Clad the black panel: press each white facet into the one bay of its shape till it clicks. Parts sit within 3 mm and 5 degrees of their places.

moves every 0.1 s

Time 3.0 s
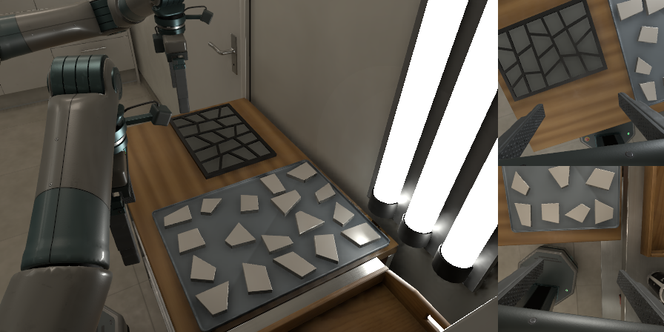C539 R447620355500600500529500404128e447589279 L452619466500600500529500404128e396583522

R499499500 L499499500
R499497500 L499497500
R499491500e501494502 L499492500e500494499
R498483500e500485501 L498483500e500486499
R498474500e500476501 L498474500e500477499
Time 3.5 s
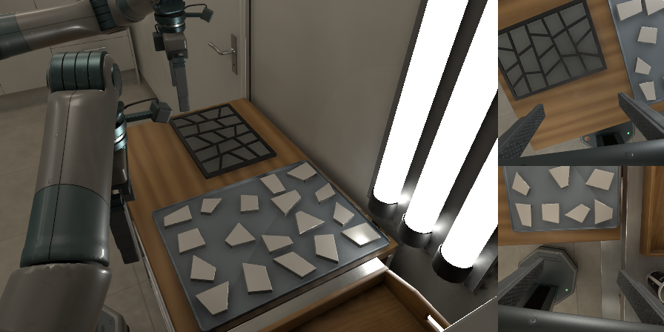C539 R448618355500600500529500404128e447588279 L452617466500600500529500404128e396581521

R498467500e501470501 L498467500e501470498
R498466500e501470502 L498466501e502469499
R499466500e501470502 L499466501e501469498
R499467501e501470502 L499467500e501469499
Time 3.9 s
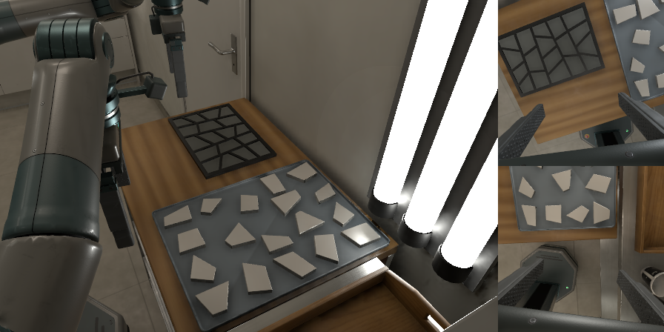C539 R447608355500600500529500404128e448578279 L452607466500600500529500404128e396572521

R499467501e501470502 L499467500e501469499
R499468501e501470501 L499468500e501470499
R498471500e500473501 L498471500e501473499
R499472500e500474501 L498472500e501473499
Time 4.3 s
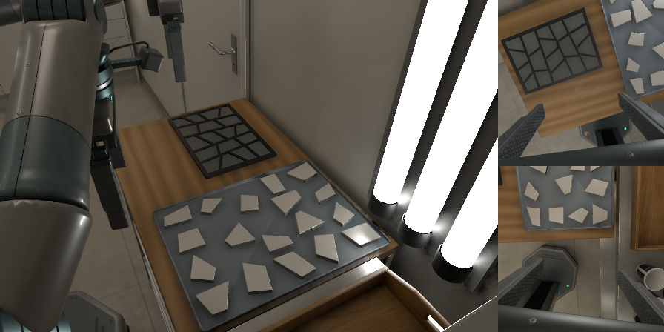C539 R447598355500600500529500404128e448568280 L452597466500600500529500404128e396562521

R499473500e500474501 L499473500e501473499
R499476500e499475500 L499476500e500475500
R498483500 L499484500e500482500
R498491500 Le500490500
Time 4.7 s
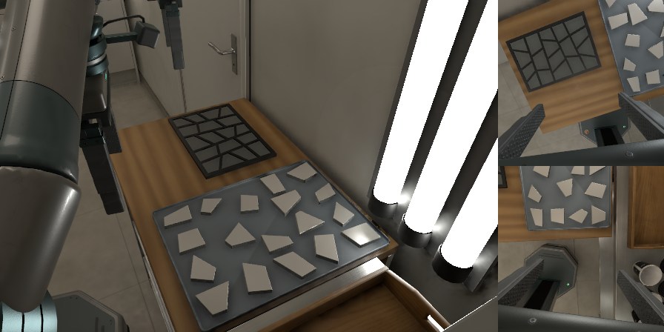C539 R448591355500600500529500404128e447560279 L452590466500600500529500404128e396554521

hold
hold
hold
hold
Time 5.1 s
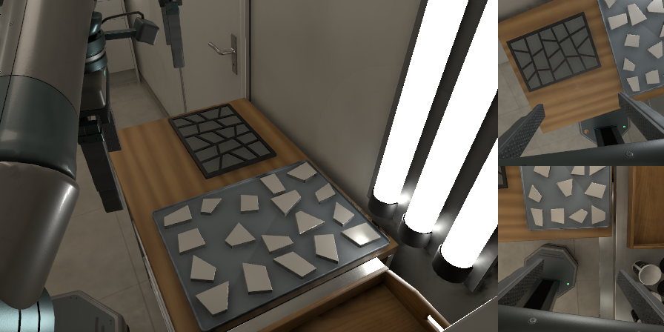C539 R448590355500600500529500404128e447560279 L452589466500600500529500404128e396553522

hold
B500500503
B502501512
B504502525
B505503537
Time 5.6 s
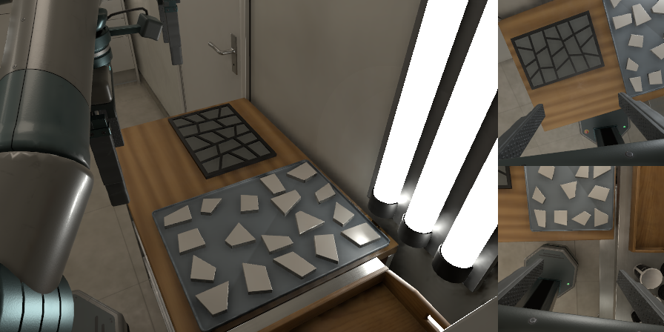C539 R449590360500600500532500405128e452560284 L450589470500600500533501405128e392553525

B506505548
B508506558
B509506566
B509506573
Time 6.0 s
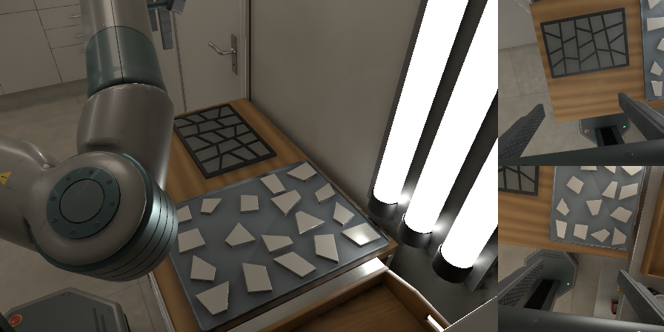C539 R454590385500600500548500412128e469560311 L436589495500600500548500412128e370553538

B509507577
B510508578
B510508578
B510507576
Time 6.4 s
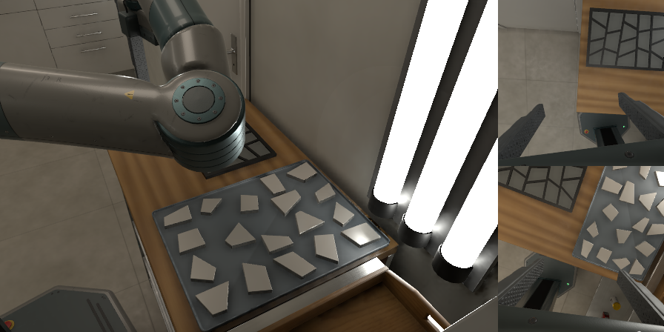C539 R453590420500600500566500425128e484560351 L411589522500600500567500425128e336553550

L498499500 B509506571
B508506564
B507505556
B506504547
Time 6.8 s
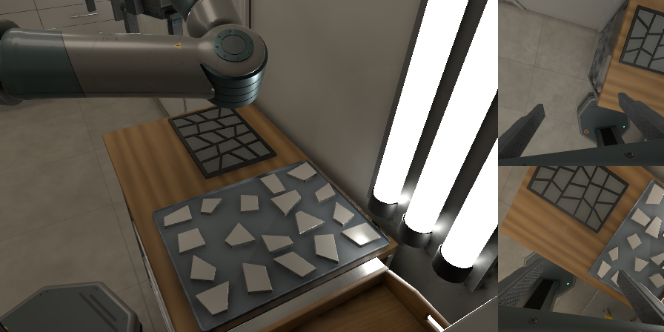C539 R446590449500600500580500439128e490560387 L384589541500600500580500440128e306553553

B505503535
B503502523
hold
hold
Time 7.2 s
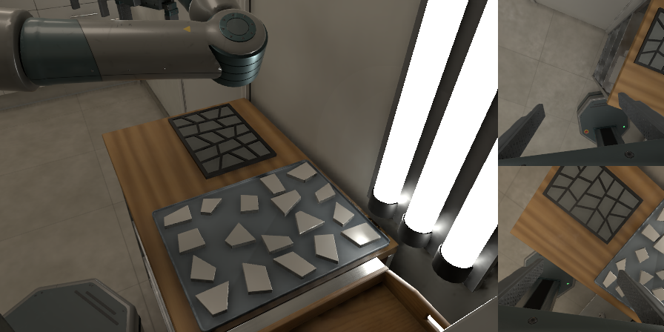C539 R441590459500600500584500446128e491560401 L373589547500600500584500446128e295553553

hold
hold
hold
hold
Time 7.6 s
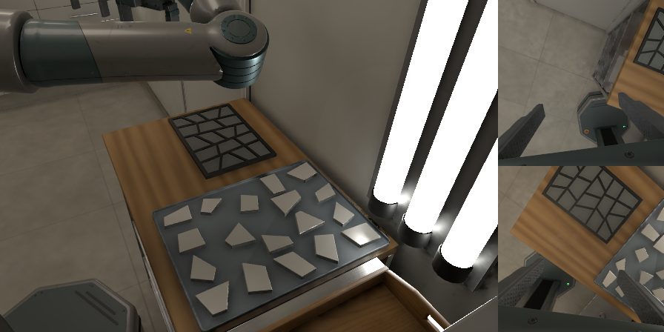C539 R442590458500600500584500445128e491560400 L374589546500600500584500446128e295553553

hold
hold
hold
R501505492500506500460e502498489
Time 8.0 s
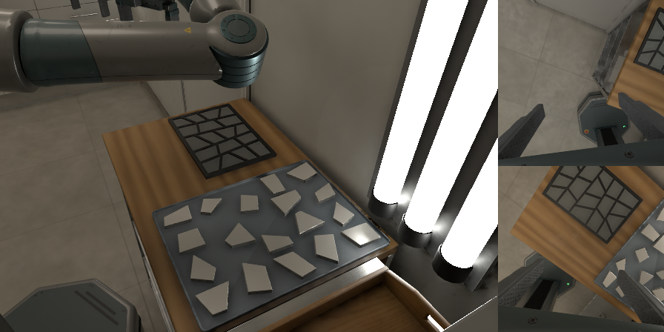C539 R442590459500600500584500445128e491560400 L374589546500600500584500446128e295553553

R504512483500513500460e505492471
R509522470500524499460e507484449
R513531458500533500475e505482432
R516540446500542500500e502490416
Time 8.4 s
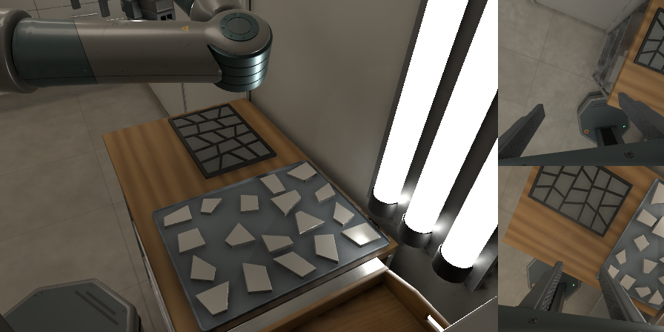C539 R444596452501600500571499429063e492556388 L374589546500600500584500446128e295553553

R519546439501547500500
R519549435501550500500
R520550435500552500500
R519550434500552500500
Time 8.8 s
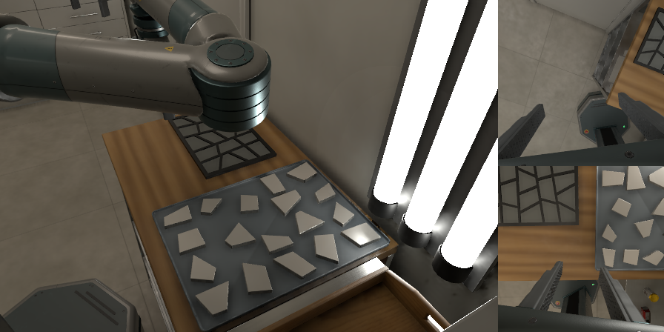C539 R451611432500600500525500403063e490556358 L374589546500600500584500446128e295553553

R520550435500553500500
R520550434500553500500
R520549434500552500500
R520549434500552500500
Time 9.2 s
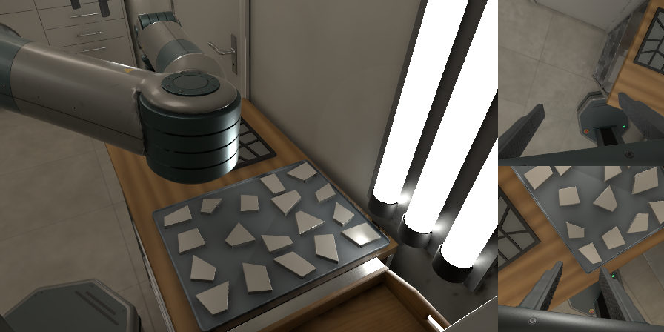C539 R458628412500600500468500405063e480553330 L374589546500600500584500446128e295553553

R520549434500552499500e462473442
R520550434500552499500e464475452
R520550434500552499500e467478461
R520550433500553500500e470480467
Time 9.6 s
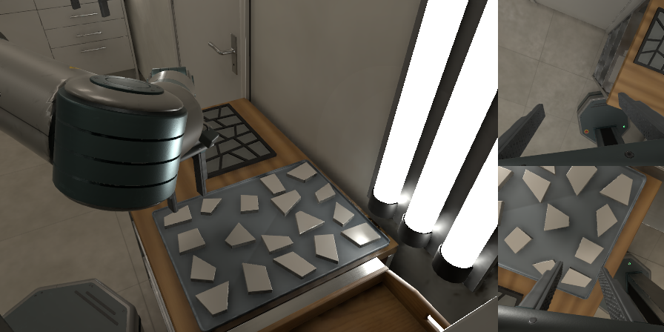C539 R465644392500600500422500438063e469544313 L374589546500600500584500446128e295553553

R520549434500552500500e476481476
R518544440500547500500
R515537449500540499500
R511526463500529499500
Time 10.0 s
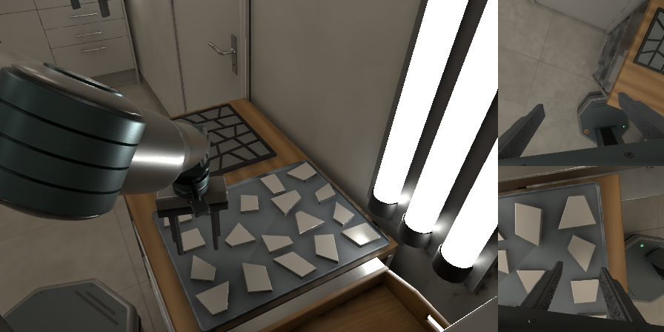C539 R472659373499600500401499486063e462539306 L374589546500600500584500446128e295553553

R506517475500519499500
R503509486
hold
R500501498500502500500
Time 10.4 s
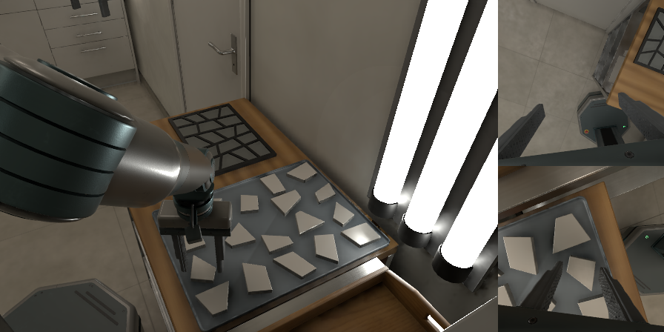C539 R474664367500600500400500502063e461538305 L374589546500600500584500446128e296553553

hold
R499499500
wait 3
R498498500
R497498500
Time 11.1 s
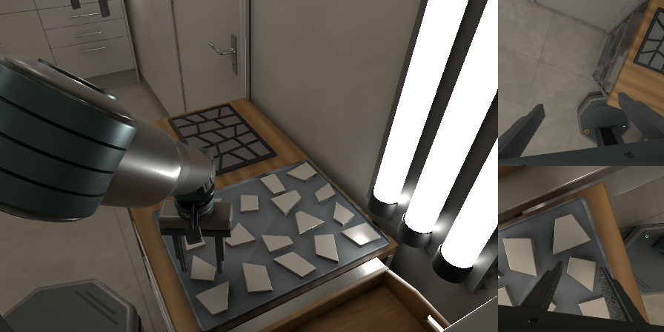C539 R474664367500600500400500503063e461538305 L374589546500600500584500446128e296553553

hold
R498498500
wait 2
R498505500499500499500
R498510499
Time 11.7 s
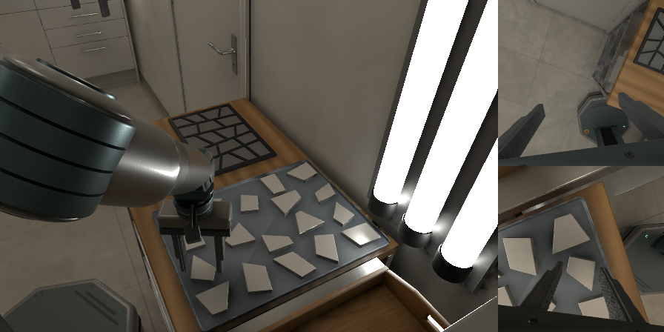C539 R473664367500600500400500503063e461538305 L374589546500600500584500446128e296553553

R498514499
R499513499
R499510499
hold
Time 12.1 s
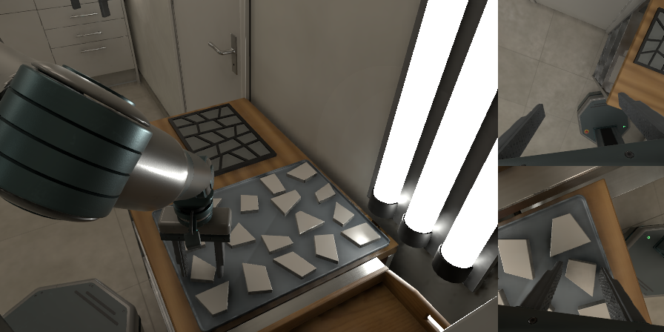C539 R473668367500600499400500503063e463540307 L374589546500600500584500446128e296553553

hold
hold
hold
R499499500500500500460
R499499500500500500460
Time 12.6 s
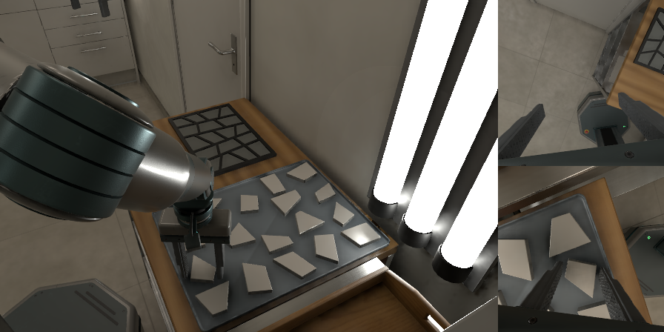C539 R473669367500600499400500503052e464541308 L374589546500600500584500446128e295553553

R499499500500500500460
R499499500500500500490
R499499500500500500490
R499499500500500500490
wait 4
R498490500501500499500
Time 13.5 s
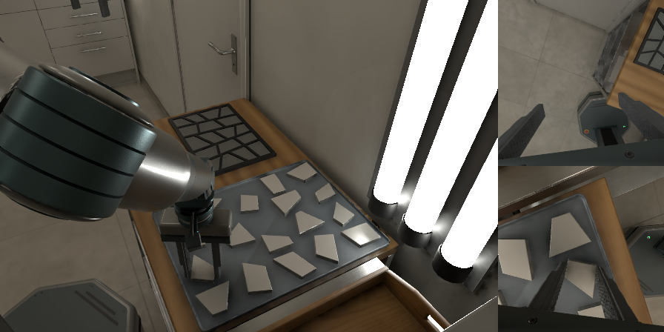C539 R473669367500600499400500503051e464541308 L374589546500600500584500446128e296553553

R498481501501501499500
R498474509501503500500
R497473519501506500500
R497476536500511500500
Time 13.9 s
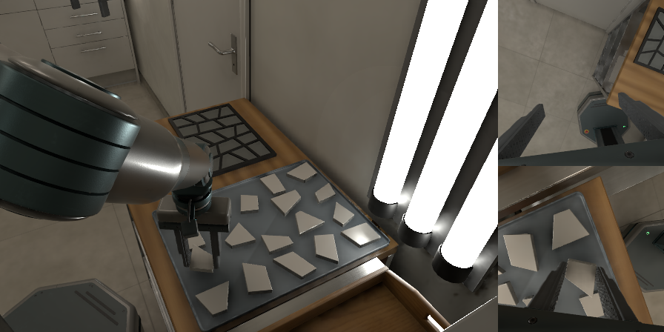C539 R473662370501600501400501507051e462539306 L374589546500600500584500446128e295553553

R497480552500516500500
R497486566500521500500
R496491575500523500500
R495495579500524500500
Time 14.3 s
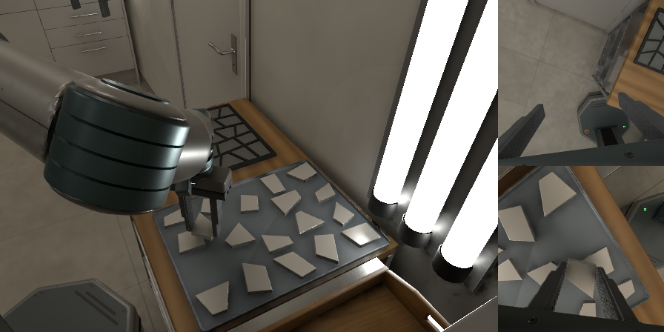C539 R472658390500600500404500529051e470546314 L374589546500600500584500446128e296553553

R495497581500525500500
R495498582501525500500
R495498583501526499500e536535573
R495498583501526499500
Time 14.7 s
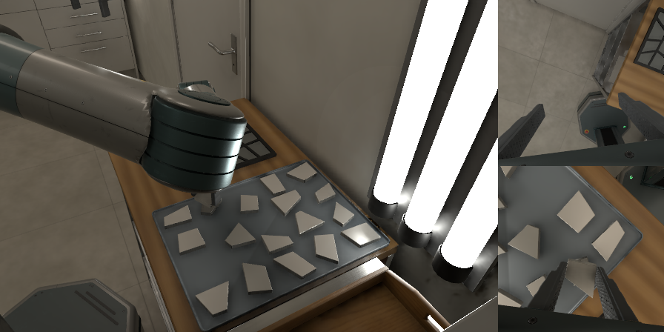C539 R471657416500600500416500554051e482559334 L374589546500600500584500446128e296553553

R495499583501525499500
R495502582500525500500
R495505580500525500500
R495507573501523500500
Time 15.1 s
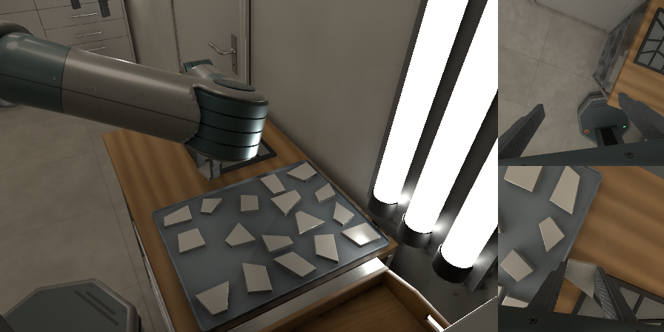C539 R470659442500600500434500575051e489568359 L374589546500600500584500446128e295553553

R495509563501519499500
R496510545501514499500
R497510530501510499500
R498507516
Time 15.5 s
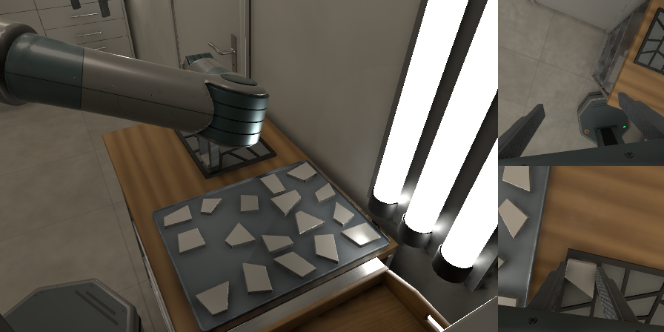C539 R469662456501600500446500584051e490574375 L374589546500600500584500446128e295553553

hold
hold
hold
hold
R499503500499500501500
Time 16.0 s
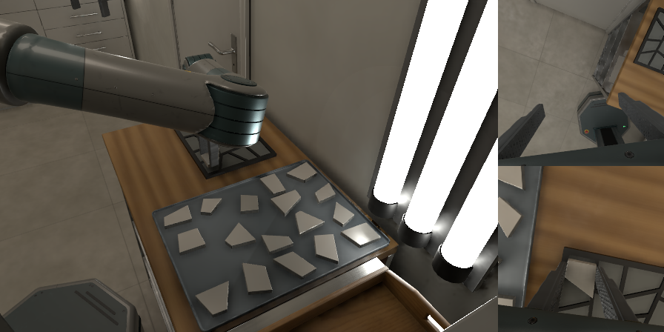C539 R469663458501600501447500585051e490575377 L374589546500600500584500446128e295553553

R498507500
R498510500
R499510499
R499508499500501500500e500501504
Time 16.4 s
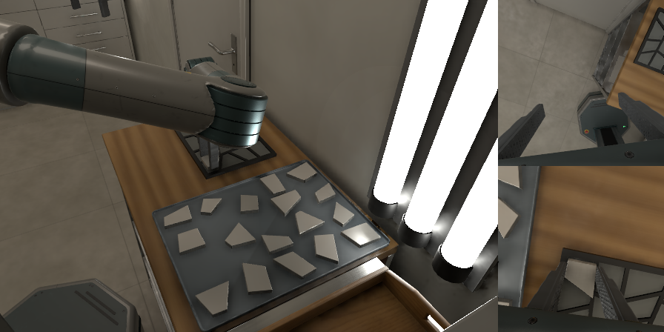C539 R468665458500600500447500585051e490577378 L374589546500600500584500446128e295553553

R499507499
R499506500
R499507500
hold
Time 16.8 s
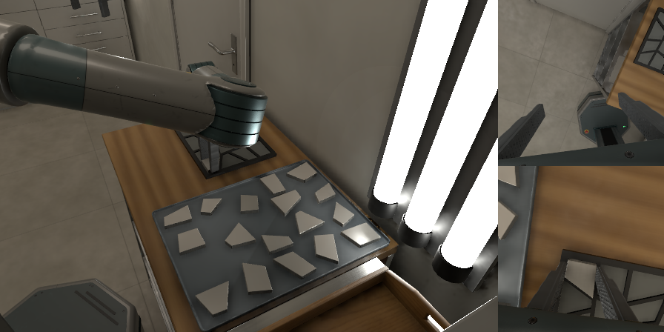C539 R469668458500600500448500586051e490577379 L374589546500600500584500446128e295553553

hold
hold
hold
R499500501
R499498501500500500514
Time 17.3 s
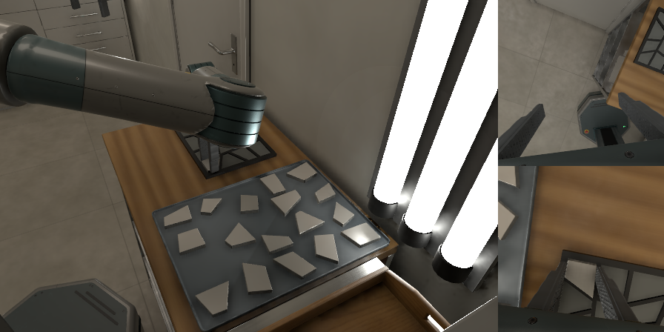C539 R469668457500600499448501586051e490577379 L374589546500600500584500446128e296553553

R499498501500500500506
R499496500
R498490499
R499483498501499500528
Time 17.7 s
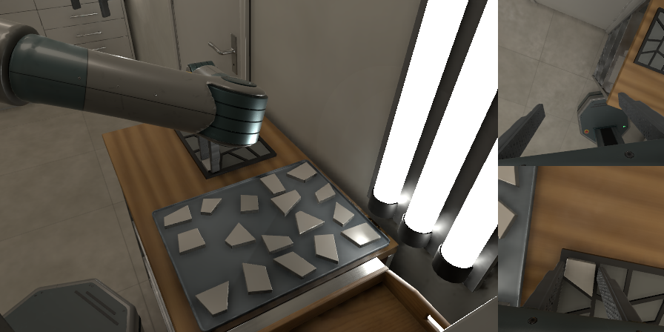C539 R469667458500600499448501586057e490577379 L374589546500600500584500446128e295553553

R506479494500493500500
R515478489500486500500
R529480480500475500500
R541483473500465500500
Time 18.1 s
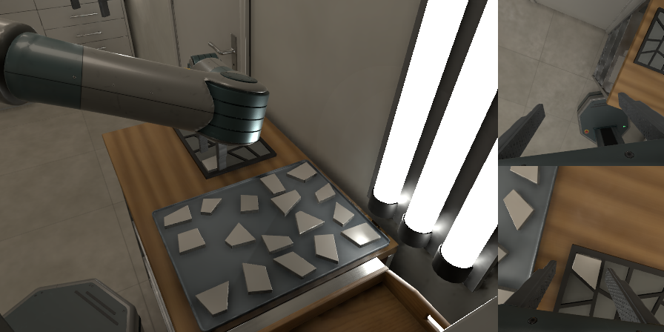C539 R472661455500600500438500578085e490573375 L374589546500600500584500446128e295553553

R552488465500457500500
R558492461500452500500
R561496459500448500500
R562498458500447500500
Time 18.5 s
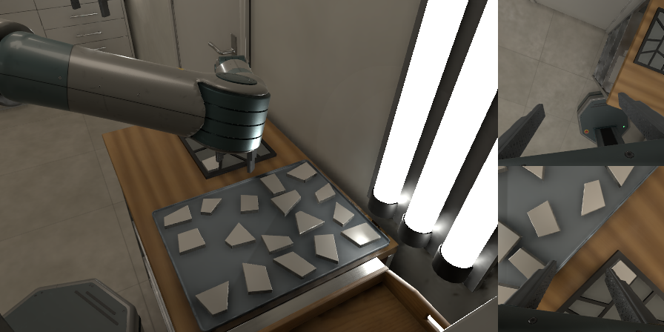C539 R490658444500600500408500540085e490567362 L374589546500600500584500446128e295553553

R562501458500447500500
R561503459500448500500e496489478
R557506462500451500500
R551508466500456499500
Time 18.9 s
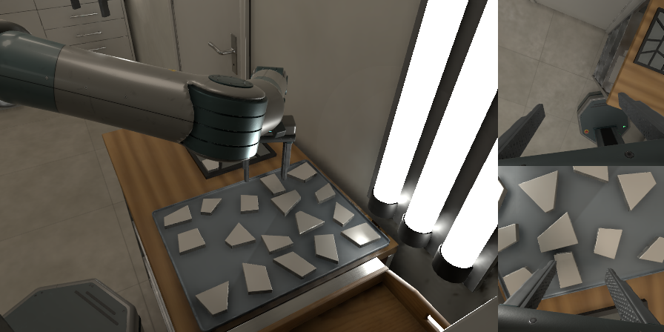C539 R510660432499600500401499485085e489564354 L374589546500600500584500446128e295553553

R540510472500464499500
R528510480500475499500
R517507488500484499500
R508504494
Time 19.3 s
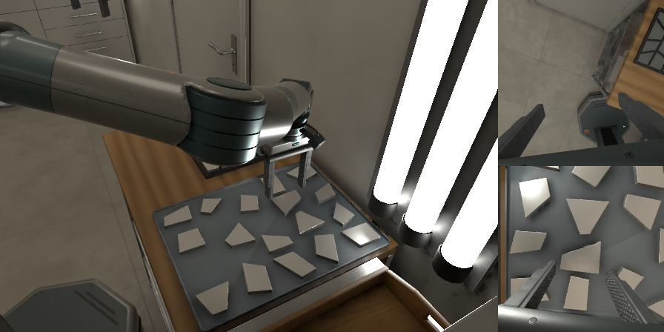C539 R521663425500600500411499454085e488564352 L374589546500600500584500446128e295553553

hold
hold
hold
hold
R497504499
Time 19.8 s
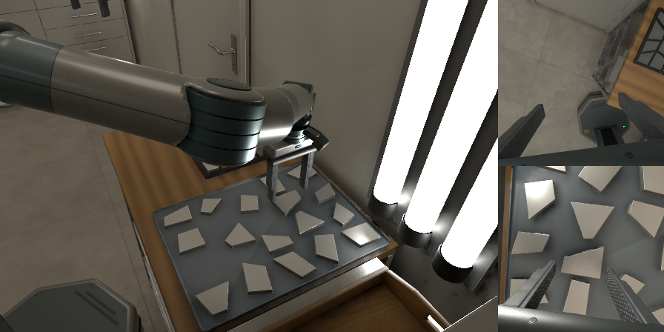C539 R522664424500600500413500451085e488564352 L374589546500600500584500446128e295553553

R497510499
R497513499501501500500
R498513499
R498509499
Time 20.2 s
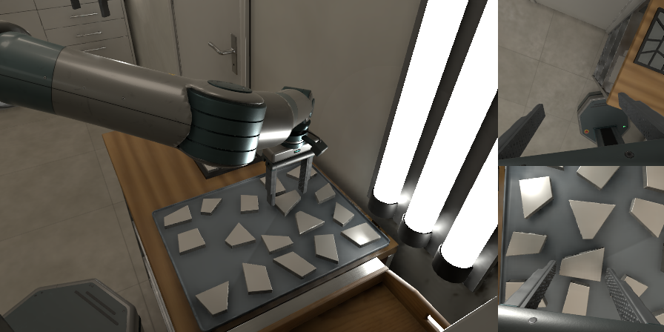C539 R522667424500600500413500451085e488565353 L374589546500600500584500446128e295553553

R498505499500500500500
hold
hold
hold
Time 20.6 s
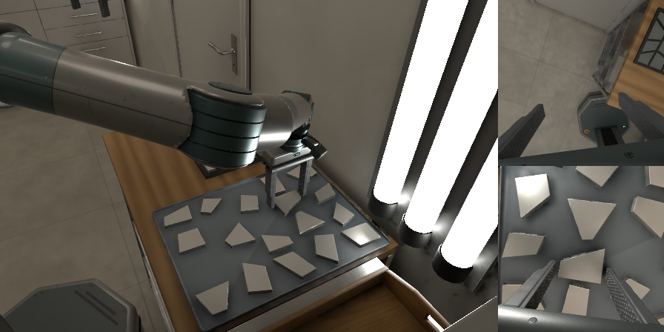C539 R521669424500600500413500451085e488566353 L374589546500600500584500446128e295553553

R499499500500500500460
R499499500500500500460
R499499500500500500460
R499498500500500499490
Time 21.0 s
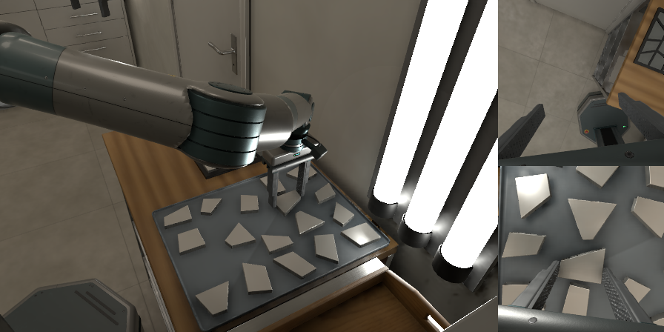C539 R521669424500600500413500451074e488566353 L374589546500600500584500446128e295553553

R499498500500500499490
R498498500500500500490
R498498499500500500500
hold
R499499499
R499499500
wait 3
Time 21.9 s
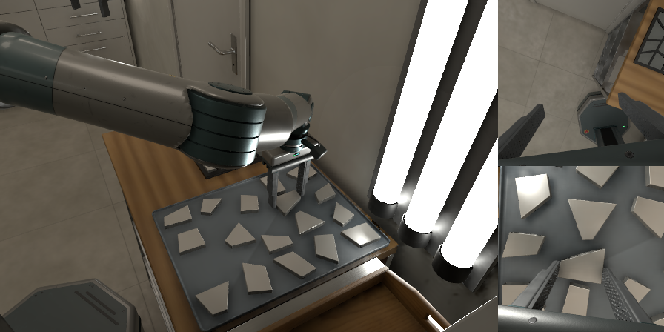C539 R521669424500600500413500451074e488566353 L374589546500600500584500446128e295553553

R499489500
R497480501
R492473506500496500500
R483472513500490500500
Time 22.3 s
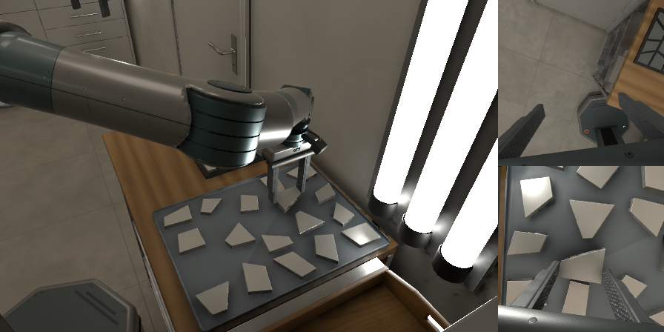C539 R521665424500600500413500451074e488565352 L374589546500600500584500446128e295553553

R471475525500481500500
R460479536500474500500
R450485546500467500500
R443491552500463500500e508505537
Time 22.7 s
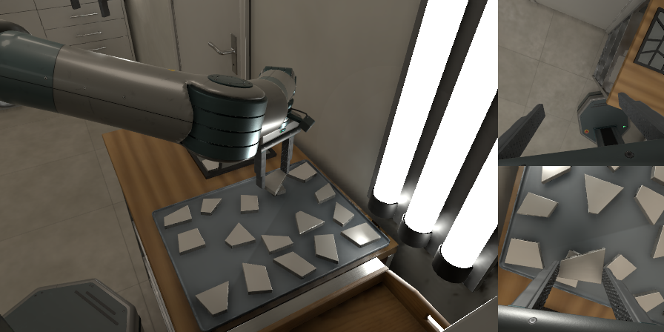C539 R510658434500600500427500431074e489564355 L374589546500600500584500446128e295553553

R440495555500461500500
R438497556500460500500
R437497556500459500500
R436498556500459500500
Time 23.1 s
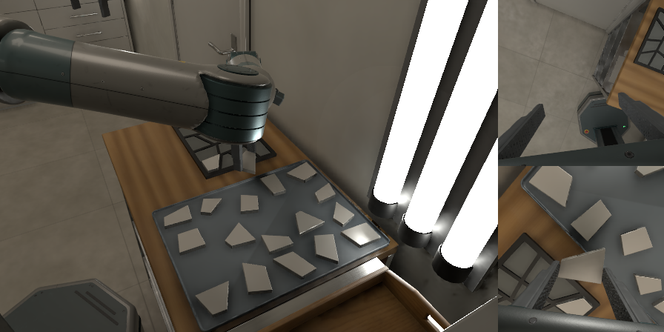C539 R492657451500600500463500407074e491566369 L374589546500600500584500446128e295553553

R437499556500459500500e501511564
R437500557500459500500e499509566
R437502557500459500500
R438505556500460500500
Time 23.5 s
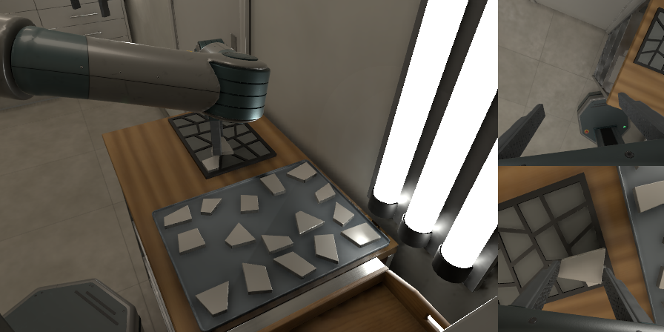C539 R472657469500600500508500400074e491570388 L374589546500600500584500446128e295553553

R444509551500464500500
R452511543500469500500
R464512531501478500500
R476511520501485500500
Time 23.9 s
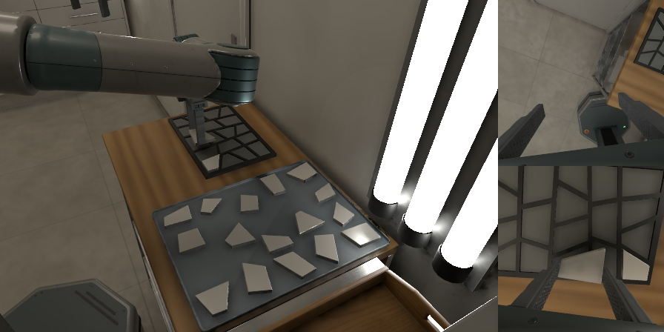C539 R456661484500600500542499409074e487574407 L374589546500600500584500446128e295553553

R487507510
R493503505
hold
hold
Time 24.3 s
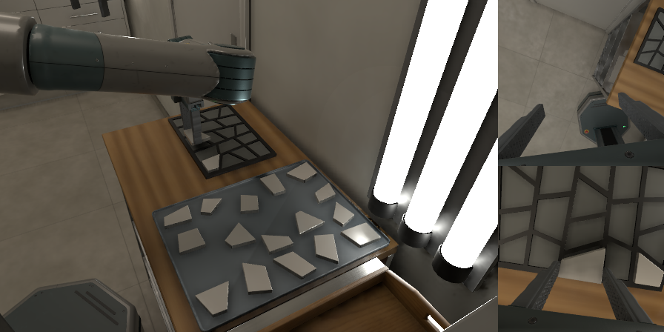C539 R453663486500600500548500412074e486575410 L374589546500600500584500446128e295553553

hold
R499499499
hold
R499499499500499500500
R500501499
R500505499499499500500
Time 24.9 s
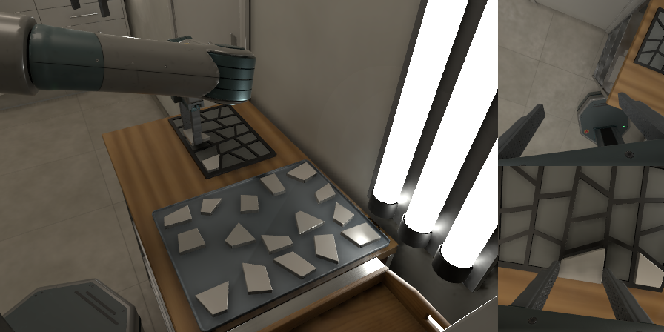C539 R453663486500600500549500413074e486575410 L374589546500600500584500446128e295553553

R500509499499499500500
R500510499
R500509499500499500500
R500507499
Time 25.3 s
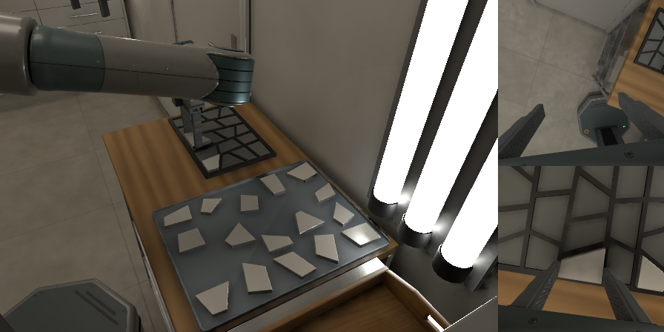C539 R453667486500600500550500413074e485577411 L374589546500600500584500446128e295553553

R499507499
R499507499
R499506499
R499504499
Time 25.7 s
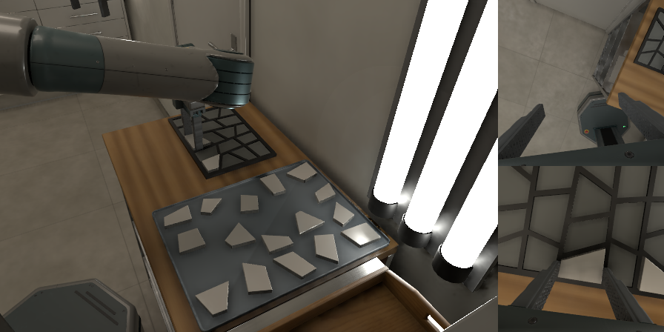C539 R453668486500600500550500413074e485578411 L374589546500600500584500446128e295553553

hold
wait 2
R499501499
R499499499500500500514
R499499499500500500506
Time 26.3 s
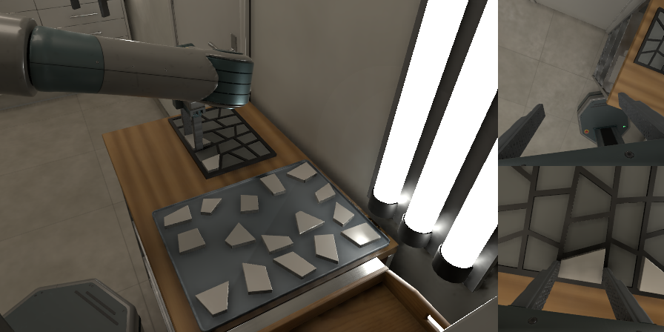C539 R453668486500600500550500413079e485578411 L374589546500600500584500446128e295553553

hold
hold
hold
R499498499
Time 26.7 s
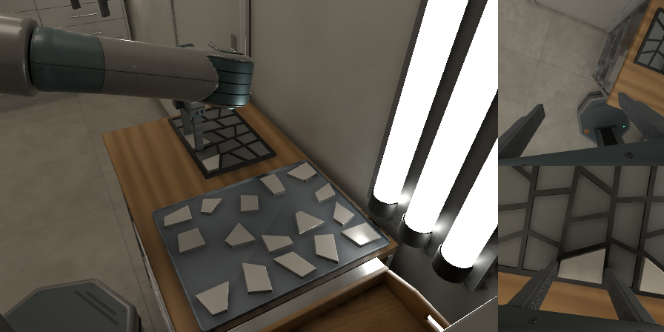C539 R453668486500600500550500413080e485578411 L374589546500600500584500446128e295553553

R499497499
R499491499
R500485498500501500489
R502479491500503500500
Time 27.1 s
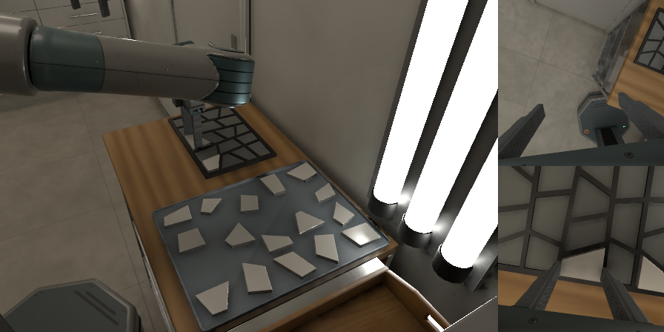C539 R453666486500600500549500413069e485577410 L374589546500600500584500446128e295553553

R506477481500507500500
R512479465500513500500
R518483451500519500500e512486453
R523488438499524500500
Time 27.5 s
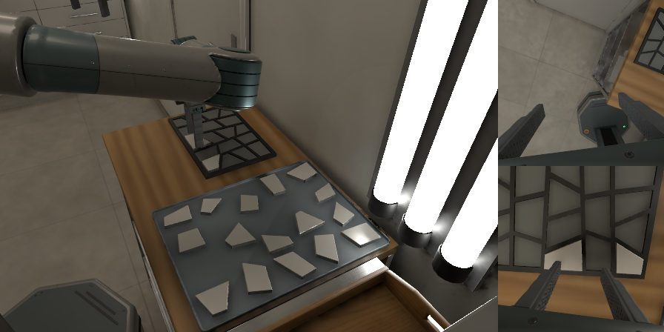C539 R458659476500600500536500407069e489573401 L374589546500600500584500446128e295553553

R526492431499528500500
R527496426499529500500
R528498425500530500500
R528498424500530500500
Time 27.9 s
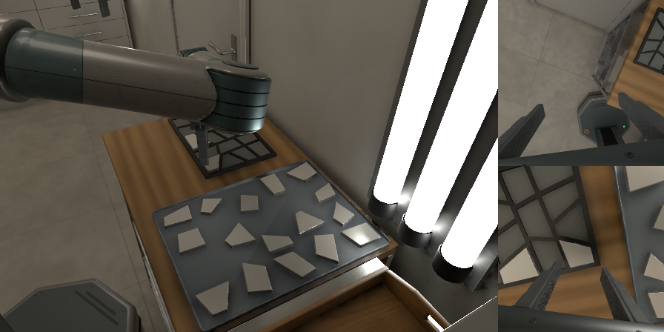C539 R467658453500600500506500400069e491569378 L374589546500600500584500446128e295553553

R528499424500530500500
R528499424500530500500
R528499424499530500500
R528499424499530500500
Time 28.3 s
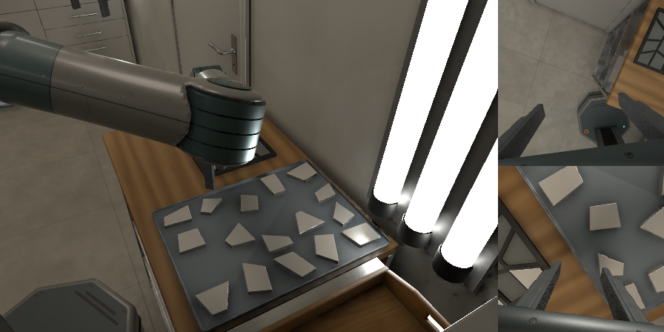C539 R477658429500600500473500404069e488564352 L374589546500600500584500446128e295553553

R528499424499530500500
R528502424500530500500
R527504425500530500500
R525507432500527500500
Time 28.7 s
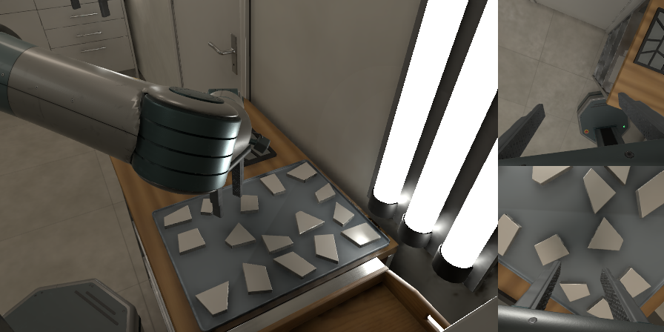C539 R486660406499600500443500418069e481556331 L374589546500600500584500446128e295553553

R521509442499523500500
R515510458499517499500
R510509472499512499500
R505506485
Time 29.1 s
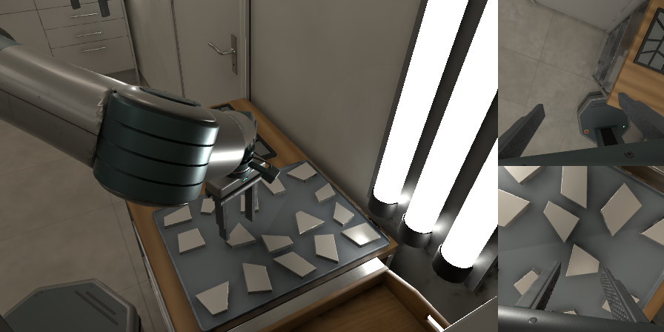C539 R491663393500600500429500430069e475552322 L374589546500600500584500446128e295553553

R502503492500503500500
hold
hold
hold
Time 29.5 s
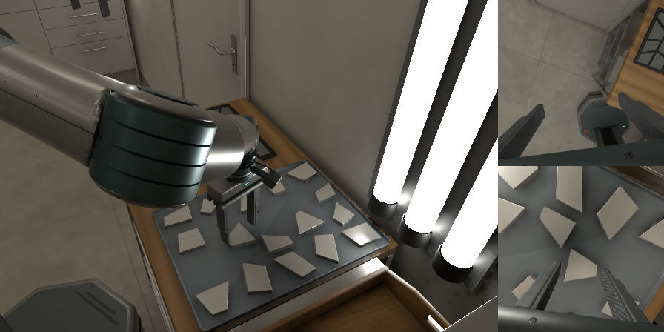C539 R492664392500600500428500431069e475551321 L374589546500600500584500446128e295553553

hold
R496504500
R495510501500500499500
R495514500
R496513500
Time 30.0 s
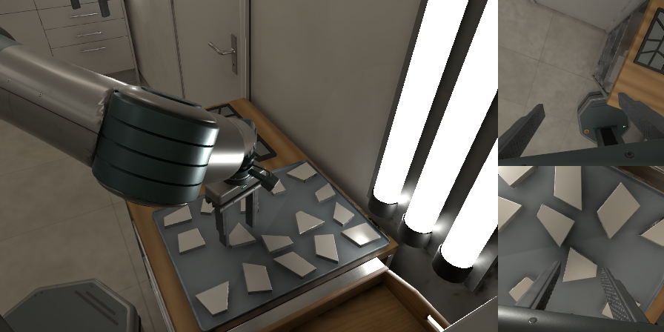C539 R491666392500600500428500431069e475552322 L374589546500600500584500446128e295553553

R498509500
R498505500
hold
hold
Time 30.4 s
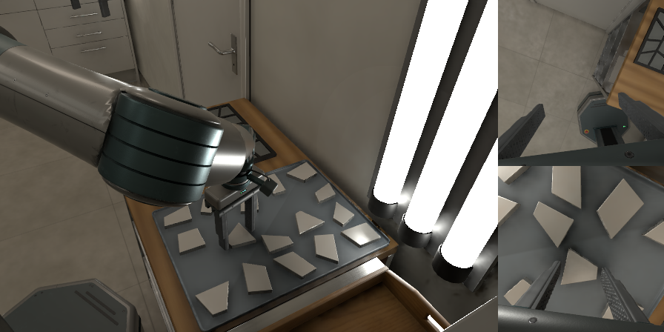C539 R491669392500600500428500431069e476553323 L374589546500600500584500446128e295553553

hold
R499499500500500500460
R499499500500500500460
R499499500500501500490
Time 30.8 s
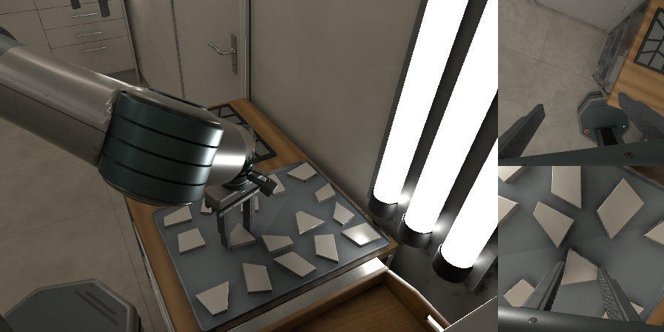C539 R491669392500600500428500431057e476553323 L374589546500600500584500446128e295553553

R499499500500501500490
R499499500500500500490
hold
hold
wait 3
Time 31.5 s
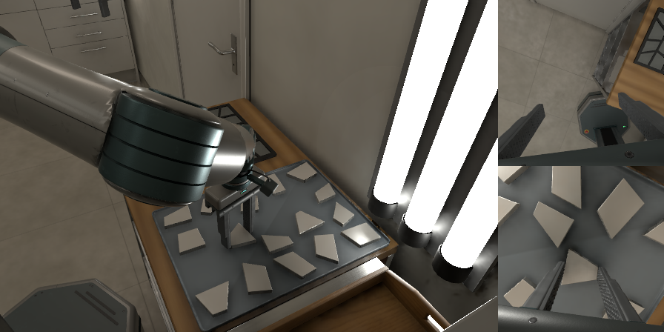C539 R491669392500600500428500431057e476553323 L374589546500600500584500446128e295553553

R498490499
R498481501501500499500
R498474509501497499500
R496472521501493500500
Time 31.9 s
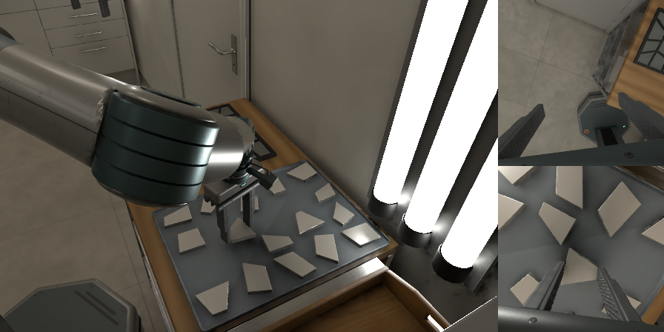C539 R491664393501600501429501430057e475552322 L374589546500600500584500446128e295553553

R495475538500487500500
R493479554500481500500
R492485569500476500500
R491490578500472500500e530526562
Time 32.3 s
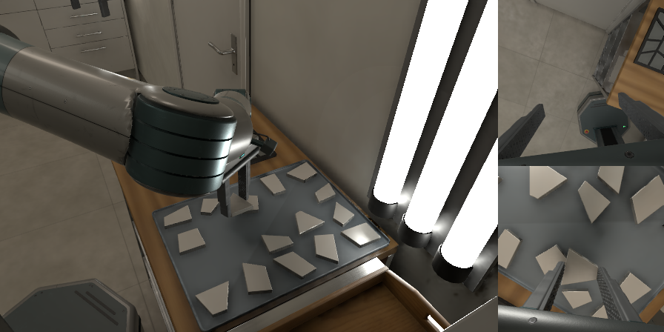C539 R489658410500600501444501417057e480555329 L374589546500600500584500446128e295553553

R490494584500471500500e531523574
R490496586500470499500e528522579
R491497586500470499500
R490498586500469499500
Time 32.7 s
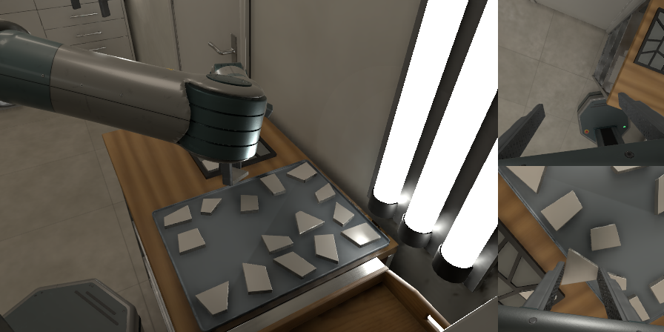C539 R486657437500600500474500403057e488563352 L374589546500600500584500446128e295553553

R490498586501469499500
R490498586501470499500
R490498586501470499500
R489499587500470499500e498510588
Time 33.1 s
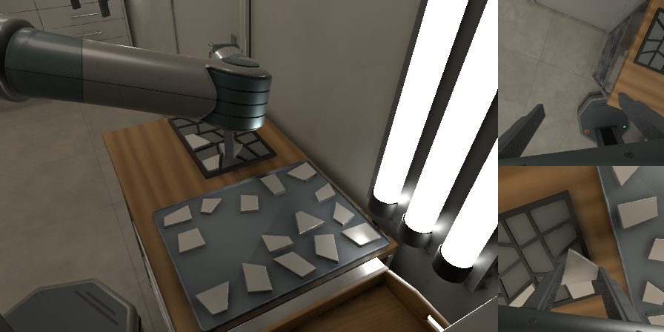C539 R483657464500600500507500400057e491568378 L374589546500600500584500446128e295553553

R489501587500470499500e493507588
R489504585500470499500
R490508577501473499500
R492511565501477499500
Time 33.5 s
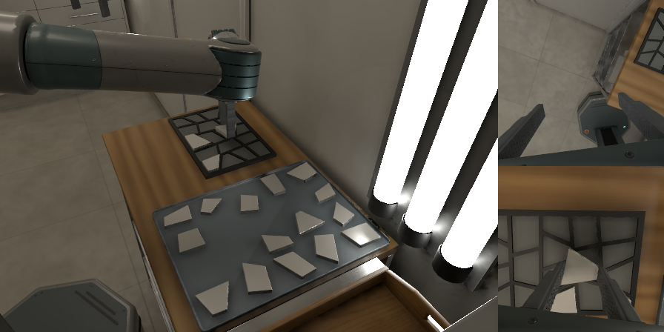C539 R480659490500600500538500407057e488571405 L374589546500600500584500446128e295553553

R494511547501483499500
R496510530501489499500
R498507515501494499500
hold
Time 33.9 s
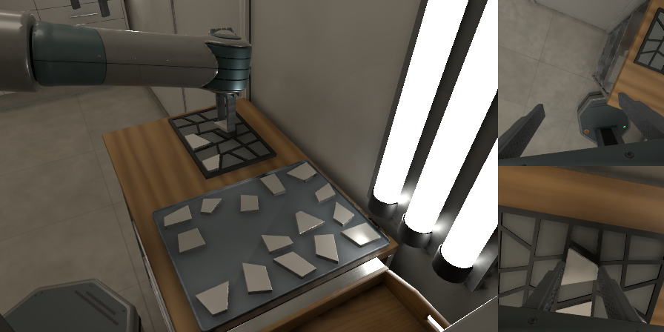C539 R479662500501600500549500413057e484573417 L374589546500600500584500446128e295553553

R499501502
hold
R499499500
hold
hold
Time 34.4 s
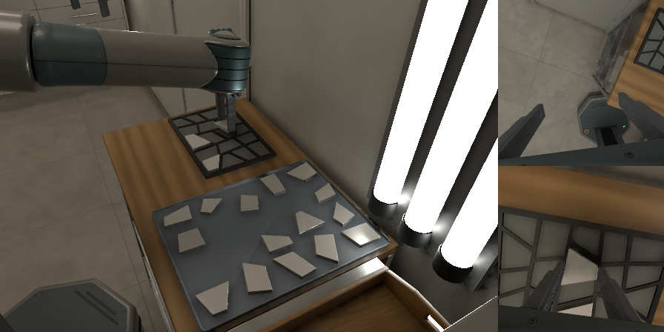C539 R479662501501600501550500413057e484573417 L374589546500600500584500446128e295553553

hold
R500499498
hold
hold
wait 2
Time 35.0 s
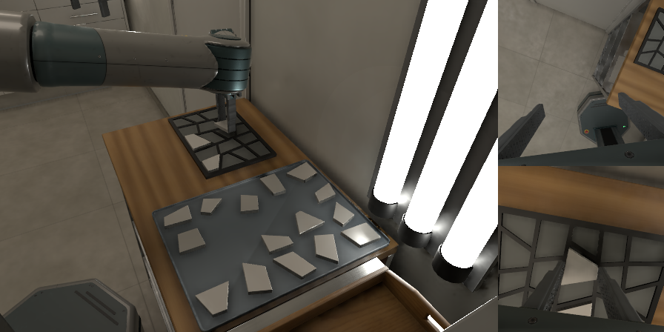C539 R479663500501600501550500413057e484573417 L374589546500600500584500446128e295553553

R500503499499499501500
R500507499
R499510500
R499511500
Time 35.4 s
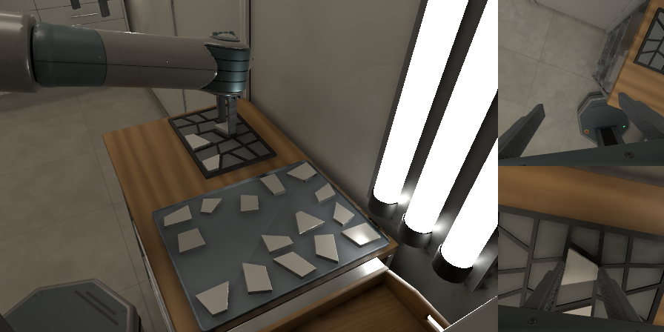C539 R479665500500600500550500414057e483575418 L374589546500600500584500446128e295553553

R499509500
R499507499
R499507499
R499507499
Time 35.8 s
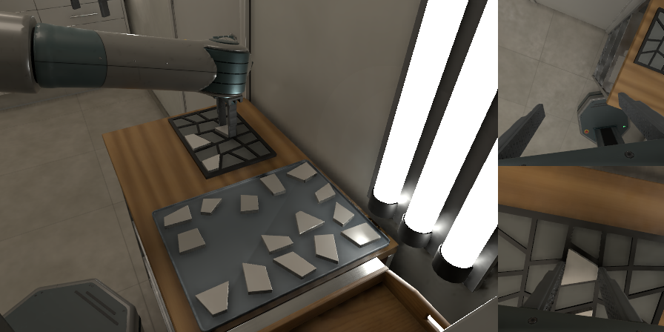C539 R479668500500600500550500414057e483576418 L374589546500600500584500446128e295553553

R499505499
hold
hold
hold
R500501499
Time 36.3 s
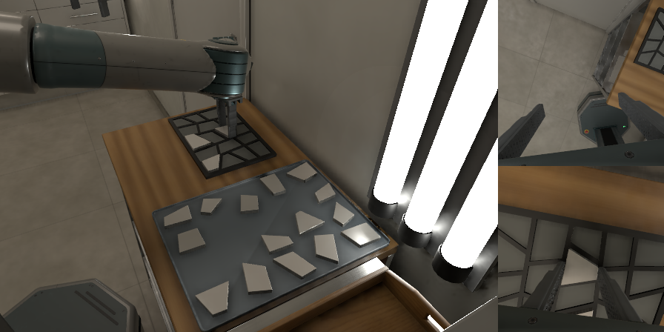C539 R479668501500600500550500414057e483576419 L374589546500600500584500446128e295553553

R500499499500500500514
R500498499500500500506
hold
R499497499
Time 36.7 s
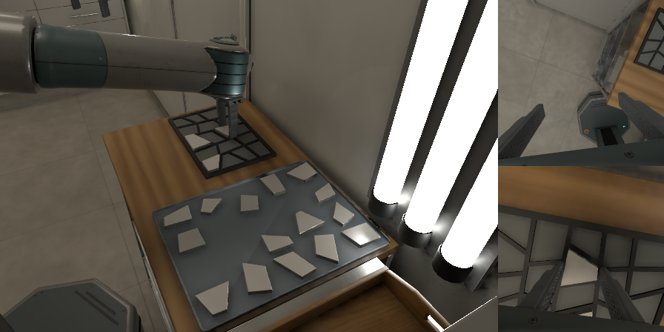C539 R479668501499600500550500414063e483576419 L374589546500600500584500446128e295553553

R498496499
R499491499
R500484498500501500491
R503479492500506500500
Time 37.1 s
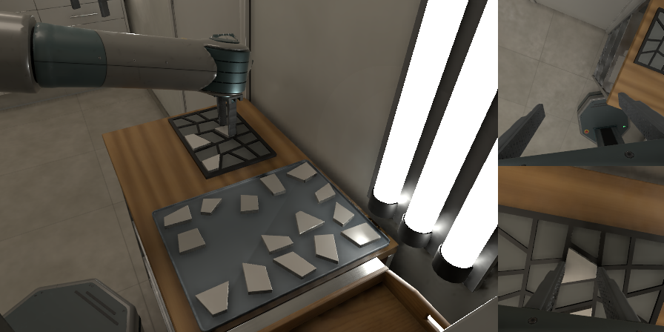C539 R479665500500600500550500413054e483575418 L374589546500600500584500446128e295553553

R508478483500512500500
R515479470500522500500
R522483457500531500500
R528488446500539500500
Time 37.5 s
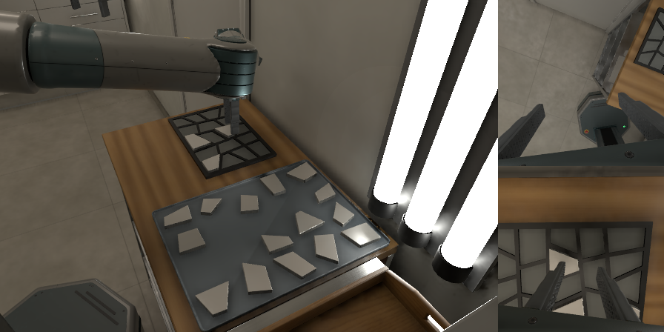C539 R484659491500600500528500404054e487572410 L374589546500600500584500446128e295553553

R532493438500545500500
R534496435500548500500
R534497433500549500500
R534498433499549500500
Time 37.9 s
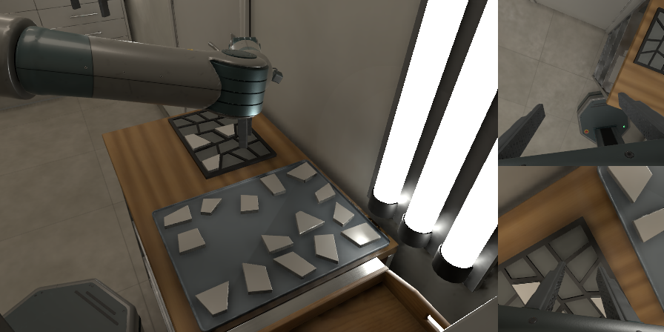C539 R495658471500600500477500403054e491570391 L374589546500600500584500446128e295553553

R534500433499549500500
R535502433499549500500e500491448
R534505434500549500500
R531508440500544500500
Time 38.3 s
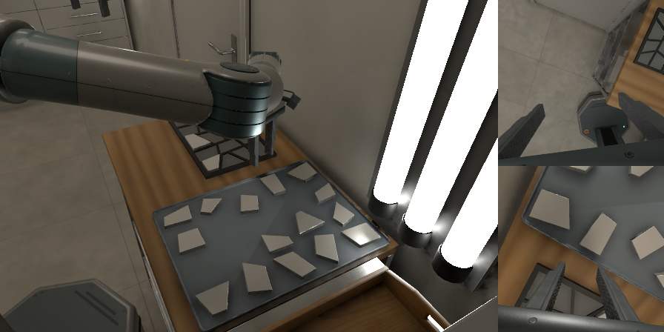C539 R507659451500600500430500428054e491568372 L374589546500600500584500446128e295553553

R526510449500538500500
R519510463500527500500
R512509475500518500500
R506506486500510500500
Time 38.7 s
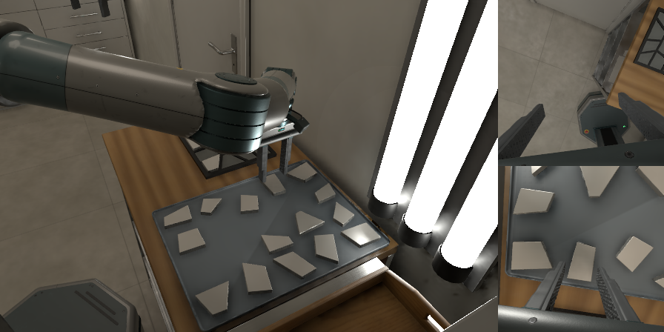C539 R513663439499600500412499452054e490567362 L374589546500600500584500446128e295553553

hold
hold
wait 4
R498499500
R497499501
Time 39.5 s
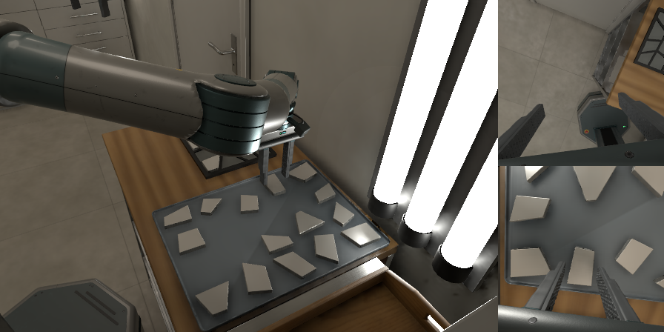C539 R514664438499600500411499455054e490567361 L374589546500600500584500446128e295553553

hold
hold
hold
hold
R498504500500500499500
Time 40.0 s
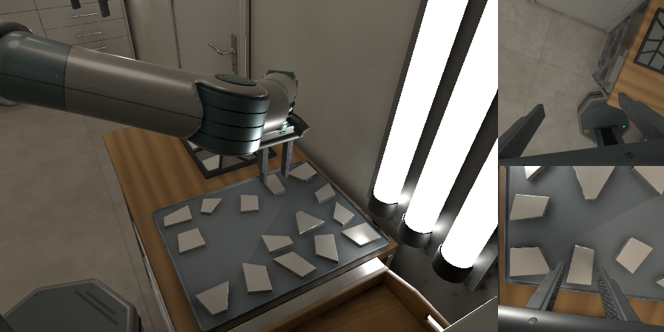C539 R514664438499600500411499454054e490567361 L374589546500600500584500446128e295553553

R497509499
R497512499
R498511499500501499500
R499508500
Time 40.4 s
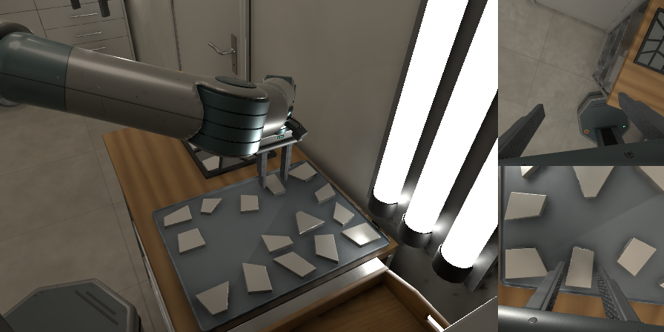C539 R513667438500600500411500455054e490568362 L374589546500600500584500446128e295553553

R499505500
hold
hold
hold
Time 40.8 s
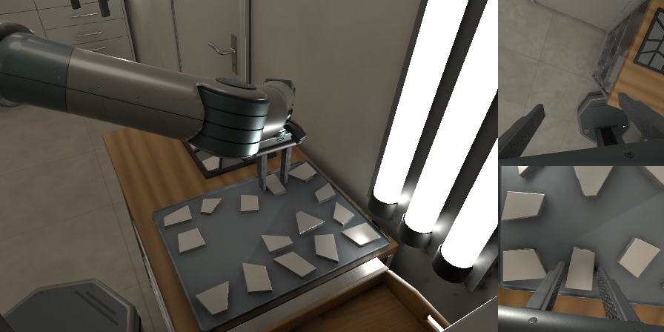C539 R513669438500600500411500455054e490569362 L374589546500600500584500446128e295553553

R499498500500500500460
R499498500500500500460
R499498500500500500460
R498499500500500500490
R498499499500500500490
R498499499500500500490
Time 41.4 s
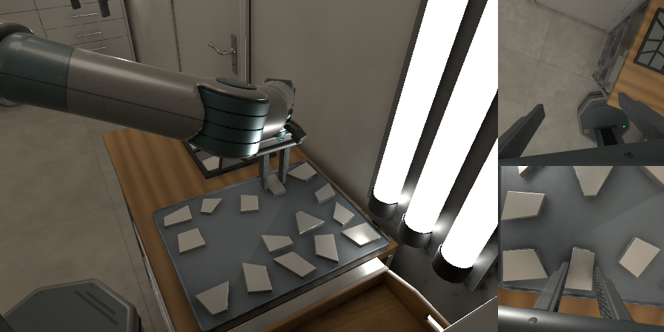C539 R513669438500600500411500455043e490569362 L374589546500600500584500446128e295553553

hold
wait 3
R499489500
R499480501
R497473508500499500500
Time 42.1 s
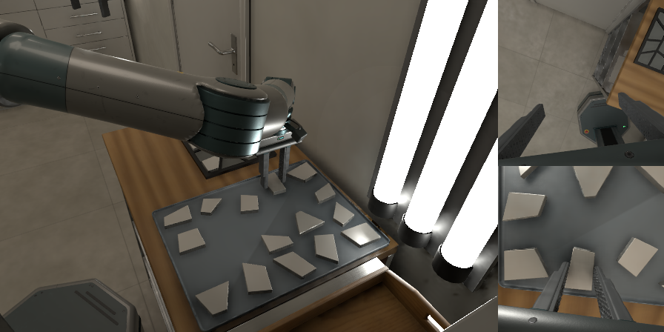C539 R513667438500600500411500455043e490568362 L374589546500600500584500446128e295553553

R495472516
R492475529500498500500
R490479541500497500500
R488485553500496499500
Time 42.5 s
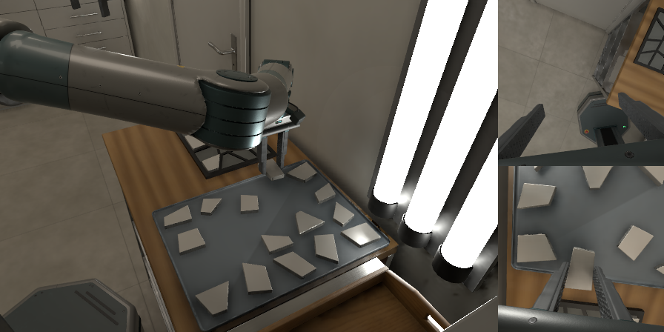C539 R512659445500600500411500454043e491567366 L374589546500600500584500446128e295553553

R486491560500495499500e504506556
R485499564500495499500e501509561
R485503564500495499500e499508564
R486508558500496500500e496510561
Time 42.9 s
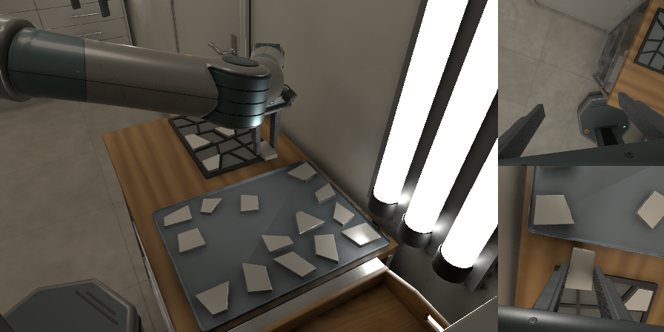C539 R507658465500600500414500449043e491569383 L374589546500600500584500446128e295553553

R488510550500496499500e494511554
R491511536
R493510524
R496507513
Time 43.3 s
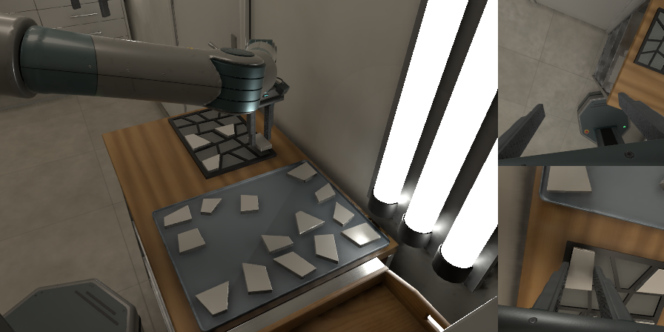C539 R504662478501600499416500446043e490572397 L374589546500600500584500446128e295553553

R497503506501500500500
hold
hold
hold
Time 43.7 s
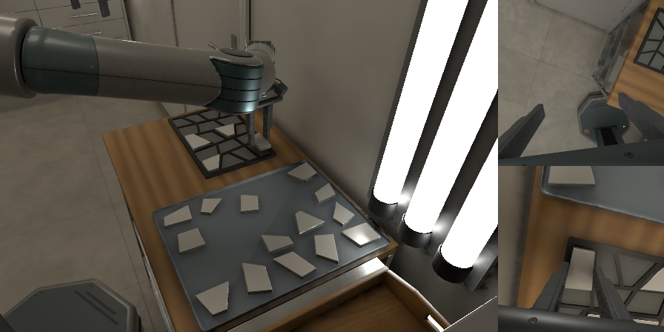C539 R504663480501600500416500446043e489573398 L374589546500600500584500446128e295553553

hold
R500502499
R500506499500499500500
R500509499
R499510499
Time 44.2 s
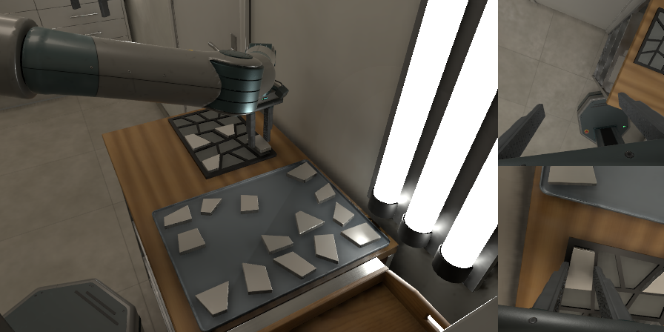C539 R504665480500600500416500446043e489574399 L374589546500600500584500446128e295553553

R499509499
R499508499
R499507499
R499506499
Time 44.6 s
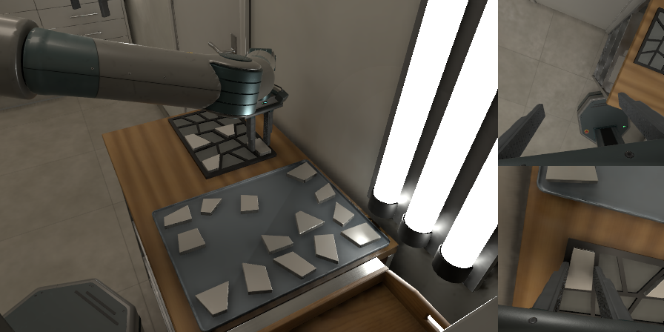C539 R504668480500600500416500445043e489575399 L374589546500600500584500446128e295553553

R499504500
hold
R499503499500500500500
hold
hold
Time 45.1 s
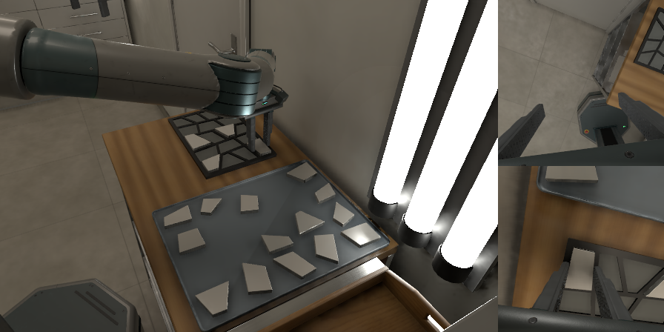C539 R504668480500600500416500445043e488576399 L374589546500600500584500446128e295553553

hold
R499501499
R499499499500500500514
R499498499500500500507
hold
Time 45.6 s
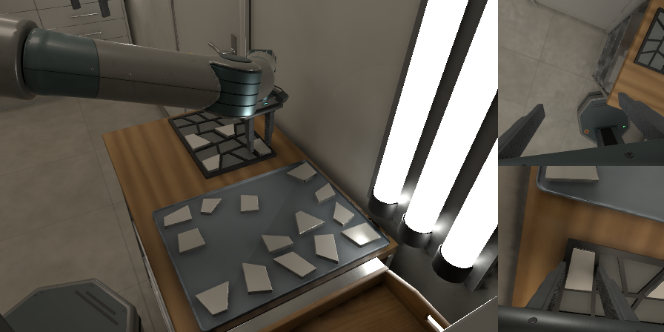C539 R504668480500600500416500445050e488576399 L374589546500600500584500446128e295553553

hold
R499496499
R499491500
R500484499500500500513
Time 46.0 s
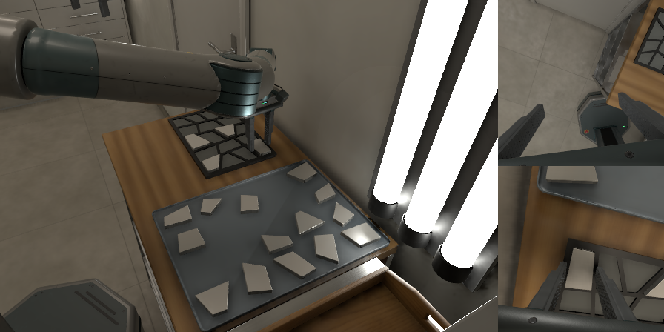C539 R504667480500600500416500445051e489575399 L374589546500600500584500446128e295553553

R505479493500502500500
R511477484500503500500
R522480469500506500500
R532483457500508500500
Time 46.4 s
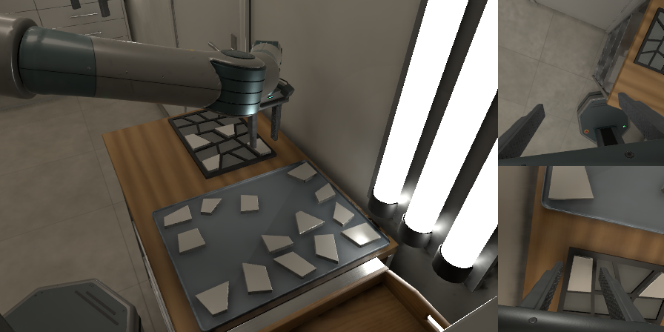C539 R509661474500600500414500449063e490572394 L374589546500600500584500446128e295553553

R541487446500510500500
R546492439500511500500
R548496435500512500500
R549499433500512500500
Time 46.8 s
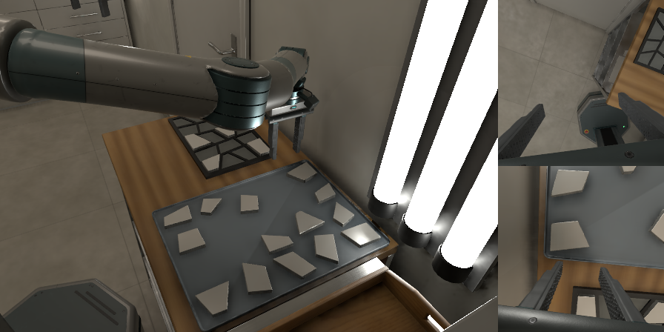C539 R524658456500600501409500459063e491569381 L374589546500600500584500446128e295553553

R548502431500512500500
R546504431500512500500
R541507437499511499500
R535510447499510499500
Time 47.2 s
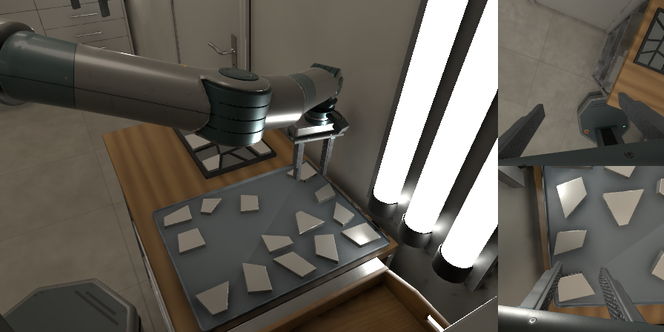C539 R539660435499600500404500471063e491568369 L374589546500600500584500446128e295553553

R530510464499507499500
R526509479500505499500
R518506491
hold
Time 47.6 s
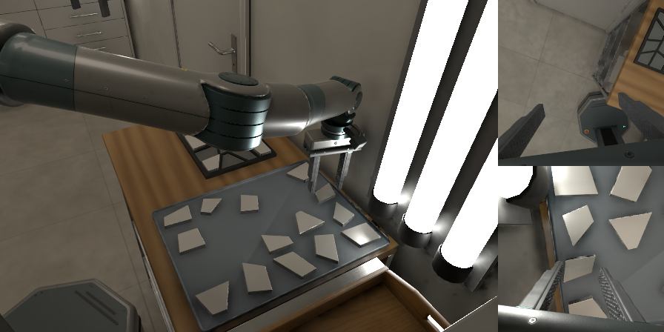C539 R547664428500600500403500477063e490570368 L374589546500600500584500446128e295553553

hold
hold
hold
hold
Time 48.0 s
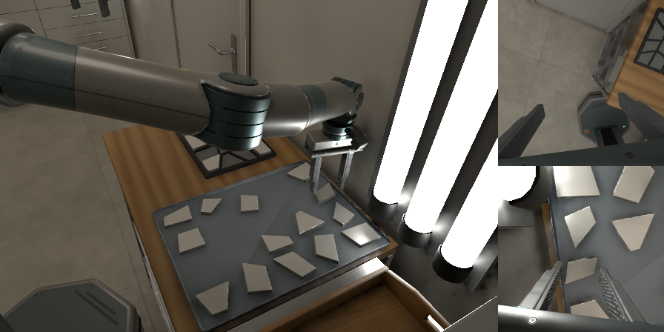C539 R547664428500600500403500477063e491570369 L374589546500600500584500446128e295553553

R499504500
R498509501499500500500e501503512
R498512501
R498511500
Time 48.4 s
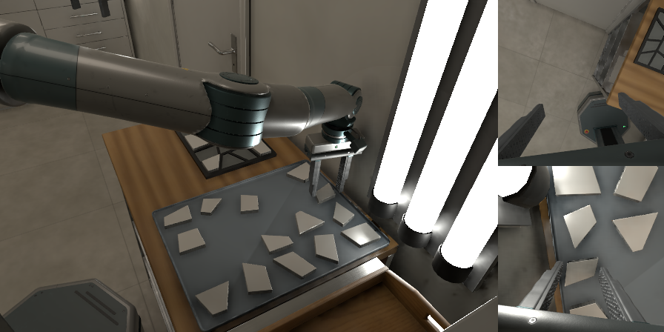C539 R547667428500600500403500477063e491571370 L374589546500600500584500446128e295553553

R499507500
R498505500
hold
hold
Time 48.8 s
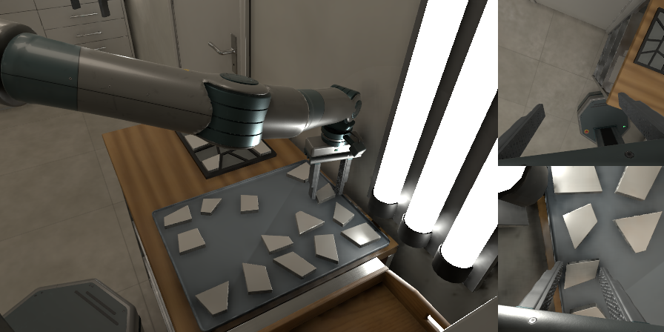C539 R547669428500600500403500477063e491572371 L374589546500600500584500446128e295553553

hold
R499498499500500500460
R499498499500500500460
R499498499500500500460
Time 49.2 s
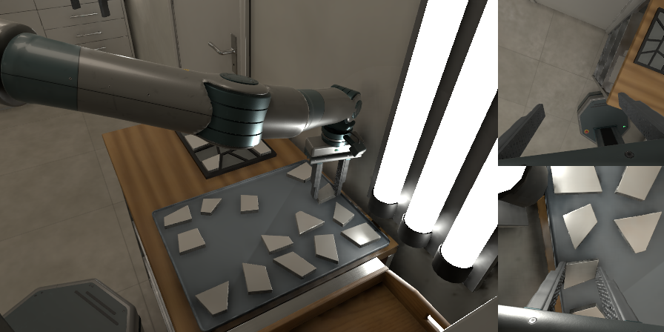C539 R547669428500600499403500477052e491572371 L374589546500600500584500446128e295553553

R499499500500500500490
R498498500500500500490
R498498500500500500490
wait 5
R499489499501500499500
R497480500501499499500
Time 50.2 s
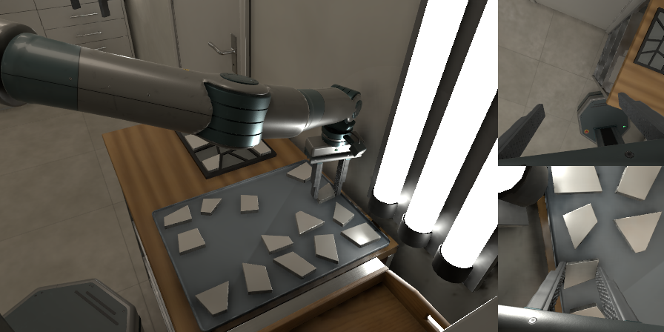C539 R547668428500600500403500477052e491571371 L374589546500600500584500446128e295553553

R488473504501496499500
R476472511501492500500
R465475523500486500500
R457479536500480500500
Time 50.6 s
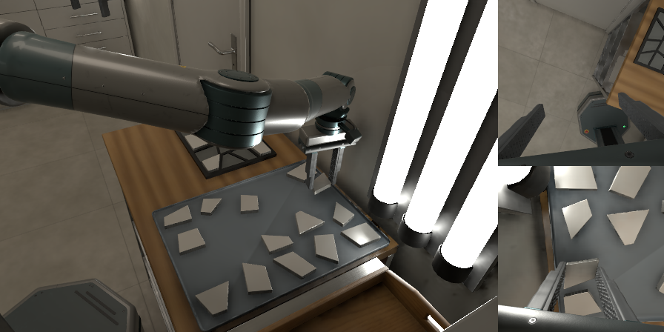C539 R542661431501600501405501470052e491567366 L374589546500600500584500446128e295553553

R451485549500474501500
R447491557500470501500
R444495561500468501500
R443497562500467500500
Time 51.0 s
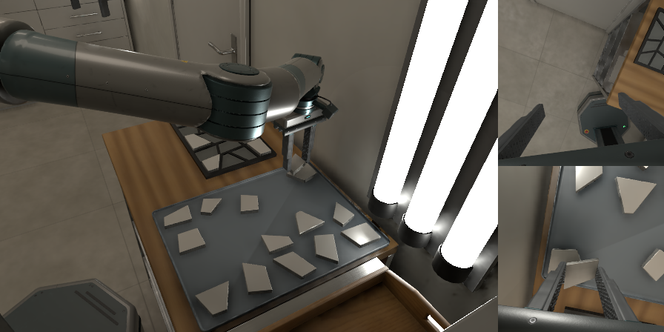C539 R527657448500600501418501443052e491568372 L374589546500600500584500446128e295553553

R441498561500467500500e501505543
R440498560500467500500e500503547
R439498560500467500500e498505550
R438498560500468500500e496507553
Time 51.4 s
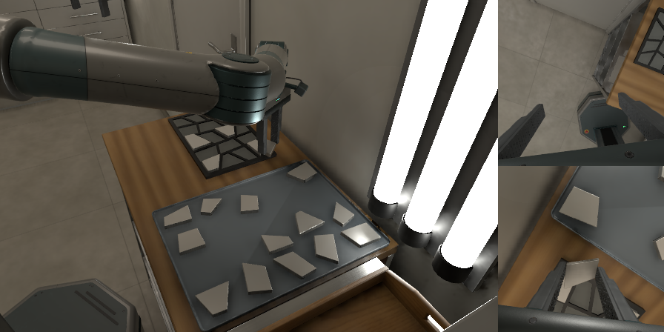C539 R508657467500600500443501418052e491569385 L374589546500600500584500446128e295553553

R438499560500468500500e493509555
R438499560500468500500e491507558
R437498560500467500500
R437498560500467500500
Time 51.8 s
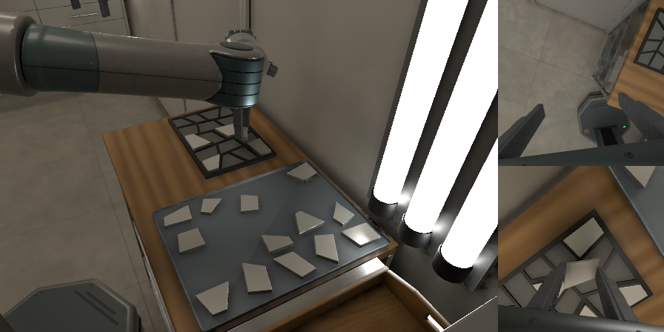C539 R489657485500600500475500403052e489571402 L374589546500600500584500446128e295553553

R438498560501467500500
R438500560501467500500
R438502559501467500500
R439505558500468499500
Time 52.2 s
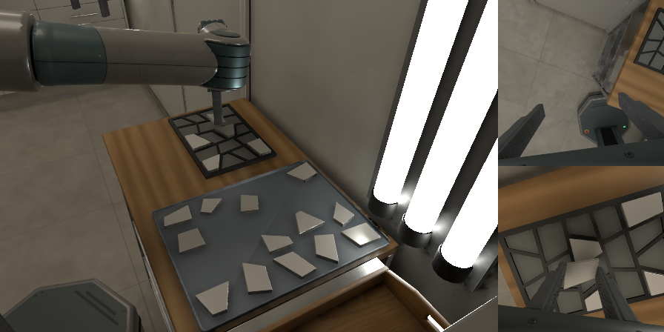C539 R470657504500600500511500401052e483573421 L374589546500600500584500446128e295553553

R445508553500471499500
R453511545500475500500
R465511533501482500500
R476511521501488500500
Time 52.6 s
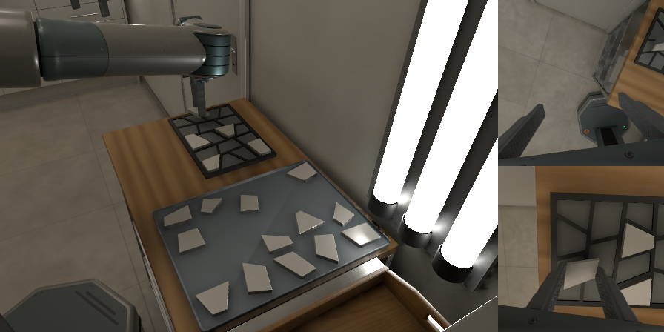C539 R454661520500600500539500408052e473575438 L374589547500600500584500446128e295553553

R487507511501493500500
hold
hold
hold
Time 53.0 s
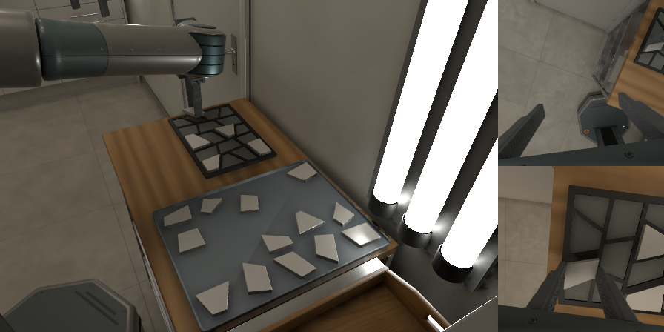C539 R451663523500600501545500411052e471577441 L374589546500600500584500446128e295553553

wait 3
R500499498
hold
hold
R502503498
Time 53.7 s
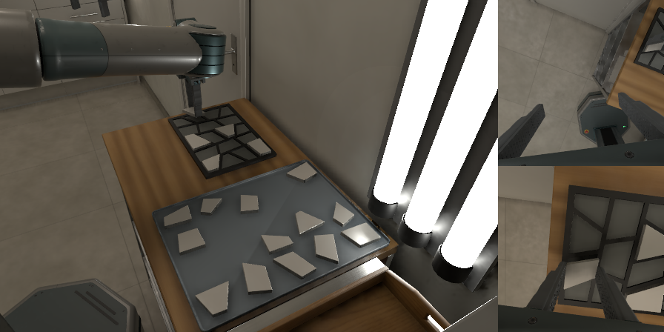C539 R451663522500600501545500411052e471577441 L374589546500600500584500446128e295553553

R503508498499500500500
R503511498
R501511499
R500509499
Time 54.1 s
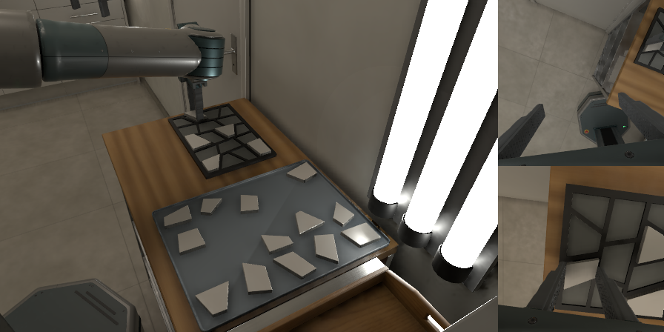C539 R452666522500600500545500411052e470578441 L374589546500600500584500446128e295553553

R499507499
R500506499
R500507499
hold
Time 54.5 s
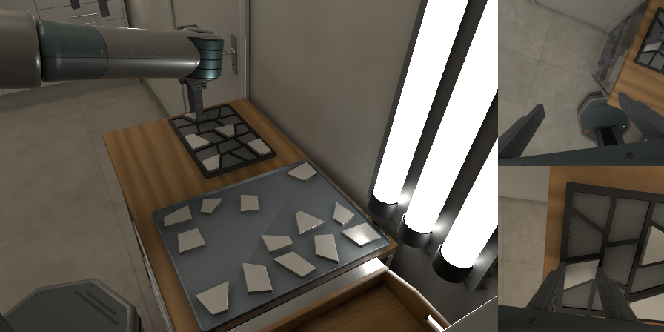C539 R451668523500600500545500411052e469579441 L374589546500600500584500446128e295553553

hold
hold
hold
R501502498
R501500498500500500514
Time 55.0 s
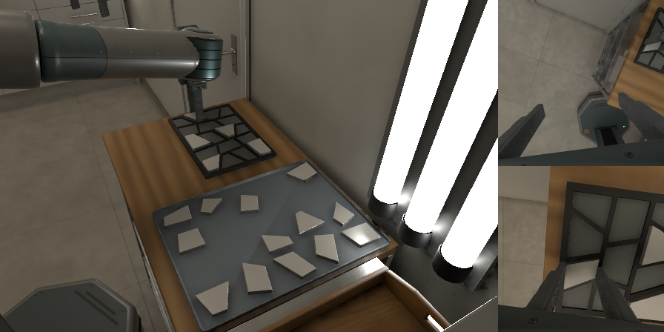C539 R451668523500600500545500411052e469580442 L374589546500600500584500446128e295553553

R501499498500500500506
R500498498
hold
R499496498
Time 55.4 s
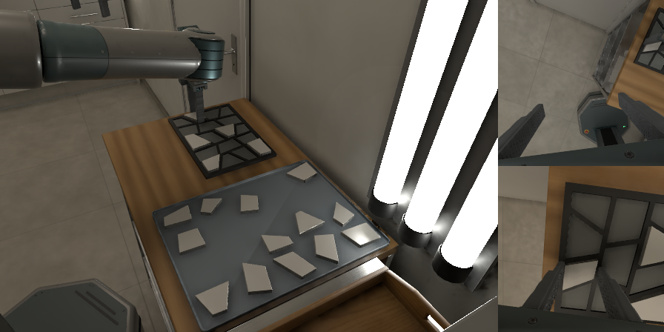C539 R452668522500600500545500411058e470580441 L374589546500600500584500446128e295553553

R499491499
R500485498
R501479490500501500506
R503478479500503500500
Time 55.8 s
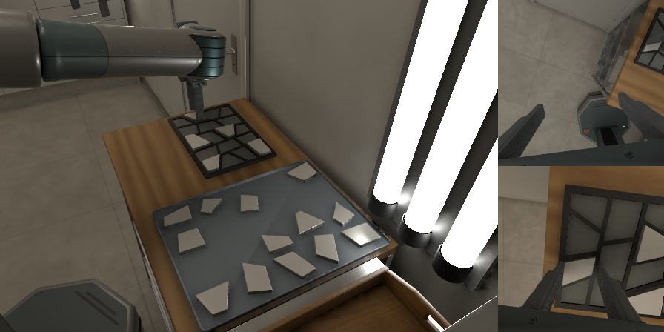C539 R452664521500600500544500410064e471578440 L374589547500600500584500446128e295553553

R505479462500505500500
R509482445500507500497
R511487431500509500500
R513492422500510500500
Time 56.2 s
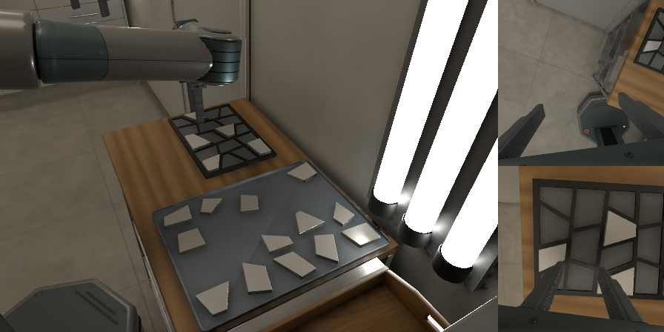C539 R455659505501600501537500407061e479574427 L374589546500600500584500446128e295553553

R513496417499511501500
R513499414499511501500
R513499414499512501500e520492424
R513499414499512500500
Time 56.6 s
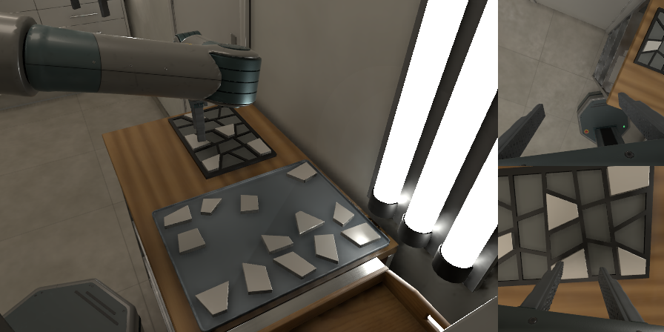C539 R460658479501600501526501403061e488573403 L374589546500600500584500446128e295553553

R513499414499512500500
R513500414499511500500
R512500414499511501500
R512500414499511501500
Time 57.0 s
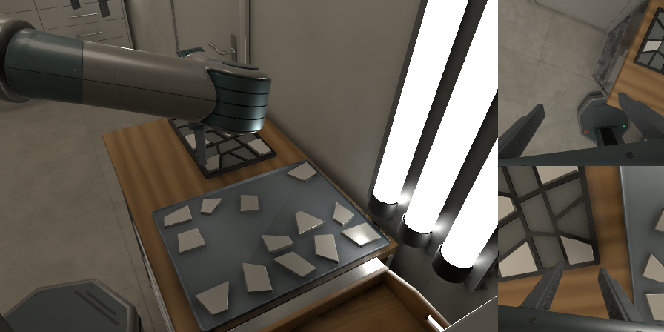C539 R465658452501600501514500401061e491569377 L374589546500600500584500446128e295553553

R513502415499511501500
R512505417499511500500
R511508425500510500500
R509510436500509500500
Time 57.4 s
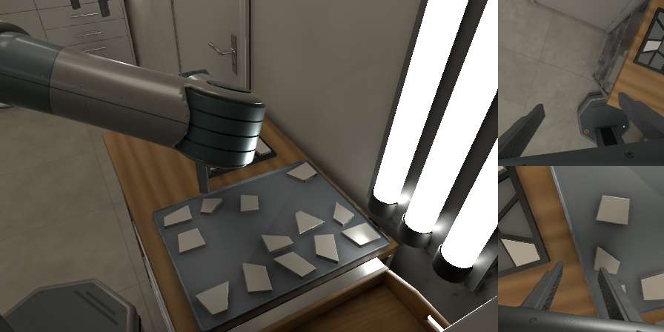C539 R469660427500600500502500400061e488565351 L374589546500600500584500446128e295553553

R506510452
R504509468499504500500
R502506482
hold
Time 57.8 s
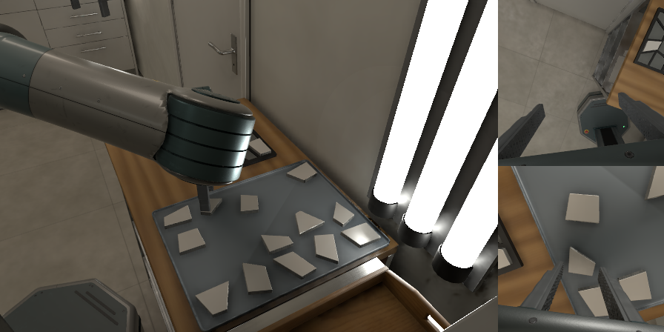C539 R471663417500600500498500400061e484562340 L374589546500600500584500446128e295553553

hold
hold
hold
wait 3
R498499501
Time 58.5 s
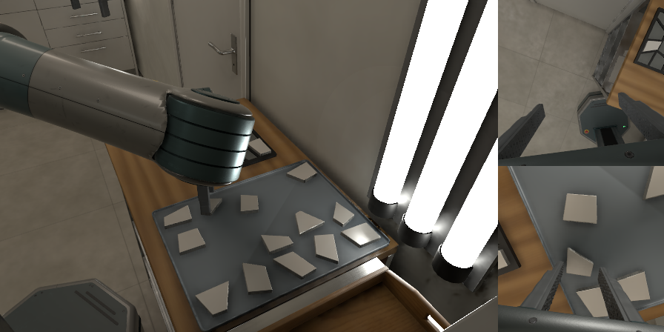C539 R471663416500600500497500400061e484562340 L374589546500600500584500446128e296553553

hold
hold
hold
hold
R497505501
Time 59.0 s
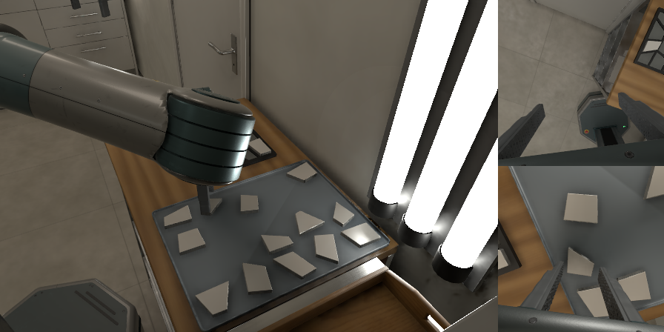C539 R471663417500600500497500400061e484562340 L374589546500600500584500446128e295553553

R496510501501501500500
R496514501
R498513500
R498509500
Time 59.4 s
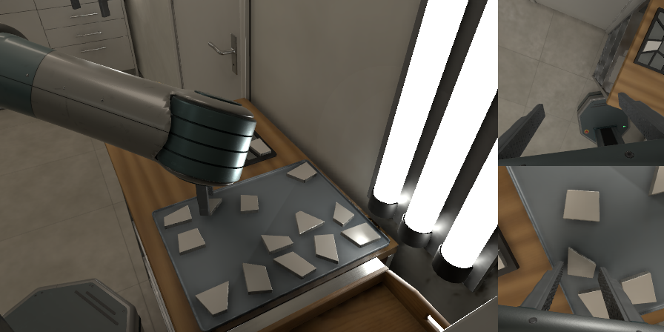C539 R471667417500600500497500400061e485563341 L374589546500600500584500446128e295553553

R499505500
hold
hold
hold
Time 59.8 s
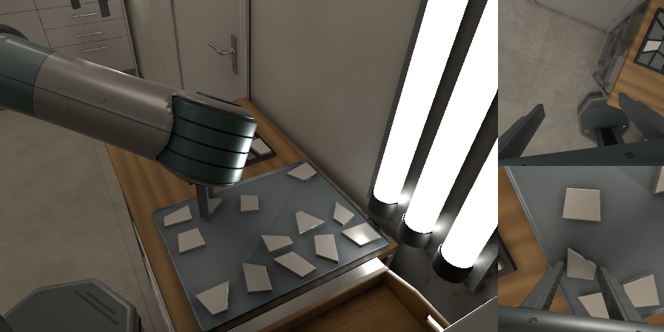C539 R471669417500600500497500400061e485564342 L374589546500600500584500446128e295553553

R498499500500500500460
R498499500500500500460
R498499500500500500460
R499499500500500500490
R499499500500500500490
R499499500500500500490
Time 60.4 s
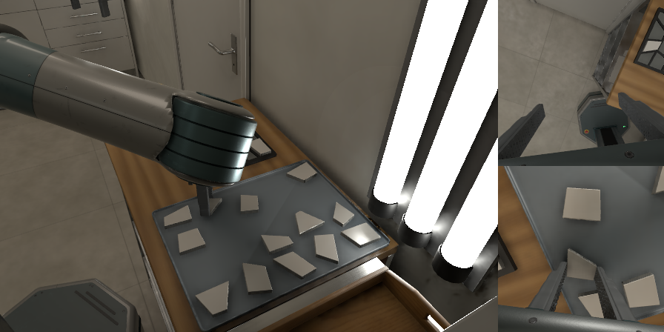C539 R471669417500600500497500400049e485564342 L374589546500600500584500446128e295553553

hold
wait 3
R499490499
R499481500500501499500
R500473507500506499500
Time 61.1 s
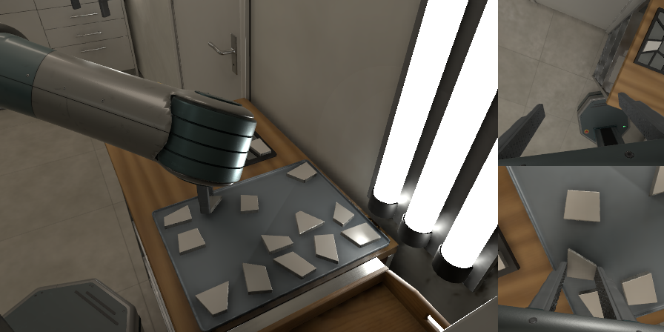C539 R471666417500600500496500400049e485563341 L374589546500600500584500446128e295553553

R502472516500514500500
R506475531500526500500e509501525
R510479545500537500500e513505540
R513485558500547500500e516508553
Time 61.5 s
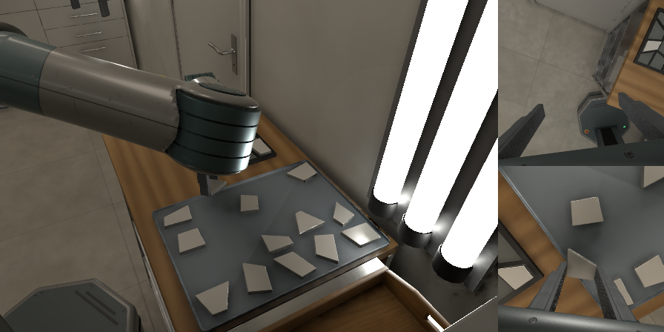C539 R473658427500600500468500405049e486563346 L374589546500600500584500446128e295553553

R514490565500553500500
R515494570500557500500
R515496571500558499500
R516497572501559499500
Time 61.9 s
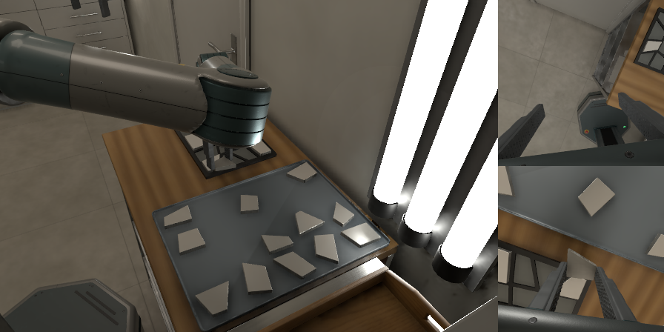C539 R478657449500600499419499441049e491567365 L374589546500600500584500446128e296553553

R515498571501559499500
R516499571501559499500
R515499572501560499500
R515499572501560499500e493511569
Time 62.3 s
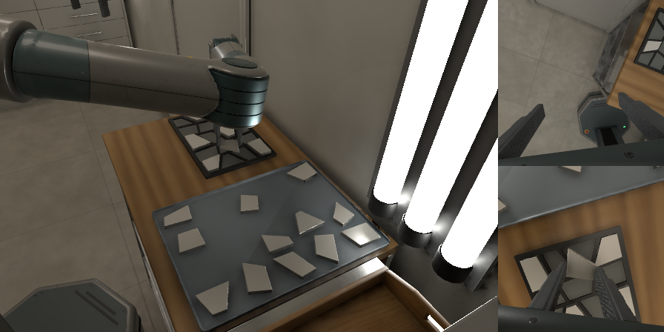C539 R483657471499600500400499502049e491572386 L374589546500600500584500446128e295553553

R516499572501560499500
R516502571501559499500
R516505570501558499500
R514509563500553498500
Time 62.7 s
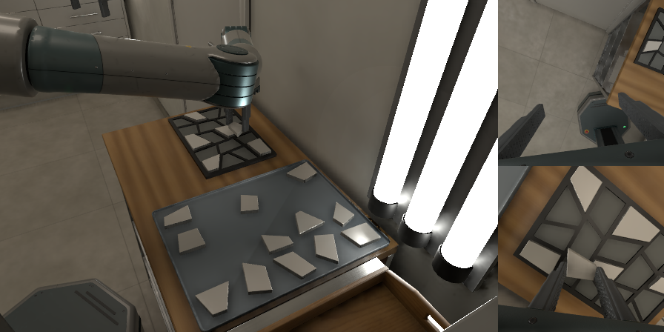C539 R488658494499600500421499561049e487575407 L374589546500600500584500446128e295553553

R512511553500545498500
R508512539501533498500
R506511525501522499500
R503508513501512499500
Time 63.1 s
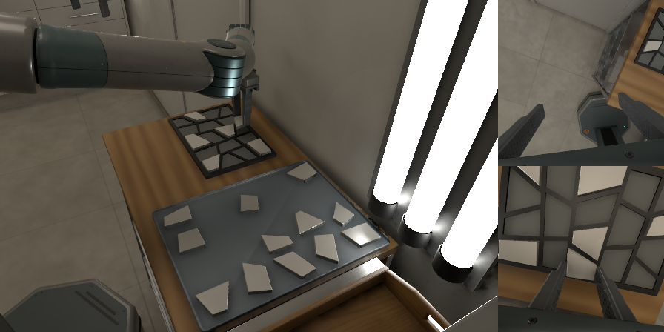C539 R491662507500600500448500585049e481578422 L374589546500600500584500446128e295553553

hold
R500501501
hold
hold
R500503499500501500500
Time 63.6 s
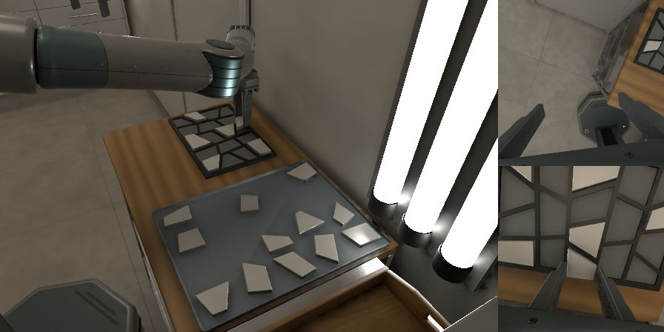C539 R491663508500600500450500587049e480579424 L374589546500600500584500446128e295553553

R500507499500502500500
R500510499
R500511499
R500509499
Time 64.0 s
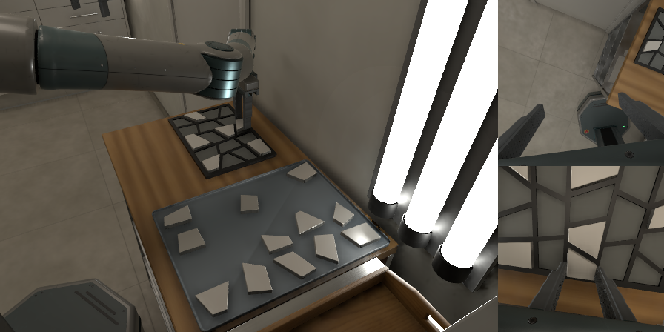C539 R491666508500600500452500588049e479580424 L374589546500600500584500446128e295553553

R499507499
R499506499
R499506499
R499505499
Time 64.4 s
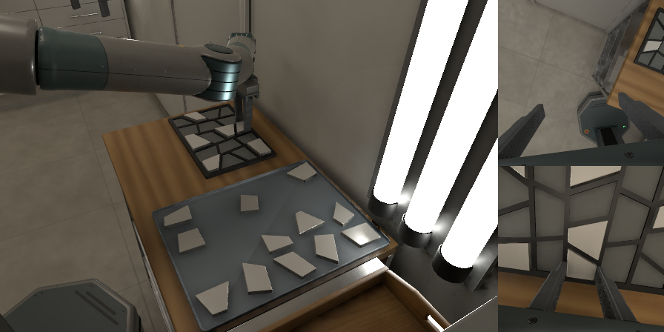C539 R492668508500600500452500588049e479582425 L374589546500600500584500446128e295553553

hold
hold
hold
R498501499
R498499499500500500514
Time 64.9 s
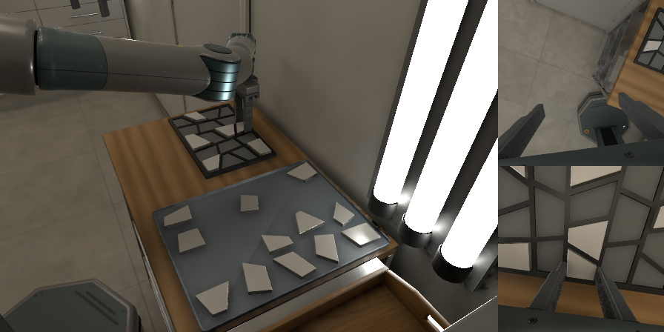C539 R492668508500600500452500588049e478582425 L374589546500600500584500446128e295553553

R498499499500500500507
hold
hold
R499496499
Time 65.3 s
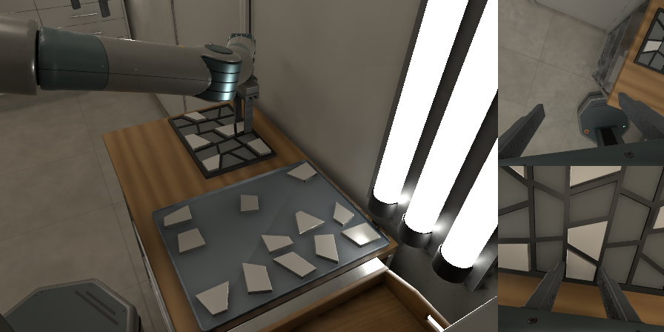C539 R491668508500600500452500588056e479582425 L374589546500600500584500446128e295553553

R499490499
R500484498500500500515
R503479490
R507477480
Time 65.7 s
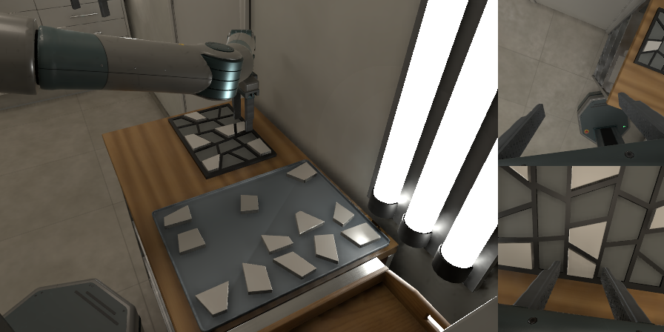C539 R492665507500600500452500588071e480580424 L374589546500600500584500446128e295553553

R513478463500499500500
R518481448500498500500
R524487433
R527492425500498500500
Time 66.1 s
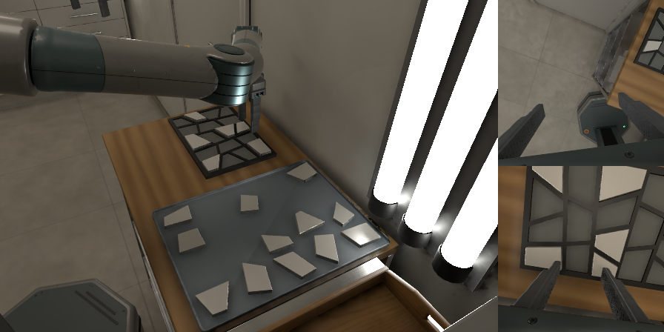C539 R497659493501600500451500587071e486576409 L374589546500600500584500446128e295553553

R529496420500498501500
R529497418500498501500
R529498417499497501500
R529499418e503486432
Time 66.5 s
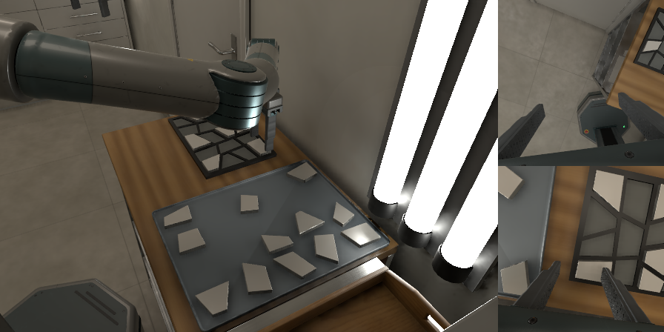C539 R507658468500600500449500586071e490574386 L374589546500600500584500446128e295553553

R529499418499498500500e500484435
R529499417499498500500
R529499418500498500500
R529499418500498500500
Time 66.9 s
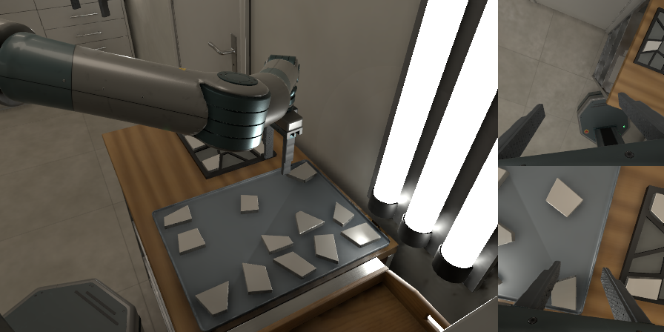C539 R517658443500600500447500585071e490568364 L374589546500600500584500446128e295553553

R529501418500497500500
R529504419
R526507427500498500500
R522509438
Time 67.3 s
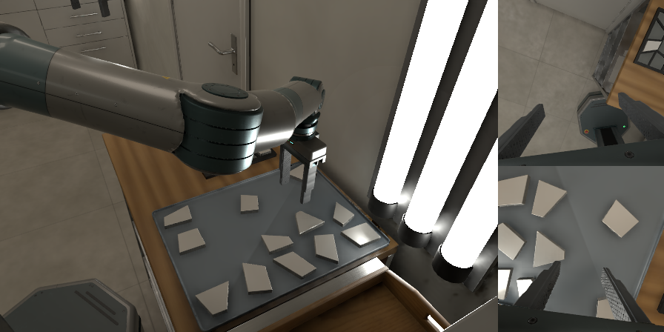C539 R527660418500600500444500583071e487564347 L374589546500600500584500446128e295553553

R516510454500499500500
R510509469
R505506483
hold
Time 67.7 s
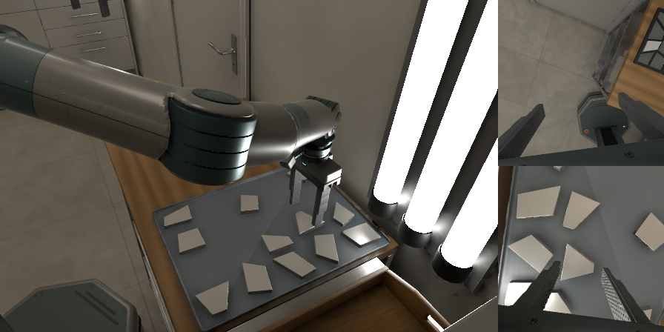C539 R531663406500600500444499583071e485562342 L374589546500600500584500446128e295553553

R500500497
hold
hold
hold
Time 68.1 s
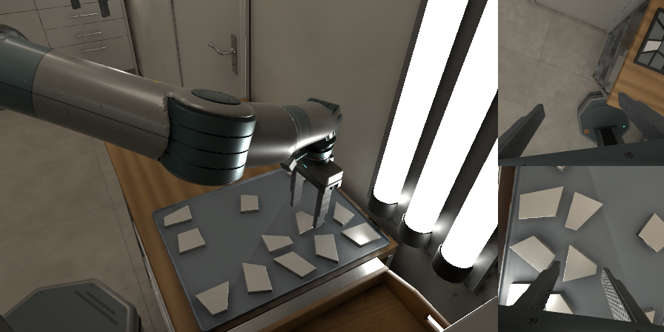C539 R532663405500600500444500583071e485562341 L374589546500600500584500446128e295553553

R499504500499499499500
R499510501499498499500
R499513501
R499513500
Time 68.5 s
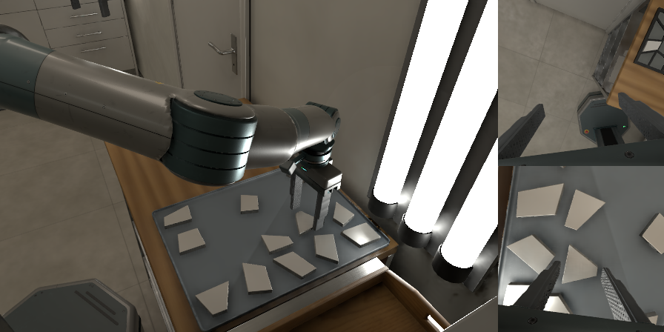C539 R532667405500600499442501582071e485564342 L374589546500600500584500446128e295553553

R499509500
R499505500
hold
hold
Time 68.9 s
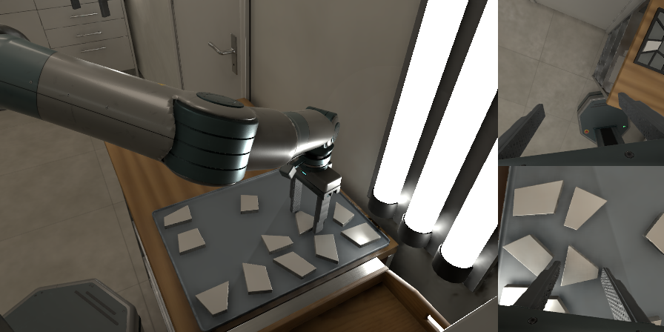C539 R532669405501600499442501582071e485565343 L374589546500600500584500446128e295553553

hold
R498499499500500500460
R498499499500500500460
R499499499500500500460
R499499499500500500490
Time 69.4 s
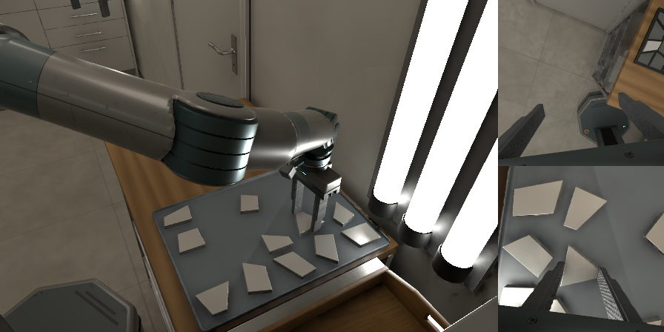C539 R532669405501600500442501582059e485565343 L374589546500600500584500446128e295553553

R499499499500500500490
R499499500500500500490
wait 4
R498489500
R497480501
R493473507
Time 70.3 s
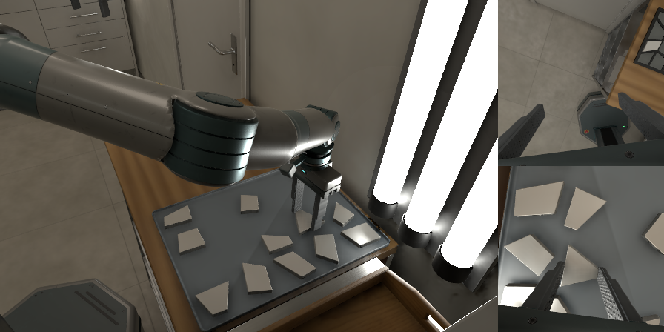C539 R532667405500600499442501582059e485564343 L374589546500600500584500446128e295553553

R486472515
R476475529500501500500
R466479541
R458485553500502500500e508504523
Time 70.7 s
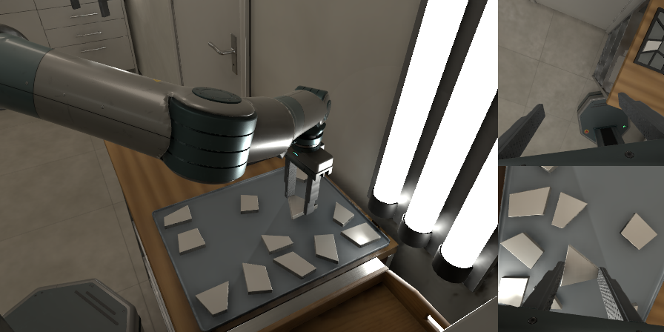C539 R526659412501600500443501582059e485562343 L374589546500600500584500446128e295553553

R452491559
R449495562500502500500
R447497564
R447498564501502501500
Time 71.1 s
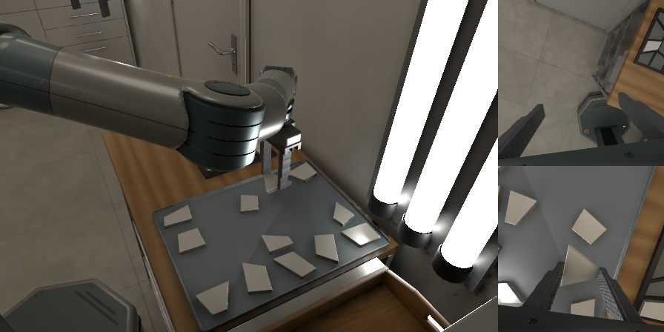C539 R511657431501600499444501583059e488565353 L374589546500600500584500446128e295553553

R447500565501502501500
R447502564
R448505564500502500500e505518560
R453509557
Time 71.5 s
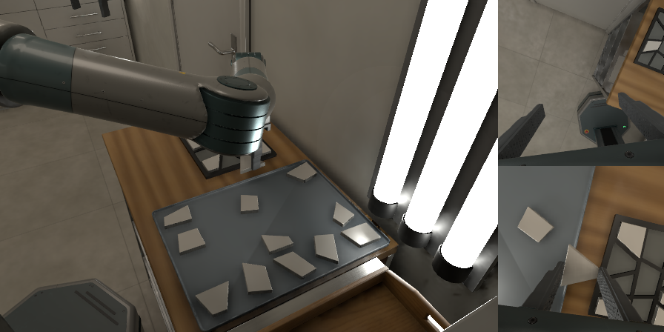C539 R495658451500600500446500584059e490571369 L374589546500600500584500446128e295553553

R460511549
R470512535501501500500
R479510523
R488507512
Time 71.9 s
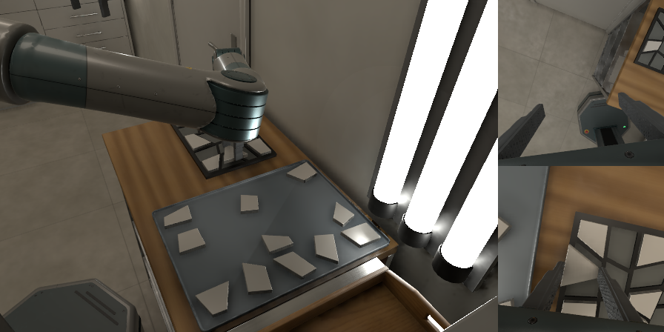C539 R484662465500600500447500585059e490576381 L374589546500600500584500446128e295553553

hold
hold
hold
hold
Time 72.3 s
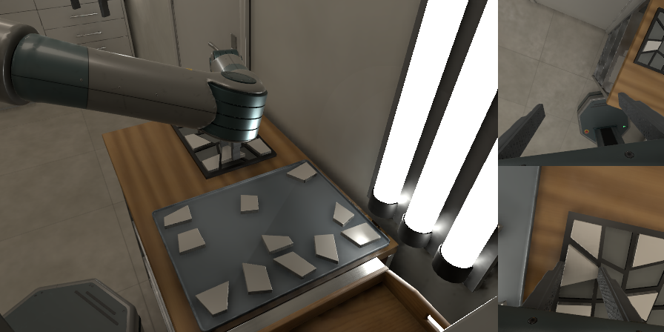C539 R483663466500600500447500585059e490577383 L374589546500600500584500446128e295553553

R498502500499500500500
R498506500
R498509500
R499510500
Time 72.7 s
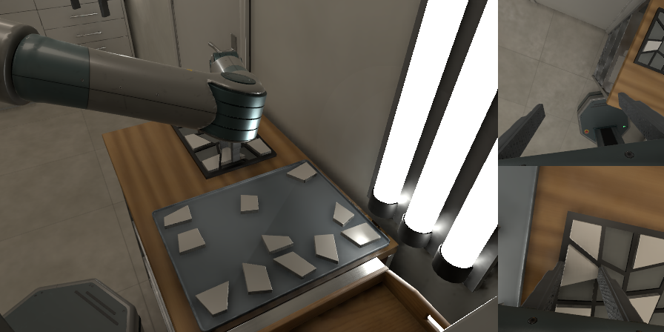C539 R483665466500600499447500585059e490577384 L374589546500600500584500446128e295553553

R499508499500500499500
R499507499
R499506499
R499506499
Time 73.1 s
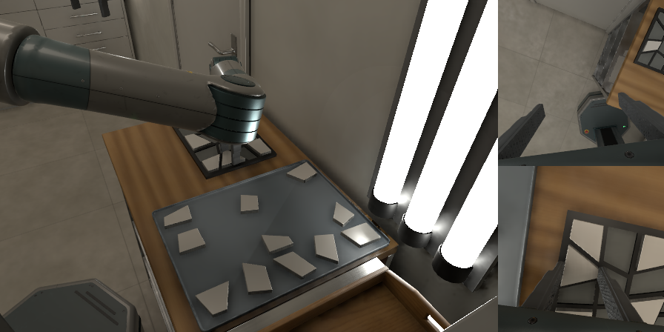C539 R483668466501600499447501585059e489579384 L374589546500600500584500446128e295553553

R498505500
hold
hold
R498501500
R498499500500500501514
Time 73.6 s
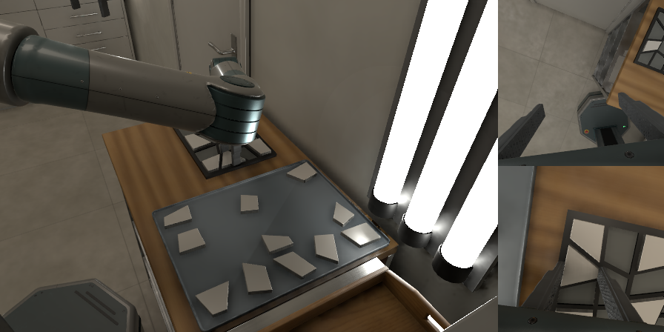C539 R483668466501600500447501585059e489579384 L374589546500600500584500446128e295553553

R498499500500500501507
hold
hold
R499496499
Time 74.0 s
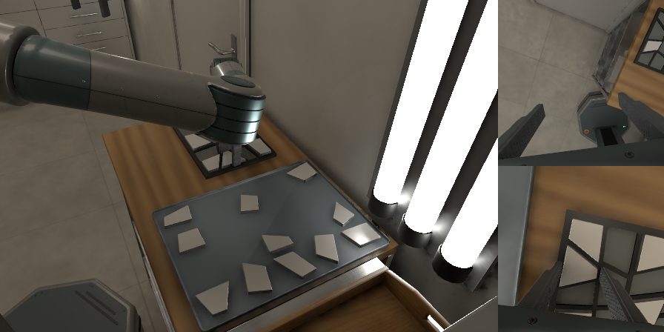C539 R483668466500600500447500585066e489579384 L374589546500600500584500446128e295553553

R499490499
R499484498500499500505
R502479492500496500500
R505478482500491500500
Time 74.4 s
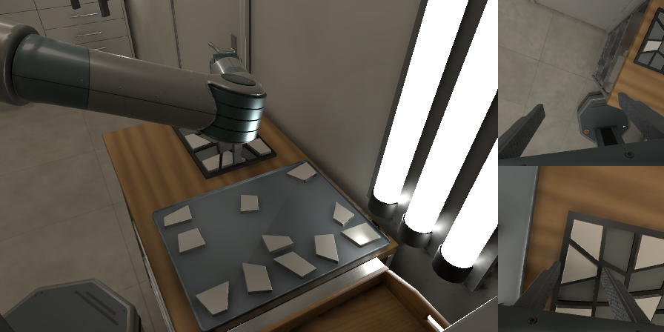C539 R483665466500600500446500584071e490577383 L374589546500600500584500446128e295553553

R511479467500484500500
R516482454499477500500
R522486442499471500500
R524491434499467500500
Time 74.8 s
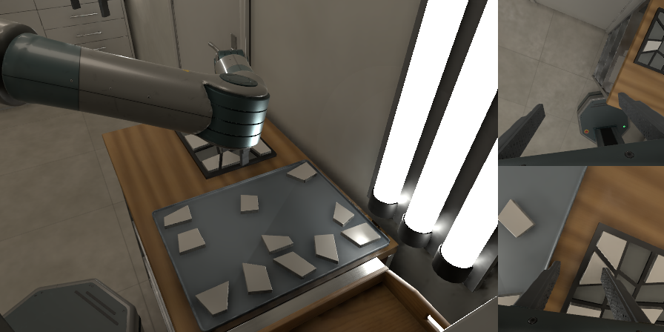C539 R488659454501600500430501571071e490572371 L374589546500600500584500446128e295553553

R526495429500464500500
R526497428500463500500
R527498427500463500500
R527498428499463500500
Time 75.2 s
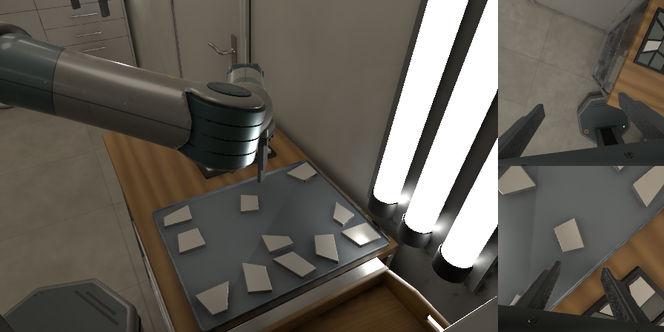C539 R497658432501600500408501538071e488565350 L374589546500600500584500446128e295553553

R527498428499463500500
R527499427499463500500
R527502427500463500500
R526504428500464500500
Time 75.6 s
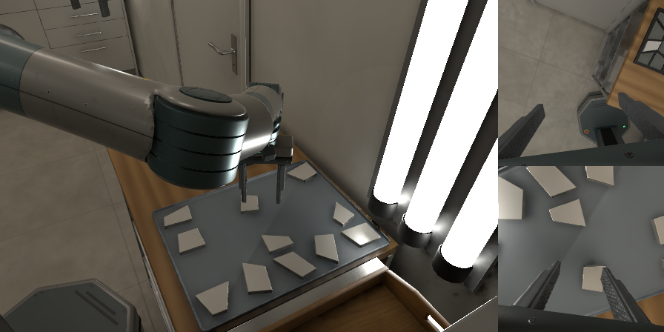C539 R506658409501600500400501499071e482558334 L374589546500600500584500446128e295553553

R524507435500467500500
R520509445499472500500
R515510460499479500500
R510509473499486500500
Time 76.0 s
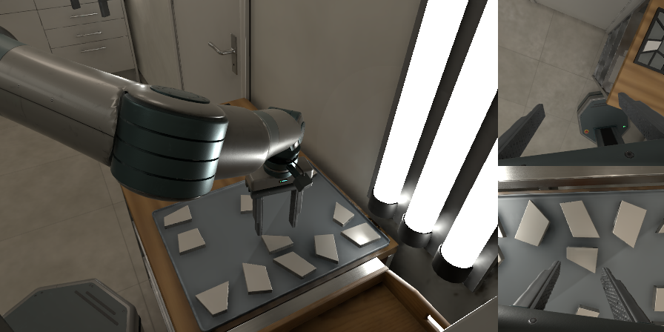C539 R513661391500600499405500467071e477553325 L374589546500600500584500446128e295553553

R505506485500492500500
hold
hold
hold
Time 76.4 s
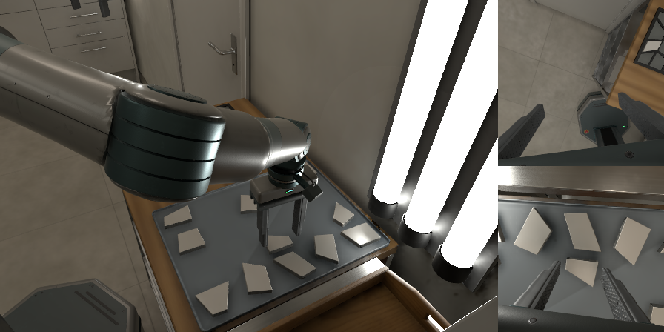C539 R515663387500600500408500461071e477552324 L374589546500600500584500446128e295553553

hold
hold
R498505500
R498510499
R498514499
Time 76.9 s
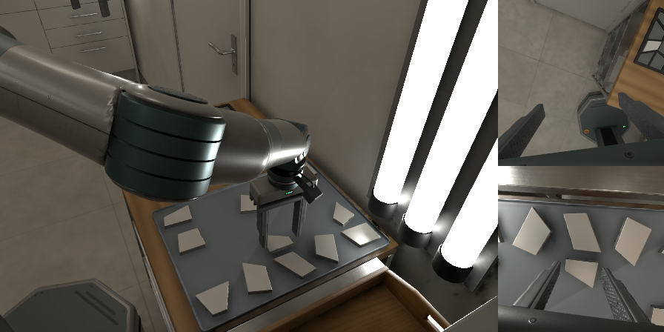C539 R515664387500600500408500461071e477553324 L374589546500600500584500446128e295553553

R499514499
R499510499
R499506500501500500500
hold
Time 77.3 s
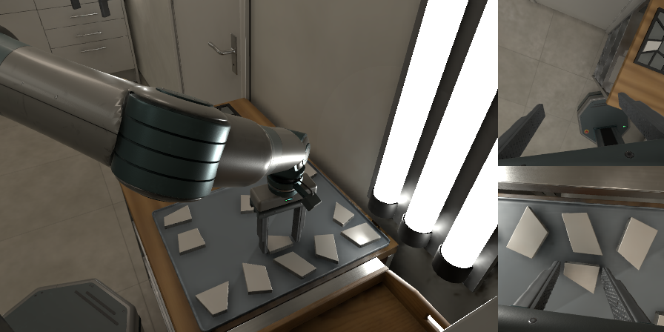C539 R515668387500600500408500461071e478554326 L374589546500600500584500446128e295553553

hold
hold
hold
R499499500500500500460
R498499500500500500460
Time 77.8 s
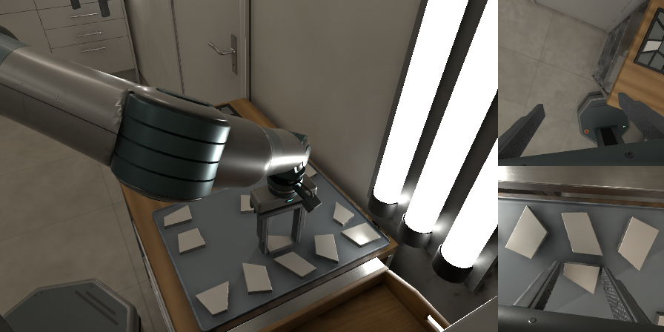C539 R515669387500600500408500461066e478554326 L374589546500600500584500446128e295553553

R498498500500500499460
R498498500500500499490
R499498499500500500490
R499499500500500500490
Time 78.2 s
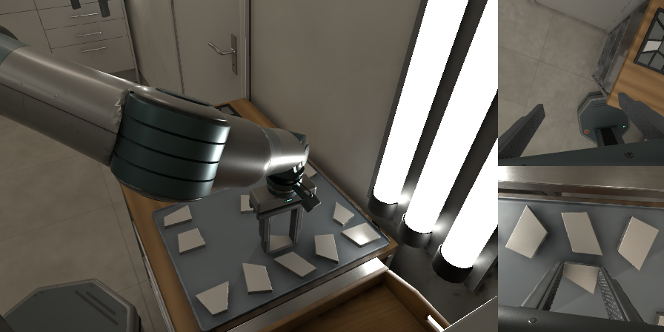C539 R515669387501600500408501461059e478554326 L374589546500600500584500446128e295553553

R499499500
hold
hold
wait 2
R498489499
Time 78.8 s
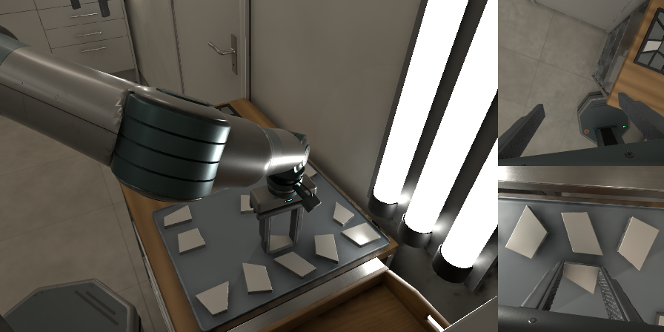C539 R515669387500600500408500461059e478554326 L374589546500600500584500446128e295553553

R498480501
R496473509500497500500
R493472520500493500500
R490475538500488500500
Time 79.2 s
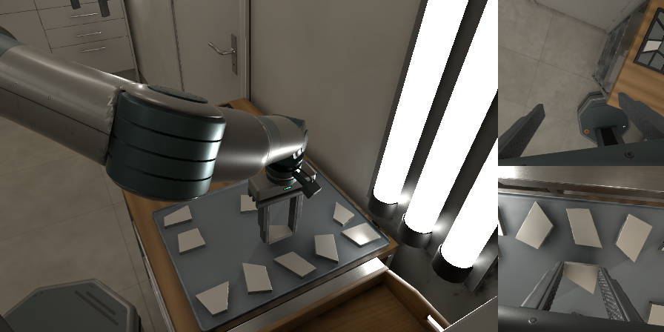C539 R514661390501600500410501457059e477552324 L374589546500600500584500446128e295553553

R486479554500483500500
R483486569500479500500
R480491578500475500500e524523549
R478494583500474500500
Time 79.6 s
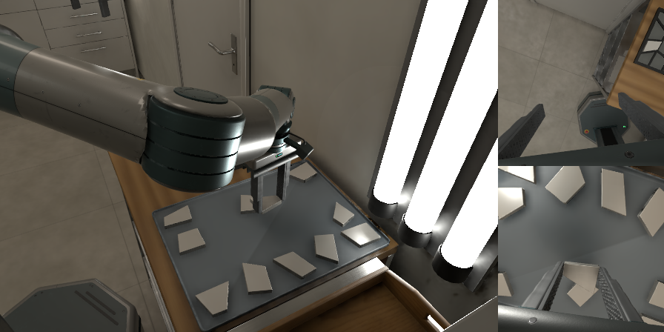C539 R509658411500600500422500438059e482558334 L374589546500600500584500446128e295553553

R478496585500473500500
R478497585500473500500
R477498585500473500500
R477498586500473499500
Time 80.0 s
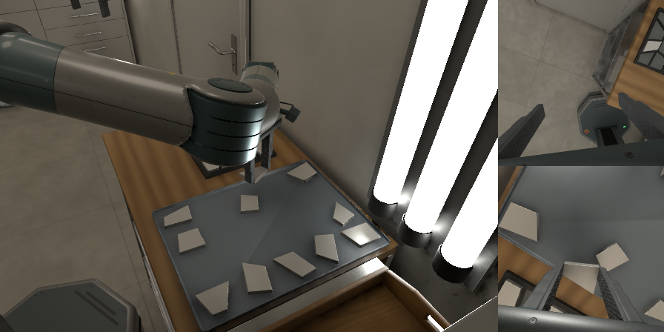C539 R502657438499600500443500418059e489565354 L374589546500600500584500446128e295553553

R477498586501473499500e511517580
R477498586501473499500
R478498586501473499500
R477498586500473499500
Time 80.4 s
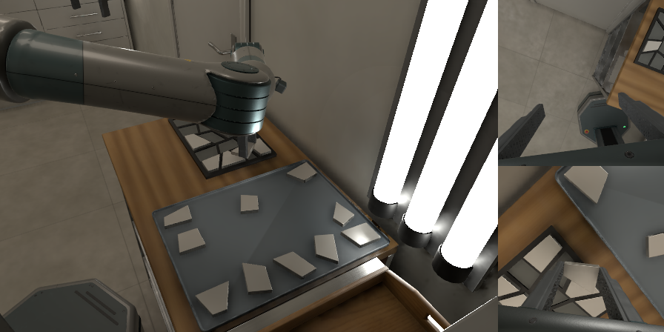C539 R495657465500600500470500405059e491570378 L374589546500600500584500446128e295553553

R477498586500473499500
R477498586500473499500
R477498586501473500500
R477499585501473500500
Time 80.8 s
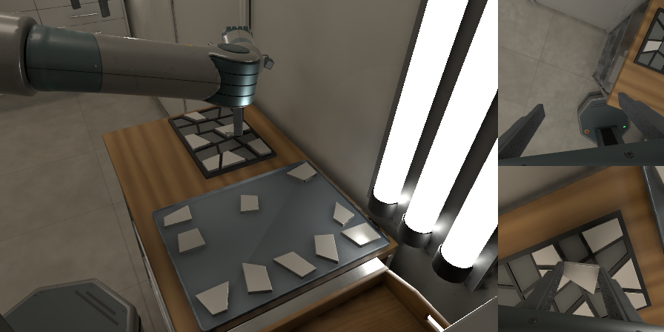C539 R488657492500600499499499400059e488574405 L374589546500600500584500446128e295553553

R477499585501473499500
R477502585501473499500
R478505584501474499500
R480508576501476499500
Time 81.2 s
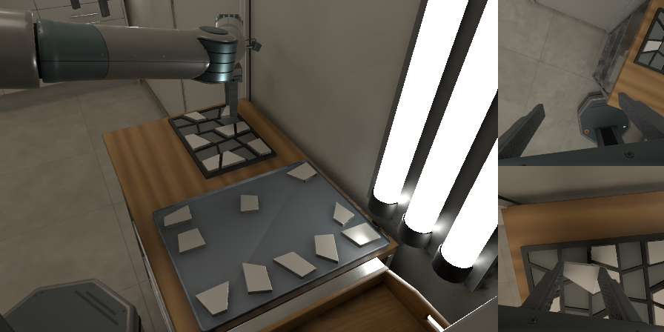C539 R481658519499600499528500404059e477575432 L374589546500600500584500446128e295553553

R483510565501480499500
R488511547501485498500
R492511530501490499500
R496507515
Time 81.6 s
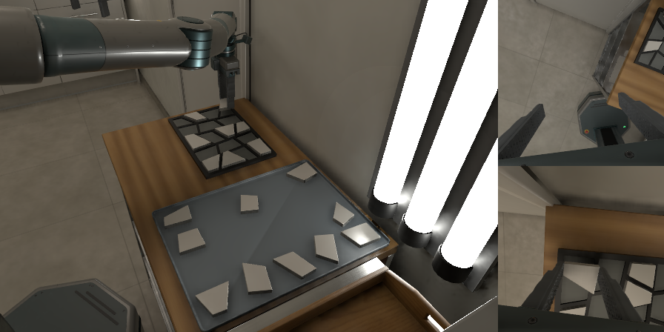C539 R477662535500600500543500410059e463577451 L374589547500600500584500446128e295553553

hold
hold
R500500498
hold
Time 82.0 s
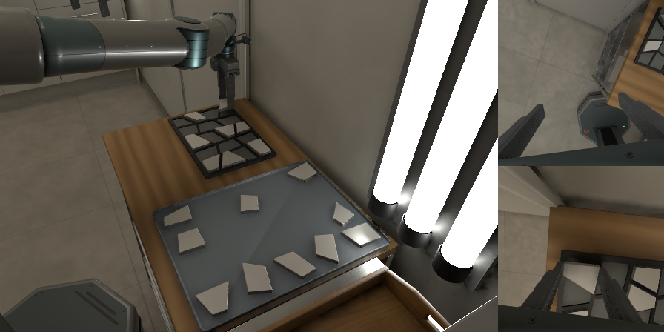C539 R477663536500600500544500410059e460577453 L374589546500600500584500446128e295553553

hold
hold
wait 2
R500498496
hold
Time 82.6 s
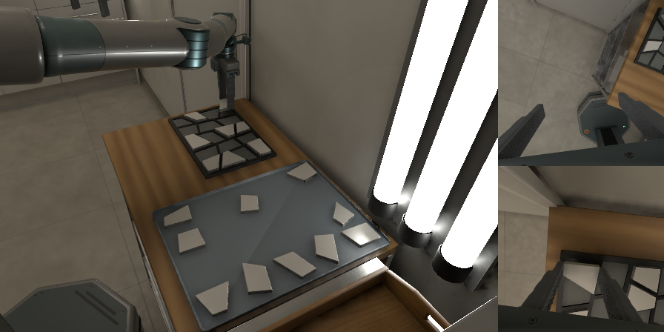C539 R477663535500600500544500410059e461577453 L374589546500600500584500446128e295553553

hold
hold
hold
R499503500
R499507500
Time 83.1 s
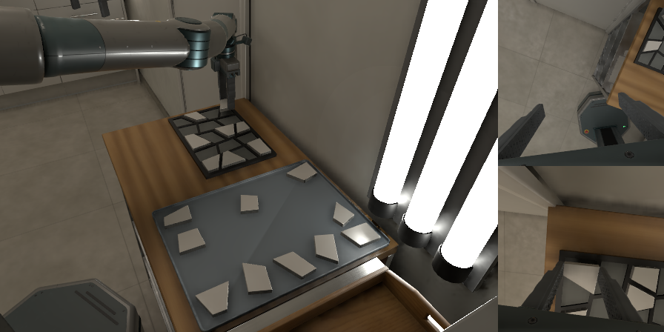C539 R477663535500600500544500410059e461577452 L374589546500600500584500446128e295553553

R499511500
R500511499
R500509499
R499507499
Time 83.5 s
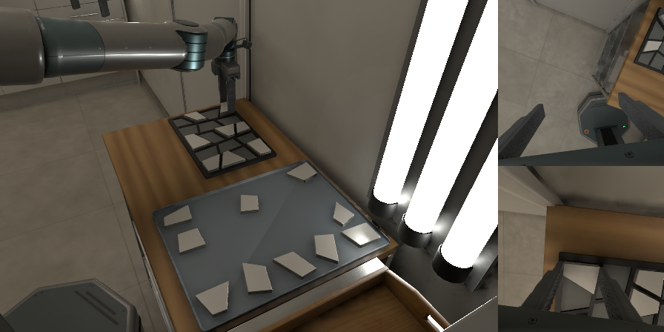C539 R477666535500600500544500410059e459579454 L374589546500600500584500446128e295553553

R499507498
R499506498
R499505498
hold
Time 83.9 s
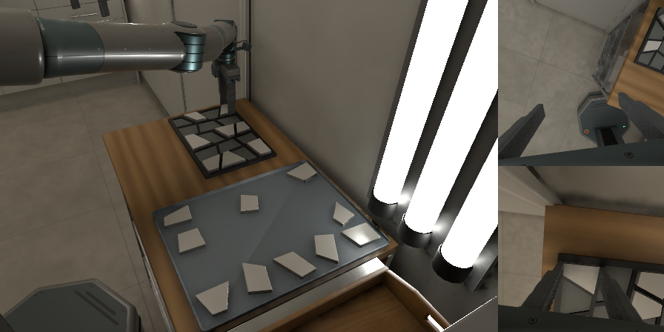C539 R477668535500600500544500410059e458580454 L374589546500600500584500446128e295553553

hold
hold
R499501499
R499499499500500500514
R499498499500500500507
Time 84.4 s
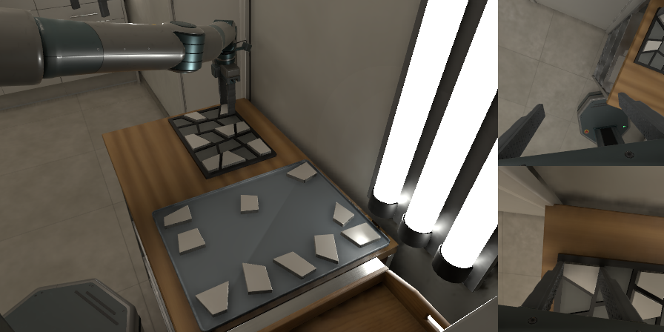C539 R477668535500600500544500410068e458580454 L374589546500600500584500446128e295553553

hold
hold
R499496497
R499491497
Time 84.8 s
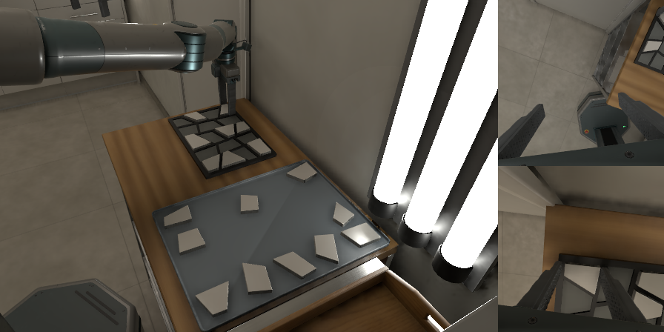C539 R477668536500600500544500410066e458580454 L374589546500600500584500446128e295553553

R500484496500501500510
R502479490500505500500
R504477480500511500500
R509479463501519500500
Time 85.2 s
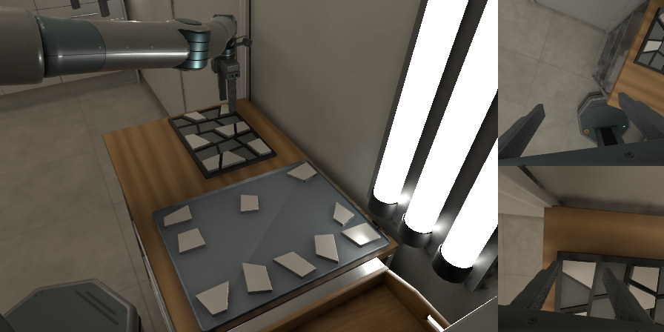C539 R478663534501600500540499408076e463577451 L374589547500600500584500446128e295553553

R513482448501527500500
R518487434500534501500
R519492425500539501500
R520496421500542501500
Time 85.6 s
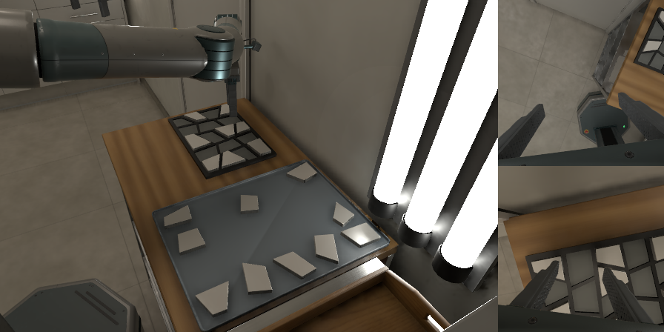C539 R483658516501600500509500400076e477575431 L374589546500600500584500446128e295553553

R521498419500543501500
R521499419500544501500
R521499418500544501500
R521499419500544501500
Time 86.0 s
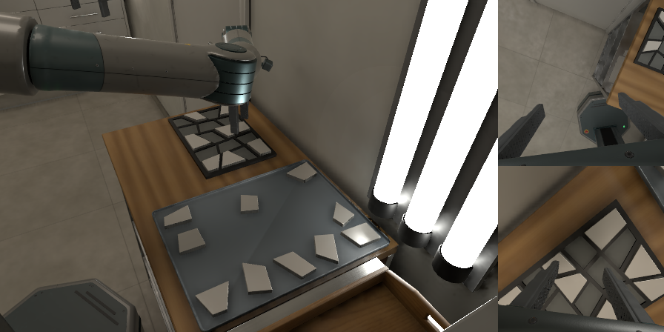C539 R490658491501600501463501407076e487575406 L374589546500600500584500446128e295553553

R521499418499544501500
R521499419499544501500
R521499419500544501500
R520499420500543501500
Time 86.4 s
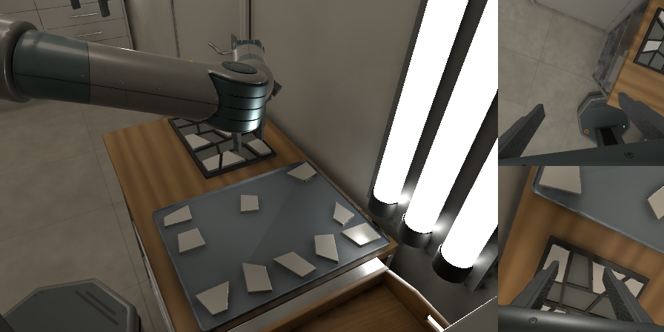C539 R498658466501600500424501435076e491573382 L374589546500600500584500446128e295553553

R520499420500543501500
R520498420500543500500
R521499420499543500500
R521498420499543500500
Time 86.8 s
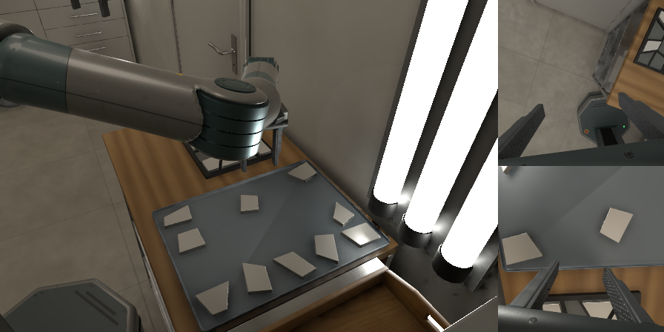C539 R505658441500600500403501477076e489569359 L374589546500600500584500446128e295553553

R521498421500543500500
R520498420500544500500
R521498420500544500500
R521499420500543500500
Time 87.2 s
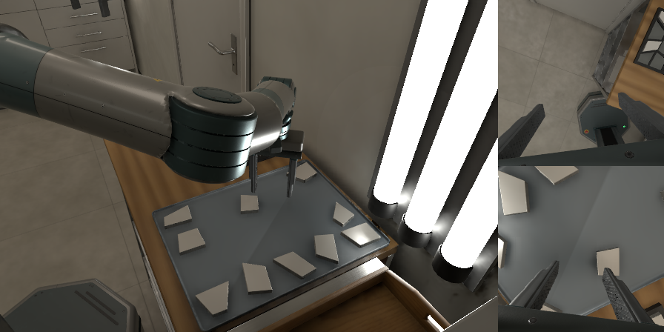C539 R512658416500600500403500524076e484561340 L374589546500600500584500446128e295553553

R521500420500543500500
R521502420500543500500
R521504422500542500500
R518507429500538500500
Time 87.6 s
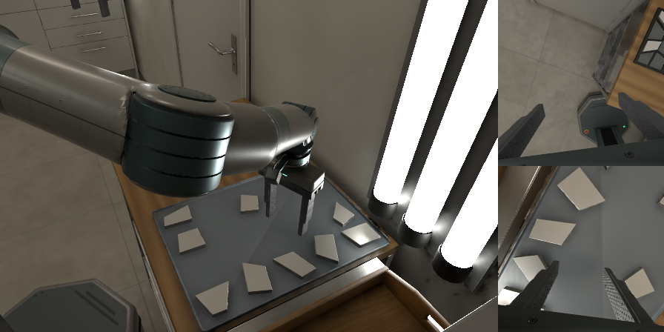C539 R519659391500600500425500566076e478553327 L374589546500600500584500446128e295553553

R516509439500533500500
R511510455500524500500e493495488
R507509470499516499500e497500494
R503506484499509499500e499502498
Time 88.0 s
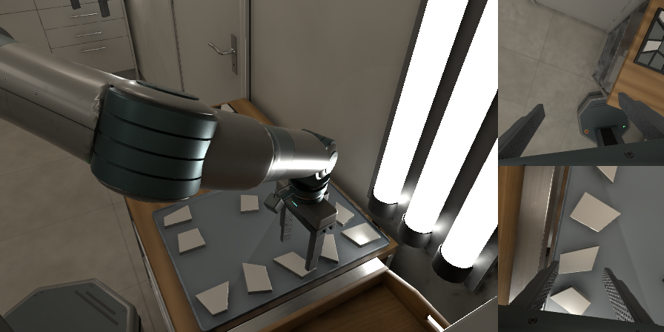C539 R524663375500600501448499585076e475550321 L374589546500600500584500446128e295553553

R501502492e501502500
Re501501501
hold
hold
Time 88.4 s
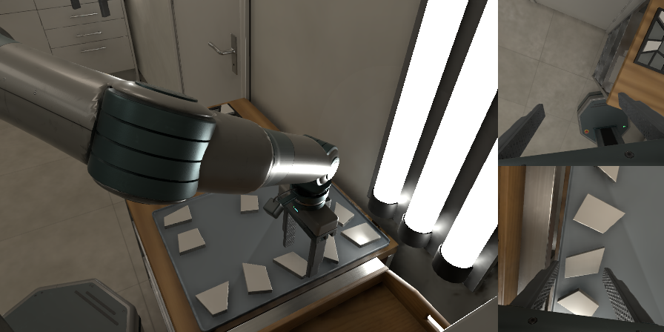C539 R525664373500600500451500587076e475550321 L374589546500600500584500446128e295553553

hold
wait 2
R498499502
R498499503
hold
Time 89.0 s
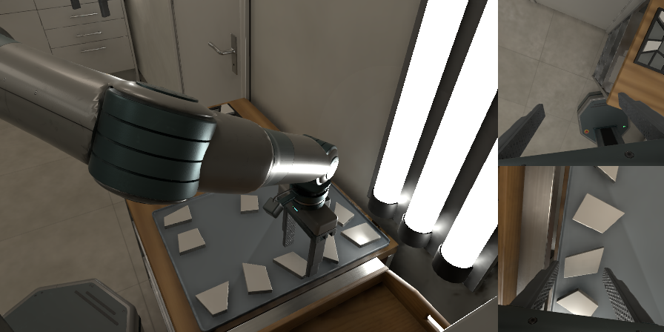C539 R525664374500600500451500587076e475550321 L374589546500600500584500446128e295553553

hold
hold
hold
R497504498
R496509498
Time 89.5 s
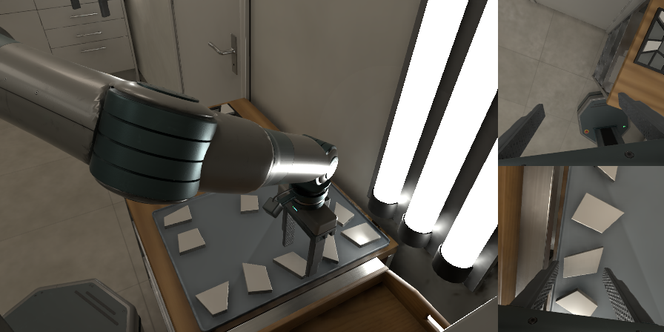C539 R524664374500600500451500587076e475550321 L374589546500600500584500446128e295553553

R495512498
R497512499
R498508499
R499505499
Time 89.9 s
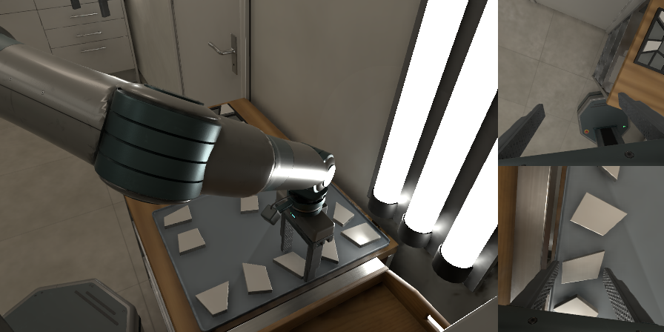C539 R524668373500600500451500587076e476551322 L374589546500600500584500446128e295553553

hold
hold
hold
R498499500500500500460
R498499500500500500460
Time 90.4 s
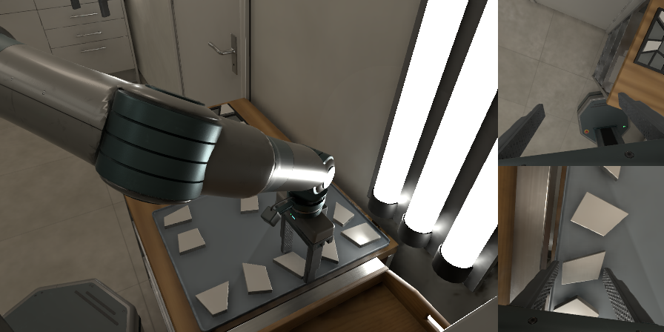C539 R524669373500600500451500587068e476552323 L374589546500600500584500446128e295553553

R498499500500500500460
R499498500500500500490
R499498500500500500490
R499498500500500500490
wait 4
R498490499
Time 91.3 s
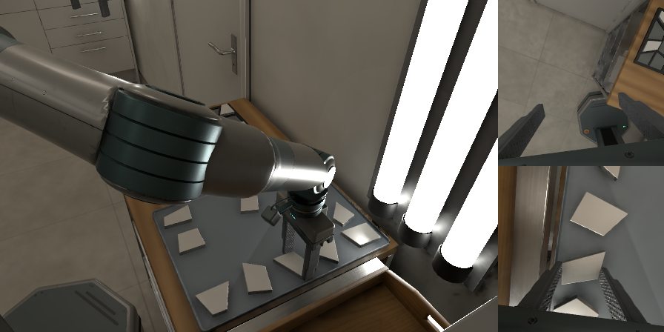C539 R524669373500600500451500587065e476552323 L374589546500600500584500446128e295553553

R498481501
R495474508
R490472518501500500500
R483475534
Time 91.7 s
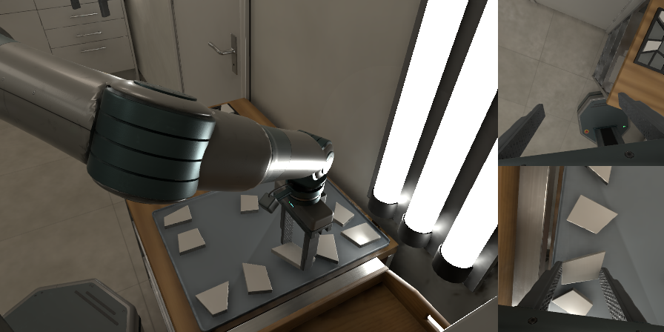C539 R522662376500600500451500587065e475550321 L374589546500600500584500446128e295553553

R477479549
R471485562
R468491570
R465495574
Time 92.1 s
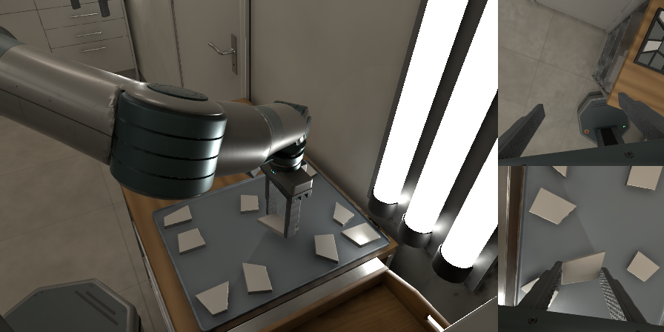C539 R514657395500600500451500587065e477552325 L374589546500600500584500446128e295553553

R464497576
R464497577e522527547
R464498577e522527554
R464498578e521525558
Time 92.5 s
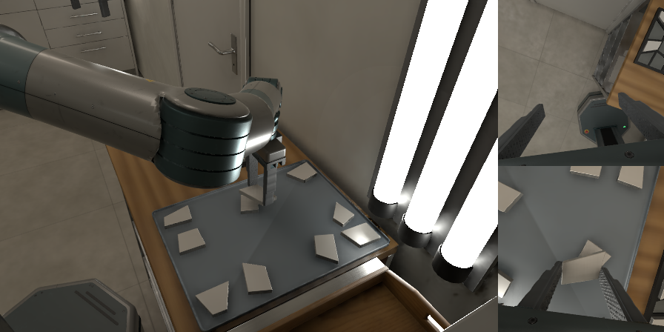C539 R503657419500600500451500587065e484561338 L374589546500600500584500446128e295553553

R464498578e519526563
R464498577e517524568
R464498577
R463498577
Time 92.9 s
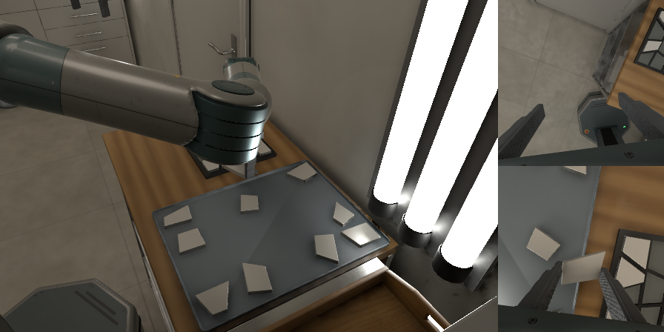C539 R492657444500600500451500587065e489568358 L374589546500600500584500446128e295553553

R463497577
R463498577
R464499577
R464502577
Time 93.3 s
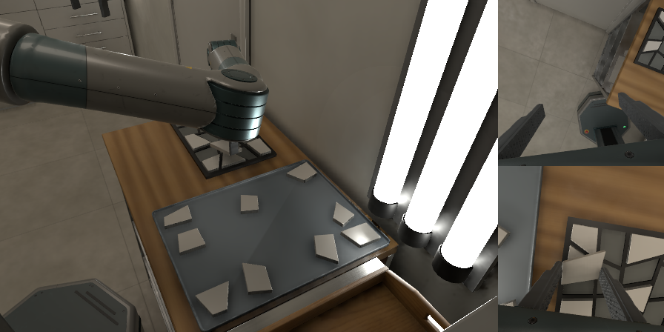C539 R480657468500600500451500587065e490575381 L374589546500600500584500446128e295553553

R464505575
R467508568
R472510558e484513564
R479511543e486510548
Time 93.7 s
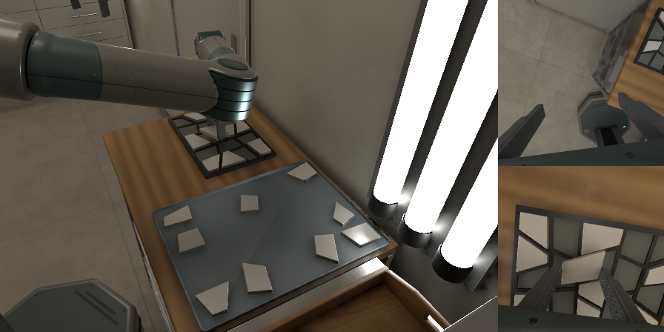C539 R470660489500600500451500587065e486580404 L374589546500600500584500446128e295553553

R486510528
R492506515
hold
hold
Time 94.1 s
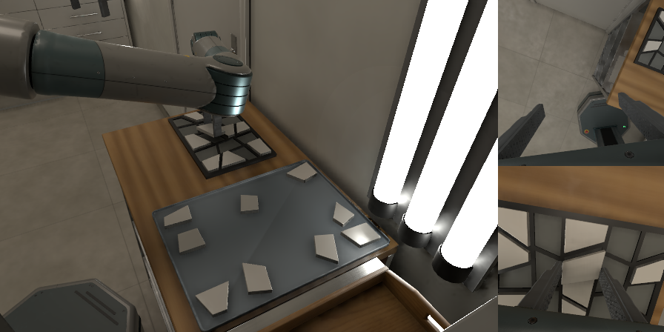C539 R468662494500600500451500587065e484582411 L374589546500600500584500446128e295553553

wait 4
R499499499
hold
hold
R499503498
R499508498499499500500
R499511498
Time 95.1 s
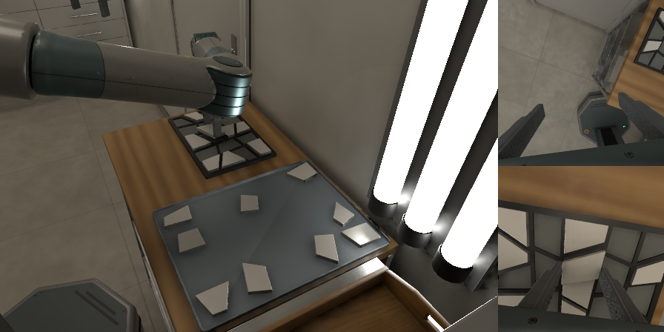C539 R468663494500600500451500587065e484582411 L374589546500600500584500446128e295553553

R499511499
R499509499
R499508499
R499507499
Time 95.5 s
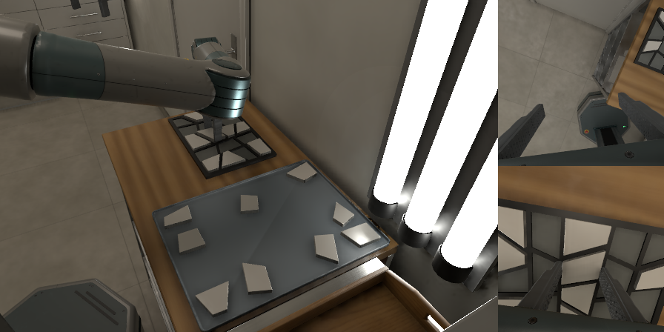C539 R468667494500600500451500587065e483584412 L374589546500600500584500446128e295553553

R499507499
R499505499
hold
hold
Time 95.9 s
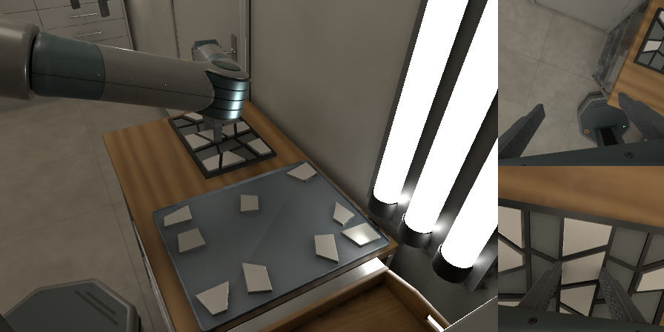C539 R468668494500600500451500587065e483585412 L374589546500600500584500446128e295553553

hold
R499501498
R499499498500500500514
R499498498500500500506
hold
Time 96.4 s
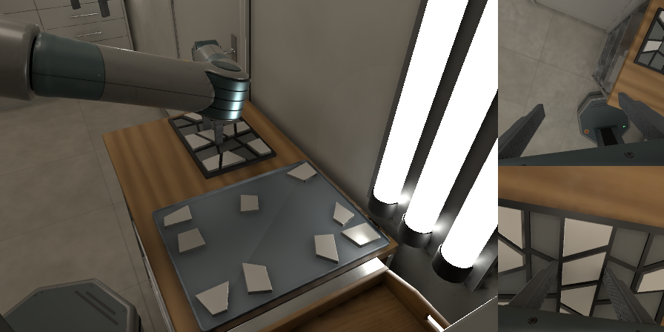C539 R468668494500600500451500587077e483585412 L374589546500600500584500446128e295553553

hold
R499496500
R499491500
R499485498500499500506
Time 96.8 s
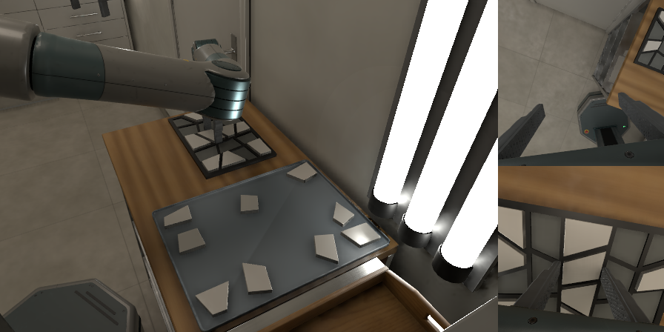C539 R468667494500600500451500587071e483584412 L374589546500600500584500446128e295553553

R501480490500494500500
R504478479500488500500
R509479462500479500500
R513482447500471500500
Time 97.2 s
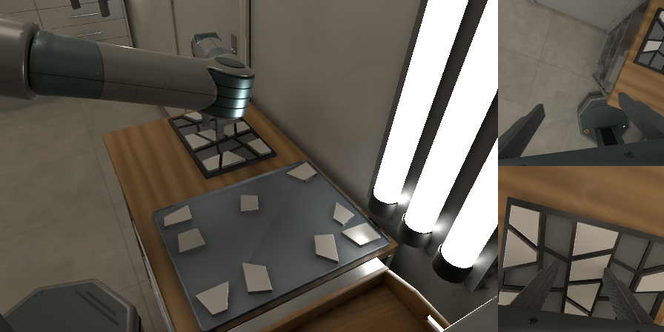C539 R469661489500600500442500581077e485581406 L374589546500600500584500446128e295553553

R516488433500463500500
R518493424500457500500
R519496419499454500500
R519498417499453500500
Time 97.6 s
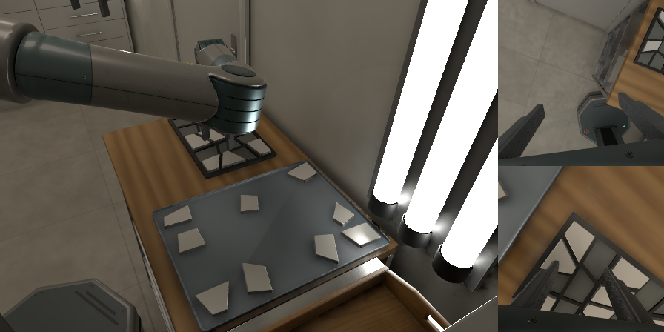C539 R475658467501600500413500549077e490575385 L374589546500600500584500446128e295553553

R519498417499453500500
R519499416499453501500
R519498416499453501500
R519498417499453501500
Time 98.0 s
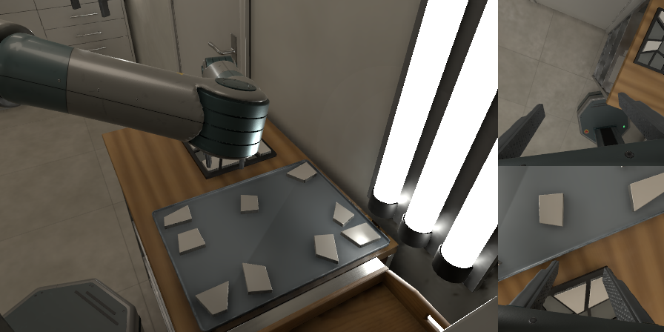C539 R482658441501600500400501500077e489568359 L374589546500600500584500446128e295553553

R518498417499452500500
R518499417499452500500
R519498417500452500500
R519498416500452500500
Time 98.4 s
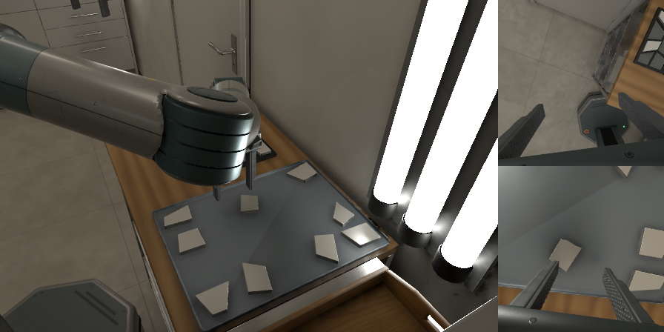C539 R489658415500600500413500450077e483559336 L374589546500600500584500446128e295553553

R519498416500453500500
R519499416499453500500e468470448
R520502417499452500500e468474453
R519505419499453500500e469476460
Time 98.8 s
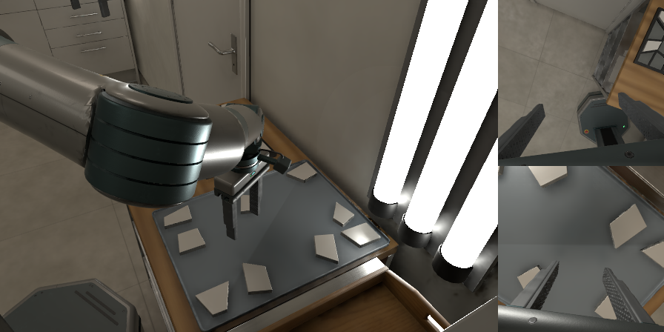C539 R495659389500600500449500414077e473549318 L374589546500600500584500446128e295553553

R517507426500457500500
R514510436500464500500
R510510453499473500500
R507509469499482499500
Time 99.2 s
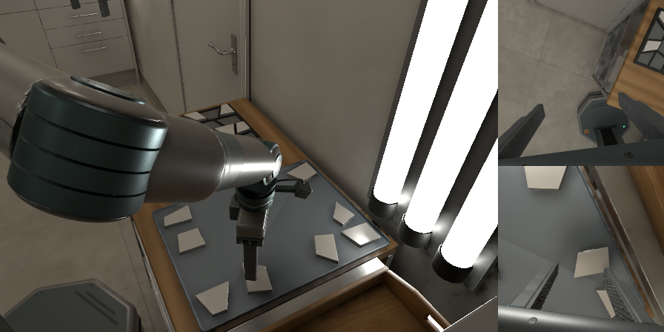C539 R501662368500600500488500401077e465543310 L374589546500600500584500446128e295553553

R503506483499490500500
R501502492
hold
hold
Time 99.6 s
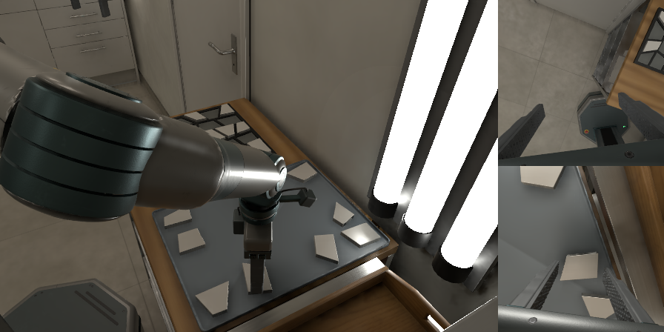C539 R502663364500600500497500400077e465542309 L374589546500600500584500446128e295553553

hold
hold
R498505500
R497511501501499499500
R497514501
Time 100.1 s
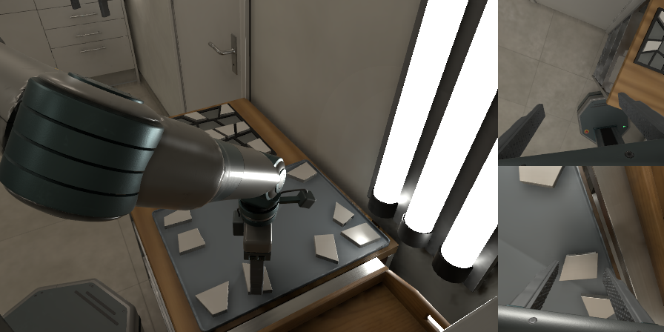C539 R502665364500600500497500400077e465543309 L374589546500600500584500446128e295553553

R498514500
R499509500500500500500
R499505500
hold
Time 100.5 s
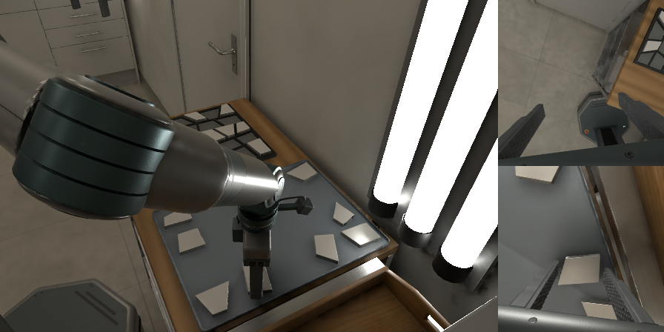C539 R502668364500600500498500400077e467544311 L374589546500600500584500446128e295553553

hold
hold
R499499499500500500460
R499499499500500500460
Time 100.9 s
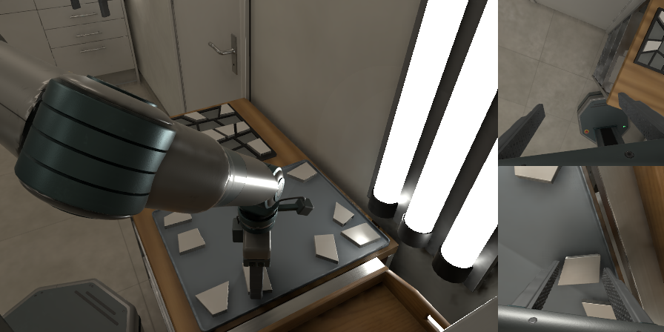C539 R502669364500600500498500400066e467544311 L374589546500600500584500446128e295553553

R499499500500500500460
R498499500500500500490
R498499500500500500490
R498499500500500500490
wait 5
R499490500
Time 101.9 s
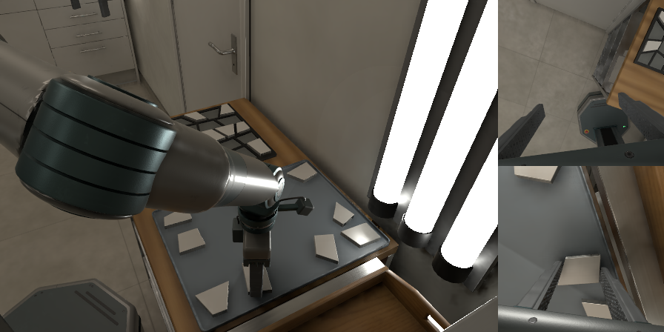C539 R502669364500600500498500400066e467544311 L374589546500600500584500446128e295553553

R498481501
R496473508501503499500
R493472518501506499500
R487475534500511500500
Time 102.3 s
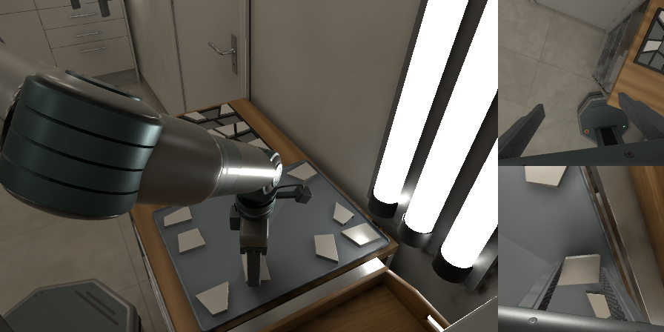C539 R500662367501600501494501400066e465542309 L374589546500600500584500446128e295553553

R483479549500515500500
R479485562500519500500
R477490569500521500500
R474495574500523500500
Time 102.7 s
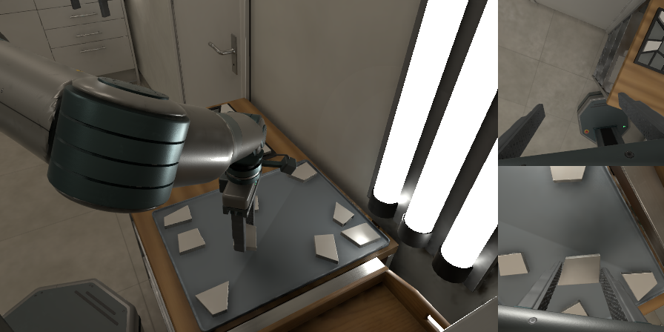C539 R494657386500600500474500403066e470546315 L374589546500600500584500446128e295553553

R473497576501524500500
R473498577501524500500
R473498577501524500500
R473498577501524500500e530531561
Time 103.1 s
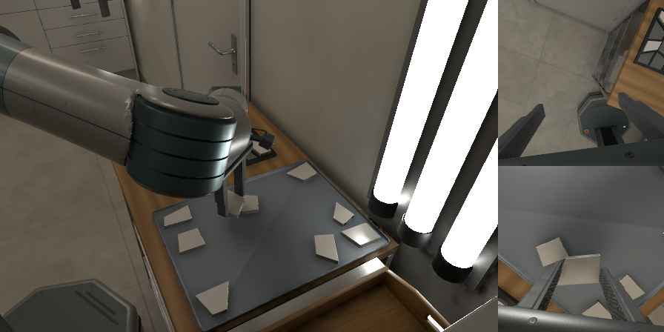C539 R486657410500600500450500413066e480556329 L374589546500600500584500446128e296553553

R473498577501524500500e528528567
R474498577501524500500
R474498577500524500500
R473498576500524500500
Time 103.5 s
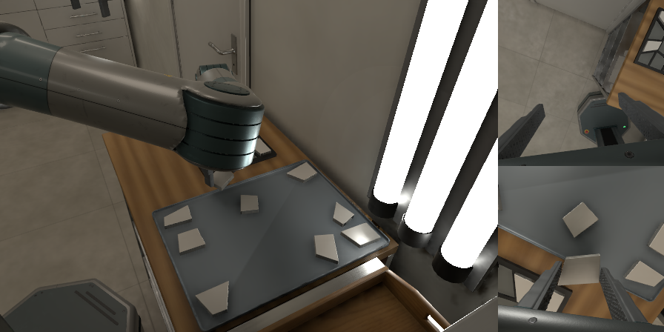C539 R478657434500600500429500429066e488564350 L374589546500600500584500446128e295553553

R473499576500524500500
R473502576501524500500
R474505575501524499500
R476509568501522499500
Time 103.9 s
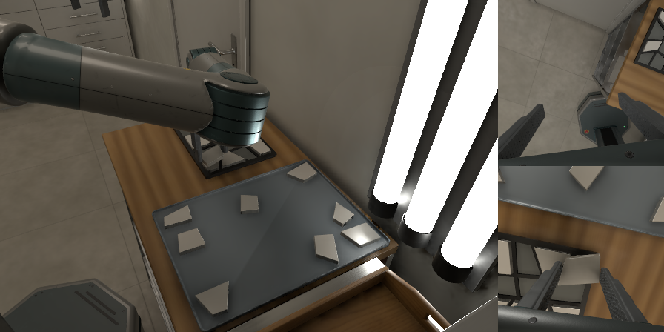C539 R470658458500600500413500450066e490573374 L374589546500600500584500446128e295553553

R479511559501518499500e495520564
R484511543501513500500e495513547
R489510528501509500500
R493506515
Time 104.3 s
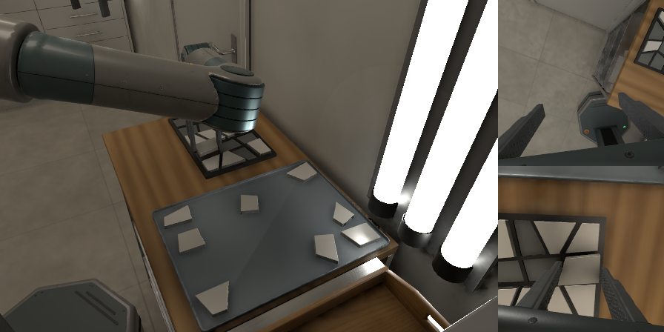C539 R465662472500600500407500464066e489578391 L374589546500600500584500446128e295553553

hold
hold
hold
hold
R499504499499500500500
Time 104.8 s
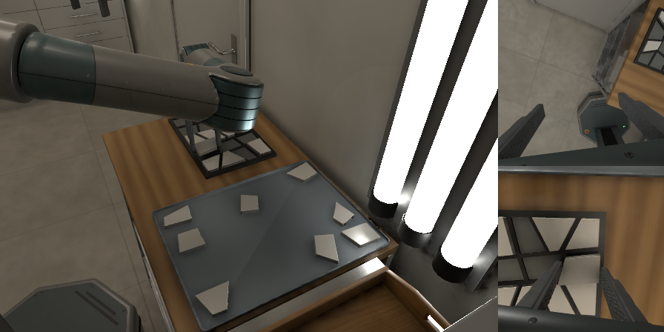C539 R465662473500600501406501465066e489578392 L374589546500600500584500446128e295553553

R500508499
R500511499
R500512500
R499510500
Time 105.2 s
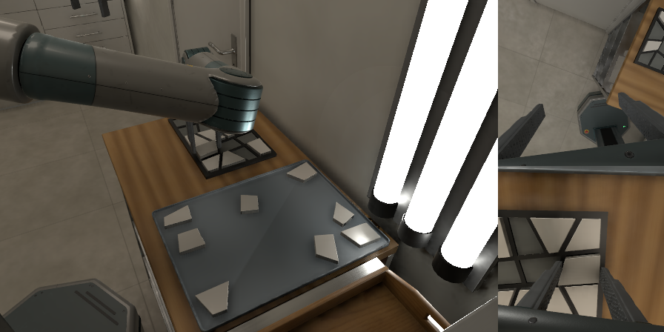C539 R465666473500600500406500465066e488580393 L374589546500600500584500446128e295553553

R499508500
R499507499
R499506499
R499505499
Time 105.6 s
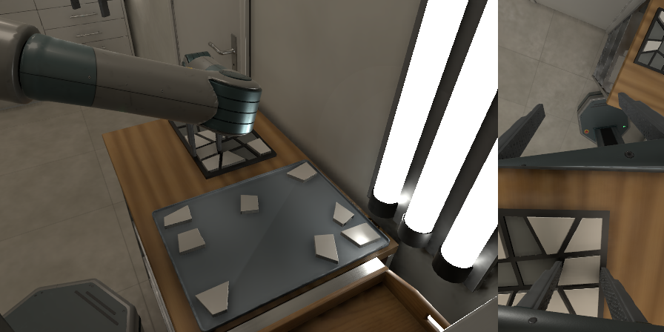C539 R465668473500600500406500465066e488581393 L374589546500600500584500446128e295553553

hold
hold
hold
R499502499
R499500499499500499514
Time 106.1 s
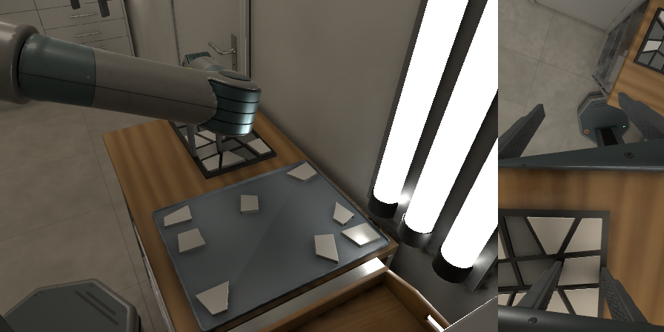C539 R465668473500600500406500465066e488581393 L374589546500600500584500446128e295553553

R499499499499500500506
hold
R499497499500500500500
R499497499
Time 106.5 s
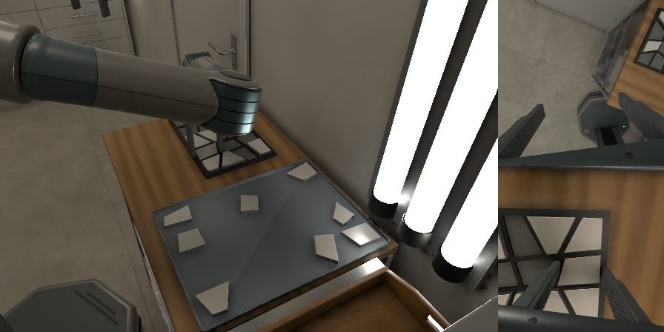C539 R465668473500600499407500465072e488581393 L374589546500600500584500446128e295553553

R499491499
R499485498500500499494
R500479490500503500500
R501477479500507500500
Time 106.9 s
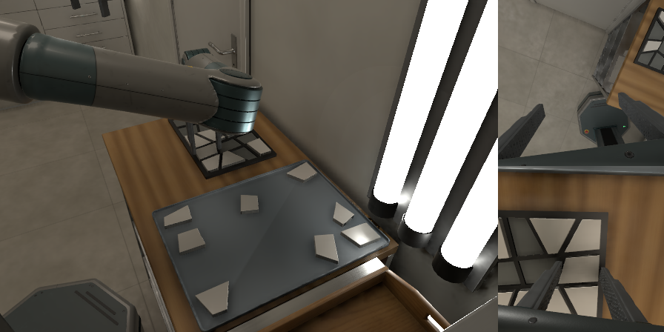C539 R465665472500600500406500465066e488580392 L374589546500600500584500446128e295553553

R503479461500513500500
R506482445500519500500
R507487430500524500500
R508492421500527500500
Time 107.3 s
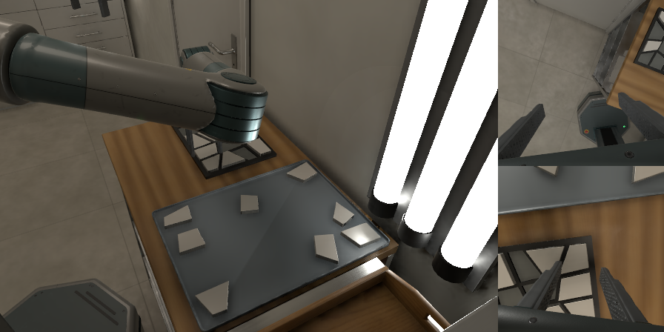C539 R467659458500600500402500482066e490575377 L374589546500600500584500446128e295553553

R509495416500529500500
R509497415500530500500
R509498414499530500500
R508498414499530500500
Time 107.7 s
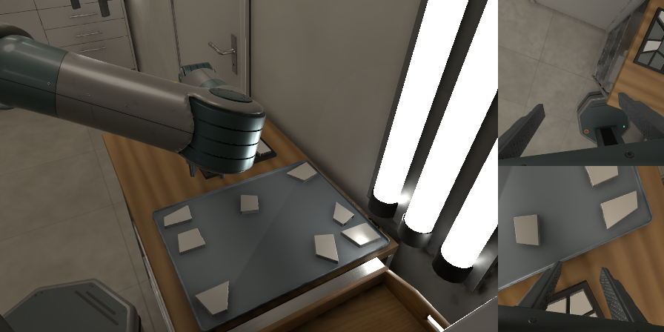C539 R471658432501600500401501514066e487568351 L374589546500600500584500446128e295553553

R508498413499530500500
R508498413500530500500
R509498413500530500500
R509498414500530500500e463455439
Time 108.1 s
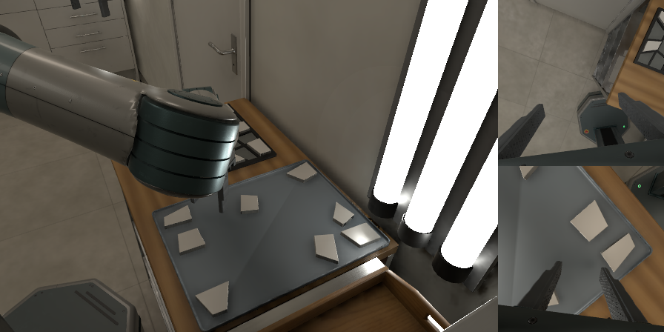C539 R474658404501600500411501545066e479555327 L374589546500600500584500446128e295553553

R509499414500530500500e459456443
R508499414500530500500
R508502413500530500500
R508504415500530500500
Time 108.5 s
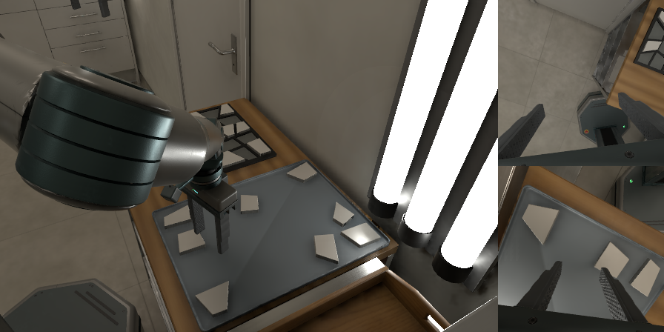C539 R478658378500600500430500572066e465540310 L374589546500600500584500446128e295553553

R508507423500527500500
R507509434500523500500
R505510451499517500500
R503509467499511499500
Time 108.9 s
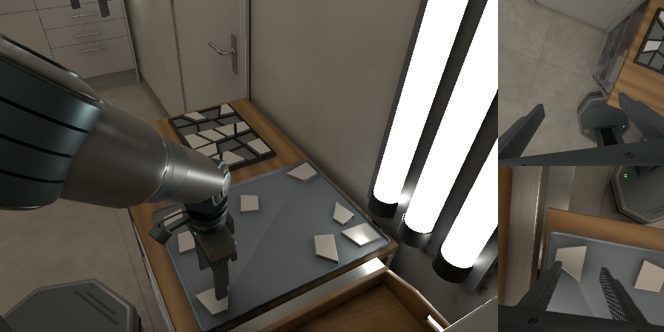C539 R480661356500600500452500588066e456532302 L374589546500600500584500446128e295553553

R501506482
hold
R499500497500501500500
hold
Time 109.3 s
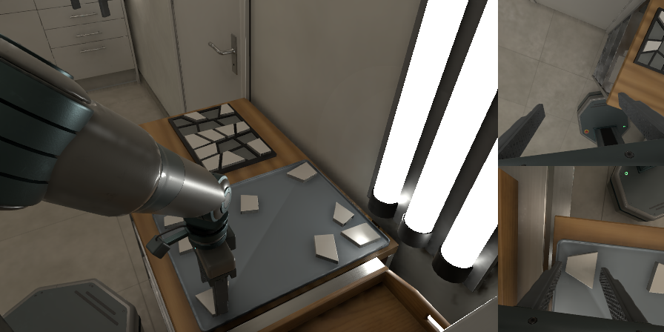C539 R481663351500600500456500590066e455531302 L374589546500600500584500446128e296553553

hold
hold
R499505500
R499511501
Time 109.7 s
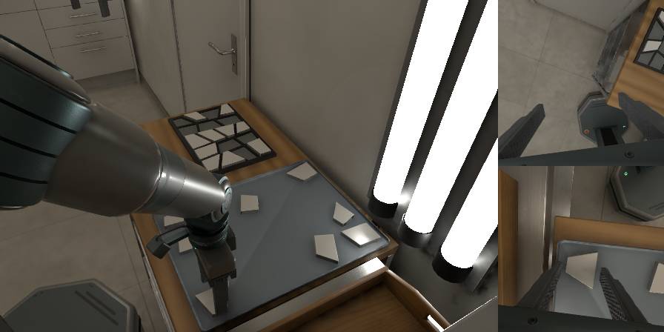C539 R481663351500600500456500590066e456531302 L374589546500600500584500446128e295553553

R499515500
R499514500
R499510500
hold
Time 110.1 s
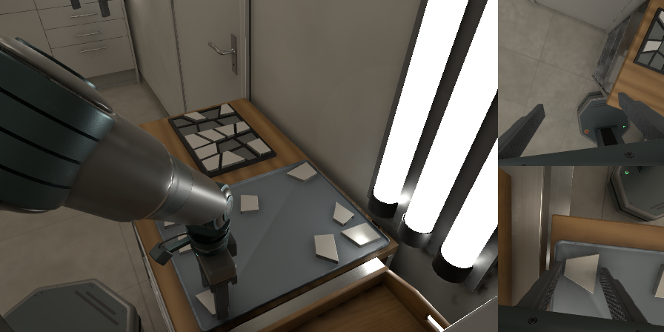C539 R481668351500600500456500590066e458534304 L374589546500600500584500446128e295553553

R498502499
hold
hold
hold
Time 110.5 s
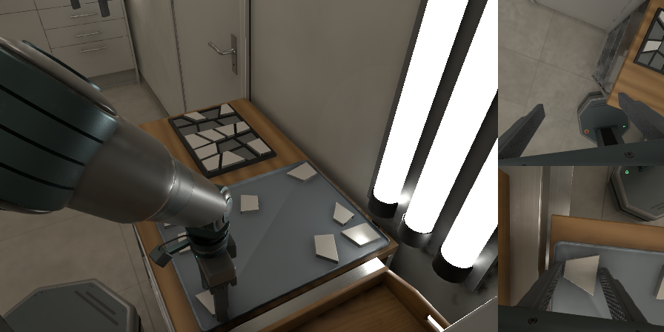C539 R481669351500600500456500590066e459534304 L374589546500600500584500446128e295553553

R499499500500500500460
R499499500500500500460
R499499500500500500460
R499499500500500500490
R499499500500500500490
R499499500500500500490
hold
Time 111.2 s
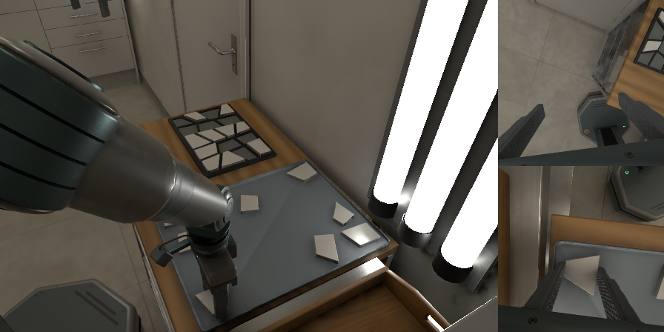C539 R481669351500600500456500590055e459534304 L374589546500600500584500446128e295553553

hold
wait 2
R498490500500500499500
R498481501e489493491
R498473509
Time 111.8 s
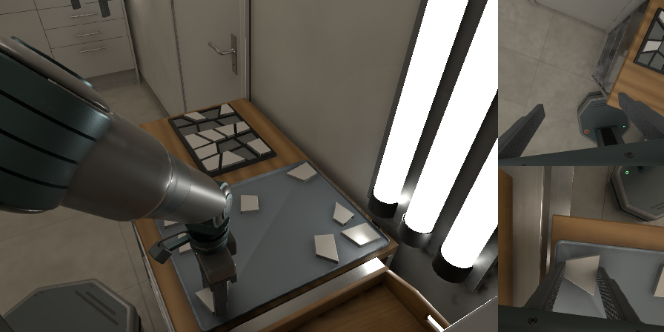C539 R481666351501600500456501590055e458533303 L374589546500600500584500446128e295553553

R497472521
R495475538
R493479554
R492485569
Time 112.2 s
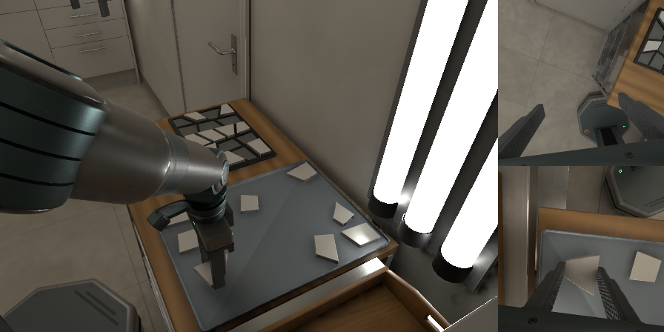C539 R480658364501600500457501590055e457534303 L374589546500600500584500446128e295553553

R492491579
R491495584
R491497586
R491498586
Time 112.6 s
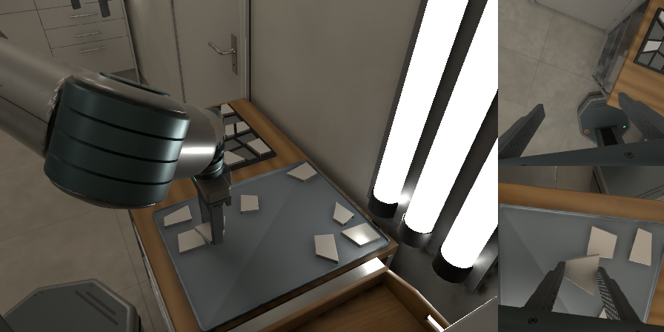C539 R477657390500600499457501590055e470545315 L374589546500600500584500446128e296553553

R490498586
R490499586
R490499587
R491499587501500499500e531538578
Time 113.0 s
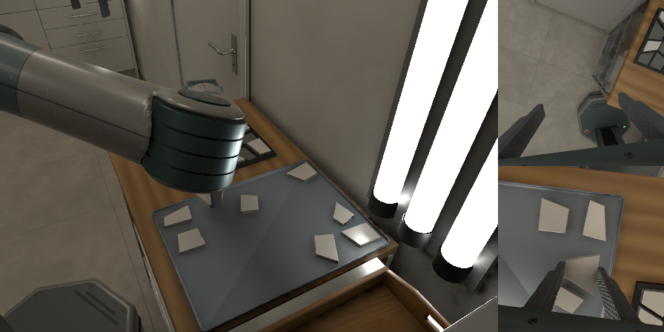C539 R474657417500600499457501590055e482559335 L374589546500600500584500446128e295553553

R490499587e526535582
R491498587e521530584
R490498587
R490498587
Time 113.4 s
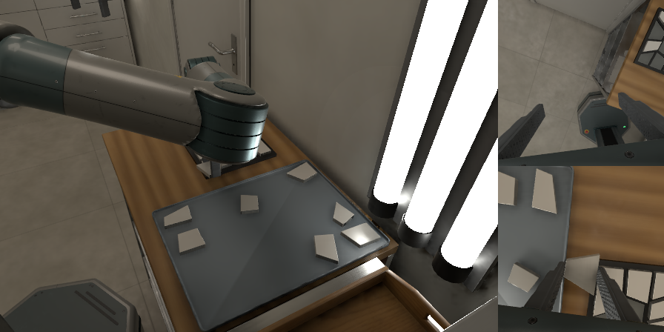C539 R472657444501600500457501590055e489569360 L374589546500600500584500446128e295553553

R490498587
R490498586
R490498586
R490498586e490511586
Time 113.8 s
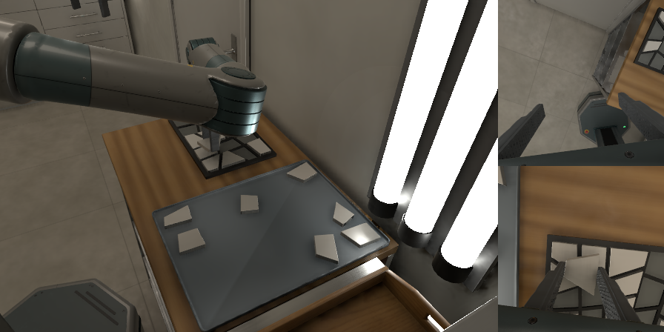C539 R469657471500600499457501590055e490576387 L374589546500600500584500446128e295553553

R490499586
R490499587
R490500586
R491502586
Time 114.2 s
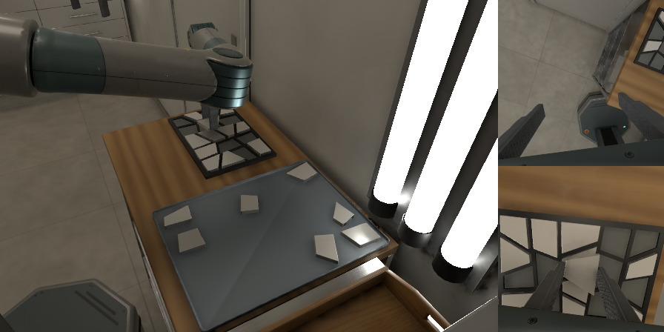C539 R466658499500600499457501590055e484579413 L374589546500600500584500446128e295553553

R491505584
R492509576
R493511565
R495512547
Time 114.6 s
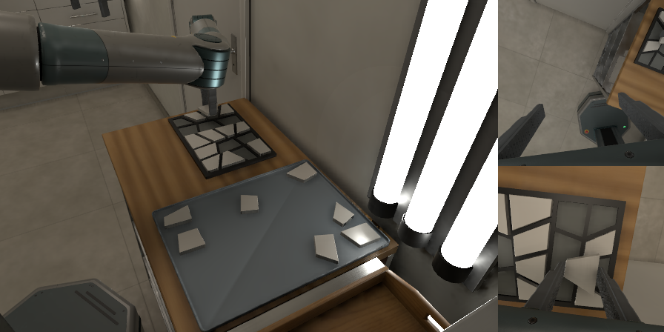C539 R463660523500600499457501590055e472581436 L374589547500600500584500446128e295553553

R497511531
hold
R500504506
hold
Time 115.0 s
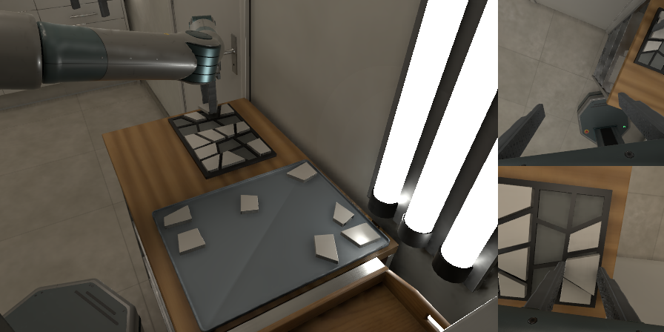C539 R462663529501600500457500590055e467582444 L374589546500600500584500446128e295553553

hold
hold
hold
R500503498500500501500
R501507497
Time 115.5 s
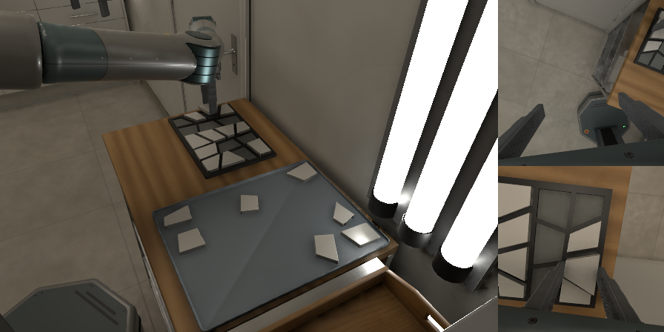C539 R463664529501600500456500590055e467582444 L374589546500600500584500446128e295553553

R501510497
R500510498
R500508498
R499507499500499500500
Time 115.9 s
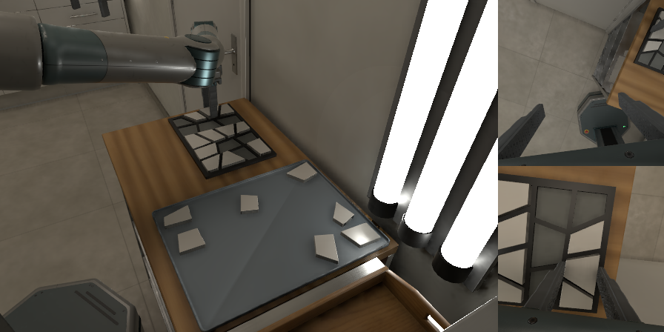C539 R463667528500600500456500590055e466584444 L374589546500600500584500446128e295553553

R499507499
R499507499
hold
hold
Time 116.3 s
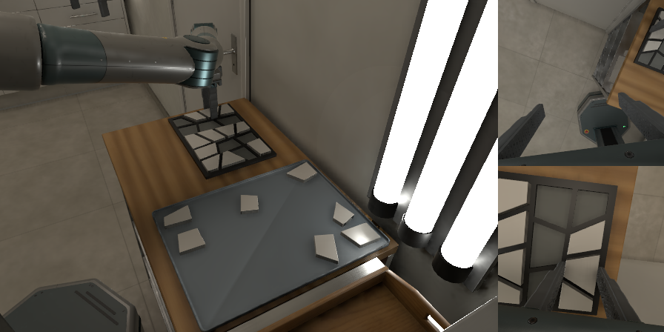C539 R463668528500600500456500590055e465584444 L374589546500600500584500446128e295553553

hold
hold
R499502498
R499500498500500501514
R499499498500500501506
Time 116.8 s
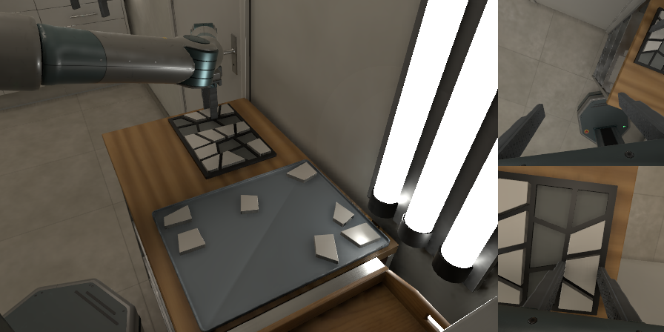C539 R463668528500600500456500590069e465584444 L374589546500600500584500446128e295553553

hold
hold
R499496499
R499491499
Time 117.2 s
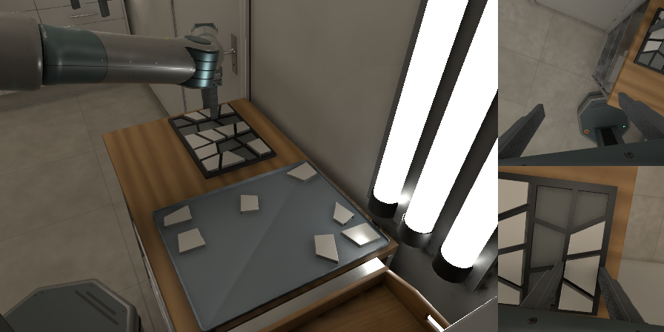C539 R463668528500600500456500590061e466584444 L374589546500600500584500446128e295553553

R500485498500499500506
R503479491500494500500
R506477480500487500500
R511478464500476500500
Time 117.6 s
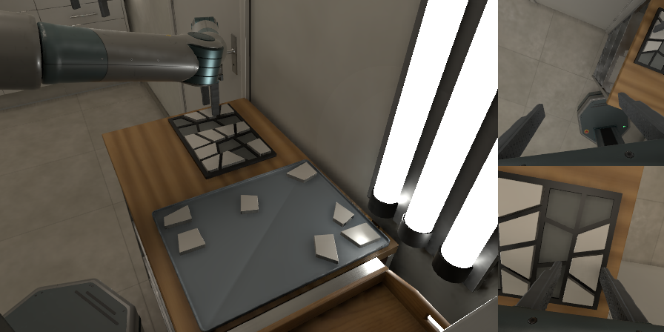C539 R464662525500600500449500586067e468582442 L374589547500600500584500446128e295553553

R514482450500465500500
R518487437500456500500
R521492429500450501500
R522496424500446501500
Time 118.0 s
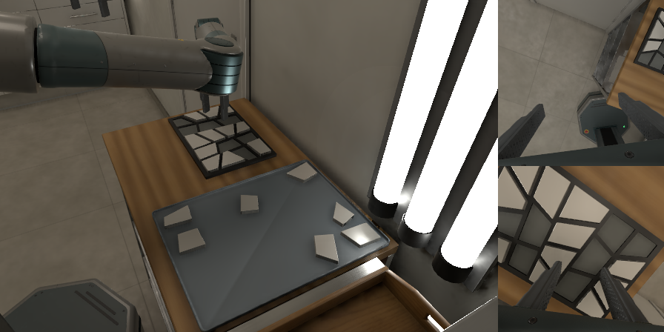C539 R470658506501600500416500554067e479578425 L374589546500600500584500446128e295553553

R522498422499445501500
R522499421499444500500
R522499422499444500500e519485430
R523499422499444501500
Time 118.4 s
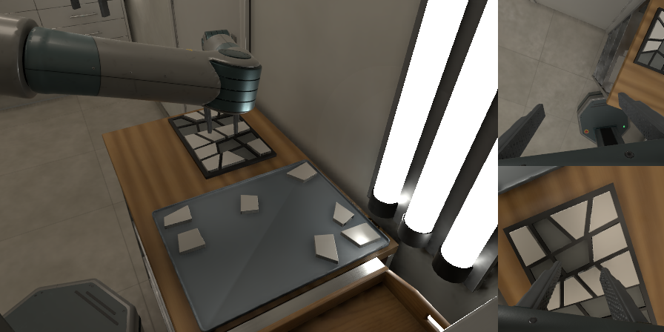C539 R478658482501600500400501496067e488575402 L374589546500600500584500446128e295553553

R523499422499444501500
R522499422499444501500
R522499422499444501500
R522499422499444500500
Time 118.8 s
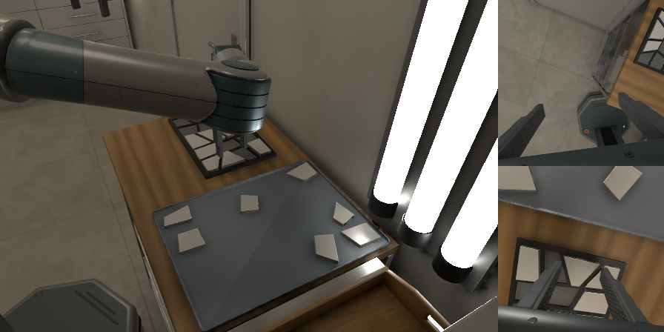C539 R486658458500600500421500439067e491570378 L374589546500600500584500446128e295553553

R522500422500444500500
R522502423500444500500
R521505424499445501500
R519508431499450500500
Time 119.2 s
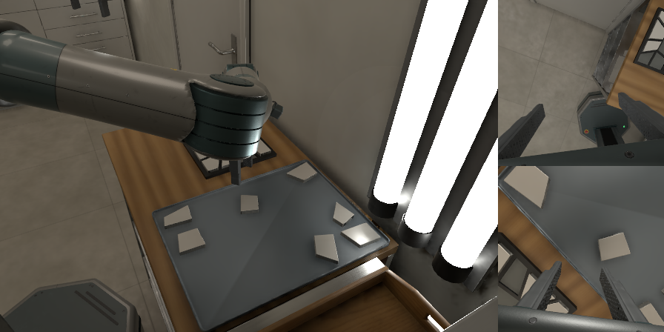C539 R493659434500600500469500405067e489565356 L374589546500600500584500446128e295553553

R516510441499458500500
R512510457500469500500
R507509471500479500500
R504505484500488500500
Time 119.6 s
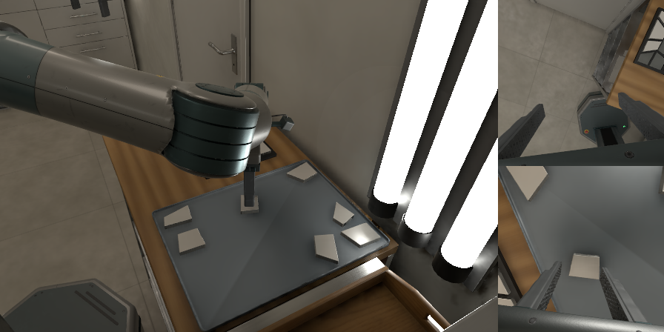C539 R498663421500600500503500400067e486562344 L374589546500600500584500446128e295553553

R501503492
hold
hold
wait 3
R498498500
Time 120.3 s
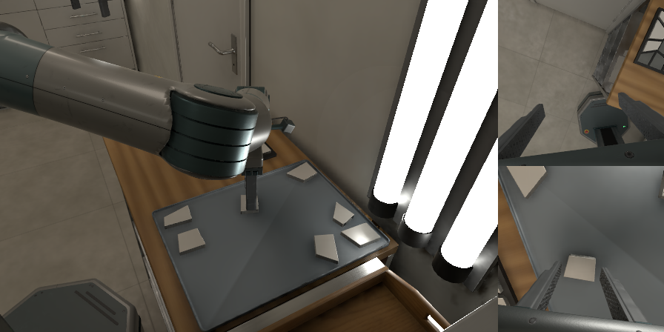C539 R498664420500600500506500400067e485561342 L374589546500600500584500446128e295553553

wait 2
R497504500
R496510500500501500500
R495513500
R497512500
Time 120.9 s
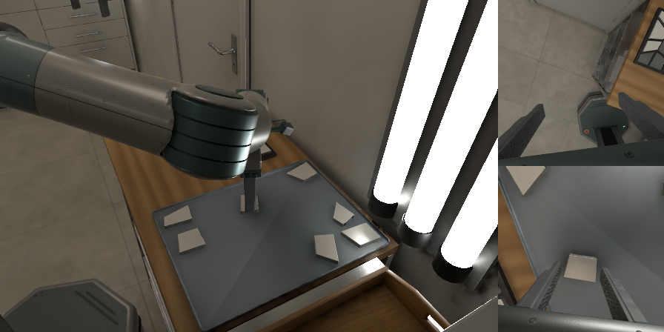C539 R497666420500600500505500400067e486562343 L374589546500600500584500446128e295553553

R498509499
hold
hold
R499500500
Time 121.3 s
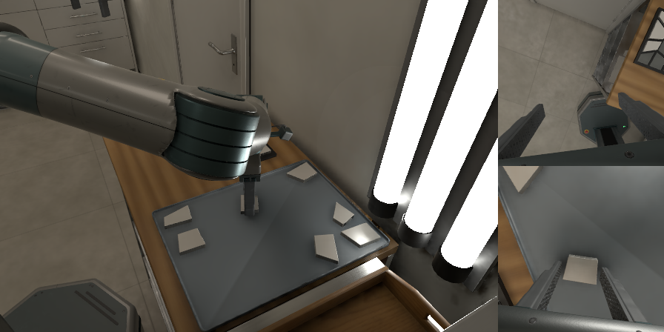C539 R497669420500600500505500400067e486563344 L374589546500600500584500446128e295553553

hold
R499499500500500500460
R499499500500500500460
R498498500500500500460
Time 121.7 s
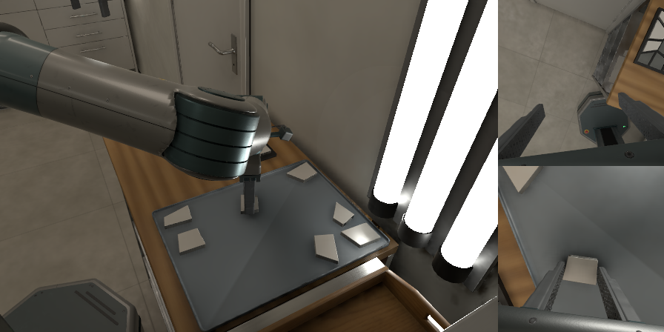C539 R497669420500600500505500400057e486563344 L374589546500600500584500446128e295553553

R498498500500500499490
R499498500500500499490
R499499500500500499490
R499499499500500500500
hold
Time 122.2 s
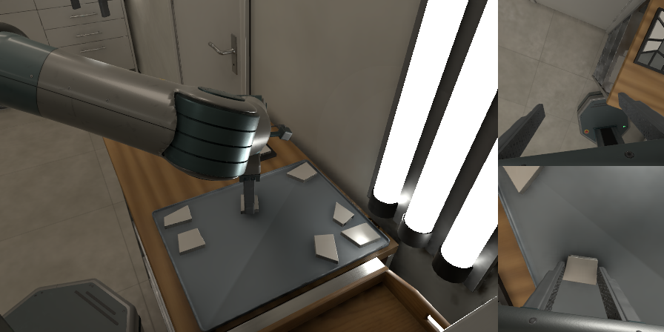C539 R497669420500600500505500400057e486563344 L374589546500600500584500446128e295553553

hold
hold
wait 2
R498489500
R498480502
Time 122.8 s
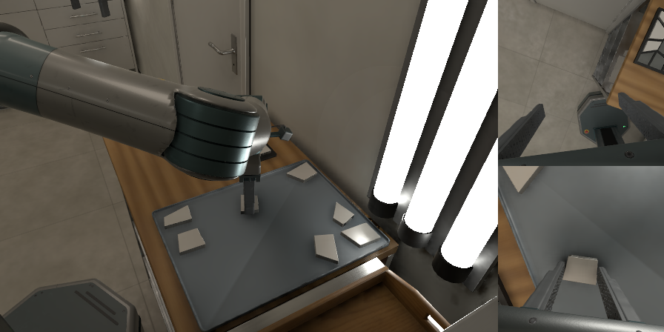C539 R497668420500600500505500400057e486563344 L374589546500600500584500446128e295553553

R498473509500503500500
R498473518500507500500
R498476534500514500500e509501526
R498479550500519500500e513504541
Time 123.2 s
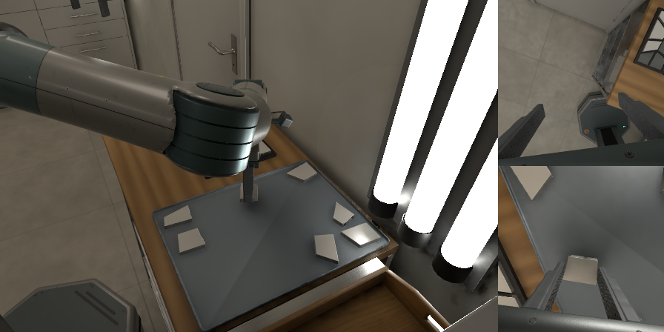C539 R497661424500600500499500400057e486562345 L374589546500600500584500446128e295553553

R498485563500525500500e515509555
R498490571500528500500e514513565
R497495575500530499500e512514571
R497497577500530499500
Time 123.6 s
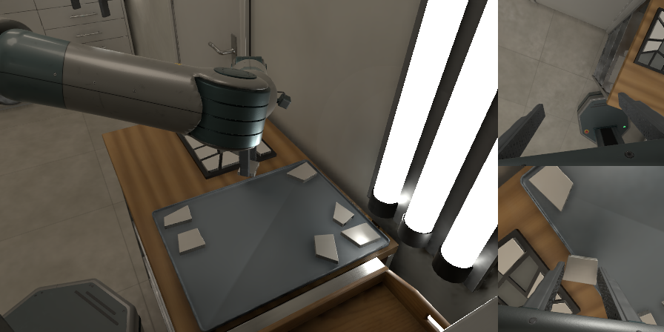C539 R496657445499600500470499404057e491565364 L374589546500600500584500446128e295553553

R497498578500530499500
R497499578501530499500
R497501579501531499500
R496505577501530499500
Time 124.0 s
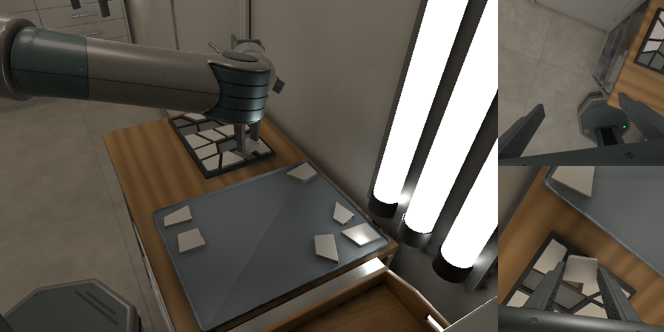C539 R496657470499600500441499419057e491569387 L374589546500600500584500446128e295553553

R497508569501527499500
R497511559501523499500
R497512543501517499500
R498511528501512499500
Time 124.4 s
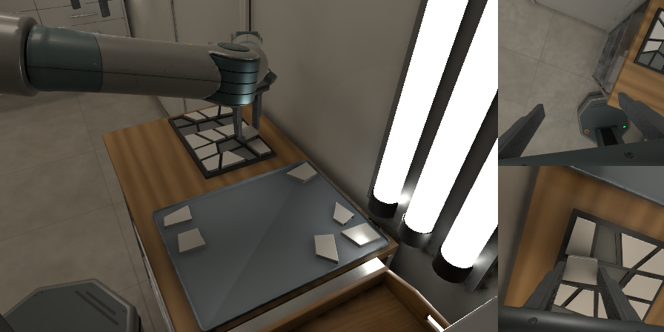C539 R495661490500600500421499438057e487574407 L374589546500600500584500446128e295553553

R498507514
R499503506
hold
hold
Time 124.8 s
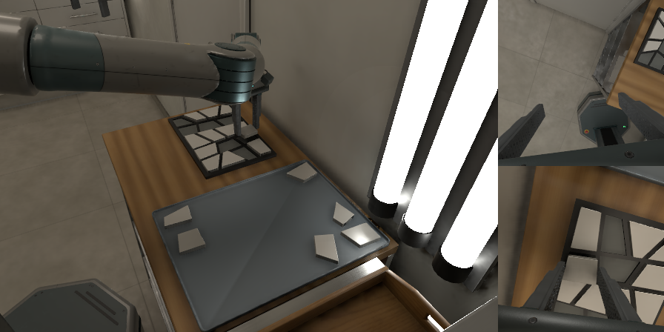C539 R495663494500600500418500443057e486575410 L374589546500600500584500446128e295553553

hold
R499503500
R499507499499501500500
R499510499
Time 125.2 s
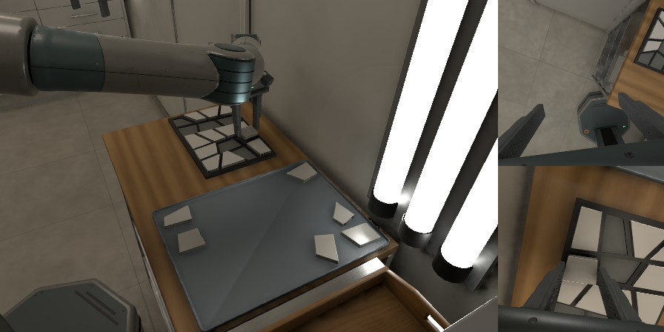C539 R495664494500600500418500443057e486576411 L374589546500600500584500446128e295553553

R499510499
R499509499
R499507499
R499507499
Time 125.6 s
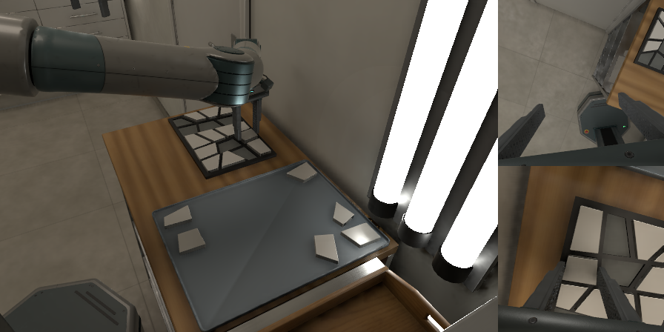C539 R495667494500600499417500444057e485577412 L374589546500600500584500446128e295553553

R499506499
R499505500
R499503500
hold
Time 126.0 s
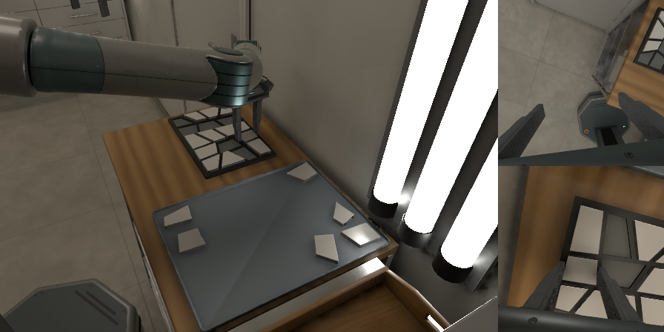C539 R495668494500600500417500444057e485578412 L374589546500600500584500446128e295553553

hold
R499501500
R499499500500500500514
R499499500500500500506
R499496499
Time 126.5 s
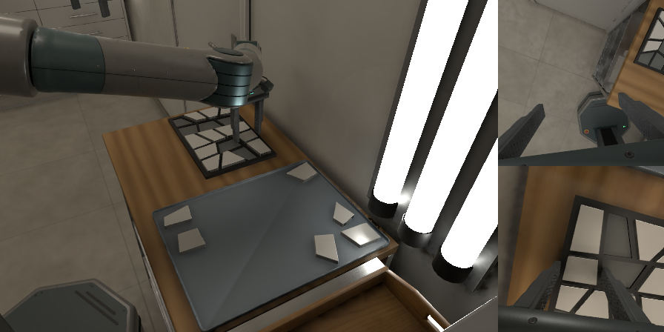C539 R495669494500600499418499443069e485578412 L374589546500600500584500446128e295553553

R499489499
R500482497500500500497
R504478492500499499500
R510478483499499499500
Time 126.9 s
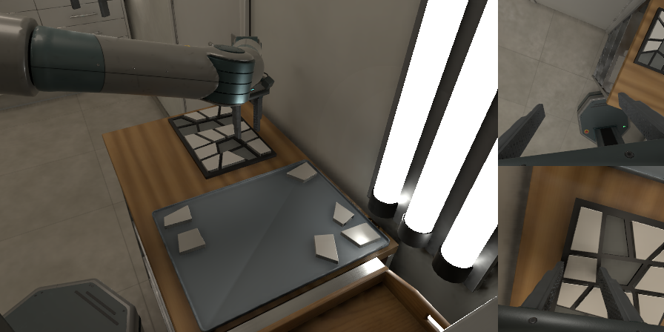C539 R495664493500600500418500443060e486576411 L374589546500600500584500446128e295553553

R520480470497498498500e508484482
R529482457496498497500
R536487445495497497500
R541492437495497497500
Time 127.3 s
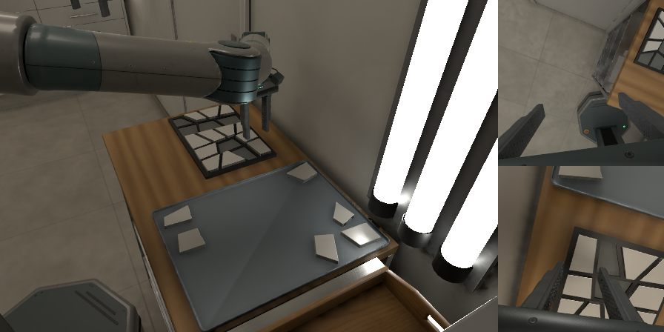C539 R503659482503600496419500441060e489571402 L374589546500600500584500446128e295553553

R544495434494497496500
R545497432494497496500
R545498432494497495500
R544499432494497495500
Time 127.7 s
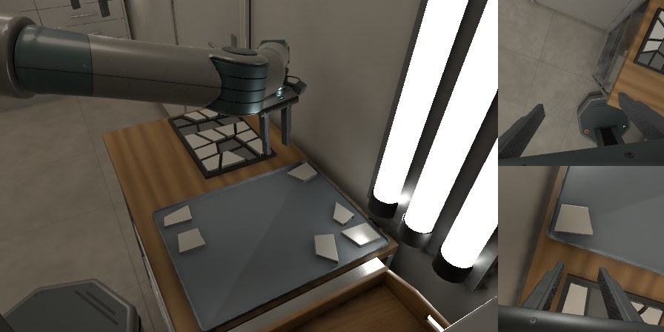C539 R518658461507599491421500439060e491568388 L374589546500600500584500446128e295553553

R544499433494497495500
R544498433494497495500
R544498433494497495500
R543499432494497495500
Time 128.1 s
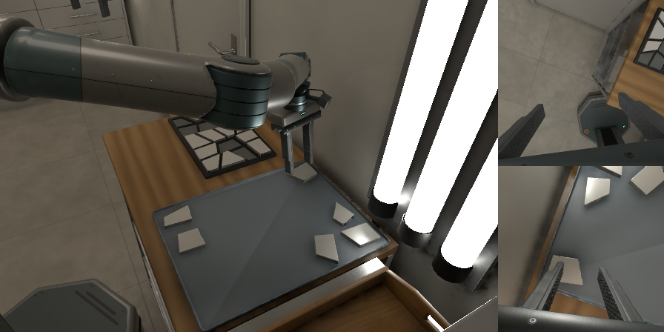C539 R533658441513598485423500436060e492567375 L374589546500600500584500446128e295553553

R542502432494497495500
R540505434495497496500
R536507440496497497500
R531509449498497498500e499499486
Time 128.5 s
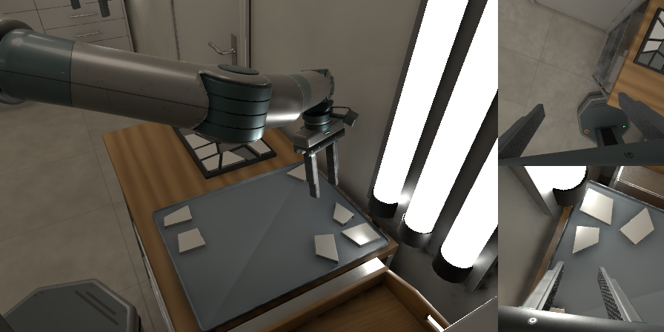C539 R546660420517596480425500433060e491566366 L374589546500600500584500446128e295553553

R526509461
R521508473
R514505485
hold
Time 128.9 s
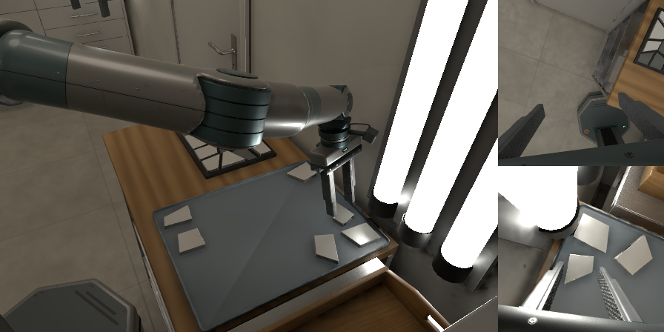C539 R554663410518596480426500432060e490566363 L374589546500600500584500446128e295553553

hold
hold
hold
R498504499500498500500
R498509499
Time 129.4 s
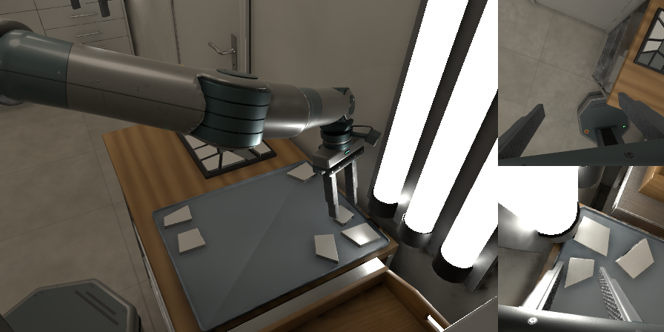C539 R555664410519596480427500432060e490566363 L374589546500600500584500446128e295553553

R498513499500498500500
R499512500
R499509500
hold
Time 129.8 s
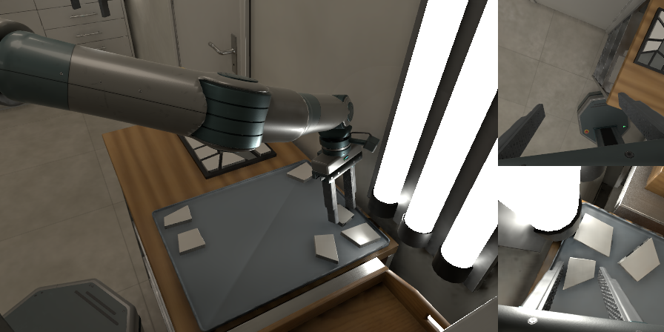C539 R555668409519596480428500431060e490568364 L374589546500600500584500446128e295553553

hold
hold
R498499499500500499460
R498499500500500499460
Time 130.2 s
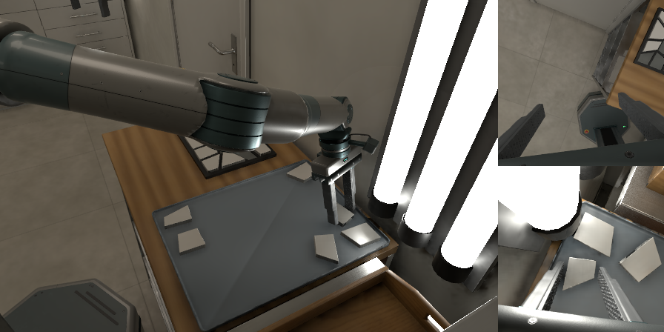C539 R555669409519596480428500431058e490568364 L374589546500600500584500446128e295553553

R499499499500500500460
R499498500500500500490
R499498500500500500490
R499498500500500500490
hold
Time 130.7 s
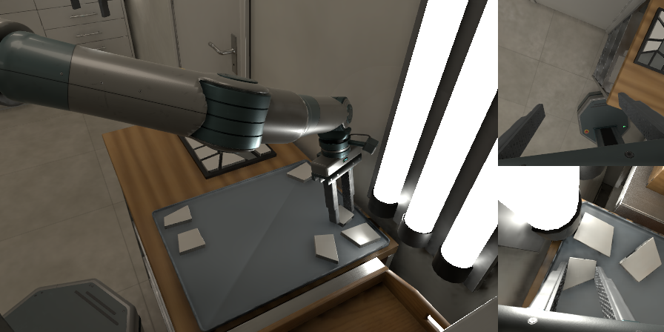C539 R555669409519596480428500431048e490568364 L374589546500600500584500446128e295553553

hold
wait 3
R498489500
R497480501
R491474506500503499500
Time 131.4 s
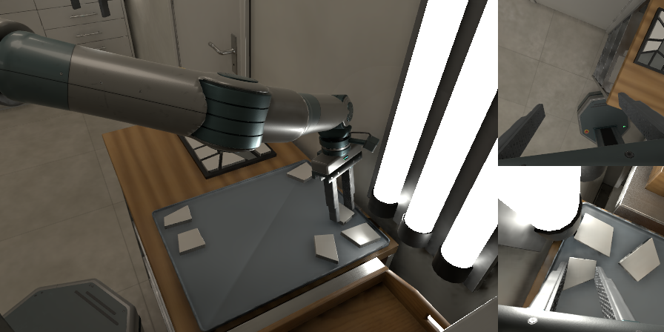C539 R555667410519596480428500431048e490567363 L374589546500600500584500446128e295553553

R483473512500507500500
R471475525500512500500
R460479536500518500500
R450485546500522500500
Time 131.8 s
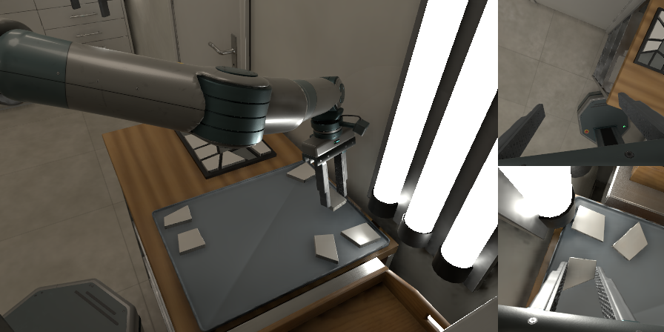C539 R548659416517596479421501439048e491565364 L374589546500600500584500446128e295553553

R443491551500526500500
R439495554499527500500
R438497555500528500500e503507545
R438498556500528500500e501508547
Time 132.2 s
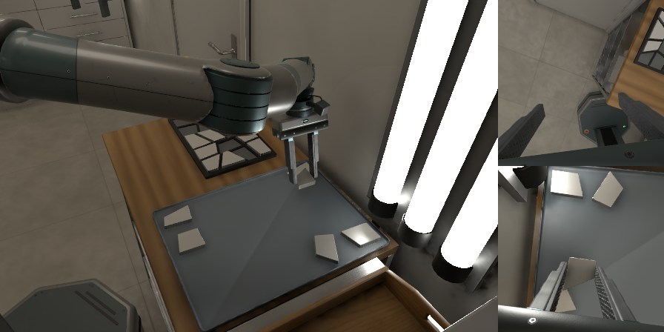C539 R530657432511596474407501464048e492566374 L374589546500600500584500446128e295553553

R437499556500529501500e500507550
R437499557500529501500e498509551
R437499556500528501500e496511550
R437498557500528500500
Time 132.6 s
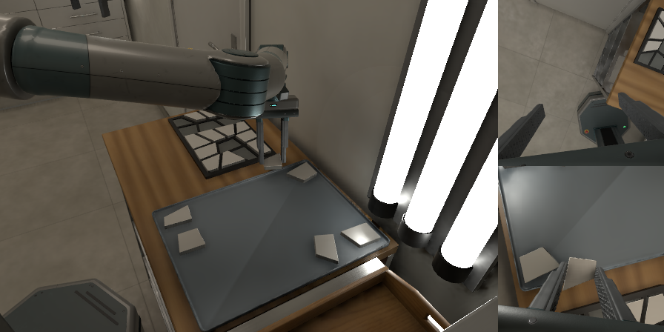C539 R510657450502596472400500494048e491569388 L374589546500600500584500446128e295553553

R437499556500528500500
R437499556500529500500
R437499556501529500500
R437499556501529500500
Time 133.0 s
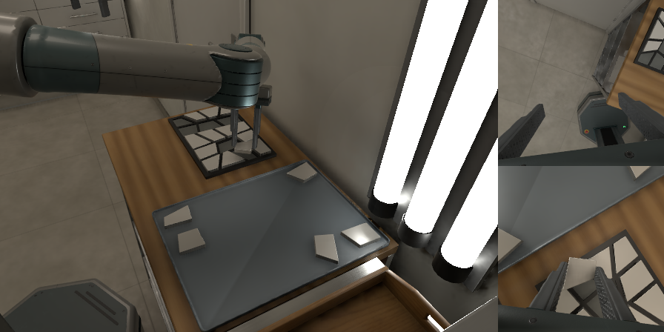C539 R491657468494596473403501525048e488572403 L374589546500600500584500446128e295553553

R437499556500528500500
R437499556500528500500
R437499556500528500500
R437499557501528500500
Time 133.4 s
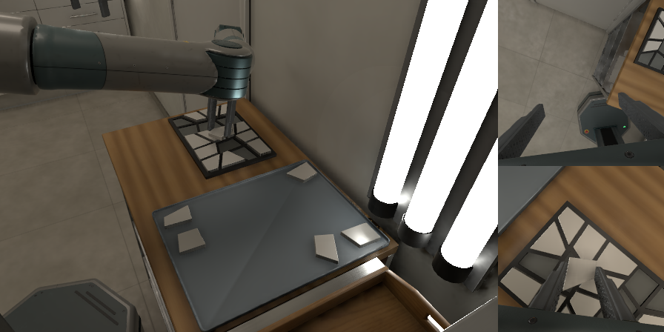C539 R471657485486596476415501553048e483576417 L374589546500600500584500446128e295553553

R437500556501529500500
R437503556501529500500
R439506555501528500500
R444509550500525500500e471511543
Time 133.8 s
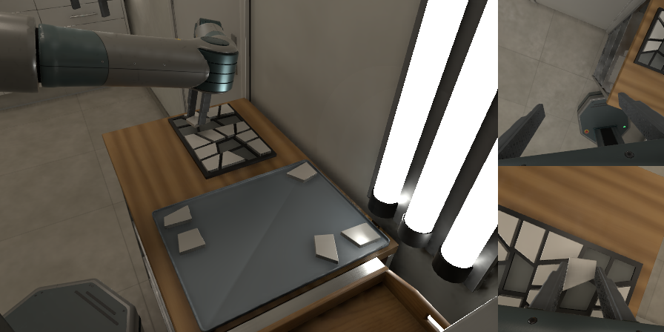C539 R452658503479596482436501576048e476580431 L374589546500600500584500446128e295553553

R452511542501521500500
R465511531501516500500
R477510520501511500500
R488507510
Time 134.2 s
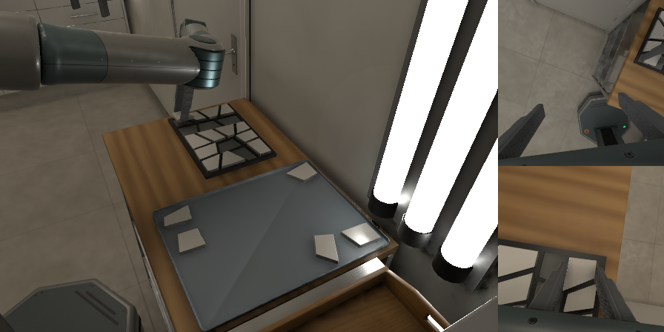C539 R439662515476596486452501588048e469583440 L374589547500600500584500446128e295553553

R494503504
hold
hold
hold
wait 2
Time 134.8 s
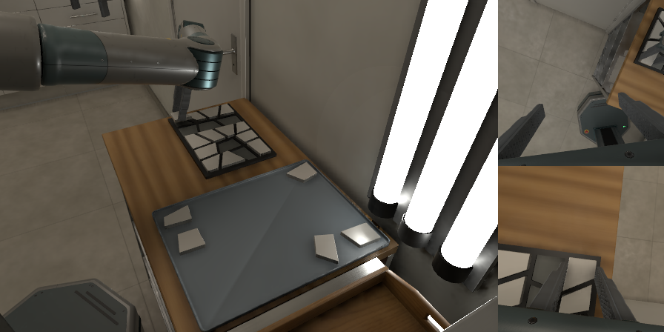C539 R438663516476596487454500589048e468584441 L374589546500600500584500446128e295553553

R500499498
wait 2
R502503499
R503506500
R503509500
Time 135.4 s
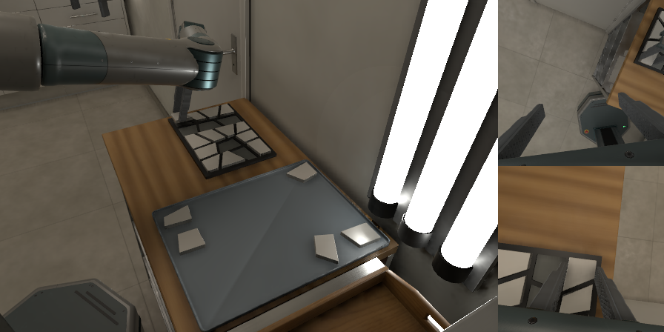C539 R438664516476596487454500589048e468584441 L374589546500600500584500446128e295553553

R502509500
R501508499
R500507499
R499506499
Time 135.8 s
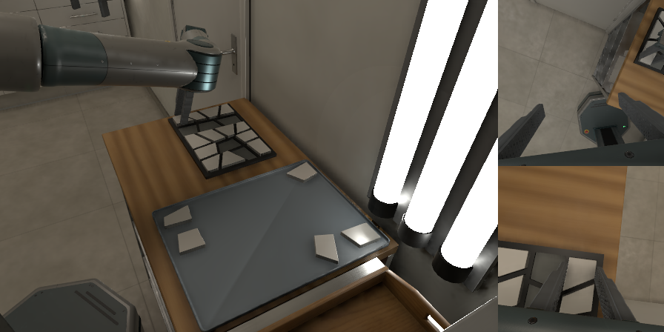C539 R439667516476596487454500589048e467586441 L374589546500600500584500446128e295553553

R499507499
hold
hold
hold
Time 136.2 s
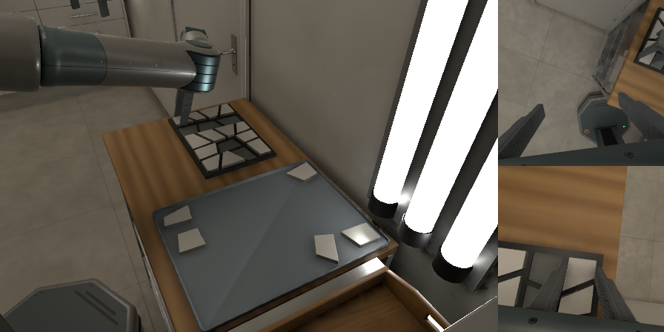C539 R439668516476596487454500589048e467586442 L374589546500600500584500446128e295553553

hold
R500501498
R500500498500500500514
R500499498500500500506
hold
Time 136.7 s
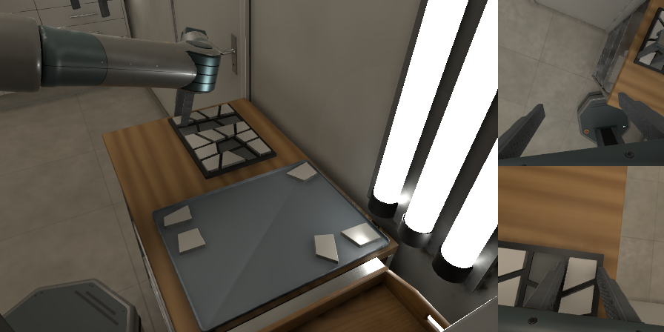C539 R439668516476596487454500589054e467586442 L374589547500600500584500446128e295553553

R500498498
R500497498
R500491499
R500484498500499500510
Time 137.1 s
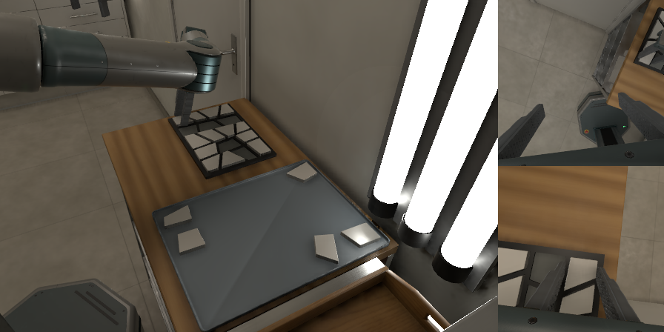C539 R439667516476596487454500589054e467586441 L374589546500600500584500446128e295553553

R501479490500494499500
R503478479501487499500
R506480463502475498500
R509483448502465497500
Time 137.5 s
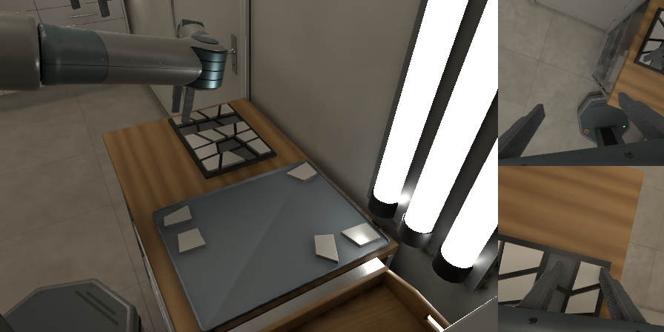C539 R440661509480597485440500580064e471582438 L374589547500600500584500446128e295553553

R511487434503455497500
R513492425503449497500
R514496420504445497500
R514498418504444498500
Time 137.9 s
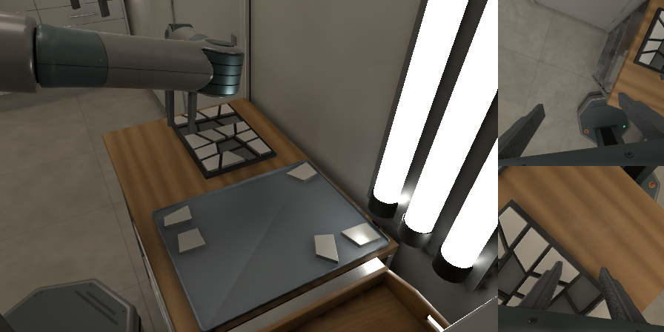C539 R445658487493598482407500537064e480578423 L374589546500600500584500446128e295553553

R514499417504444499500
R514499417504443500500
R514499417504443501500e520484425
R513499417504443502500e516482419
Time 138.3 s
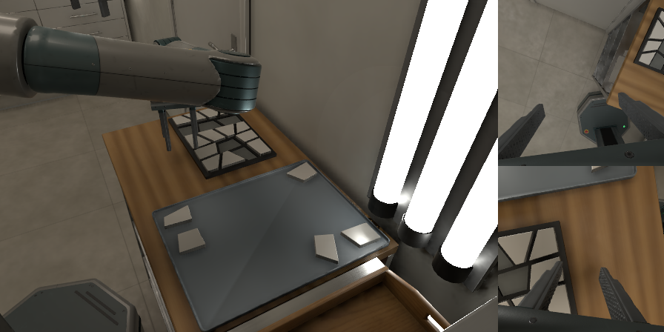C539 R450658461504599487403501477064e488575401 L374589546500600500584500446128e295553553

R513499418504444503500e511481413
R512499418504444504500e505479407
R513499418504444504500
R513499418503444504500
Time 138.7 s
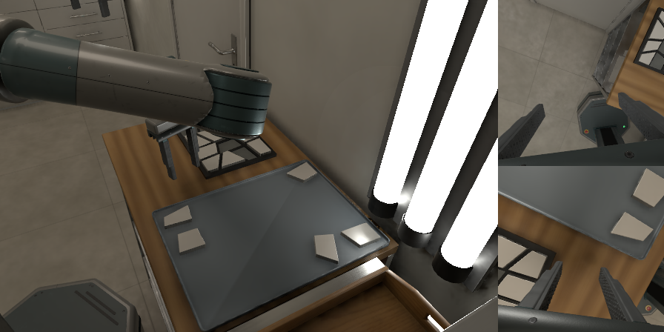C539 R455658436506600495434501425064e491568372 L374589546500600500584500446128e295553553

R512499420502444505500
R512500421502445505500
R512502422501445505500
R512504423500446504500
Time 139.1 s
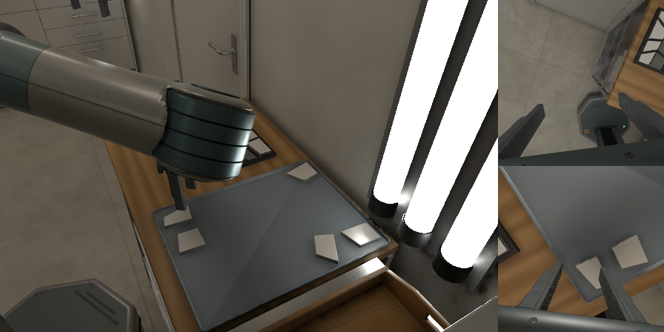C539 R460659411502600500488500401064e484560340 L374589546500600500584500446128e295553553

R511507429499450502500
R509509437499456501500
R507510453500466500500
R505510467500477500500
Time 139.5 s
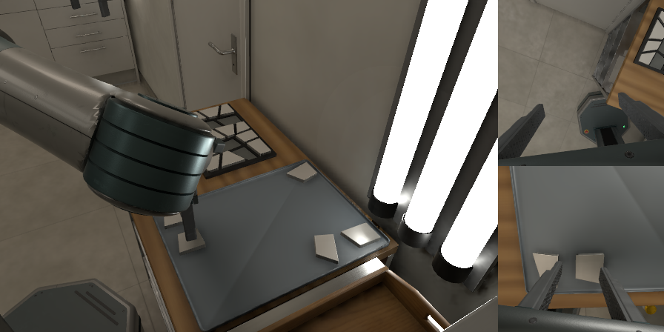C539 R463662392500600501533500406064e474553320 L374589546500600500584500446128e295553553

R502507481500487500500
hold
R500500496499497500500
hold
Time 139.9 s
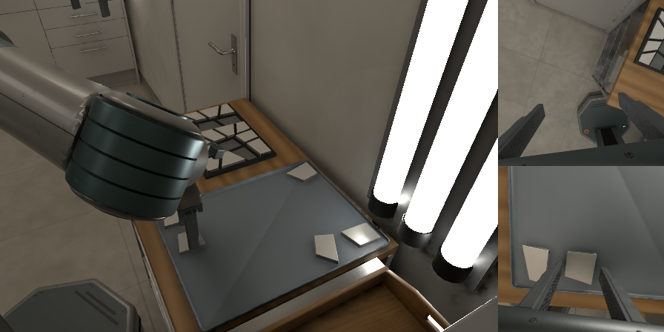C539 R464664389500600500541500409064e472551317 L374589546500600500584500446128e295553553

R499499499
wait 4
R498499501
hold
hold
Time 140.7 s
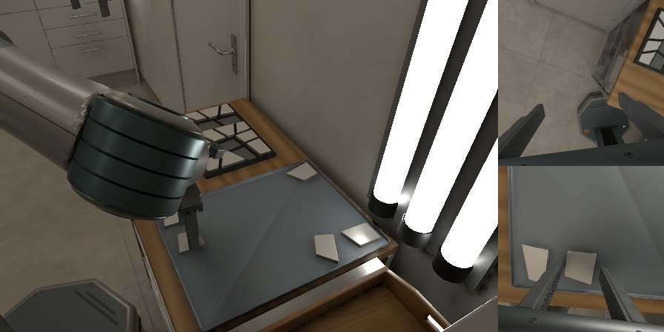C539 R464664389500600500541500409064e472551317 L374589546500600500584500446128e296553553

hold
hold
R498504500
R498509501
R498513501
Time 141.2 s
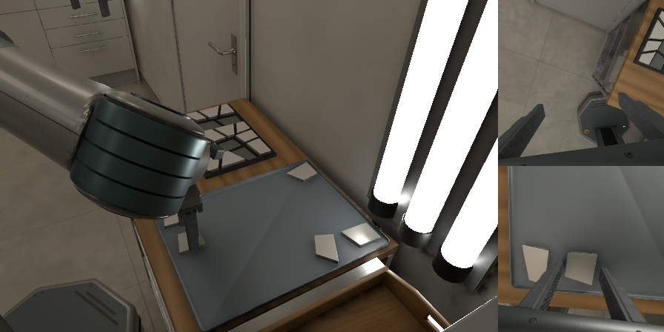C539 R464665389500600500541500409064e473552318 L374589546500600500584500446128e295553553

R498512500
R498509500
hold
R499502500
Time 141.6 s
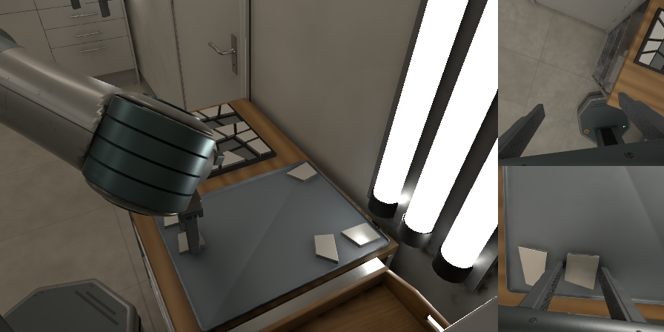C539 R463668389500600500541500409064e474553320 L374589546500600500584500446128e295553553

hold
hold
hold
R499499500501500500460
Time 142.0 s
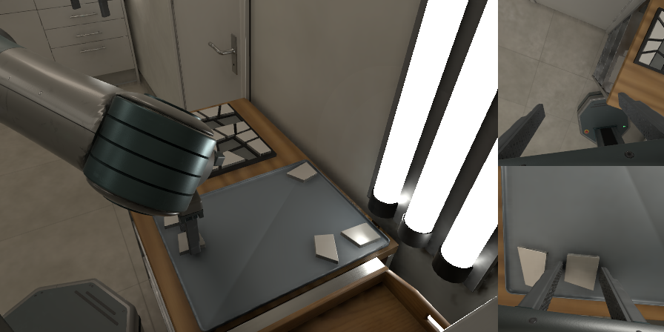C539 R463669389500600500541500409064e474553320 L374589546500600500584500446128e295553553

R499499500501501500460
R498499499500501500460
R498499499500500500490
R498499500500500500490
R499499500500500500490
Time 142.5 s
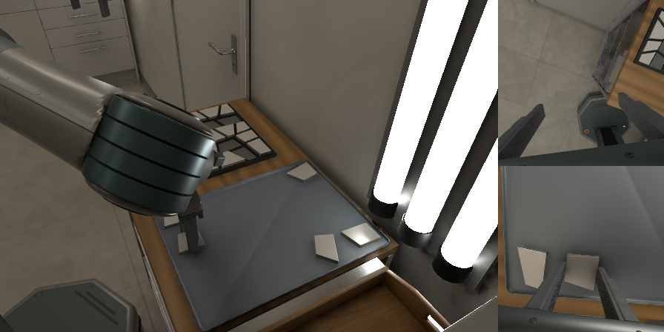C539 R463669389500600500541500409053e474553320 L374589546500600500584500446128e295553553

hold
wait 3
R499490500
R498480501500501499500
R497473508500507499500
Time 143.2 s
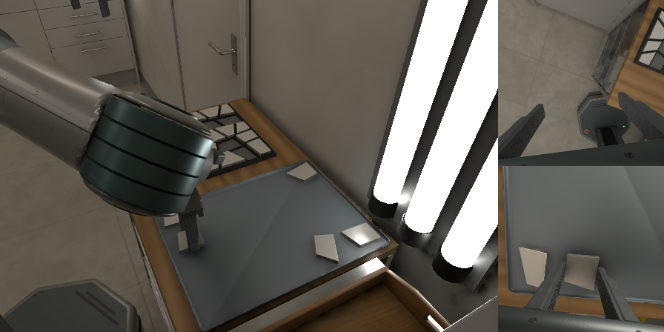C539 R464667390500600500541500409053e473552319 L374589546500600500584500446128e295553553

R496473518500515500500
R494476536500528500500
R492480550500539500500
R490486563500548500500
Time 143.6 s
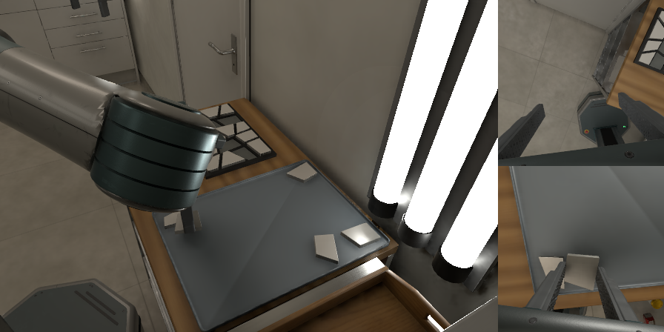C539 R462659398500600500517500401053e476554323 L374589546500600500584500446128e295553553

R489491569500553500500e535522568
R489495573500558500500
R488496576501560500500
R488497578501562500500
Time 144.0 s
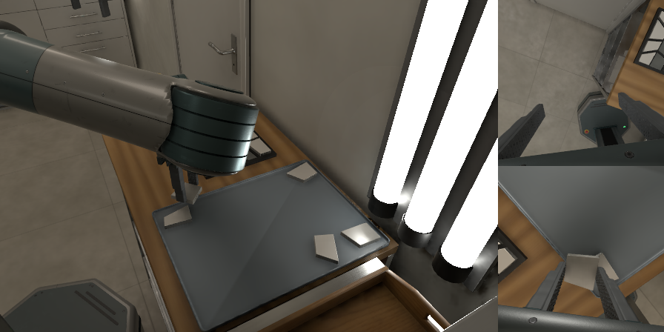C539 R459657421500600500458500409053e487561346 L374589546500600500584500446128e296553553

R487498580501563500500e518522586
R487499581501564499500e513521587
R487499581501564499500e508518585
R487498581501564499500
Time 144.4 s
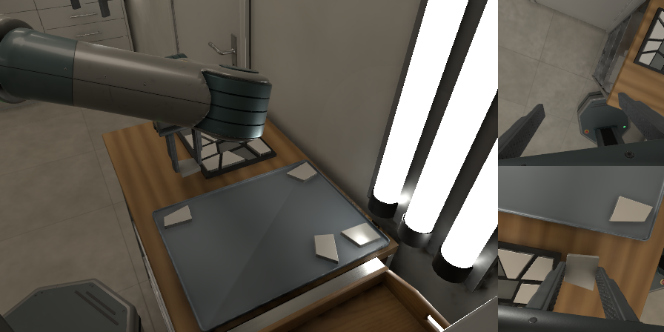C539 R455657446500600500410500456053e491568372 L374589546500600500584500446128e295553553

R487498580501564500500
R487498580501564500500
R487499580501564500500
R487502580501564499500e482518577
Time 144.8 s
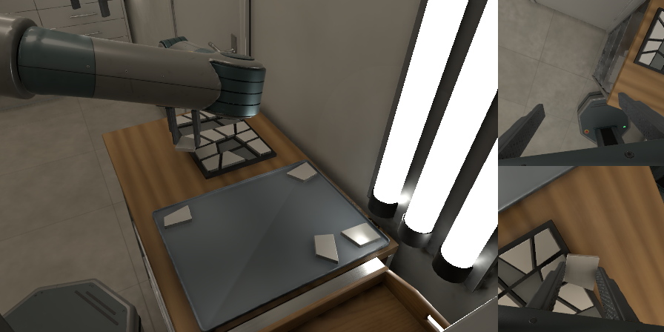C539 R452657471500600500403500524053e489574397 L374589546500600500584500446128e295553553

R487505580501563499500e478518575
R488509573501558499500e476517568
R490511563501551499500
R492511547501538500500
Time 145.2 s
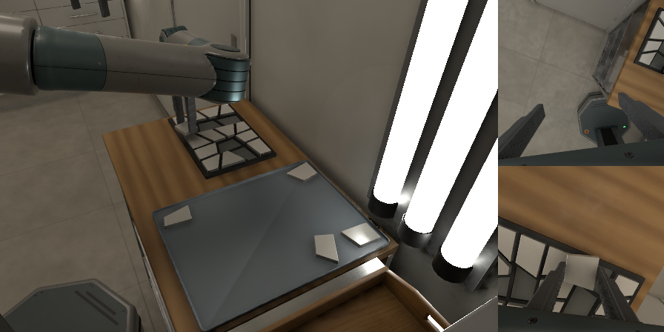C539 R448659495500600499437501578053e482579418 L374589547500600500584500446128e295553553

R495511531501526500500
R497508517501515500500
hold
hold
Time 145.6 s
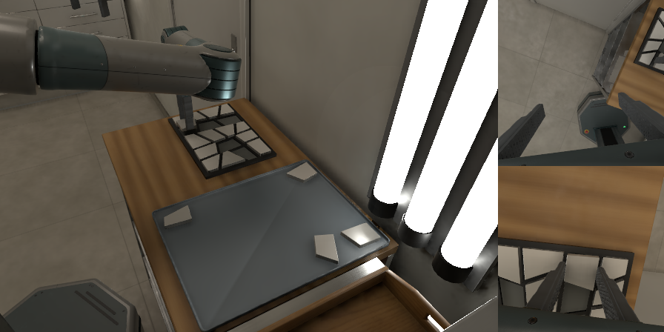C539 R446662503500600500457500590053e478582425 L374589546500600500584500446128e295553553

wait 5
R500499499
hold
hold
R501504499500502499500
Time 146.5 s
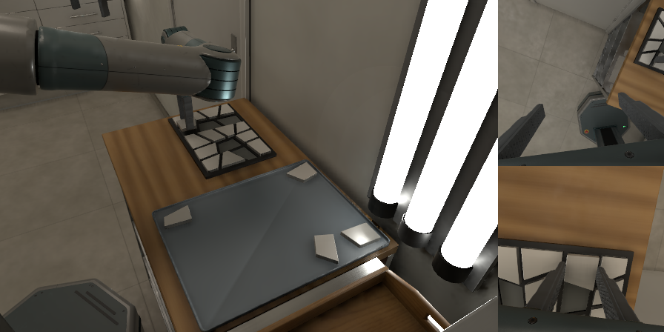C539 R447663503500600500457500590053e478582425 L374589546500600500584500446128e295553553

R501508499
R501511499
R500510499
R500507499
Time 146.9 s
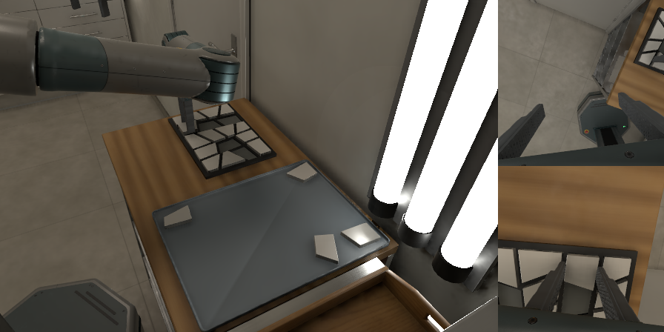C539 R447666503501600500459500591053e478584425 L374589546500600500584500446128e295553553

R499504499
hold
R499500499500500500514
R500500499500500500506
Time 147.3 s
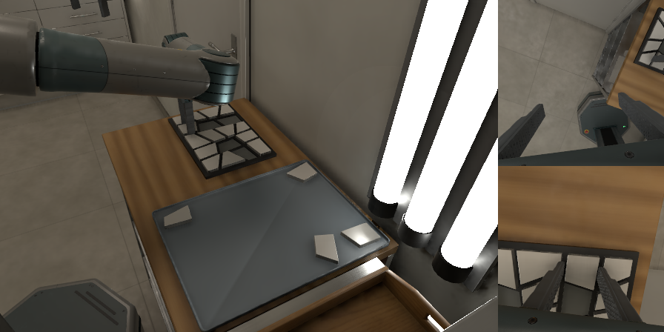C539 R447667503501600500459500591064e477584425 L374589546500600500584500446128e295553553

hold
hold
R500499499
R499496499
R499493499
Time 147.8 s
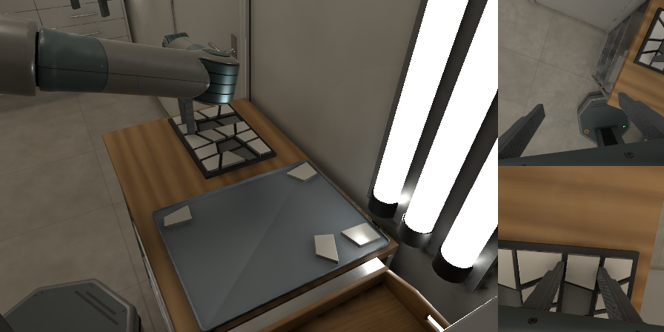C539 R447667503501600500459500591059e478584425 L374589546500600500584500446128e295553553

R499493500
R500494501500500500467
R500497501
R500500501
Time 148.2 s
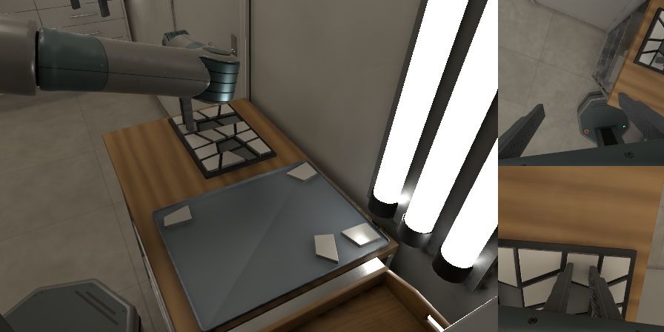C539 R447665504500600500459500591026e478583425 L374589546500600500584500446128e295553553

R499502500
R499504499
R499506499
R500507499
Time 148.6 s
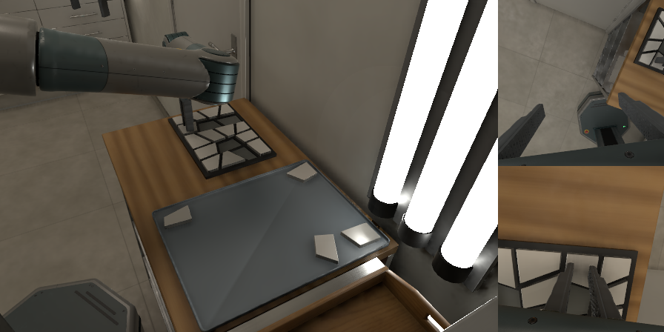C539 R447667504500600500459500591026e477584426 L374589546500600500584500446128e295553553

hold
hold
hold
hold
R500494499
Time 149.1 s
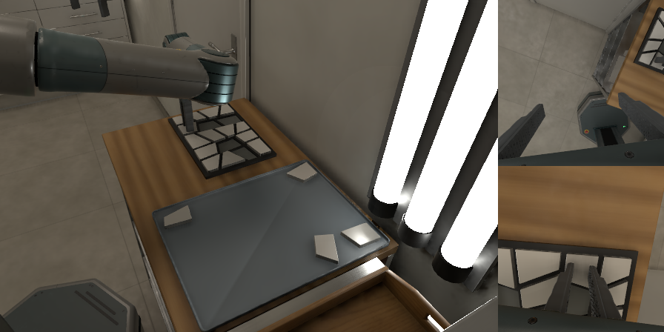C539 R447667504500600500459500591026e477584426 L374589546500600500584500446128e295553553

R500486497500500500540
R500479490500497500540
R500476480500493500540
R500479464500486499516
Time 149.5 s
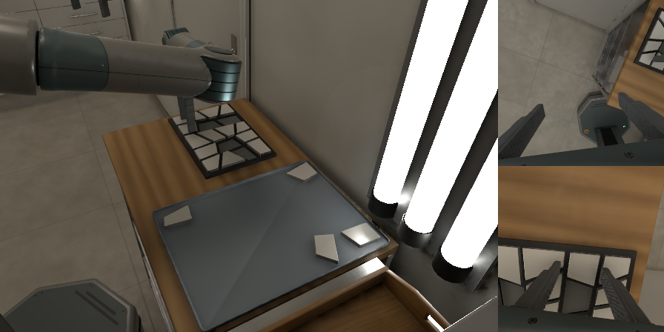C539 R447662502500600500456500590071e479582423 L374589547500600500584500446128e295553553

R502484450500480500500
R502489437500474500500
R503493429499470500500e520487443
R503497423499468500500e518486438
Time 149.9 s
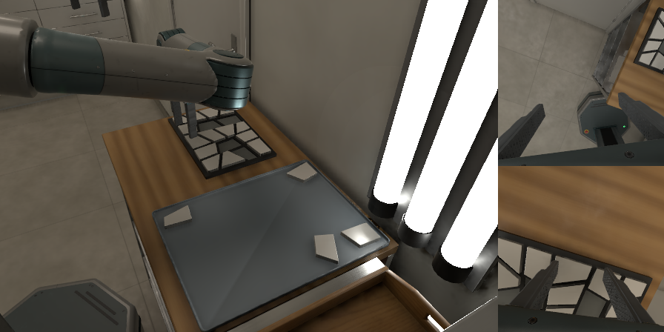C539 R449658485501600501436500577078e485578409 L374589546500600500584500446128e295553553

R503498421499468500500
R503499421499468501500
R502499421499467501500
R502499421499467501500
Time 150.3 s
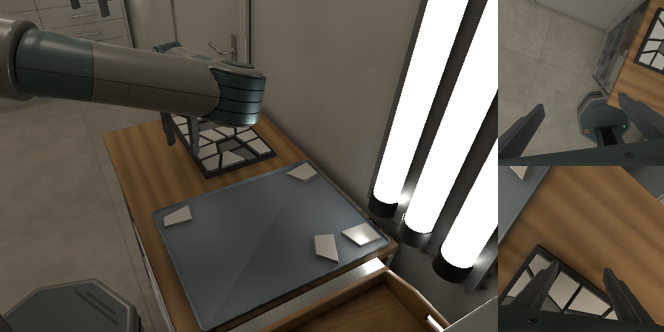C539 R450658460501600501413500549078e490574387 L374589546500600500584500446128e295553553

R502499421499467500500
R503499421499468500500
R502500421499468500500
R502503421499468500500
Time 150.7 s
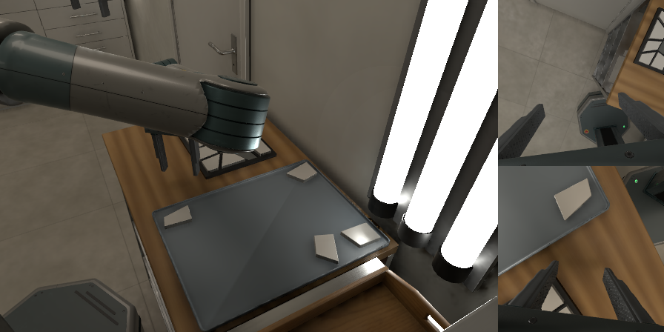C539 R452658436501600501401501516078e490569363 L374589546500600500584500446128e295553553

R502505423499468500500
R502508431499471500500
R501510441499475500500
R501510457499482500500
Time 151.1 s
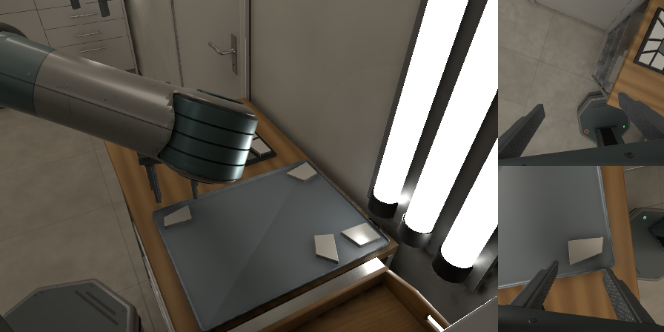C539 R453661413501600500401501483078e484563341 L374589546500600500584500446128e295553553

R500509471499488500500
R500506484
R499503492500497500500
hold
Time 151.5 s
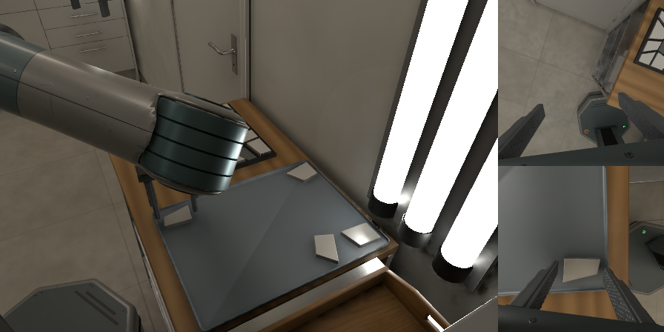C539 R454663406501600500404501473078e482560335 L374589546500600500584500446128e295553553

hold
hold
hold
R499505500500499500500
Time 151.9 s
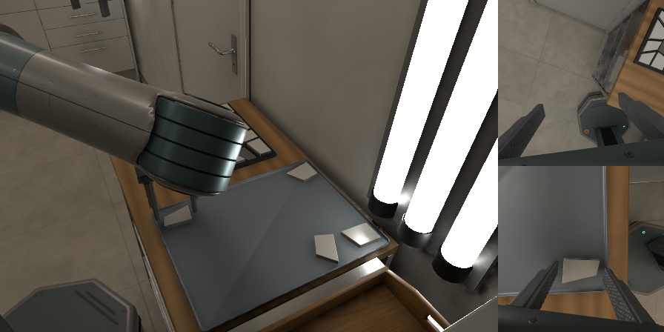C539 R454663406501600500404501473078e482560334 L374589546500600500584500446128e295553553

R499510500500499501500
R499514500
R499513500
R498509500
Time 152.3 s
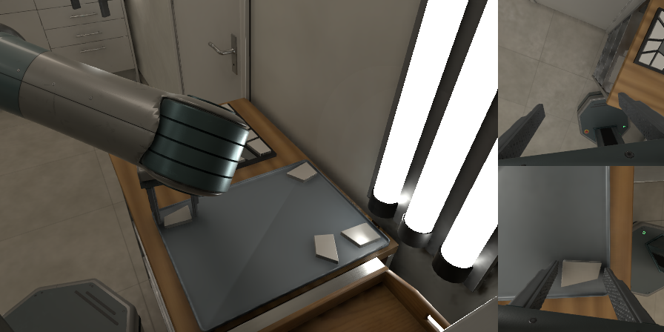C539 R454668406500600500404500472078e482562335 L374589546500600500584500446128e295553553

R498505500
hold
hold
R499500500
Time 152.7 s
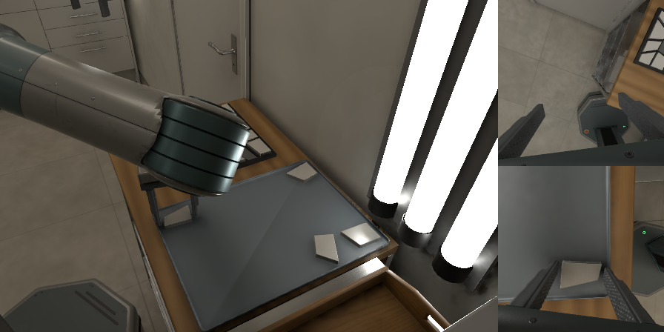C539 R453669406500600500404500472078e482562336 L374589546500600500584500446128e295553553

R499500500500500500460
R499499500500500500460
R499499500500500500460
R499499500500500499490
R499499500500500499490
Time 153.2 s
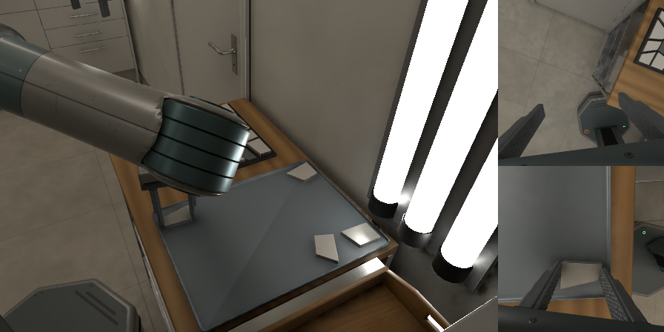C539 R454669406500600500404500472066e483562336 L374589546500600500584500446128e295553553

R498499500500500500490
hold
hold
hold
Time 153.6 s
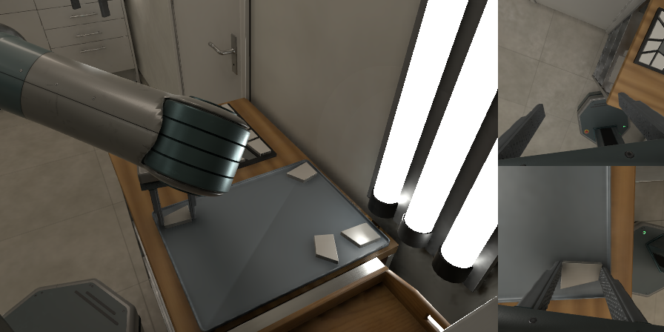C539 R453669406500600500404500472066e483562336 L374589546500600500584500446128e295553553

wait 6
R498490500500500499500
R499481501500499499500
R503473508500494499500
R509472517500486500500
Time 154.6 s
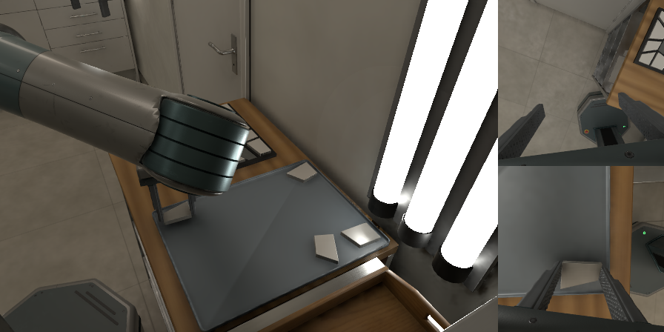C539 R454665407500600500404500471066e482561335 L374589546500600500584500446128e295553553

R518475531500475500500
R527480545500465500500e514502533
R534486557499456500500
R539490565499450499500
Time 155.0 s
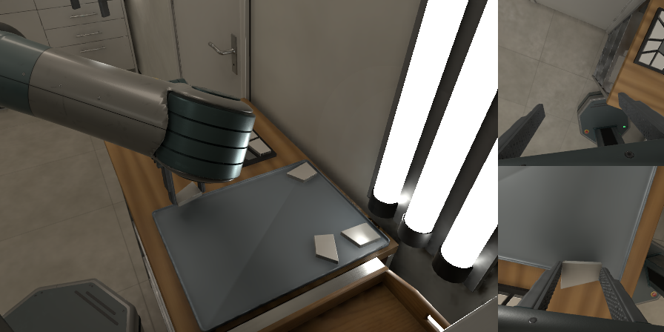C539 R461658419500600500419500441066e485561343 L374589546500600500584500446128e295553553

R542494568500446499500
R542496570500445499500
R543498570501444499500e513504562
R543499571501444499500
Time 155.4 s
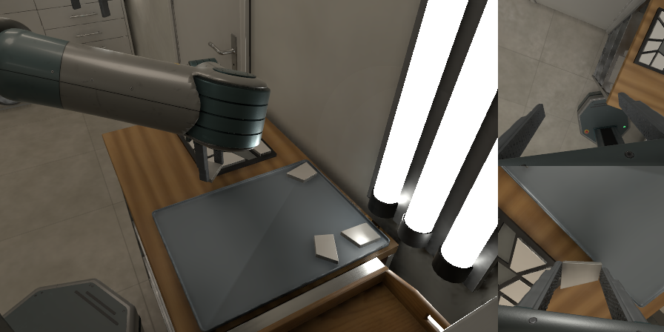C539 R474657440500600499465499406066e490564361 L374589546500600500584500446128e296553553

R543502571501443499500
R542505570500445499500
R538508563500450499500
R532510554500457499500
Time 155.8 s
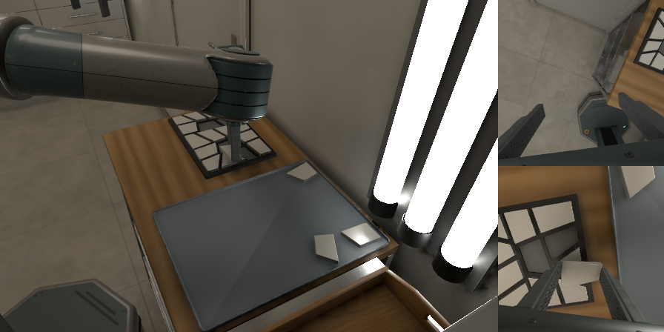C539 R488659463500600499524499403066e492565382 L374589546500600500584500446128e295553553

R523511539501468499500
R515510525501478499500
R508507512
R503504505
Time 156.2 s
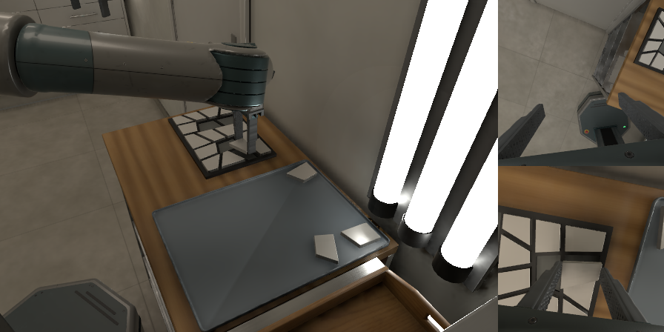C539 R494662473500600500551500414066e491568392 L374589546500600500584500446128e295553553

hold
hold
hold
hold
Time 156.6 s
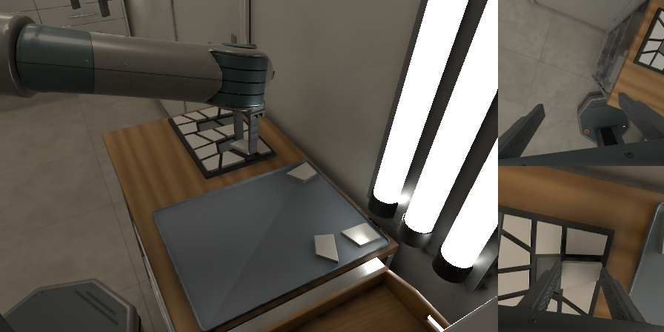C539 R494663474501600500552500415066e491568392 L374589546500600500584500446128e295553553

R500503499
R500507499
R500510498500500501500
R500510499
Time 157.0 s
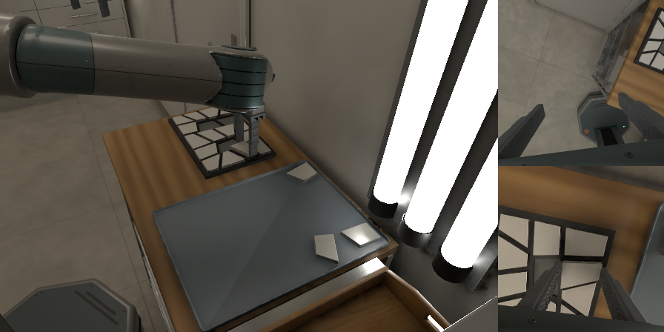C539 R495665473500600500552500415066e491569393 L374589546500600500584500446128e295553553

R500509499
R499507500
R499507500
R498506499
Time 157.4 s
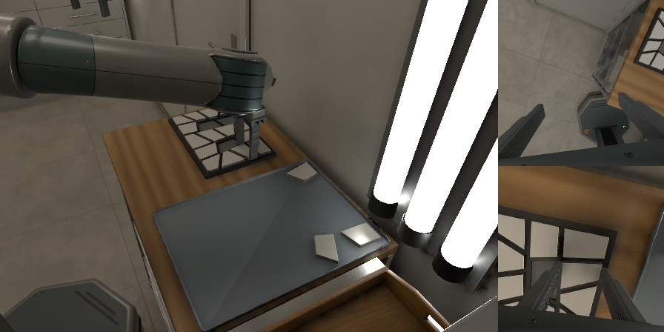C539 R495668473499600500552500415066e490570393 L374589546500600500584500446128e295553553

R499505499
hold
hold
hold
R499501500
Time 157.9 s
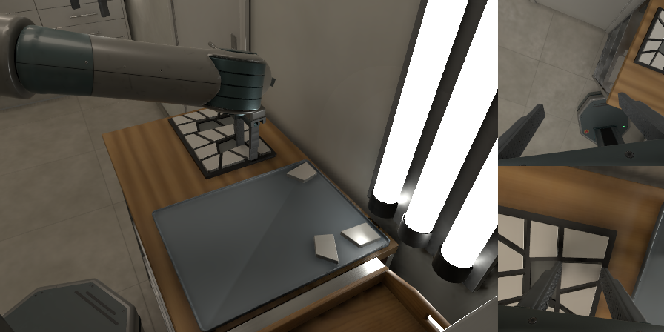C539 R495668473500600500552500415066e490571393 L374589546500600500584500446128e296553553

R499500500500500500514
R499499500500500500506
hold
hold
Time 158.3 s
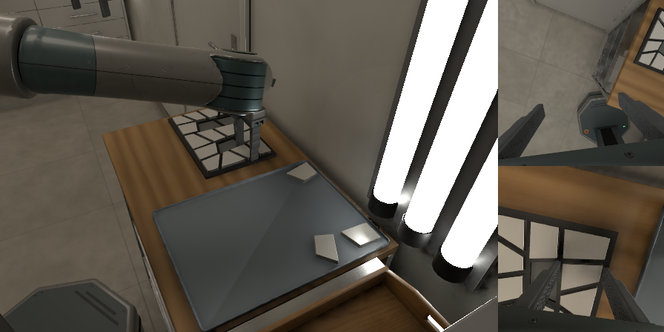C539 R495668474500600500552500415072e490571394 L374589546500600500584500446128e295553553

R498496499
R498490499
R499484498500500500485
R503479492500505500500
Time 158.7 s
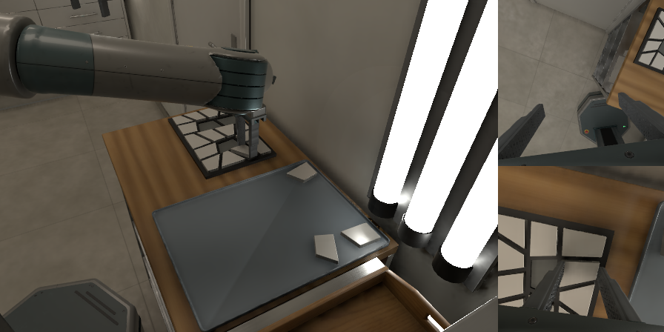C539 R495665473500600500552500415057e491570392 L374589546500600500584500446128e295553553

R506478484500511500500e503487487
R515479469499522500500
R522481455499531500500
R527487442500539500500
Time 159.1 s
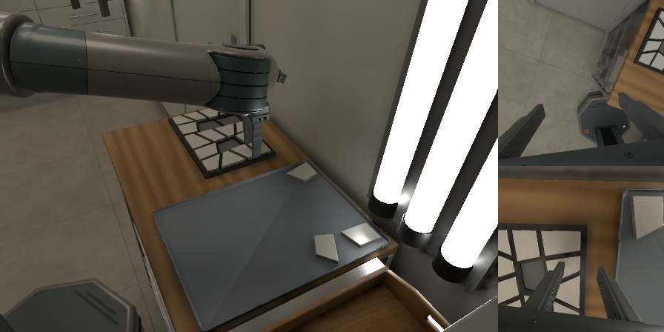C539 R500659464500600500531500405057e492565385 L374589546500600500584500446128e295553553

R531492435500544500500
R533496431500547500500
R534498430500548500500
R535498430500549500500
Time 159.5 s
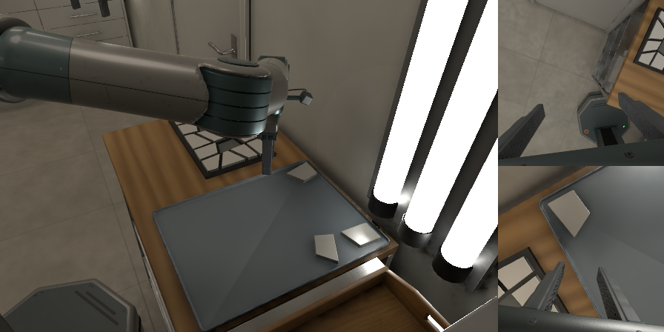C539 R511658443500600500480500402057e491563366 L374589546500600500584500446128e295553553

R535498429500549500500
R535498429500549500500
R535498429500549500500
R535498429499548500500
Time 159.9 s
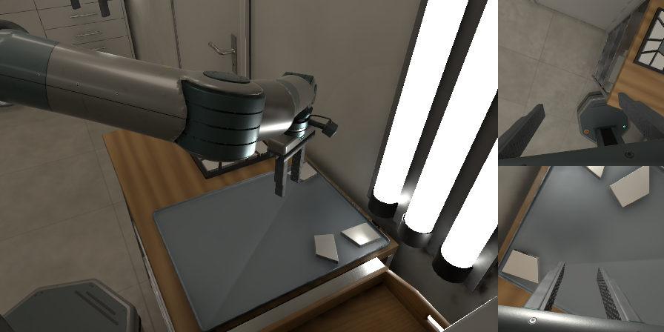C539 R523658421500600500433500426057e488561350 L374589546500600500584500446128e295553553

R535500428499549500500
R534502429499549499500
R534505430500548499500
R530507437500543499500
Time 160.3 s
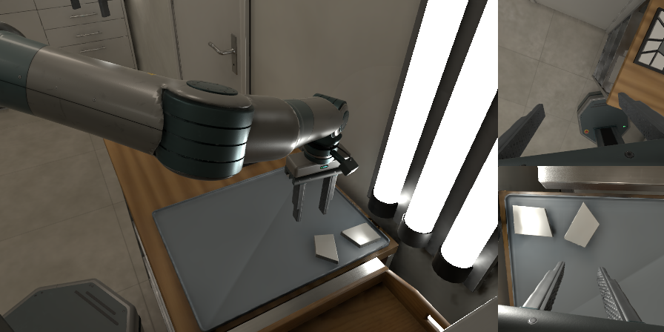C539 R534660399499600500405499470057e484559339 L374589546500600500584500446128e295553553

R526509446500537499500
R519509460499527499500
R512509474499518499500
R506505486
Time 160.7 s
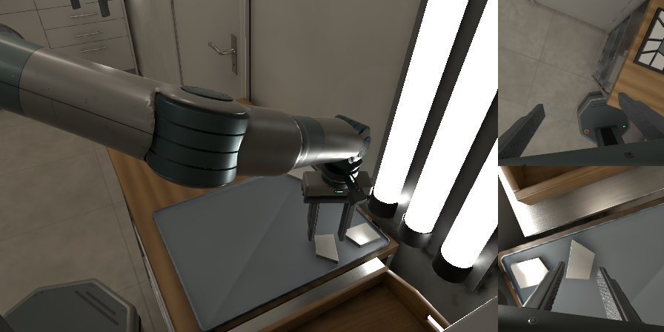C539 R541663386500600500400500500057e483558336 L374589546500600500584500446128e295553553

R502502493
hold
R499499498500501500500
hold
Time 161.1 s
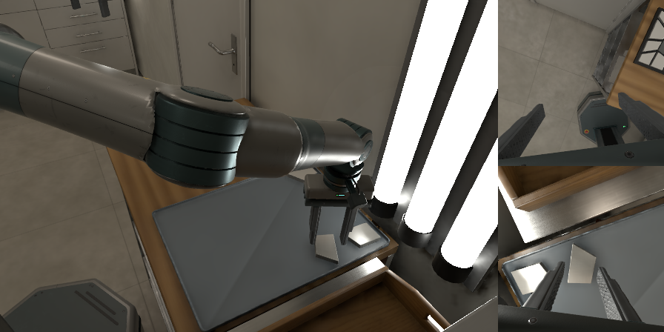C539 R541663385500600500400500502057e483558336 L374589546500600500584500446128e295553553

hold
R498504500
R497510500501500499500
R497513500
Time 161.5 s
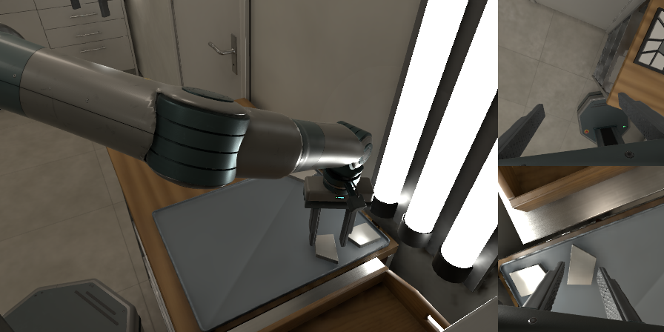C539 R541665385500600500400500502057e483559336 L374589546500600500584500446128e295553553

R497512500
R498508501
R498505500
hold
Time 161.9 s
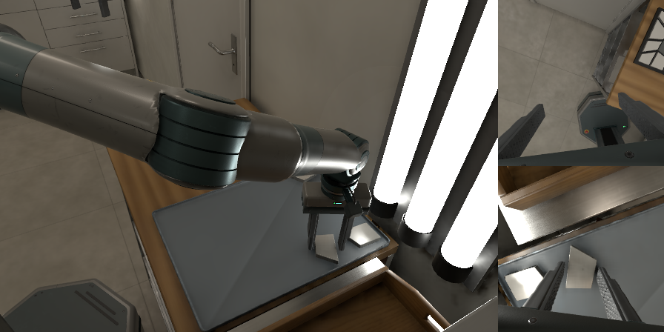C539 R541668385500600500400500502057e483560337 L374589546500600500584500446128e295553553

hold
hold
R499499500500500500460
R499499500500500500460
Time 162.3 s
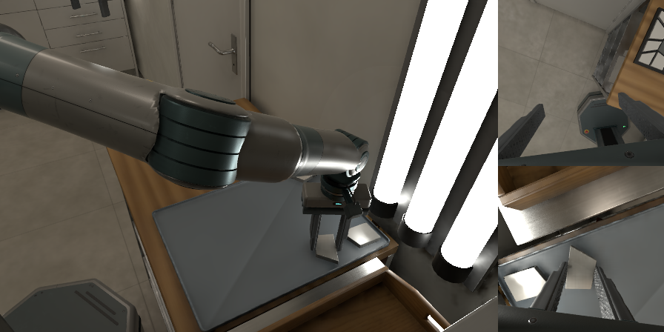C539 R541669385500600500400500502046e483560337 L374589546500600500584500446128e295553553

R499499500500500500460
R499498500500500500490
R499498500500500500490
R499498500500500500490
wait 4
R498490500
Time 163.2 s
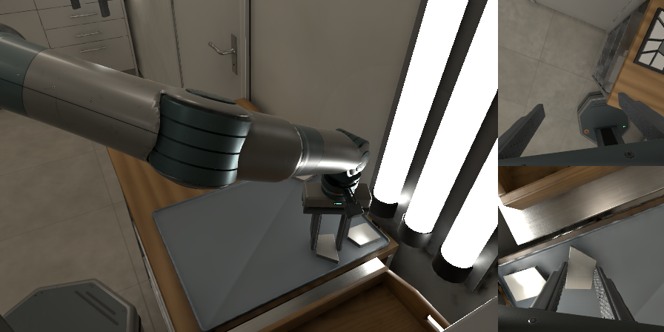C539 R541669385500600500400500502046e483560337 L374589546500600500584500446128e295553553

R497481501500501499500
R494474507500503499500
R488472516500505500500
R480475530500508500500
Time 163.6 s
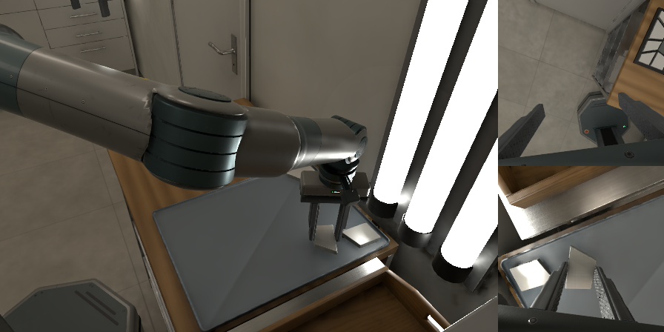C539 R539661388501600500400501506046e482558335 L374589546500600500584500446128e295553553

R472479544500512500500
R465486556500515500500e510501519
R461490564500517500500e511502525
R458494567500519500500e514503533
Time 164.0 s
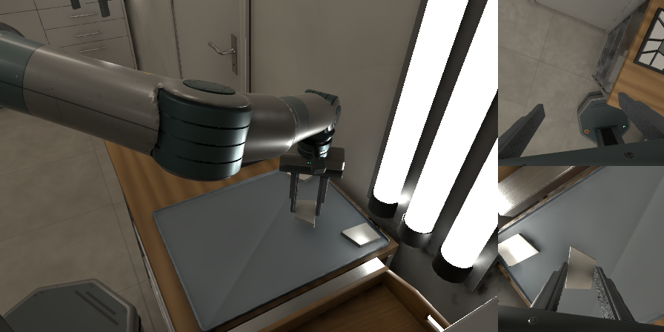C539 R529657405501600500402501521046e484558338 L374589546500600500584500446128e295553553

R457497569500519500500e514507537
R457498569500519500500e514510541
R457499569500519501500e514510546
R457499569501519501500
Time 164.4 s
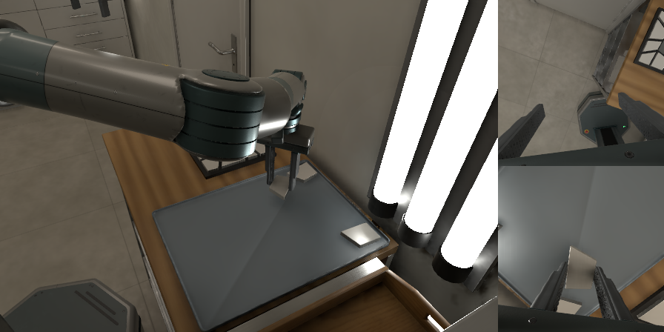C539 R516657427501600500409501541046e488560350 L374589546500600500584500446128e295553553

R456499569501520500500
R456498570501520500500
R456499570500519500500
R456499569500519500500
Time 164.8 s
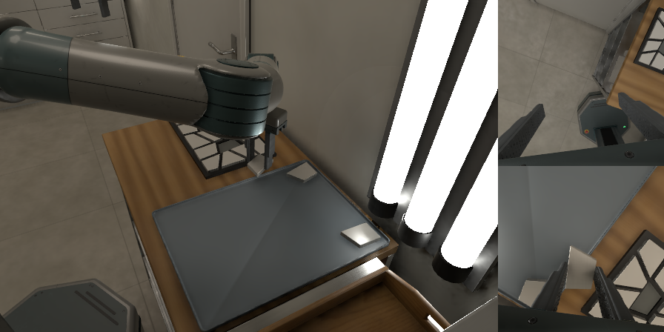C539 R502657449500600500420500560046e491563366 L374589546500600500584500446128e295553553

R456500569500519500500e504509567
R456502569501519500500e501509568
R457505568501519500500e497512569
R461508562501517500500
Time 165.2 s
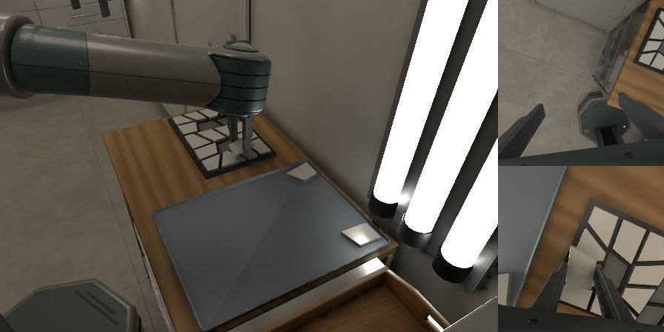C539 R489659470500600500434500575046e492566386 L374589546500600500584500446128e295553553

R467511553501515500500
R475511538501511500500
R484510525501507499500
R490506513
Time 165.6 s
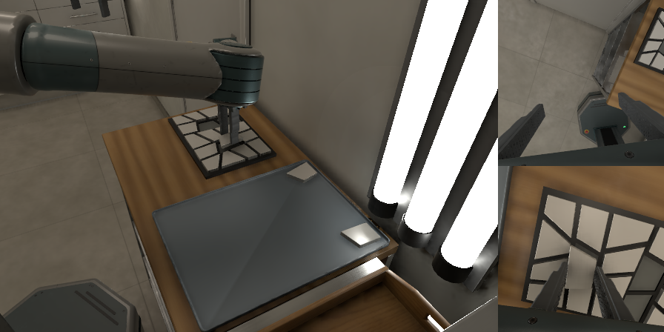C539 R481662483500600500443500582046e489571400 L374589546500600500584500446128e295553553

R495503506500502500500
R498500502500501500500
hold
hold
R498503499
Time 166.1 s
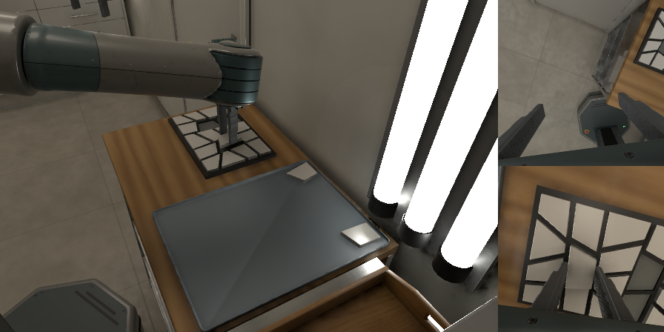C539 R481663484500600500444500583046e489571402 L374589546500600500584500446128e295553553

R498508499
R498510499
R499509499
R499506499500501500500
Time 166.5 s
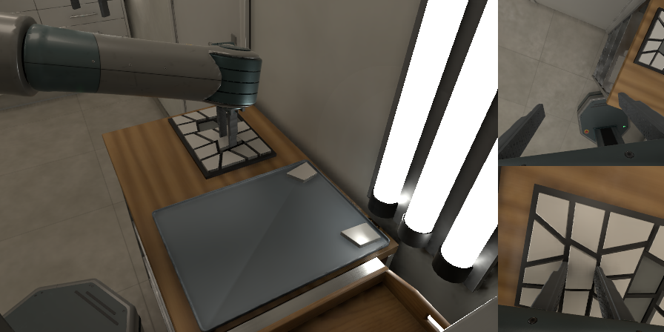C539 R480666484500600500444500583046e488573402 L374589546500600500584500446128e295553553

R499504499
hold
R499500499500500500515
R499499499500500500506
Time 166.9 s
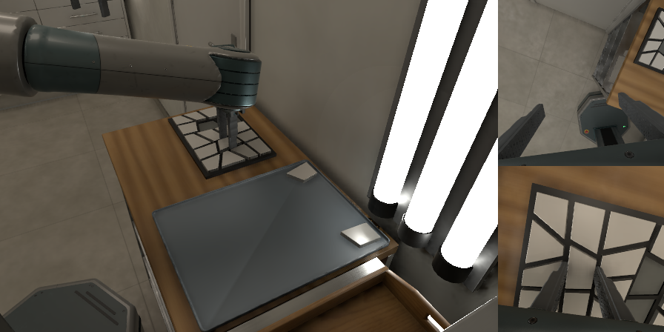C539 R480667484500600501444499583057e488573403 L374589546500600500584500446128e295553553

hold
hold
R500499498
R500496498
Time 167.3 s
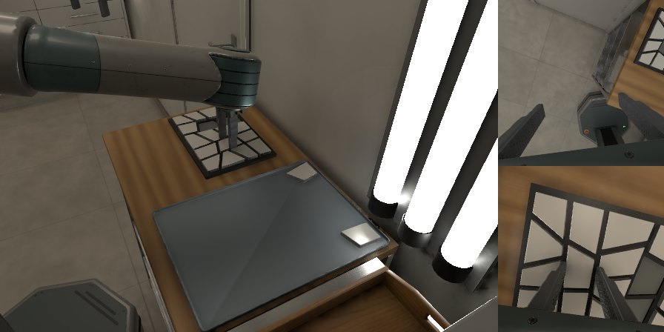C539 R480667484500600500445500583051e488573402 L374589546500600500584500446128e295553553

R500494498
R501493498
R501495498499500499467
R500497499
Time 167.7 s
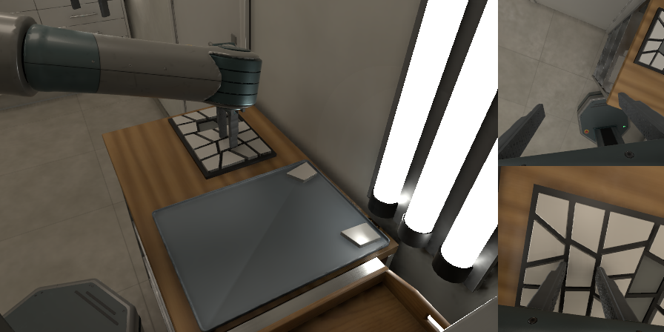C539 R481665483500600500445500583040e488573402 L374589546500600500584500446128e295553553

R499500499
R499502499500500500500
R499503499
R499505499
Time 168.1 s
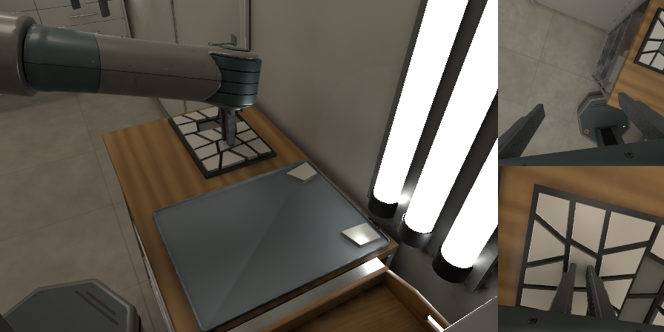C539 R481666483500600500445501583018e488573402 L374589546500600500584500446128e295553553

R499506499
R499505500
hold
hold
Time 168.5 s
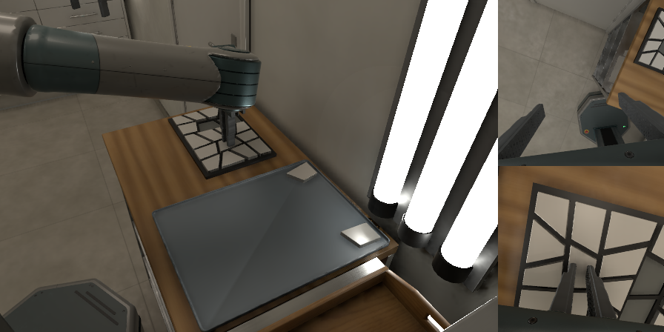C539 R481667483500600500445500583018e488574402 L374589546500600500584500446128e295553553

hold
R499494499
R501486498500500500508
R508484492
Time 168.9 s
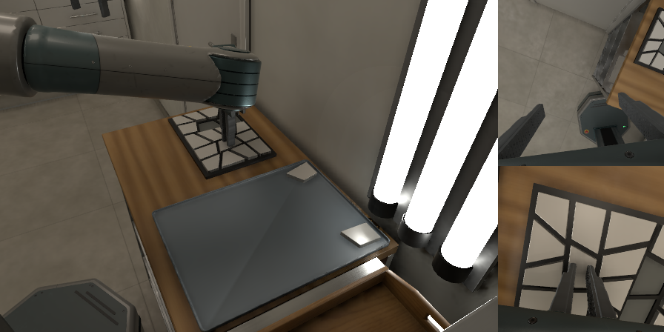C539 R481666483500600500445500583018e488573402 L374589546500600500584500446128e295553553

R516487485
R523494478
R528499474e504495481
R526503476
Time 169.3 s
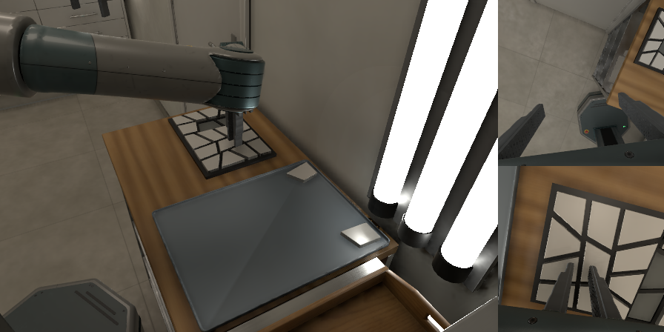C539 R487663478500600500445500583026e490571396 L374589546500600500584500446128e295553553

R522505481
R513506488
R506507494
R501507498
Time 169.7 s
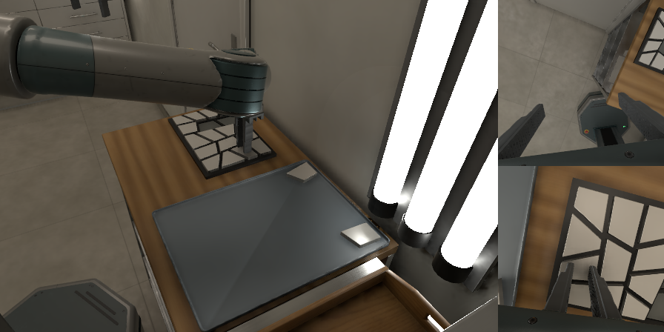C539 R493666473500600500445500583026e490571392 L374589546500600500584500446128e295553553

R499508499
hold
R499503499
hold
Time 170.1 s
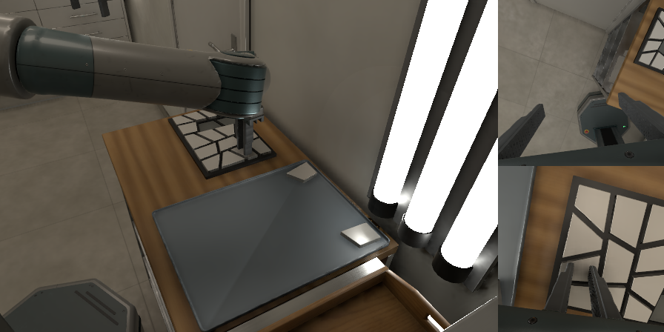C539 R493667473500600500445500583026e490572392 L374589546500600500584500446128e295553553

hold
R499494499
R500485498500499500536
R504479493500493500500
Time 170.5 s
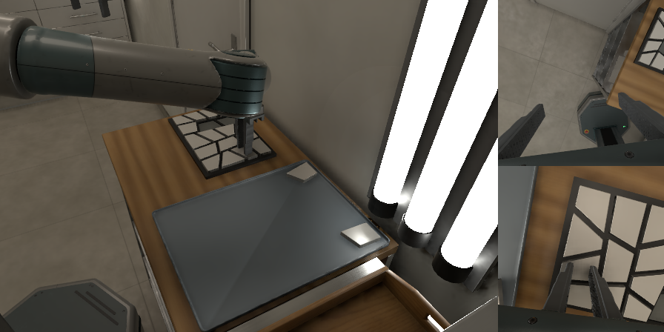C539 R493665473500600500444500583043e490571392 L374589546500600500584500446128e295553553

R509476486500485499500
R518479473500473500500
R526483462500462500500
R535489453500453500500
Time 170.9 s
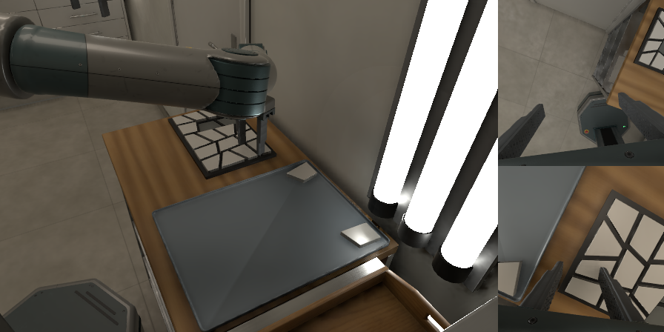C539 R500659465500600500422500563062e492567385 L374589546500600500584500446128e295553553

R539493447500446500500
R542496444499443500500e499490460
R542497443499442500500e498491463
R541498444499442500500e497492466
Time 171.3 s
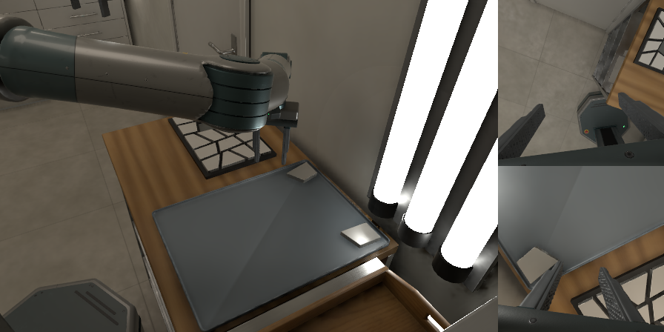C539 R513658448500600500400500507062e492564371 L374589546500600500584500446128e295553553

R541498445500442500500e496494467
R541498444500442500500e496493470
R541498444500442500500
R541498444500442500500
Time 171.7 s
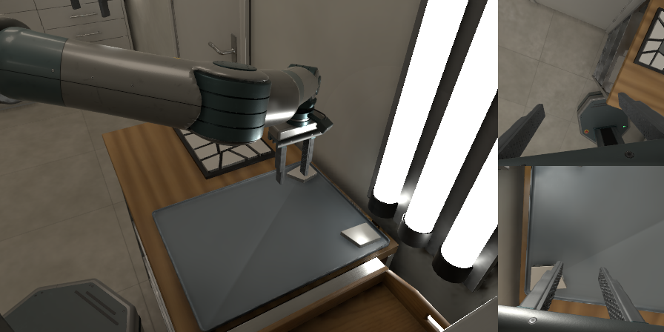C539 R527658431500600500415500447062e490562360 L374589546500600500584500446128e295553553

R541498444500442499500
R539498443499442499500
R537498444499443499500
R536500443499444500500
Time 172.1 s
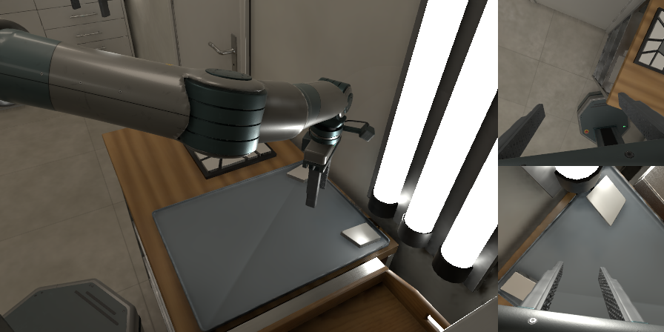C539 R540658414500600500462500407062e489561352 L374589546500600500584500446128e295553553

R534502443500444500500
R533505444500446500500
R529508449500450499500
R527509458500458499500
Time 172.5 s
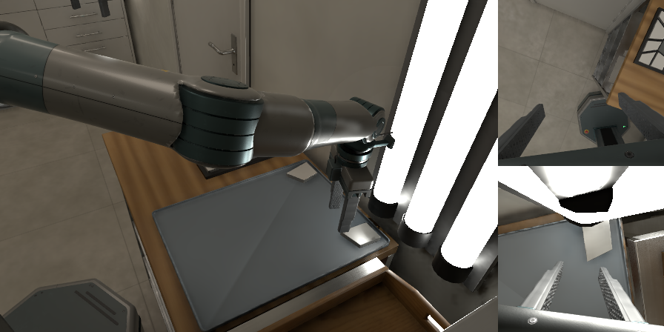C539 R550660397500600500518501402062e487561348 L374589546500600500584500446128e295553553

R525510472499469499500
R522508486499479499500
R515505495
hold
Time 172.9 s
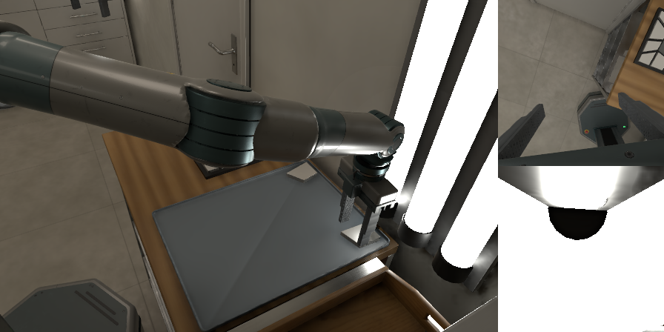C539 R557663392500600500540500408062e488564351 L374589546500600500584500446128e295553553

hold
hold
hold
hold
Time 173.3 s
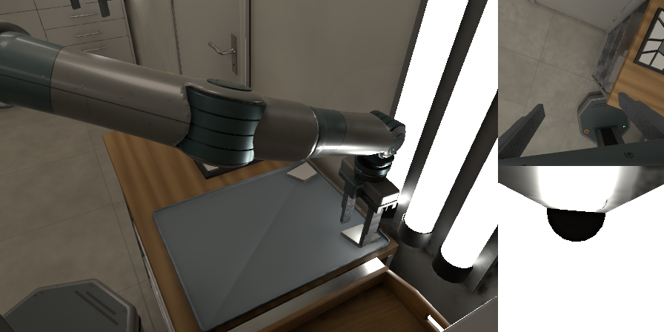C539 R558663391500600500541500409062e488564352 L374589546500600500584500446128e295553553

R499504501500499500500
R499510501
R499513500
R499513499
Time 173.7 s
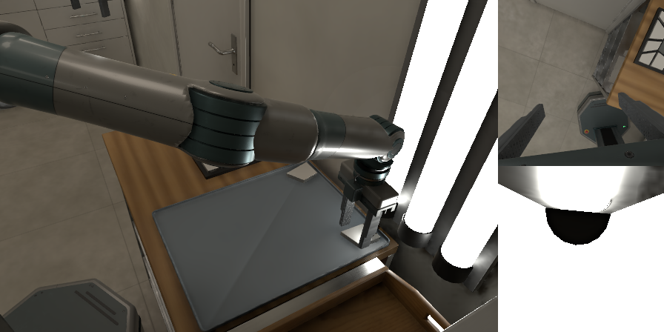C539 R558666392500600500542500409062e488566353 L374589546500600500584500446128e295553553

R499509499
hold
hold
hold
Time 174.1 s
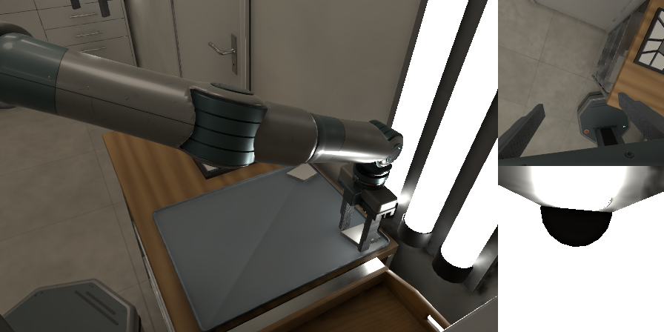C539 R558668392500600500542500409062e488567354 L374589546500600500584500446128e295553553

R498499500501500500460
R498499500501500500460
R498499499500500500460
R498499500500500500490
R498499500500500500490
R498499500500500500490
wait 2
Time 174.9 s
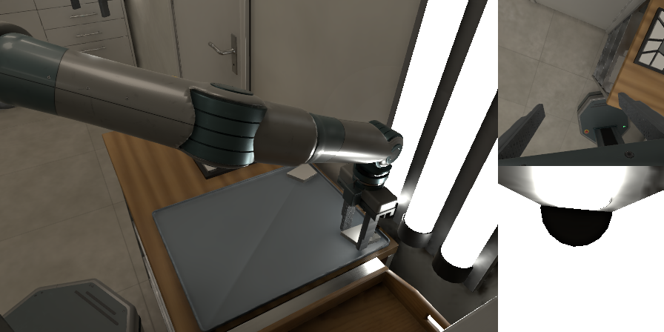C539 R558669392500600500542500409051e488567354 L374589546500600500584500446128e295553553

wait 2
R498489500
R497480500
R488473505e499484489
R478472512
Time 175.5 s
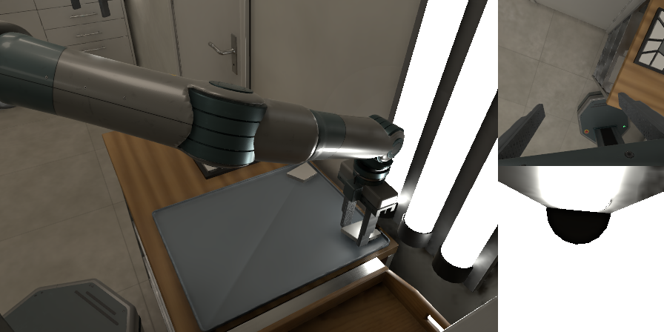C539 R557665392500600500542500409051e488565352 L374589546500600500584500446128e295553553

R469475528
R465479543
R462485559
R460490568
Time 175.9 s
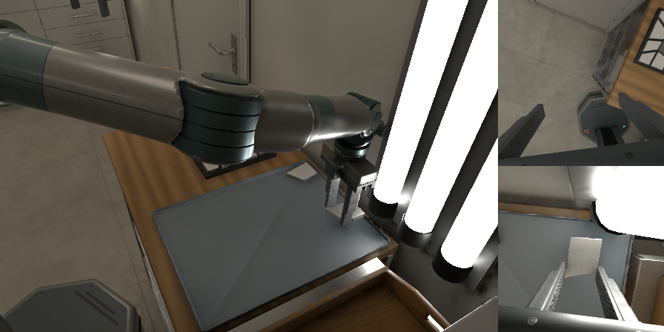C539 R547658403501600500542500409051e488560349 L374589546500600500584500446128e295553553

R458494573
R456497573
R454498573e509504539
R453498573
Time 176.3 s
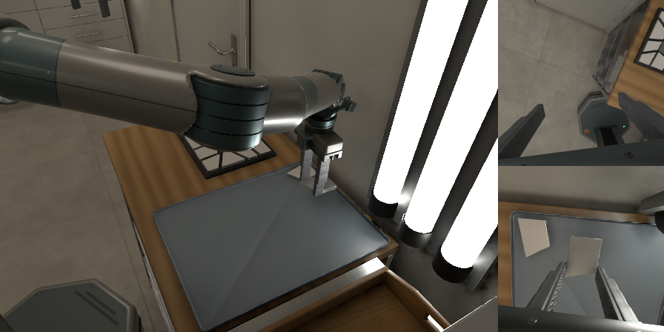C539 R534657426500600500542500409051e490562358 L374589546500600500584500446128e295553553

R453497573
R452497572
R452498572501499501500
R451498572
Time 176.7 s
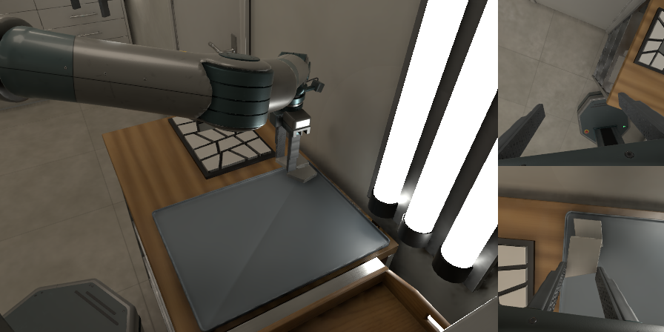C539 R520657449500600500542500409051e492563372 L374589546500600500584500446128e295553553

R451498572
R451498572
R451498572e495505567
R451498572
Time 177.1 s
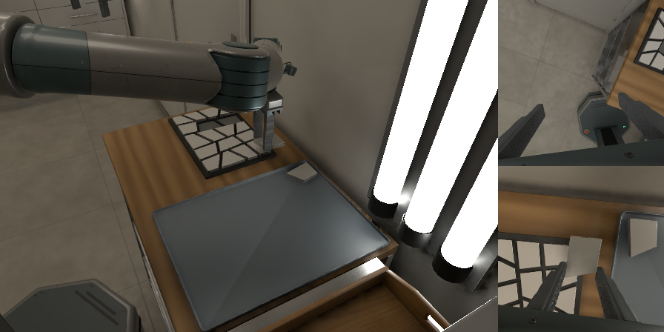C539 R505657471499600500542500409051e491566390 L374589546500600500584500446128e295553553

R451498572
R451499572
R450502572
R451505570
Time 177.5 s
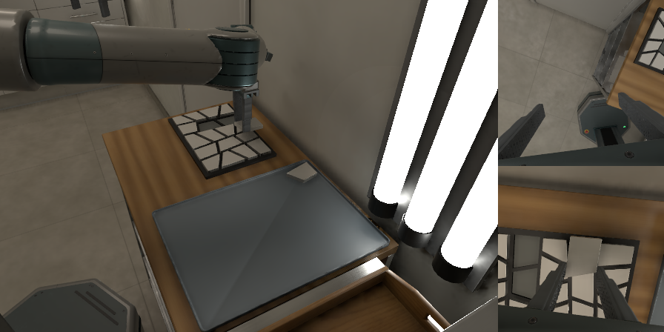C539 R489657494499600500542500409051e487567411 L374589546500600500584500446128e295553553

R456508563
R462510554
R472510540
R481510526
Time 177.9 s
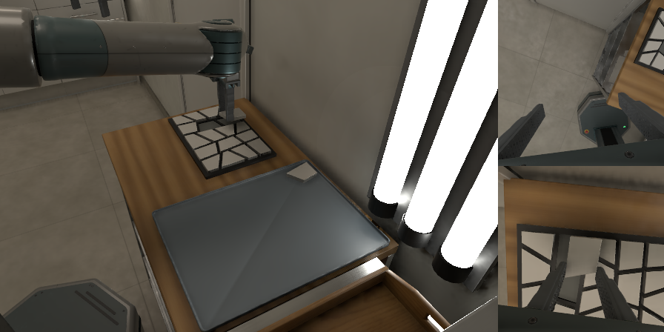C539 R477660512499600500542500409051e479571429 L374589547500600500584500446128e295553553

R490506514
hold
hold
hold
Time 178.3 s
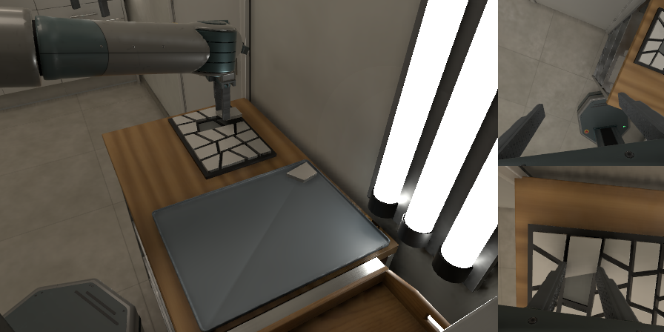C539 R474662516499600501542501409051e477572433 L374589546500600500584500446128e295553553

hold
R499505499500500499500
R499511498499500499500
R499514498
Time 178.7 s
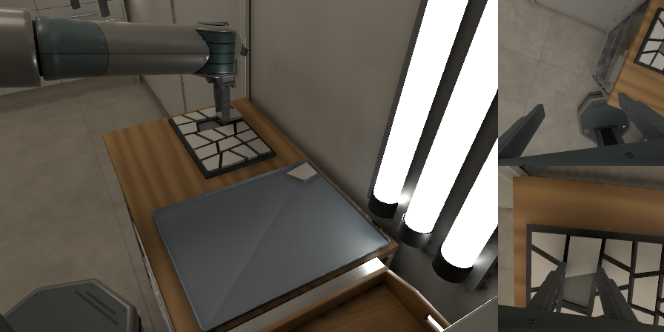C539 R474664516500600500542500409051e477573433 L374589546500600500584500446128e295553553

R500512499
R500508499
R500504499
hold
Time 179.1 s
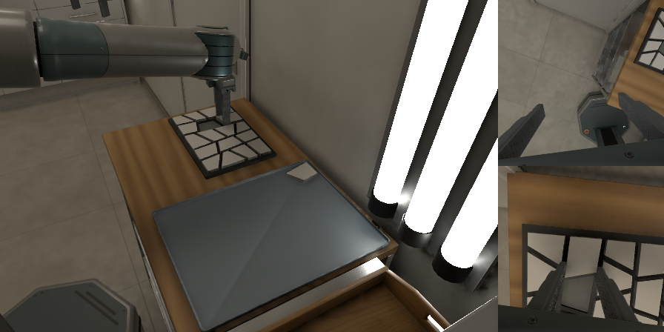C539 R475667516500600500542500409051e476575434 L374589546500600500584500446128e295553553

R499500499500501500515
R499500499500501500507
hold
hold
hold
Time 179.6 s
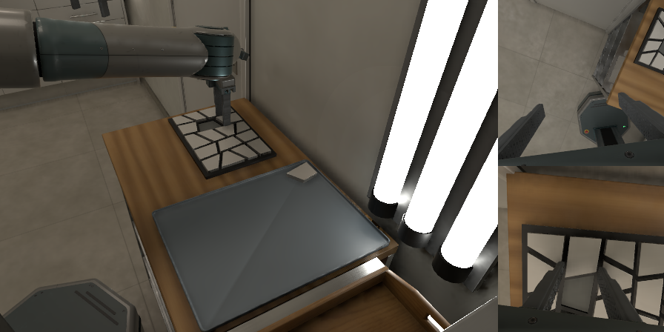C539 R474667516500600500542500409058e476575434 L374589546500600500584500446128e295553553

R499497499
R500494500
R507493503
R513494506500500500468
R516497507
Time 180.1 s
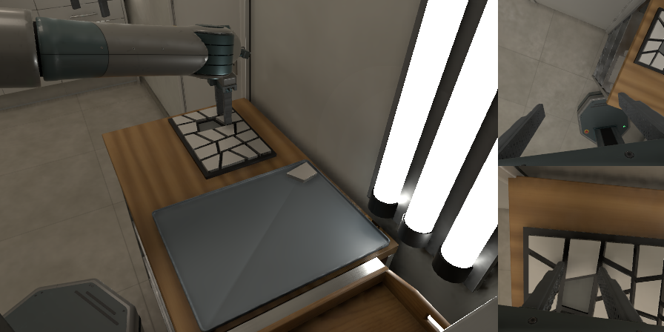C539 R476666517500600500542500409047e475574435 L374589546500600500584500446128e295553553

R514499506
R509502503
R504503501
R501505500
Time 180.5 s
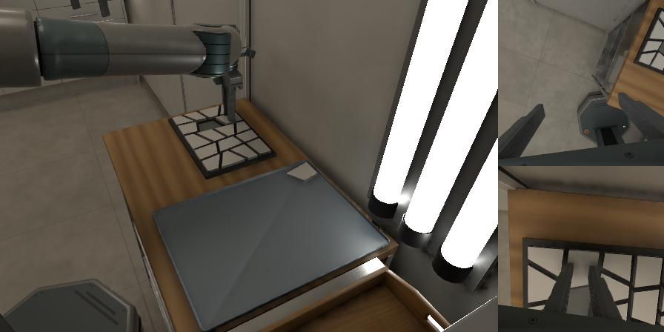C539 R480666519500600499542500409026e474575437 L374589546500600500584500446128e295553553

R499506499
R499505499
hold
hold
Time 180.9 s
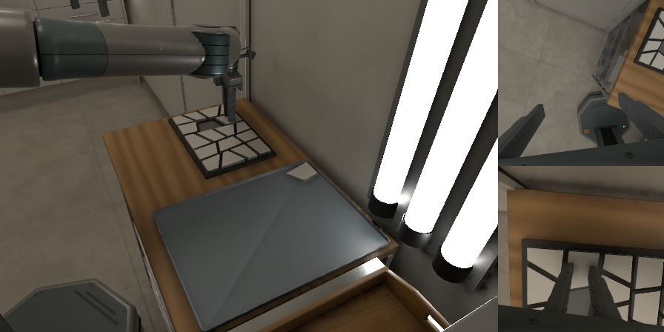C539 R480667519500600500542500409026e474575437 L374589546500600500584500446128e295553553

hold
R499495499
R500486498500499500537
R504480492
R511476483500498499500
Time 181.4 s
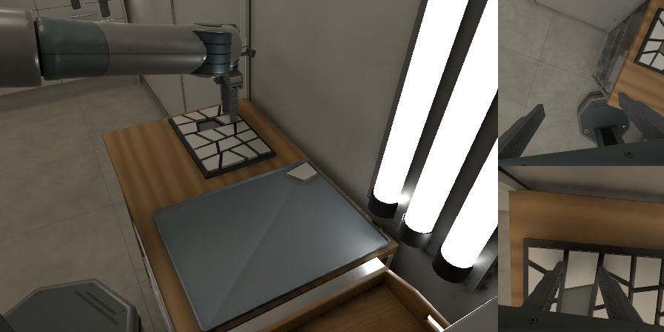C539 R480665519500600500542500409063e475574436 L374589547500600500584500446128e295553553

R521479470500497500500
R530483458500496500500
R539488448500495500500
R544492442500494500500
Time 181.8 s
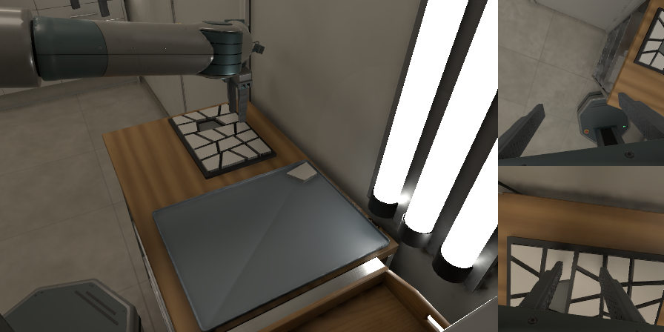C539 R489659508501600500546500411063e481570425 L374589546500600500584500446128e295553553

R547496438500494500500
R548497437500493500500
R548498436499493500500e514493451
R548498436499493500500
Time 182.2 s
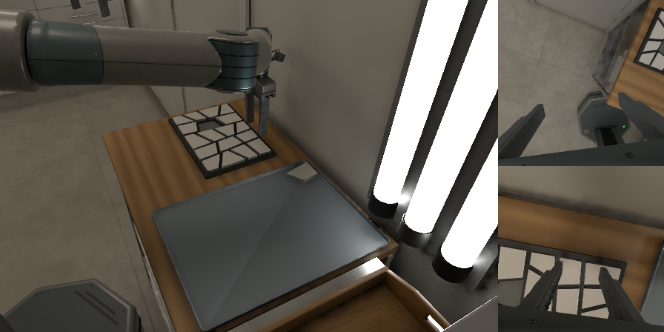C539 R504658489501600500552500415063e488568407 L374589546500600500584500446128e295553553

R548499436499494500500
R548500436500494500500
R548502436500494500500
R547505437500494500500
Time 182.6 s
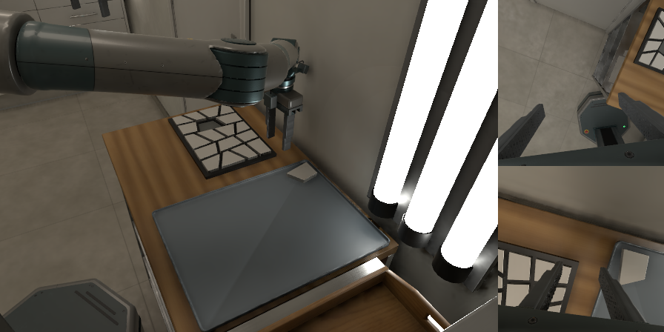C539 R520659469500600500558500418063e491566392 L374589546500600500584500446128e295553553

R542508443500494500500
R536510451500495500500
R526509464500496500500
R517509476
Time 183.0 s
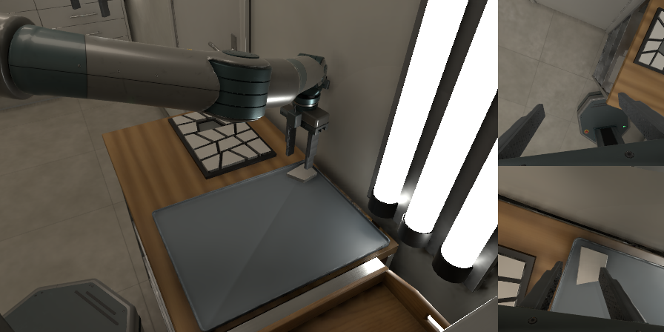C539 R533662453500600500563501422063e492567382 L374589546500600500584500446128e295553553

R509505487
R503502494499499499500
hold
hold
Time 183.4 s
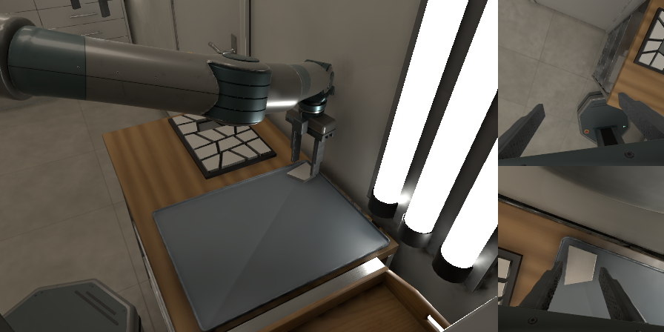C539 R535663450500600500564500423063e491568382 L374589546500600500584500446128e295553553

hold
R499504500
R498509500501500500500
R498513500
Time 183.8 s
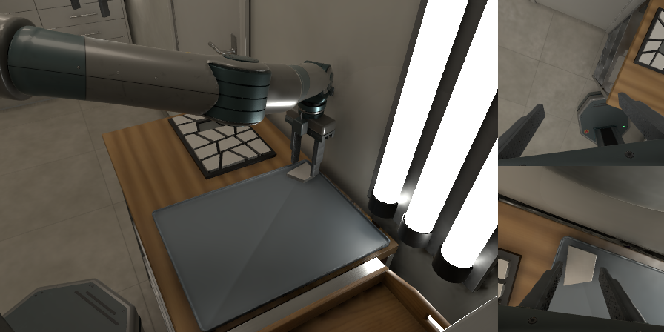C539 R535665450500600500564500423063e491569382 L374589546500600500584500446128e295553553

R498512500
R498508500
R498504500
hold
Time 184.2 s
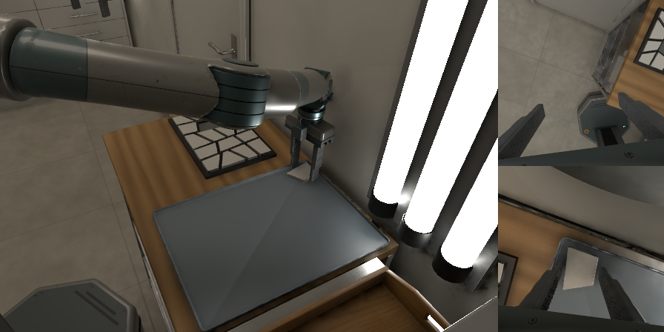C539 R535668450500600500564500423063e491570382 L374589546500600500584500446128e295553553

R499500500
hold
R499499500500500500460
R499499499500500500460
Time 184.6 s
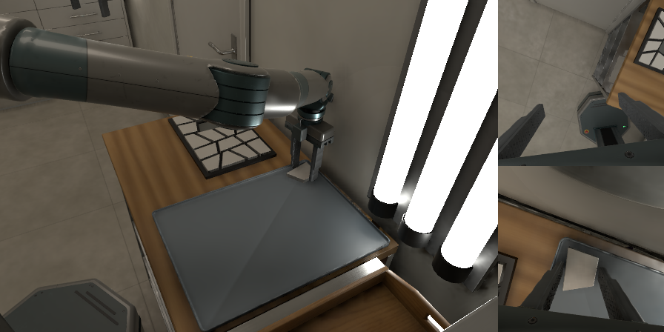C539 R535669450500600500564500423052e491571383 L374589546500600500584500446128e295553553

R499498499500500500460
R498498499500500500490
R498498499500500500490
R498498500500500499490
hold
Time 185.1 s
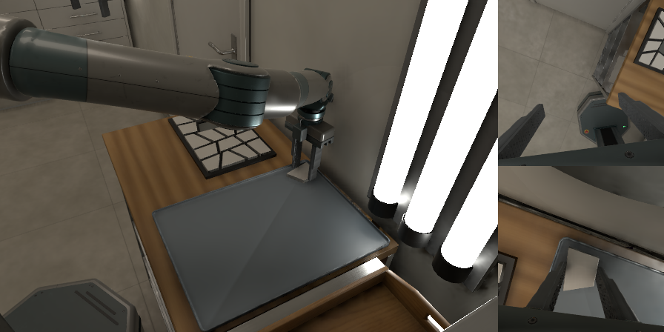C539 R535669450500600500564500423052e491571383 L374589546500600500584500446128e295553553

hold
R499499500500500500500
hold
hold
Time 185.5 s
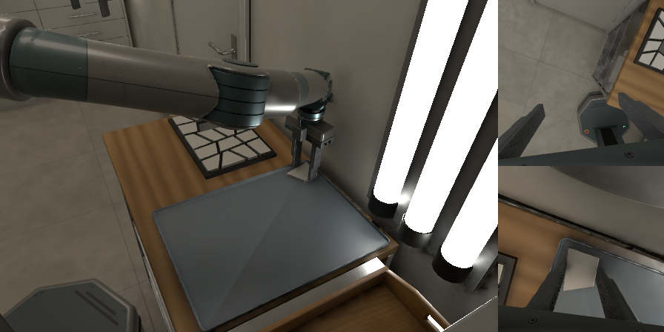C539 R535669450500600500564500423052e491571383 L374589546500600500584500446128e295553553

hold
hold
R498489499
R498480500499501500500
R494473503500507500500
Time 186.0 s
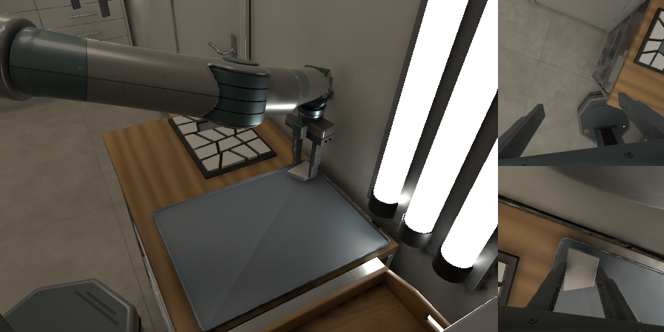C539 R535666450500600500563500423052e491570382 L374589546500600500584500446128e295553553

R487472509500515500500
R478475517500528500500e502488506
R469479524500539500500
R463485531500548500500
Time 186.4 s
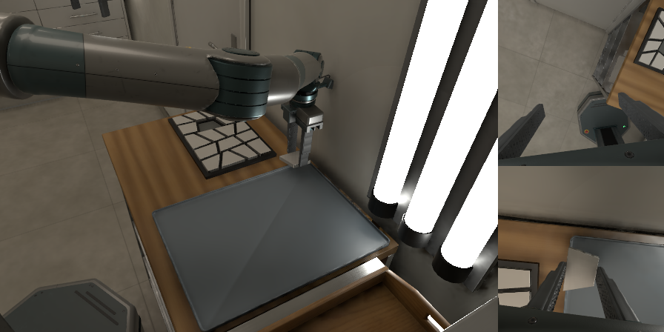C539 R529658455501600500537500407052e492566382 L374589546500600500584500446128e295553553

R458491534500554500500
R455495537500558500500
R454497537500560500500
R453498538500562500500
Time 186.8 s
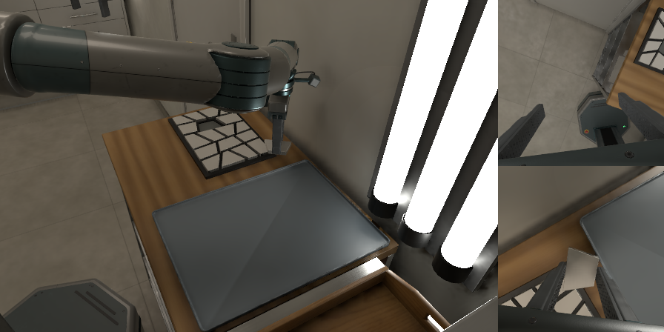C539 R515657467501600499476500403052e492566387 L374589546500600500584500446128e295553553

R453498538501562500500e497505530
R453499538501563500500e496505531
R453499538501563500500e495505534
R452499539501563501500e494505536
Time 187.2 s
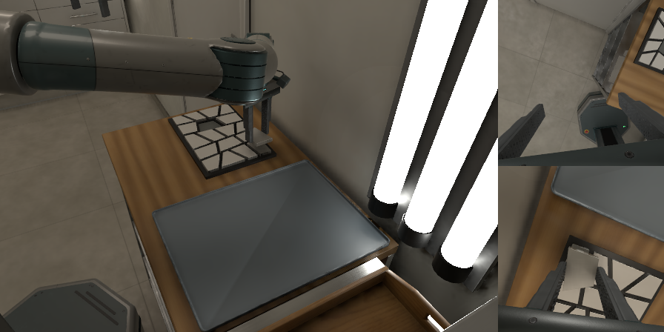C539 R501657479500600500420500440052e491567396 L374589546500600500584500446128e295553553

R453498539500562500500
R453498539500562500500
R453498539500562500500
R453499538501563500500
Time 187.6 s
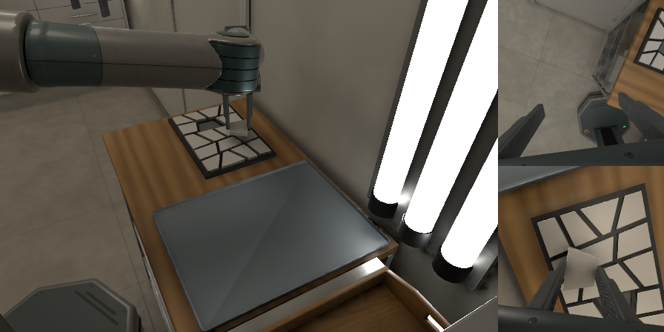C539 R486657491500600500400500503052e488568407 L374589546500600500584500446128e295553553

R453500538501563500500
R453502538501563500500
R454505538500562500500
R458509534500556500500
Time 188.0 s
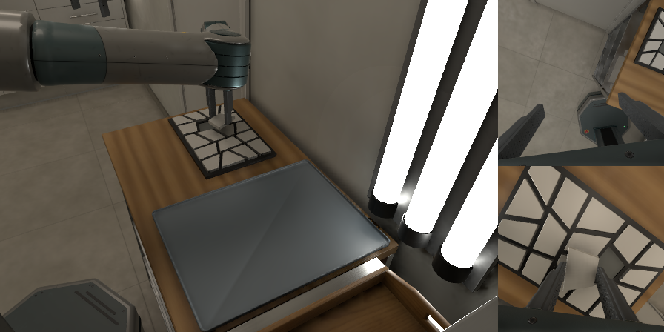C539 R472658503500600500424500565052e484572419 L374589546500600500584500446128e295553553

R463511530500549499500
R473511522500536499500
R481510514500525500500
R490506507501514500500
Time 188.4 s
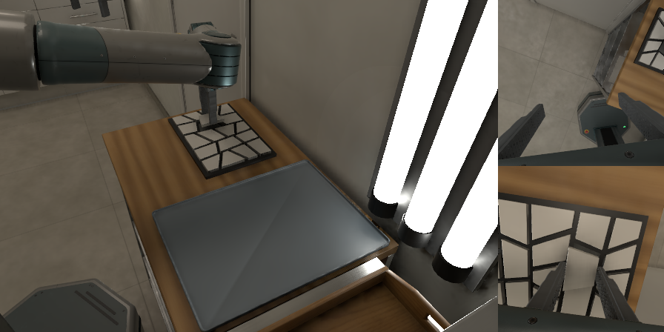C539 R464662510500600499455501589052e479576428 L374589546500600500584500446128e295553553

R495503503501507500500
hold
hold
hold
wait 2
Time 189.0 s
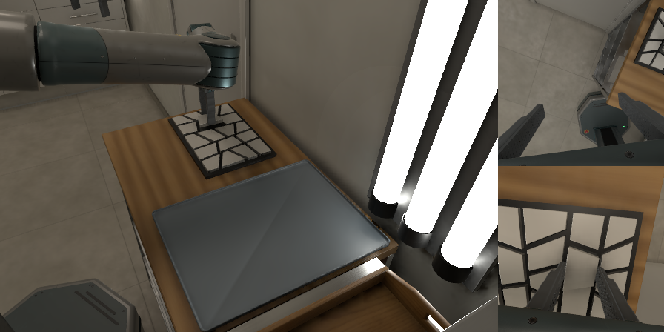C539 R463663511500600500458500591052e478577428 L374589546500600500584500446128e295553553

hold
R499499498
hold
R500499498
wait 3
R499504499e497500506
R499508500499500500500
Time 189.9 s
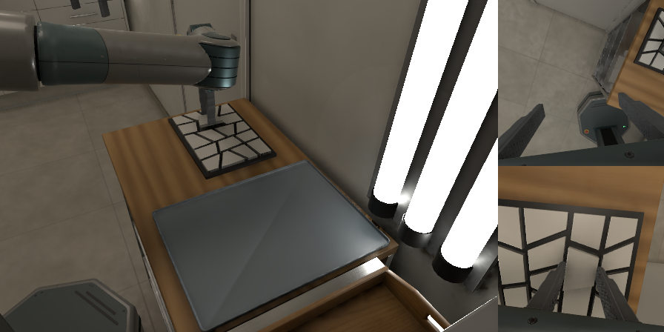C539 R463663510500600500458500591052e478577428 L374589546500600500584500446128e295553553

R498511500
R498510500
R499507500
R499504499
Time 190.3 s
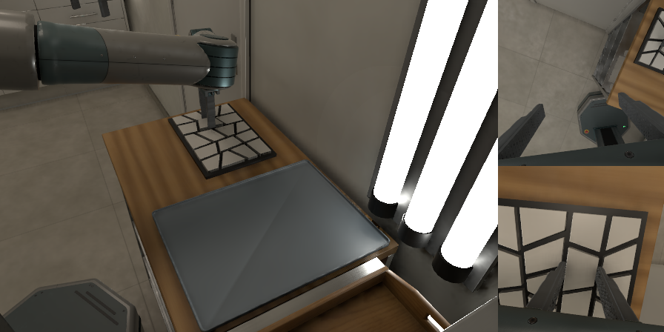C539 R463667511500600499458501591052e477578429 L374589546500600500584500446128e295553553

hold
R499500499500500500514
R499500499500500500506
hold
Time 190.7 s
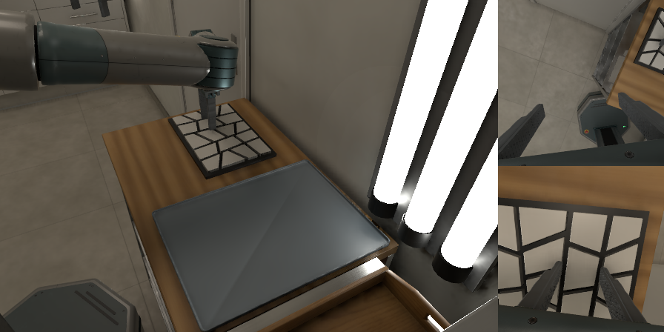C539 R463667511500600499458500591058e477578429 L374589546500600500584500446128e295553553

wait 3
R499499499
R499496499
R499494499
R500493499
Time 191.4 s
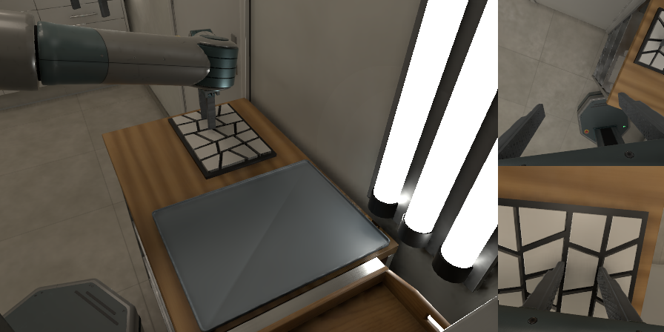C539 R463667511500600499458501591058e477578429 L374589546500600500584500446128e295553553

R500494499500500500460
R501497498
R500500499
R500502499
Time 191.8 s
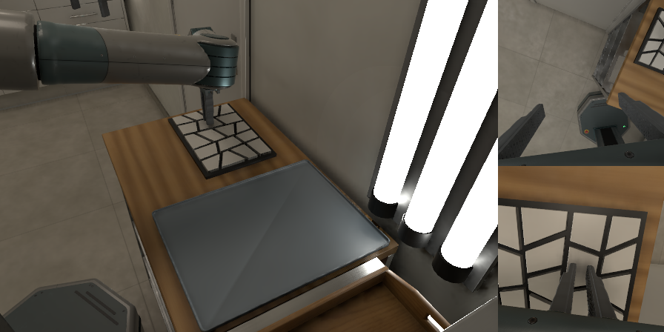C539 R463665511500600499458501591018e478578429 L374589546500600500584500446128e295553553

R500504499
R499505499
R499506499
R499505499
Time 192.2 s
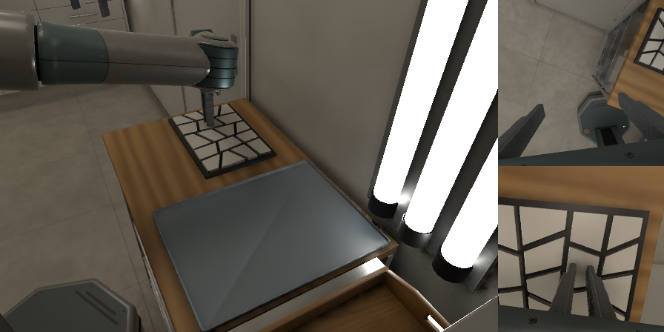C539 R463667511500600499458501591018e477578429 L374589546500600500584500446128e295553553

hold
hold
hold
R499495499
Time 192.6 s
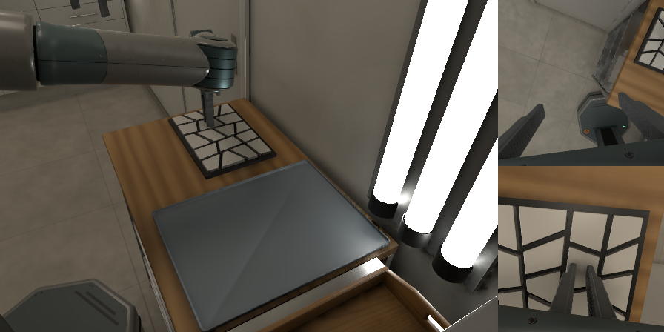C539 R463667511500600500458500591018e477579429 L374589546500600500584500446128e295553553

R499486499500500500540
R499479499500500500540
R499473499500500499540
R499468498500500500540
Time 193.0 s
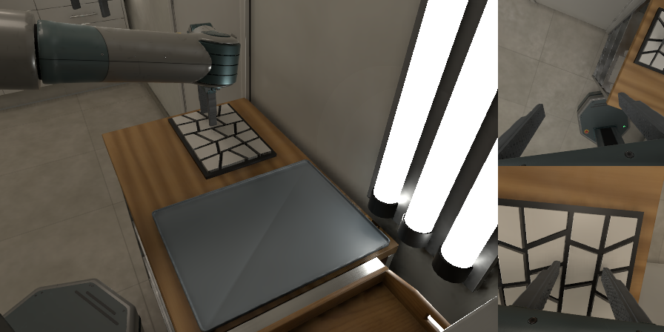C539 R463661511500600500458500591087e478576429 L374589546500600500584500446128e295553553

R499461498500500500540
R500453499500500500530
R499448499
R499444500
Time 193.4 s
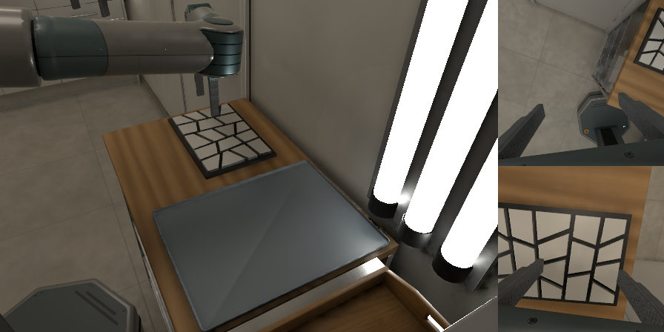C539 R463647511500600500458500591128e480570428 L374589546500600500584500446128e295553553

R499444499
R499449499
R499456499
R499468499
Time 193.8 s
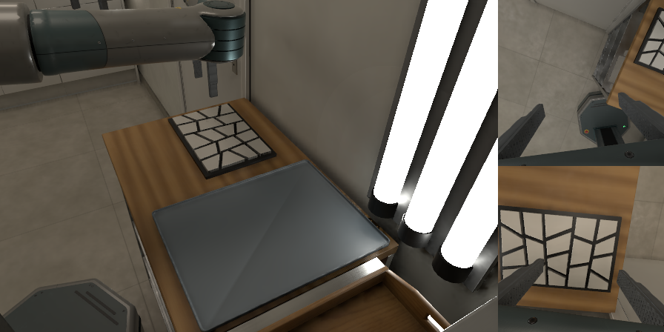C539 R463632511500600500458500591128e482562427 L374589546500600500584500446128e295553553

R499478499
R499488499
hold
hold
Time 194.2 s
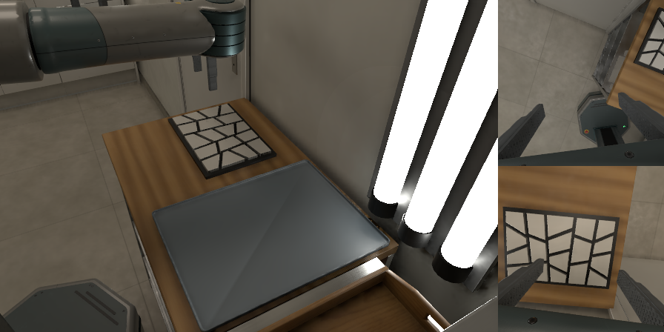C539 R463628511500600500458500591128e482559427 L374589546500600500584500446128e295553553

hold
hold
hold
hold
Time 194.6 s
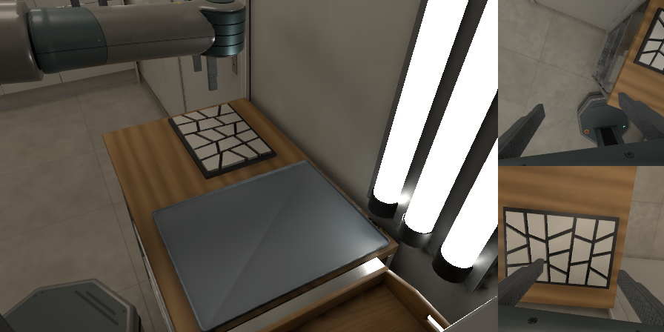C539 R463628511500600500458500591128e482559427 L374589546500600500584500446128e295553553

hold
hold
hold
hold
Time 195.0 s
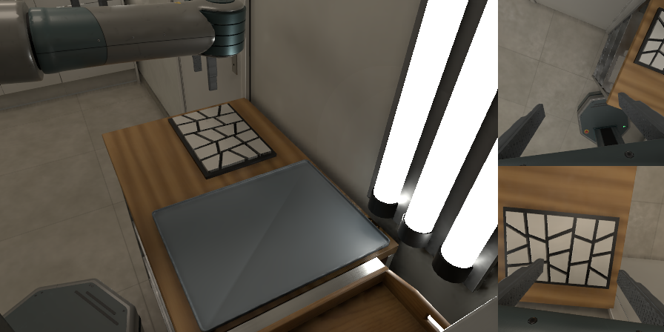C539 R463628511500600500458500591128e482559427 L374589546500600500584500446128e295553553

done
